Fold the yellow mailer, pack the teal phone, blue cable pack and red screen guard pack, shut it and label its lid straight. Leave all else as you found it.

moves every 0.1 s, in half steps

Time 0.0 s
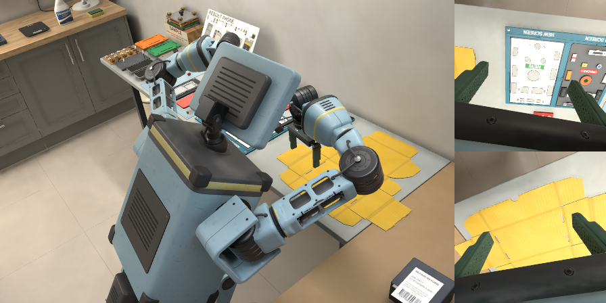C538 R534730531500600501453499588110e559687459 L481719613499600499452500588110e412693630

hold
R500494500e503506503 L500494500e506506502
R500482500e506512507 L500482500e514510508
R500468500e504508510 L498468499e514500508
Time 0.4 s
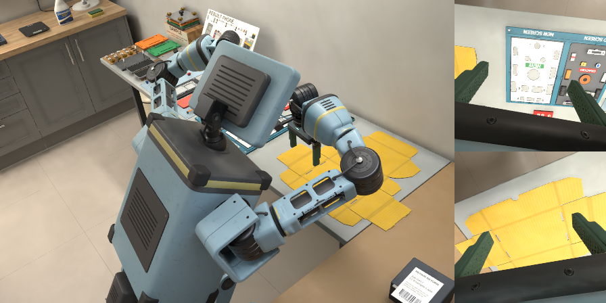C538 R534727530500600501453499588110e560688459 L481716613499600499452500588110e414694631

R500454500501500498500e502498512 L500454500501500498500e510476502
R498444499e497488512 L500444500e505458498
R498448499e496480509 L498448499e502454496
R500456500e496476505 L498456499e499458497
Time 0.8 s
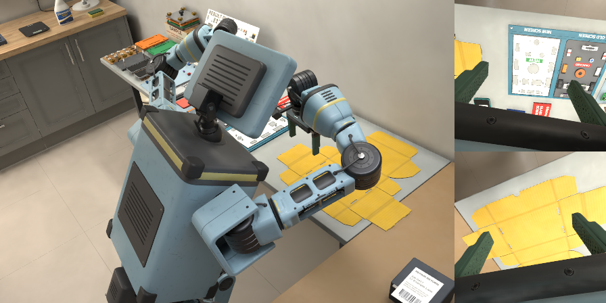C538 R533716530501600501453499588110e559685461 L481705613500600500453500588110e415687630

R500456500e496472505 L500458500e499456497
R500456500e494470504 L502456501e499454497
R500458500e494470504 L500456500e500454496
R500464500e494476504 L500462500e499460497
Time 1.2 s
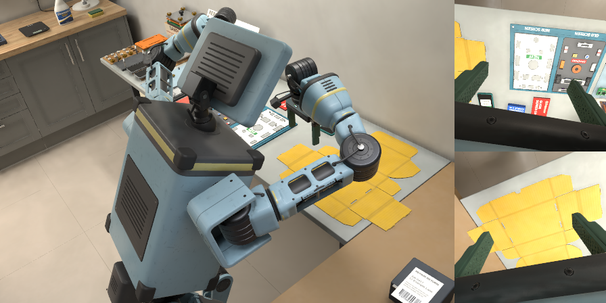C538 R534706530501600501453499588110e558679462 L481695613500600500453500588110e415677630

R500470500e495480502 L502470501e497462497
R502482501499500502500e496488500 L502484501499500502500e496470498
R502500501e498506504 L502498501
Re500504500
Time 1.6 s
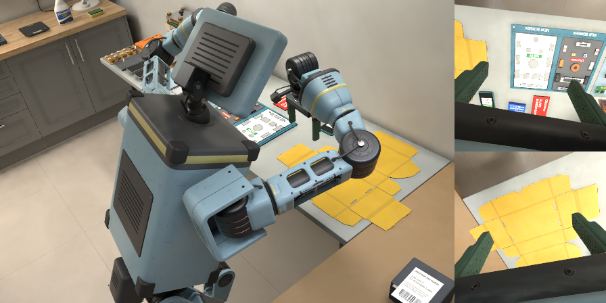C538 R534704530500600500453499588110e557677463 L481693613499600499453500588110e415671629

hold
hold
hold
B501501499
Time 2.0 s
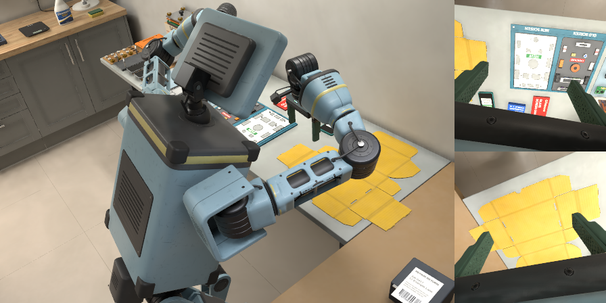C538 R534704530500600501453499588110e557677463 L481692613499600499453500588110e415672629

B504506497
B508514493
B513522489
B517528486
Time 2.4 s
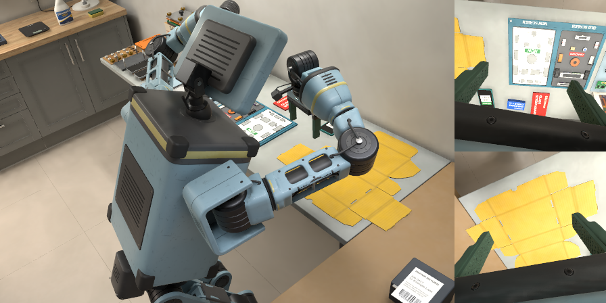C538 R535704536500600501455499590110e557677466 L485692619499600500455500589110e418672636

B519531485
B518530485
B516527486
B513522488
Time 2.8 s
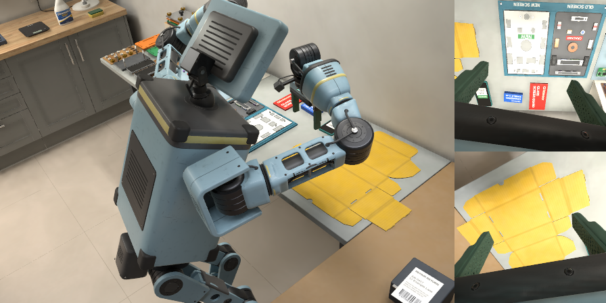C538 R538704547500600501459499591110e557677476 L492693632499600499459500591110e425672651

B509514492
hold
hold
hold
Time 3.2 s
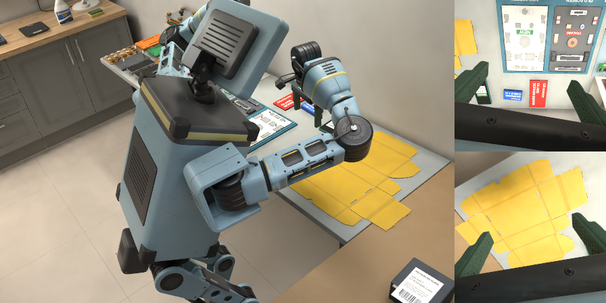C538 R539704548500600501460499592110e557677479 L493692634499600499460500591110e428672656

hold
hold
hold
hold
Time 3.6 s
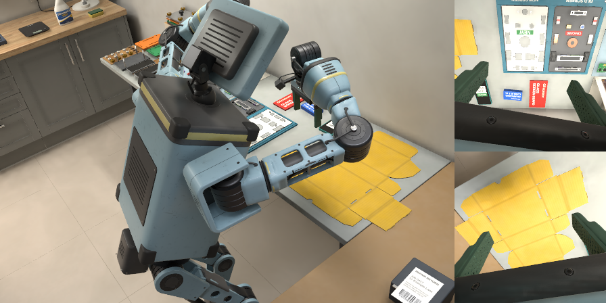C538 R539704548500600501460499592110e557677478 L493692634499600499460500591110e428672656

hold
hold
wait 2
L501500498
L505502493496498498500
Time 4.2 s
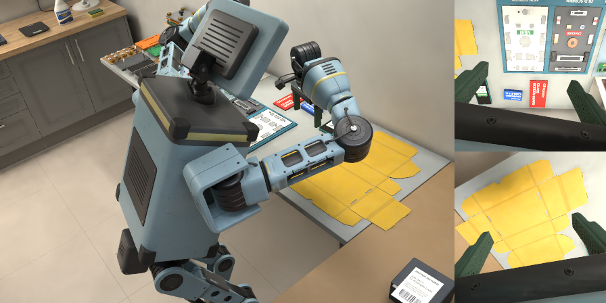C538 R539704548500600501460499592110e557677478 L493692634499600499459500591110e428672656

L508504486494496499500
L513506479490496498500
L518508473486494496500
L521510466482490497500
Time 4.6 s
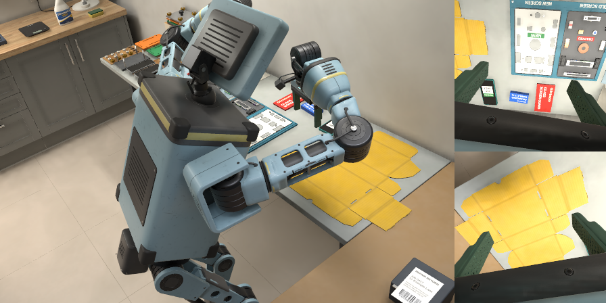C538 R539704548500600501460499592110e557677478 L496694629501600491456509589110e429672656

L525510456479488498500
L530510450476486496500
L532508444471482496500e512498498
L533506438468480499500
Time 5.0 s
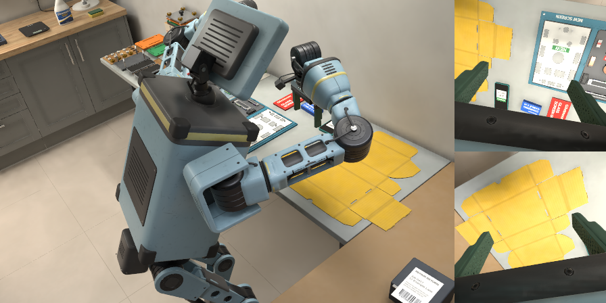C538 R539704548500600501460499592110e557677478 L503696618505596472446526580110e432673656

L534502430464478502500
L537500424458474506500
L538494421455470509500
L541488420451468514500e518508499
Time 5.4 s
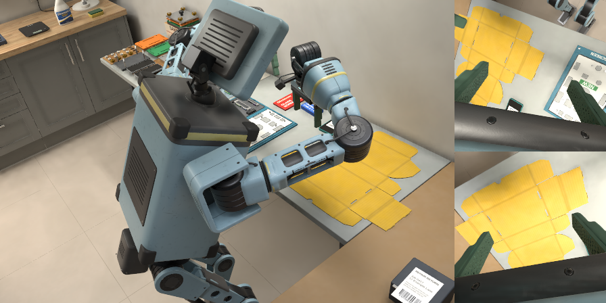C538 R539704548500600501460499592110e557677478 L511695601509584446430544556110e437675656

L542482416446464518500
L546474417444462524500
L551470422442460530500
L554464430439458537500
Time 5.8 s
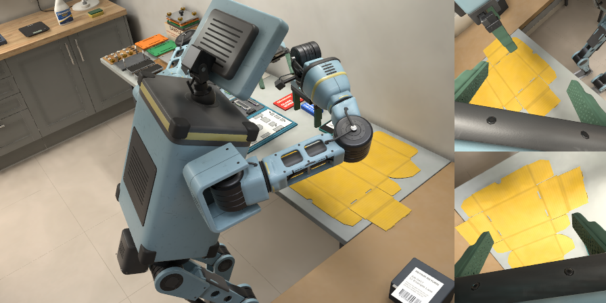C538 R539704548500600501460499592110e557677478 L522690584515558420410542513110e443677655

L560460436436456542500e523516497
L564458447434454548500e526518496
L573462457431454555500e526520496
L580468471429456563500
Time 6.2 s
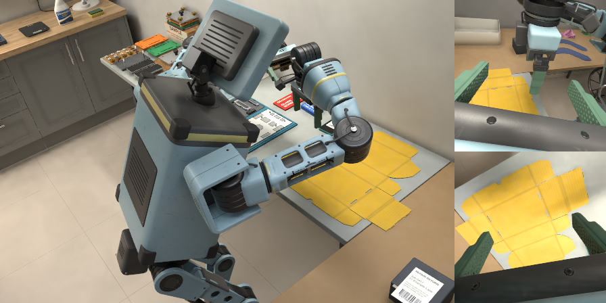C538 R539704548500600501460499592110e557678478 L536681574530522407405500469110e449682654

L585470484428456567500
L590490497426456573500
L594502510426458577500
L598520520424458581500
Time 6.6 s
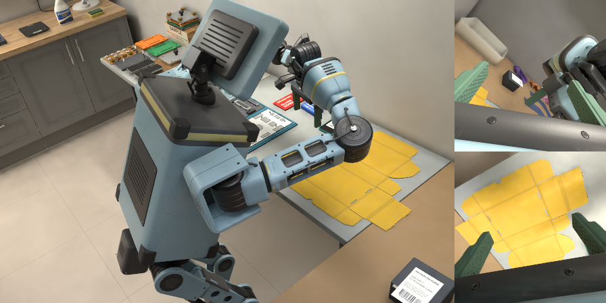C538 R539704548500600501460499592110e557677478 L556680574554496416436434461110e455687652

L597542528423456583500
L590564534423456584500
L581586539425458585500
L570608539426456586500
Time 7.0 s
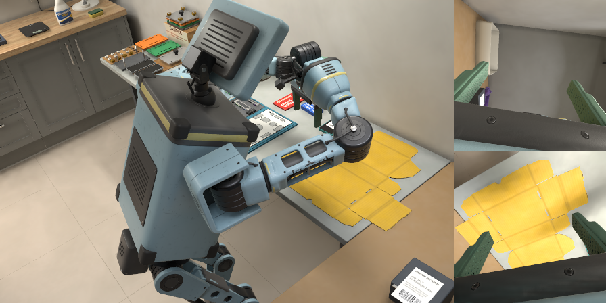C538 R539704548500600501460499592110e557677478 L575695582581498441498400501110e461694650

L557628535428454587500
L539644530431454586500
L518652523434452583500e520538483
L498654519439450583500
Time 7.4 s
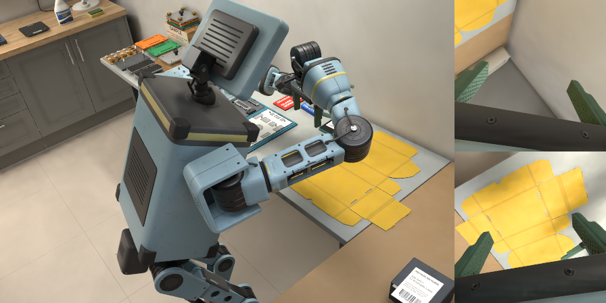C538 R539703548500600501460499592110e557677478 L581726587589529466545430556110e466703646

L487642516445450579500
L482616516452448573500e523514482
L485578520459446565500e529494482
L489542521465444557500e533478484
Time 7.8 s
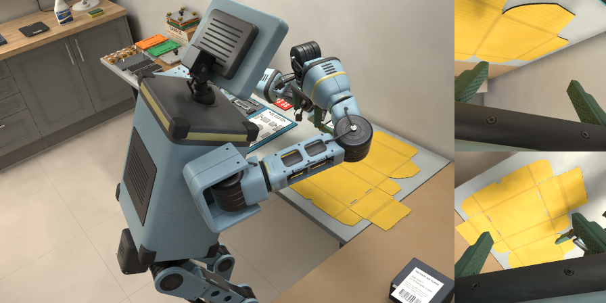C538 R539704548500600501460499592110e557677478 L578748591575563482538480590110e471706643

L485524520469446552500e533474484
L480512517474448550500e531470483
L473506512478450547500e529472482
L467502506481452544500e527474483
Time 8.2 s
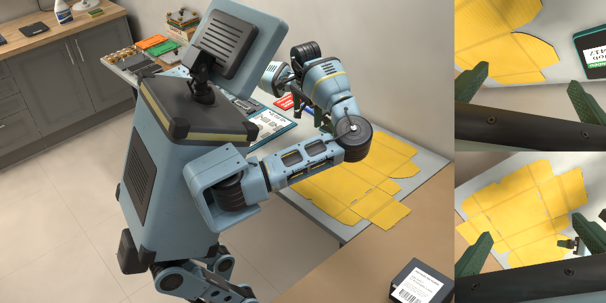C538 R539704548500600501460499592110e557677478 L573750594553584493503507600110e477700639

L464498502485456541500e524474484
L461494499488460538500e524474484
L462490497491462535500e522476483
L463488495492466534500e520478484
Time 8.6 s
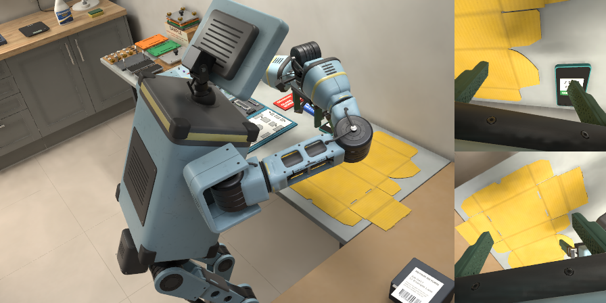C538 R539704548500600501460499592110e557677478 L564749594529596498470511595110e482695636

L464484493494468530500
L466484494497472527500
L470482494499476523500
L474484495500480522500
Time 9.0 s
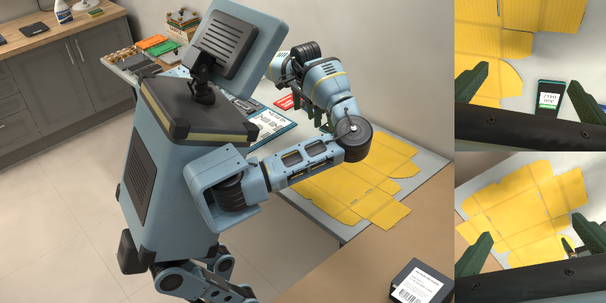C538 R539704548500600501460499592110e557677478 L557745592511599499450506586110e485691633

L476486494499484517500
L480488496501488513500
L484490496500490511500
L490492498499494508500
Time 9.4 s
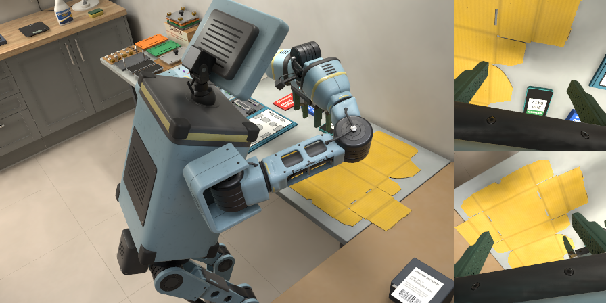C538 R539704548500600501460499592110e557677478 L553743591501600500442501581110e487690632

L496496498500496504500
L498498499
hold
hold
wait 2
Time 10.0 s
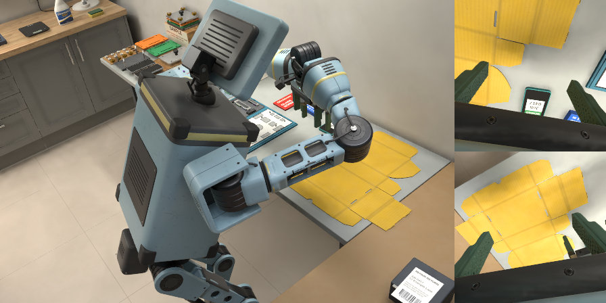C538 R539704548500600501460499592110e557677478 L553742591500600500441500581110e487689631

R497500501501502503500
R495502502502504505500
R494502504503504508500e501496494
R491502505504506510500
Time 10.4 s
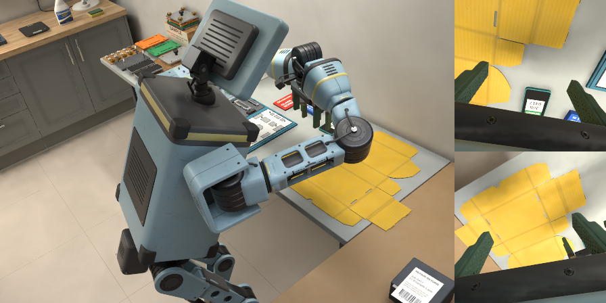C538 R538704548496600502462497593110e557677478 L553742591500600500441500581110e487689631

R486502507504510515500e501496492
R483504510505514519500e502498490
R479498513506516522500e502500490
R477496514506518527500e502500490
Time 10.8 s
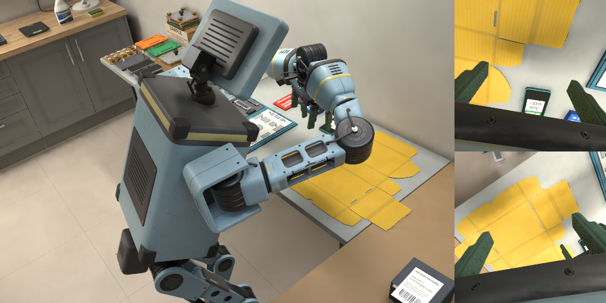C538 R535704550484598507472489595110e558677476 L553742591500600500441500581110e487689631

R476496516506522531500e503502488
R476490520507526534500e503502482
R475484522508530536500e503500482
R476476527509532541500e503498477
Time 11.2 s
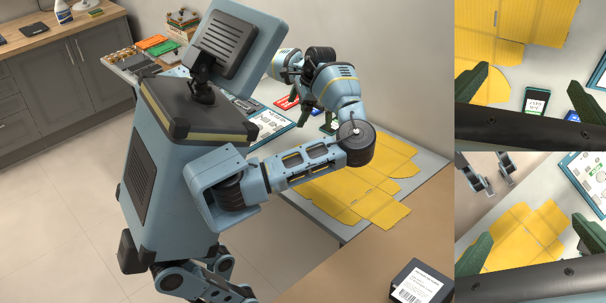C538 R529702555462591517495479598110e558677473 L553742591500600500441500581110e487689631

R479472530506536546500e503500477
R486462533505540550500e503502477
R493454536506544553500e503500477
R504446541504548556500e503502473
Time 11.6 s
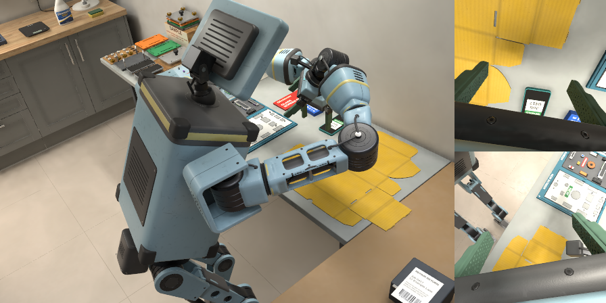C538 R526694562440572535531480593110e559676469 L553742591500600500441500581110e487689631

R515436541505550561500e503502473
R531432544502552566500e502500475
R551426543501556570500e502502470
R572424541499558574500e502504470
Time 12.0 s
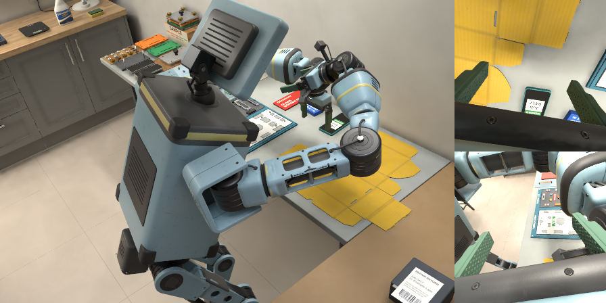C538 R532679571432539562569504573110e559676463 L553742591500600500441500581110e487689631

R593424537499558578500e501500472
R601434532498556582500e500500474
R583464531491546587500e502510486
R562496533486536594500e503524493
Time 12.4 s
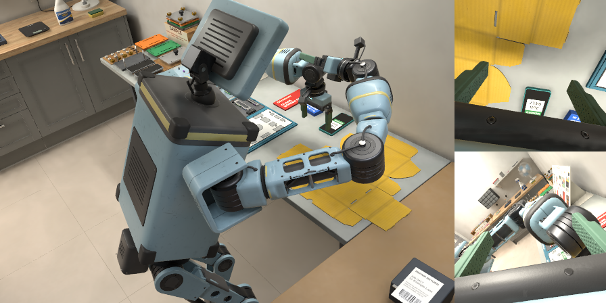C538 R552666578449504586574553542110e560677458 L553742591500600500441500581110e487689631

R559518536483532597500e504526502
R569532532479532600500e503524499
R576548526477534601500e503522499
R580572521474534602500e503524499 L500502500e500494500
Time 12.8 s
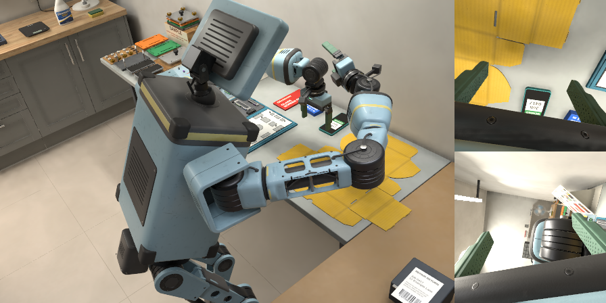C538 R566673585474489596523596517110e560682458 L553742591500600500441500581110e487690631

R581588515473536604500e502524501
R575598508474536602500e501522498
R565588501479532591500e500512500
R556576496482530584500e500502500
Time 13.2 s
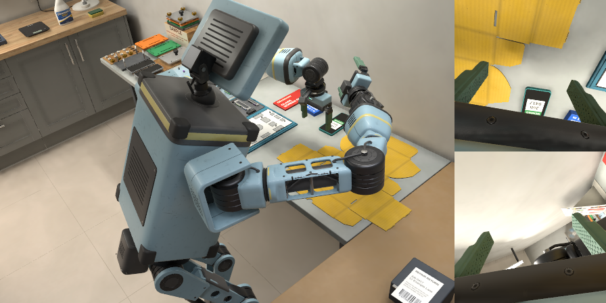C538 R583692587504500600453588502110e561686458 L553742591500600500441500581110e487688631

R547568492483528580500
R542576488482528577500
R560572476480536563500
R583564459474544545500e500508496
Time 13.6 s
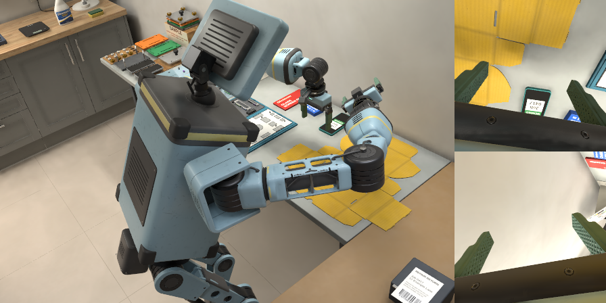C538 R594708584522521595414551508110e561685459 L553742591500600500441500581110e487688631

R591558445471546533500e501510494
R584558436469544532500e500506496
R574558427469542532500e501508494
R561554424469540532500e500504496
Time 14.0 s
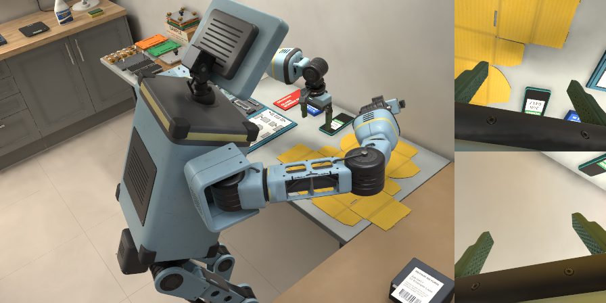C538 R611720571541548577410532528110e561687457 L553742591500600500441500581110e487688631

R547556420471540533500e500504496
R536546422473536532500e499500497
R526548420473534532500e501502498
R514542421475532533500e501502498
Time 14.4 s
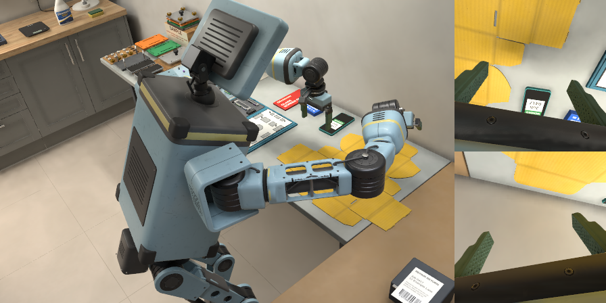C538 R620731554544573553414517548110e561687456 L553742591500600500441500581110e487688631

R504538424476530531500e500504496
R498528428477528529500e499502497
R490530431479526530500e502504501
R488522436479524528500e500502500
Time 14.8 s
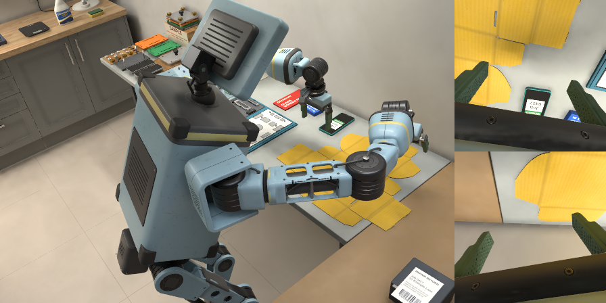C538 R619738538534589531423508563110e561688455 L553742591500600500441500581110e487688631

R484518441480520526500e500502500
R482512446483518525500e500500500
R481510448483518523500e499502497
R480506455487516521500
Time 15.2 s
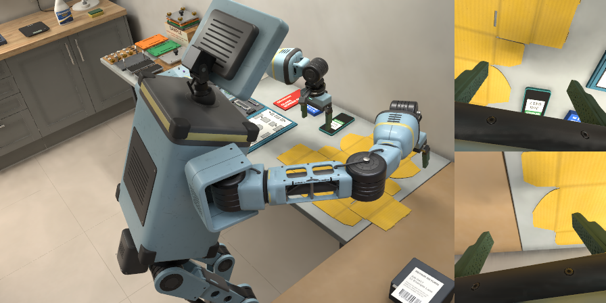C538 R616741526520597515432503573110e560689455 L553742591500600500441500581110e487688631

R480506459487514521500
R481506464488510519500
R482502471489508515500
R485500474490508513500
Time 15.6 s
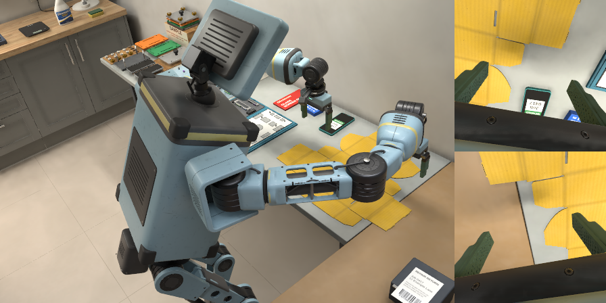C538 R611742518507600505438501578110e560689454 L553742591500600500441500581110e487688631

R487498479493508510500
R489500485494506508500
R492500488495504507500
R496500494
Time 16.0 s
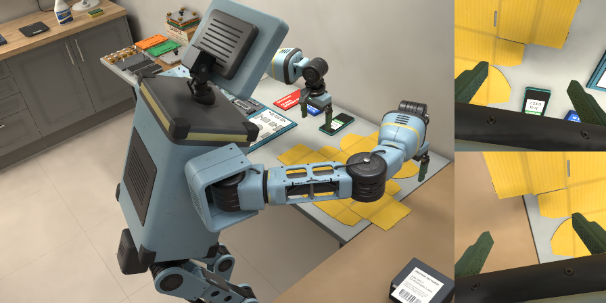C538 R609742514501600500441500581110e560688454 L553742591500600500441500581110e487688631

R499498497499500502500
hold
hold
R500506500500500500460 L500506500500500500460
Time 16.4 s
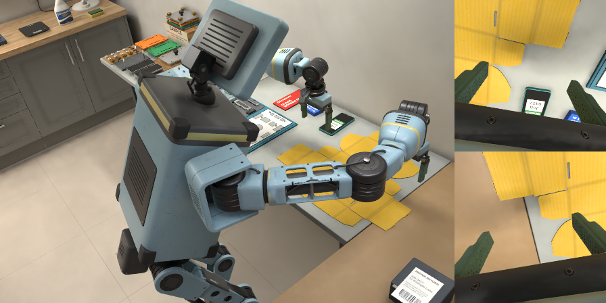C538 R609742514500600500441500581110e560688454 L553742591500600500441500581110e487688631

R500534500500500500460 L500534500500500500460
R500566500500500500460 L500564500500500500460
R500578500500500500460 L502576501500502500460
R500568500500500500460 L502566501500502500460
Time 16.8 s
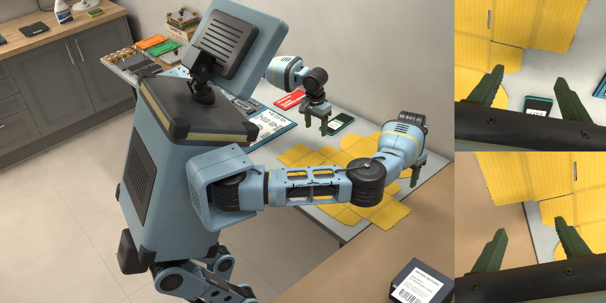C538 R609753514500600500441500581059e560694455 L553753591500600500442500581063e487694631

R498540499500500500460 L500540500500500500460
R500514500500500500460 L500514500500500500460
R500500500501500498470 L500500500498500499466
hold
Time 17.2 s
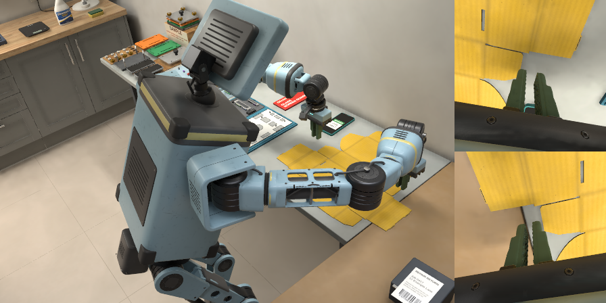C538 R609759514500600500441500581001e560697455 L553759591500600500442500581006e487697631

R500500500500500500500
hold
hold
R504526502 L499526497
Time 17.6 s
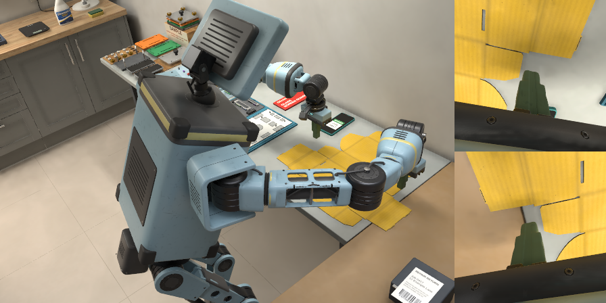C538 R609759514500600500441500581000e560697455 L553759591500600499442500581000e487697631

R506550501 L497550497
R504554502 L498556499e502520494
R502540501 L502540501
R500528500 L501528498
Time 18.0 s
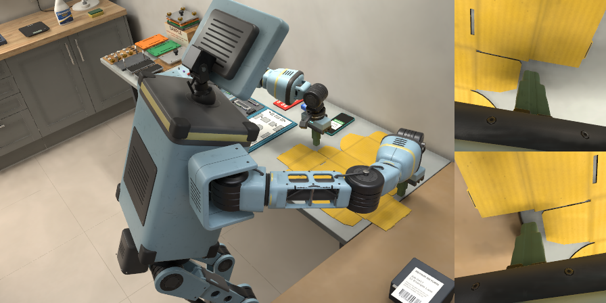C538 R610768514500600500442500581000e560702457 L553768591500600499442500581000e487701630

R497522501 L500522496
R499510502 L501512498
hold
hold
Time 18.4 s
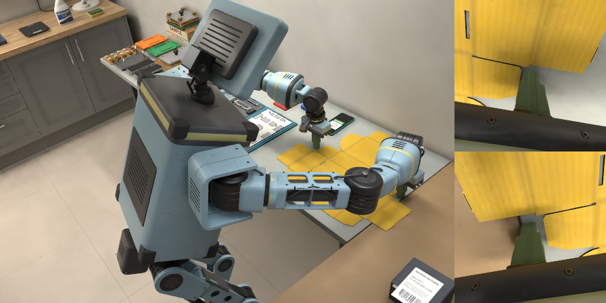C538 R610770514500600500442500581000e559703458 L553771591500600499442500581000e487703629

hold
L500504500
L500506500
hold
L502502501
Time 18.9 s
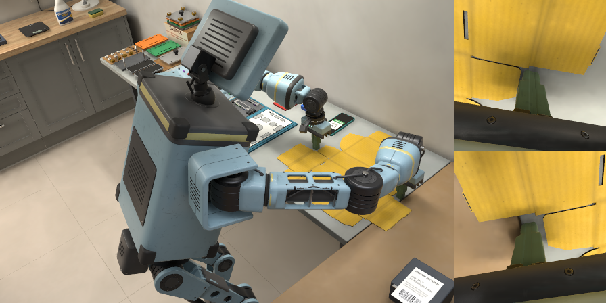C538 R610770514500600500442500581000e559703458 L553772591500600499442500581000e487703629

hold
hold
L500504500
L500508500
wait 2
R495506507 L503506499
R493504512 L505504498
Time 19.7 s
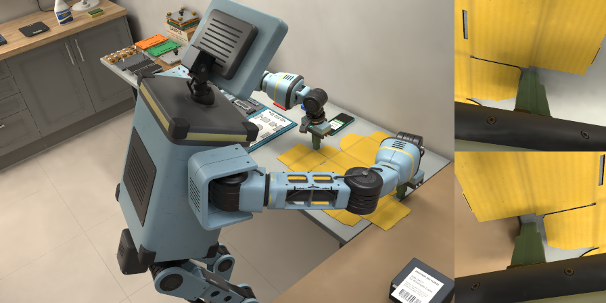C538 R610770514501600500442500581000e559703458 L553772591500600500442500581000e487704629

R488502517 L509502493
R488502517 L513502490501500498500
R493494510 L508494491
R495484507 L505484493
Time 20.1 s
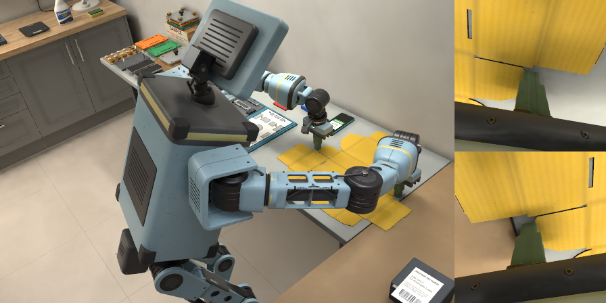C538 R608770516500600499442501581000e559703458 L554772590499600501442499581000e489703628

R493470510 L506470492
R492464514 L507462488
R488460519 L512458481
R483462523 L515462476
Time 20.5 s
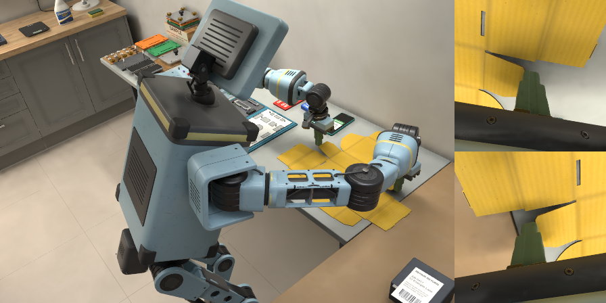C538 R607763518501600499442501581000e560700458 L555765589500600501441499581000e490700627

R487476521 L512476481
R493492512
L502502494
hold
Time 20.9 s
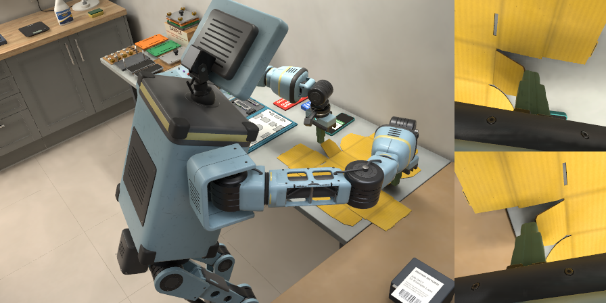C538 R606760520501600499442501581000e560698458 L556762587500600501442499581000e491699626

R500506500 L501506498
R512522483 L489520515
R522538468e498510490 L478536532e475512528
R521542472 L479542528e477514523
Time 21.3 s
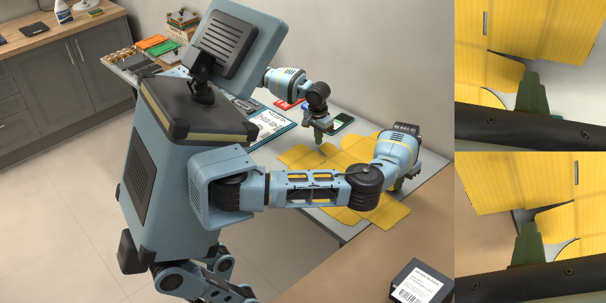C538 R608764516500600500441500581000e560700457 L554766590500600500442500581000e488701629

R509532489 L491534511e491514507
R495520507 L504522491e506512492
R488502519502500501500 L514504482498500499500e513502486
R483480525510500507500 L519480476490500493500
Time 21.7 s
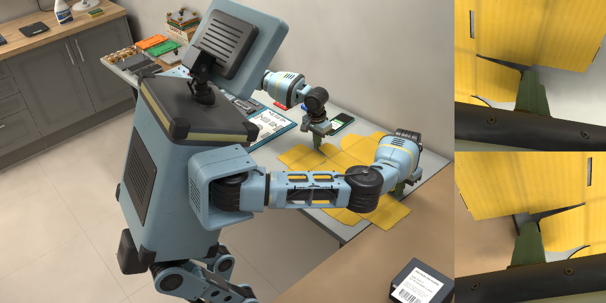C538 R608768517500600500441499581000e560702458 L554770589500600499442501581000e488703628

R480462526519500512500 L520460474481500488500
R471460538522498516500 L525458463478500484500
R468468545520498515500 L528466455480500485500
R464480550514498513500 L532476451483502488500
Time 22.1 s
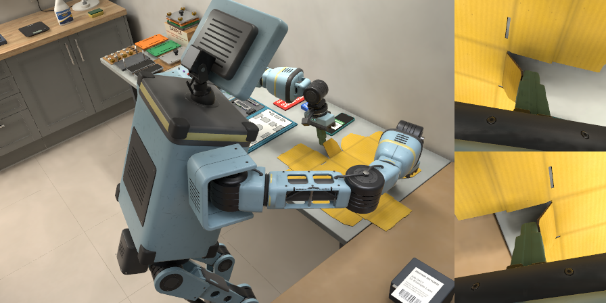C538 R603760523491599514442483580000e560701457 L559762583510599487442517580000e487702630

R469484543511500509500 L532482455488500493500
R469496541508500506500 L529496458492500494500
R472512540508500506500 L528512460492500494500
R473526538509500508500 L526526463490500493500
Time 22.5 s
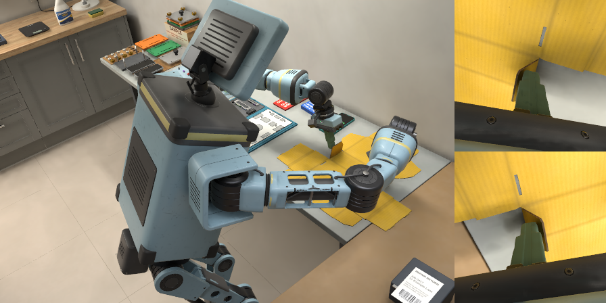C538 R597759532486597520443475578000e559702459 L565761574515597479444525579000e491704625

R475536533509500508500e497520512 L524534469490500493500
R483538525510500507500 L519538476491500492500e503522488
R488538519508500506500 L512538481492500492500
R492532509 L507532490
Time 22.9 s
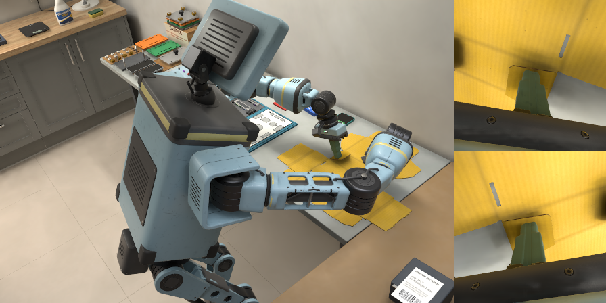C538 R593767538480594527445467576000e559707461 L569768568520594473445534577000e492709622

R496524505 L504524495
L503514499
R500510500 L501508498
R502488494496500498500 L498486506505500504500
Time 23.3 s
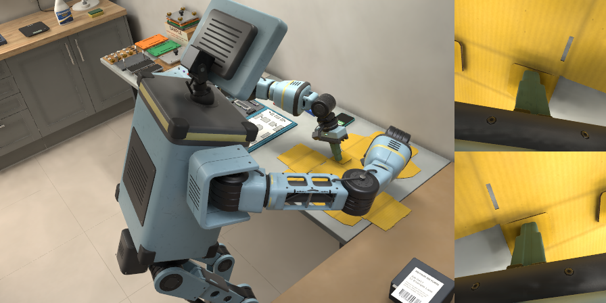C538 R592768538481594528445466576000e558708462 L570770568520594473445534576000e492710621

R510464487490500493500 L490462513509500508500
R521446472480500485500 L480446526518500514500
R528446460473500482500 L470448539527500518500
R537458448473500482500 L463460552527500518500
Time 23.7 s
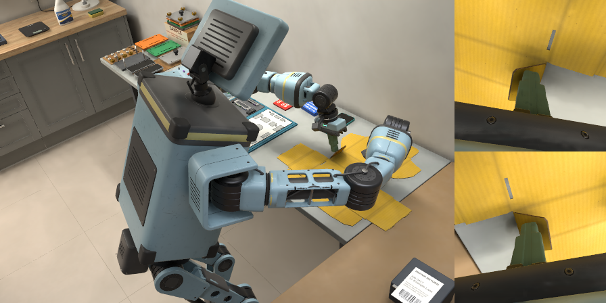C538 R596759533489598515442481580000e560701461 L566761573511598485443519580000e494702621

R537472438477500483500 L453472554523500517500e491460520
R501490426485500489500 L431490525514500513500e480476533
R457502417493500495500e495488404 L408502487508500506500e470492539
R434508409496500498500 L394510468505500504500e468504539
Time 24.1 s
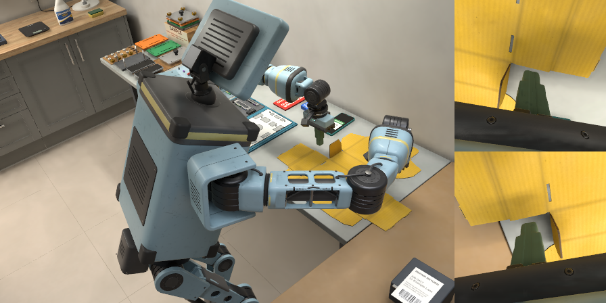C538 R596757518498600503442496581000e560697449 L551758578503600497442504581000e490697628

R432504410496500498500 L393506465e468504534
R430508409 L392508467503500503500e473504528
R433506413498500499500 L395508466
R439508419498500499500 L405508468503500503500
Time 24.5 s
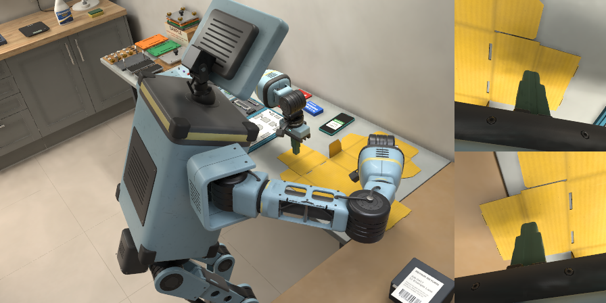C538 R582758498500600501442499581000e554696426 L528760571501600499442502581000e484698634

R448506434498500499500 L420506474
R468504463 L452506484
hold
L500502500
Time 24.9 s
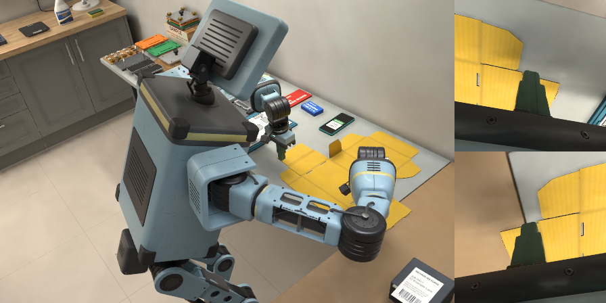C538 R575758489500600501442500581000e549696417 L517760567501600500442500581000e482700635

R502500501
R501504498 L500502500
R499522497 L500522500
R496544498 L501544503
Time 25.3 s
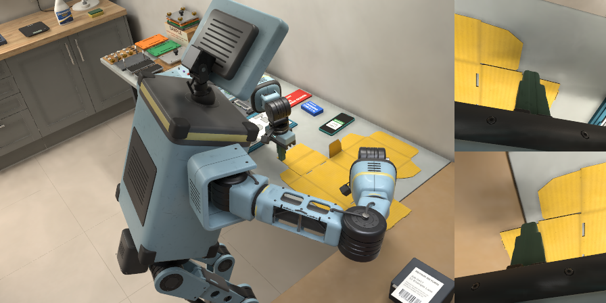C538 R575760489500600500442500581000e549697417 L517762567500600500442500581000e482701635

R497548501 L503548503
R500540500 L502540501e500514496
R497530501 L501530498
R497522501 L502520496
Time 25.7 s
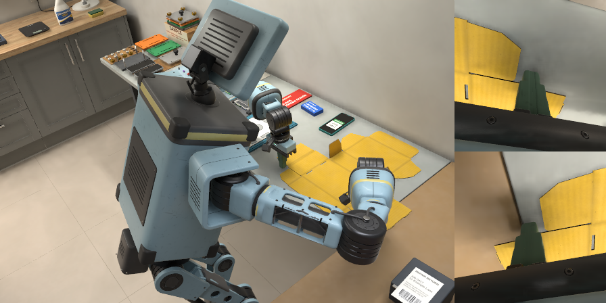C538 R574769489500600500442500581000e549700418 L518771567500600500442500581000e482705635

R495514507 L504512495
R493506510 L508506491
R492502514 L510504487
R493500512 L512502483
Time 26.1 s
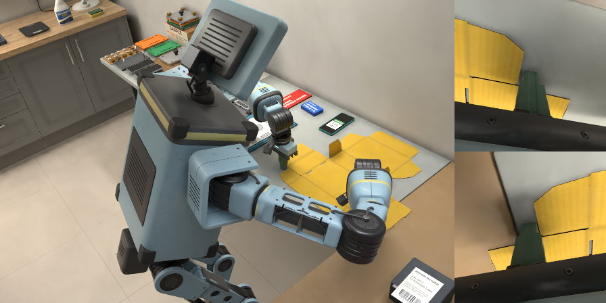C538 R573771491500600500442500581000e549701419 L518772566500600500442500581000e483705633

R494492508 L509496489
R498482506 L505486493
R494472508 L506472492
R491464511e505480504 L507462488
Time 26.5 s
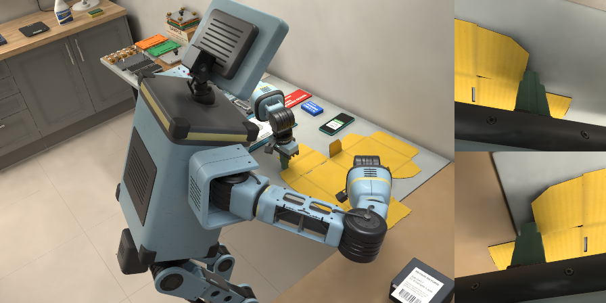C538 R573767491501600499442501581000e550700419 L519770565499600501442499581000e484704632

R488460519 L512458481
R484462522502500501500 L516460478
R488476519 L512474481
hold
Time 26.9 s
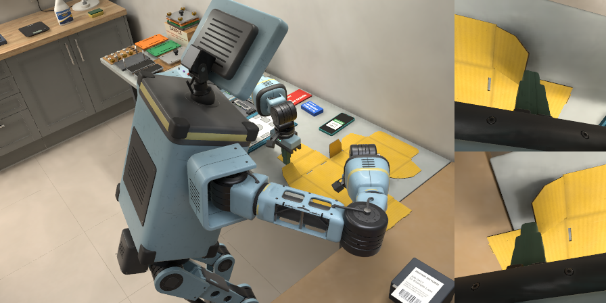C538 R571760494501600499442501582000e551696421 L521762562500600501442499581000e487701630

hold
hold
R512522483 L488520517
R524538465 L477538534
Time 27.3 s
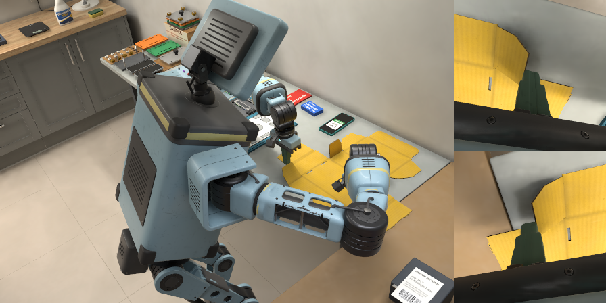C538 R571761493501600500442500581000e551697420 L521763563500600500442500581000e486701631

R520544469 L481542529
R507534490 L493534510e491510507
R494520508 L505520493
R488502519502500501500 L514502482498500499500
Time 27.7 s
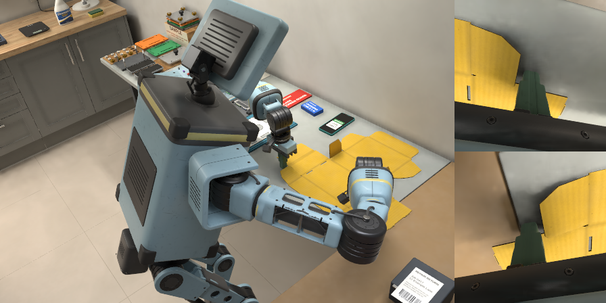C538 R573769490500600500442500581000e549700418 L518770566500600500442500581000e483705634

R483480523510500507500 L517478477490500493500
R482462527516500513500 L518462473481500488500
R473458538522500516500 L525458463478502484500
R468466545522500516500 L530466454480502485500
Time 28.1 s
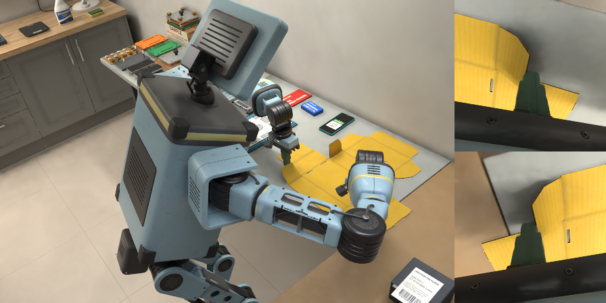C538 R570761495493599510443488581000e549699418 L522764561507599490443512581000e482703634

R467480547516498513500e507496509 L532476451483500488500
R471482542510500507500 L531482457488500493500
R469496543508500506500 L529496458492500494500
R469512541508500506500 L528512460492500494500e519510476
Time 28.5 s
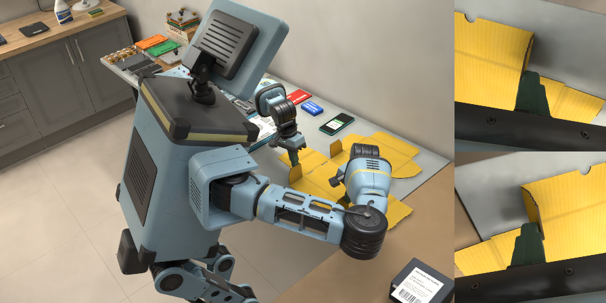C538 R563758505487597519443477579000e551699420 L529760551513597481444523579000e486705630

R474526537510500507500 L526526463490500493500
R478532532512500507500 L524532469491500492500
R483538525509500508500 L517538475491500492500
R488540519508500506500 L513538479492500494500
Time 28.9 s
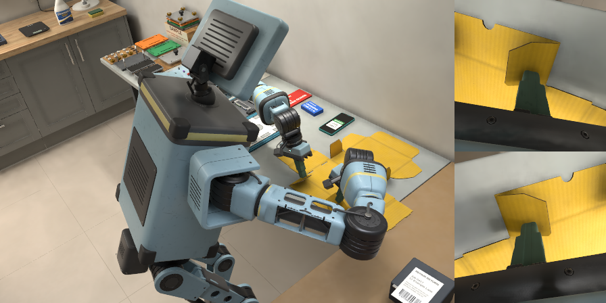C538 R558765512481595526445468577000e551703423 L534767544519595474445532577000e488710627

R491532511 L507534488494500498500
R496522505 L504524495
R497514503
R499508502499500502500 L500508500
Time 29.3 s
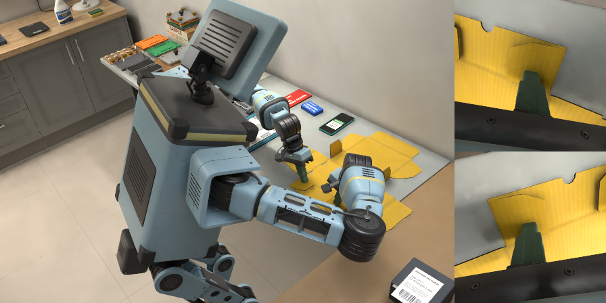C538 R557768513481594528445466577000e551705424 L535770543520594472446534577000e487713626

R502488496496500500500 L498486506505500504500
R508462486490500493500 L490462513511500509500
R521446472480500485500e508458501 L481446529521500513500e518446499
R528448460473500482500 L470448539525500517500e516440498
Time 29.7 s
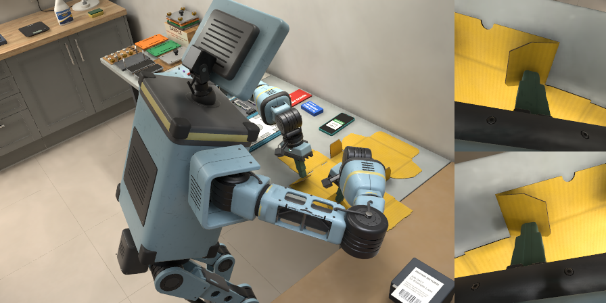C538 R559762510486597520444475579000e552701424 L533764546514597480444525579000e489707626

R537460448473500482500 L463460552527500518500e506448507
R547472442477500483500 L460474563523500517500e492462518
R565490445485500489500 L473490580515500511500
R582500457493500495500 L487500592508500506500
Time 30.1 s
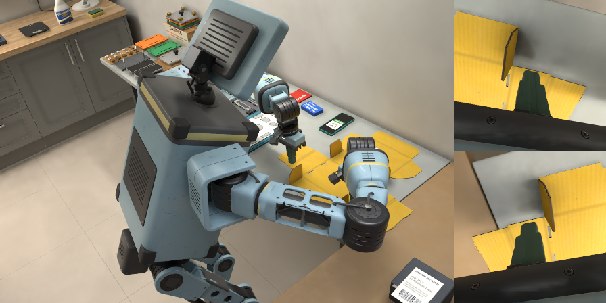C538 R569756499497600504442495581000e552695422 L525758559504600495442506582000e487699630

R593508461496500498500 L494508602505500504500
R594508462496500498500 L495510602503500503500
R595508460494500498500 L495508602503500503500e439490550
R593508461495500496500 L494506600504500502500e443488543
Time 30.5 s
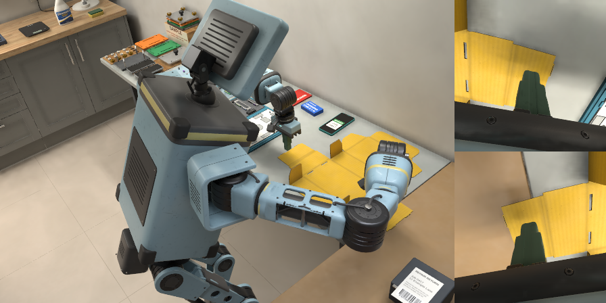C538 R590757490498600502442498581000e552696423 L524759581501600498442502582000e474698642

R581508467 L497506588504500502500e448492534
R568506473499500497500 L497506573
R539504484 L499504543502500501500
R513502495
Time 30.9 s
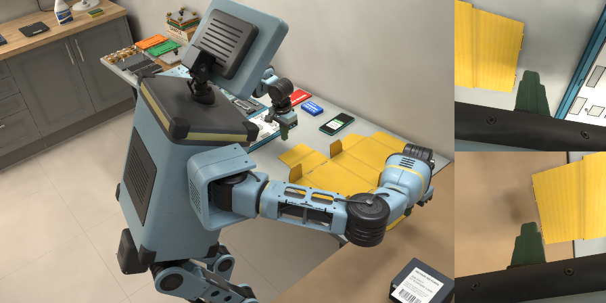C538 R604759485499600500442499581000e554696427 L523760597500600499442501582000e465697647

hold
hold
hold
hold
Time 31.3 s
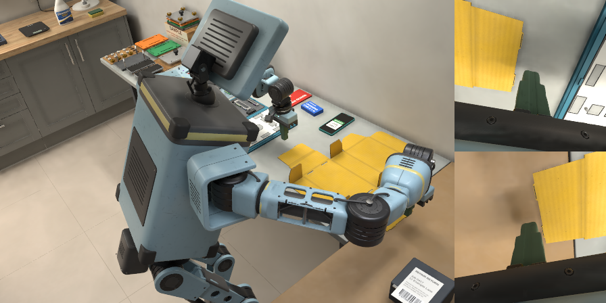C538 R604758485500600500442500581000e554696427 L523760597500600500442500582000e465697647

R504524502 L504524495
R506546502 L508546492
R503552503 L507550494
R501538503 L503538497
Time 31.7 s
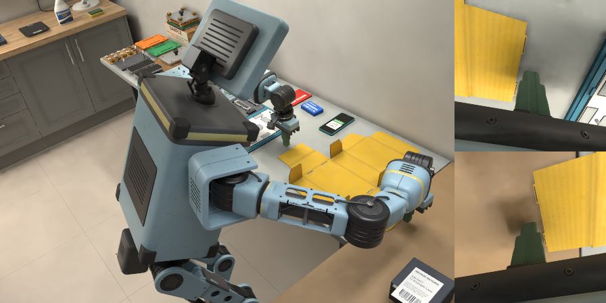C538 R605767485500600500442499582000e554699428 L525769596500600500442500582000e467701646

R499530502 L501530498
R497522501e502502505 L501522498
R497512503 L504512495
R497504507 L505504493
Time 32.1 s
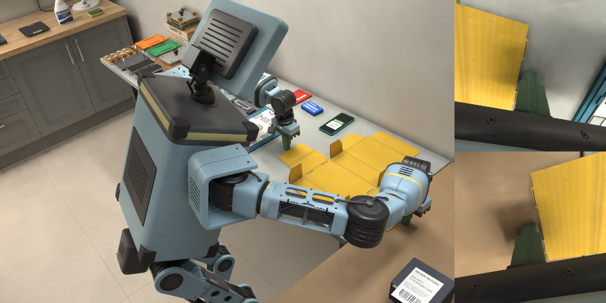C538 R604770486500600500442500582000e554700429 L525772595500600500442500582000e468703645

R493504510 L507504490
R493500512 L510502487
R493492510 L509494489
R498482506 L505484493
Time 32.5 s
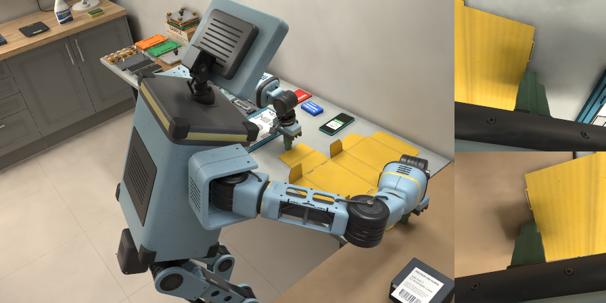C538 R603770487500600500442500582000e554700430 L526772594499600501442499582000e469703644

R494470508 L506468492e506480501
R490460513 L507458488
R487454521 L513454479
R484454528 L518454473
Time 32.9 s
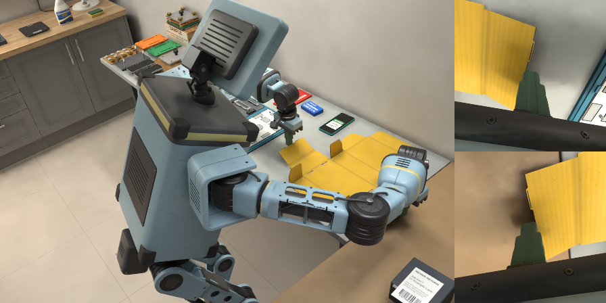C538 R602761489500600499442501582000e555697429 L527763591500600501442499581000e471699644

R480460533 L520460469
R480470531 L518470473
R493478510 L501494498
R504480495502494501500 L480514526
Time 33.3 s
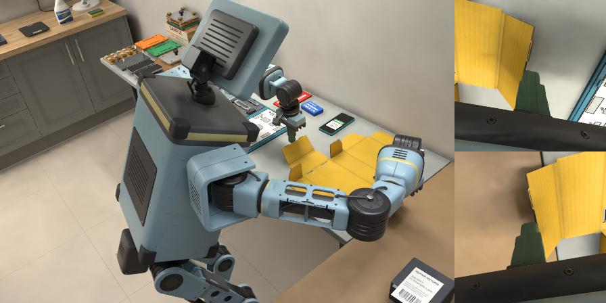C538 R600755492500600500442500581000e555695430 L529759590500600500442500582000e474697642

R493464512500472500500e503480503 L471514542
R470448544500446500500e506472516 L473504538
R457450560504434500500 L483500523
R454466563506432501500 L494500508
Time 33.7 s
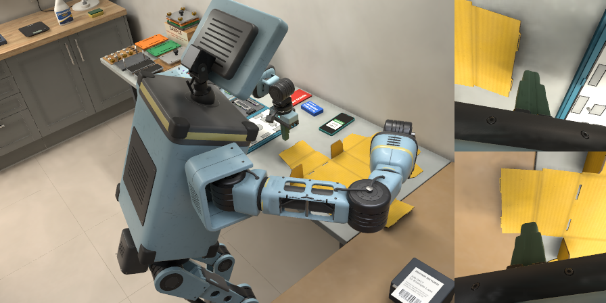C538 R593745501500600502415499553000e556691432 L524760596500600500442501582000e466697647

R454482563508432501500
R453490565510432502500
R451496564511432505500
R450496566512434503500e509500534
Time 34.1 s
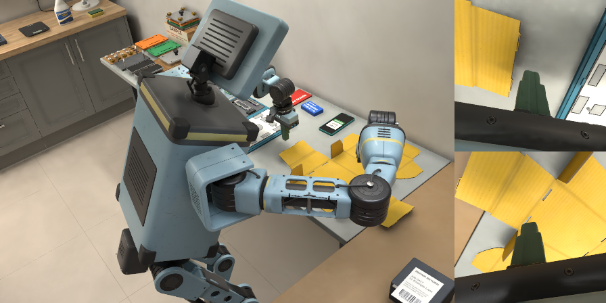C538 R583743515496600508400495505000e558692438 L524760596500600500442500582000e466697647

R443504572514434502500e508504532
R436514579516434503500e508516538
R428534587520442504500e506530542
R427544590523450503500
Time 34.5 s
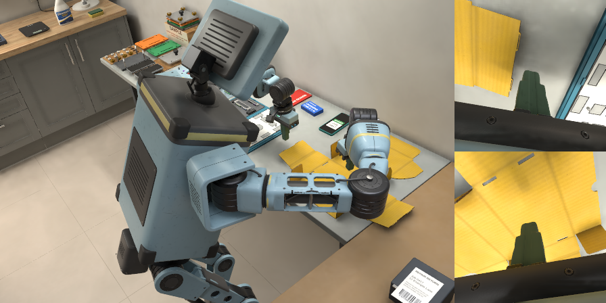C538 R568748532488598518409496459000e559695446 L524760596500600500442500582000e466697647

R430550583522458505500
R441542568518468503500
R466524540512482503500
hold
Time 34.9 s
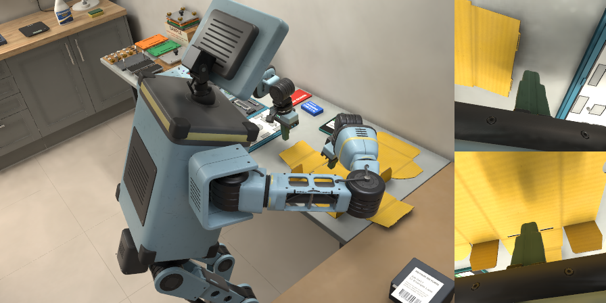C538 R558755544482595525419500441000e559703454 L524760596500600500442500582000e466698647

hold
hold
hold
hold
R502526496500500500540
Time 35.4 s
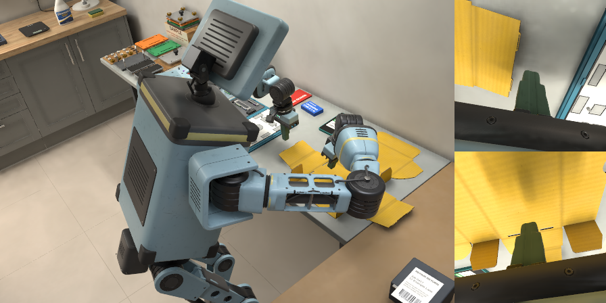C538 R558755544482595525419500442000e559703454 L524760596500600500442500582000e466698647

R503550493500500500540 L501504498
R503558493500500500540 L502522494
R501546498501500498540e496516500 L507540490
R500538500500500500540e497510501 L503546493
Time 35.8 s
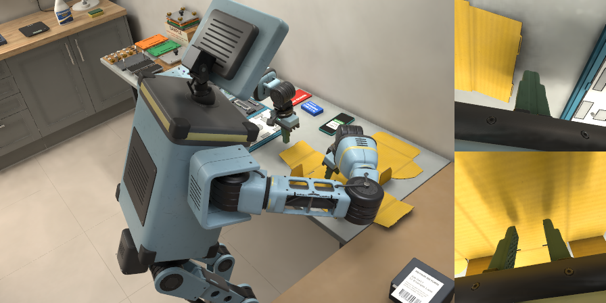C538 R559766543482595525419500442043e558708453 L525765595500600500442500582000e467700646

R500532500500500500527 L502538496
R498532499 L506522492500498500500
R500530500 L515500480498498499500e517496490
R500532500 L520478474490500493500
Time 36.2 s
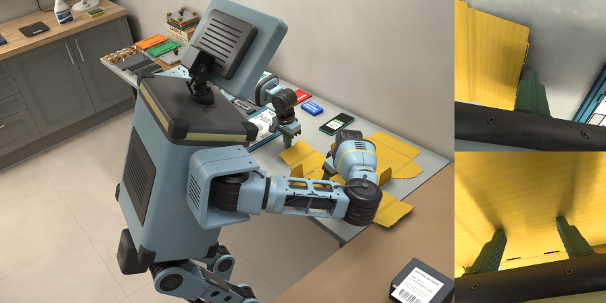C538 R559769543482595526419500442070e558709454 L526769592500600499442501581000e470702644

L524460473481502488500
L531454463478502484500
L537462453477500483500
L537480453466500477500
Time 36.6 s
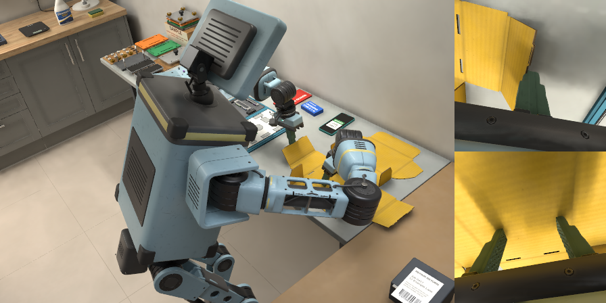C538 R559769543482595525419500442070e558709454 L531761586510598486443518580000e469701645

L529502462458502471500
L518522479465500474500
L511538489478500484500
L509544493500500500500e510514491
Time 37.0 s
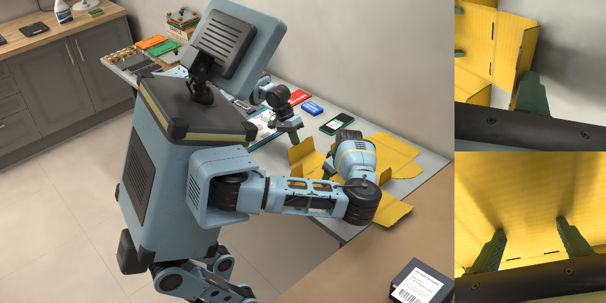C538 R559769543482595525419500442070e558709454 L534764580526590464448544573000e461708648

L509544495520500515500
L509534495532500522500
L508528497535500526500
L507516499530500521500
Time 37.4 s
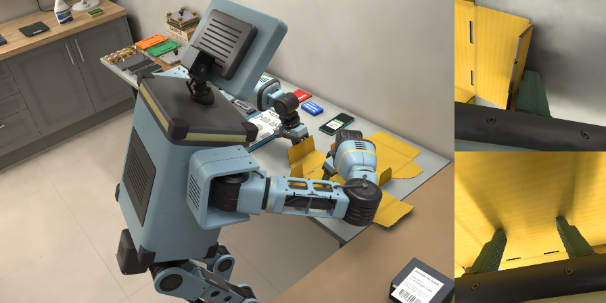C538 R559769543482595525419500442070e558709454 L535771579513597482443522579000e472707641

L506508496520500515500
L509506493512500507500
L510504491
L509498493
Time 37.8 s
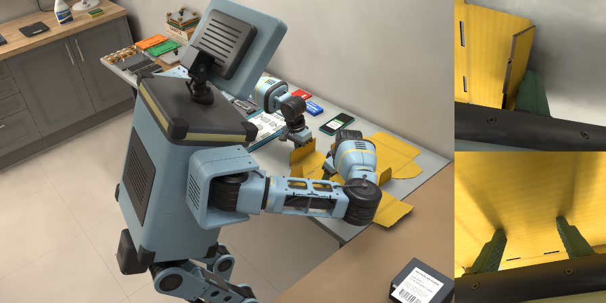C538 R559769543482595525419500442070e558709454 L536772579506599492442510581000e478706637

L508488492
L511474489
L513462486
L518456479501502503500e523472486
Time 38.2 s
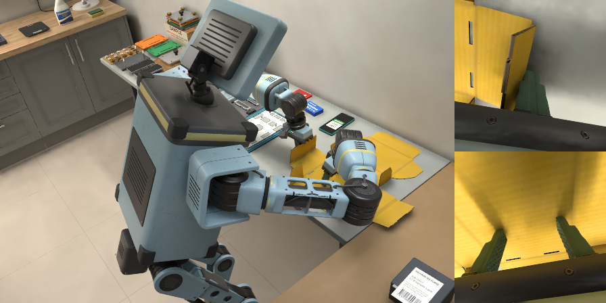C538 R559769543482595525419500442070e558709454 L536767578506600493442510581000e479704637

L520456474503502503500
L524462469505500504500
L525468467507500505500
L526476465507502505500
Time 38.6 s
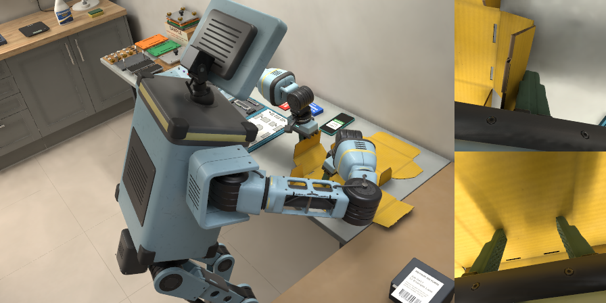C538 R559769543482595525419500442070e558709454 L540758573502600497442504581000e486698631

L525484467505502504500
L523492471503500503500
L523496473
L522504474
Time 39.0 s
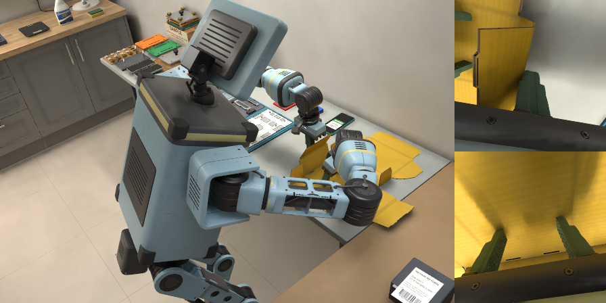C538 R559769543482595525419500442070e558709454 L544755567500600500442500581000e493697624

L520510478
L514510487
L504506500
L491502522
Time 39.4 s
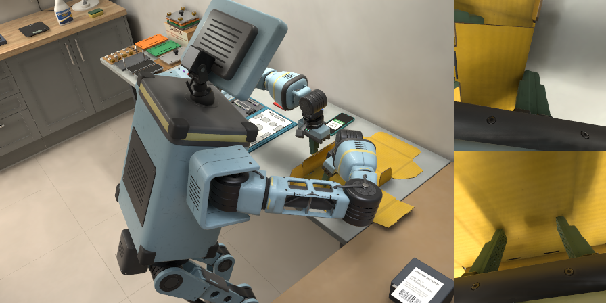C538 R559769543482595526419500442070e558709454 L546756564500600500442500581000e495697621

L476502542e472492540
L468506554
L464510559
L454504572
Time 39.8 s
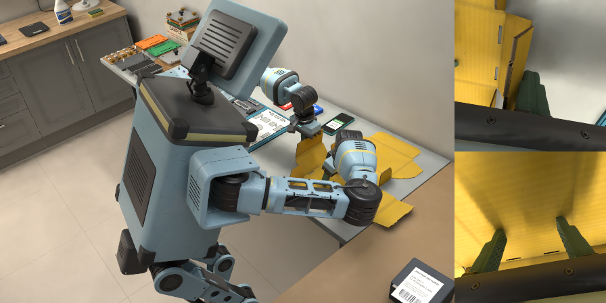C538 R559769543482595526419500442070e558709454 L539757574500600500442500581000e487697631

L443492573
L424482524500500500500e447486547
L412480462e480486517
L415482418498500499500e509494493
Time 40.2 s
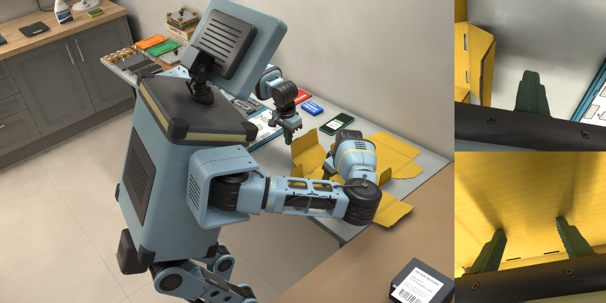C538 R559769543482595525419500442070e558709454 L523754578501600500442501581000e477695640

L428488398494500498500e530504476
L457496382488500493500e549512456
L484502374484500491500
L499506380484500491500
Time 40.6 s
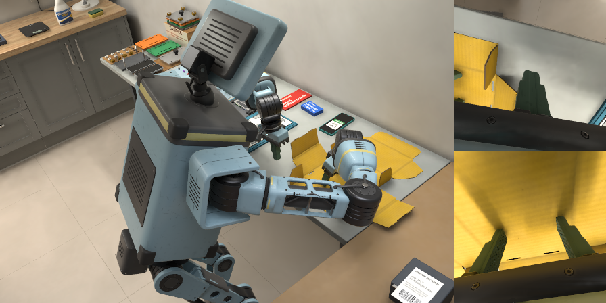C538 R559769543482595525419500442070e558709454 L512752554506600493442509581000e486697632

L504506399484500491500
L503504442
L503502484
hold
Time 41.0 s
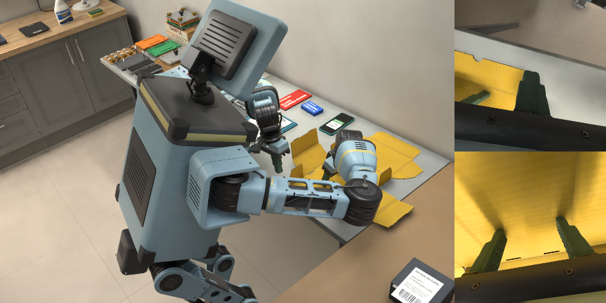C538 R559769543482595526419500442070e558709454 L513753540510599486443517580000e493701624

hold
L504502502
hold
L507504503
hold
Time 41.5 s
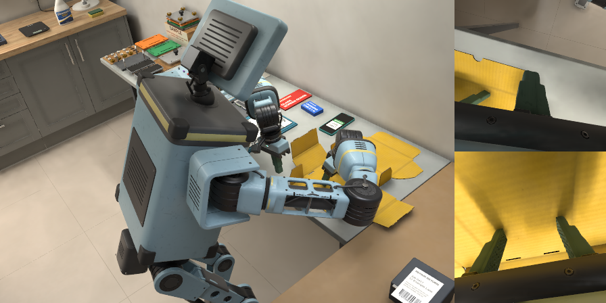C538 R559769543482595526419500442070e558709454 L513753540510598486443517580000e492701624

hold
hold
L510540496
L517576490e501538487
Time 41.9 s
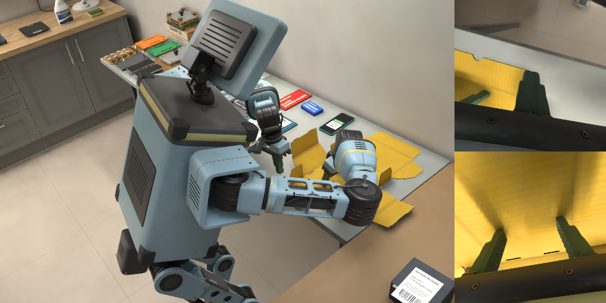C538 R559769543482595525419500442070e558709454 L514756540511598486443517580000e492703623

L520580493e498540488
L525558502e496528494
L527530509e497510503
L527502514
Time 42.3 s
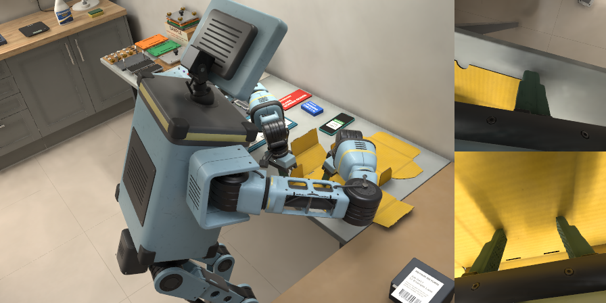C538 R559769543482595525419500442070e558709454 L518769540510599486443517580000e492709622

L522478514
L519466512
R498532499 L523464518
L528466521
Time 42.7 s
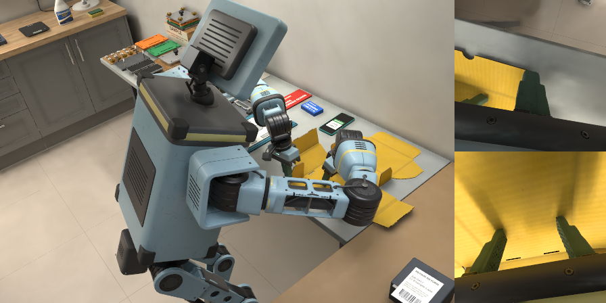C538 R559769543482595526419500442070e558709454 L521762542510598486443517580000e492705623

L537468526
L542472529
L547480533
L548488536
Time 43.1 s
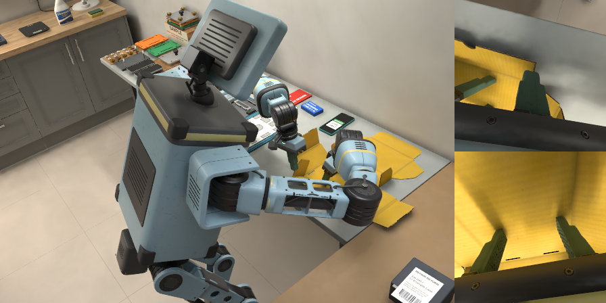C538 R559769543482595526418500442070e558709454 L528755546510598485443518580000e491701625

L549498538
L550506536
L546516535e499498502
L543522531e499498502
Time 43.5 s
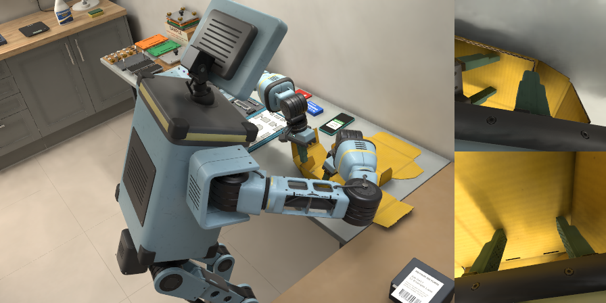C538 R559769543482595526418500442070e558709454 L537754553511598486443518580000e491699626

L531522524e497506501
L518518514e498508499
L504506506
L497490501
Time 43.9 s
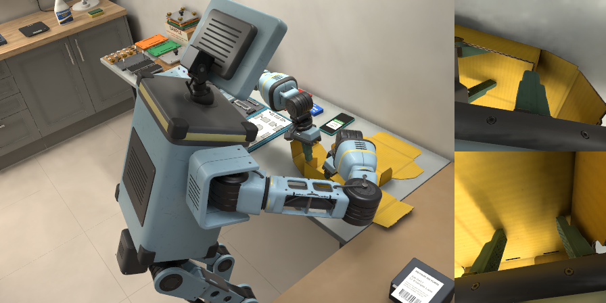C538 R559769543482595526418500442070e558709454 L540755555510598485443518580000e490700626

L494474498
L499464502
L524472534
L553482568
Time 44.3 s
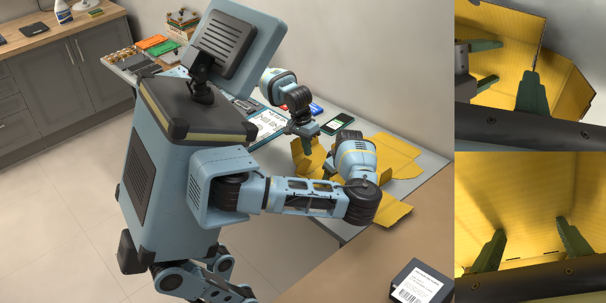C538 R559769543482595526418500442070e558709454 L541749558511598486443517580000e490697627

L577492585500500500500
L587500583501500498500e503490499
L597504574504500495500
L604508566505500493500
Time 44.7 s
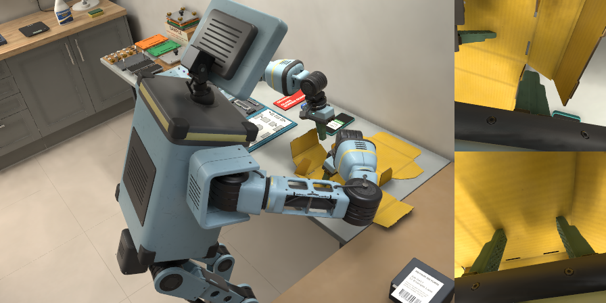C538 R559769543482595526418500442070e558709454 L559748575512598487443517580000e490695627

L608518559504500495500
L601530554502500494500
L575562532502500496500
L548590510e526536450
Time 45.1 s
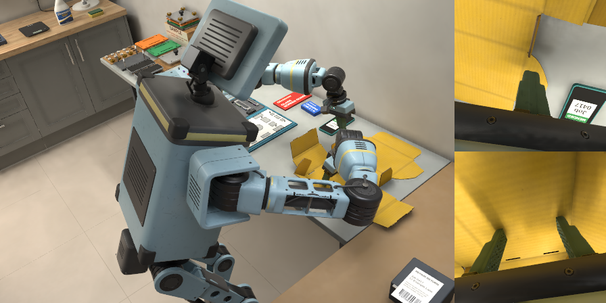C538 R559769543482595526418500442070e558709454 L578755586515598489443518581000e497698617

L521588492500500500500
L505564487
L499536491
L502514496
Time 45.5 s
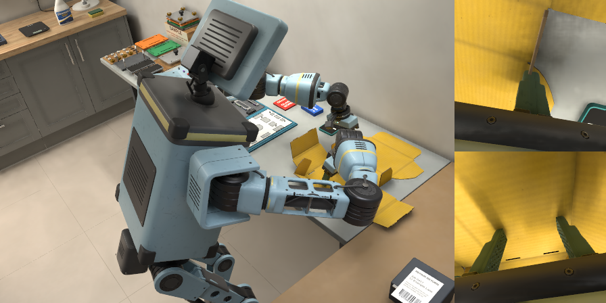C538 R559769543482595526418500442070e558709454 L580768584515598489444518581000e499704612

hold
hold
hold
hold
L494498493
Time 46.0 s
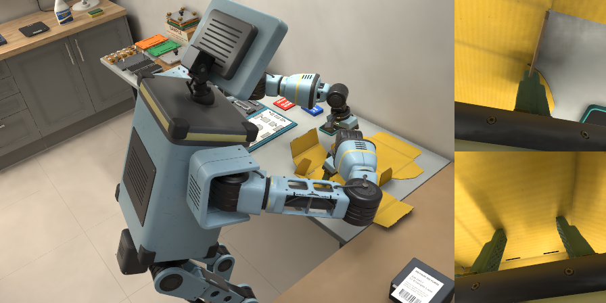C538 R559769543482595526418500442070e558709454 L580769584515598489444518581000e499705612

L488492488500502500500
L488478488503502497500
L489468491506502492500
L483464484509502489500
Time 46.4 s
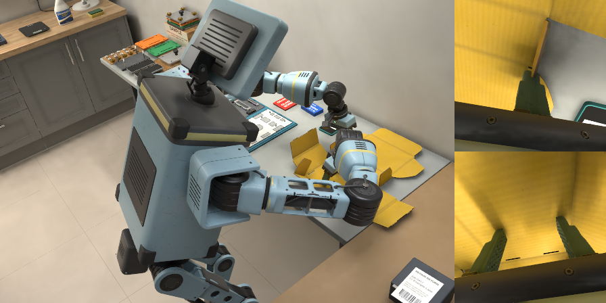C538 R559769543482595526418500442070e558709454 L578764582518598492445517582000e497702616

L476466481509500489500
L467470475507500490500e485476530
L462476471507500490500
L457484469508502492500
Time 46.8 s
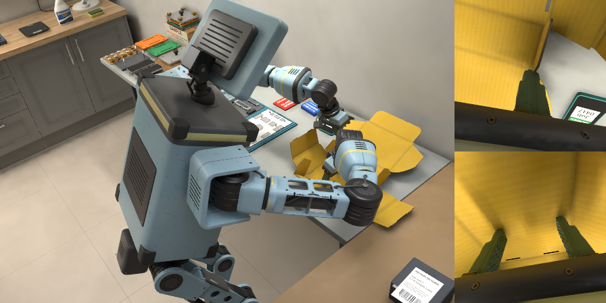C538 R559769543482595526419500442070e558709454 L573756579529596499446517583000e494697623

L455490468507502494500
L455500468507500494500
L455508468505500493500
L455518468504500495500
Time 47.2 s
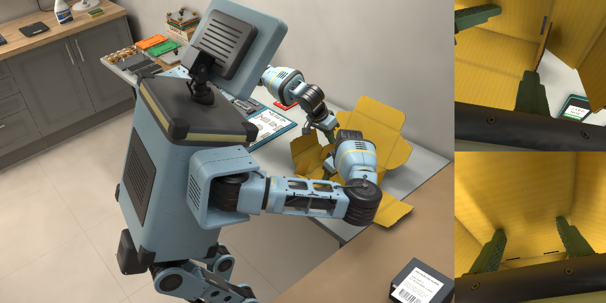C538 R559769543482595526419500442070e558709454 L564753572536593504448516584000e492696626

L460524472503500497500e500504500
L472524479
L485522489
L492518494
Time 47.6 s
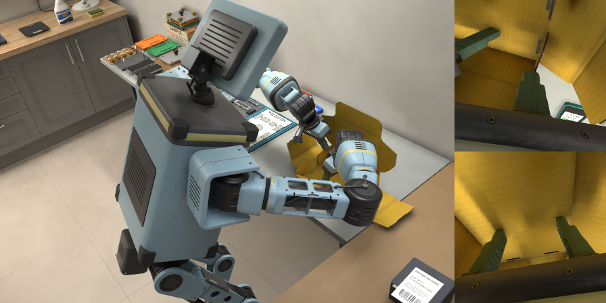C538 R559769543482595526419500442070e558709454 L558755568539592506448516584000e491696626

L493520495
hold
hold
hold
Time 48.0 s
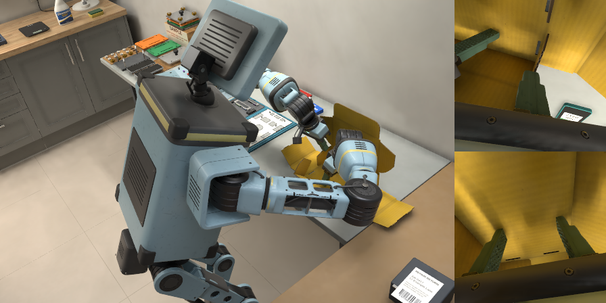C538 R559769543482595526419500442070e558709454 L557755568539592506448516584000e491696626

R522502474493500495460
R542470448487500490460
R539430423480502485460
R515406413475500483460e504426454
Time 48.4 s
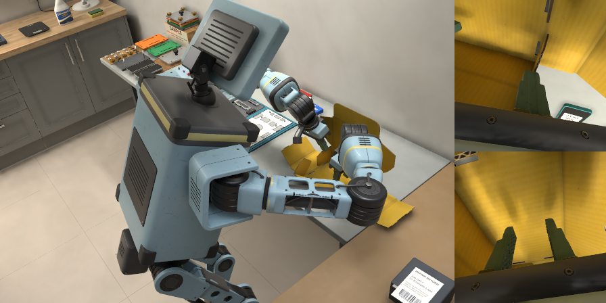C538 R565759531490598515418500442035e559703449 L557755567538592506448516584000e491696626

R506406405471500481472e500424450
R509420402475500483500e493438445
R520454408483500488500
R528490423
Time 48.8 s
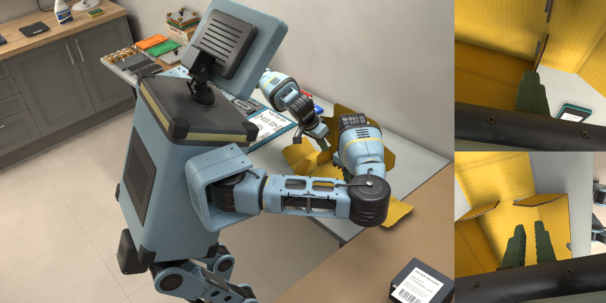C538 R568746512501600501418501442014e558691437 L557755567539592506448516584000e491696626

R523518456
R514530488
R519526512502500496500
R530516521506500492500
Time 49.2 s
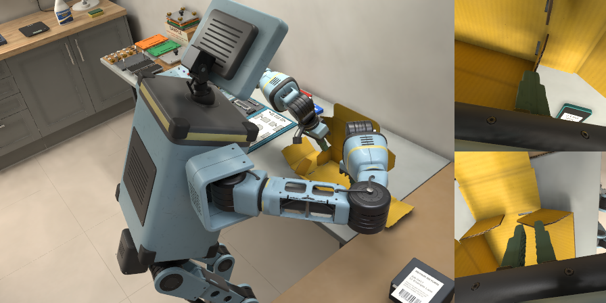C538 R572750510502600502418503442014e556693433 L557755567538592506448516584000e491696626

R534518523507500490500
R534522523507500490500
R532528522507500490500
R530534521506500492500
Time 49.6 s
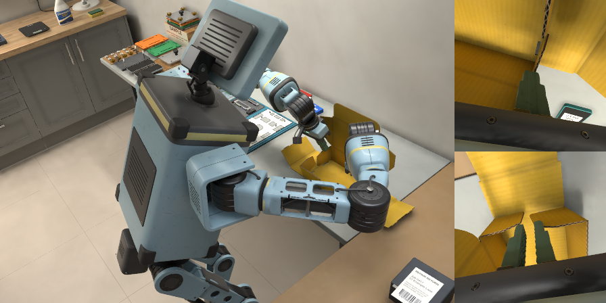C538 R579753515510599507419512443013e557695436 L557755567539592506448516584000e491696626

R525532517504500495500
R521526513e503502512
R512522507e503502512
R507518505
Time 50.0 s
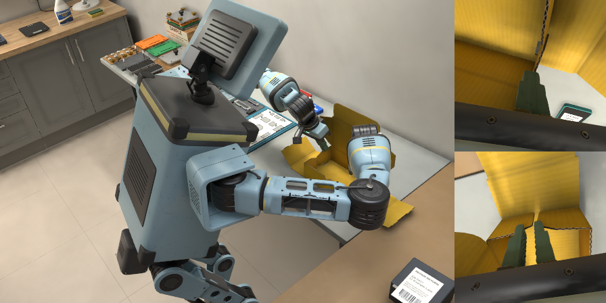C538 R583756517512599508419514443013e558696439 L557755567539592506448516584000e491696626

R506520502
hold
hold
L488480493502498516540
L476444490501496529540
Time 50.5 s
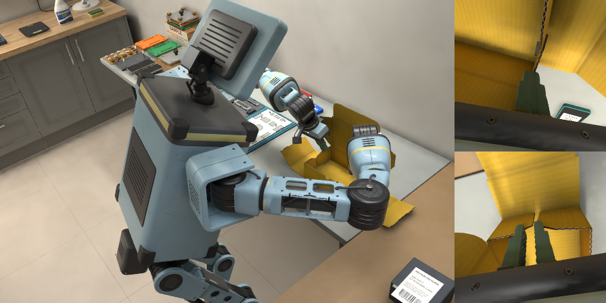C538 R583756518512599509419515443013e558696439 L556754567535594507447514584001e492695625

L471414496497496527540
L460418511490498519536e485456520
L451452538477504499500e436488573
L447492562462508477500e381530617
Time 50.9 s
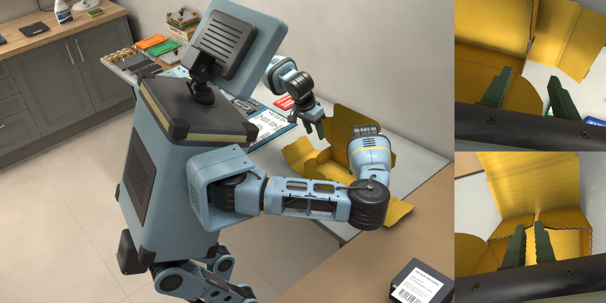C538 R583756517512599509419515443013e558696439 L547738569525597499445515583052e487688631

L449520568455512468500
L457528560452512464500
L469538548452514464500
L480548537453514467500
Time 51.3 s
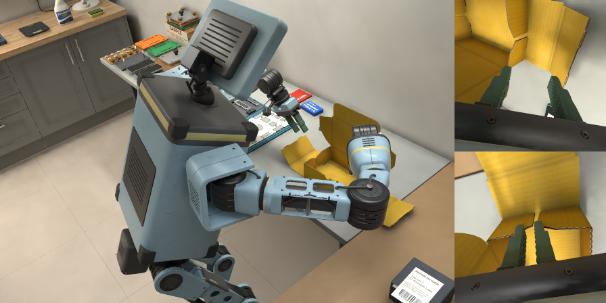C538 R583756518512599509419515443013e558696439 L537744582546581464462554575052e454701652

L494560519458510471500
L506568502466508477500
L509548495479504487500
L507520499
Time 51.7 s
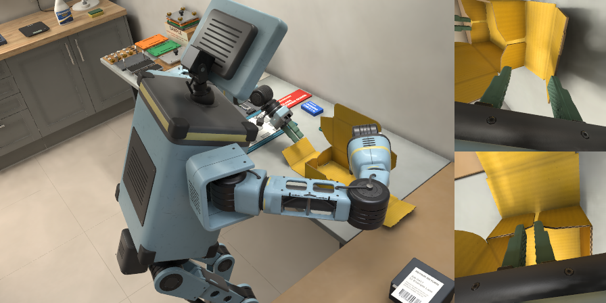C538 R583756518512599509419515443012e558696439 L536755585556562445476576561052e440710654

L507510494498502499500
hold
hold
L496496505
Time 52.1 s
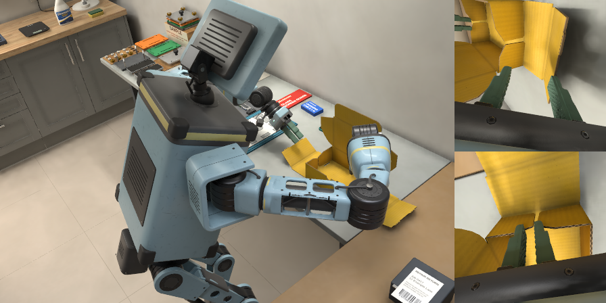C538 R583756518513599509419515443013e558696439 L536755585556561444477576561052e440711654

L485486515e476482509
L479478524e469474511
L479478524
L487486516
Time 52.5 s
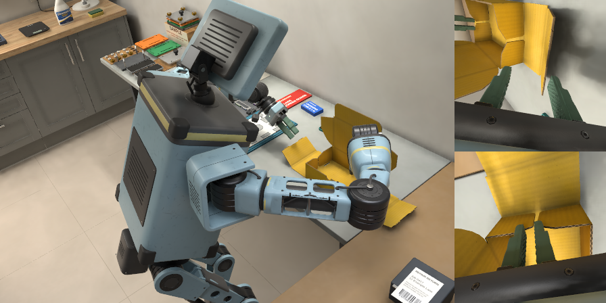C538 R583756518512599509419515443013e558696439 L532751589556561444477576560052e434706655

hold
hold
hold
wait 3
L500502500
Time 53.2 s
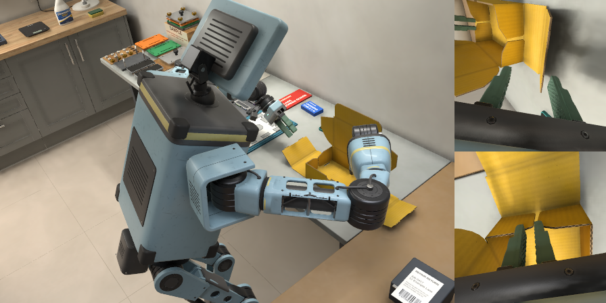C538 R583756518512599509419515443013e558696439 L531751590556561444477577560052e433706655

hold
hold
hold
R499512497
R499506497
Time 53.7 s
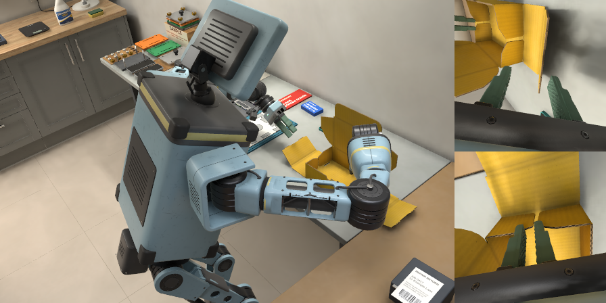C538 R583756518512599509419515443014e558696439 L531751590556561444477576560052e433706656

R500506500 L503500499
hold
hold
hold
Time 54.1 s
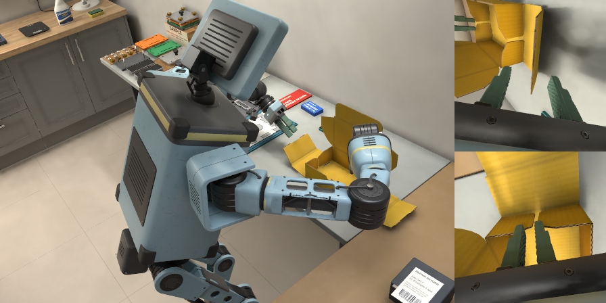C538 R583756518512599508419515443014e558696439 L531751589556561444477576560052e433706656

L503478497517496512460
L509458489533492525460
L525466467542488529460
R501508498 L538496447545486532468
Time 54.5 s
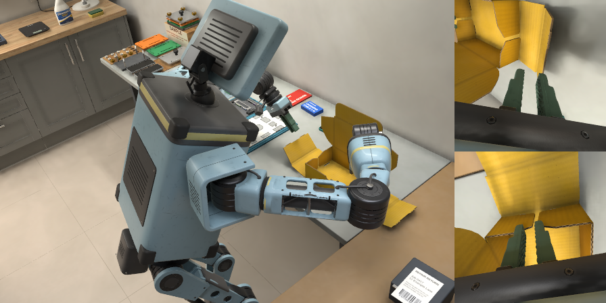C538 R583756518512599508419514443014e558696439 L534745585546581463462555574011e445701654

L547514435547486533500
L549522432548488531500
L543544436546488530500e652478398
L534564445542488529500
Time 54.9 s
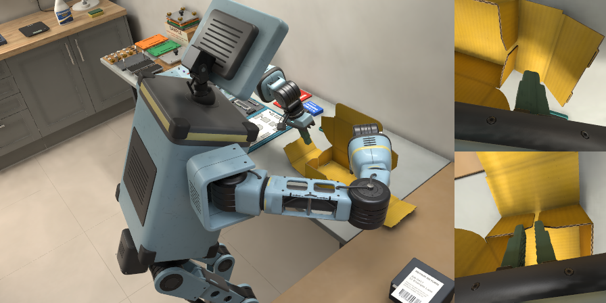C538 R583756518512599508419515443014e558696439 L544752571527596498446517582000e480697637

L524572465530492521500
L513566479515496511500
L511544485507498505500
L513518479
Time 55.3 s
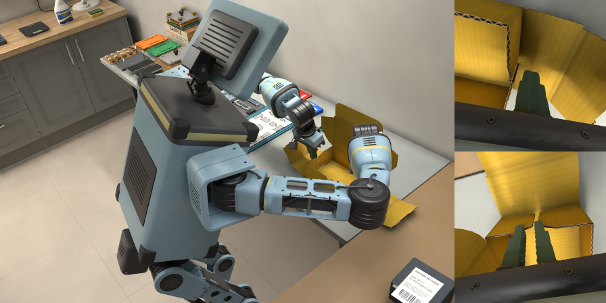C538 R583756518512599508419514443014e558696439 L547763566519598510442503582000e492701624

L516504478
L513502479
R498514499 L509500489
R498520499
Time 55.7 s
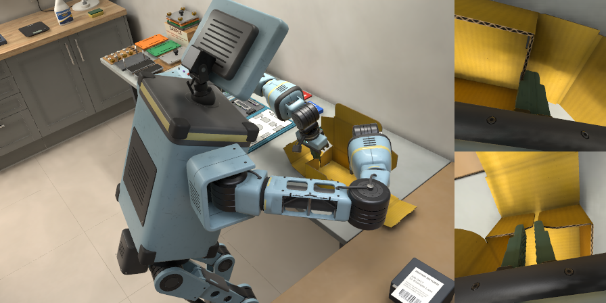C538 R583756518512599509419515443013e558696439 L549763563519598510443503582000e495701620

R498520499
L501496503
L496488509
L491476516e490480519
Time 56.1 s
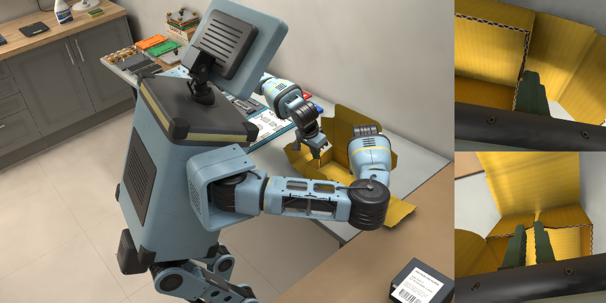C538 R583756518512599509419515443013e558696439 L548762564519598509443503582000e494701621

L494454515496502500500e488470523
L501436509492502499500e489468521
L503454503
L502484501
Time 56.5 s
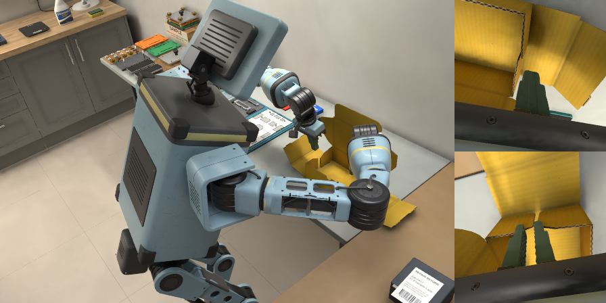C538 R583756518513599509419515443013e558696439 L548752565520598505443507582000e492695625

hold
hold
L481494529490500502500
L459486561481500503500
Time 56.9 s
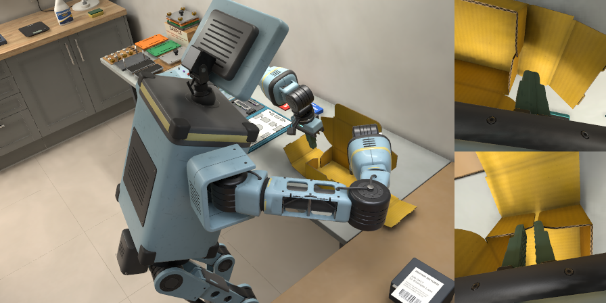C538 R583756518512599509419515443013e558696439 L545750569519598501443510582000e490695628

L442488586473500502500
L436498590465502500500e373516600
L438524584462504497500e361528586
L450550566466502494500e375536560
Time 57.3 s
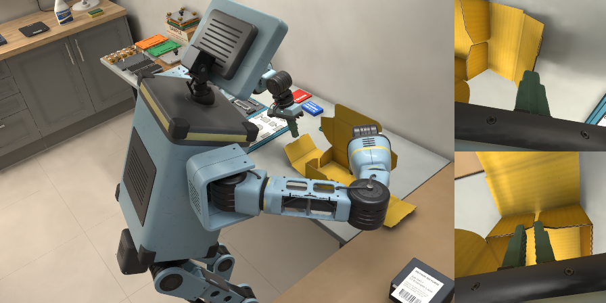C538 R583756518512599509419515443013e558696439 L531753587521595476445531578000e464699648

L475574533471500492500
L502580501480500491500
L523572473494500498500
L534556456506500502500
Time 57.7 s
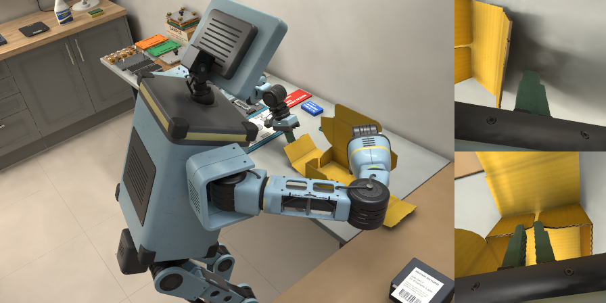C538 R583756518512599509419515443013e558696439 L532768586524591466446541574000e455709650

L536534450514500508500
L531518457517500512500
L525502472512500507500
L515494480505500504500e533488484
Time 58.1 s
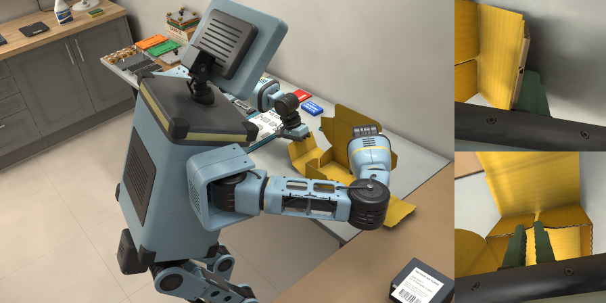C538 R583756518512599509419515443013e558696439 L538771578519595475444531577000e469711642

L511480489505500504500
L509470489507500505500
L513466486509500508500
L513466484513500510500
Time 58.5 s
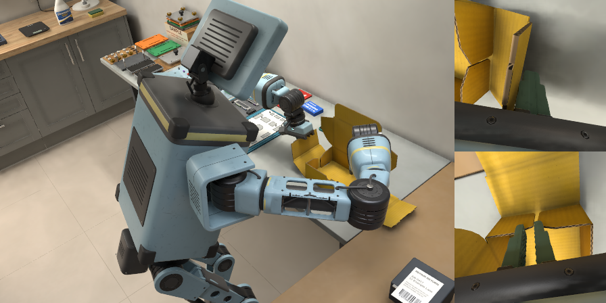C538 R583756518512599509419515443013e558696439 L540764575514597480443524579000e475707639

L517466481517500512500
L517470477518500514500
L518474473520500515500
L521478472519500512500
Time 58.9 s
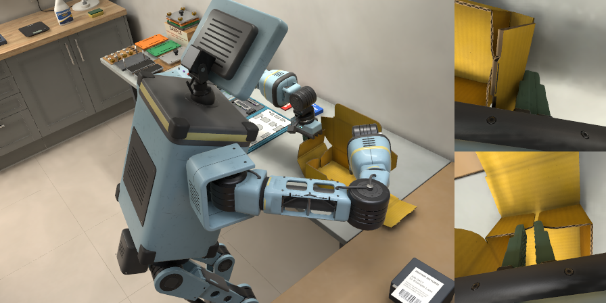C538 R583756518512599509419515443013e558696439 L543758570505600494442507581000e486701631

L524486469513500510500
L524492469509500508500
L515498480
L505502493
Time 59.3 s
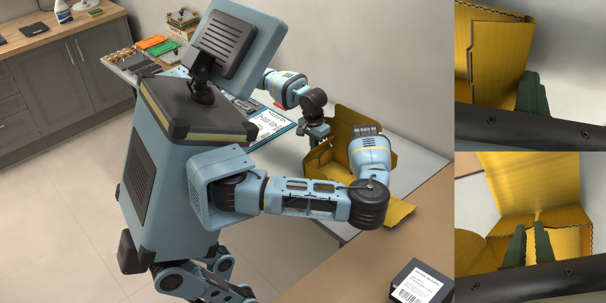C538 R583756518512599509419515443013e558696439 L547756566500600500441500581000e494698622

L492506514
L480508531
L473510543e469498541
L468510549
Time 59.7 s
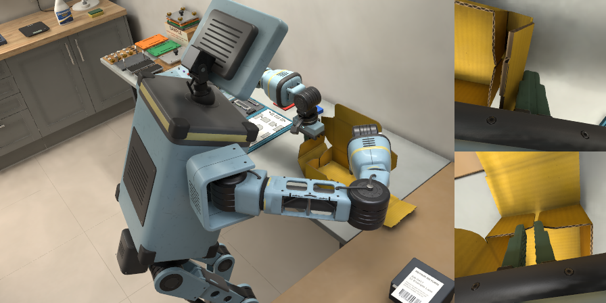C538 R583756518512599509419515443013e558696439 L542758572500600500441500581000e490699627

L457500564
L448490576
L465492552
L488498519
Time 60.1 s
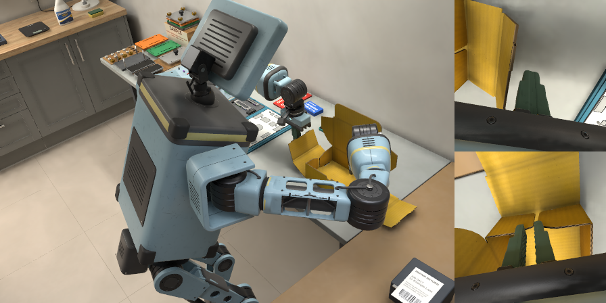C538 R583756518513599509419515443013e558696439 L533756584500600499441501581000e479698638

hold
hold
hold
hold
L496504514484500480540
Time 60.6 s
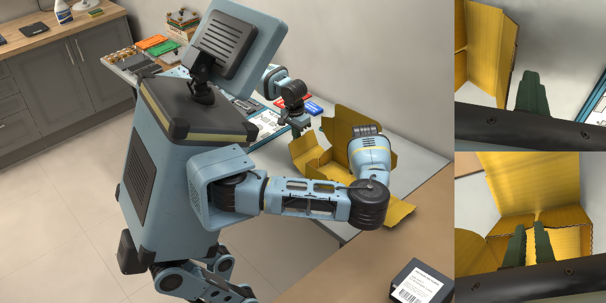C538 R583756518512599509419515443013e558696439 L533756584500600500441500581000e479698638

L489506526466502462540e395520568
L489508526459504454540e373528568
L499508513459506454539e381532549
L507510503459508454500e392534534
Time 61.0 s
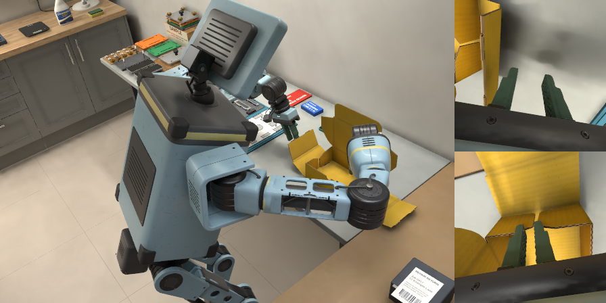C538 R583756518512599509419515443013e558696439 L532758588530592473449539577042e456704651

L510510498459510454500e406532523
L512506498459510454500
L511504494460508457500
L515504474470504468500
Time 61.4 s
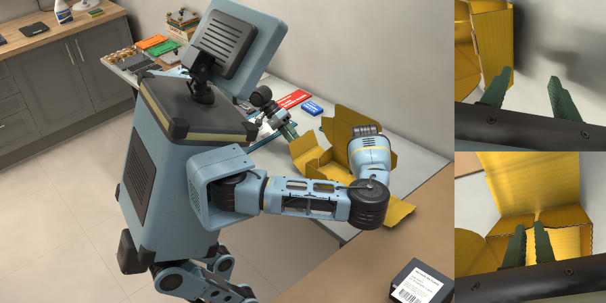C538 R583756518512599509419515443013e558696439 L533759587553565446473573562052e438710654

L521502455480504481500
L527494446482504486500
L531488452481504488500
L530486456486504492500
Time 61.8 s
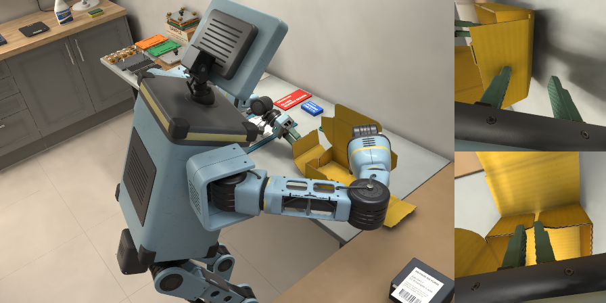C538 R583756518512599509419515443013e558696439 L538758577559549437485584551052e441717651

L531488459492502494500
L528490460500500500500e544500488
L526492465510498507500
L525488467520496515500
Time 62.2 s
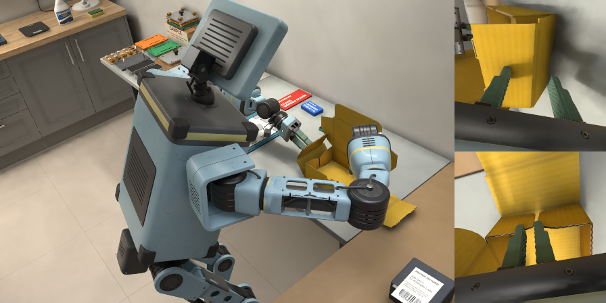C538 R583756518512599509419515443013e558696439 L544755569559549436486585551052e450718649

L526490470527494518500
L530492469533492514500
L534498471539490510500
L538504473549484512500
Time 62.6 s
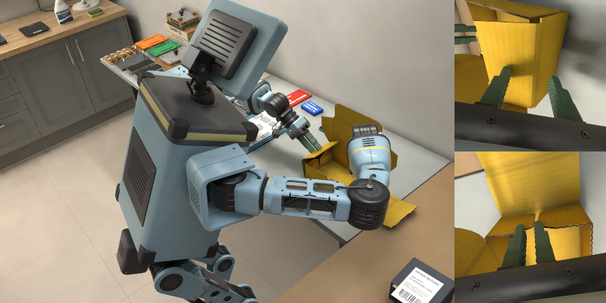C538 R583756518512599509419515443013e558696439 L550753563556568453474568568052e465715643

L538508477558480518500e617464430
L532514485564476523500e619452414
L528522495566472524500e613454398
R499510497 L521532502561472520500e591470400
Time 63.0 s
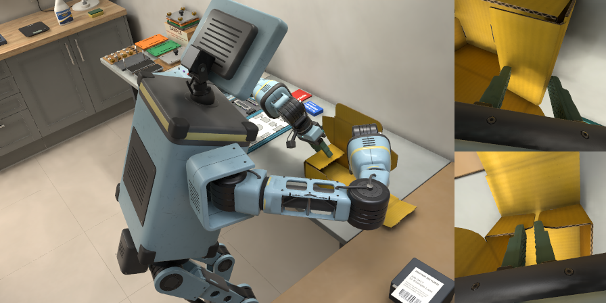C538 R583756518513599509419515443013e558696439 L556755559549587498454528584052e489707626

R499502497 L515538511551476513500e563488414
R501502498 L511536515538482503500e536498441
L508528517526490496500
R498504499 L502518510513496495500
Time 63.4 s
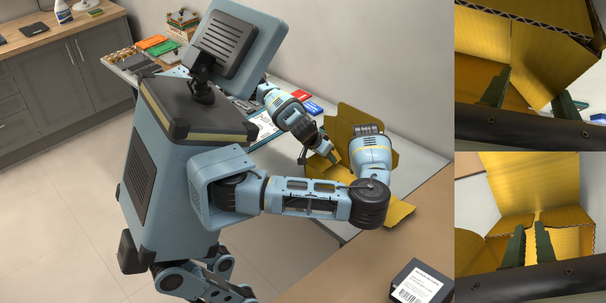C538 R584756518512599508419515443014e558696439 L559762562544585530442501581052e498706613

hold
hold
hold
L495512511503500499460
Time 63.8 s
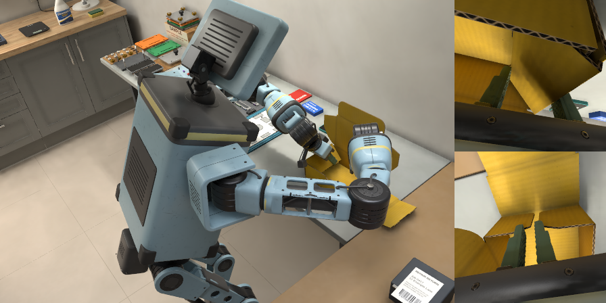C538 R584756518512599508419514443014e558696439 L559763562545584532441501581051e499706612

L490522518504500495460
L492524518505500493460
L497518512505500493470
L499512506504500495500
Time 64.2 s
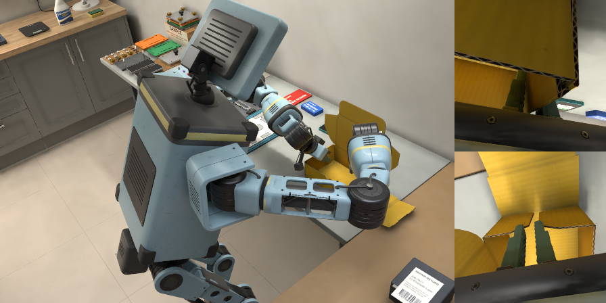C538 R583755518512599508419514443014e558696439 L557766566549580535442500581012e497708614

L502510501
L503508499
L503506499
hold
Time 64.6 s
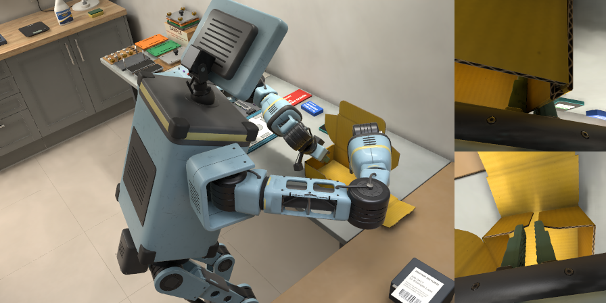C538 R583755518511599508419514443014e558696439 L557766566549580535442500582009e497708615

hold
hold
L503508499500498500507
L503510499
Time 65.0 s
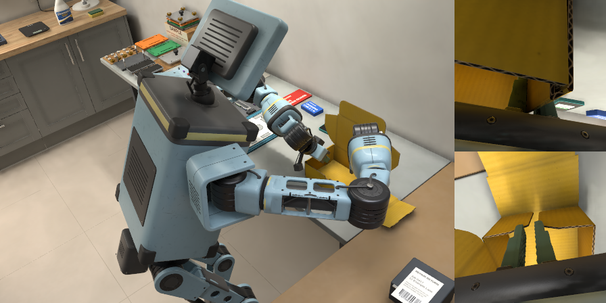C538 R583755518511599508419514443014e558696439 L557766566549580535442500581010e497708615

L503512499500498500507
L503516499
L503518499
L502518501
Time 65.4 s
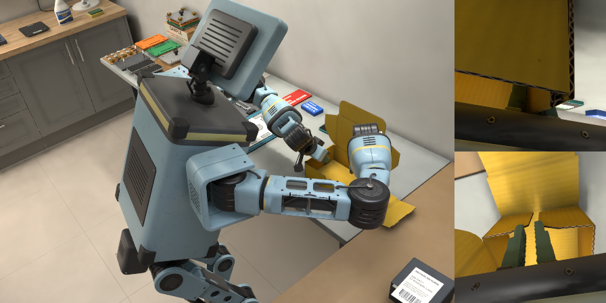C538 R583755518512599508419514443014e558696439 L557767566550579536442500581010e497708614

L502520501
L502522501
L502524501
L502528501
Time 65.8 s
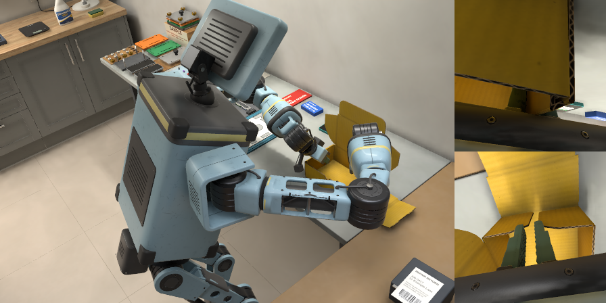C538 R583755518512599508419514443014e558696439 L557767566549580535441500581010e497709614

L502530501
L502532501
L504534502
L503534503
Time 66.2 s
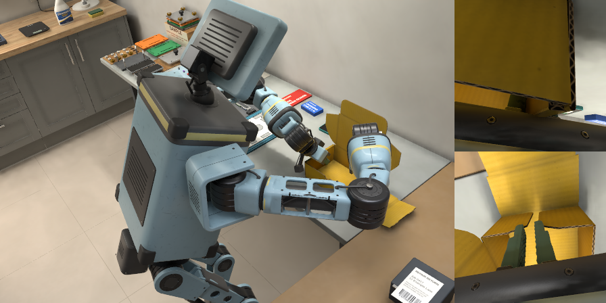C538 R583755518512599508419515443014e558696439 L557768566548581534441501581010e496710614

L503532503
hold
hold
R499476493507524499487 L508528506503504497500e500504500
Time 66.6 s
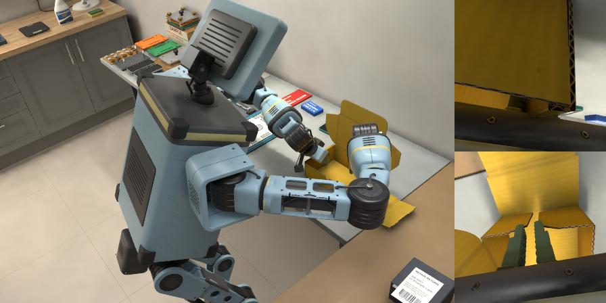C538 R583755517512599509418515444012e558696439 L557769566547581534441501581010e496710614

R499450482513548495500 L511522509503506497500
R506448470512558497500 L513522510504506495500
R516468461509560504500
R526490455507562509500
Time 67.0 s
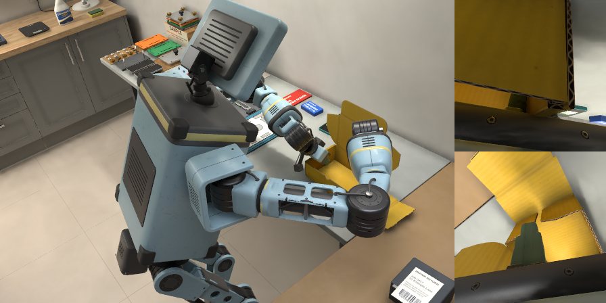C538 R584746510517598511403518486000e556693431 L557769566548582532444501583010e496709615

R534504447503560512500e489496474
R538512447503560514500e491496476
R540514447503560514500
R542522448501560513500
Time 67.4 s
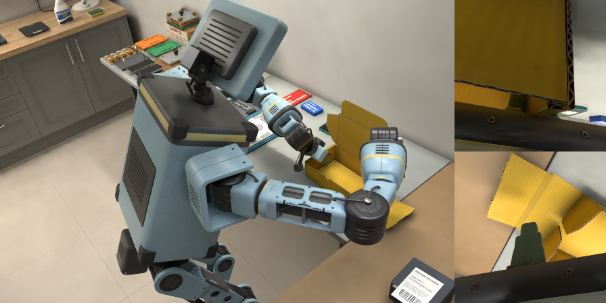C538 R592748498511599507405508530000e554693426 L558769566548582532444501583010e496709615

R545526450499560513500
R546534452497560512500
R549538451495560511500
R548536453495560511500
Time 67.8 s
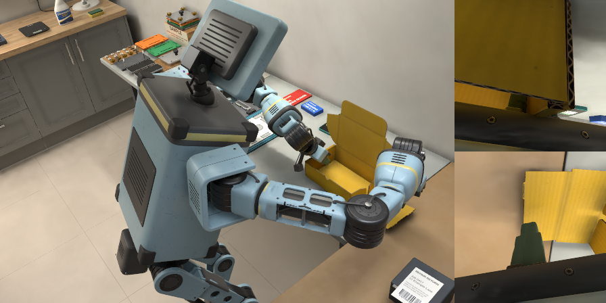C538 R602755488504600502427502569000e553696426 L558769566548582532444501583010e496709615

R545534456496556509500e504506510
R529522473498534506500
R512508492
hold
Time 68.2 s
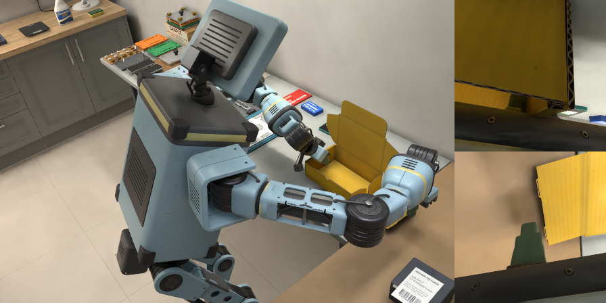C538 R606758483500600500443500582000e554697427 L558769566548582532444501583010e496709615

hold
R504504502500500500500
R502508501
R497530503500502500500
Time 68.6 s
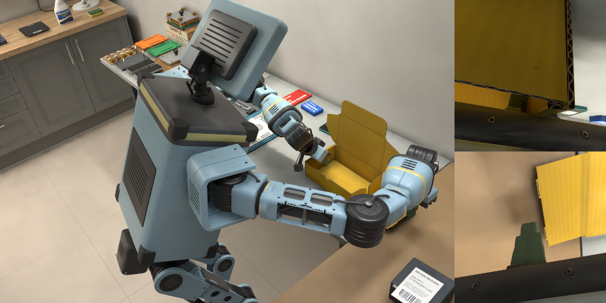C538 R606759483500600500444500583000e554697427 L558769566548582532444501583010e496709615

R492552503500504500500
R493556501499504502500
R499542502
R496524509
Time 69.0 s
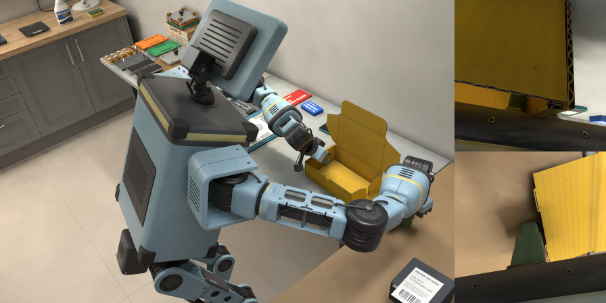C538 R604769483500600500446500584000e554701427 L558769566548582532444501583010e496709615

R491502520502500501500
R486474529510500507500
R483452534519500512500
R476450546522500514500
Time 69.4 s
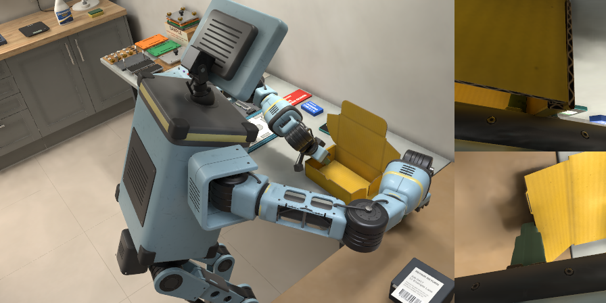C538 R601762488495599509446490584000e553701427 L558769566548582532444500583010e496709615

R471462553524500515500e501490498
R473484549534498523500
R479502539542500529500
R488526523535500524500
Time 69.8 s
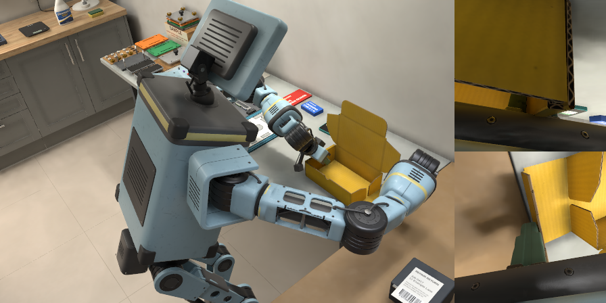C538 R595759497479592533450461577000e553702426 L558769566548582532444500583010e496709615

R494542515522500514500
R497548512498500499500
R499544508478500486500
R499536506467500480500
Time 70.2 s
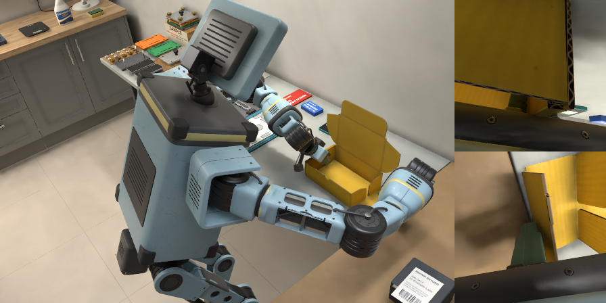C538 R595767498482594528449467579000e553706427 L558769566548582532444500583010e496708615

R499530506464500478500
R498520510469498480500
R498510510479498487500e509488519
R495508513490500493500
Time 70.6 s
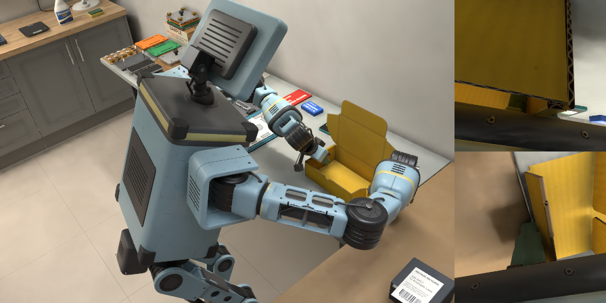C538 R595770498494599510446489583000e554703431 L558769566548582532444500583010e496708615

R494508515
R495502513
R495494513
R494478515
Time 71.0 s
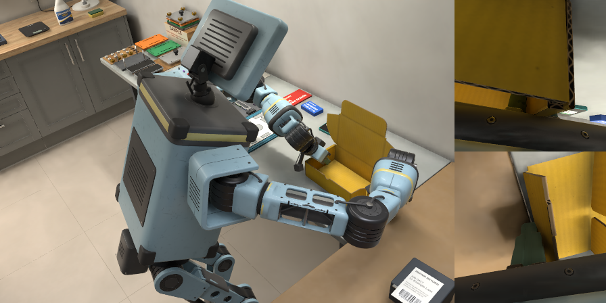C538 R594768499495600508446491584000e555703432 L558769566548582532444500583010e496708615

R492464518
R487458525498498499500
R484458532494498498500
R480462537494498498500
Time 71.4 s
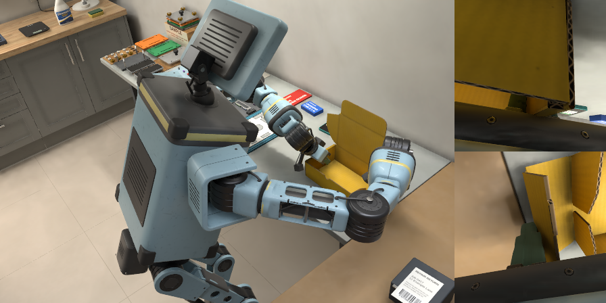C538 R592759502497600505446495584000e556699433 L558769566548582532444500583010e496708615

R479468539494498498500
R479478539494498498500
R480488537493500497500e510486528
R481496535
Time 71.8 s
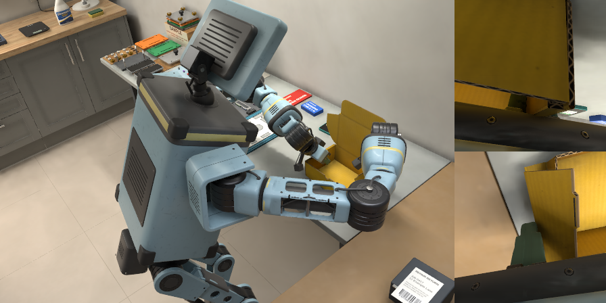C538 R588753509501600500446500584000e558696438 L558769566548582532444500583010e496708615

R481504533
R482514532
R486522529
R493524517
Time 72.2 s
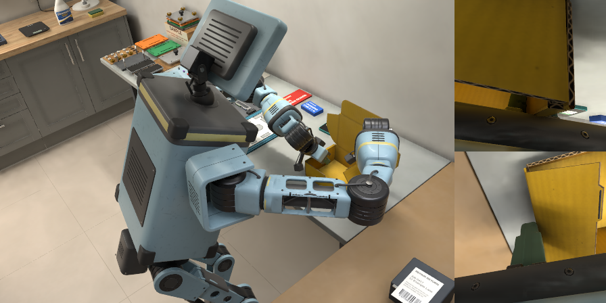C538 R584754514500600500446500584000e559696442 L558769566548582532444500583010e496709615

R503514503
R513506484
R527506462
R538508447
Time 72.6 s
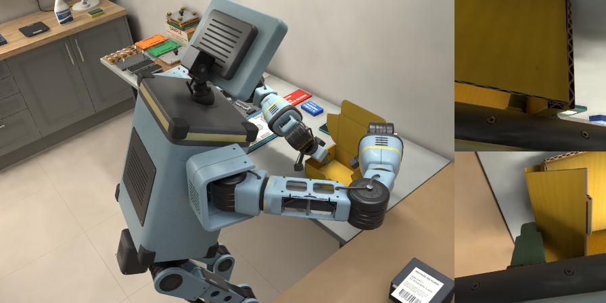C538 R587755509500600500446500584000e558697439 L558769566548582532444500583010e496709615

R542510442
R550502428e488492458
R555492421e488486458
R538492447
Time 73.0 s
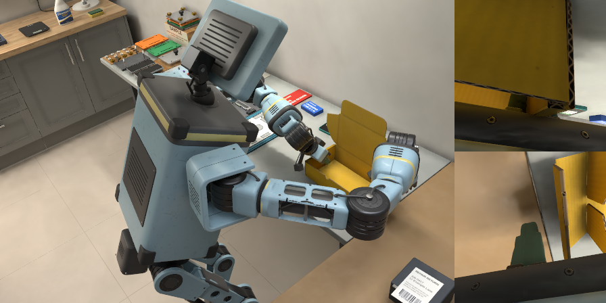C538 R597754494500600500446500584000e556695431 L558769566548582532444500583010e496709615

R514498482
R504502502
hold
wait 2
R504504502
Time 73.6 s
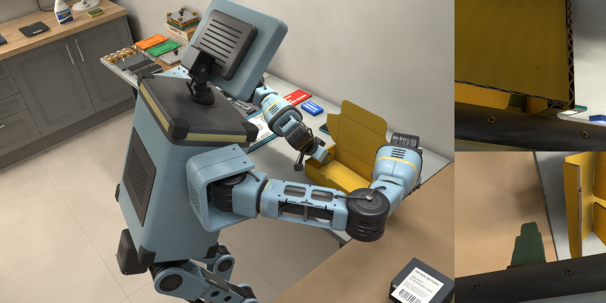C538 R598754493500600500446500584000e555695430 L558769566548582532444500583010e496709615

R506506502
hold
hold
R504502502
hold
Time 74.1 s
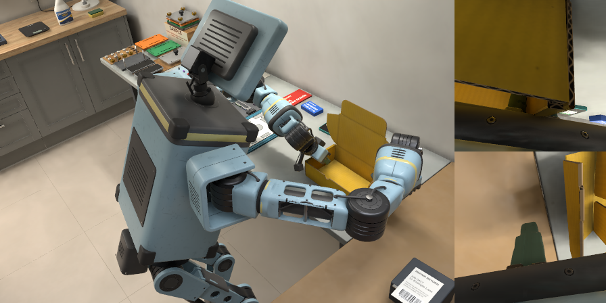C538 R598754493500600500446500584000e555695430 L558769566548582532444500583010e496709615

R504504502509498504540
R504506506530496511540
R506506507549496519540
R507504509556494522535
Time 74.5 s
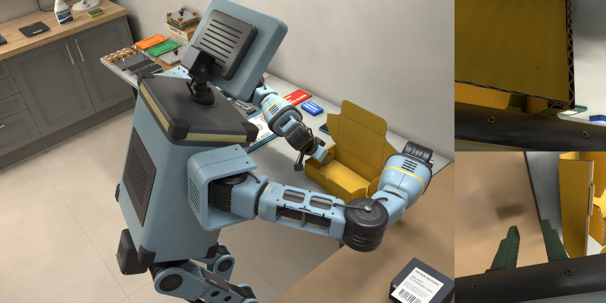C538 R599755494490596525445474579039e553698425 L558769566548582532444500583010e496709615

R507504509558494522500
R505502509558494522500
R505500509557494520500
R506500507557494520500e491536501
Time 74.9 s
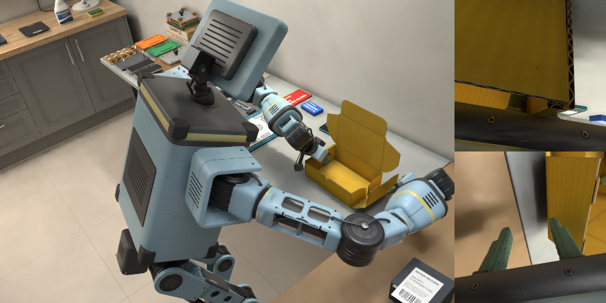C538 R599754496474575561448436557052e550706421 L558769566548582532444500583010e496709615

R497500512549496519500
R478502526528498512500
R465500537
R468492541
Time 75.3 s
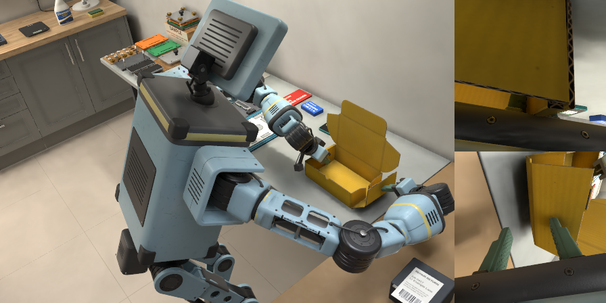C538 R594754502469561573452424543052e548711420 L558769566548582532444500583010e496708615

R475488539
R476492540
R478494541
R477500543e504496506
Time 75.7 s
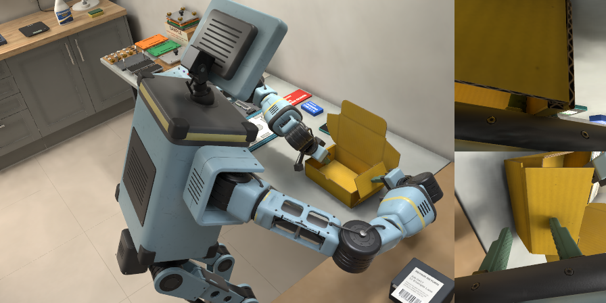C538 R588751510469561573453424544052e548711420 L558769566548582532444500583010e496708615

R479502543498500495500
R483502545491504481500
R488506543479510467500
R491508542468514458500
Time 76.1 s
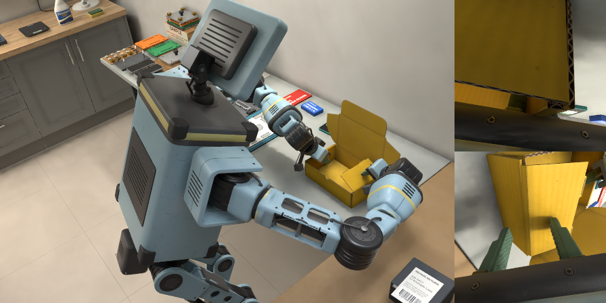C538 R584752519484573566443438554052e549708420 L558769566548582532444500583010e496708615

R495510537459518452500e521450518
R502514531459522452500e525454533
R508520523459524452500
R515528515464526456500
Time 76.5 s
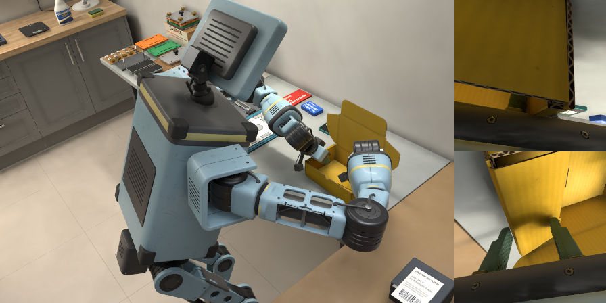C538 R584755524522588542439479576053e553699426 L558769566548582532444500583010e496708615

R519536512472524460500
R521536507484516467500
R521532502495510476500
R515522500501504487500
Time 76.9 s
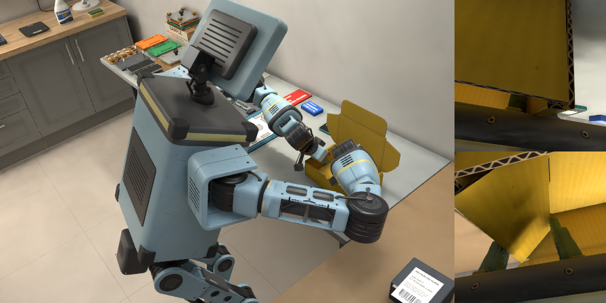C538 R587761526545584529446500584052e556702434 L558769566548582532444500583010e496709615

hold
hold
hold
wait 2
R506504501
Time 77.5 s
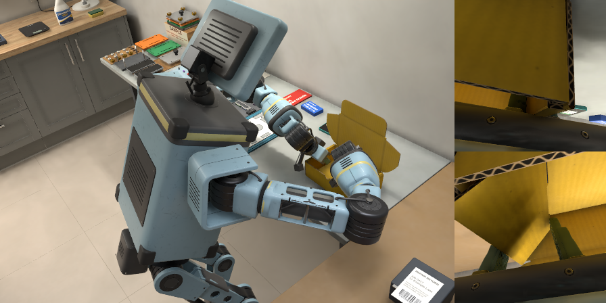C538 R587761526546584530445500584052e556703434 L558769566548582532444500583010e496708615

R507504499
hold
R504504500
hold
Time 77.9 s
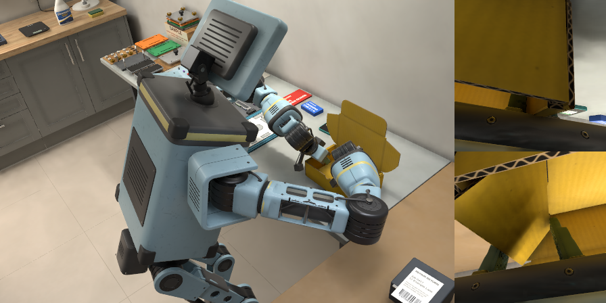C538 R588761525545584530445500584052e556703434 L558769566548582532444500583010e496708615

R505506498498502499460
R510512491502500496460
R514522487505500493490
R513524490505500493490
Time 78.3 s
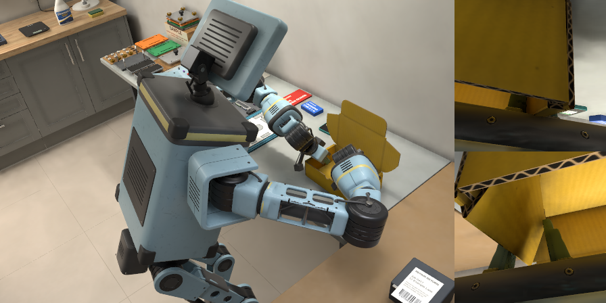C538 R589763524548582531446500584035e555704432 L558769566548582532444500583010e496708615

R511520494503500493465
hold
L506522507
R506504502
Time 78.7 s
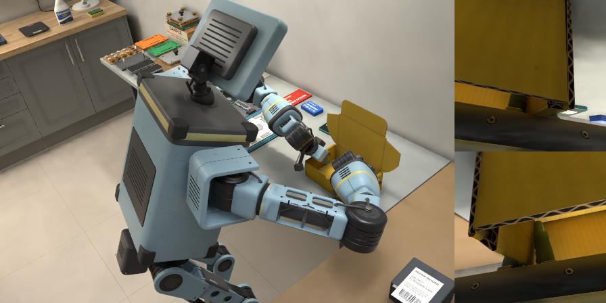C538 R590765522551580533446500584012e554706430 L558769566548582532444500583010e496708615

R503502503500500500500
R503502503
hold
hold
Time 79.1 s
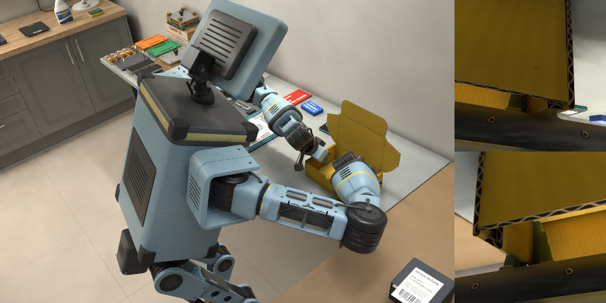C538 R590765522551580533446500584009e554706430 L558769566548582532444500583010e496708615

hold
R503504503500500500507
R503506503
R504510502
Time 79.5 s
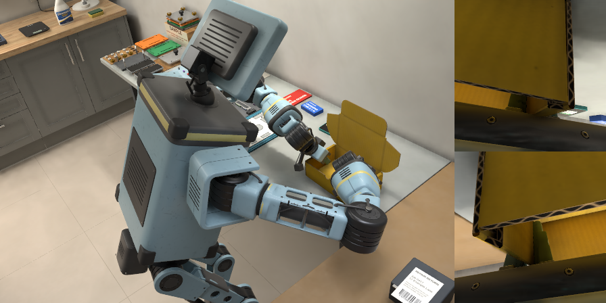C538 R590765522551580533446500584009e554706430 L558769566548582532444500583010e496708615

R504512502
R504516502e502498505
R504518502
R504520502
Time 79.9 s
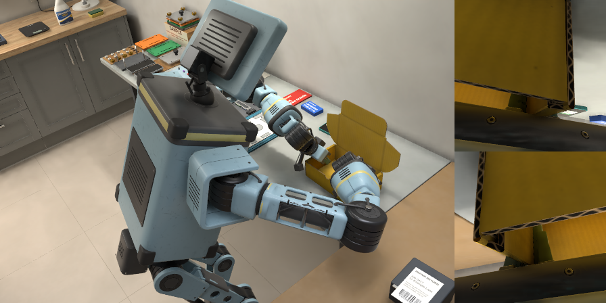C538 R591765522551579533446500584009e554705430 L558769566548582532444501583010e496708615

R504524502
R504526502
R504530502
R504532502
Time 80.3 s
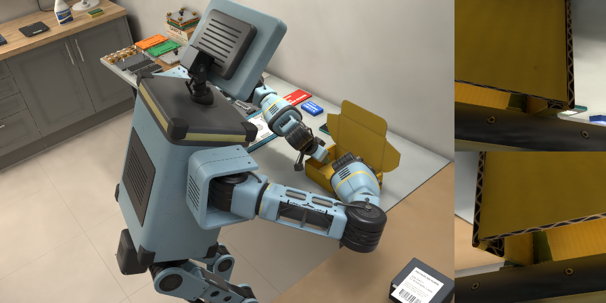C538 R591766522551579533446500584009e554705430 L558769566548582532444501583010e496708615

R504536500
R504538500
R504540500
R506536501501500498507
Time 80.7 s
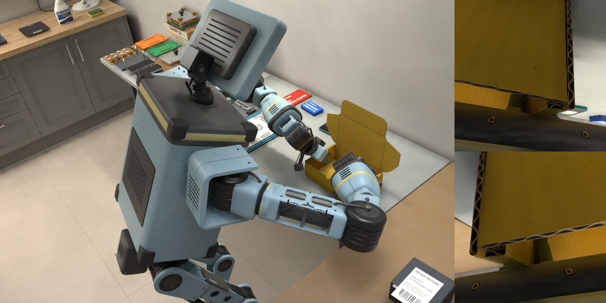C538 R590767522550581532446500584009e554705430 L558769566548582532444501583010e496708615

hold
hold
hold
hold
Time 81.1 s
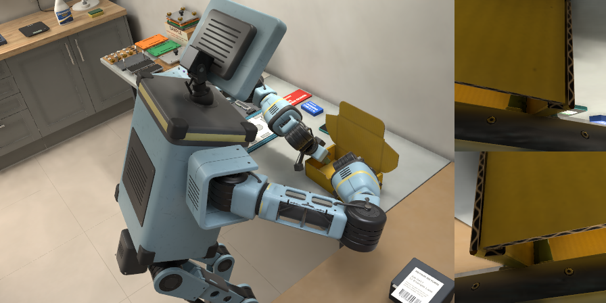C538 R590767522550581532446500584009e554705431 L558769566548582532444501583010e496709615

R506504502500500500500 L506504502500500500500
hold
hold
hold
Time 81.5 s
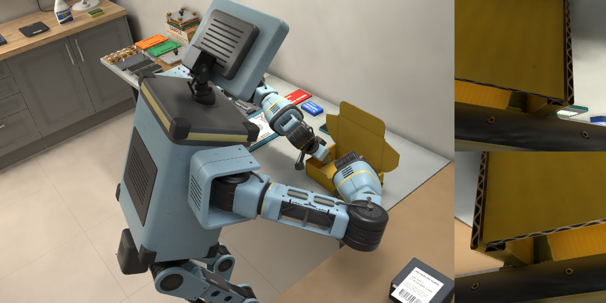C538 R591767522549582531446500584009e554705431 L558769566547582531444500583010e496708616

hold
hold
hold
R500500500500500500500 L500500500500500500500
hold
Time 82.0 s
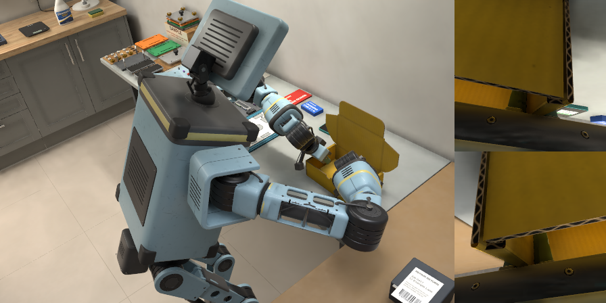C538 R591766522548582532446500584010e554705431 L558768566547582531444500583010e496708616

hold
hold
hold
R500502500500500500524 L502502501500500500524
hold
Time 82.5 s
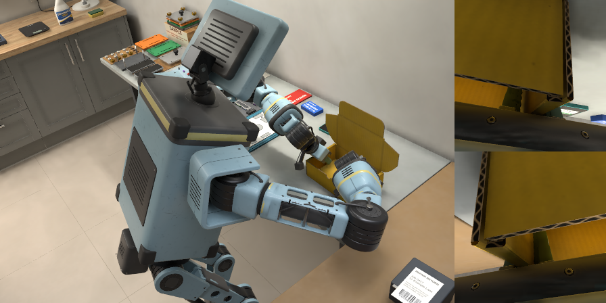C538 R591766522548582532446500584009e554705431 L558768567547582532444500583026e496708616

hold
hold
hold
hold
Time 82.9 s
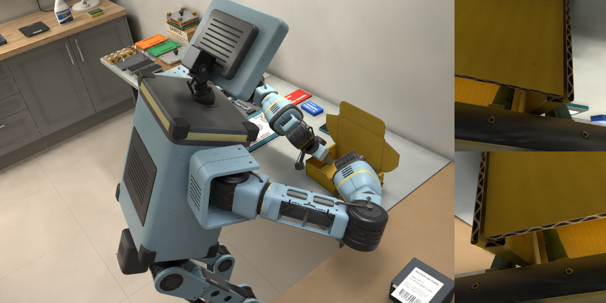C538 R591766522548582532446500584033e554705431 L558768567547582532444500583033e496708616

hold
hold
R503512497494500493500 L498510504509498499500
R507526490486500483500 L495524511523498503500
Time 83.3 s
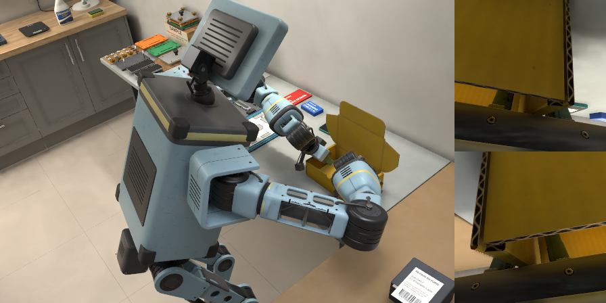C538 R591766522552580530446504584033e554705431 L558768567547581535444497583033e497708615

R507532490483500484500 L493530510523500508500
L495530507
R499520497504500502500 L499518502501500498500
R497498503517500507500 L503494497490500487500
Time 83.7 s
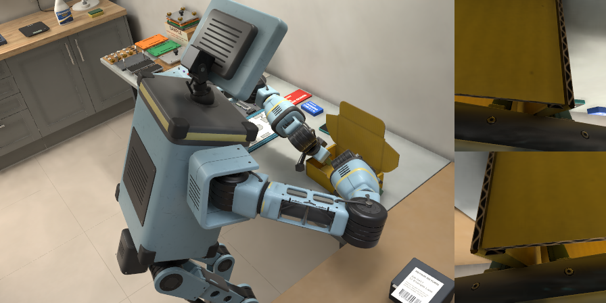C538 R591767521552581526446508584033e555705433 L558769568544582538444492582033e498708613

R489472500521500507500 L498470490487500484500e490490524
R478450491 L482450481495500487500e498478514
R466434479 L465436474e504474502
R455428472 L458432471e508470497
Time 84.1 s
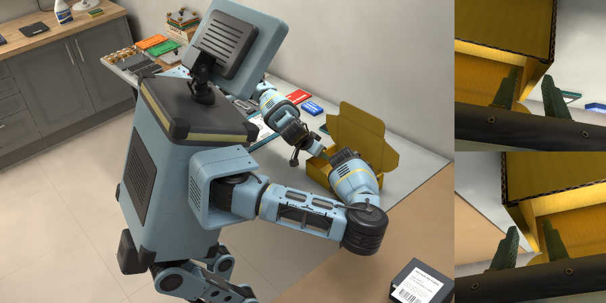C538 R586756518551580533445500584033e553702426 L553758563550580534444500583033e497705616

R462426456496504509500 L461432494497498503500e498466514
R477438432484510528500 L467446536492494509500e477472544
R490448415475514544500 L480460578487490514500e455478570
R499460410470516555500 L490478605483488519500e439486581
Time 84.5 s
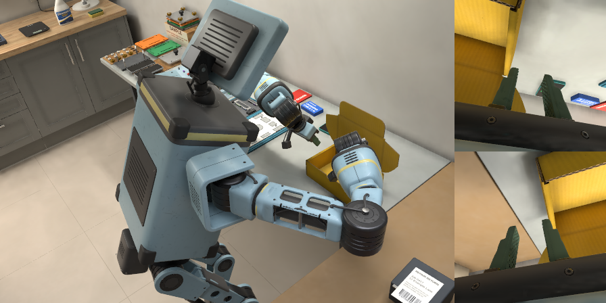C538 R581743503533592519452500588033e550692418 L547747573542586530440502580033e493699624

R504468410471516557500 L496490616481486520500e434490578
R506466414472514555500 L498488617481486520500e433488569
R504476434477510543500 L500488613482488521500e439490557
R503486468489506521500 L503488614483488519500e446490544
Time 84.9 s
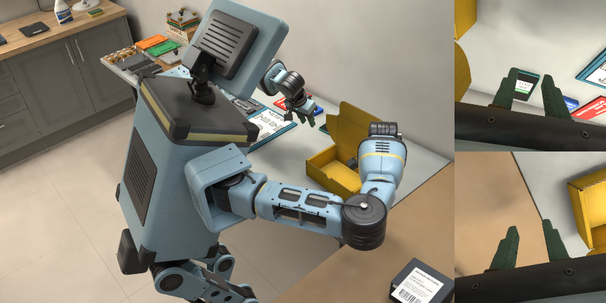C538 R582737488501600500460500592033e550687418 L547744598526594521432503573033e478696639

L510496615483486519500e458494532
L519498614481486520500e472494519
L525500611481488520500
L526500611483488519500
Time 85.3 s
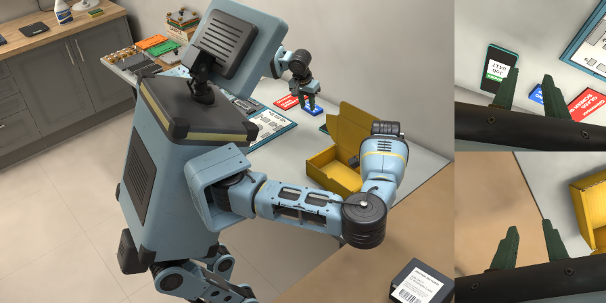C538 R582737488500600500461500592033e550687418 L550744622510599508424502565033e472695644

L525504600484488517500
L523500588487488516500
L517500562491492511500
L508500527
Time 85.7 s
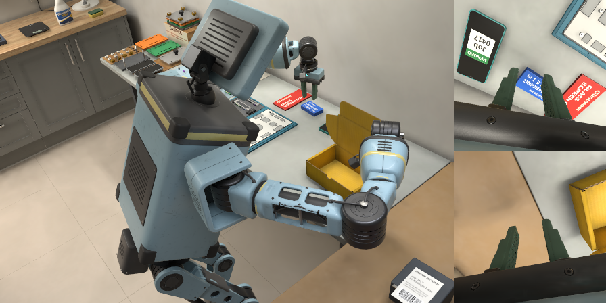C538 R582737488500600500461500592033e550687418 L554744639500600499420501560033e477694640

L502502505
hold
hold
hold
hold
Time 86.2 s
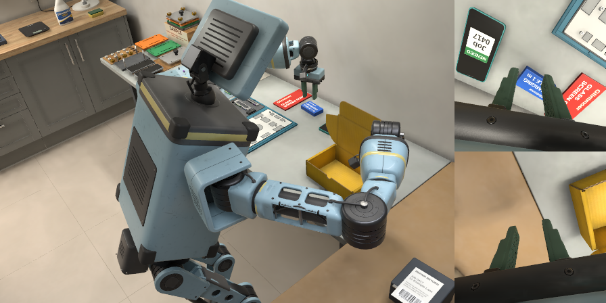C538 R582737488500600500461500592033e550687418 L555744639500600500420500560033e477694640

R496498500 L497500501
hold
L498500499
R500500500
hold
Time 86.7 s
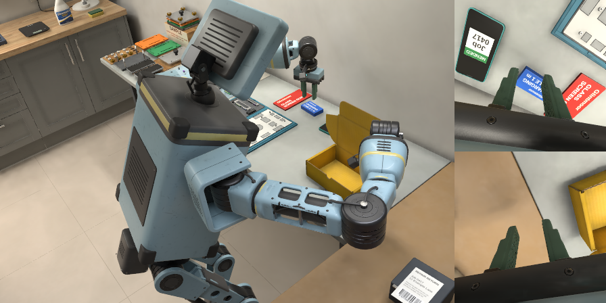C538 R581737488500600500461500592033e550687418 L554744639500600500420500560033e477694640

hold
B499503493
B496510478
B493518460
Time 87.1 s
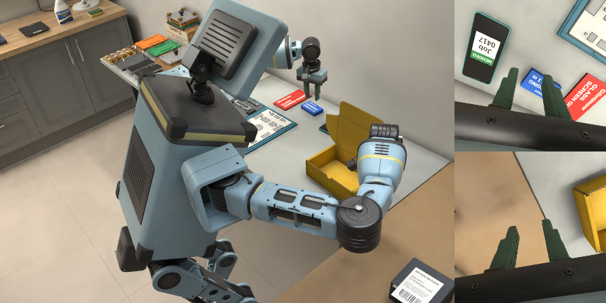C538 R579737483500600500465500594033e546687416 L558744635500600500422500563033e479694640

B491525446
B490528440
B490526442
B492521453
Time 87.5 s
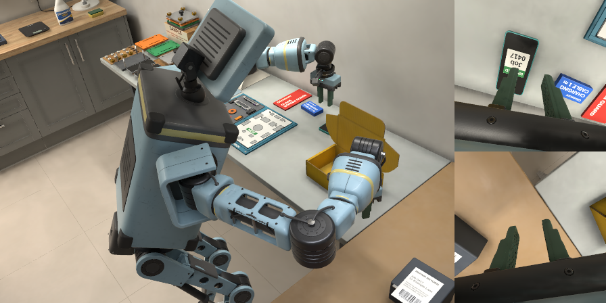C538 R563737469500600500481500598033e521687408 L569744623500600500434500575033e493694640

B495514469
B498506487
hold
hold
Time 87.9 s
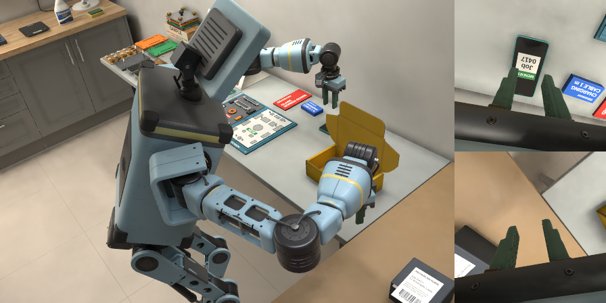C538 R560737466500600500485500599033e512687406 L571744619500600500437500578033e497694640

hold
hold
hold
hold
hold
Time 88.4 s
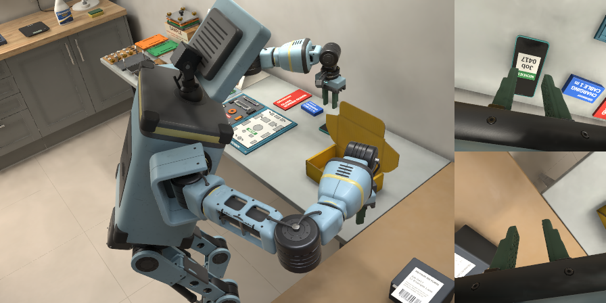C538 R560737466500600500485500599033e513687406 L571744619500600500437500578033e497694640

L515532511500500500540
L529566523500500500540
L538590529500500500540
L538592527500500500540
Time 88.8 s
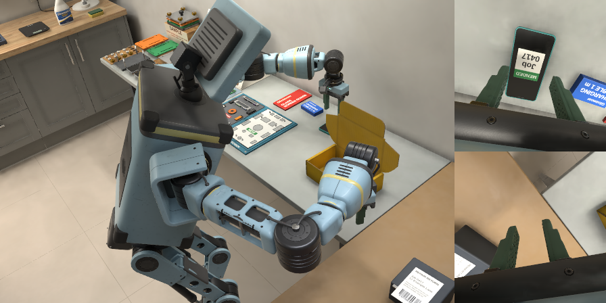C538 R560737466500600500485500599033e513687406 L576755623500600499437500578064e500699635

L525586517502500501530
L510570507
L504548502
L501526503
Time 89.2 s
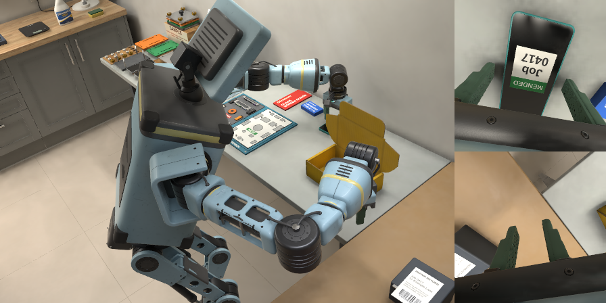C538 R560737466500600500485500599033e513687406 L579771626499600500437499578094e503706627

L500510500
hold
hold
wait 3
L500498500
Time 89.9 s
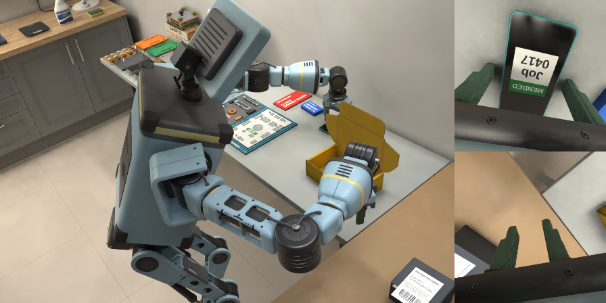C538 R560737466500600500485500599033e513687406 L579772626500600500437500578094e503706627

hold
hold
hold
L500500500500500500497
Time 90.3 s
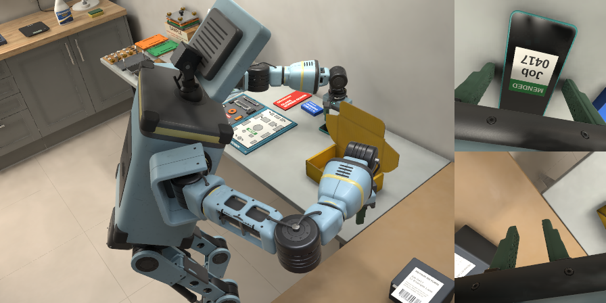C538 R560737466500600500485500599033e513687406 L579772626500600500437500578093e503706627

L500500500500500500497
L500500500500500500497
hold
L500500500500500500497
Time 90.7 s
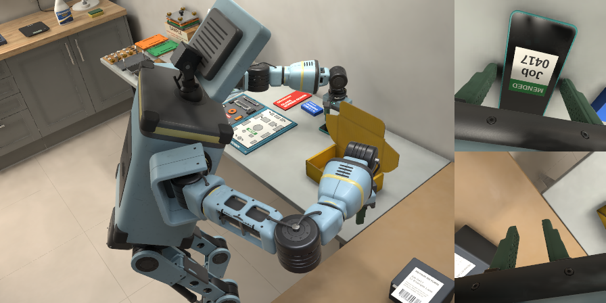C538 R560737466500600500485500599033e513687406 L579772626500600500437500578085e503706627

hold
L500500500500500500497
hold
L500500500500500500497
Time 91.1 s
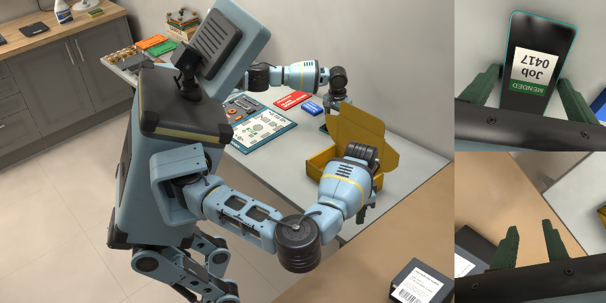C538 R560737466500600500485500599033e513687406 L579772626500600500437500578079e503706627

hold
L500500500500500500497
hold
L500500500500500500497
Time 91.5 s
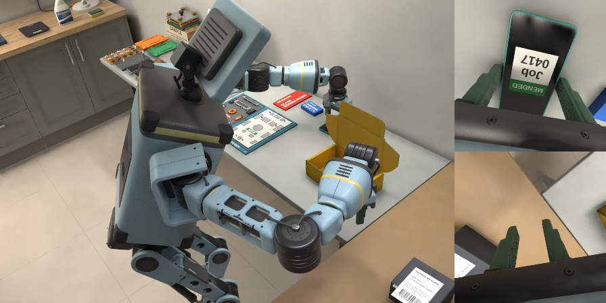C538 R560737466500600500485500599033e513687406 L579772626500600500437500578073e503706627

hold
L500500500500500500497
hold
L500500500500500500497
hold
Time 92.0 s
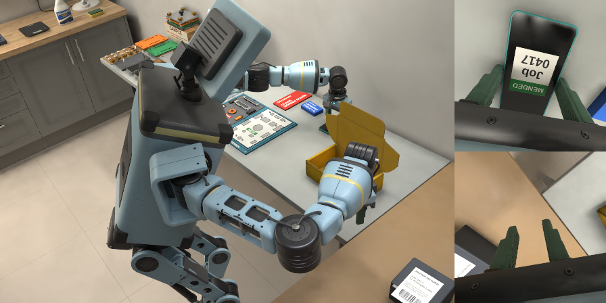C538 R560737466500600500485500599033e513687406 L579772626500600500437500578072e503706627

L500476500
L500432500e496464520
L492394492501508498500e489448537
L474384480500522500500e479448545
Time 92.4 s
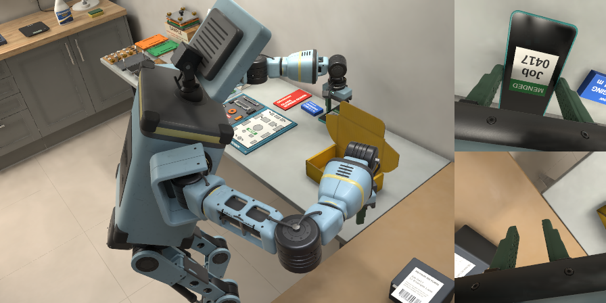C538 R560737466500600500485500599033e513687406 L578756625500600501441500581072e502700632

L454408465500538500500
L436450451502554501500
L424484439502564501500
L419498435502570501500
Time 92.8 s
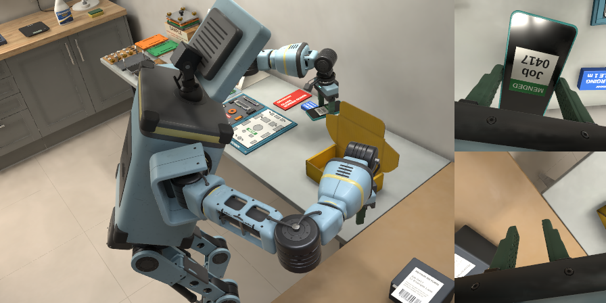C538 R560737466500600500485500599033e513687406 L565747614501600502478499597072e494696643

L417500434502572501500e468502534
L417502434504570502500e476498527
L417500434504570502500e481500520
L417502434502570501500e486504513
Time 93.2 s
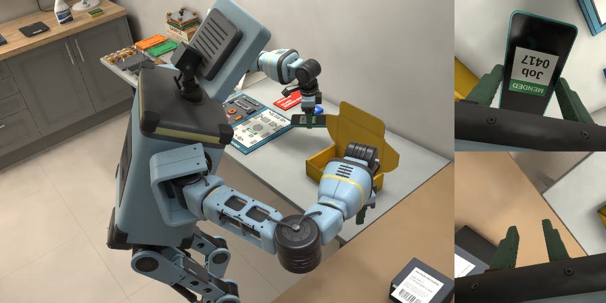C538 R560737466500600500485500599033e513687406 L547747599502600503529496595072e489696649

L425500427502570501500e497502503
L436502416502570501500e515502485
L467500399502562501500e539504460
L517500390502544501500e564504427
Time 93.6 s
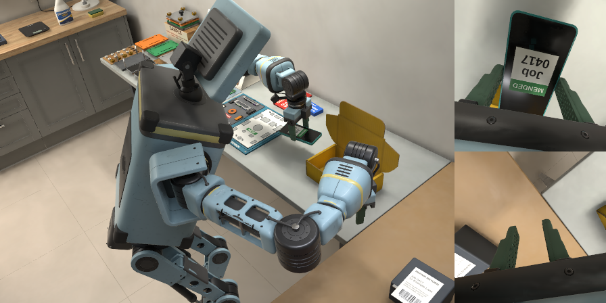C538 R560737466500600500485500599033e513687406 L537747580504600503570495572072e492697646

L554502384502528501500e577500400
L569500384500518500500e573496390
L574498384499514497500e563494383
L575498386499514497500e553494377
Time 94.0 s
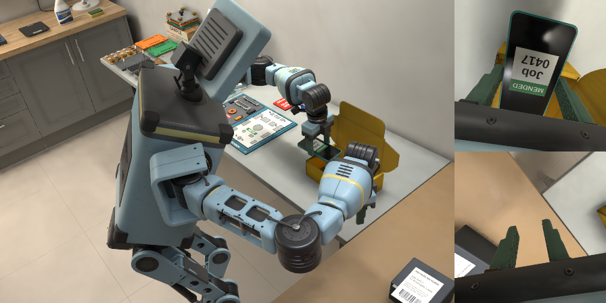C538 R560737466500600500485500599033e513687406 L552747556504600503579495561072e507696622

L572498392501514498500e542492376
L564500401500512500500e529494382
L548500427501510498500e518492408
L526498465499504497500
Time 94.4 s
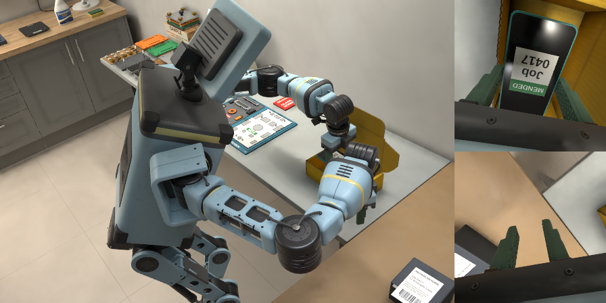C538 R560737466500600500485500599033e513687406 L564747537504600504584495554072e514695598

hold
hold
hold
hold
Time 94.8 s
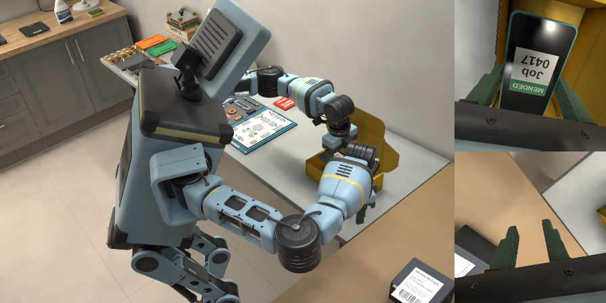C538 R560737466500600500485500599033e513687406 L564747538504600503584495554072e514695597

L507524503
L514550508
L512572507
L506576502
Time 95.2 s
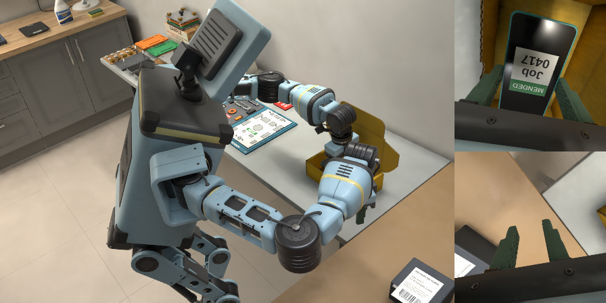C538 R560737466500600500485500599033e513687406 L566759539504600503584495554072e514700596

L500570500
L500556500
L500536500
L500522500
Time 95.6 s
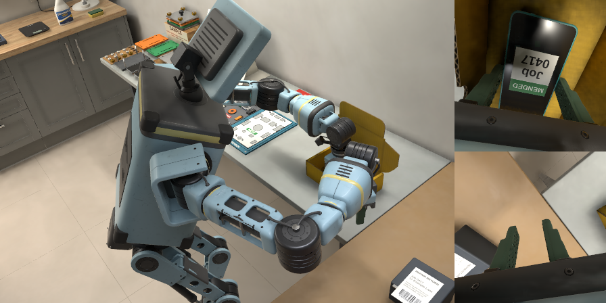C538 R560737466500600500485500599033e513687406 L566770539504600503584495554072e513707595

L500514500
L498510499
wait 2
L500498500
hold
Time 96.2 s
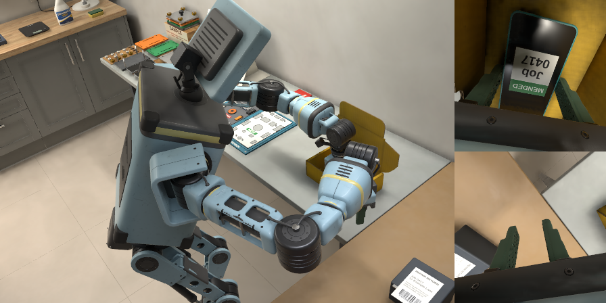C538 R560737466500600500485500599033e513687406 L566771539504600503584495554072e513708594

hold
hold
L500500500500500500511
hold
hold
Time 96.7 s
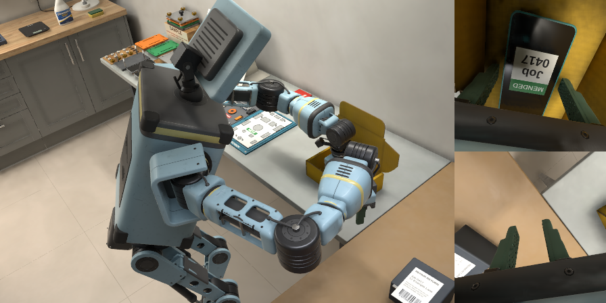C538 R560737466500600500485500599033e513687406 L566771539505600503584495554083e513708594

hold
L500484500
L500446500
L496408500
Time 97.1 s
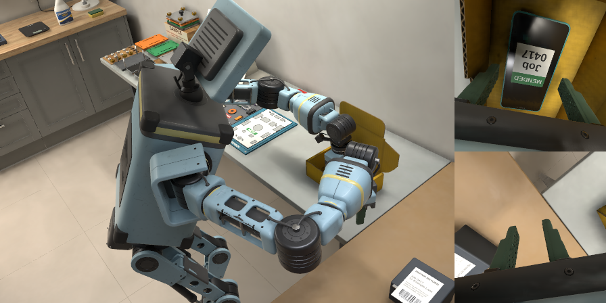C538 R560737466500600500485500599033e513687406 L566763539505600503584495554083e513705595

L489386500
L475396518e502446536
L452436558
L434474594499500502500
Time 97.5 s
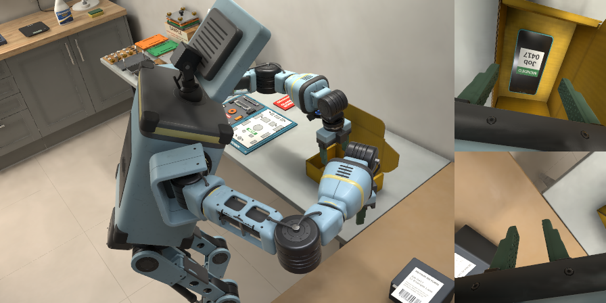C538 R560737466500600500485500599033e513687406 L559745546505600503584494554083e513696605

L426492612
L428494613499502502500e452502623
L430496614e442500616
L438498615500500504500e435500607
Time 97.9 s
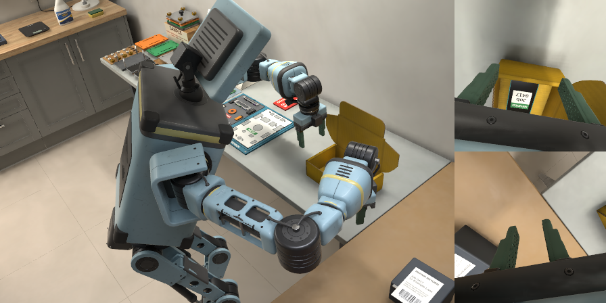C538 R560737466500600500485500599033e513687406 L544743570504600502584495553083e503697631

L459498622e431496597
L483502627
L506500629499502502500
L519502628
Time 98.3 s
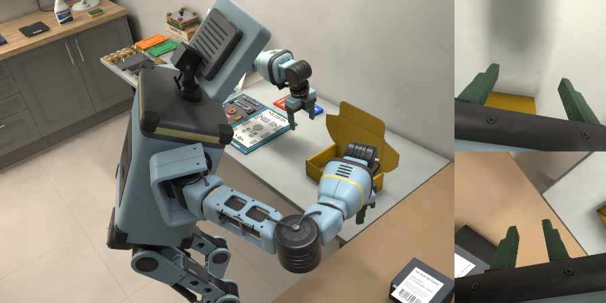C538 R560737466500600500485500599033e513687406 L541743597503600501585497553083e487696650

L526502628
L526500628501500503500
L526500628e462488527
L526500628499500502500e469488522
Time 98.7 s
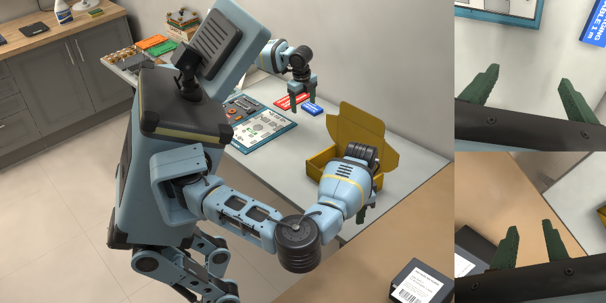C538 R560737466500600500485500599033e513687406 L546743625501600501585499553083e477695658

L526498627e478492515
L526500628e490492509
L526500628500502500500
L525500624
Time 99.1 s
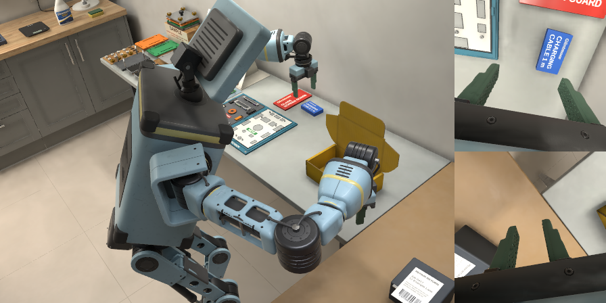C538 R560737466500600500485500599033e513687406 L551743653500600499585500552083e474693660

L524500612
L520500587502500501500
L511500546
hold
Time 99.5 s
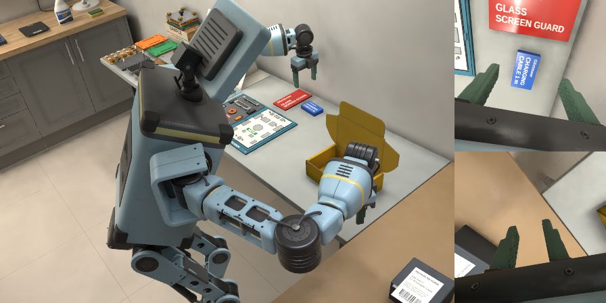C538 R560737466500600500485500599033e513687406 L554743668500600500585500552083e478693657

hold
hold
hold
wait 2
L503500499
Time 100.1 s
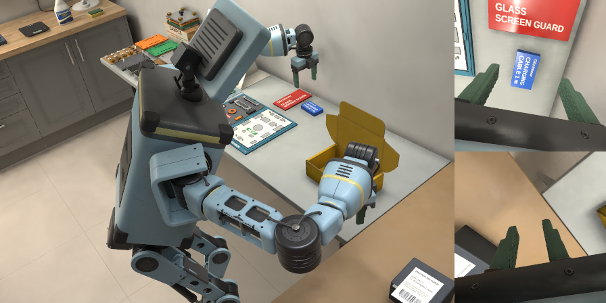C538 R560737466500600500485500599033e513687406 L554743668500600500585500552083e478693657

hold
hold
hold
L508532482500500500491
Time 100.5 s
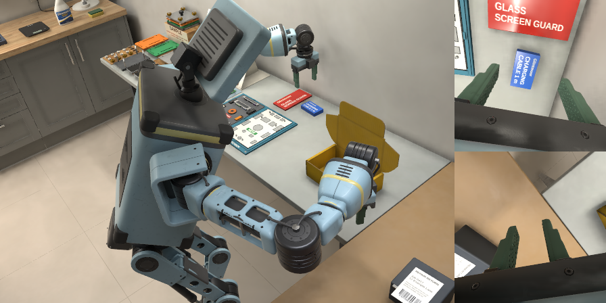C538 R560737466500600500485500599033e513687406 L555744667500600500585500552083e478693657

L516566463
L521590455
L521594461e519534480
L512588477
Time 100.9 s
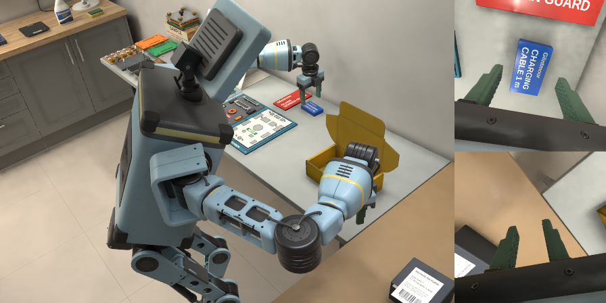C538 R560737466500600500485500599033e513687406 L559763659500600500585500552074e482700654

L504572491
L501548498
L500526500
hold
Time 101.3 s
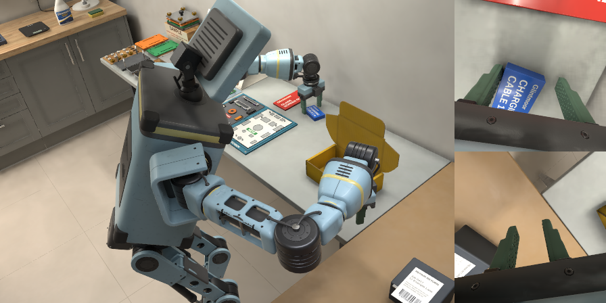C538 R560737466500600500485500599033e513687406 L559772658500600500585500552074e483705652

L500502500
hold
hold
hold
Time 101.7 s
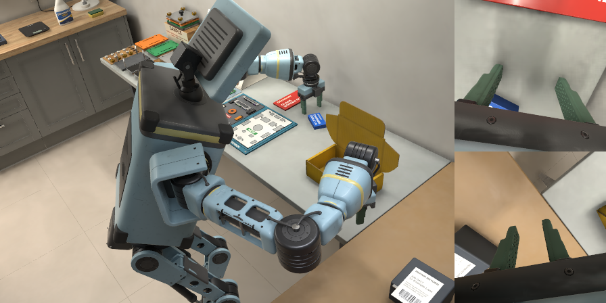C538 R560737466500600500485500599033e513687406 L559772658500600500585500552074e483705652

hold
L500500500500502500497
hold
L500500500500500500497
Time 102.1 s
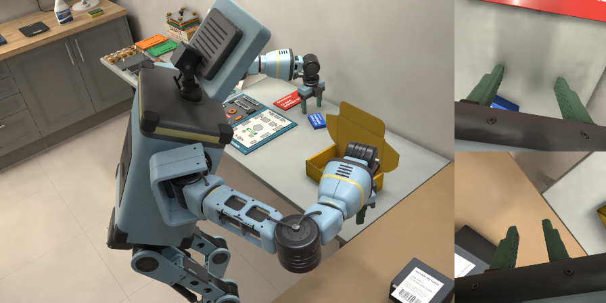C538 R560737466500600500485500599033e513687406 L559772658500600500586500551067e483705652

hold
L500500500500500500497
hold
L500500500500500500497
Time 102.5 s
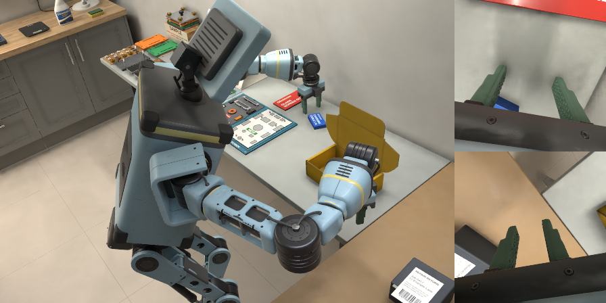C538 R560737466500600500485500599033e513687406 L559772658500600500586500551061e483705652

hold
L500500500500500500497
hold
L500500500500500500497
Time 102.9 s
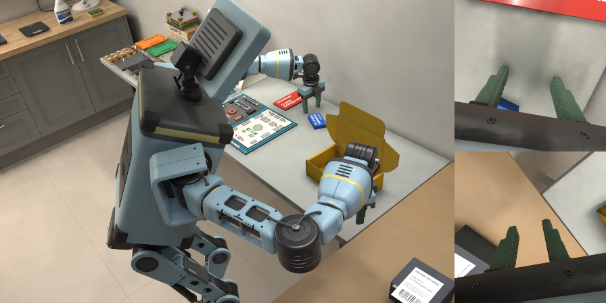C538 R560737466500600500485500599033e513687406 L559772658500600500586500552055e483705652

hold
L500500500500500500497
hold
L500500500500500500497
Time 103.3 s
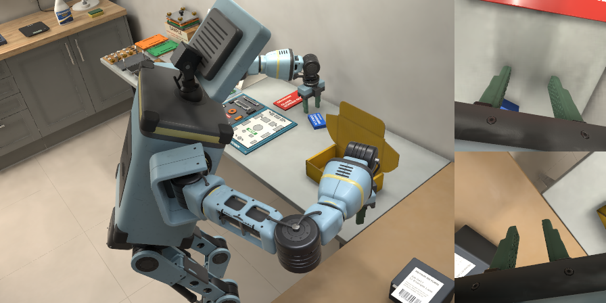C538 R560737466500600500485500599033e513687406 L559772658500600500586500552050e483705652

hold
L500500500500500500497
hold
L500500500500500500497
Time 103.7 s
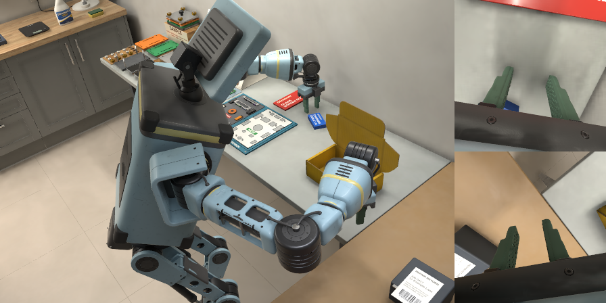C538 R560737466500600500485500599033e513687406 L559772658500600500586500552044e483705652

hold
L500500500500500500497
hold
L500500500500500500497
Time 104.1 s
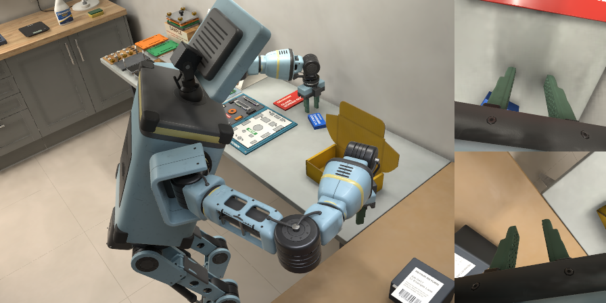C538 R560737466500600500485500599033e513687406 L559772658500600500586500552038e483705652

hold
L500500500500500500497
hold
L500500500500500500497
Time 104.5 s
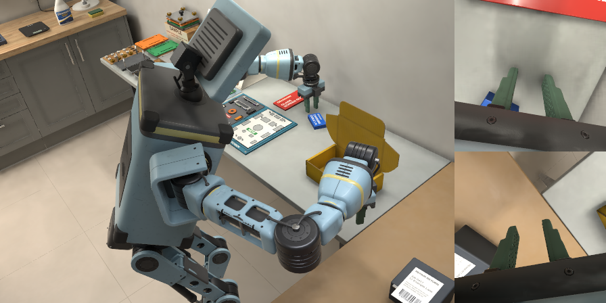C538 R560737466500600500485500599033e513687406 L559772658500600500586500552032e483705652

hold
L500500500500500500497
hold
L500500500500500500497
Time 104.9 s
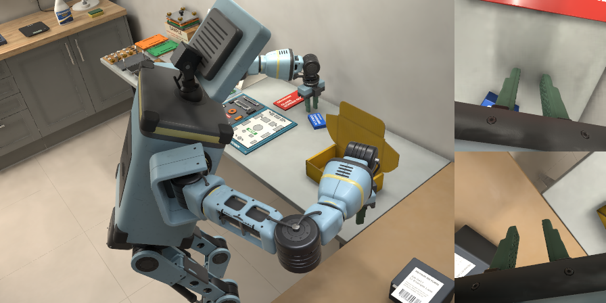C538 R560737466500600500485500599033e513687406 L559772658500600500586500552026e483705652

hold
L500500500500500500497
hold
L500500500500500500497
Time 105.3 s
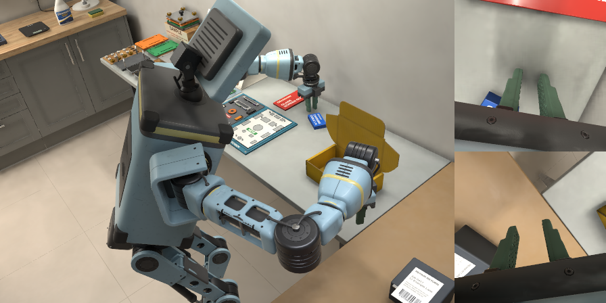C538 R560737466500600500485500599033e513687406 L559772658500600500586500552020e483705652

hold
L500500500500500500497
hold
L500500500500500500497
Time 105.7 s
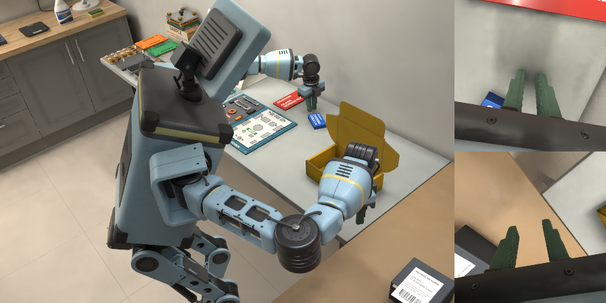C538 R560737466500600500485500599033e513687406 L559772658500600500586500552014e483705652

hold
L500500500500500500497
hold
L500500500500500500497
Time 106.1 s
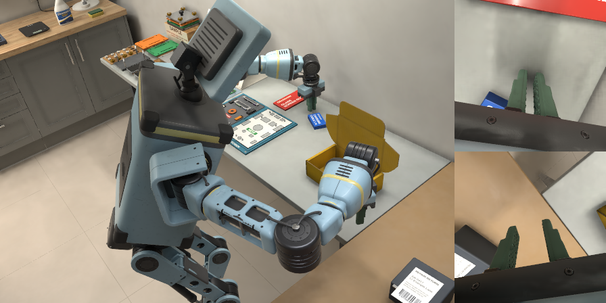C538 R560737466500600500485500599033e513687406 L559772658500600500586500552006e483705652

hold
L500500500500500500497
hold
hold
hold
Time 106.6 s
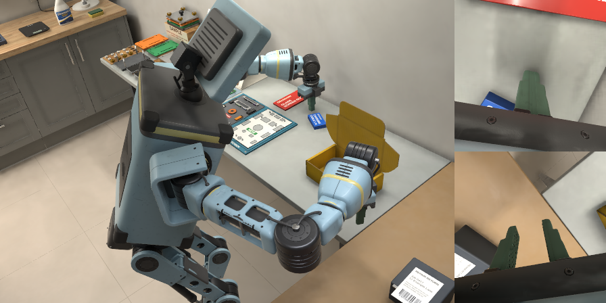C538 R560737466500600500485500599033e513687406 L559772658500600500586500552000e483705652

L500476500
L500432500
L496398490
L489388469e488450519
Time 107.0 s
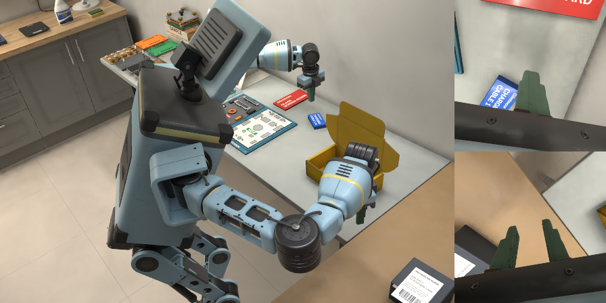C538 R560737466500600500485500599033e513687406 L559757656500600500586500552000e482700654

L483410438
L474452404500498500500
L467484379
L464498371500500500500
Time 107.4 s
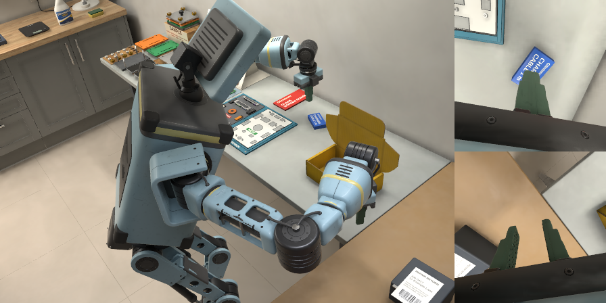C538 R560737466500600500485500599033e513687406 L553747635501600501585499552000e479696657

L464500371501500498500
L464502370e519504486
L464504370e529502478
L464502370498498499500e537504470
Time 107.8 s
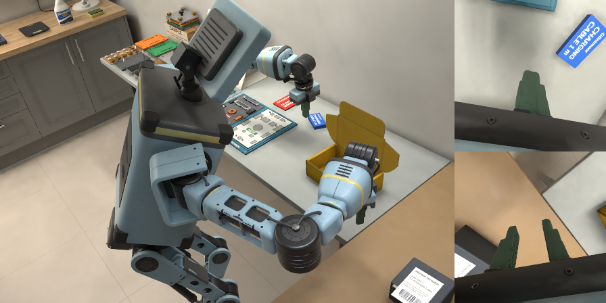C538 R560737466500600500485500599033e513687406 L545747608502600502585497552000e482697654

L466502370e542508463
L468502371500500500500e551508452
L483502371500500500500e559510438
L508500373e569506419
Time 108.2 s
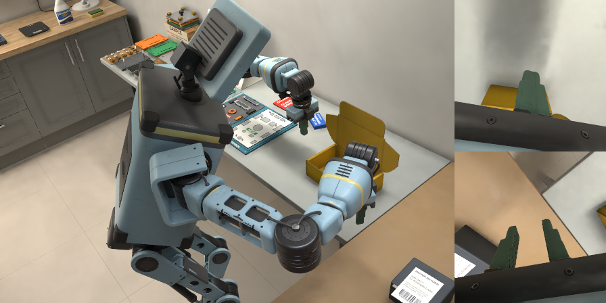C538 R560737466500600500485500599033e513687406 L541747580503600502585497553000e493698644

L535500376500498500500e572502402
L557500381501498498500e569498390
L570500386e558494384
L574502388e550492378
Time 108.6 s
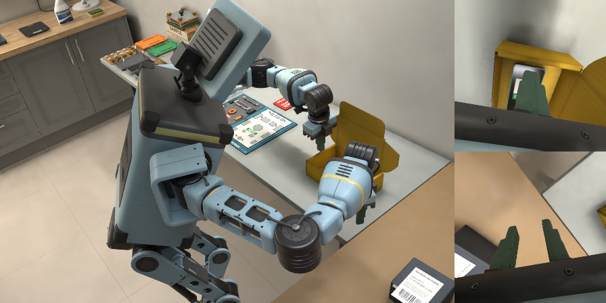C538 R560737466500600500485500599033e513687406 L553747555503600503584496554000e508698621

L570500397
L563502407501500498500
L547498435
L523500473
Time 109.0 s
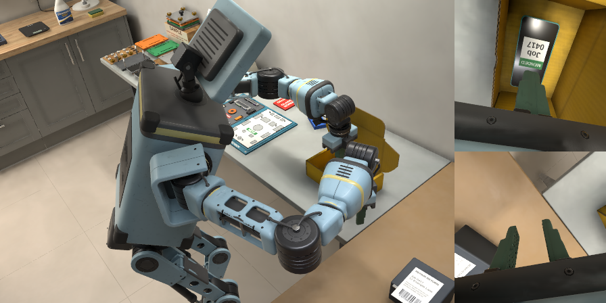C538 R560737466500600500485500599033e513687406 L565747537503600504584495554000e514696597

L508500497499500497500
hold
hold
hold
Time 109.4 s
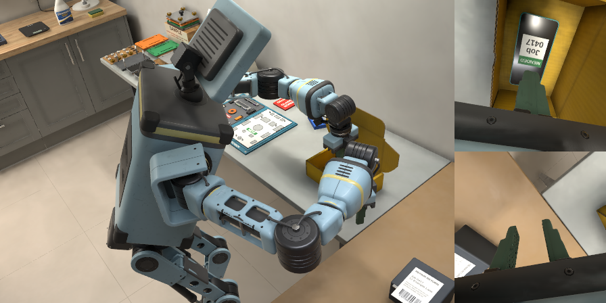C538 R560737466500600500485500599033e513687406 L565747538504600503584495554000e514696596

L478496536500504500540
L453494575500508500540
L438492600499510502540e473500619
L431490605499512502540
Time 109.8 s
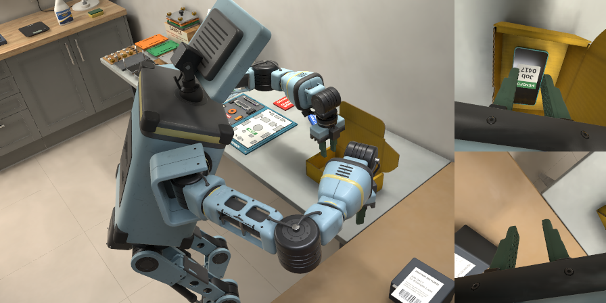C538 R560737467500600500485500599033e513687406 L555746553504600503587495549039e511697612

L429488605499514502540
L430490607498514504528
L443492613498514504500
L462494621501514503500
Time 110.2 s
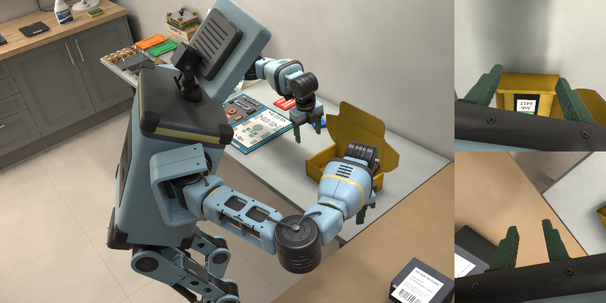C538 R560737466500600500485500599033e513687406 L542744576503600501592496540074e499698637

L493496623501514503500e436488579
L519498623501512503500
L533498621501512503500
L539500619499512502500
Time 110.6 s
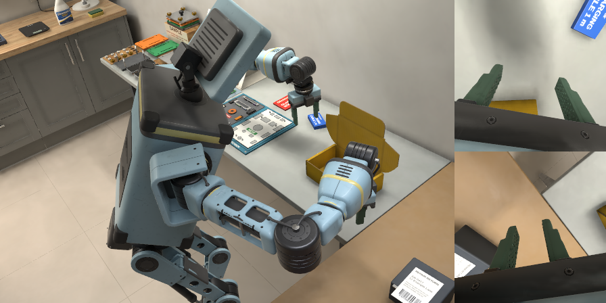C538 R560737466500600500485500599033e513687406 L546744603502600501595498531074e487696651

L540500619499512502500
L540500621501512503500
L540498619502512501500e486488512
L539498617500512500500e493488506
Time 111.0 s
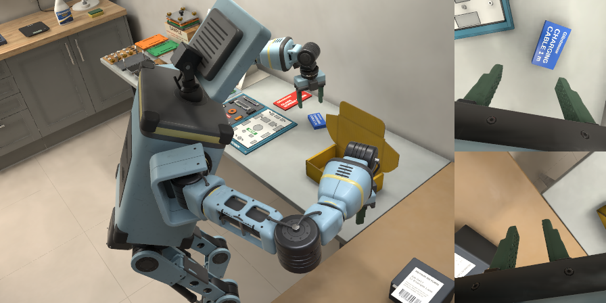C538 R560737466500600500485500599033e513687406 L554743629500600500597500522074e482695655

L537498607500512500500e503490499
L531500589502510501500
L519500552502506501500
L507500518
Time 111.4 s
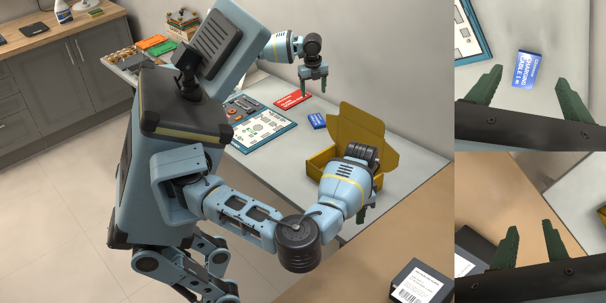C538 R560737466500600500485500599033e513687406 L559744645499600500599501517074e483693654

L502500501
hold
hold
hold
L502532479
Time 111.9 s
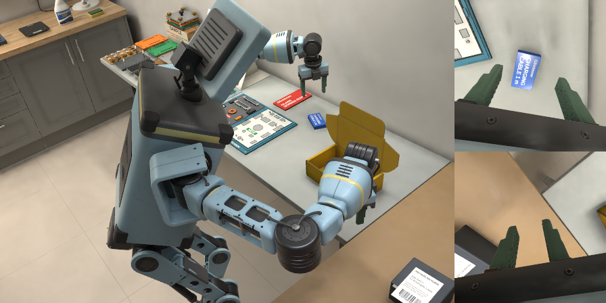C538 R560737466500600500485500599033e513687406 L559744644500600500599500517074e483693654

L505564458
L506590450
L506594455
L504590471
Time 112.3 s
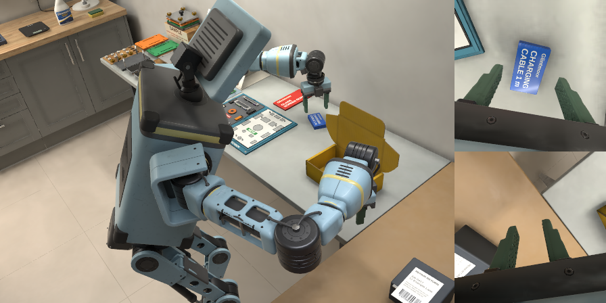C538 R560737466500600500485500599033e513687406 L560760635499600500599501517074e485701651

L501572487e504526491
L500546500e500512496
L500524500
L500510500
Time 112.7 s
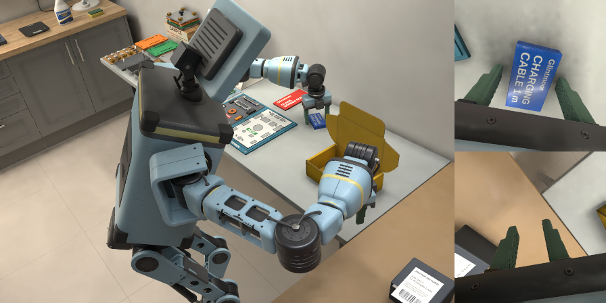C538 R560737466500600500485500599033e513687406 L560771634500600500599500517074e486705649

L500504500
hold
hold
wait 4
L499500502
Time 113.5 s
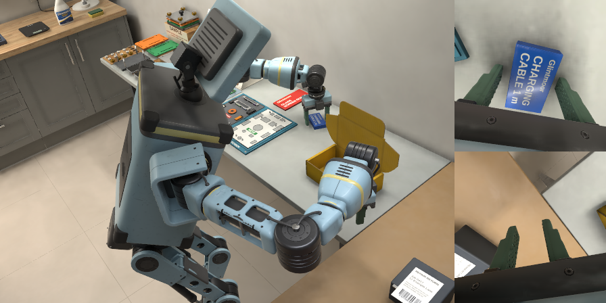C538 R560737466500600500485500599033e513687406 L560772634500600500599500517074e486706649

hold
hold
hold
L500500500500502500497
L500500500500502500497
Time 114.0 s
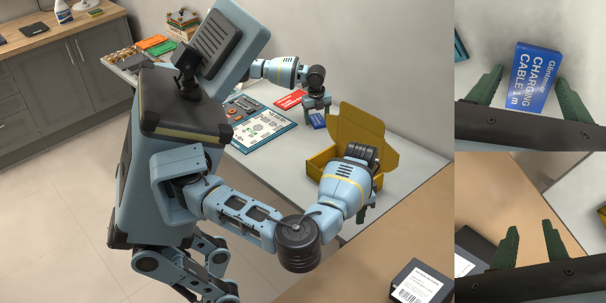C538 R560737466500600500485500599033e513687406 L560772634500600500599500516071e486706649

L500500500500500500497
hold
L500500500500500500497
hold
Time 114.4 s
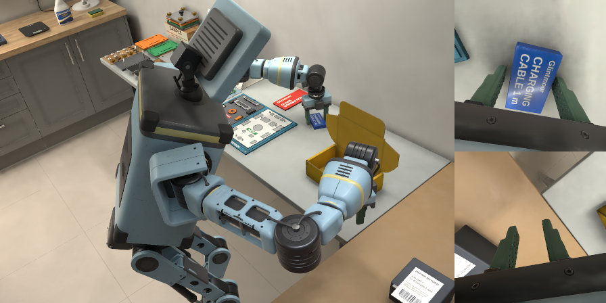C538 R560737466500600500485500599033e513687406 L560772634500600500599500516065e486706649

L500500500500500500497
hold
L500500500500500500497
hold
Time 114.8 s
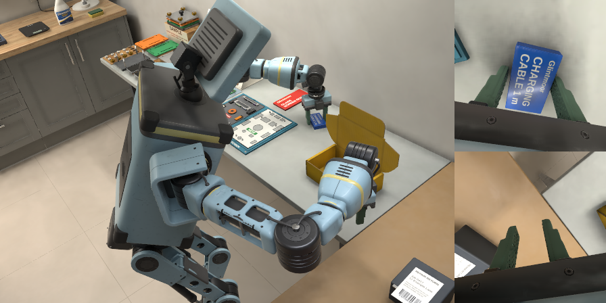C538 R560737466500600500485500599033e513687406 L560772634500600500599500516059e486706649

L500500500500500500497
hold
L500500500500500500497
hold
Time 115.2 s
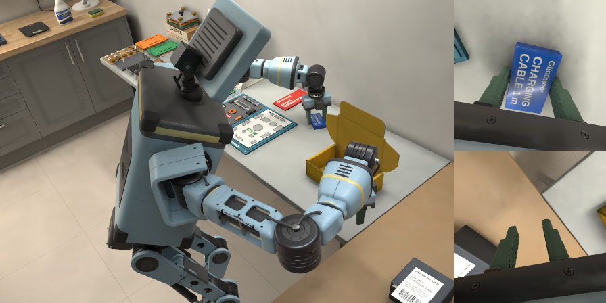C538 R560737466500600500485500599033e513687406 L560772634500600500599500516053e486706649

L500500500500500500497
hold
L500500500500500500497
hold
L500484500500500500497
L500460500500500500497
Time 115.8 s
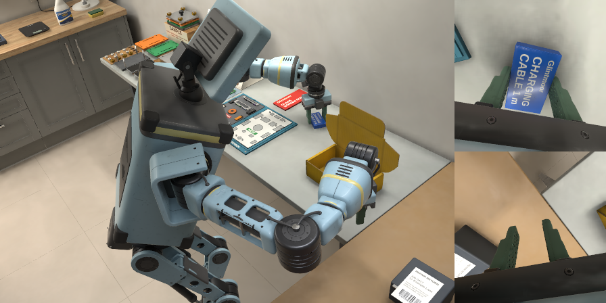C538 R560737466500600500485500599033e513687406 L560770634500600500599500516051e486705650

L500440500500500500497
L498434499500500500497
L498450499500500500497
L500476500500500500497
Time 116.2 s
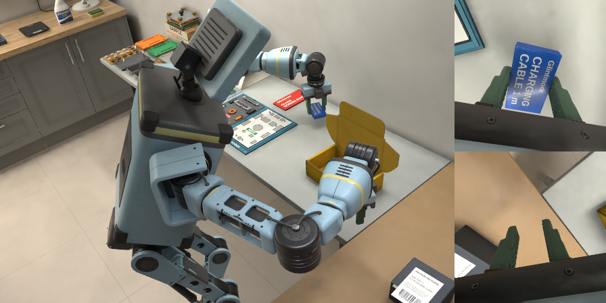C538 R560737466500600500485500599033e513687406 L560758634500600500599500516051e485701651

L500496500500500500497
L500500500500500500497
L500500500500500500497
L498478495500500500497
L493440486500498500497
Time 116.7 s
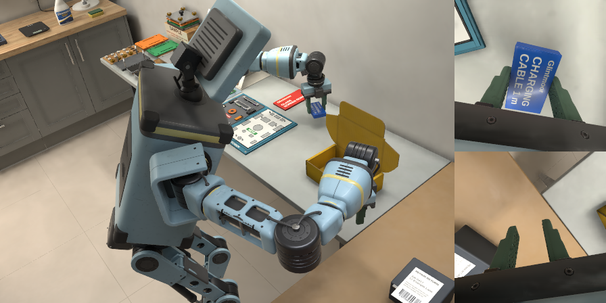C538 R560737466500600500485500599033e513687406 L560757634500600500599500516051e485700651

L475430461500494500497e490468513
L452458423500490500497
L435488398500488500497
L432498389501488498497
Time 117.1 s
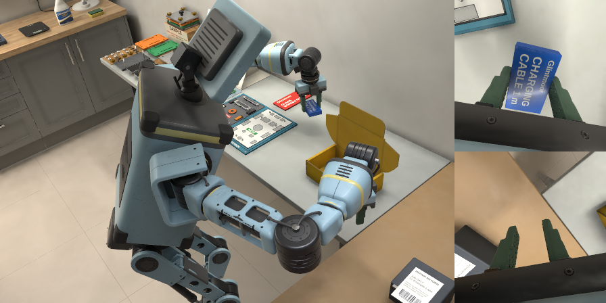C538 R560737466500600500485500599033e513687406 L551747619501600501597499522051e483696654

L432502389501486498497
L433502387498486499497e514504488
L444502382498486499497
L465502378500486500500
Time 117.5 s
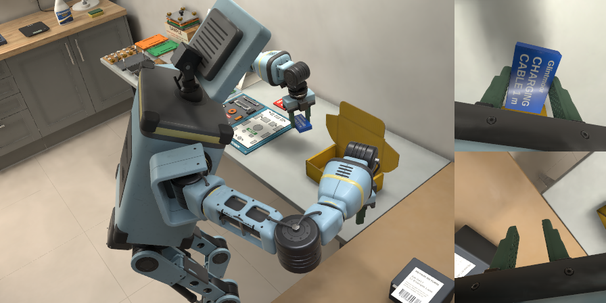C538 R560737466500600500485500599033e513687406 L538747595503600501595497532051e486698651

L498502377500486500500
L536500380498486499500
L561500387499486497500e576498398
L571500389501486498500e569492390
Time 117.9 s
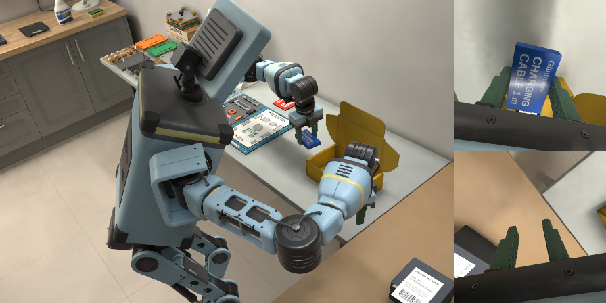C538 R560737466500600500485500599033e513687406 L544747569503600502591497542051e501699633

L572500392501486498500e558494385
L573500390499486497500e550492378
L570502397500488496500
L563500407500490496500
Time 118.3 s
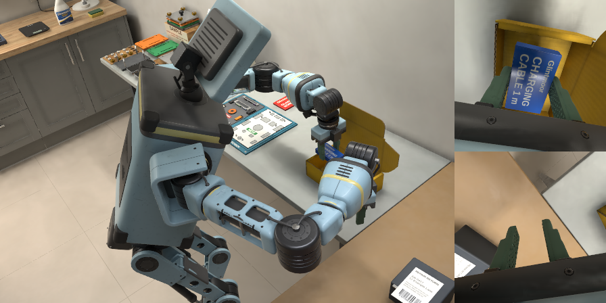C538 R560737466500600500485500599033e513687406 L559747546503600503586496551051e512697608

L546500433499492497500
L522500468
hold
L502498505
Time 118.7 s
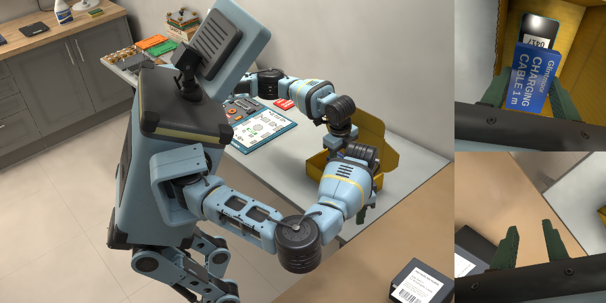C538 R560737466500600500485500599033e513687406 L565747537504600503584495554051e514697596

hold
hold
L506540501
L509580504
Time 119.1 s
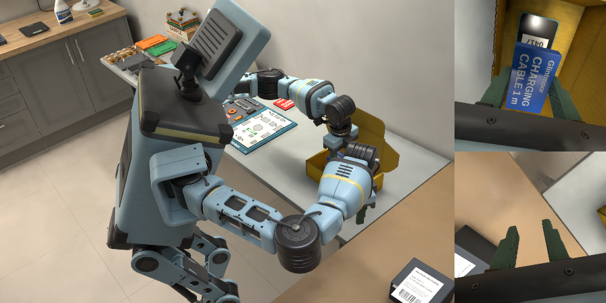C538 R560737466500600500485500599033e513687406 L565750538504600503584495554051e514698596

L506594502
L502578501
L500552500e497520497
L500528500
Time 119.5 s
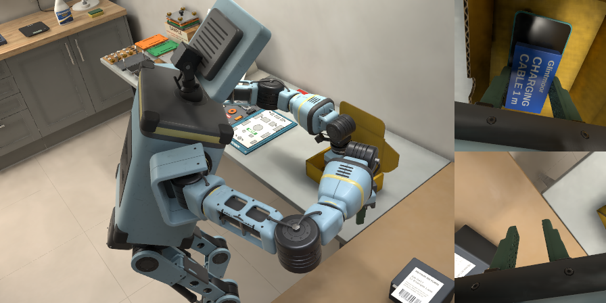C538 R560737466500600500485500599033e513687406 L566767538504600503584495554051e513706595

L500514500
L500512500
hold
hold
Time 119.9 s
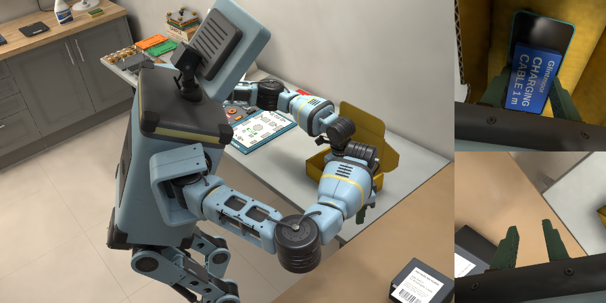C538 R560737466500600500485500599033e513687406 L566769538504600502584495554051e513707594

hold
L500500500
hold
hold
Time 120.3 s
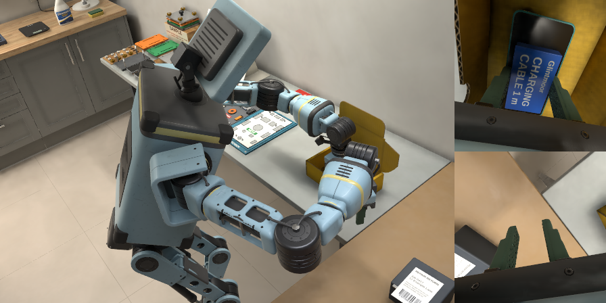C538 R560737466500600500485500599033e513687406 L566769538504600503584495554051e513707594

hold
L500500500500500500512
hold
hold
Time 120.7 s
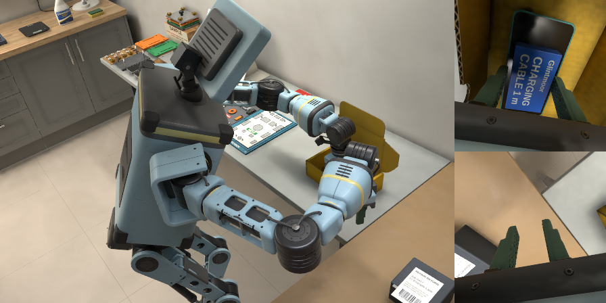C538 R560737466500600500485500599033e513687406 L566769538504600503584495554063e513707594

hold
L500498500
L500468500
L498426499
L489400506500496500500
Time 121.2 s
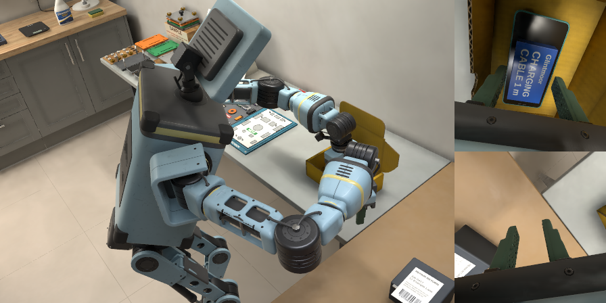C538 R560737466500600500485500599033e513687406 L566761538504600503584495554063e513704595

L474394515500492500500
L455420548500480500500e494464571
L439460587500466500500e478488608
L431488612499458502500e464506626
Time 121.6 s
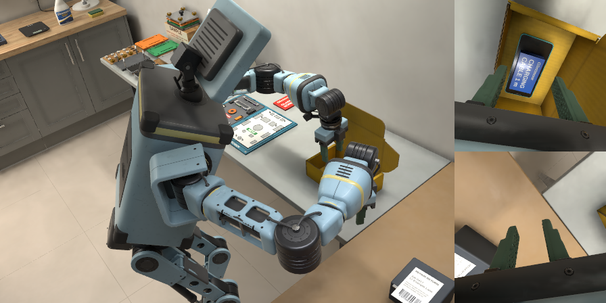C538 R560737466500600500485500599033e513687406 L557745548505600503575494566063e512697610

L430494618497456503500e455508622
L441498623497456503500
L455498626499456502500
L468502630499456502500
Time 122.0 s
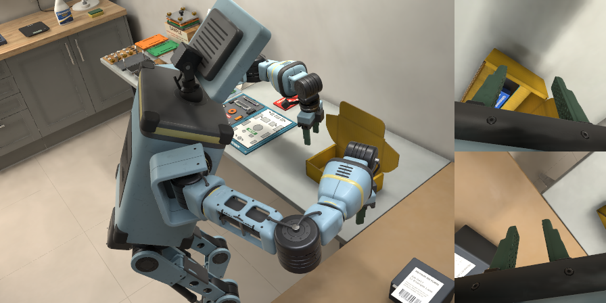C538 R560737466500600500485500599033e513687406 L545743574503600503551496586063e500699635

L480500633499456502500
L484502634499458502500e424494581
L486500635499458502500e424488572
L487500633497458501500e423490563
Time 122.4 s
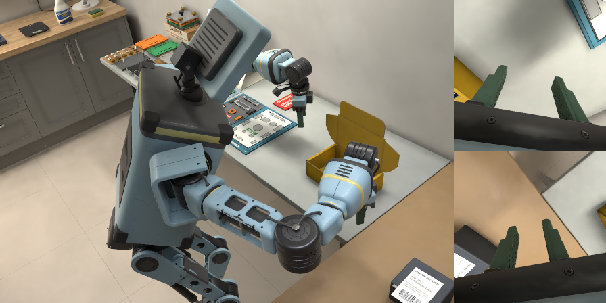C538 R560737466500600500485500599033e513687406 L540743602502600503521497598063e484698653

L487500633497458501500e425496553
L487500633500458500500e428492546
L487500633500456500500e434492537
L487500633500458500500e439492531
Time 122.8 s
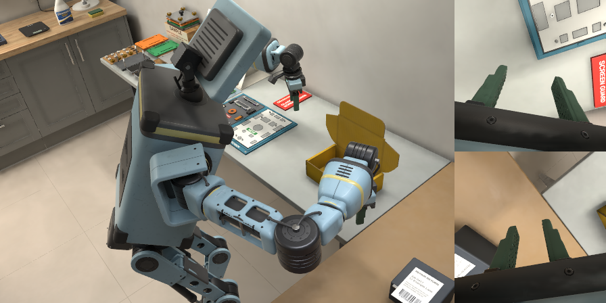C538 R560737466500600500485500599033e513687406 L537743631501600502489498599063e468697663

L487500633497458501500e446490525
L487500633497458501500
L488500630500458500500
L488500625500460500500
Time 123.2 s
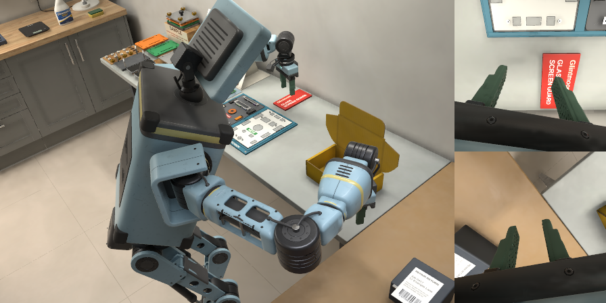C538 R560737466500600500485500599033e513687406 L534743660500600500459500591063e458695667

L490500615500464500500
L492500579500474500500
L497500532
hold
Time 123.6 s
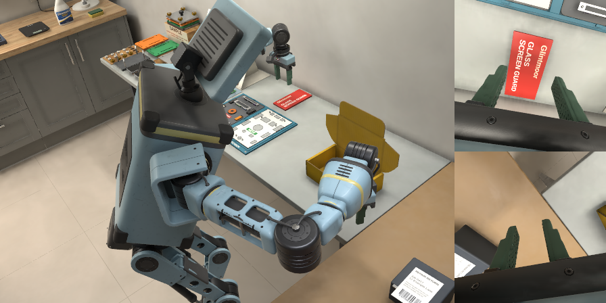C538 R560737466500600500485500599033e513687406 L532743677500600499442500582063e456695668

hold
hold
hold
L516534509500500500540
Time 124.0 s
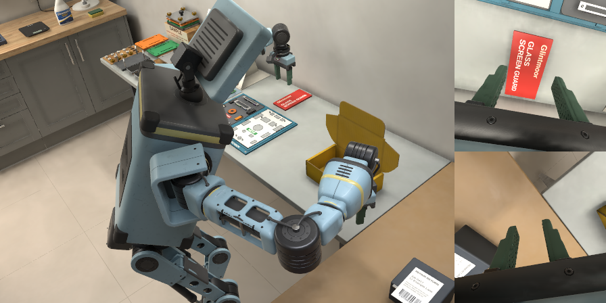C538 R560737466500600500485500599033e513687406 L532743676500600500443500582063e456695668

L531568520500500500540
L539590525500500500537e543524481
L539594525
L526586515
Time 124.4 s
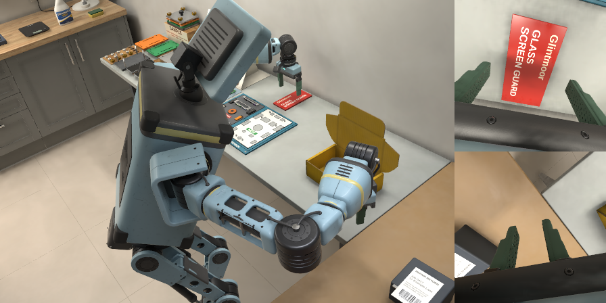C538 R560737466500600500485500599033e513687406 L540760681500600500442500582106e465700664

L510574507
L503546503
L502524501
L500510500
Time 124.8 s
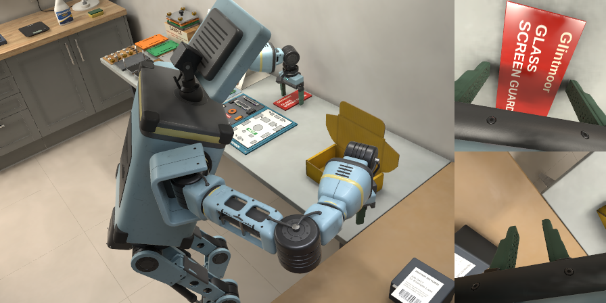C538 R560737466500600500485500599033e513687406 L541771682500600500443500582106e468705662

hold
hold
hold
L500502500
L500506500
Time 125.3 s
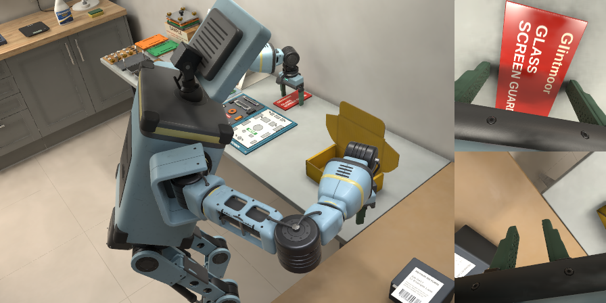C538 R560737466500600500485500599033e513687406 L541772682500600500443500582106e467705662

hold
hold
L500502500500500500497
hold
L500502500498500499497
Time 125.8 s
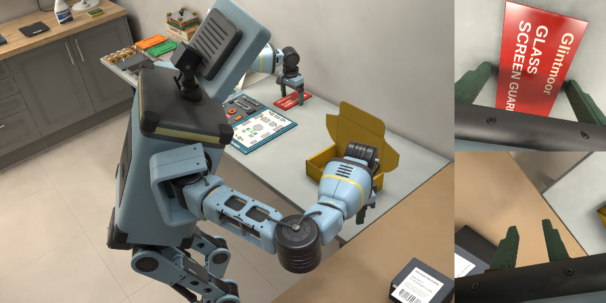C538 R560737466500600500485500599033e513687406 L541772682500600501443499582104e468705662

L500502500498500499497
hold
L501504498500500500497
hold
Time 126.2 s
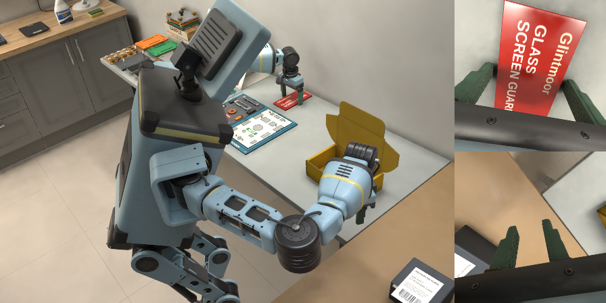C538 R560737466500600500485500599033e513687406 L541772683500600501442499582098e467705662

L502502496498500499497
L501502498
L503502499500500500497
hold
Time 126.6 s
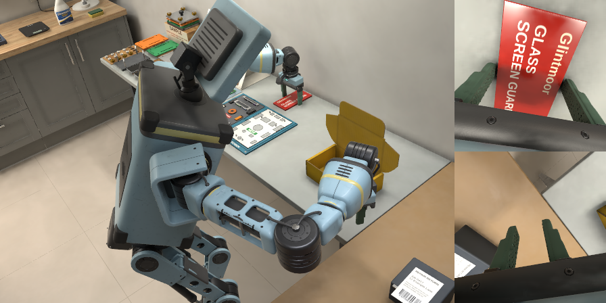C538 R560737466500600500485500599033e513687406 L541772682500600501442499582092e468705662

L501502498498500499497
hold
L500502500500500500497
hold
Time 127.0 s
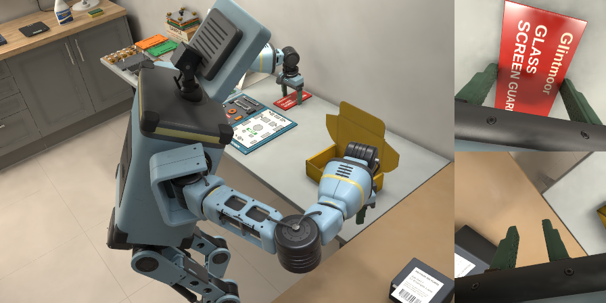C538 R560737466500600500485500599033e513687406 L541772682500600500443500582086e468705662

L501502498500500500497
hold
L501502498500500500497
hold
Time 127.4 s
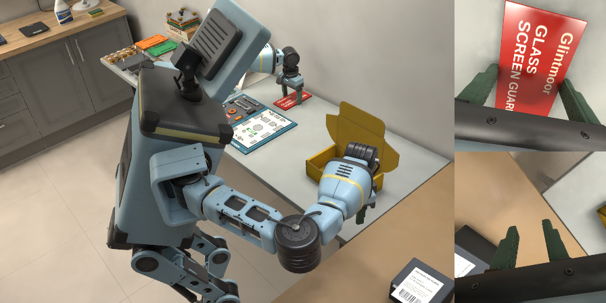C538 R560737466500600500485500599033e513687406 L541772682500600500443499582083e468705662

L500502500498500499497
L500496500498500499497
L500460500500500500497
L501418498500502500497
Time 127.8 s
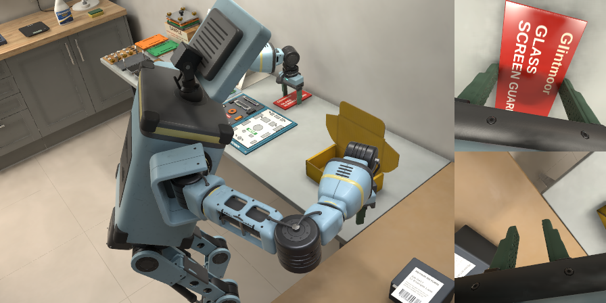C538 R560737466500600500485500599033e513687406 L541769682500600500443500582083e467704662

L498392488500512500497e488456512
L495394472502524501497e484456513
L494426452502542501497
L492464438502558501497
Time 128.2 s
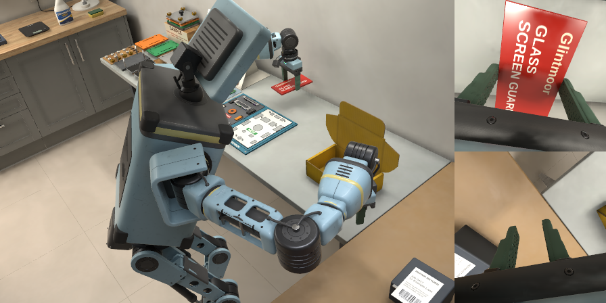C538 R560737466500600500485500599033e513687406 L540749676500600501458499591083e464696665

L490488431502564501497
L491496429502564501497
L492500427502566501497
L492500427502566501497
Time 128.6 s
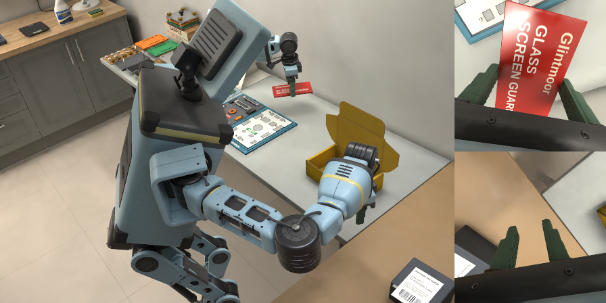C538 R560737466500600500485500599033e513687406 L539747661500600502506498600083e462696666

L491500429502564501497
L492500427502564501497e503496499
L492500427501566498497
L494498428501566498497
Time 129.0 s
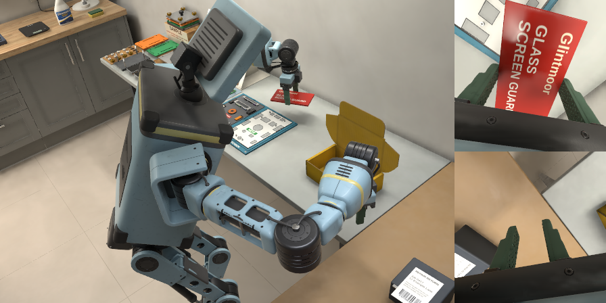C538 R560737466500600500485500599033e513687406 L537747645502600503552496585083e462696666

L492500427502566501497
L492500427502564501497
L492500427501564498497
L493500436501558498497
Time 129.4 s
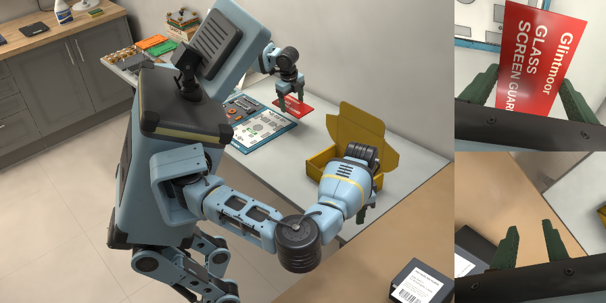C538 R560737466500600500485500599033e513687406 L535747630504600503586495551083e465697664

L495500461500536500500
L499500487
hold
hold
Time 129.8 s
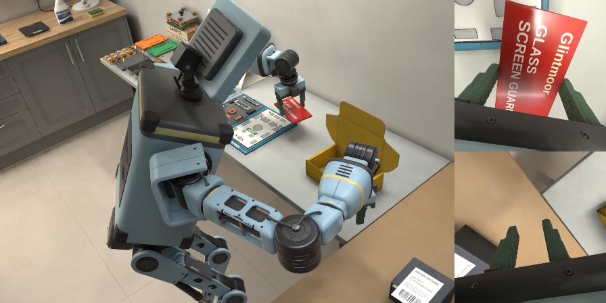C538 R560737466500600500485500599033e513687406 L535747625504600502593495536083e467698663

hold
B501497503
B504491507
B507484512
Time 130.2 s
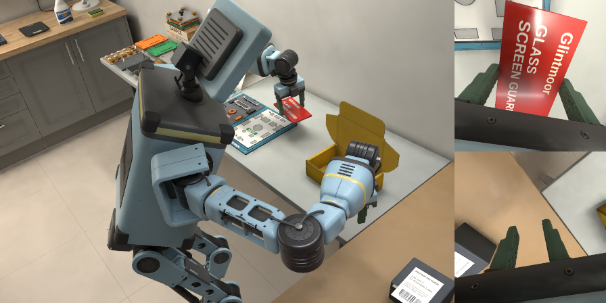C538 R562737466500600500483501599033e515687406 L535747624505600502592495538083e466698662

B509477517
B511472521
B513469524
B514467526
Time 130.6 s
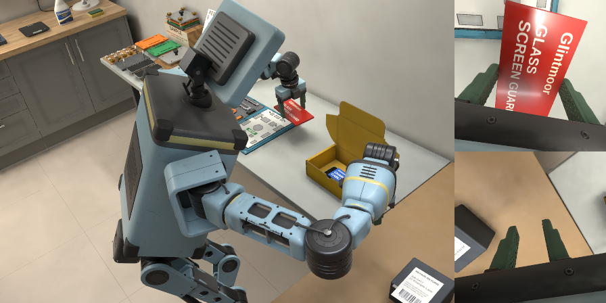C538 R573737464500600500477500597033e528687401 L535747619504600502590495544083e464698654

B514466526
B514467526
B514468525
B513471523
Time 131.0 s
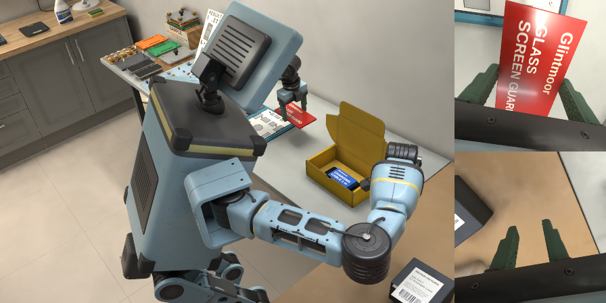C538 R586737462500600500470500595033e546687396 L536747615504600503586495551083e463698644

B511475519
B508480515
B505487511
B502494506
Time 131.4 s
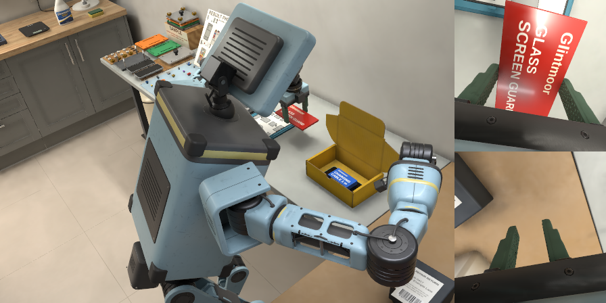C538 R593737462500600500466500594033e557687394 L537747612504600503584495554083e462698637

hold
hold
hold
hold
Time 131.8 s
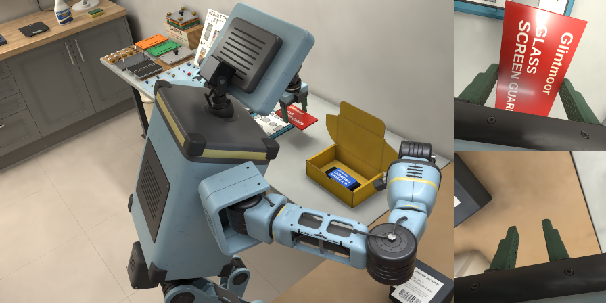C538 R592737462500600500466500594033e557687394 L536747612504600503584495554083e462698637

L501500494
L501500461
L502500425
L503500397
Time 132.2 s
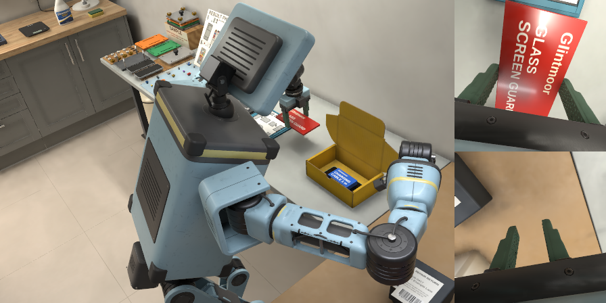C538 R592737462500600500466500594033e557687394 L537747602504600503584495554083e465699636

L504500384
L511500383e572508470
L521500385e582506461
L536500391e589508449
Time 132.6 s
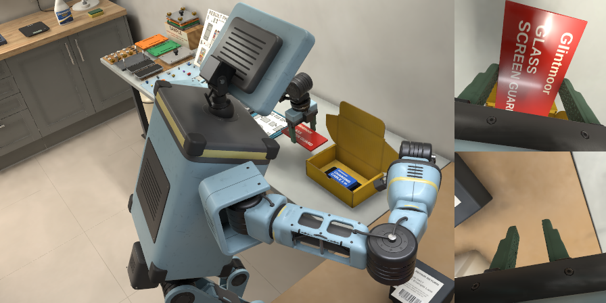C538 R592737462500600500466500594033e557687394 L540747577504600503584495554083e481701629

L549502395e593508440
L559500397
L562500400
L566496402
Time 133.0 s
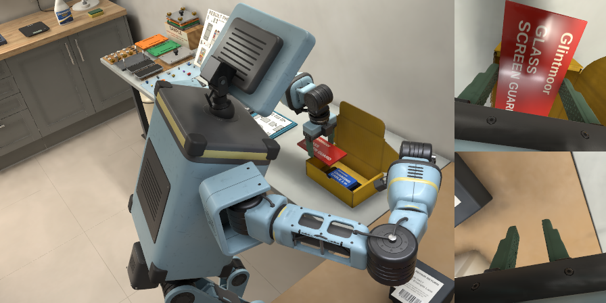C538 R592737462500600500466500594033e557687394 L553747555504600503584495554083e501702615

L562500405
L557500413
L548500429
L526500459
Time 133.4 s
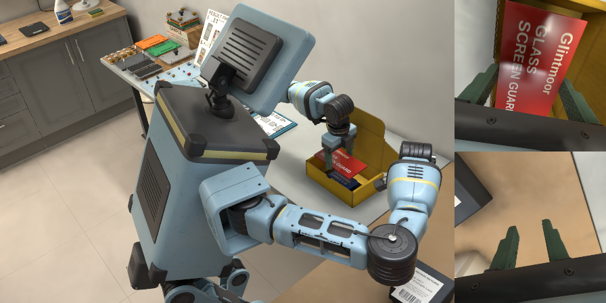C538 R593737462500600500466500594033e557687394 L564747538504600503584495554083e514702597

L508500486
hold
hold
hold
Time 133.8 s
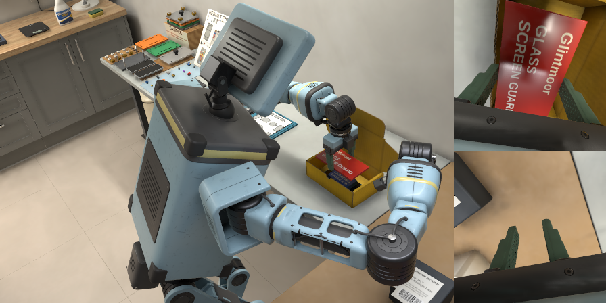C538 R592737462500600500465500594033e557687394 L565747537504600503584495554083e515702595

hold
L509528508e497506503
L517558516
L514568513500500500497
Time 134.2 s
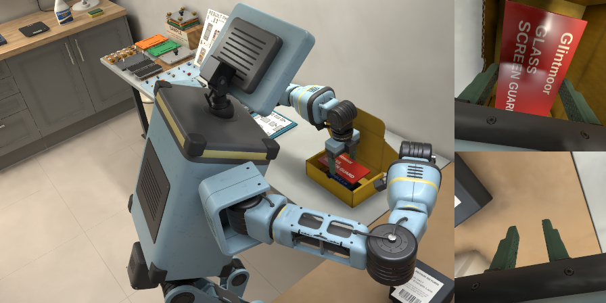C538 R592737462500600500466500594033e557687394 L567755539504600503584495554083e514704596

L505562504500500500497
L500542500498500499497
L501526498498500499497
L500516500
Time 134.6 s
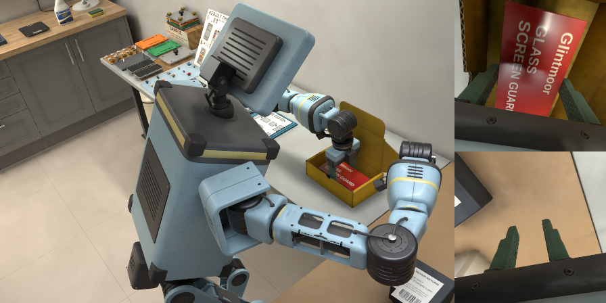C538 R592737462500600500466500594033e557687394 L567764539504600502584495554083e513709595

L500510500
L500504500
hold
hold
R500500500500500500540 L500502500503500499512
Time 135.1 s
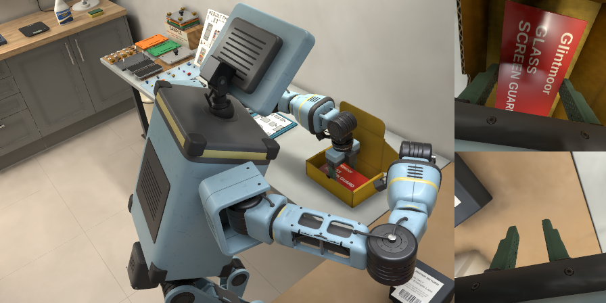C538 R592737462500600500466500594033e557687394 L567764539504600502584495554083e513710595

R500500500500500500540
R500500500500500500540 L500502500500500500500
R500500500500500500540
R500500500500500500530
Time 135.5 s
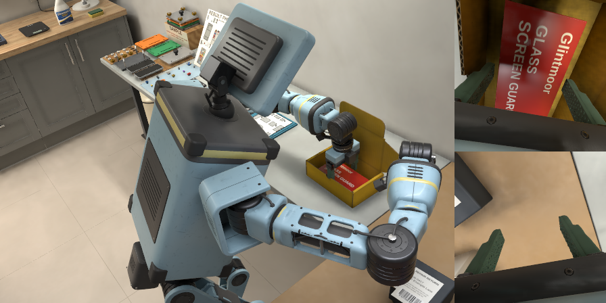C538 R592737462500600500465500594084e557687394 L567765539504600503584495554095e513710595

hold
hold
hold
R490500519503498497500 L500476500
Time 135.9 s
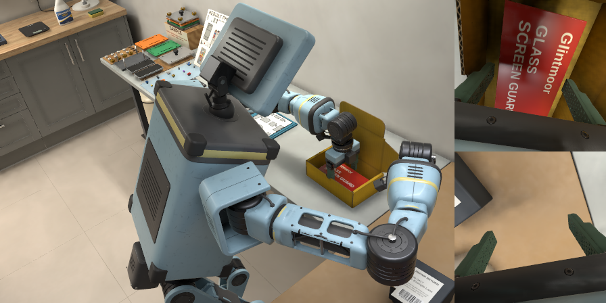C538 R592737462500600500466500594100e557687394 L567764539504600503584495554095e513710595

R470502555508492491500 L500436500
R455504585513488486500 L493400501e507446509
R446506601513488484500 L481384505501500498500
R445504605514486482500 L474380515503500497500e497430523
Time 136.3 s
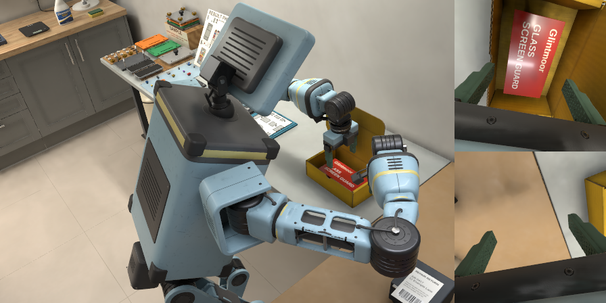C538 R582738481511599509458496591100e561688399 L565743540505600503584494554095e514700597

R442504606516486483500 L473382528503500497500e489412532
R442504606516486483500 L472378534502500496500e481394535
R442504606516486483500e527504570 L471380538504500495500e470390535
R444502600515486485500e523502573 L475380539504500495500e467396527
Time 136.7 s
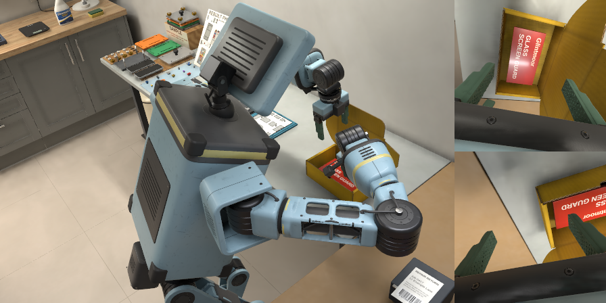C538 R570739503522595522448493585100e566689413 L559717548509599506583489554095e510679604

R451502590514488487500e520504571 L481380540504500495500e461398520
R464504563511492489500 L515400537503500497500e477420499
R483500530 L566430528504500495500e503454473
L599464518502500494500e529484452
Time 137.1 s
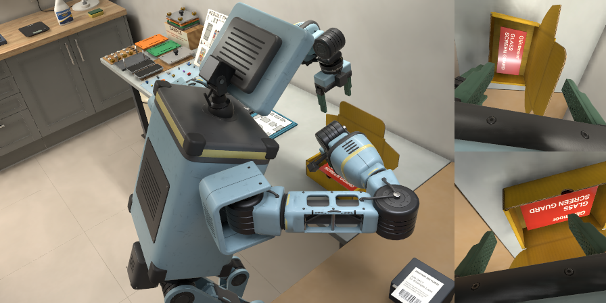C538 R564739514526592528443491582100e569690424 L566697555513599508583485554095e506663604

L604490512504500495500e534496445
R503500499500498500500 L577500507
L538502503
hold
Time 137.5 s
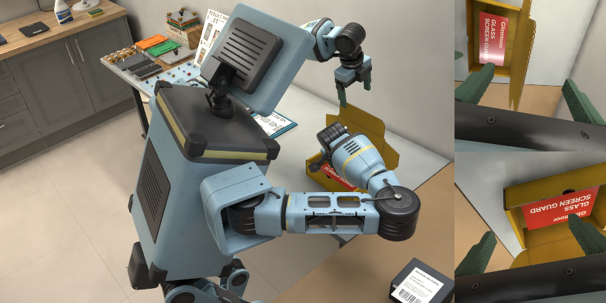C538 R564739514526592529443491581100e569690424 L579697556514599510583483553095e511662595

hold
hold
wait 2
L500502500
hold
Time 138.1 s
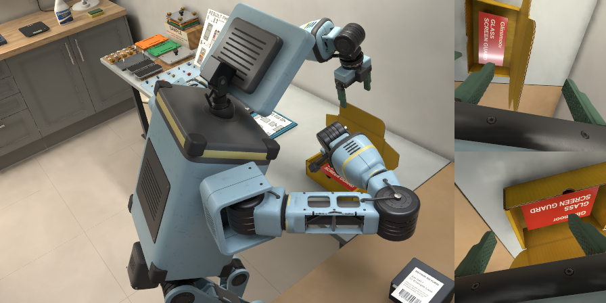C538 R564739514526592529443491581100e569690424 L579697556514598510583483553095e511662595

hold
hold
R494506519499502497500 L503504497500500500460
R486516538497504492500 L506506492500500500460
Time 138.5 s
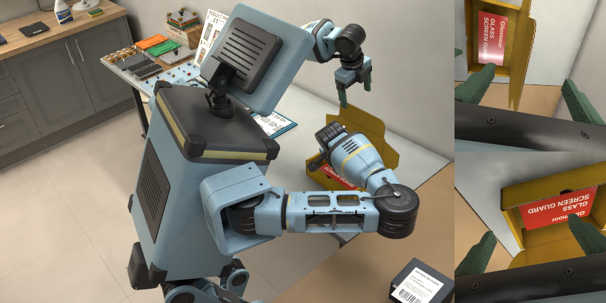C538 R563740517528592528443492582100e569690426 L580698555514598510583483553085e511663595

R483522549496504490500 L506508492500500500460
R483522551496504490500 L506506492500500500460
R485520546498504490500 L506506492500500500460
R486520538498502490500 L506508492500500500460
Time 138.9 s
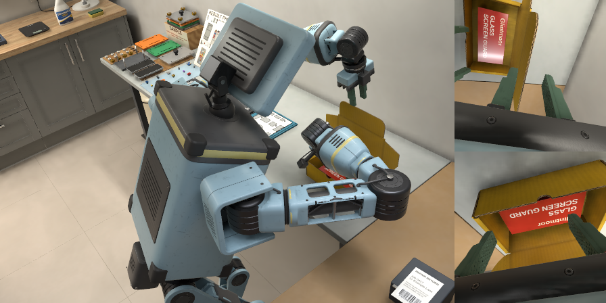C538 R560745527535590524446499584100e570692441 L581699554514598510583483553028e513663593

R497530523 L502514494500500500465
R503542512e498520510 L501522498
R507546505e498520504 L500526500
R505538504 L500526500
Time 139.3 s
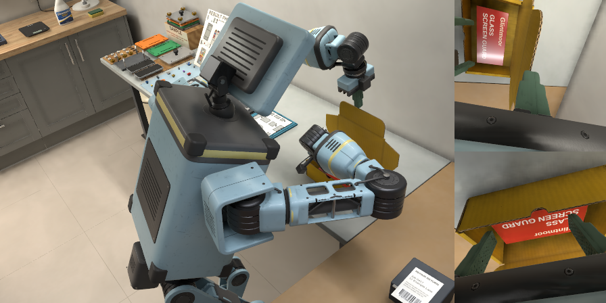C538 R560753529537590524445500584100e570696446 L581704553514599510583483553000e513665593

R506526502 L500524500
R504514502 L498516499
L490514493
L481516490
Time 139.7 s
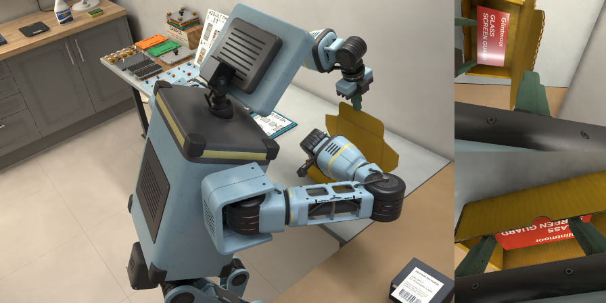C538 R561756530537590524445500584100e569698446 L580705552515598510583482553000e513667594

L476520485
L470526483499500502500
L467534480e496512516
L467546480e496512514
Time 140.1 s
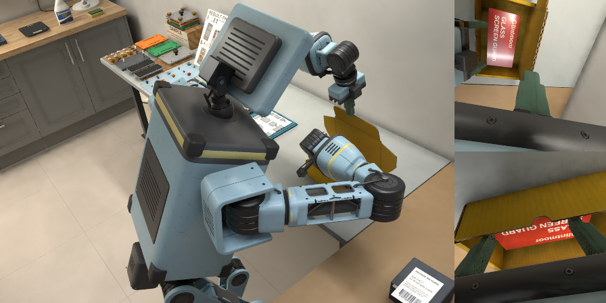C538 R560756530537590524445500584100e569698446 L573707548516598510582481554000e512667597

R504502502 L470558483
L478566486
L484560491
L490558493
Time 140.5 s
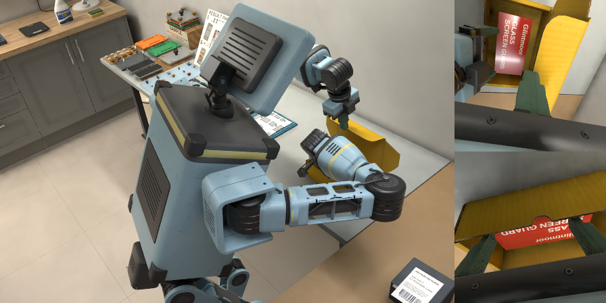C538 R561756530537590524445500584100e569698446 L568719545515598510583482554000e512671599

L503556503
L515554511
L523550517
L525542517
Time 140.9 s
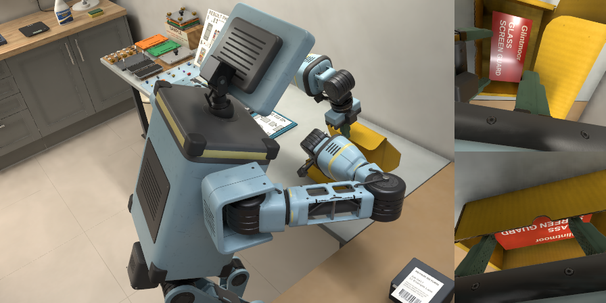C538 R561756530537590524445500584100e569698446 L571729547514598510583483553000e513678600

L519526512
L505508504
L486476492e498482499
R498494499 L471446487498500499500e491464505
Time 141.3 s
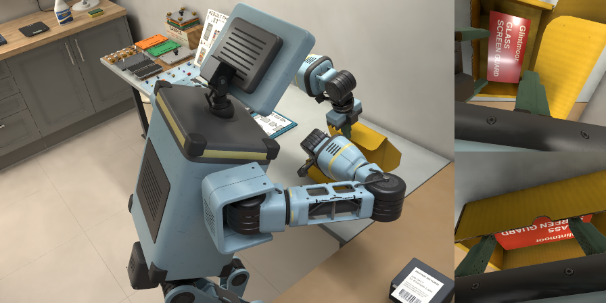C538 R561756530537590524445500584100e569698446 L571727547514599510583483553000e513678600

R497460492500498500500 L467424506493500497500
R497428481499492502500 L468418534484500496500
R519428456500470504500 L470430561474502495500
R543446429499448508500 L470452576464504493500
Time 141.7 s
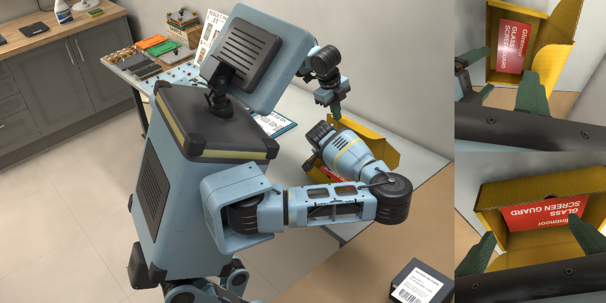C538 R563743523531591529433499575100e570692438 L564712555518598495583487555000e504673610

R557460418498440510500e483464360 L474480582458504491500
R559464418499440508500e474464378 L478500586455504489500
R557464428501442507500 L483520586457504488500
R556466435501442507500 L488536584458504486500e403560559
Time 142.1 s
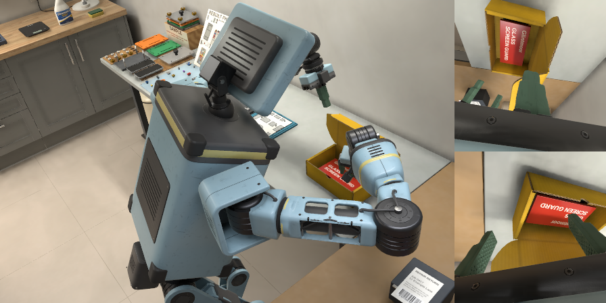C538 R575735506510592538408494539100e566686411 L559713573526590464584498555000e484684629

R561464448505440504500 L495546572465502485500
R567462470513436501500 L502550557471500486500
R570462489518436499500 L504540536482500490500
R572462498518438499500 L504520517493500495500
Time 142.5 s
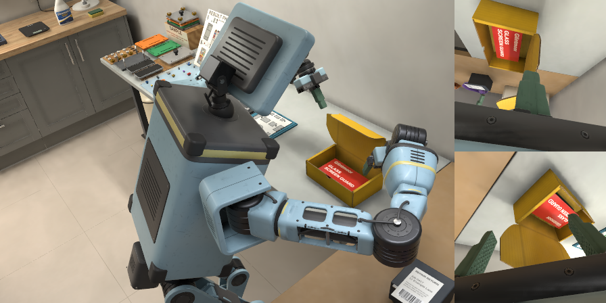C538 R590726501490588547401491494100e563688405 L559722584533579448584500555000e469694635

R570464510519440497500 L501504503
R567470522520442498500
R562478539519448497500
R553488560517458496500
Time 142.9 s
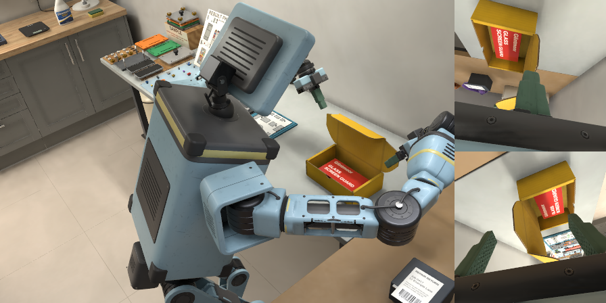C538 R604720507470581551411496454100e568690420 L559722584534579449584500555000e469694635

R536496559513470495500
R516500533508486497500
hold
hold
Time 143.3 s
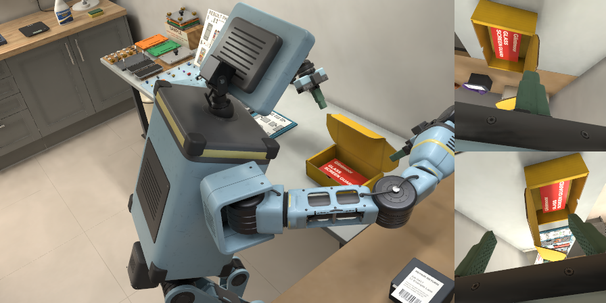C538 R607720513466578552416500445100e570690433 L559722584534579449584500555000e469694635

hold
R503508508498500499460e501494507 L511508500500506500530
R504514517498500499460 L520514500500510500500
R498520519500500500460 L518520494499508502500
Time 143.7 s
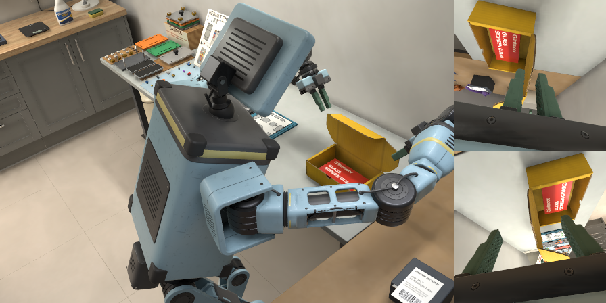C538 R607722515466579551416500445075e570690434 L562724584531579447586500551024e471695634

R492524518500500500460 L514522487
R488528517500500500462 L510528482
R486528518 L510528481
R488526517 L510526482
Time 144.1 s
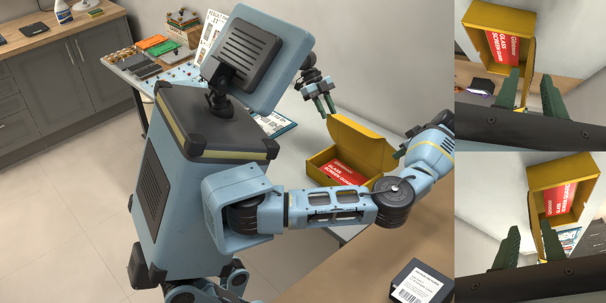C538 R605728519466579551416500445030e570693435 L564730580530579447587500550030e474698633

R492522514 L509522484
R494512508 L506512492
hold
R500500500
hold
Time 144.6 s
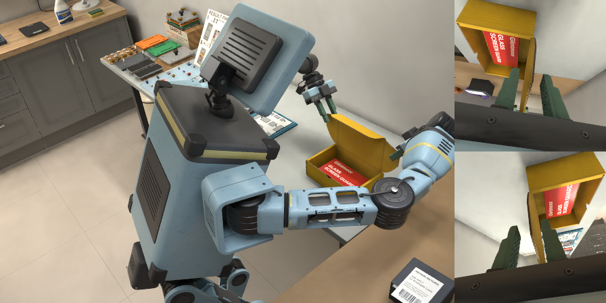C538 R604730520466579551416500445030e570694436 L565732578530579447586500550030e476699632

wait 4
L499500502
Le497490503
hold
hold
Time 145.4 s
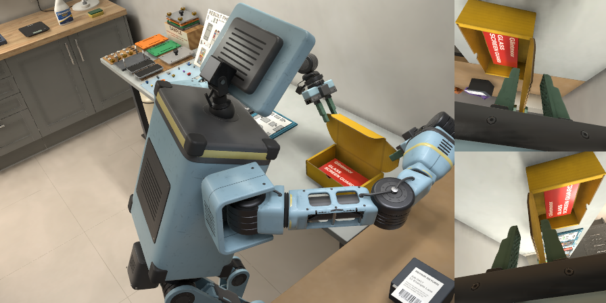C538 R604730520466579551416500445030e570694436 L565732579531579447586500550030e475698632

R500500500500500500495 L499500497500500500495
hold
R500500500500500500495
hold
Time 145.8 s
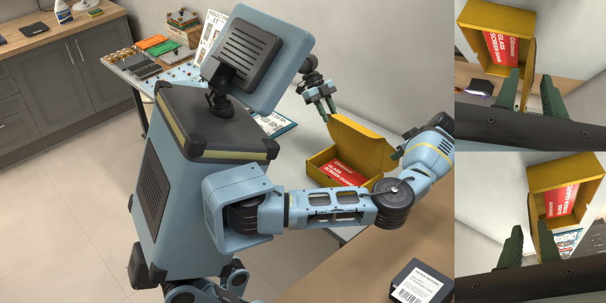C538 R604730520466579551416500445021e570694436 L565732579531579447586500550030e475698632

R500500500500500500495
hold
R500500500500500500495 L500500500500500500495
hold
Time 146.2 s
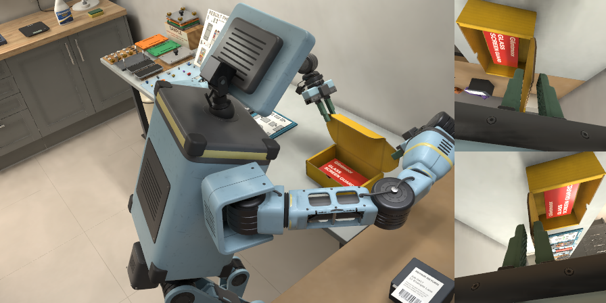C538 R604730520466579551416500445011e570694436 L565732579531579447586500550020e475698632

R500500500500500500497 L500500500500500500495
hold
R500500500500500500497 L500500500500500500495
hold
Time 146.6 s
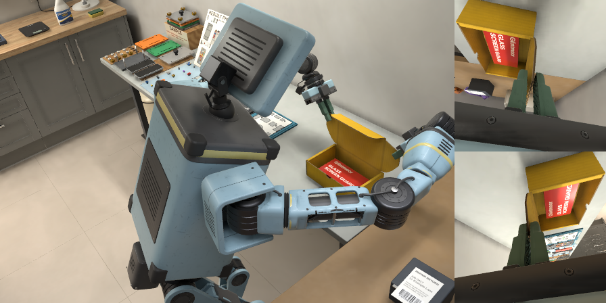C538 R604730520466579551416500445003e570694436 L565732579531579447586500550010e475698632

L500500500500500500497
hold
L500500500500500500497
hold
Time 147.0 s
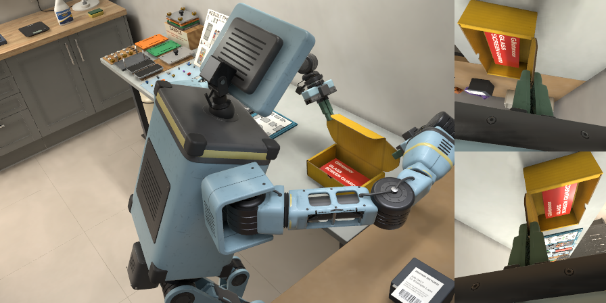C538 R604730520466579551416500445002e570694436 L565732579531579447586500550003e475698632

R496500498500516500500 L496500498500486500500
R491500496500542500500e494496432 L490500493500462500500
R483498495501560498500e488490410 L486500487501442498500
R480498496501562498500e486480420 L486500483501436498505
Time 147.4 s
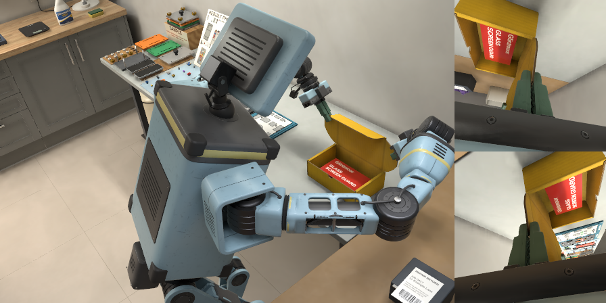C538 R602730520481579558405500469002e569694424 L563732577543579457571500570002e470696635

R479498498502562501500e486474435 L488500482498436499500e487500505
R480496500502560501500 L490500483497438501500e506522496
R480496502499560502500 L493500482499438502500e528542486
R481496505499560502500 L495498481499436502500e544540478
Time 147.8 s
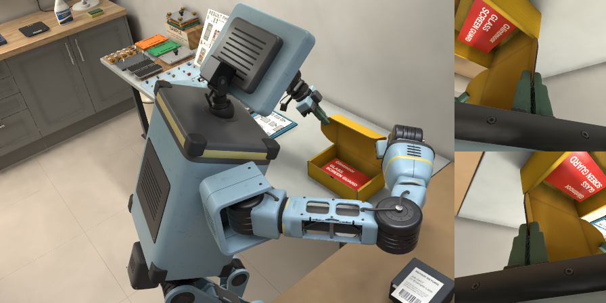C538 R597730519509579561401501513002e567688414 L560731574559579481532500595002e471700634

R481498505499558502500e499488497 L498500480497436501500
R482498507500560500500e504514515 L500500478498434499500
R482502512501564503500e510538533 L503502477500432500500
R486498513502566501500e513548551 L506500476499432502500
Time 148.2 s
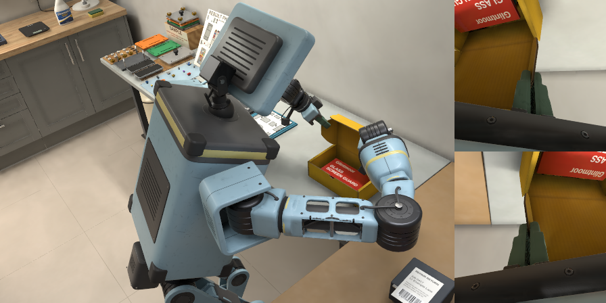C538 R593729521534579551417500555003e567689416 L560731569561579511483500599003e485704626

R487498514502562501500e513538562 L507500479499436502500
R490498513502552501500 L507500483500446500500e567496444
R495498507500530500500 L504500491500470500500e537492470
R500500500500500500500 L500502500500500500500e500494500
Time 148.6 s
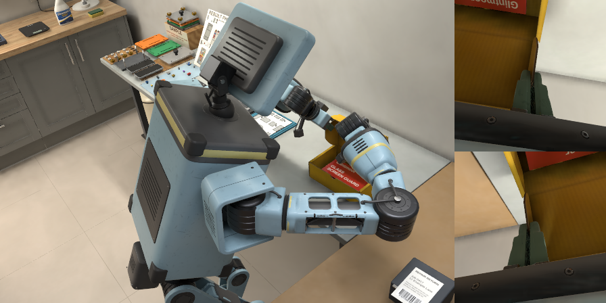C538 R591729523550579536442500581002e569694427 L561731566553579532449500586002e499703616

R508500491500464500500 L495502513500536500500
R515498485500436500500 L491500520500562500500
R518502484500430500500 L492502523502570501500
R518500488500432500500 L497500523502566501500
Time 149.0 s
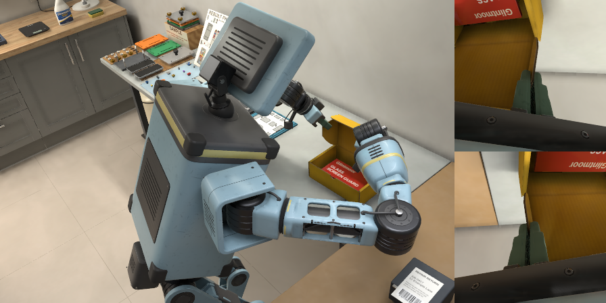C538 R594729521533579552416500554002e567694416 L560731569561579509485500599002e485703627

R519500491500434500500 L499500523502564501500
R516500494503450499500 L500500520503550499500
R508500497501474498500 L500498511501526498500
hold
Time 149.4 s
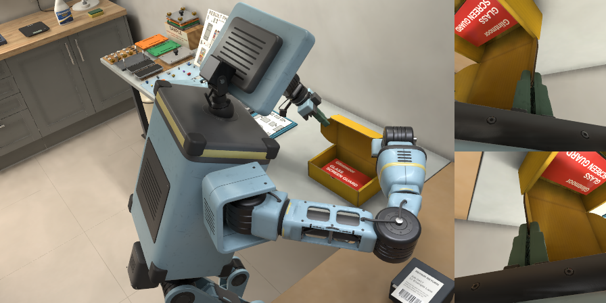C538 R597730519512579561402500520002e566696414 L560731572560579487520500598002e473702633

hold
R500498500500502500500
R500498500500502500540 L502500501500500500516
R500500500500500500540
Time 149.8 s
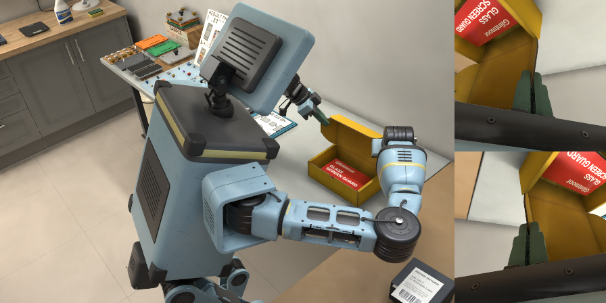C538 R597729519512579560402500520004e566696414 L560731572560579487520500598002e473702633

R500500500500500500540
R500500500500500500540
R500500500500500500540
R500500500500500500540
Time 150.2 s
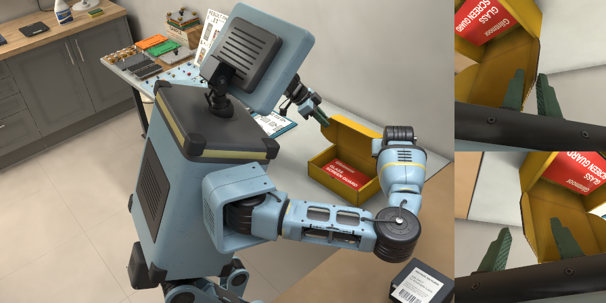C538 R597729519512579561402500520062e566696414 L560731572560579487520500598018e473702633

R500500500500500500538
hold
hold
hold
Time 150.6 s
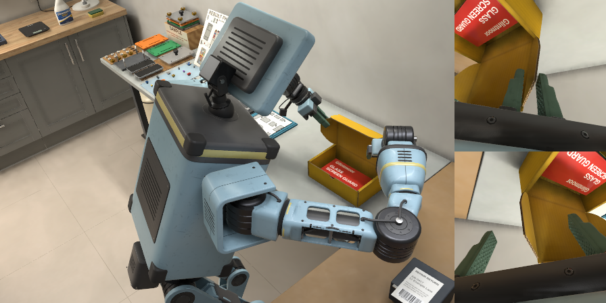C538 R597729519512579561402500520100e566696414 L560731572560579487520500598018e473702633

R498488488499500502500 L488488502e493486506
R494460463499502506500 L466462507497498503500
R492446447498506519500e490470467 L458454512488490508500
R494460447494510541500 L470476513472478519500
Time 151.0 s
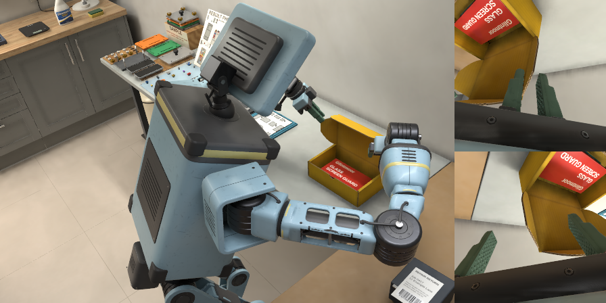C538 R596722513508580560403494522100e565693409 L555725574559580486517504598018e469698635

R500482454493514558500 L485504515462472527500
R502492460493516562500 L495518517459468530500
R502492464493518562500 L496516516457468529500
R499490471494518560500 L493514512458468528500
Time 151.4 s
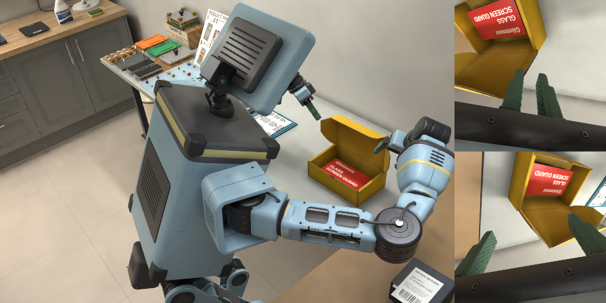C538 R596719504479580557418455534100e565692410 L552727577546585473491534593018e466699636

R501492494491524557500 L495514513460468528500
R502498531489532552500e515496546 L496516514460468528500
R503504560487538547500e516496555 L496516514458468528500
R502508572486540542500e514500558 L495514513458470528500
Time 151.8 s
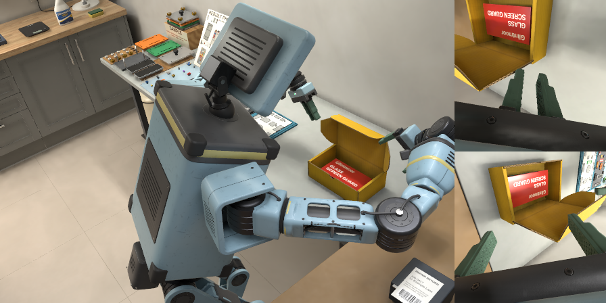C538 R596718508462572558450431553100e568692419 L551730580537583457461555573018e463702636

R501504564489532530500 L496508509466476523500
R501504533494518515500 L498504506482486512500
hold
R501500498
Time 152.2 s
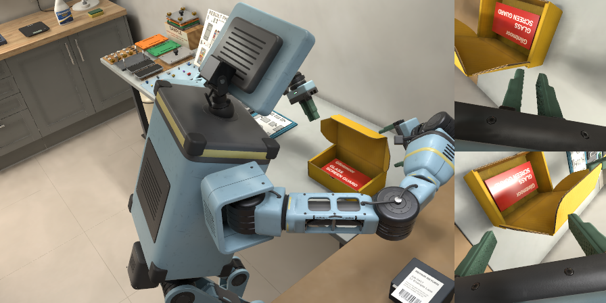C538 R596719517460570560470429563100e569692426 L550731581534579448446561558018e461703636

L501500498
hold
hold
R499500502
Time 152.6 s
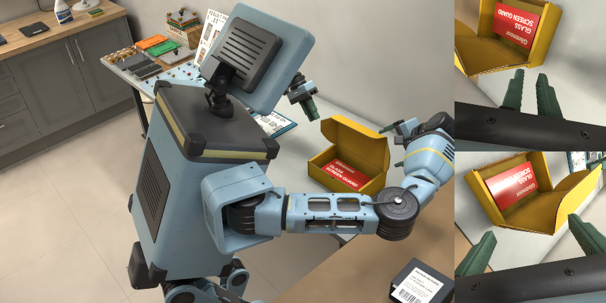C538 R596719517461570560470428563100e569692426 L551731581534579449447561558018e461703636

hold
hold
hold
R499502513500494500500 L502502490499492502481
R497504527499490502500 L506504481499486502500
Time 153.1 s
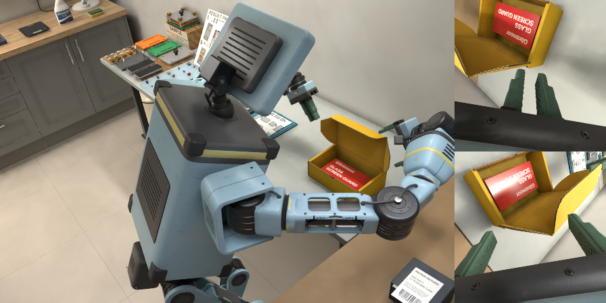C538 R596719518460570559469428562100e569692427 L551732580535579449445561557009e461703636

R494504530499492502500 L509504478499490502500
R491502520 L512502483
R490500513 L511500485
R491500511499502502500 L507500483501502498500
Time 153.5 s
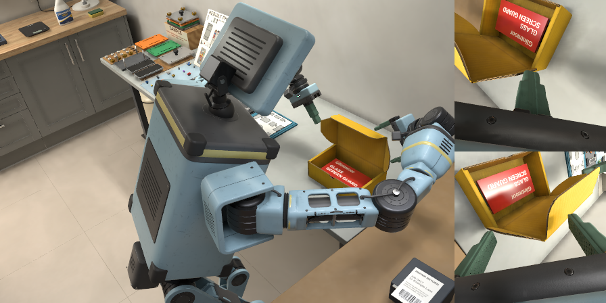C538 R595720523457569558467428562100e570693432 L553732576536579451442561555000e465704635

R484500517493512510500 L504500469506510492500e515498496
R476502525484526522500 L505500452510520487500e525498493
R478506532479534528500 L512500446510522487500
R484510532479536530500 L515502454507518490500
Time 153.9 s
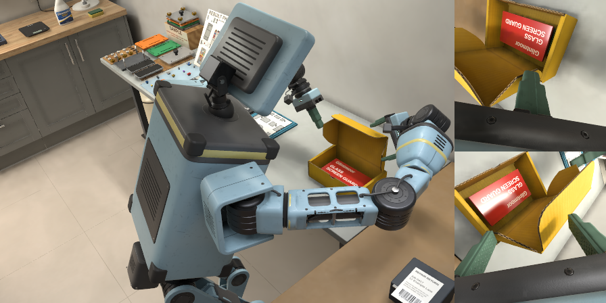C538 R590720528457570557487432572100e570692434 L554732568537579451453561564000e470704634

R495518528483530525500 L516504468505512493500
R505526519488520517500e501500518 L512506481502508494500
R506520511494510508500 L508506492
L503504497
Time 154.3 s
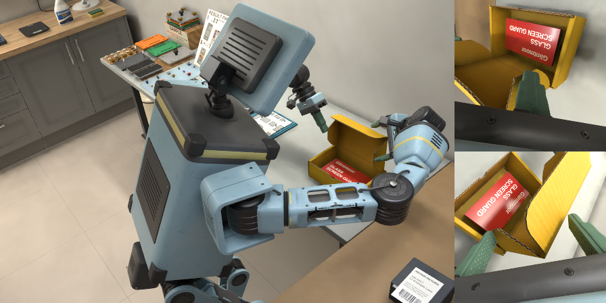C538 R590724532457569557508440579100e570692437 L557733563537579450460561568000e474705632

hold
R500500500
R500502500
R501510498 L504502500
R498516495 L505504498
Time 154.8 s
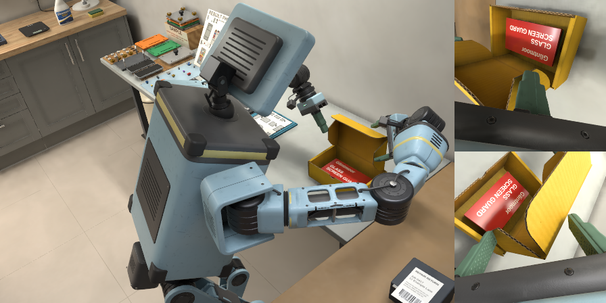C538 R590725532457569557508439579100e570692437 L557733563537579450460562568000e474705632

R487516490505494493500 L497510492
R475512487510486487500 L487516486
R470516485512480483500 L480520485
R470520485512476481500 L480522485
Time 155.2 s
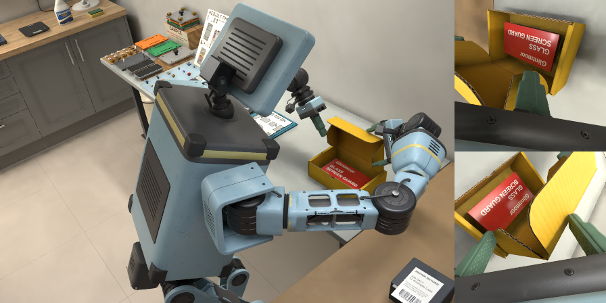C538 R587727529458569559496434575101e570695431 L555736560537579450460562568000e473707632

R467528486514472478500 L479528487
R467534486515468476500 L477532488
R465542485515470476500 L479536489
R466546483511476479500 L483532495500498500500
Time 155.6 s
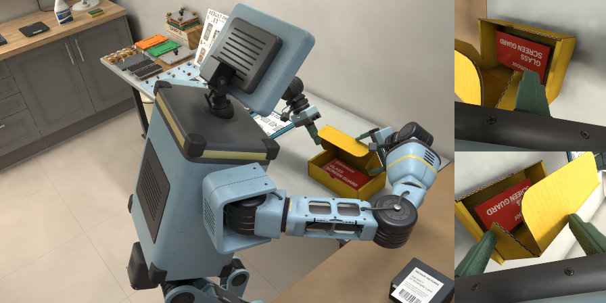C538 R580732526457568559471428562101e569700425 L550742558537579450460561568000e470709632

R468550482507482483500e492518473 L490516519498492506500
R476544485505488489500 L500492546494488508500
R486530492 L517472557497490507500
R495514496 L533460551500496504500e509472504
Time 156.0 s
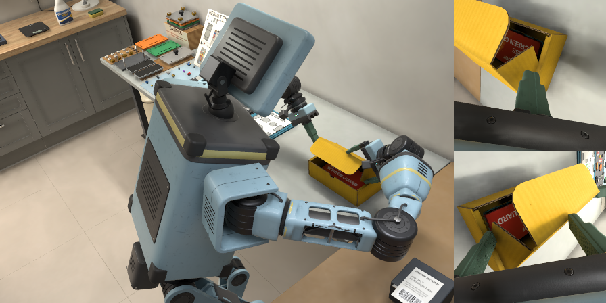C538 R575739522457568559459427555101e567703420 L550742565537579451453561564000e466708634

L545456521505500504500
L553460488508500506500
L556474450509500508500
R502506501498498499500 L555492428511504505500
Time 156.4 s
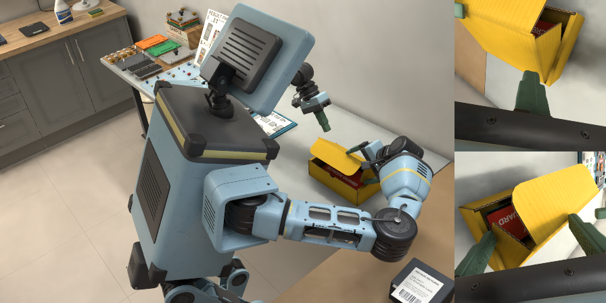C538 R575740522457569559459427555101e567703420 L560734564533583455450556567000e479704630

L551506415520526493500
L545514419525546482500
R500504500498502499500 L529510447517534486500
L510504482507512494500
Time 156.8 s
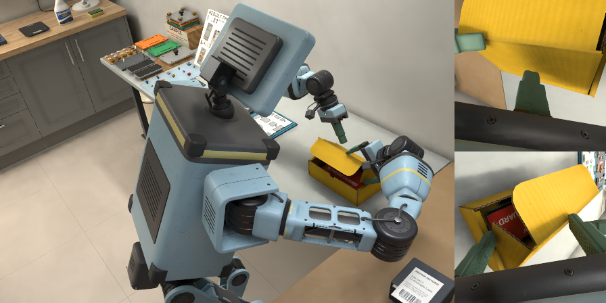C538 R575740522456569558459427555101e567704420 L570736548529587460471548583000e496703619

hold
R502504501
R503504499496500498500 L500502500
R503500497488502493500 L497512501500502500500
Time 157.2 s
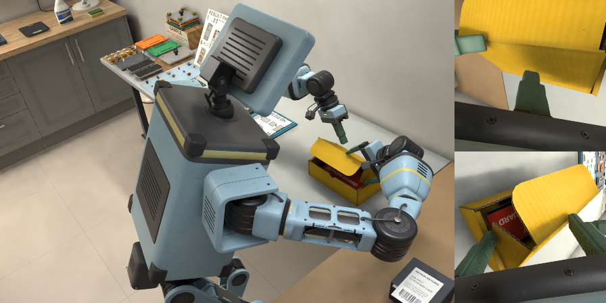C538 R575740522457569558458428555101e567703420 L570736548530587460472548583000e496703619

R505496493480504485500 L495524502500504500500e491506505
R508490492472504479500 L495528502
R508484492466502477500 L497524501
R508468492462500473500 L500516500
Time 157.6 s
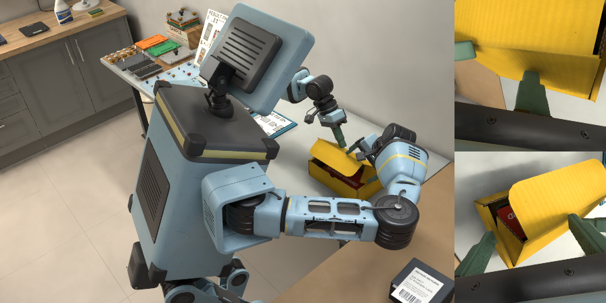C538 R576738521468584544451445568100e569695424 L569740548529587459474548584000e494705619

R505450493461500470500
R492448494466502462500e501416533 L500504500500500500500
R476458496475504452500 L500504500
R454470500485506448500
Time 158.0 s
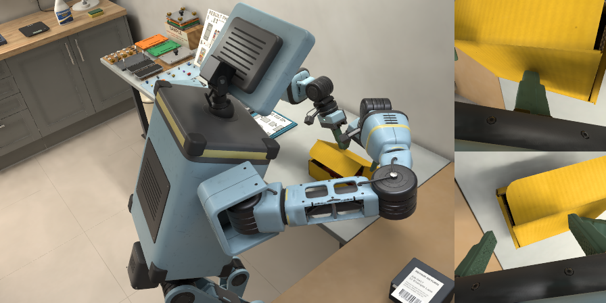C538 R574728520496597522442479579100e569678431 L569741548529587459474548584000e494705619

R436486503495506450500
R416502508504504454500
R413518511511504459500
R435538514514502467500
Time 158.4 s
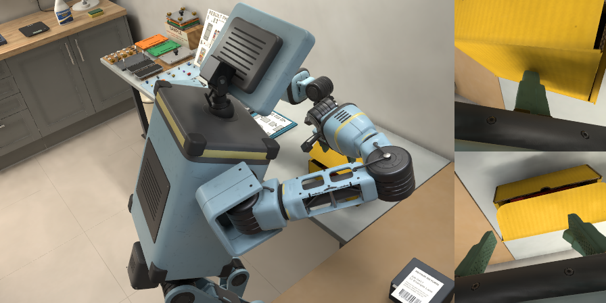C538 R558728521530592523441499581100e568670437 L569741548529587459474548584000e494706619

R461550514515500476500e504516536 Le500502500
R483536508509500489500e502512520
R497512503
hold
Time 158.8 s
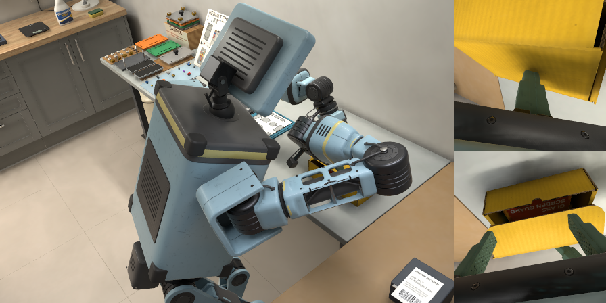C538 R553735523541587529442500581100e569672442 L569741548529587460474548584000e494706619

R500500500
hold
R502506501
R504522502 L497500497
R507536503500498500500 L495500496
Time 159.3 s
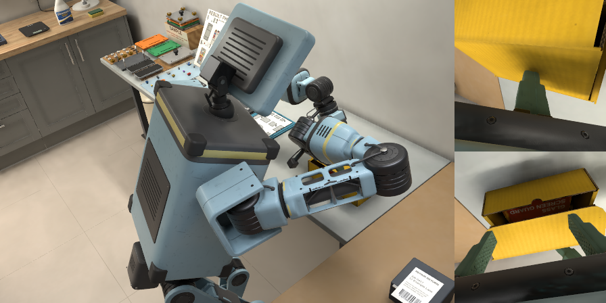C538 R553737523540587529442500581100e569673442 L569741548529587460474548584000e494706619

R516538509 L497500497
R522532514 L500500500500498500500
R525526517
R526518520
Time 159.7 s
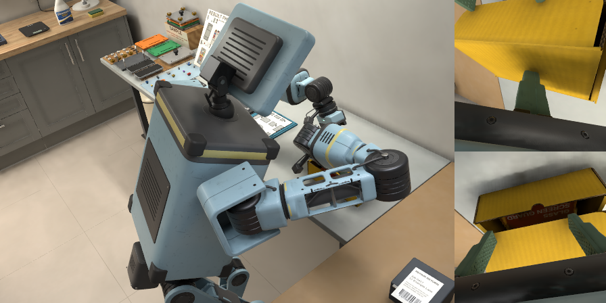C538 R557744526540587529441500581100e570678443 L568741548529587460473548584000e494706619

R528510521
R525508517 L499502497
R514510508 L497506497
R504512502e499504506 L493510495
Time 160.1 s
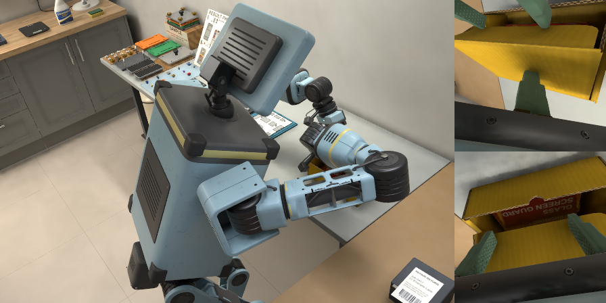C538 R562746529540587529441500581100e570680444 L568741548530587460473548584000e494706619

R498514499e499502506 L492516494
R496512498 L490520493
R494508498 L492522494
R493506495 L492522494
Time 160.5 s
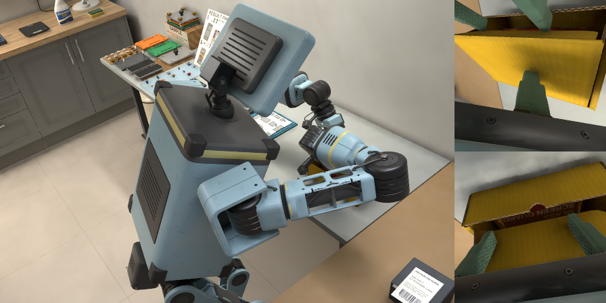C538 R561748528540587529441500581100e570681445 L567744547530587460473548584000e493708620

R492506494 L495522496
R493508495 L495520496
hold
hold
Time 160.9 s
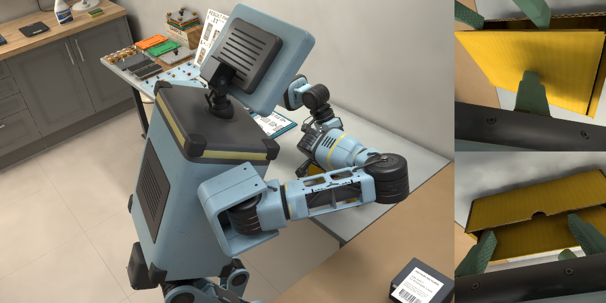C538 R559750527540587529441500581100e570682445 L566747546530587460473548584000e493709620

L500506500
hold
L498508499
L495514496500498500500
R499492491500500500500 L494520493
R493470466497498507500 L492524492499498502500
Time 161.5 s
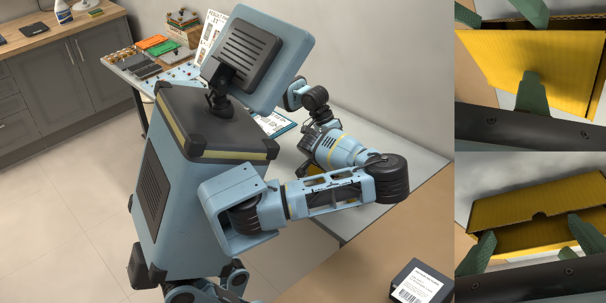C538 R559749526540587529441500581100e570682444 L565748546531586460473548583000e493710620

R493454440496496516500 L494524493e498504499
R509454419493494525500 L496524494
R524462413495494533500 L497520497
R530468419495494533500e477488390 L499524497
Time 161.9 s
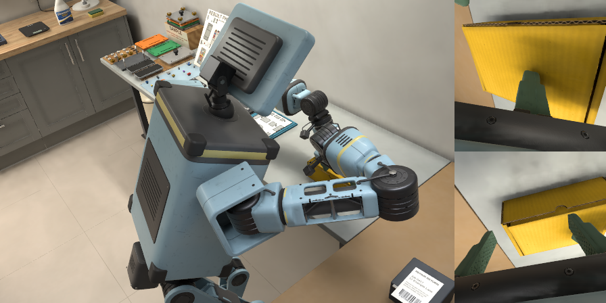C538 R560740511523594527438493578100e568677423 L564752545530587460472548583000e492711620

R524474439495494526500 L501520498
R513486469 L500514500
R504498491498500504500
hold
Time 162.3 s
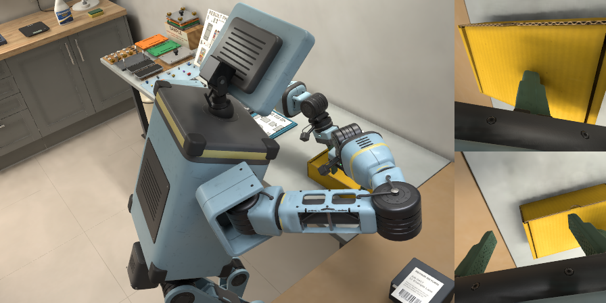C538 R564737503511596526438487577100e565676413 L564754545530586460472548583000e492712619

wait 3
R502502501
R503502499
hold
hold
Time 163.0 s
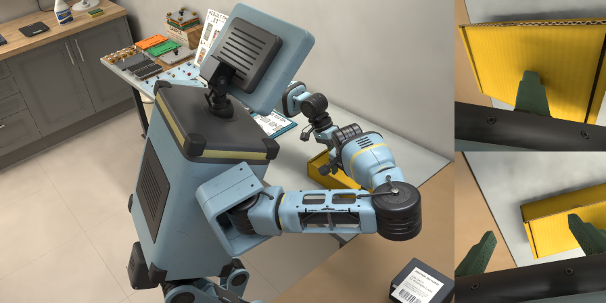C538 R564737503511596525438487577100e565676413 L564754545530586460472548583000e492712619

L500498500
L498486499
L498470499
L498452504
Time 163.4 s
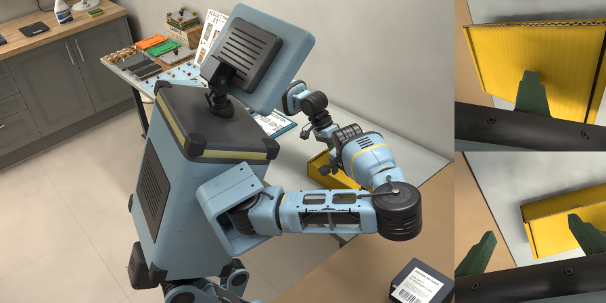C538 R564737503511596525438487577100e565676413 L564751544530587460472548583000e492711619

L490438518
L483434530
L486454522
L494484508
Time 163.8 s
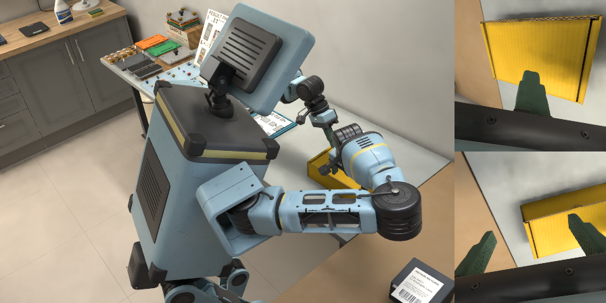C538 R564737503511596525438487577100e565676413 L562739549530586460472548583000e490705623

hold
hold
hold
hold
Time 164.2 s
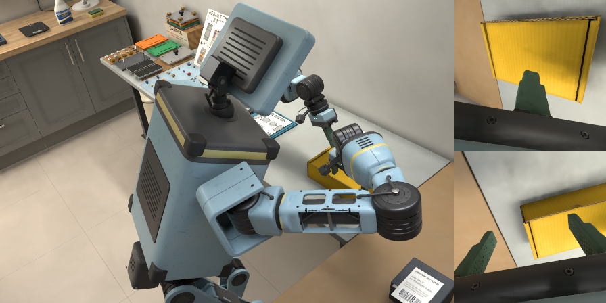C538 R564737503511596525438487577100e565676413 L562739549530587460472548583000e490705623

R537496485510514507460 L498490499501528492500
R577492468523528512460 L496478500501554483500
R599492455530536515460 L494474499500564480500
R605490453532540516463 L493476501500564480500e499494502
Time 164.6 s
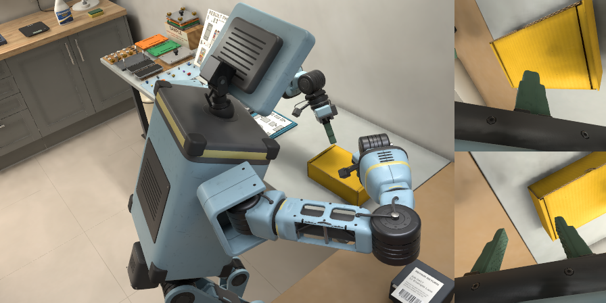C538 R580735496509592539456468584059e561681401 L560734549523583450510549586000e489705623

R609490453532542516500 L492476503500566480500
R608488455530540515500e472518453 L492474503500566480500
R609490453532540518500e479516467 L490476502502566481500
R611488454532540516500e484518476 L490478502501560483500
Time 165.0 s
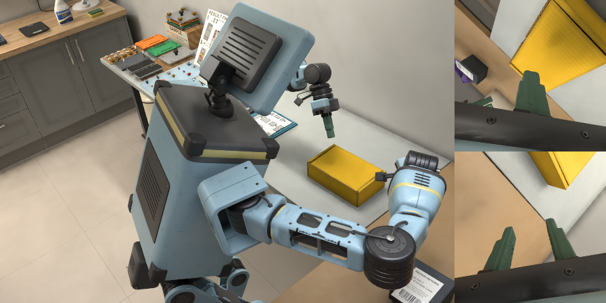C538 R604733486512581557488444582044e555685391 L559729550508581442555545570000e491704622

R610492451532540516500e491522485 L495488502500538489500
R609486453530540515500e494518493
R599490457527536514500e501516503
R583490464524530510500
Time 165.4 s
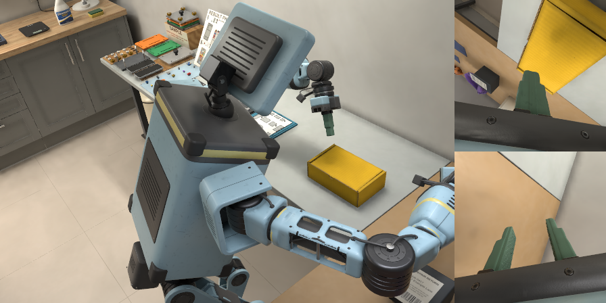C538 R626730476521569569516428568044e555689390 L558728550504581441564543564000e493703621

R549498477515520506500
R518496494506508502500
hold
hold
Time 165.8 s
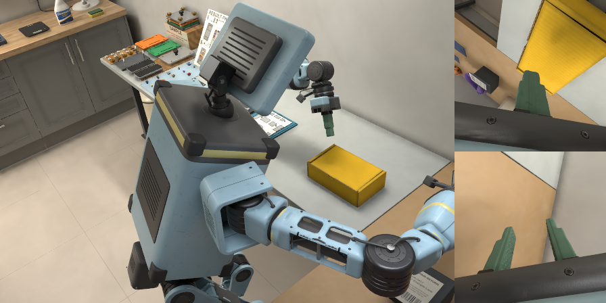C538 R630729475524567571522425563044e555691390 L558728550504581441564543564000e493704621

hold
hold
B499501497
B496503487
B491506472
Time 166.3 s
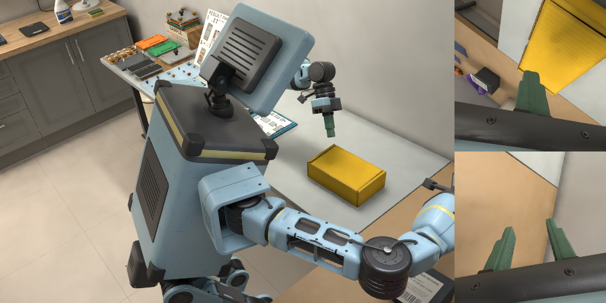C538 R628730471526567570523426563044e553690389 L559728547503581441566543562000e494703621

B487509458
B484511446
B481513436
R500500500 B479515430
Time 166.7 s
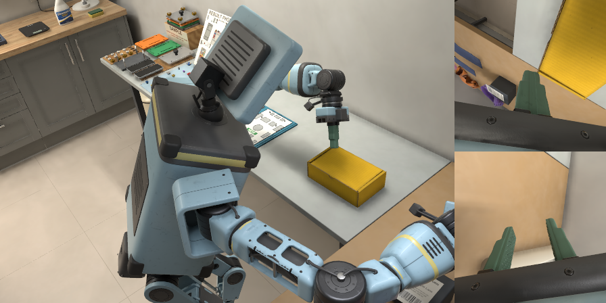C538 R614730443537567564534426558044e528690377 L558728531493581442575543550000e505704615

L497500501 B478516427
B479516426
B480515429
B481514434
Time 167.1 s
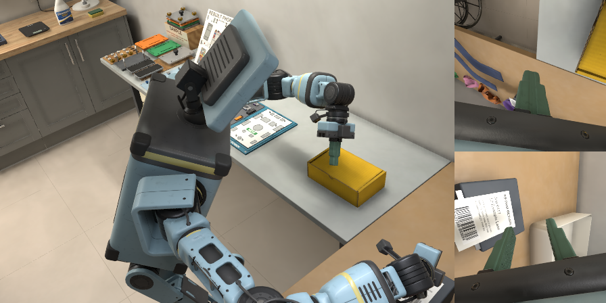C538 R588729412550567555545426549044e490691366 L552728510480581445584543533000e520704603

B483512443
B486509455
B490506467
B495503481
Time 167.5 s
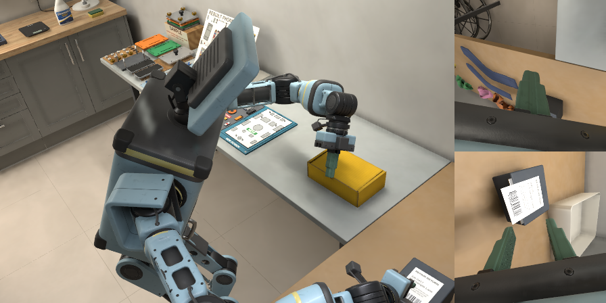C538 R571729398557567548551425543044e464691364 L547728499474581447588543522000e527704594

hold
hold
hold
hold
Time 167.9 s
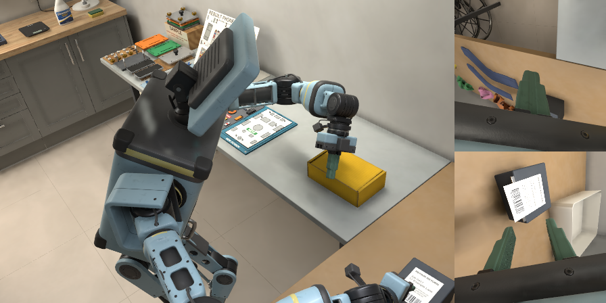C538 R571730397557567548551426543044e463691363 L548728498474581448588543522000e528704593

hold
R502528512509500489500
R506558522518500477500
R508578527525500472500
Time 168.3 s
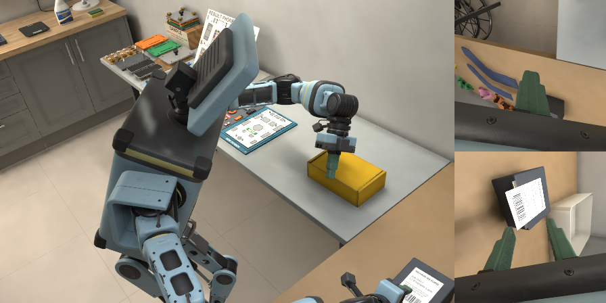C538 R571737400563556554543417536044e461696363 L548728498474581447588543522000e528704593

R512576527525500472500
R519564528515500480500
R525542528507500490500
R522520520
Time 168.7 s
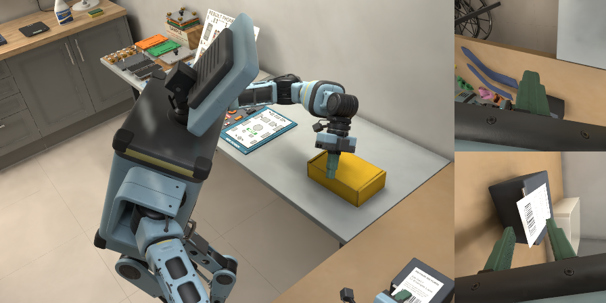C538 R576749406569542559532409527044e462709366 L548728498474581447588543522000e528704593

R514508513
R507500505
hold
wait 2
R500500500500500500492 L500500500500500500531
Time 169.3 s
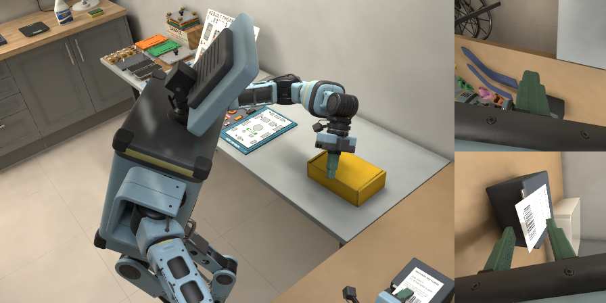C538 R577749407569542559532409527044e464710367 L548728498474581447588543521000e528704593

hold
hold
R500500500500500500492
hold
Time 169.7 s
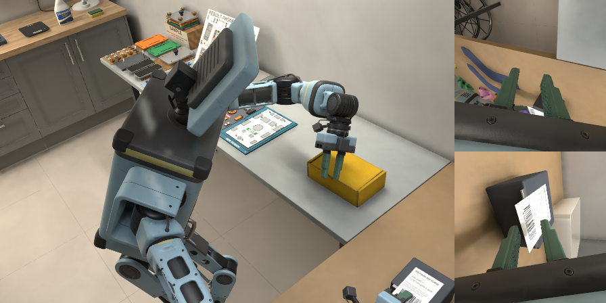C538 R577749407569542559532409527028e464711367 L548728498474581448588543521031e528704593

R500500500500500500492
hold
R500500500500500500492
hold
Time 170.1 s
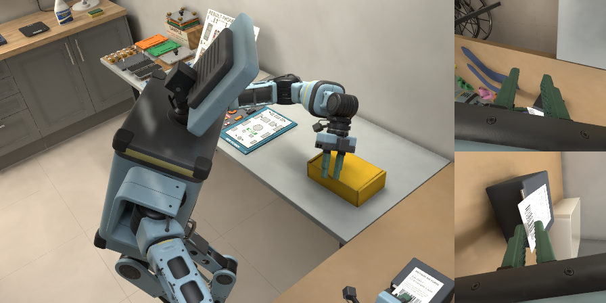C538 R577749407569542559532409527011e464711367 L548728498474581448588543521031e528704593

R500500500500500500495
hold
R500500500500500500497
R500496500 L501504509502486505500
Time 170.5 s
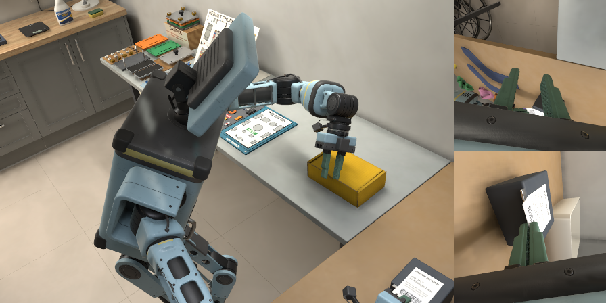C538 R577749407569542559532409527001e464710367 L548728498474581447588543521031e528704593

R498492499 L501510524503464512500
R495486496 L500514535506446516500
R492474492e493476491 L499514539507440518500
R488452488 L497516538507442520500
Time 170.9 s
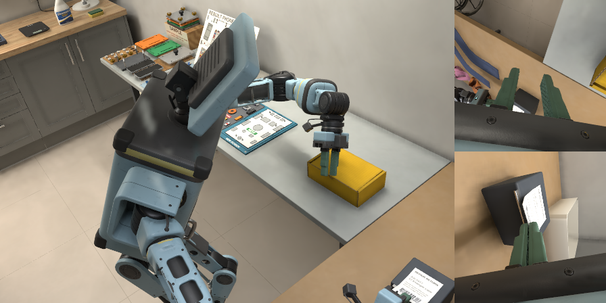C538 R577746407569542559532409527000e463708366 L548731505484581444570550551031e524704603

R486426487 L499516539505442519500
R481410498499496502500 L502516540506440518500
R477406523499488502500 L502516540507440518500
R478430558497478501500 L500516541507442520500e475486539
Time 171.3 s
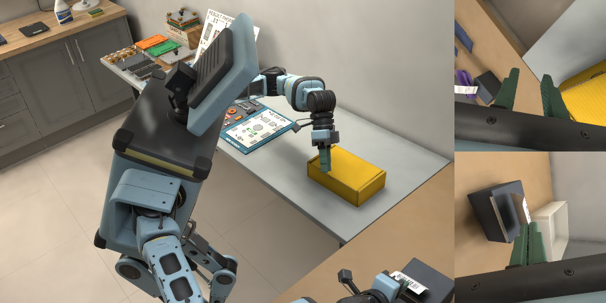C538 R572728407567543561531410529000e460699363 L548734513498582443534554577031e517704613

R479470595497468501500e525488508 L500518541507442520500
R479498621497460501500e544498519 L500518541507440520500
R480506628497458501500e552506526 L500516541507440520500
R478508628497460501500e556512532 L499512532504454515500
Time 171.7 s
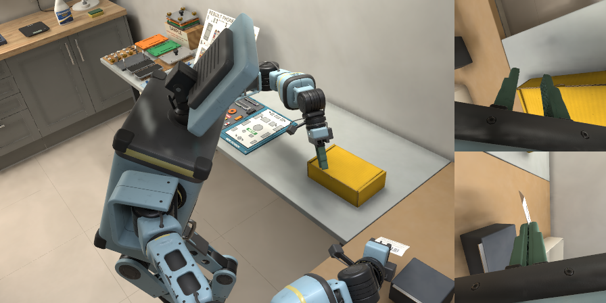C538 R568725430548545575523411538000e468698366 L547738522509586449490552585031e512701620

R478508628497460501500e560508537 L499506517501478507500
R476508627497458501500 L500502504501494503500
R477508625497458501500
R479504621497460501500
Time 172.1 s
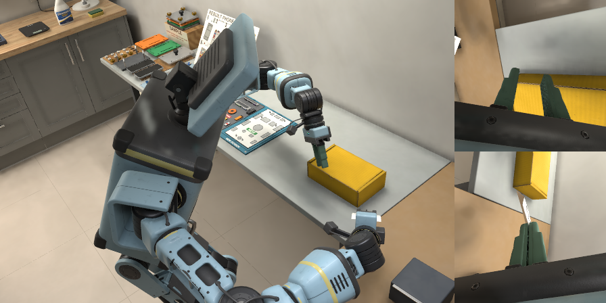C538 R563726458523547585510412546000e481701376 L547738524512587451479550584031e511701621

R477508621497460501500e572508570
R476508622497460501500e568502575
R476508622497460501500e570500586
R479508615497462501500
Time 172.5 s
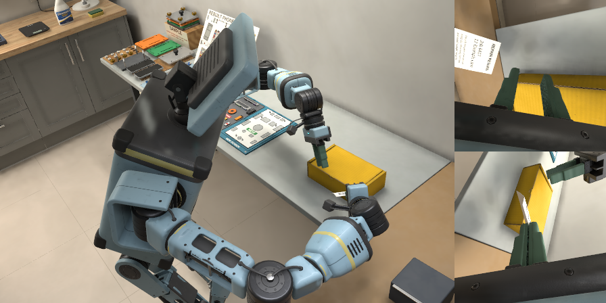C538 R557728484496549587497413549000e496702392 L547738524512587451479550584031e511701621

R482504603497464501500 L500500500
R486506574497474501500
R491502535
R498500506
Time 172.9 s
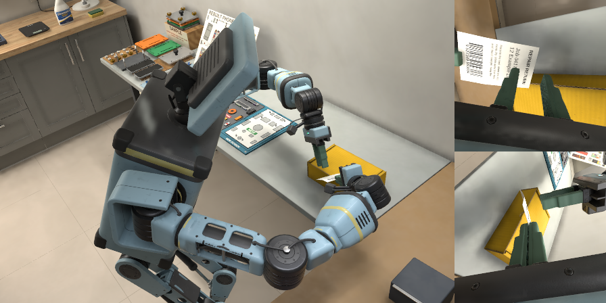C538 R554729500479550584488413549000e505703407 L547739525512587451479550584031e511701621

R499498497500500500500
hold
hold
B502499504
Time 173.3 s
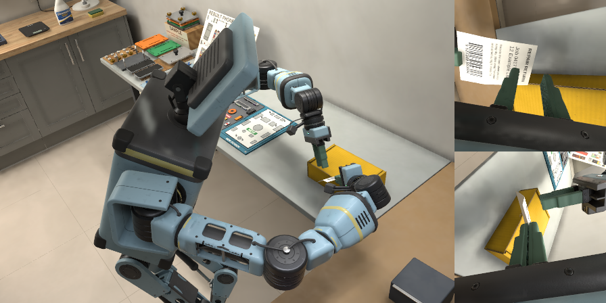C538 R554729500479550584488414549000e505702407 L547738524512587451479550584031e511701621

B508496516
B516491532
B524487547
B530484559
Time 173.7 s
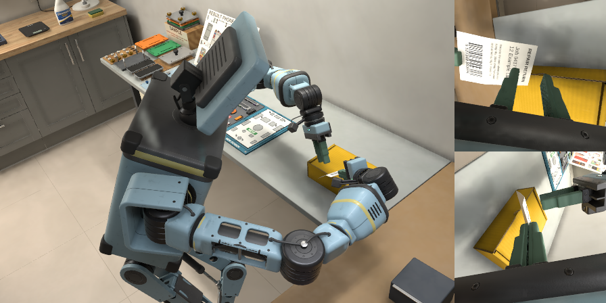C538 R559729507472550582484414548000e518702410 L550738531516587453472550582031e506701624

B533482566
B535482569
B534483567
B531484561
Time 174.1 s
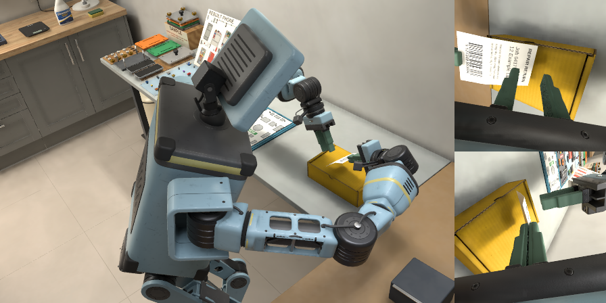C538 R570729524456550575475413543000e548702421 L556738545525587457456550575031e494701628

B525487550
B517490536
B509495520
hold
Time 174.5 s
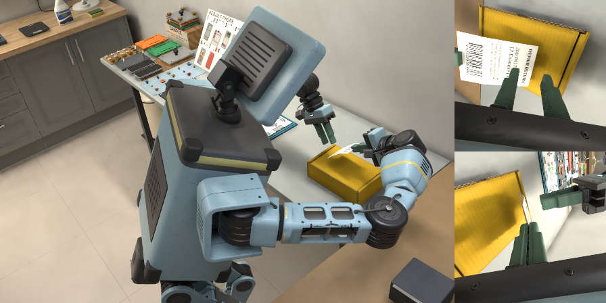C538 R574729534448550569470413540000e565702430 L558739554530587460448550569031e486701629

R497500501
hold
hold
hold
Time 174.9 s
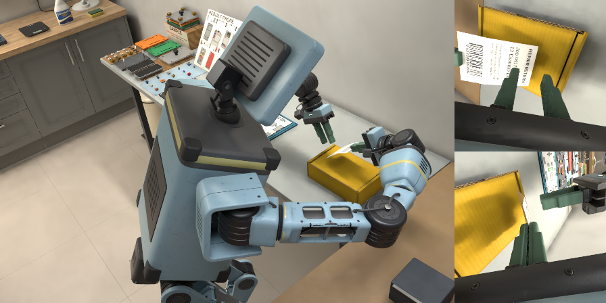C538 R574729535448550569470414540000e564703430 L558738554530587460448550569031e486701629

hold
hold
R497516501
R497530501500498500500
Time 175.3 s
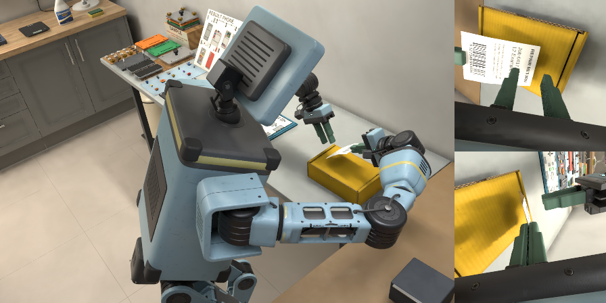C538 R574731535448550569470413540000e564703430 L558738554530587460448550569031e486701629

R498530499
R501520498
R505520493
R509522489
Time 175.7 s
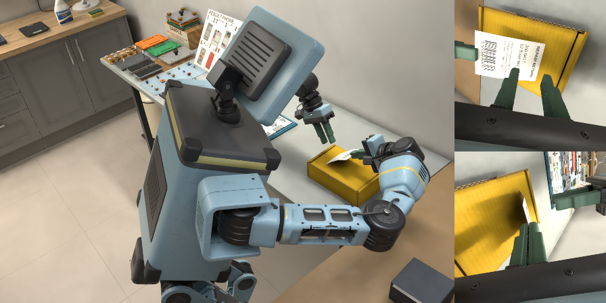C538 R574736534448550569470413540000e564706430 L558738554530587460448550569031e486701629

R511524485
R511526485 L501502498502500501500
R509530489 L508508491513498510500
R508532491 L519516480525498517500
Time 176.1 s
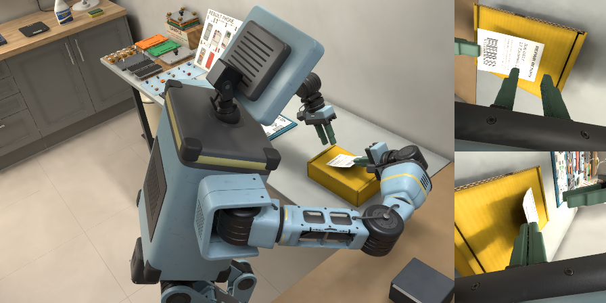C538 R576742531448550569470413540000e563710429 L559740553526590466445543572031e490701628

R506530492 L529526467533498525500
R505528493e497508501 L532536461538498529500
R502524496e499504502 L526540463538500527500
R500518500 L520542474532500522500
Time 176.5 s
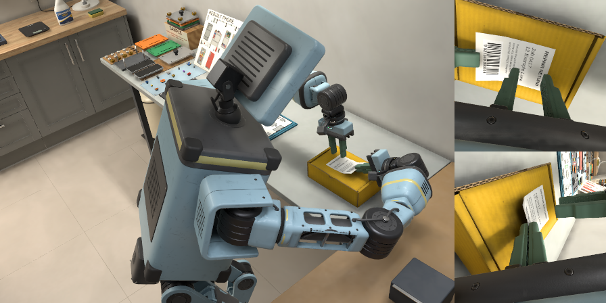C538 R577748530448550569470413540000e562712429 L565747546507599491440511579031e512700613

L511542485523500517500
L505536493515500511500
L501528498
L500522500
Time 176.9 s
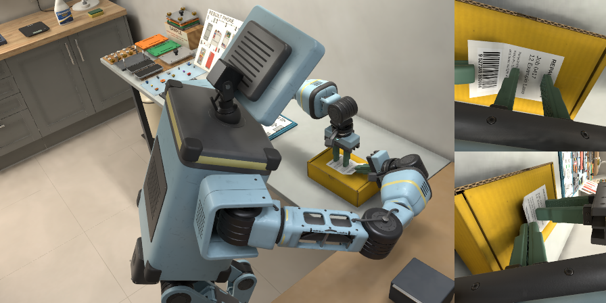C538 R577749530448550569470413540000e562712430 L566754544500600500439500580031e519701605

L500514500
L500512500
hold
hold
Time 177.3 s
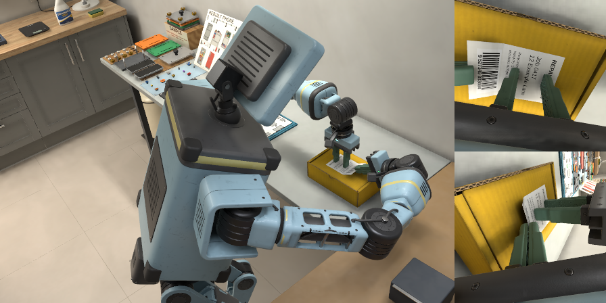C538 R577749530448550569469414540000e562712429 L566755544500600500439500580031e519702605

hold
R500500500499498502514
hold
hold
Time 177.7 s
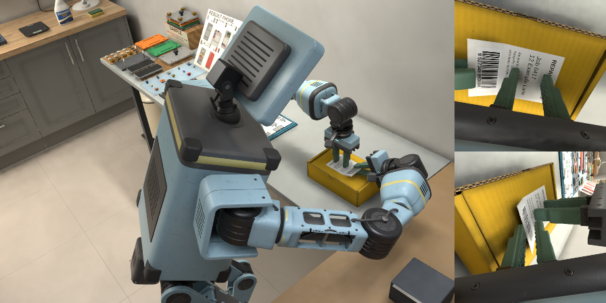C538 R577749530448550569469414539014e562712430 L566755544500600500439500580031e519702605

hold
R503498497
R513490486
R521478472498502499500 L500506500
R529466453493500495500 L503492499
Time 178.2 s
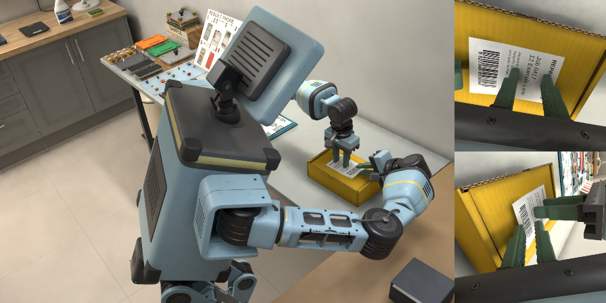C538 R579746527448551569469414540014e562711428 L566755544500600501439500580031e519702605

R533458438487500490500 L505476493
R534454430483500488500 L515468480
R532456429483500488500e505444458 L523476466e526482470
R529460436485498489500 L526496465
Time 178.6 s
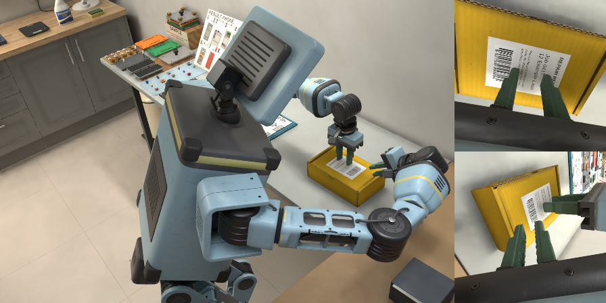C538 R586737513452562563463421549014e564701419 L569750540500600500439500580031e522699601

R524468449489498491500 L521514472
R511484474493500495500 L511524485
R503496493 L504524495
L499520502
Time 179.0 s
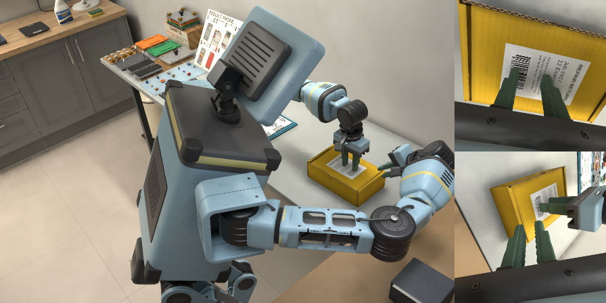C538 R589733506455567559459426553014e564696415 L572754537500600500439500580031e524701597

L499516502
hold
hold
hold
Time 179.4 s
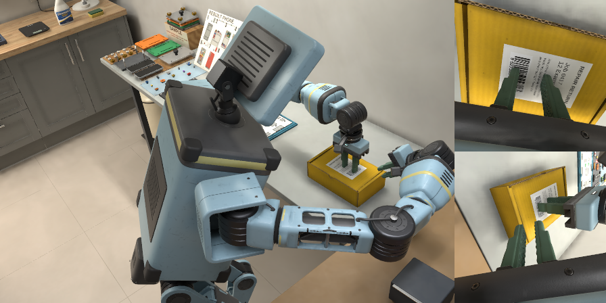C538 R589733506455567559459426553014e564696415 L572755537500600500439500580031e524701597

R502500501500500500540 L499502502500500500539
R502500501500500500540 L489470511
R500500500500500500540 L475436522496500498500
R497498501500500500536 L453426543492500494500
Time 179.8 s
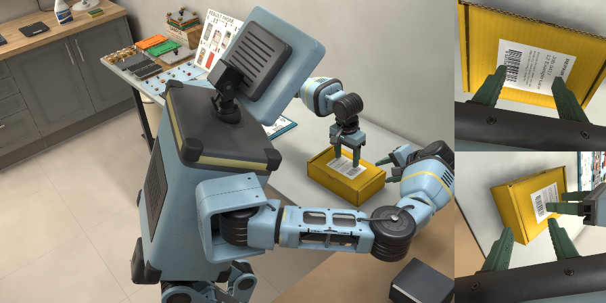C538 R589733506455567559459426553055e564696415 L568746540502600498439503580070e523699601

L431440564487500490500e426476592
L421450573485500489500
L419452572485500489500
R501502498 L427460564486500492500
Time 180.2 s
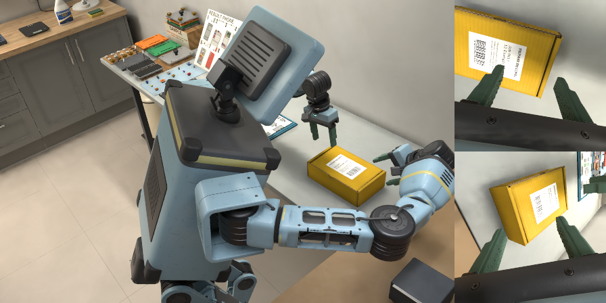C538 R589733507455567559459426553069e564696416 L552735555510599488440516578070e504695620

L440466553488500493500
L463480532
hold
L500500500
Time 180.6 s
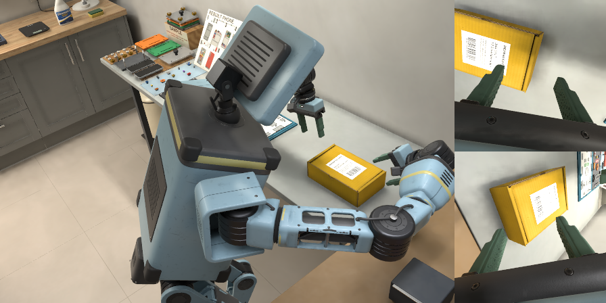C538 R589733506455567559459426553069e564696415 L545731560513598484441521578070e491694628

hold
hold
hold
hold
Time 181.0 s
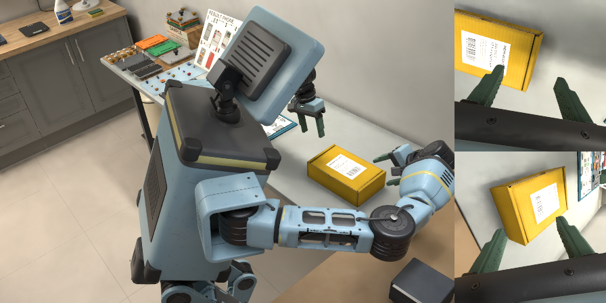C538 R589733506455567559459426553069e564696415 L545731560513598484441521578070e491694628

hold
hold
hold
hold
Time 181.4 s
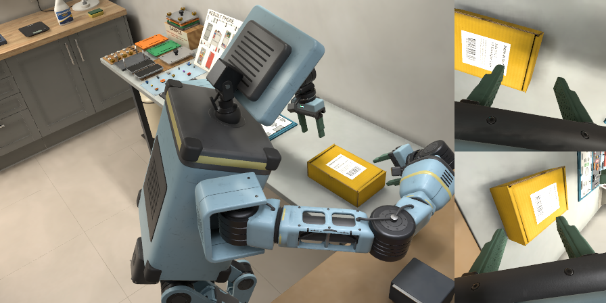C538 R589733506455567559459426553069e564696415 L545731560512598484440520578070e491694628

hold
hold
hold
hold
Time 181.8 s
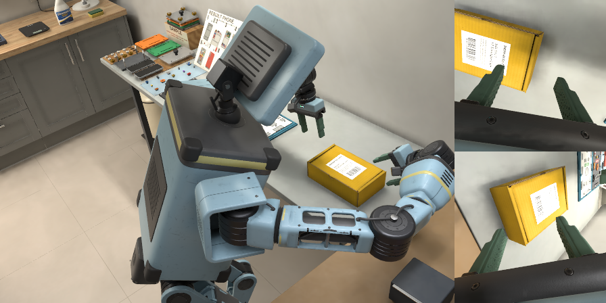C538 R589733506455567559459426553069e564696415 L545731560512598484440520578070e491694628

done
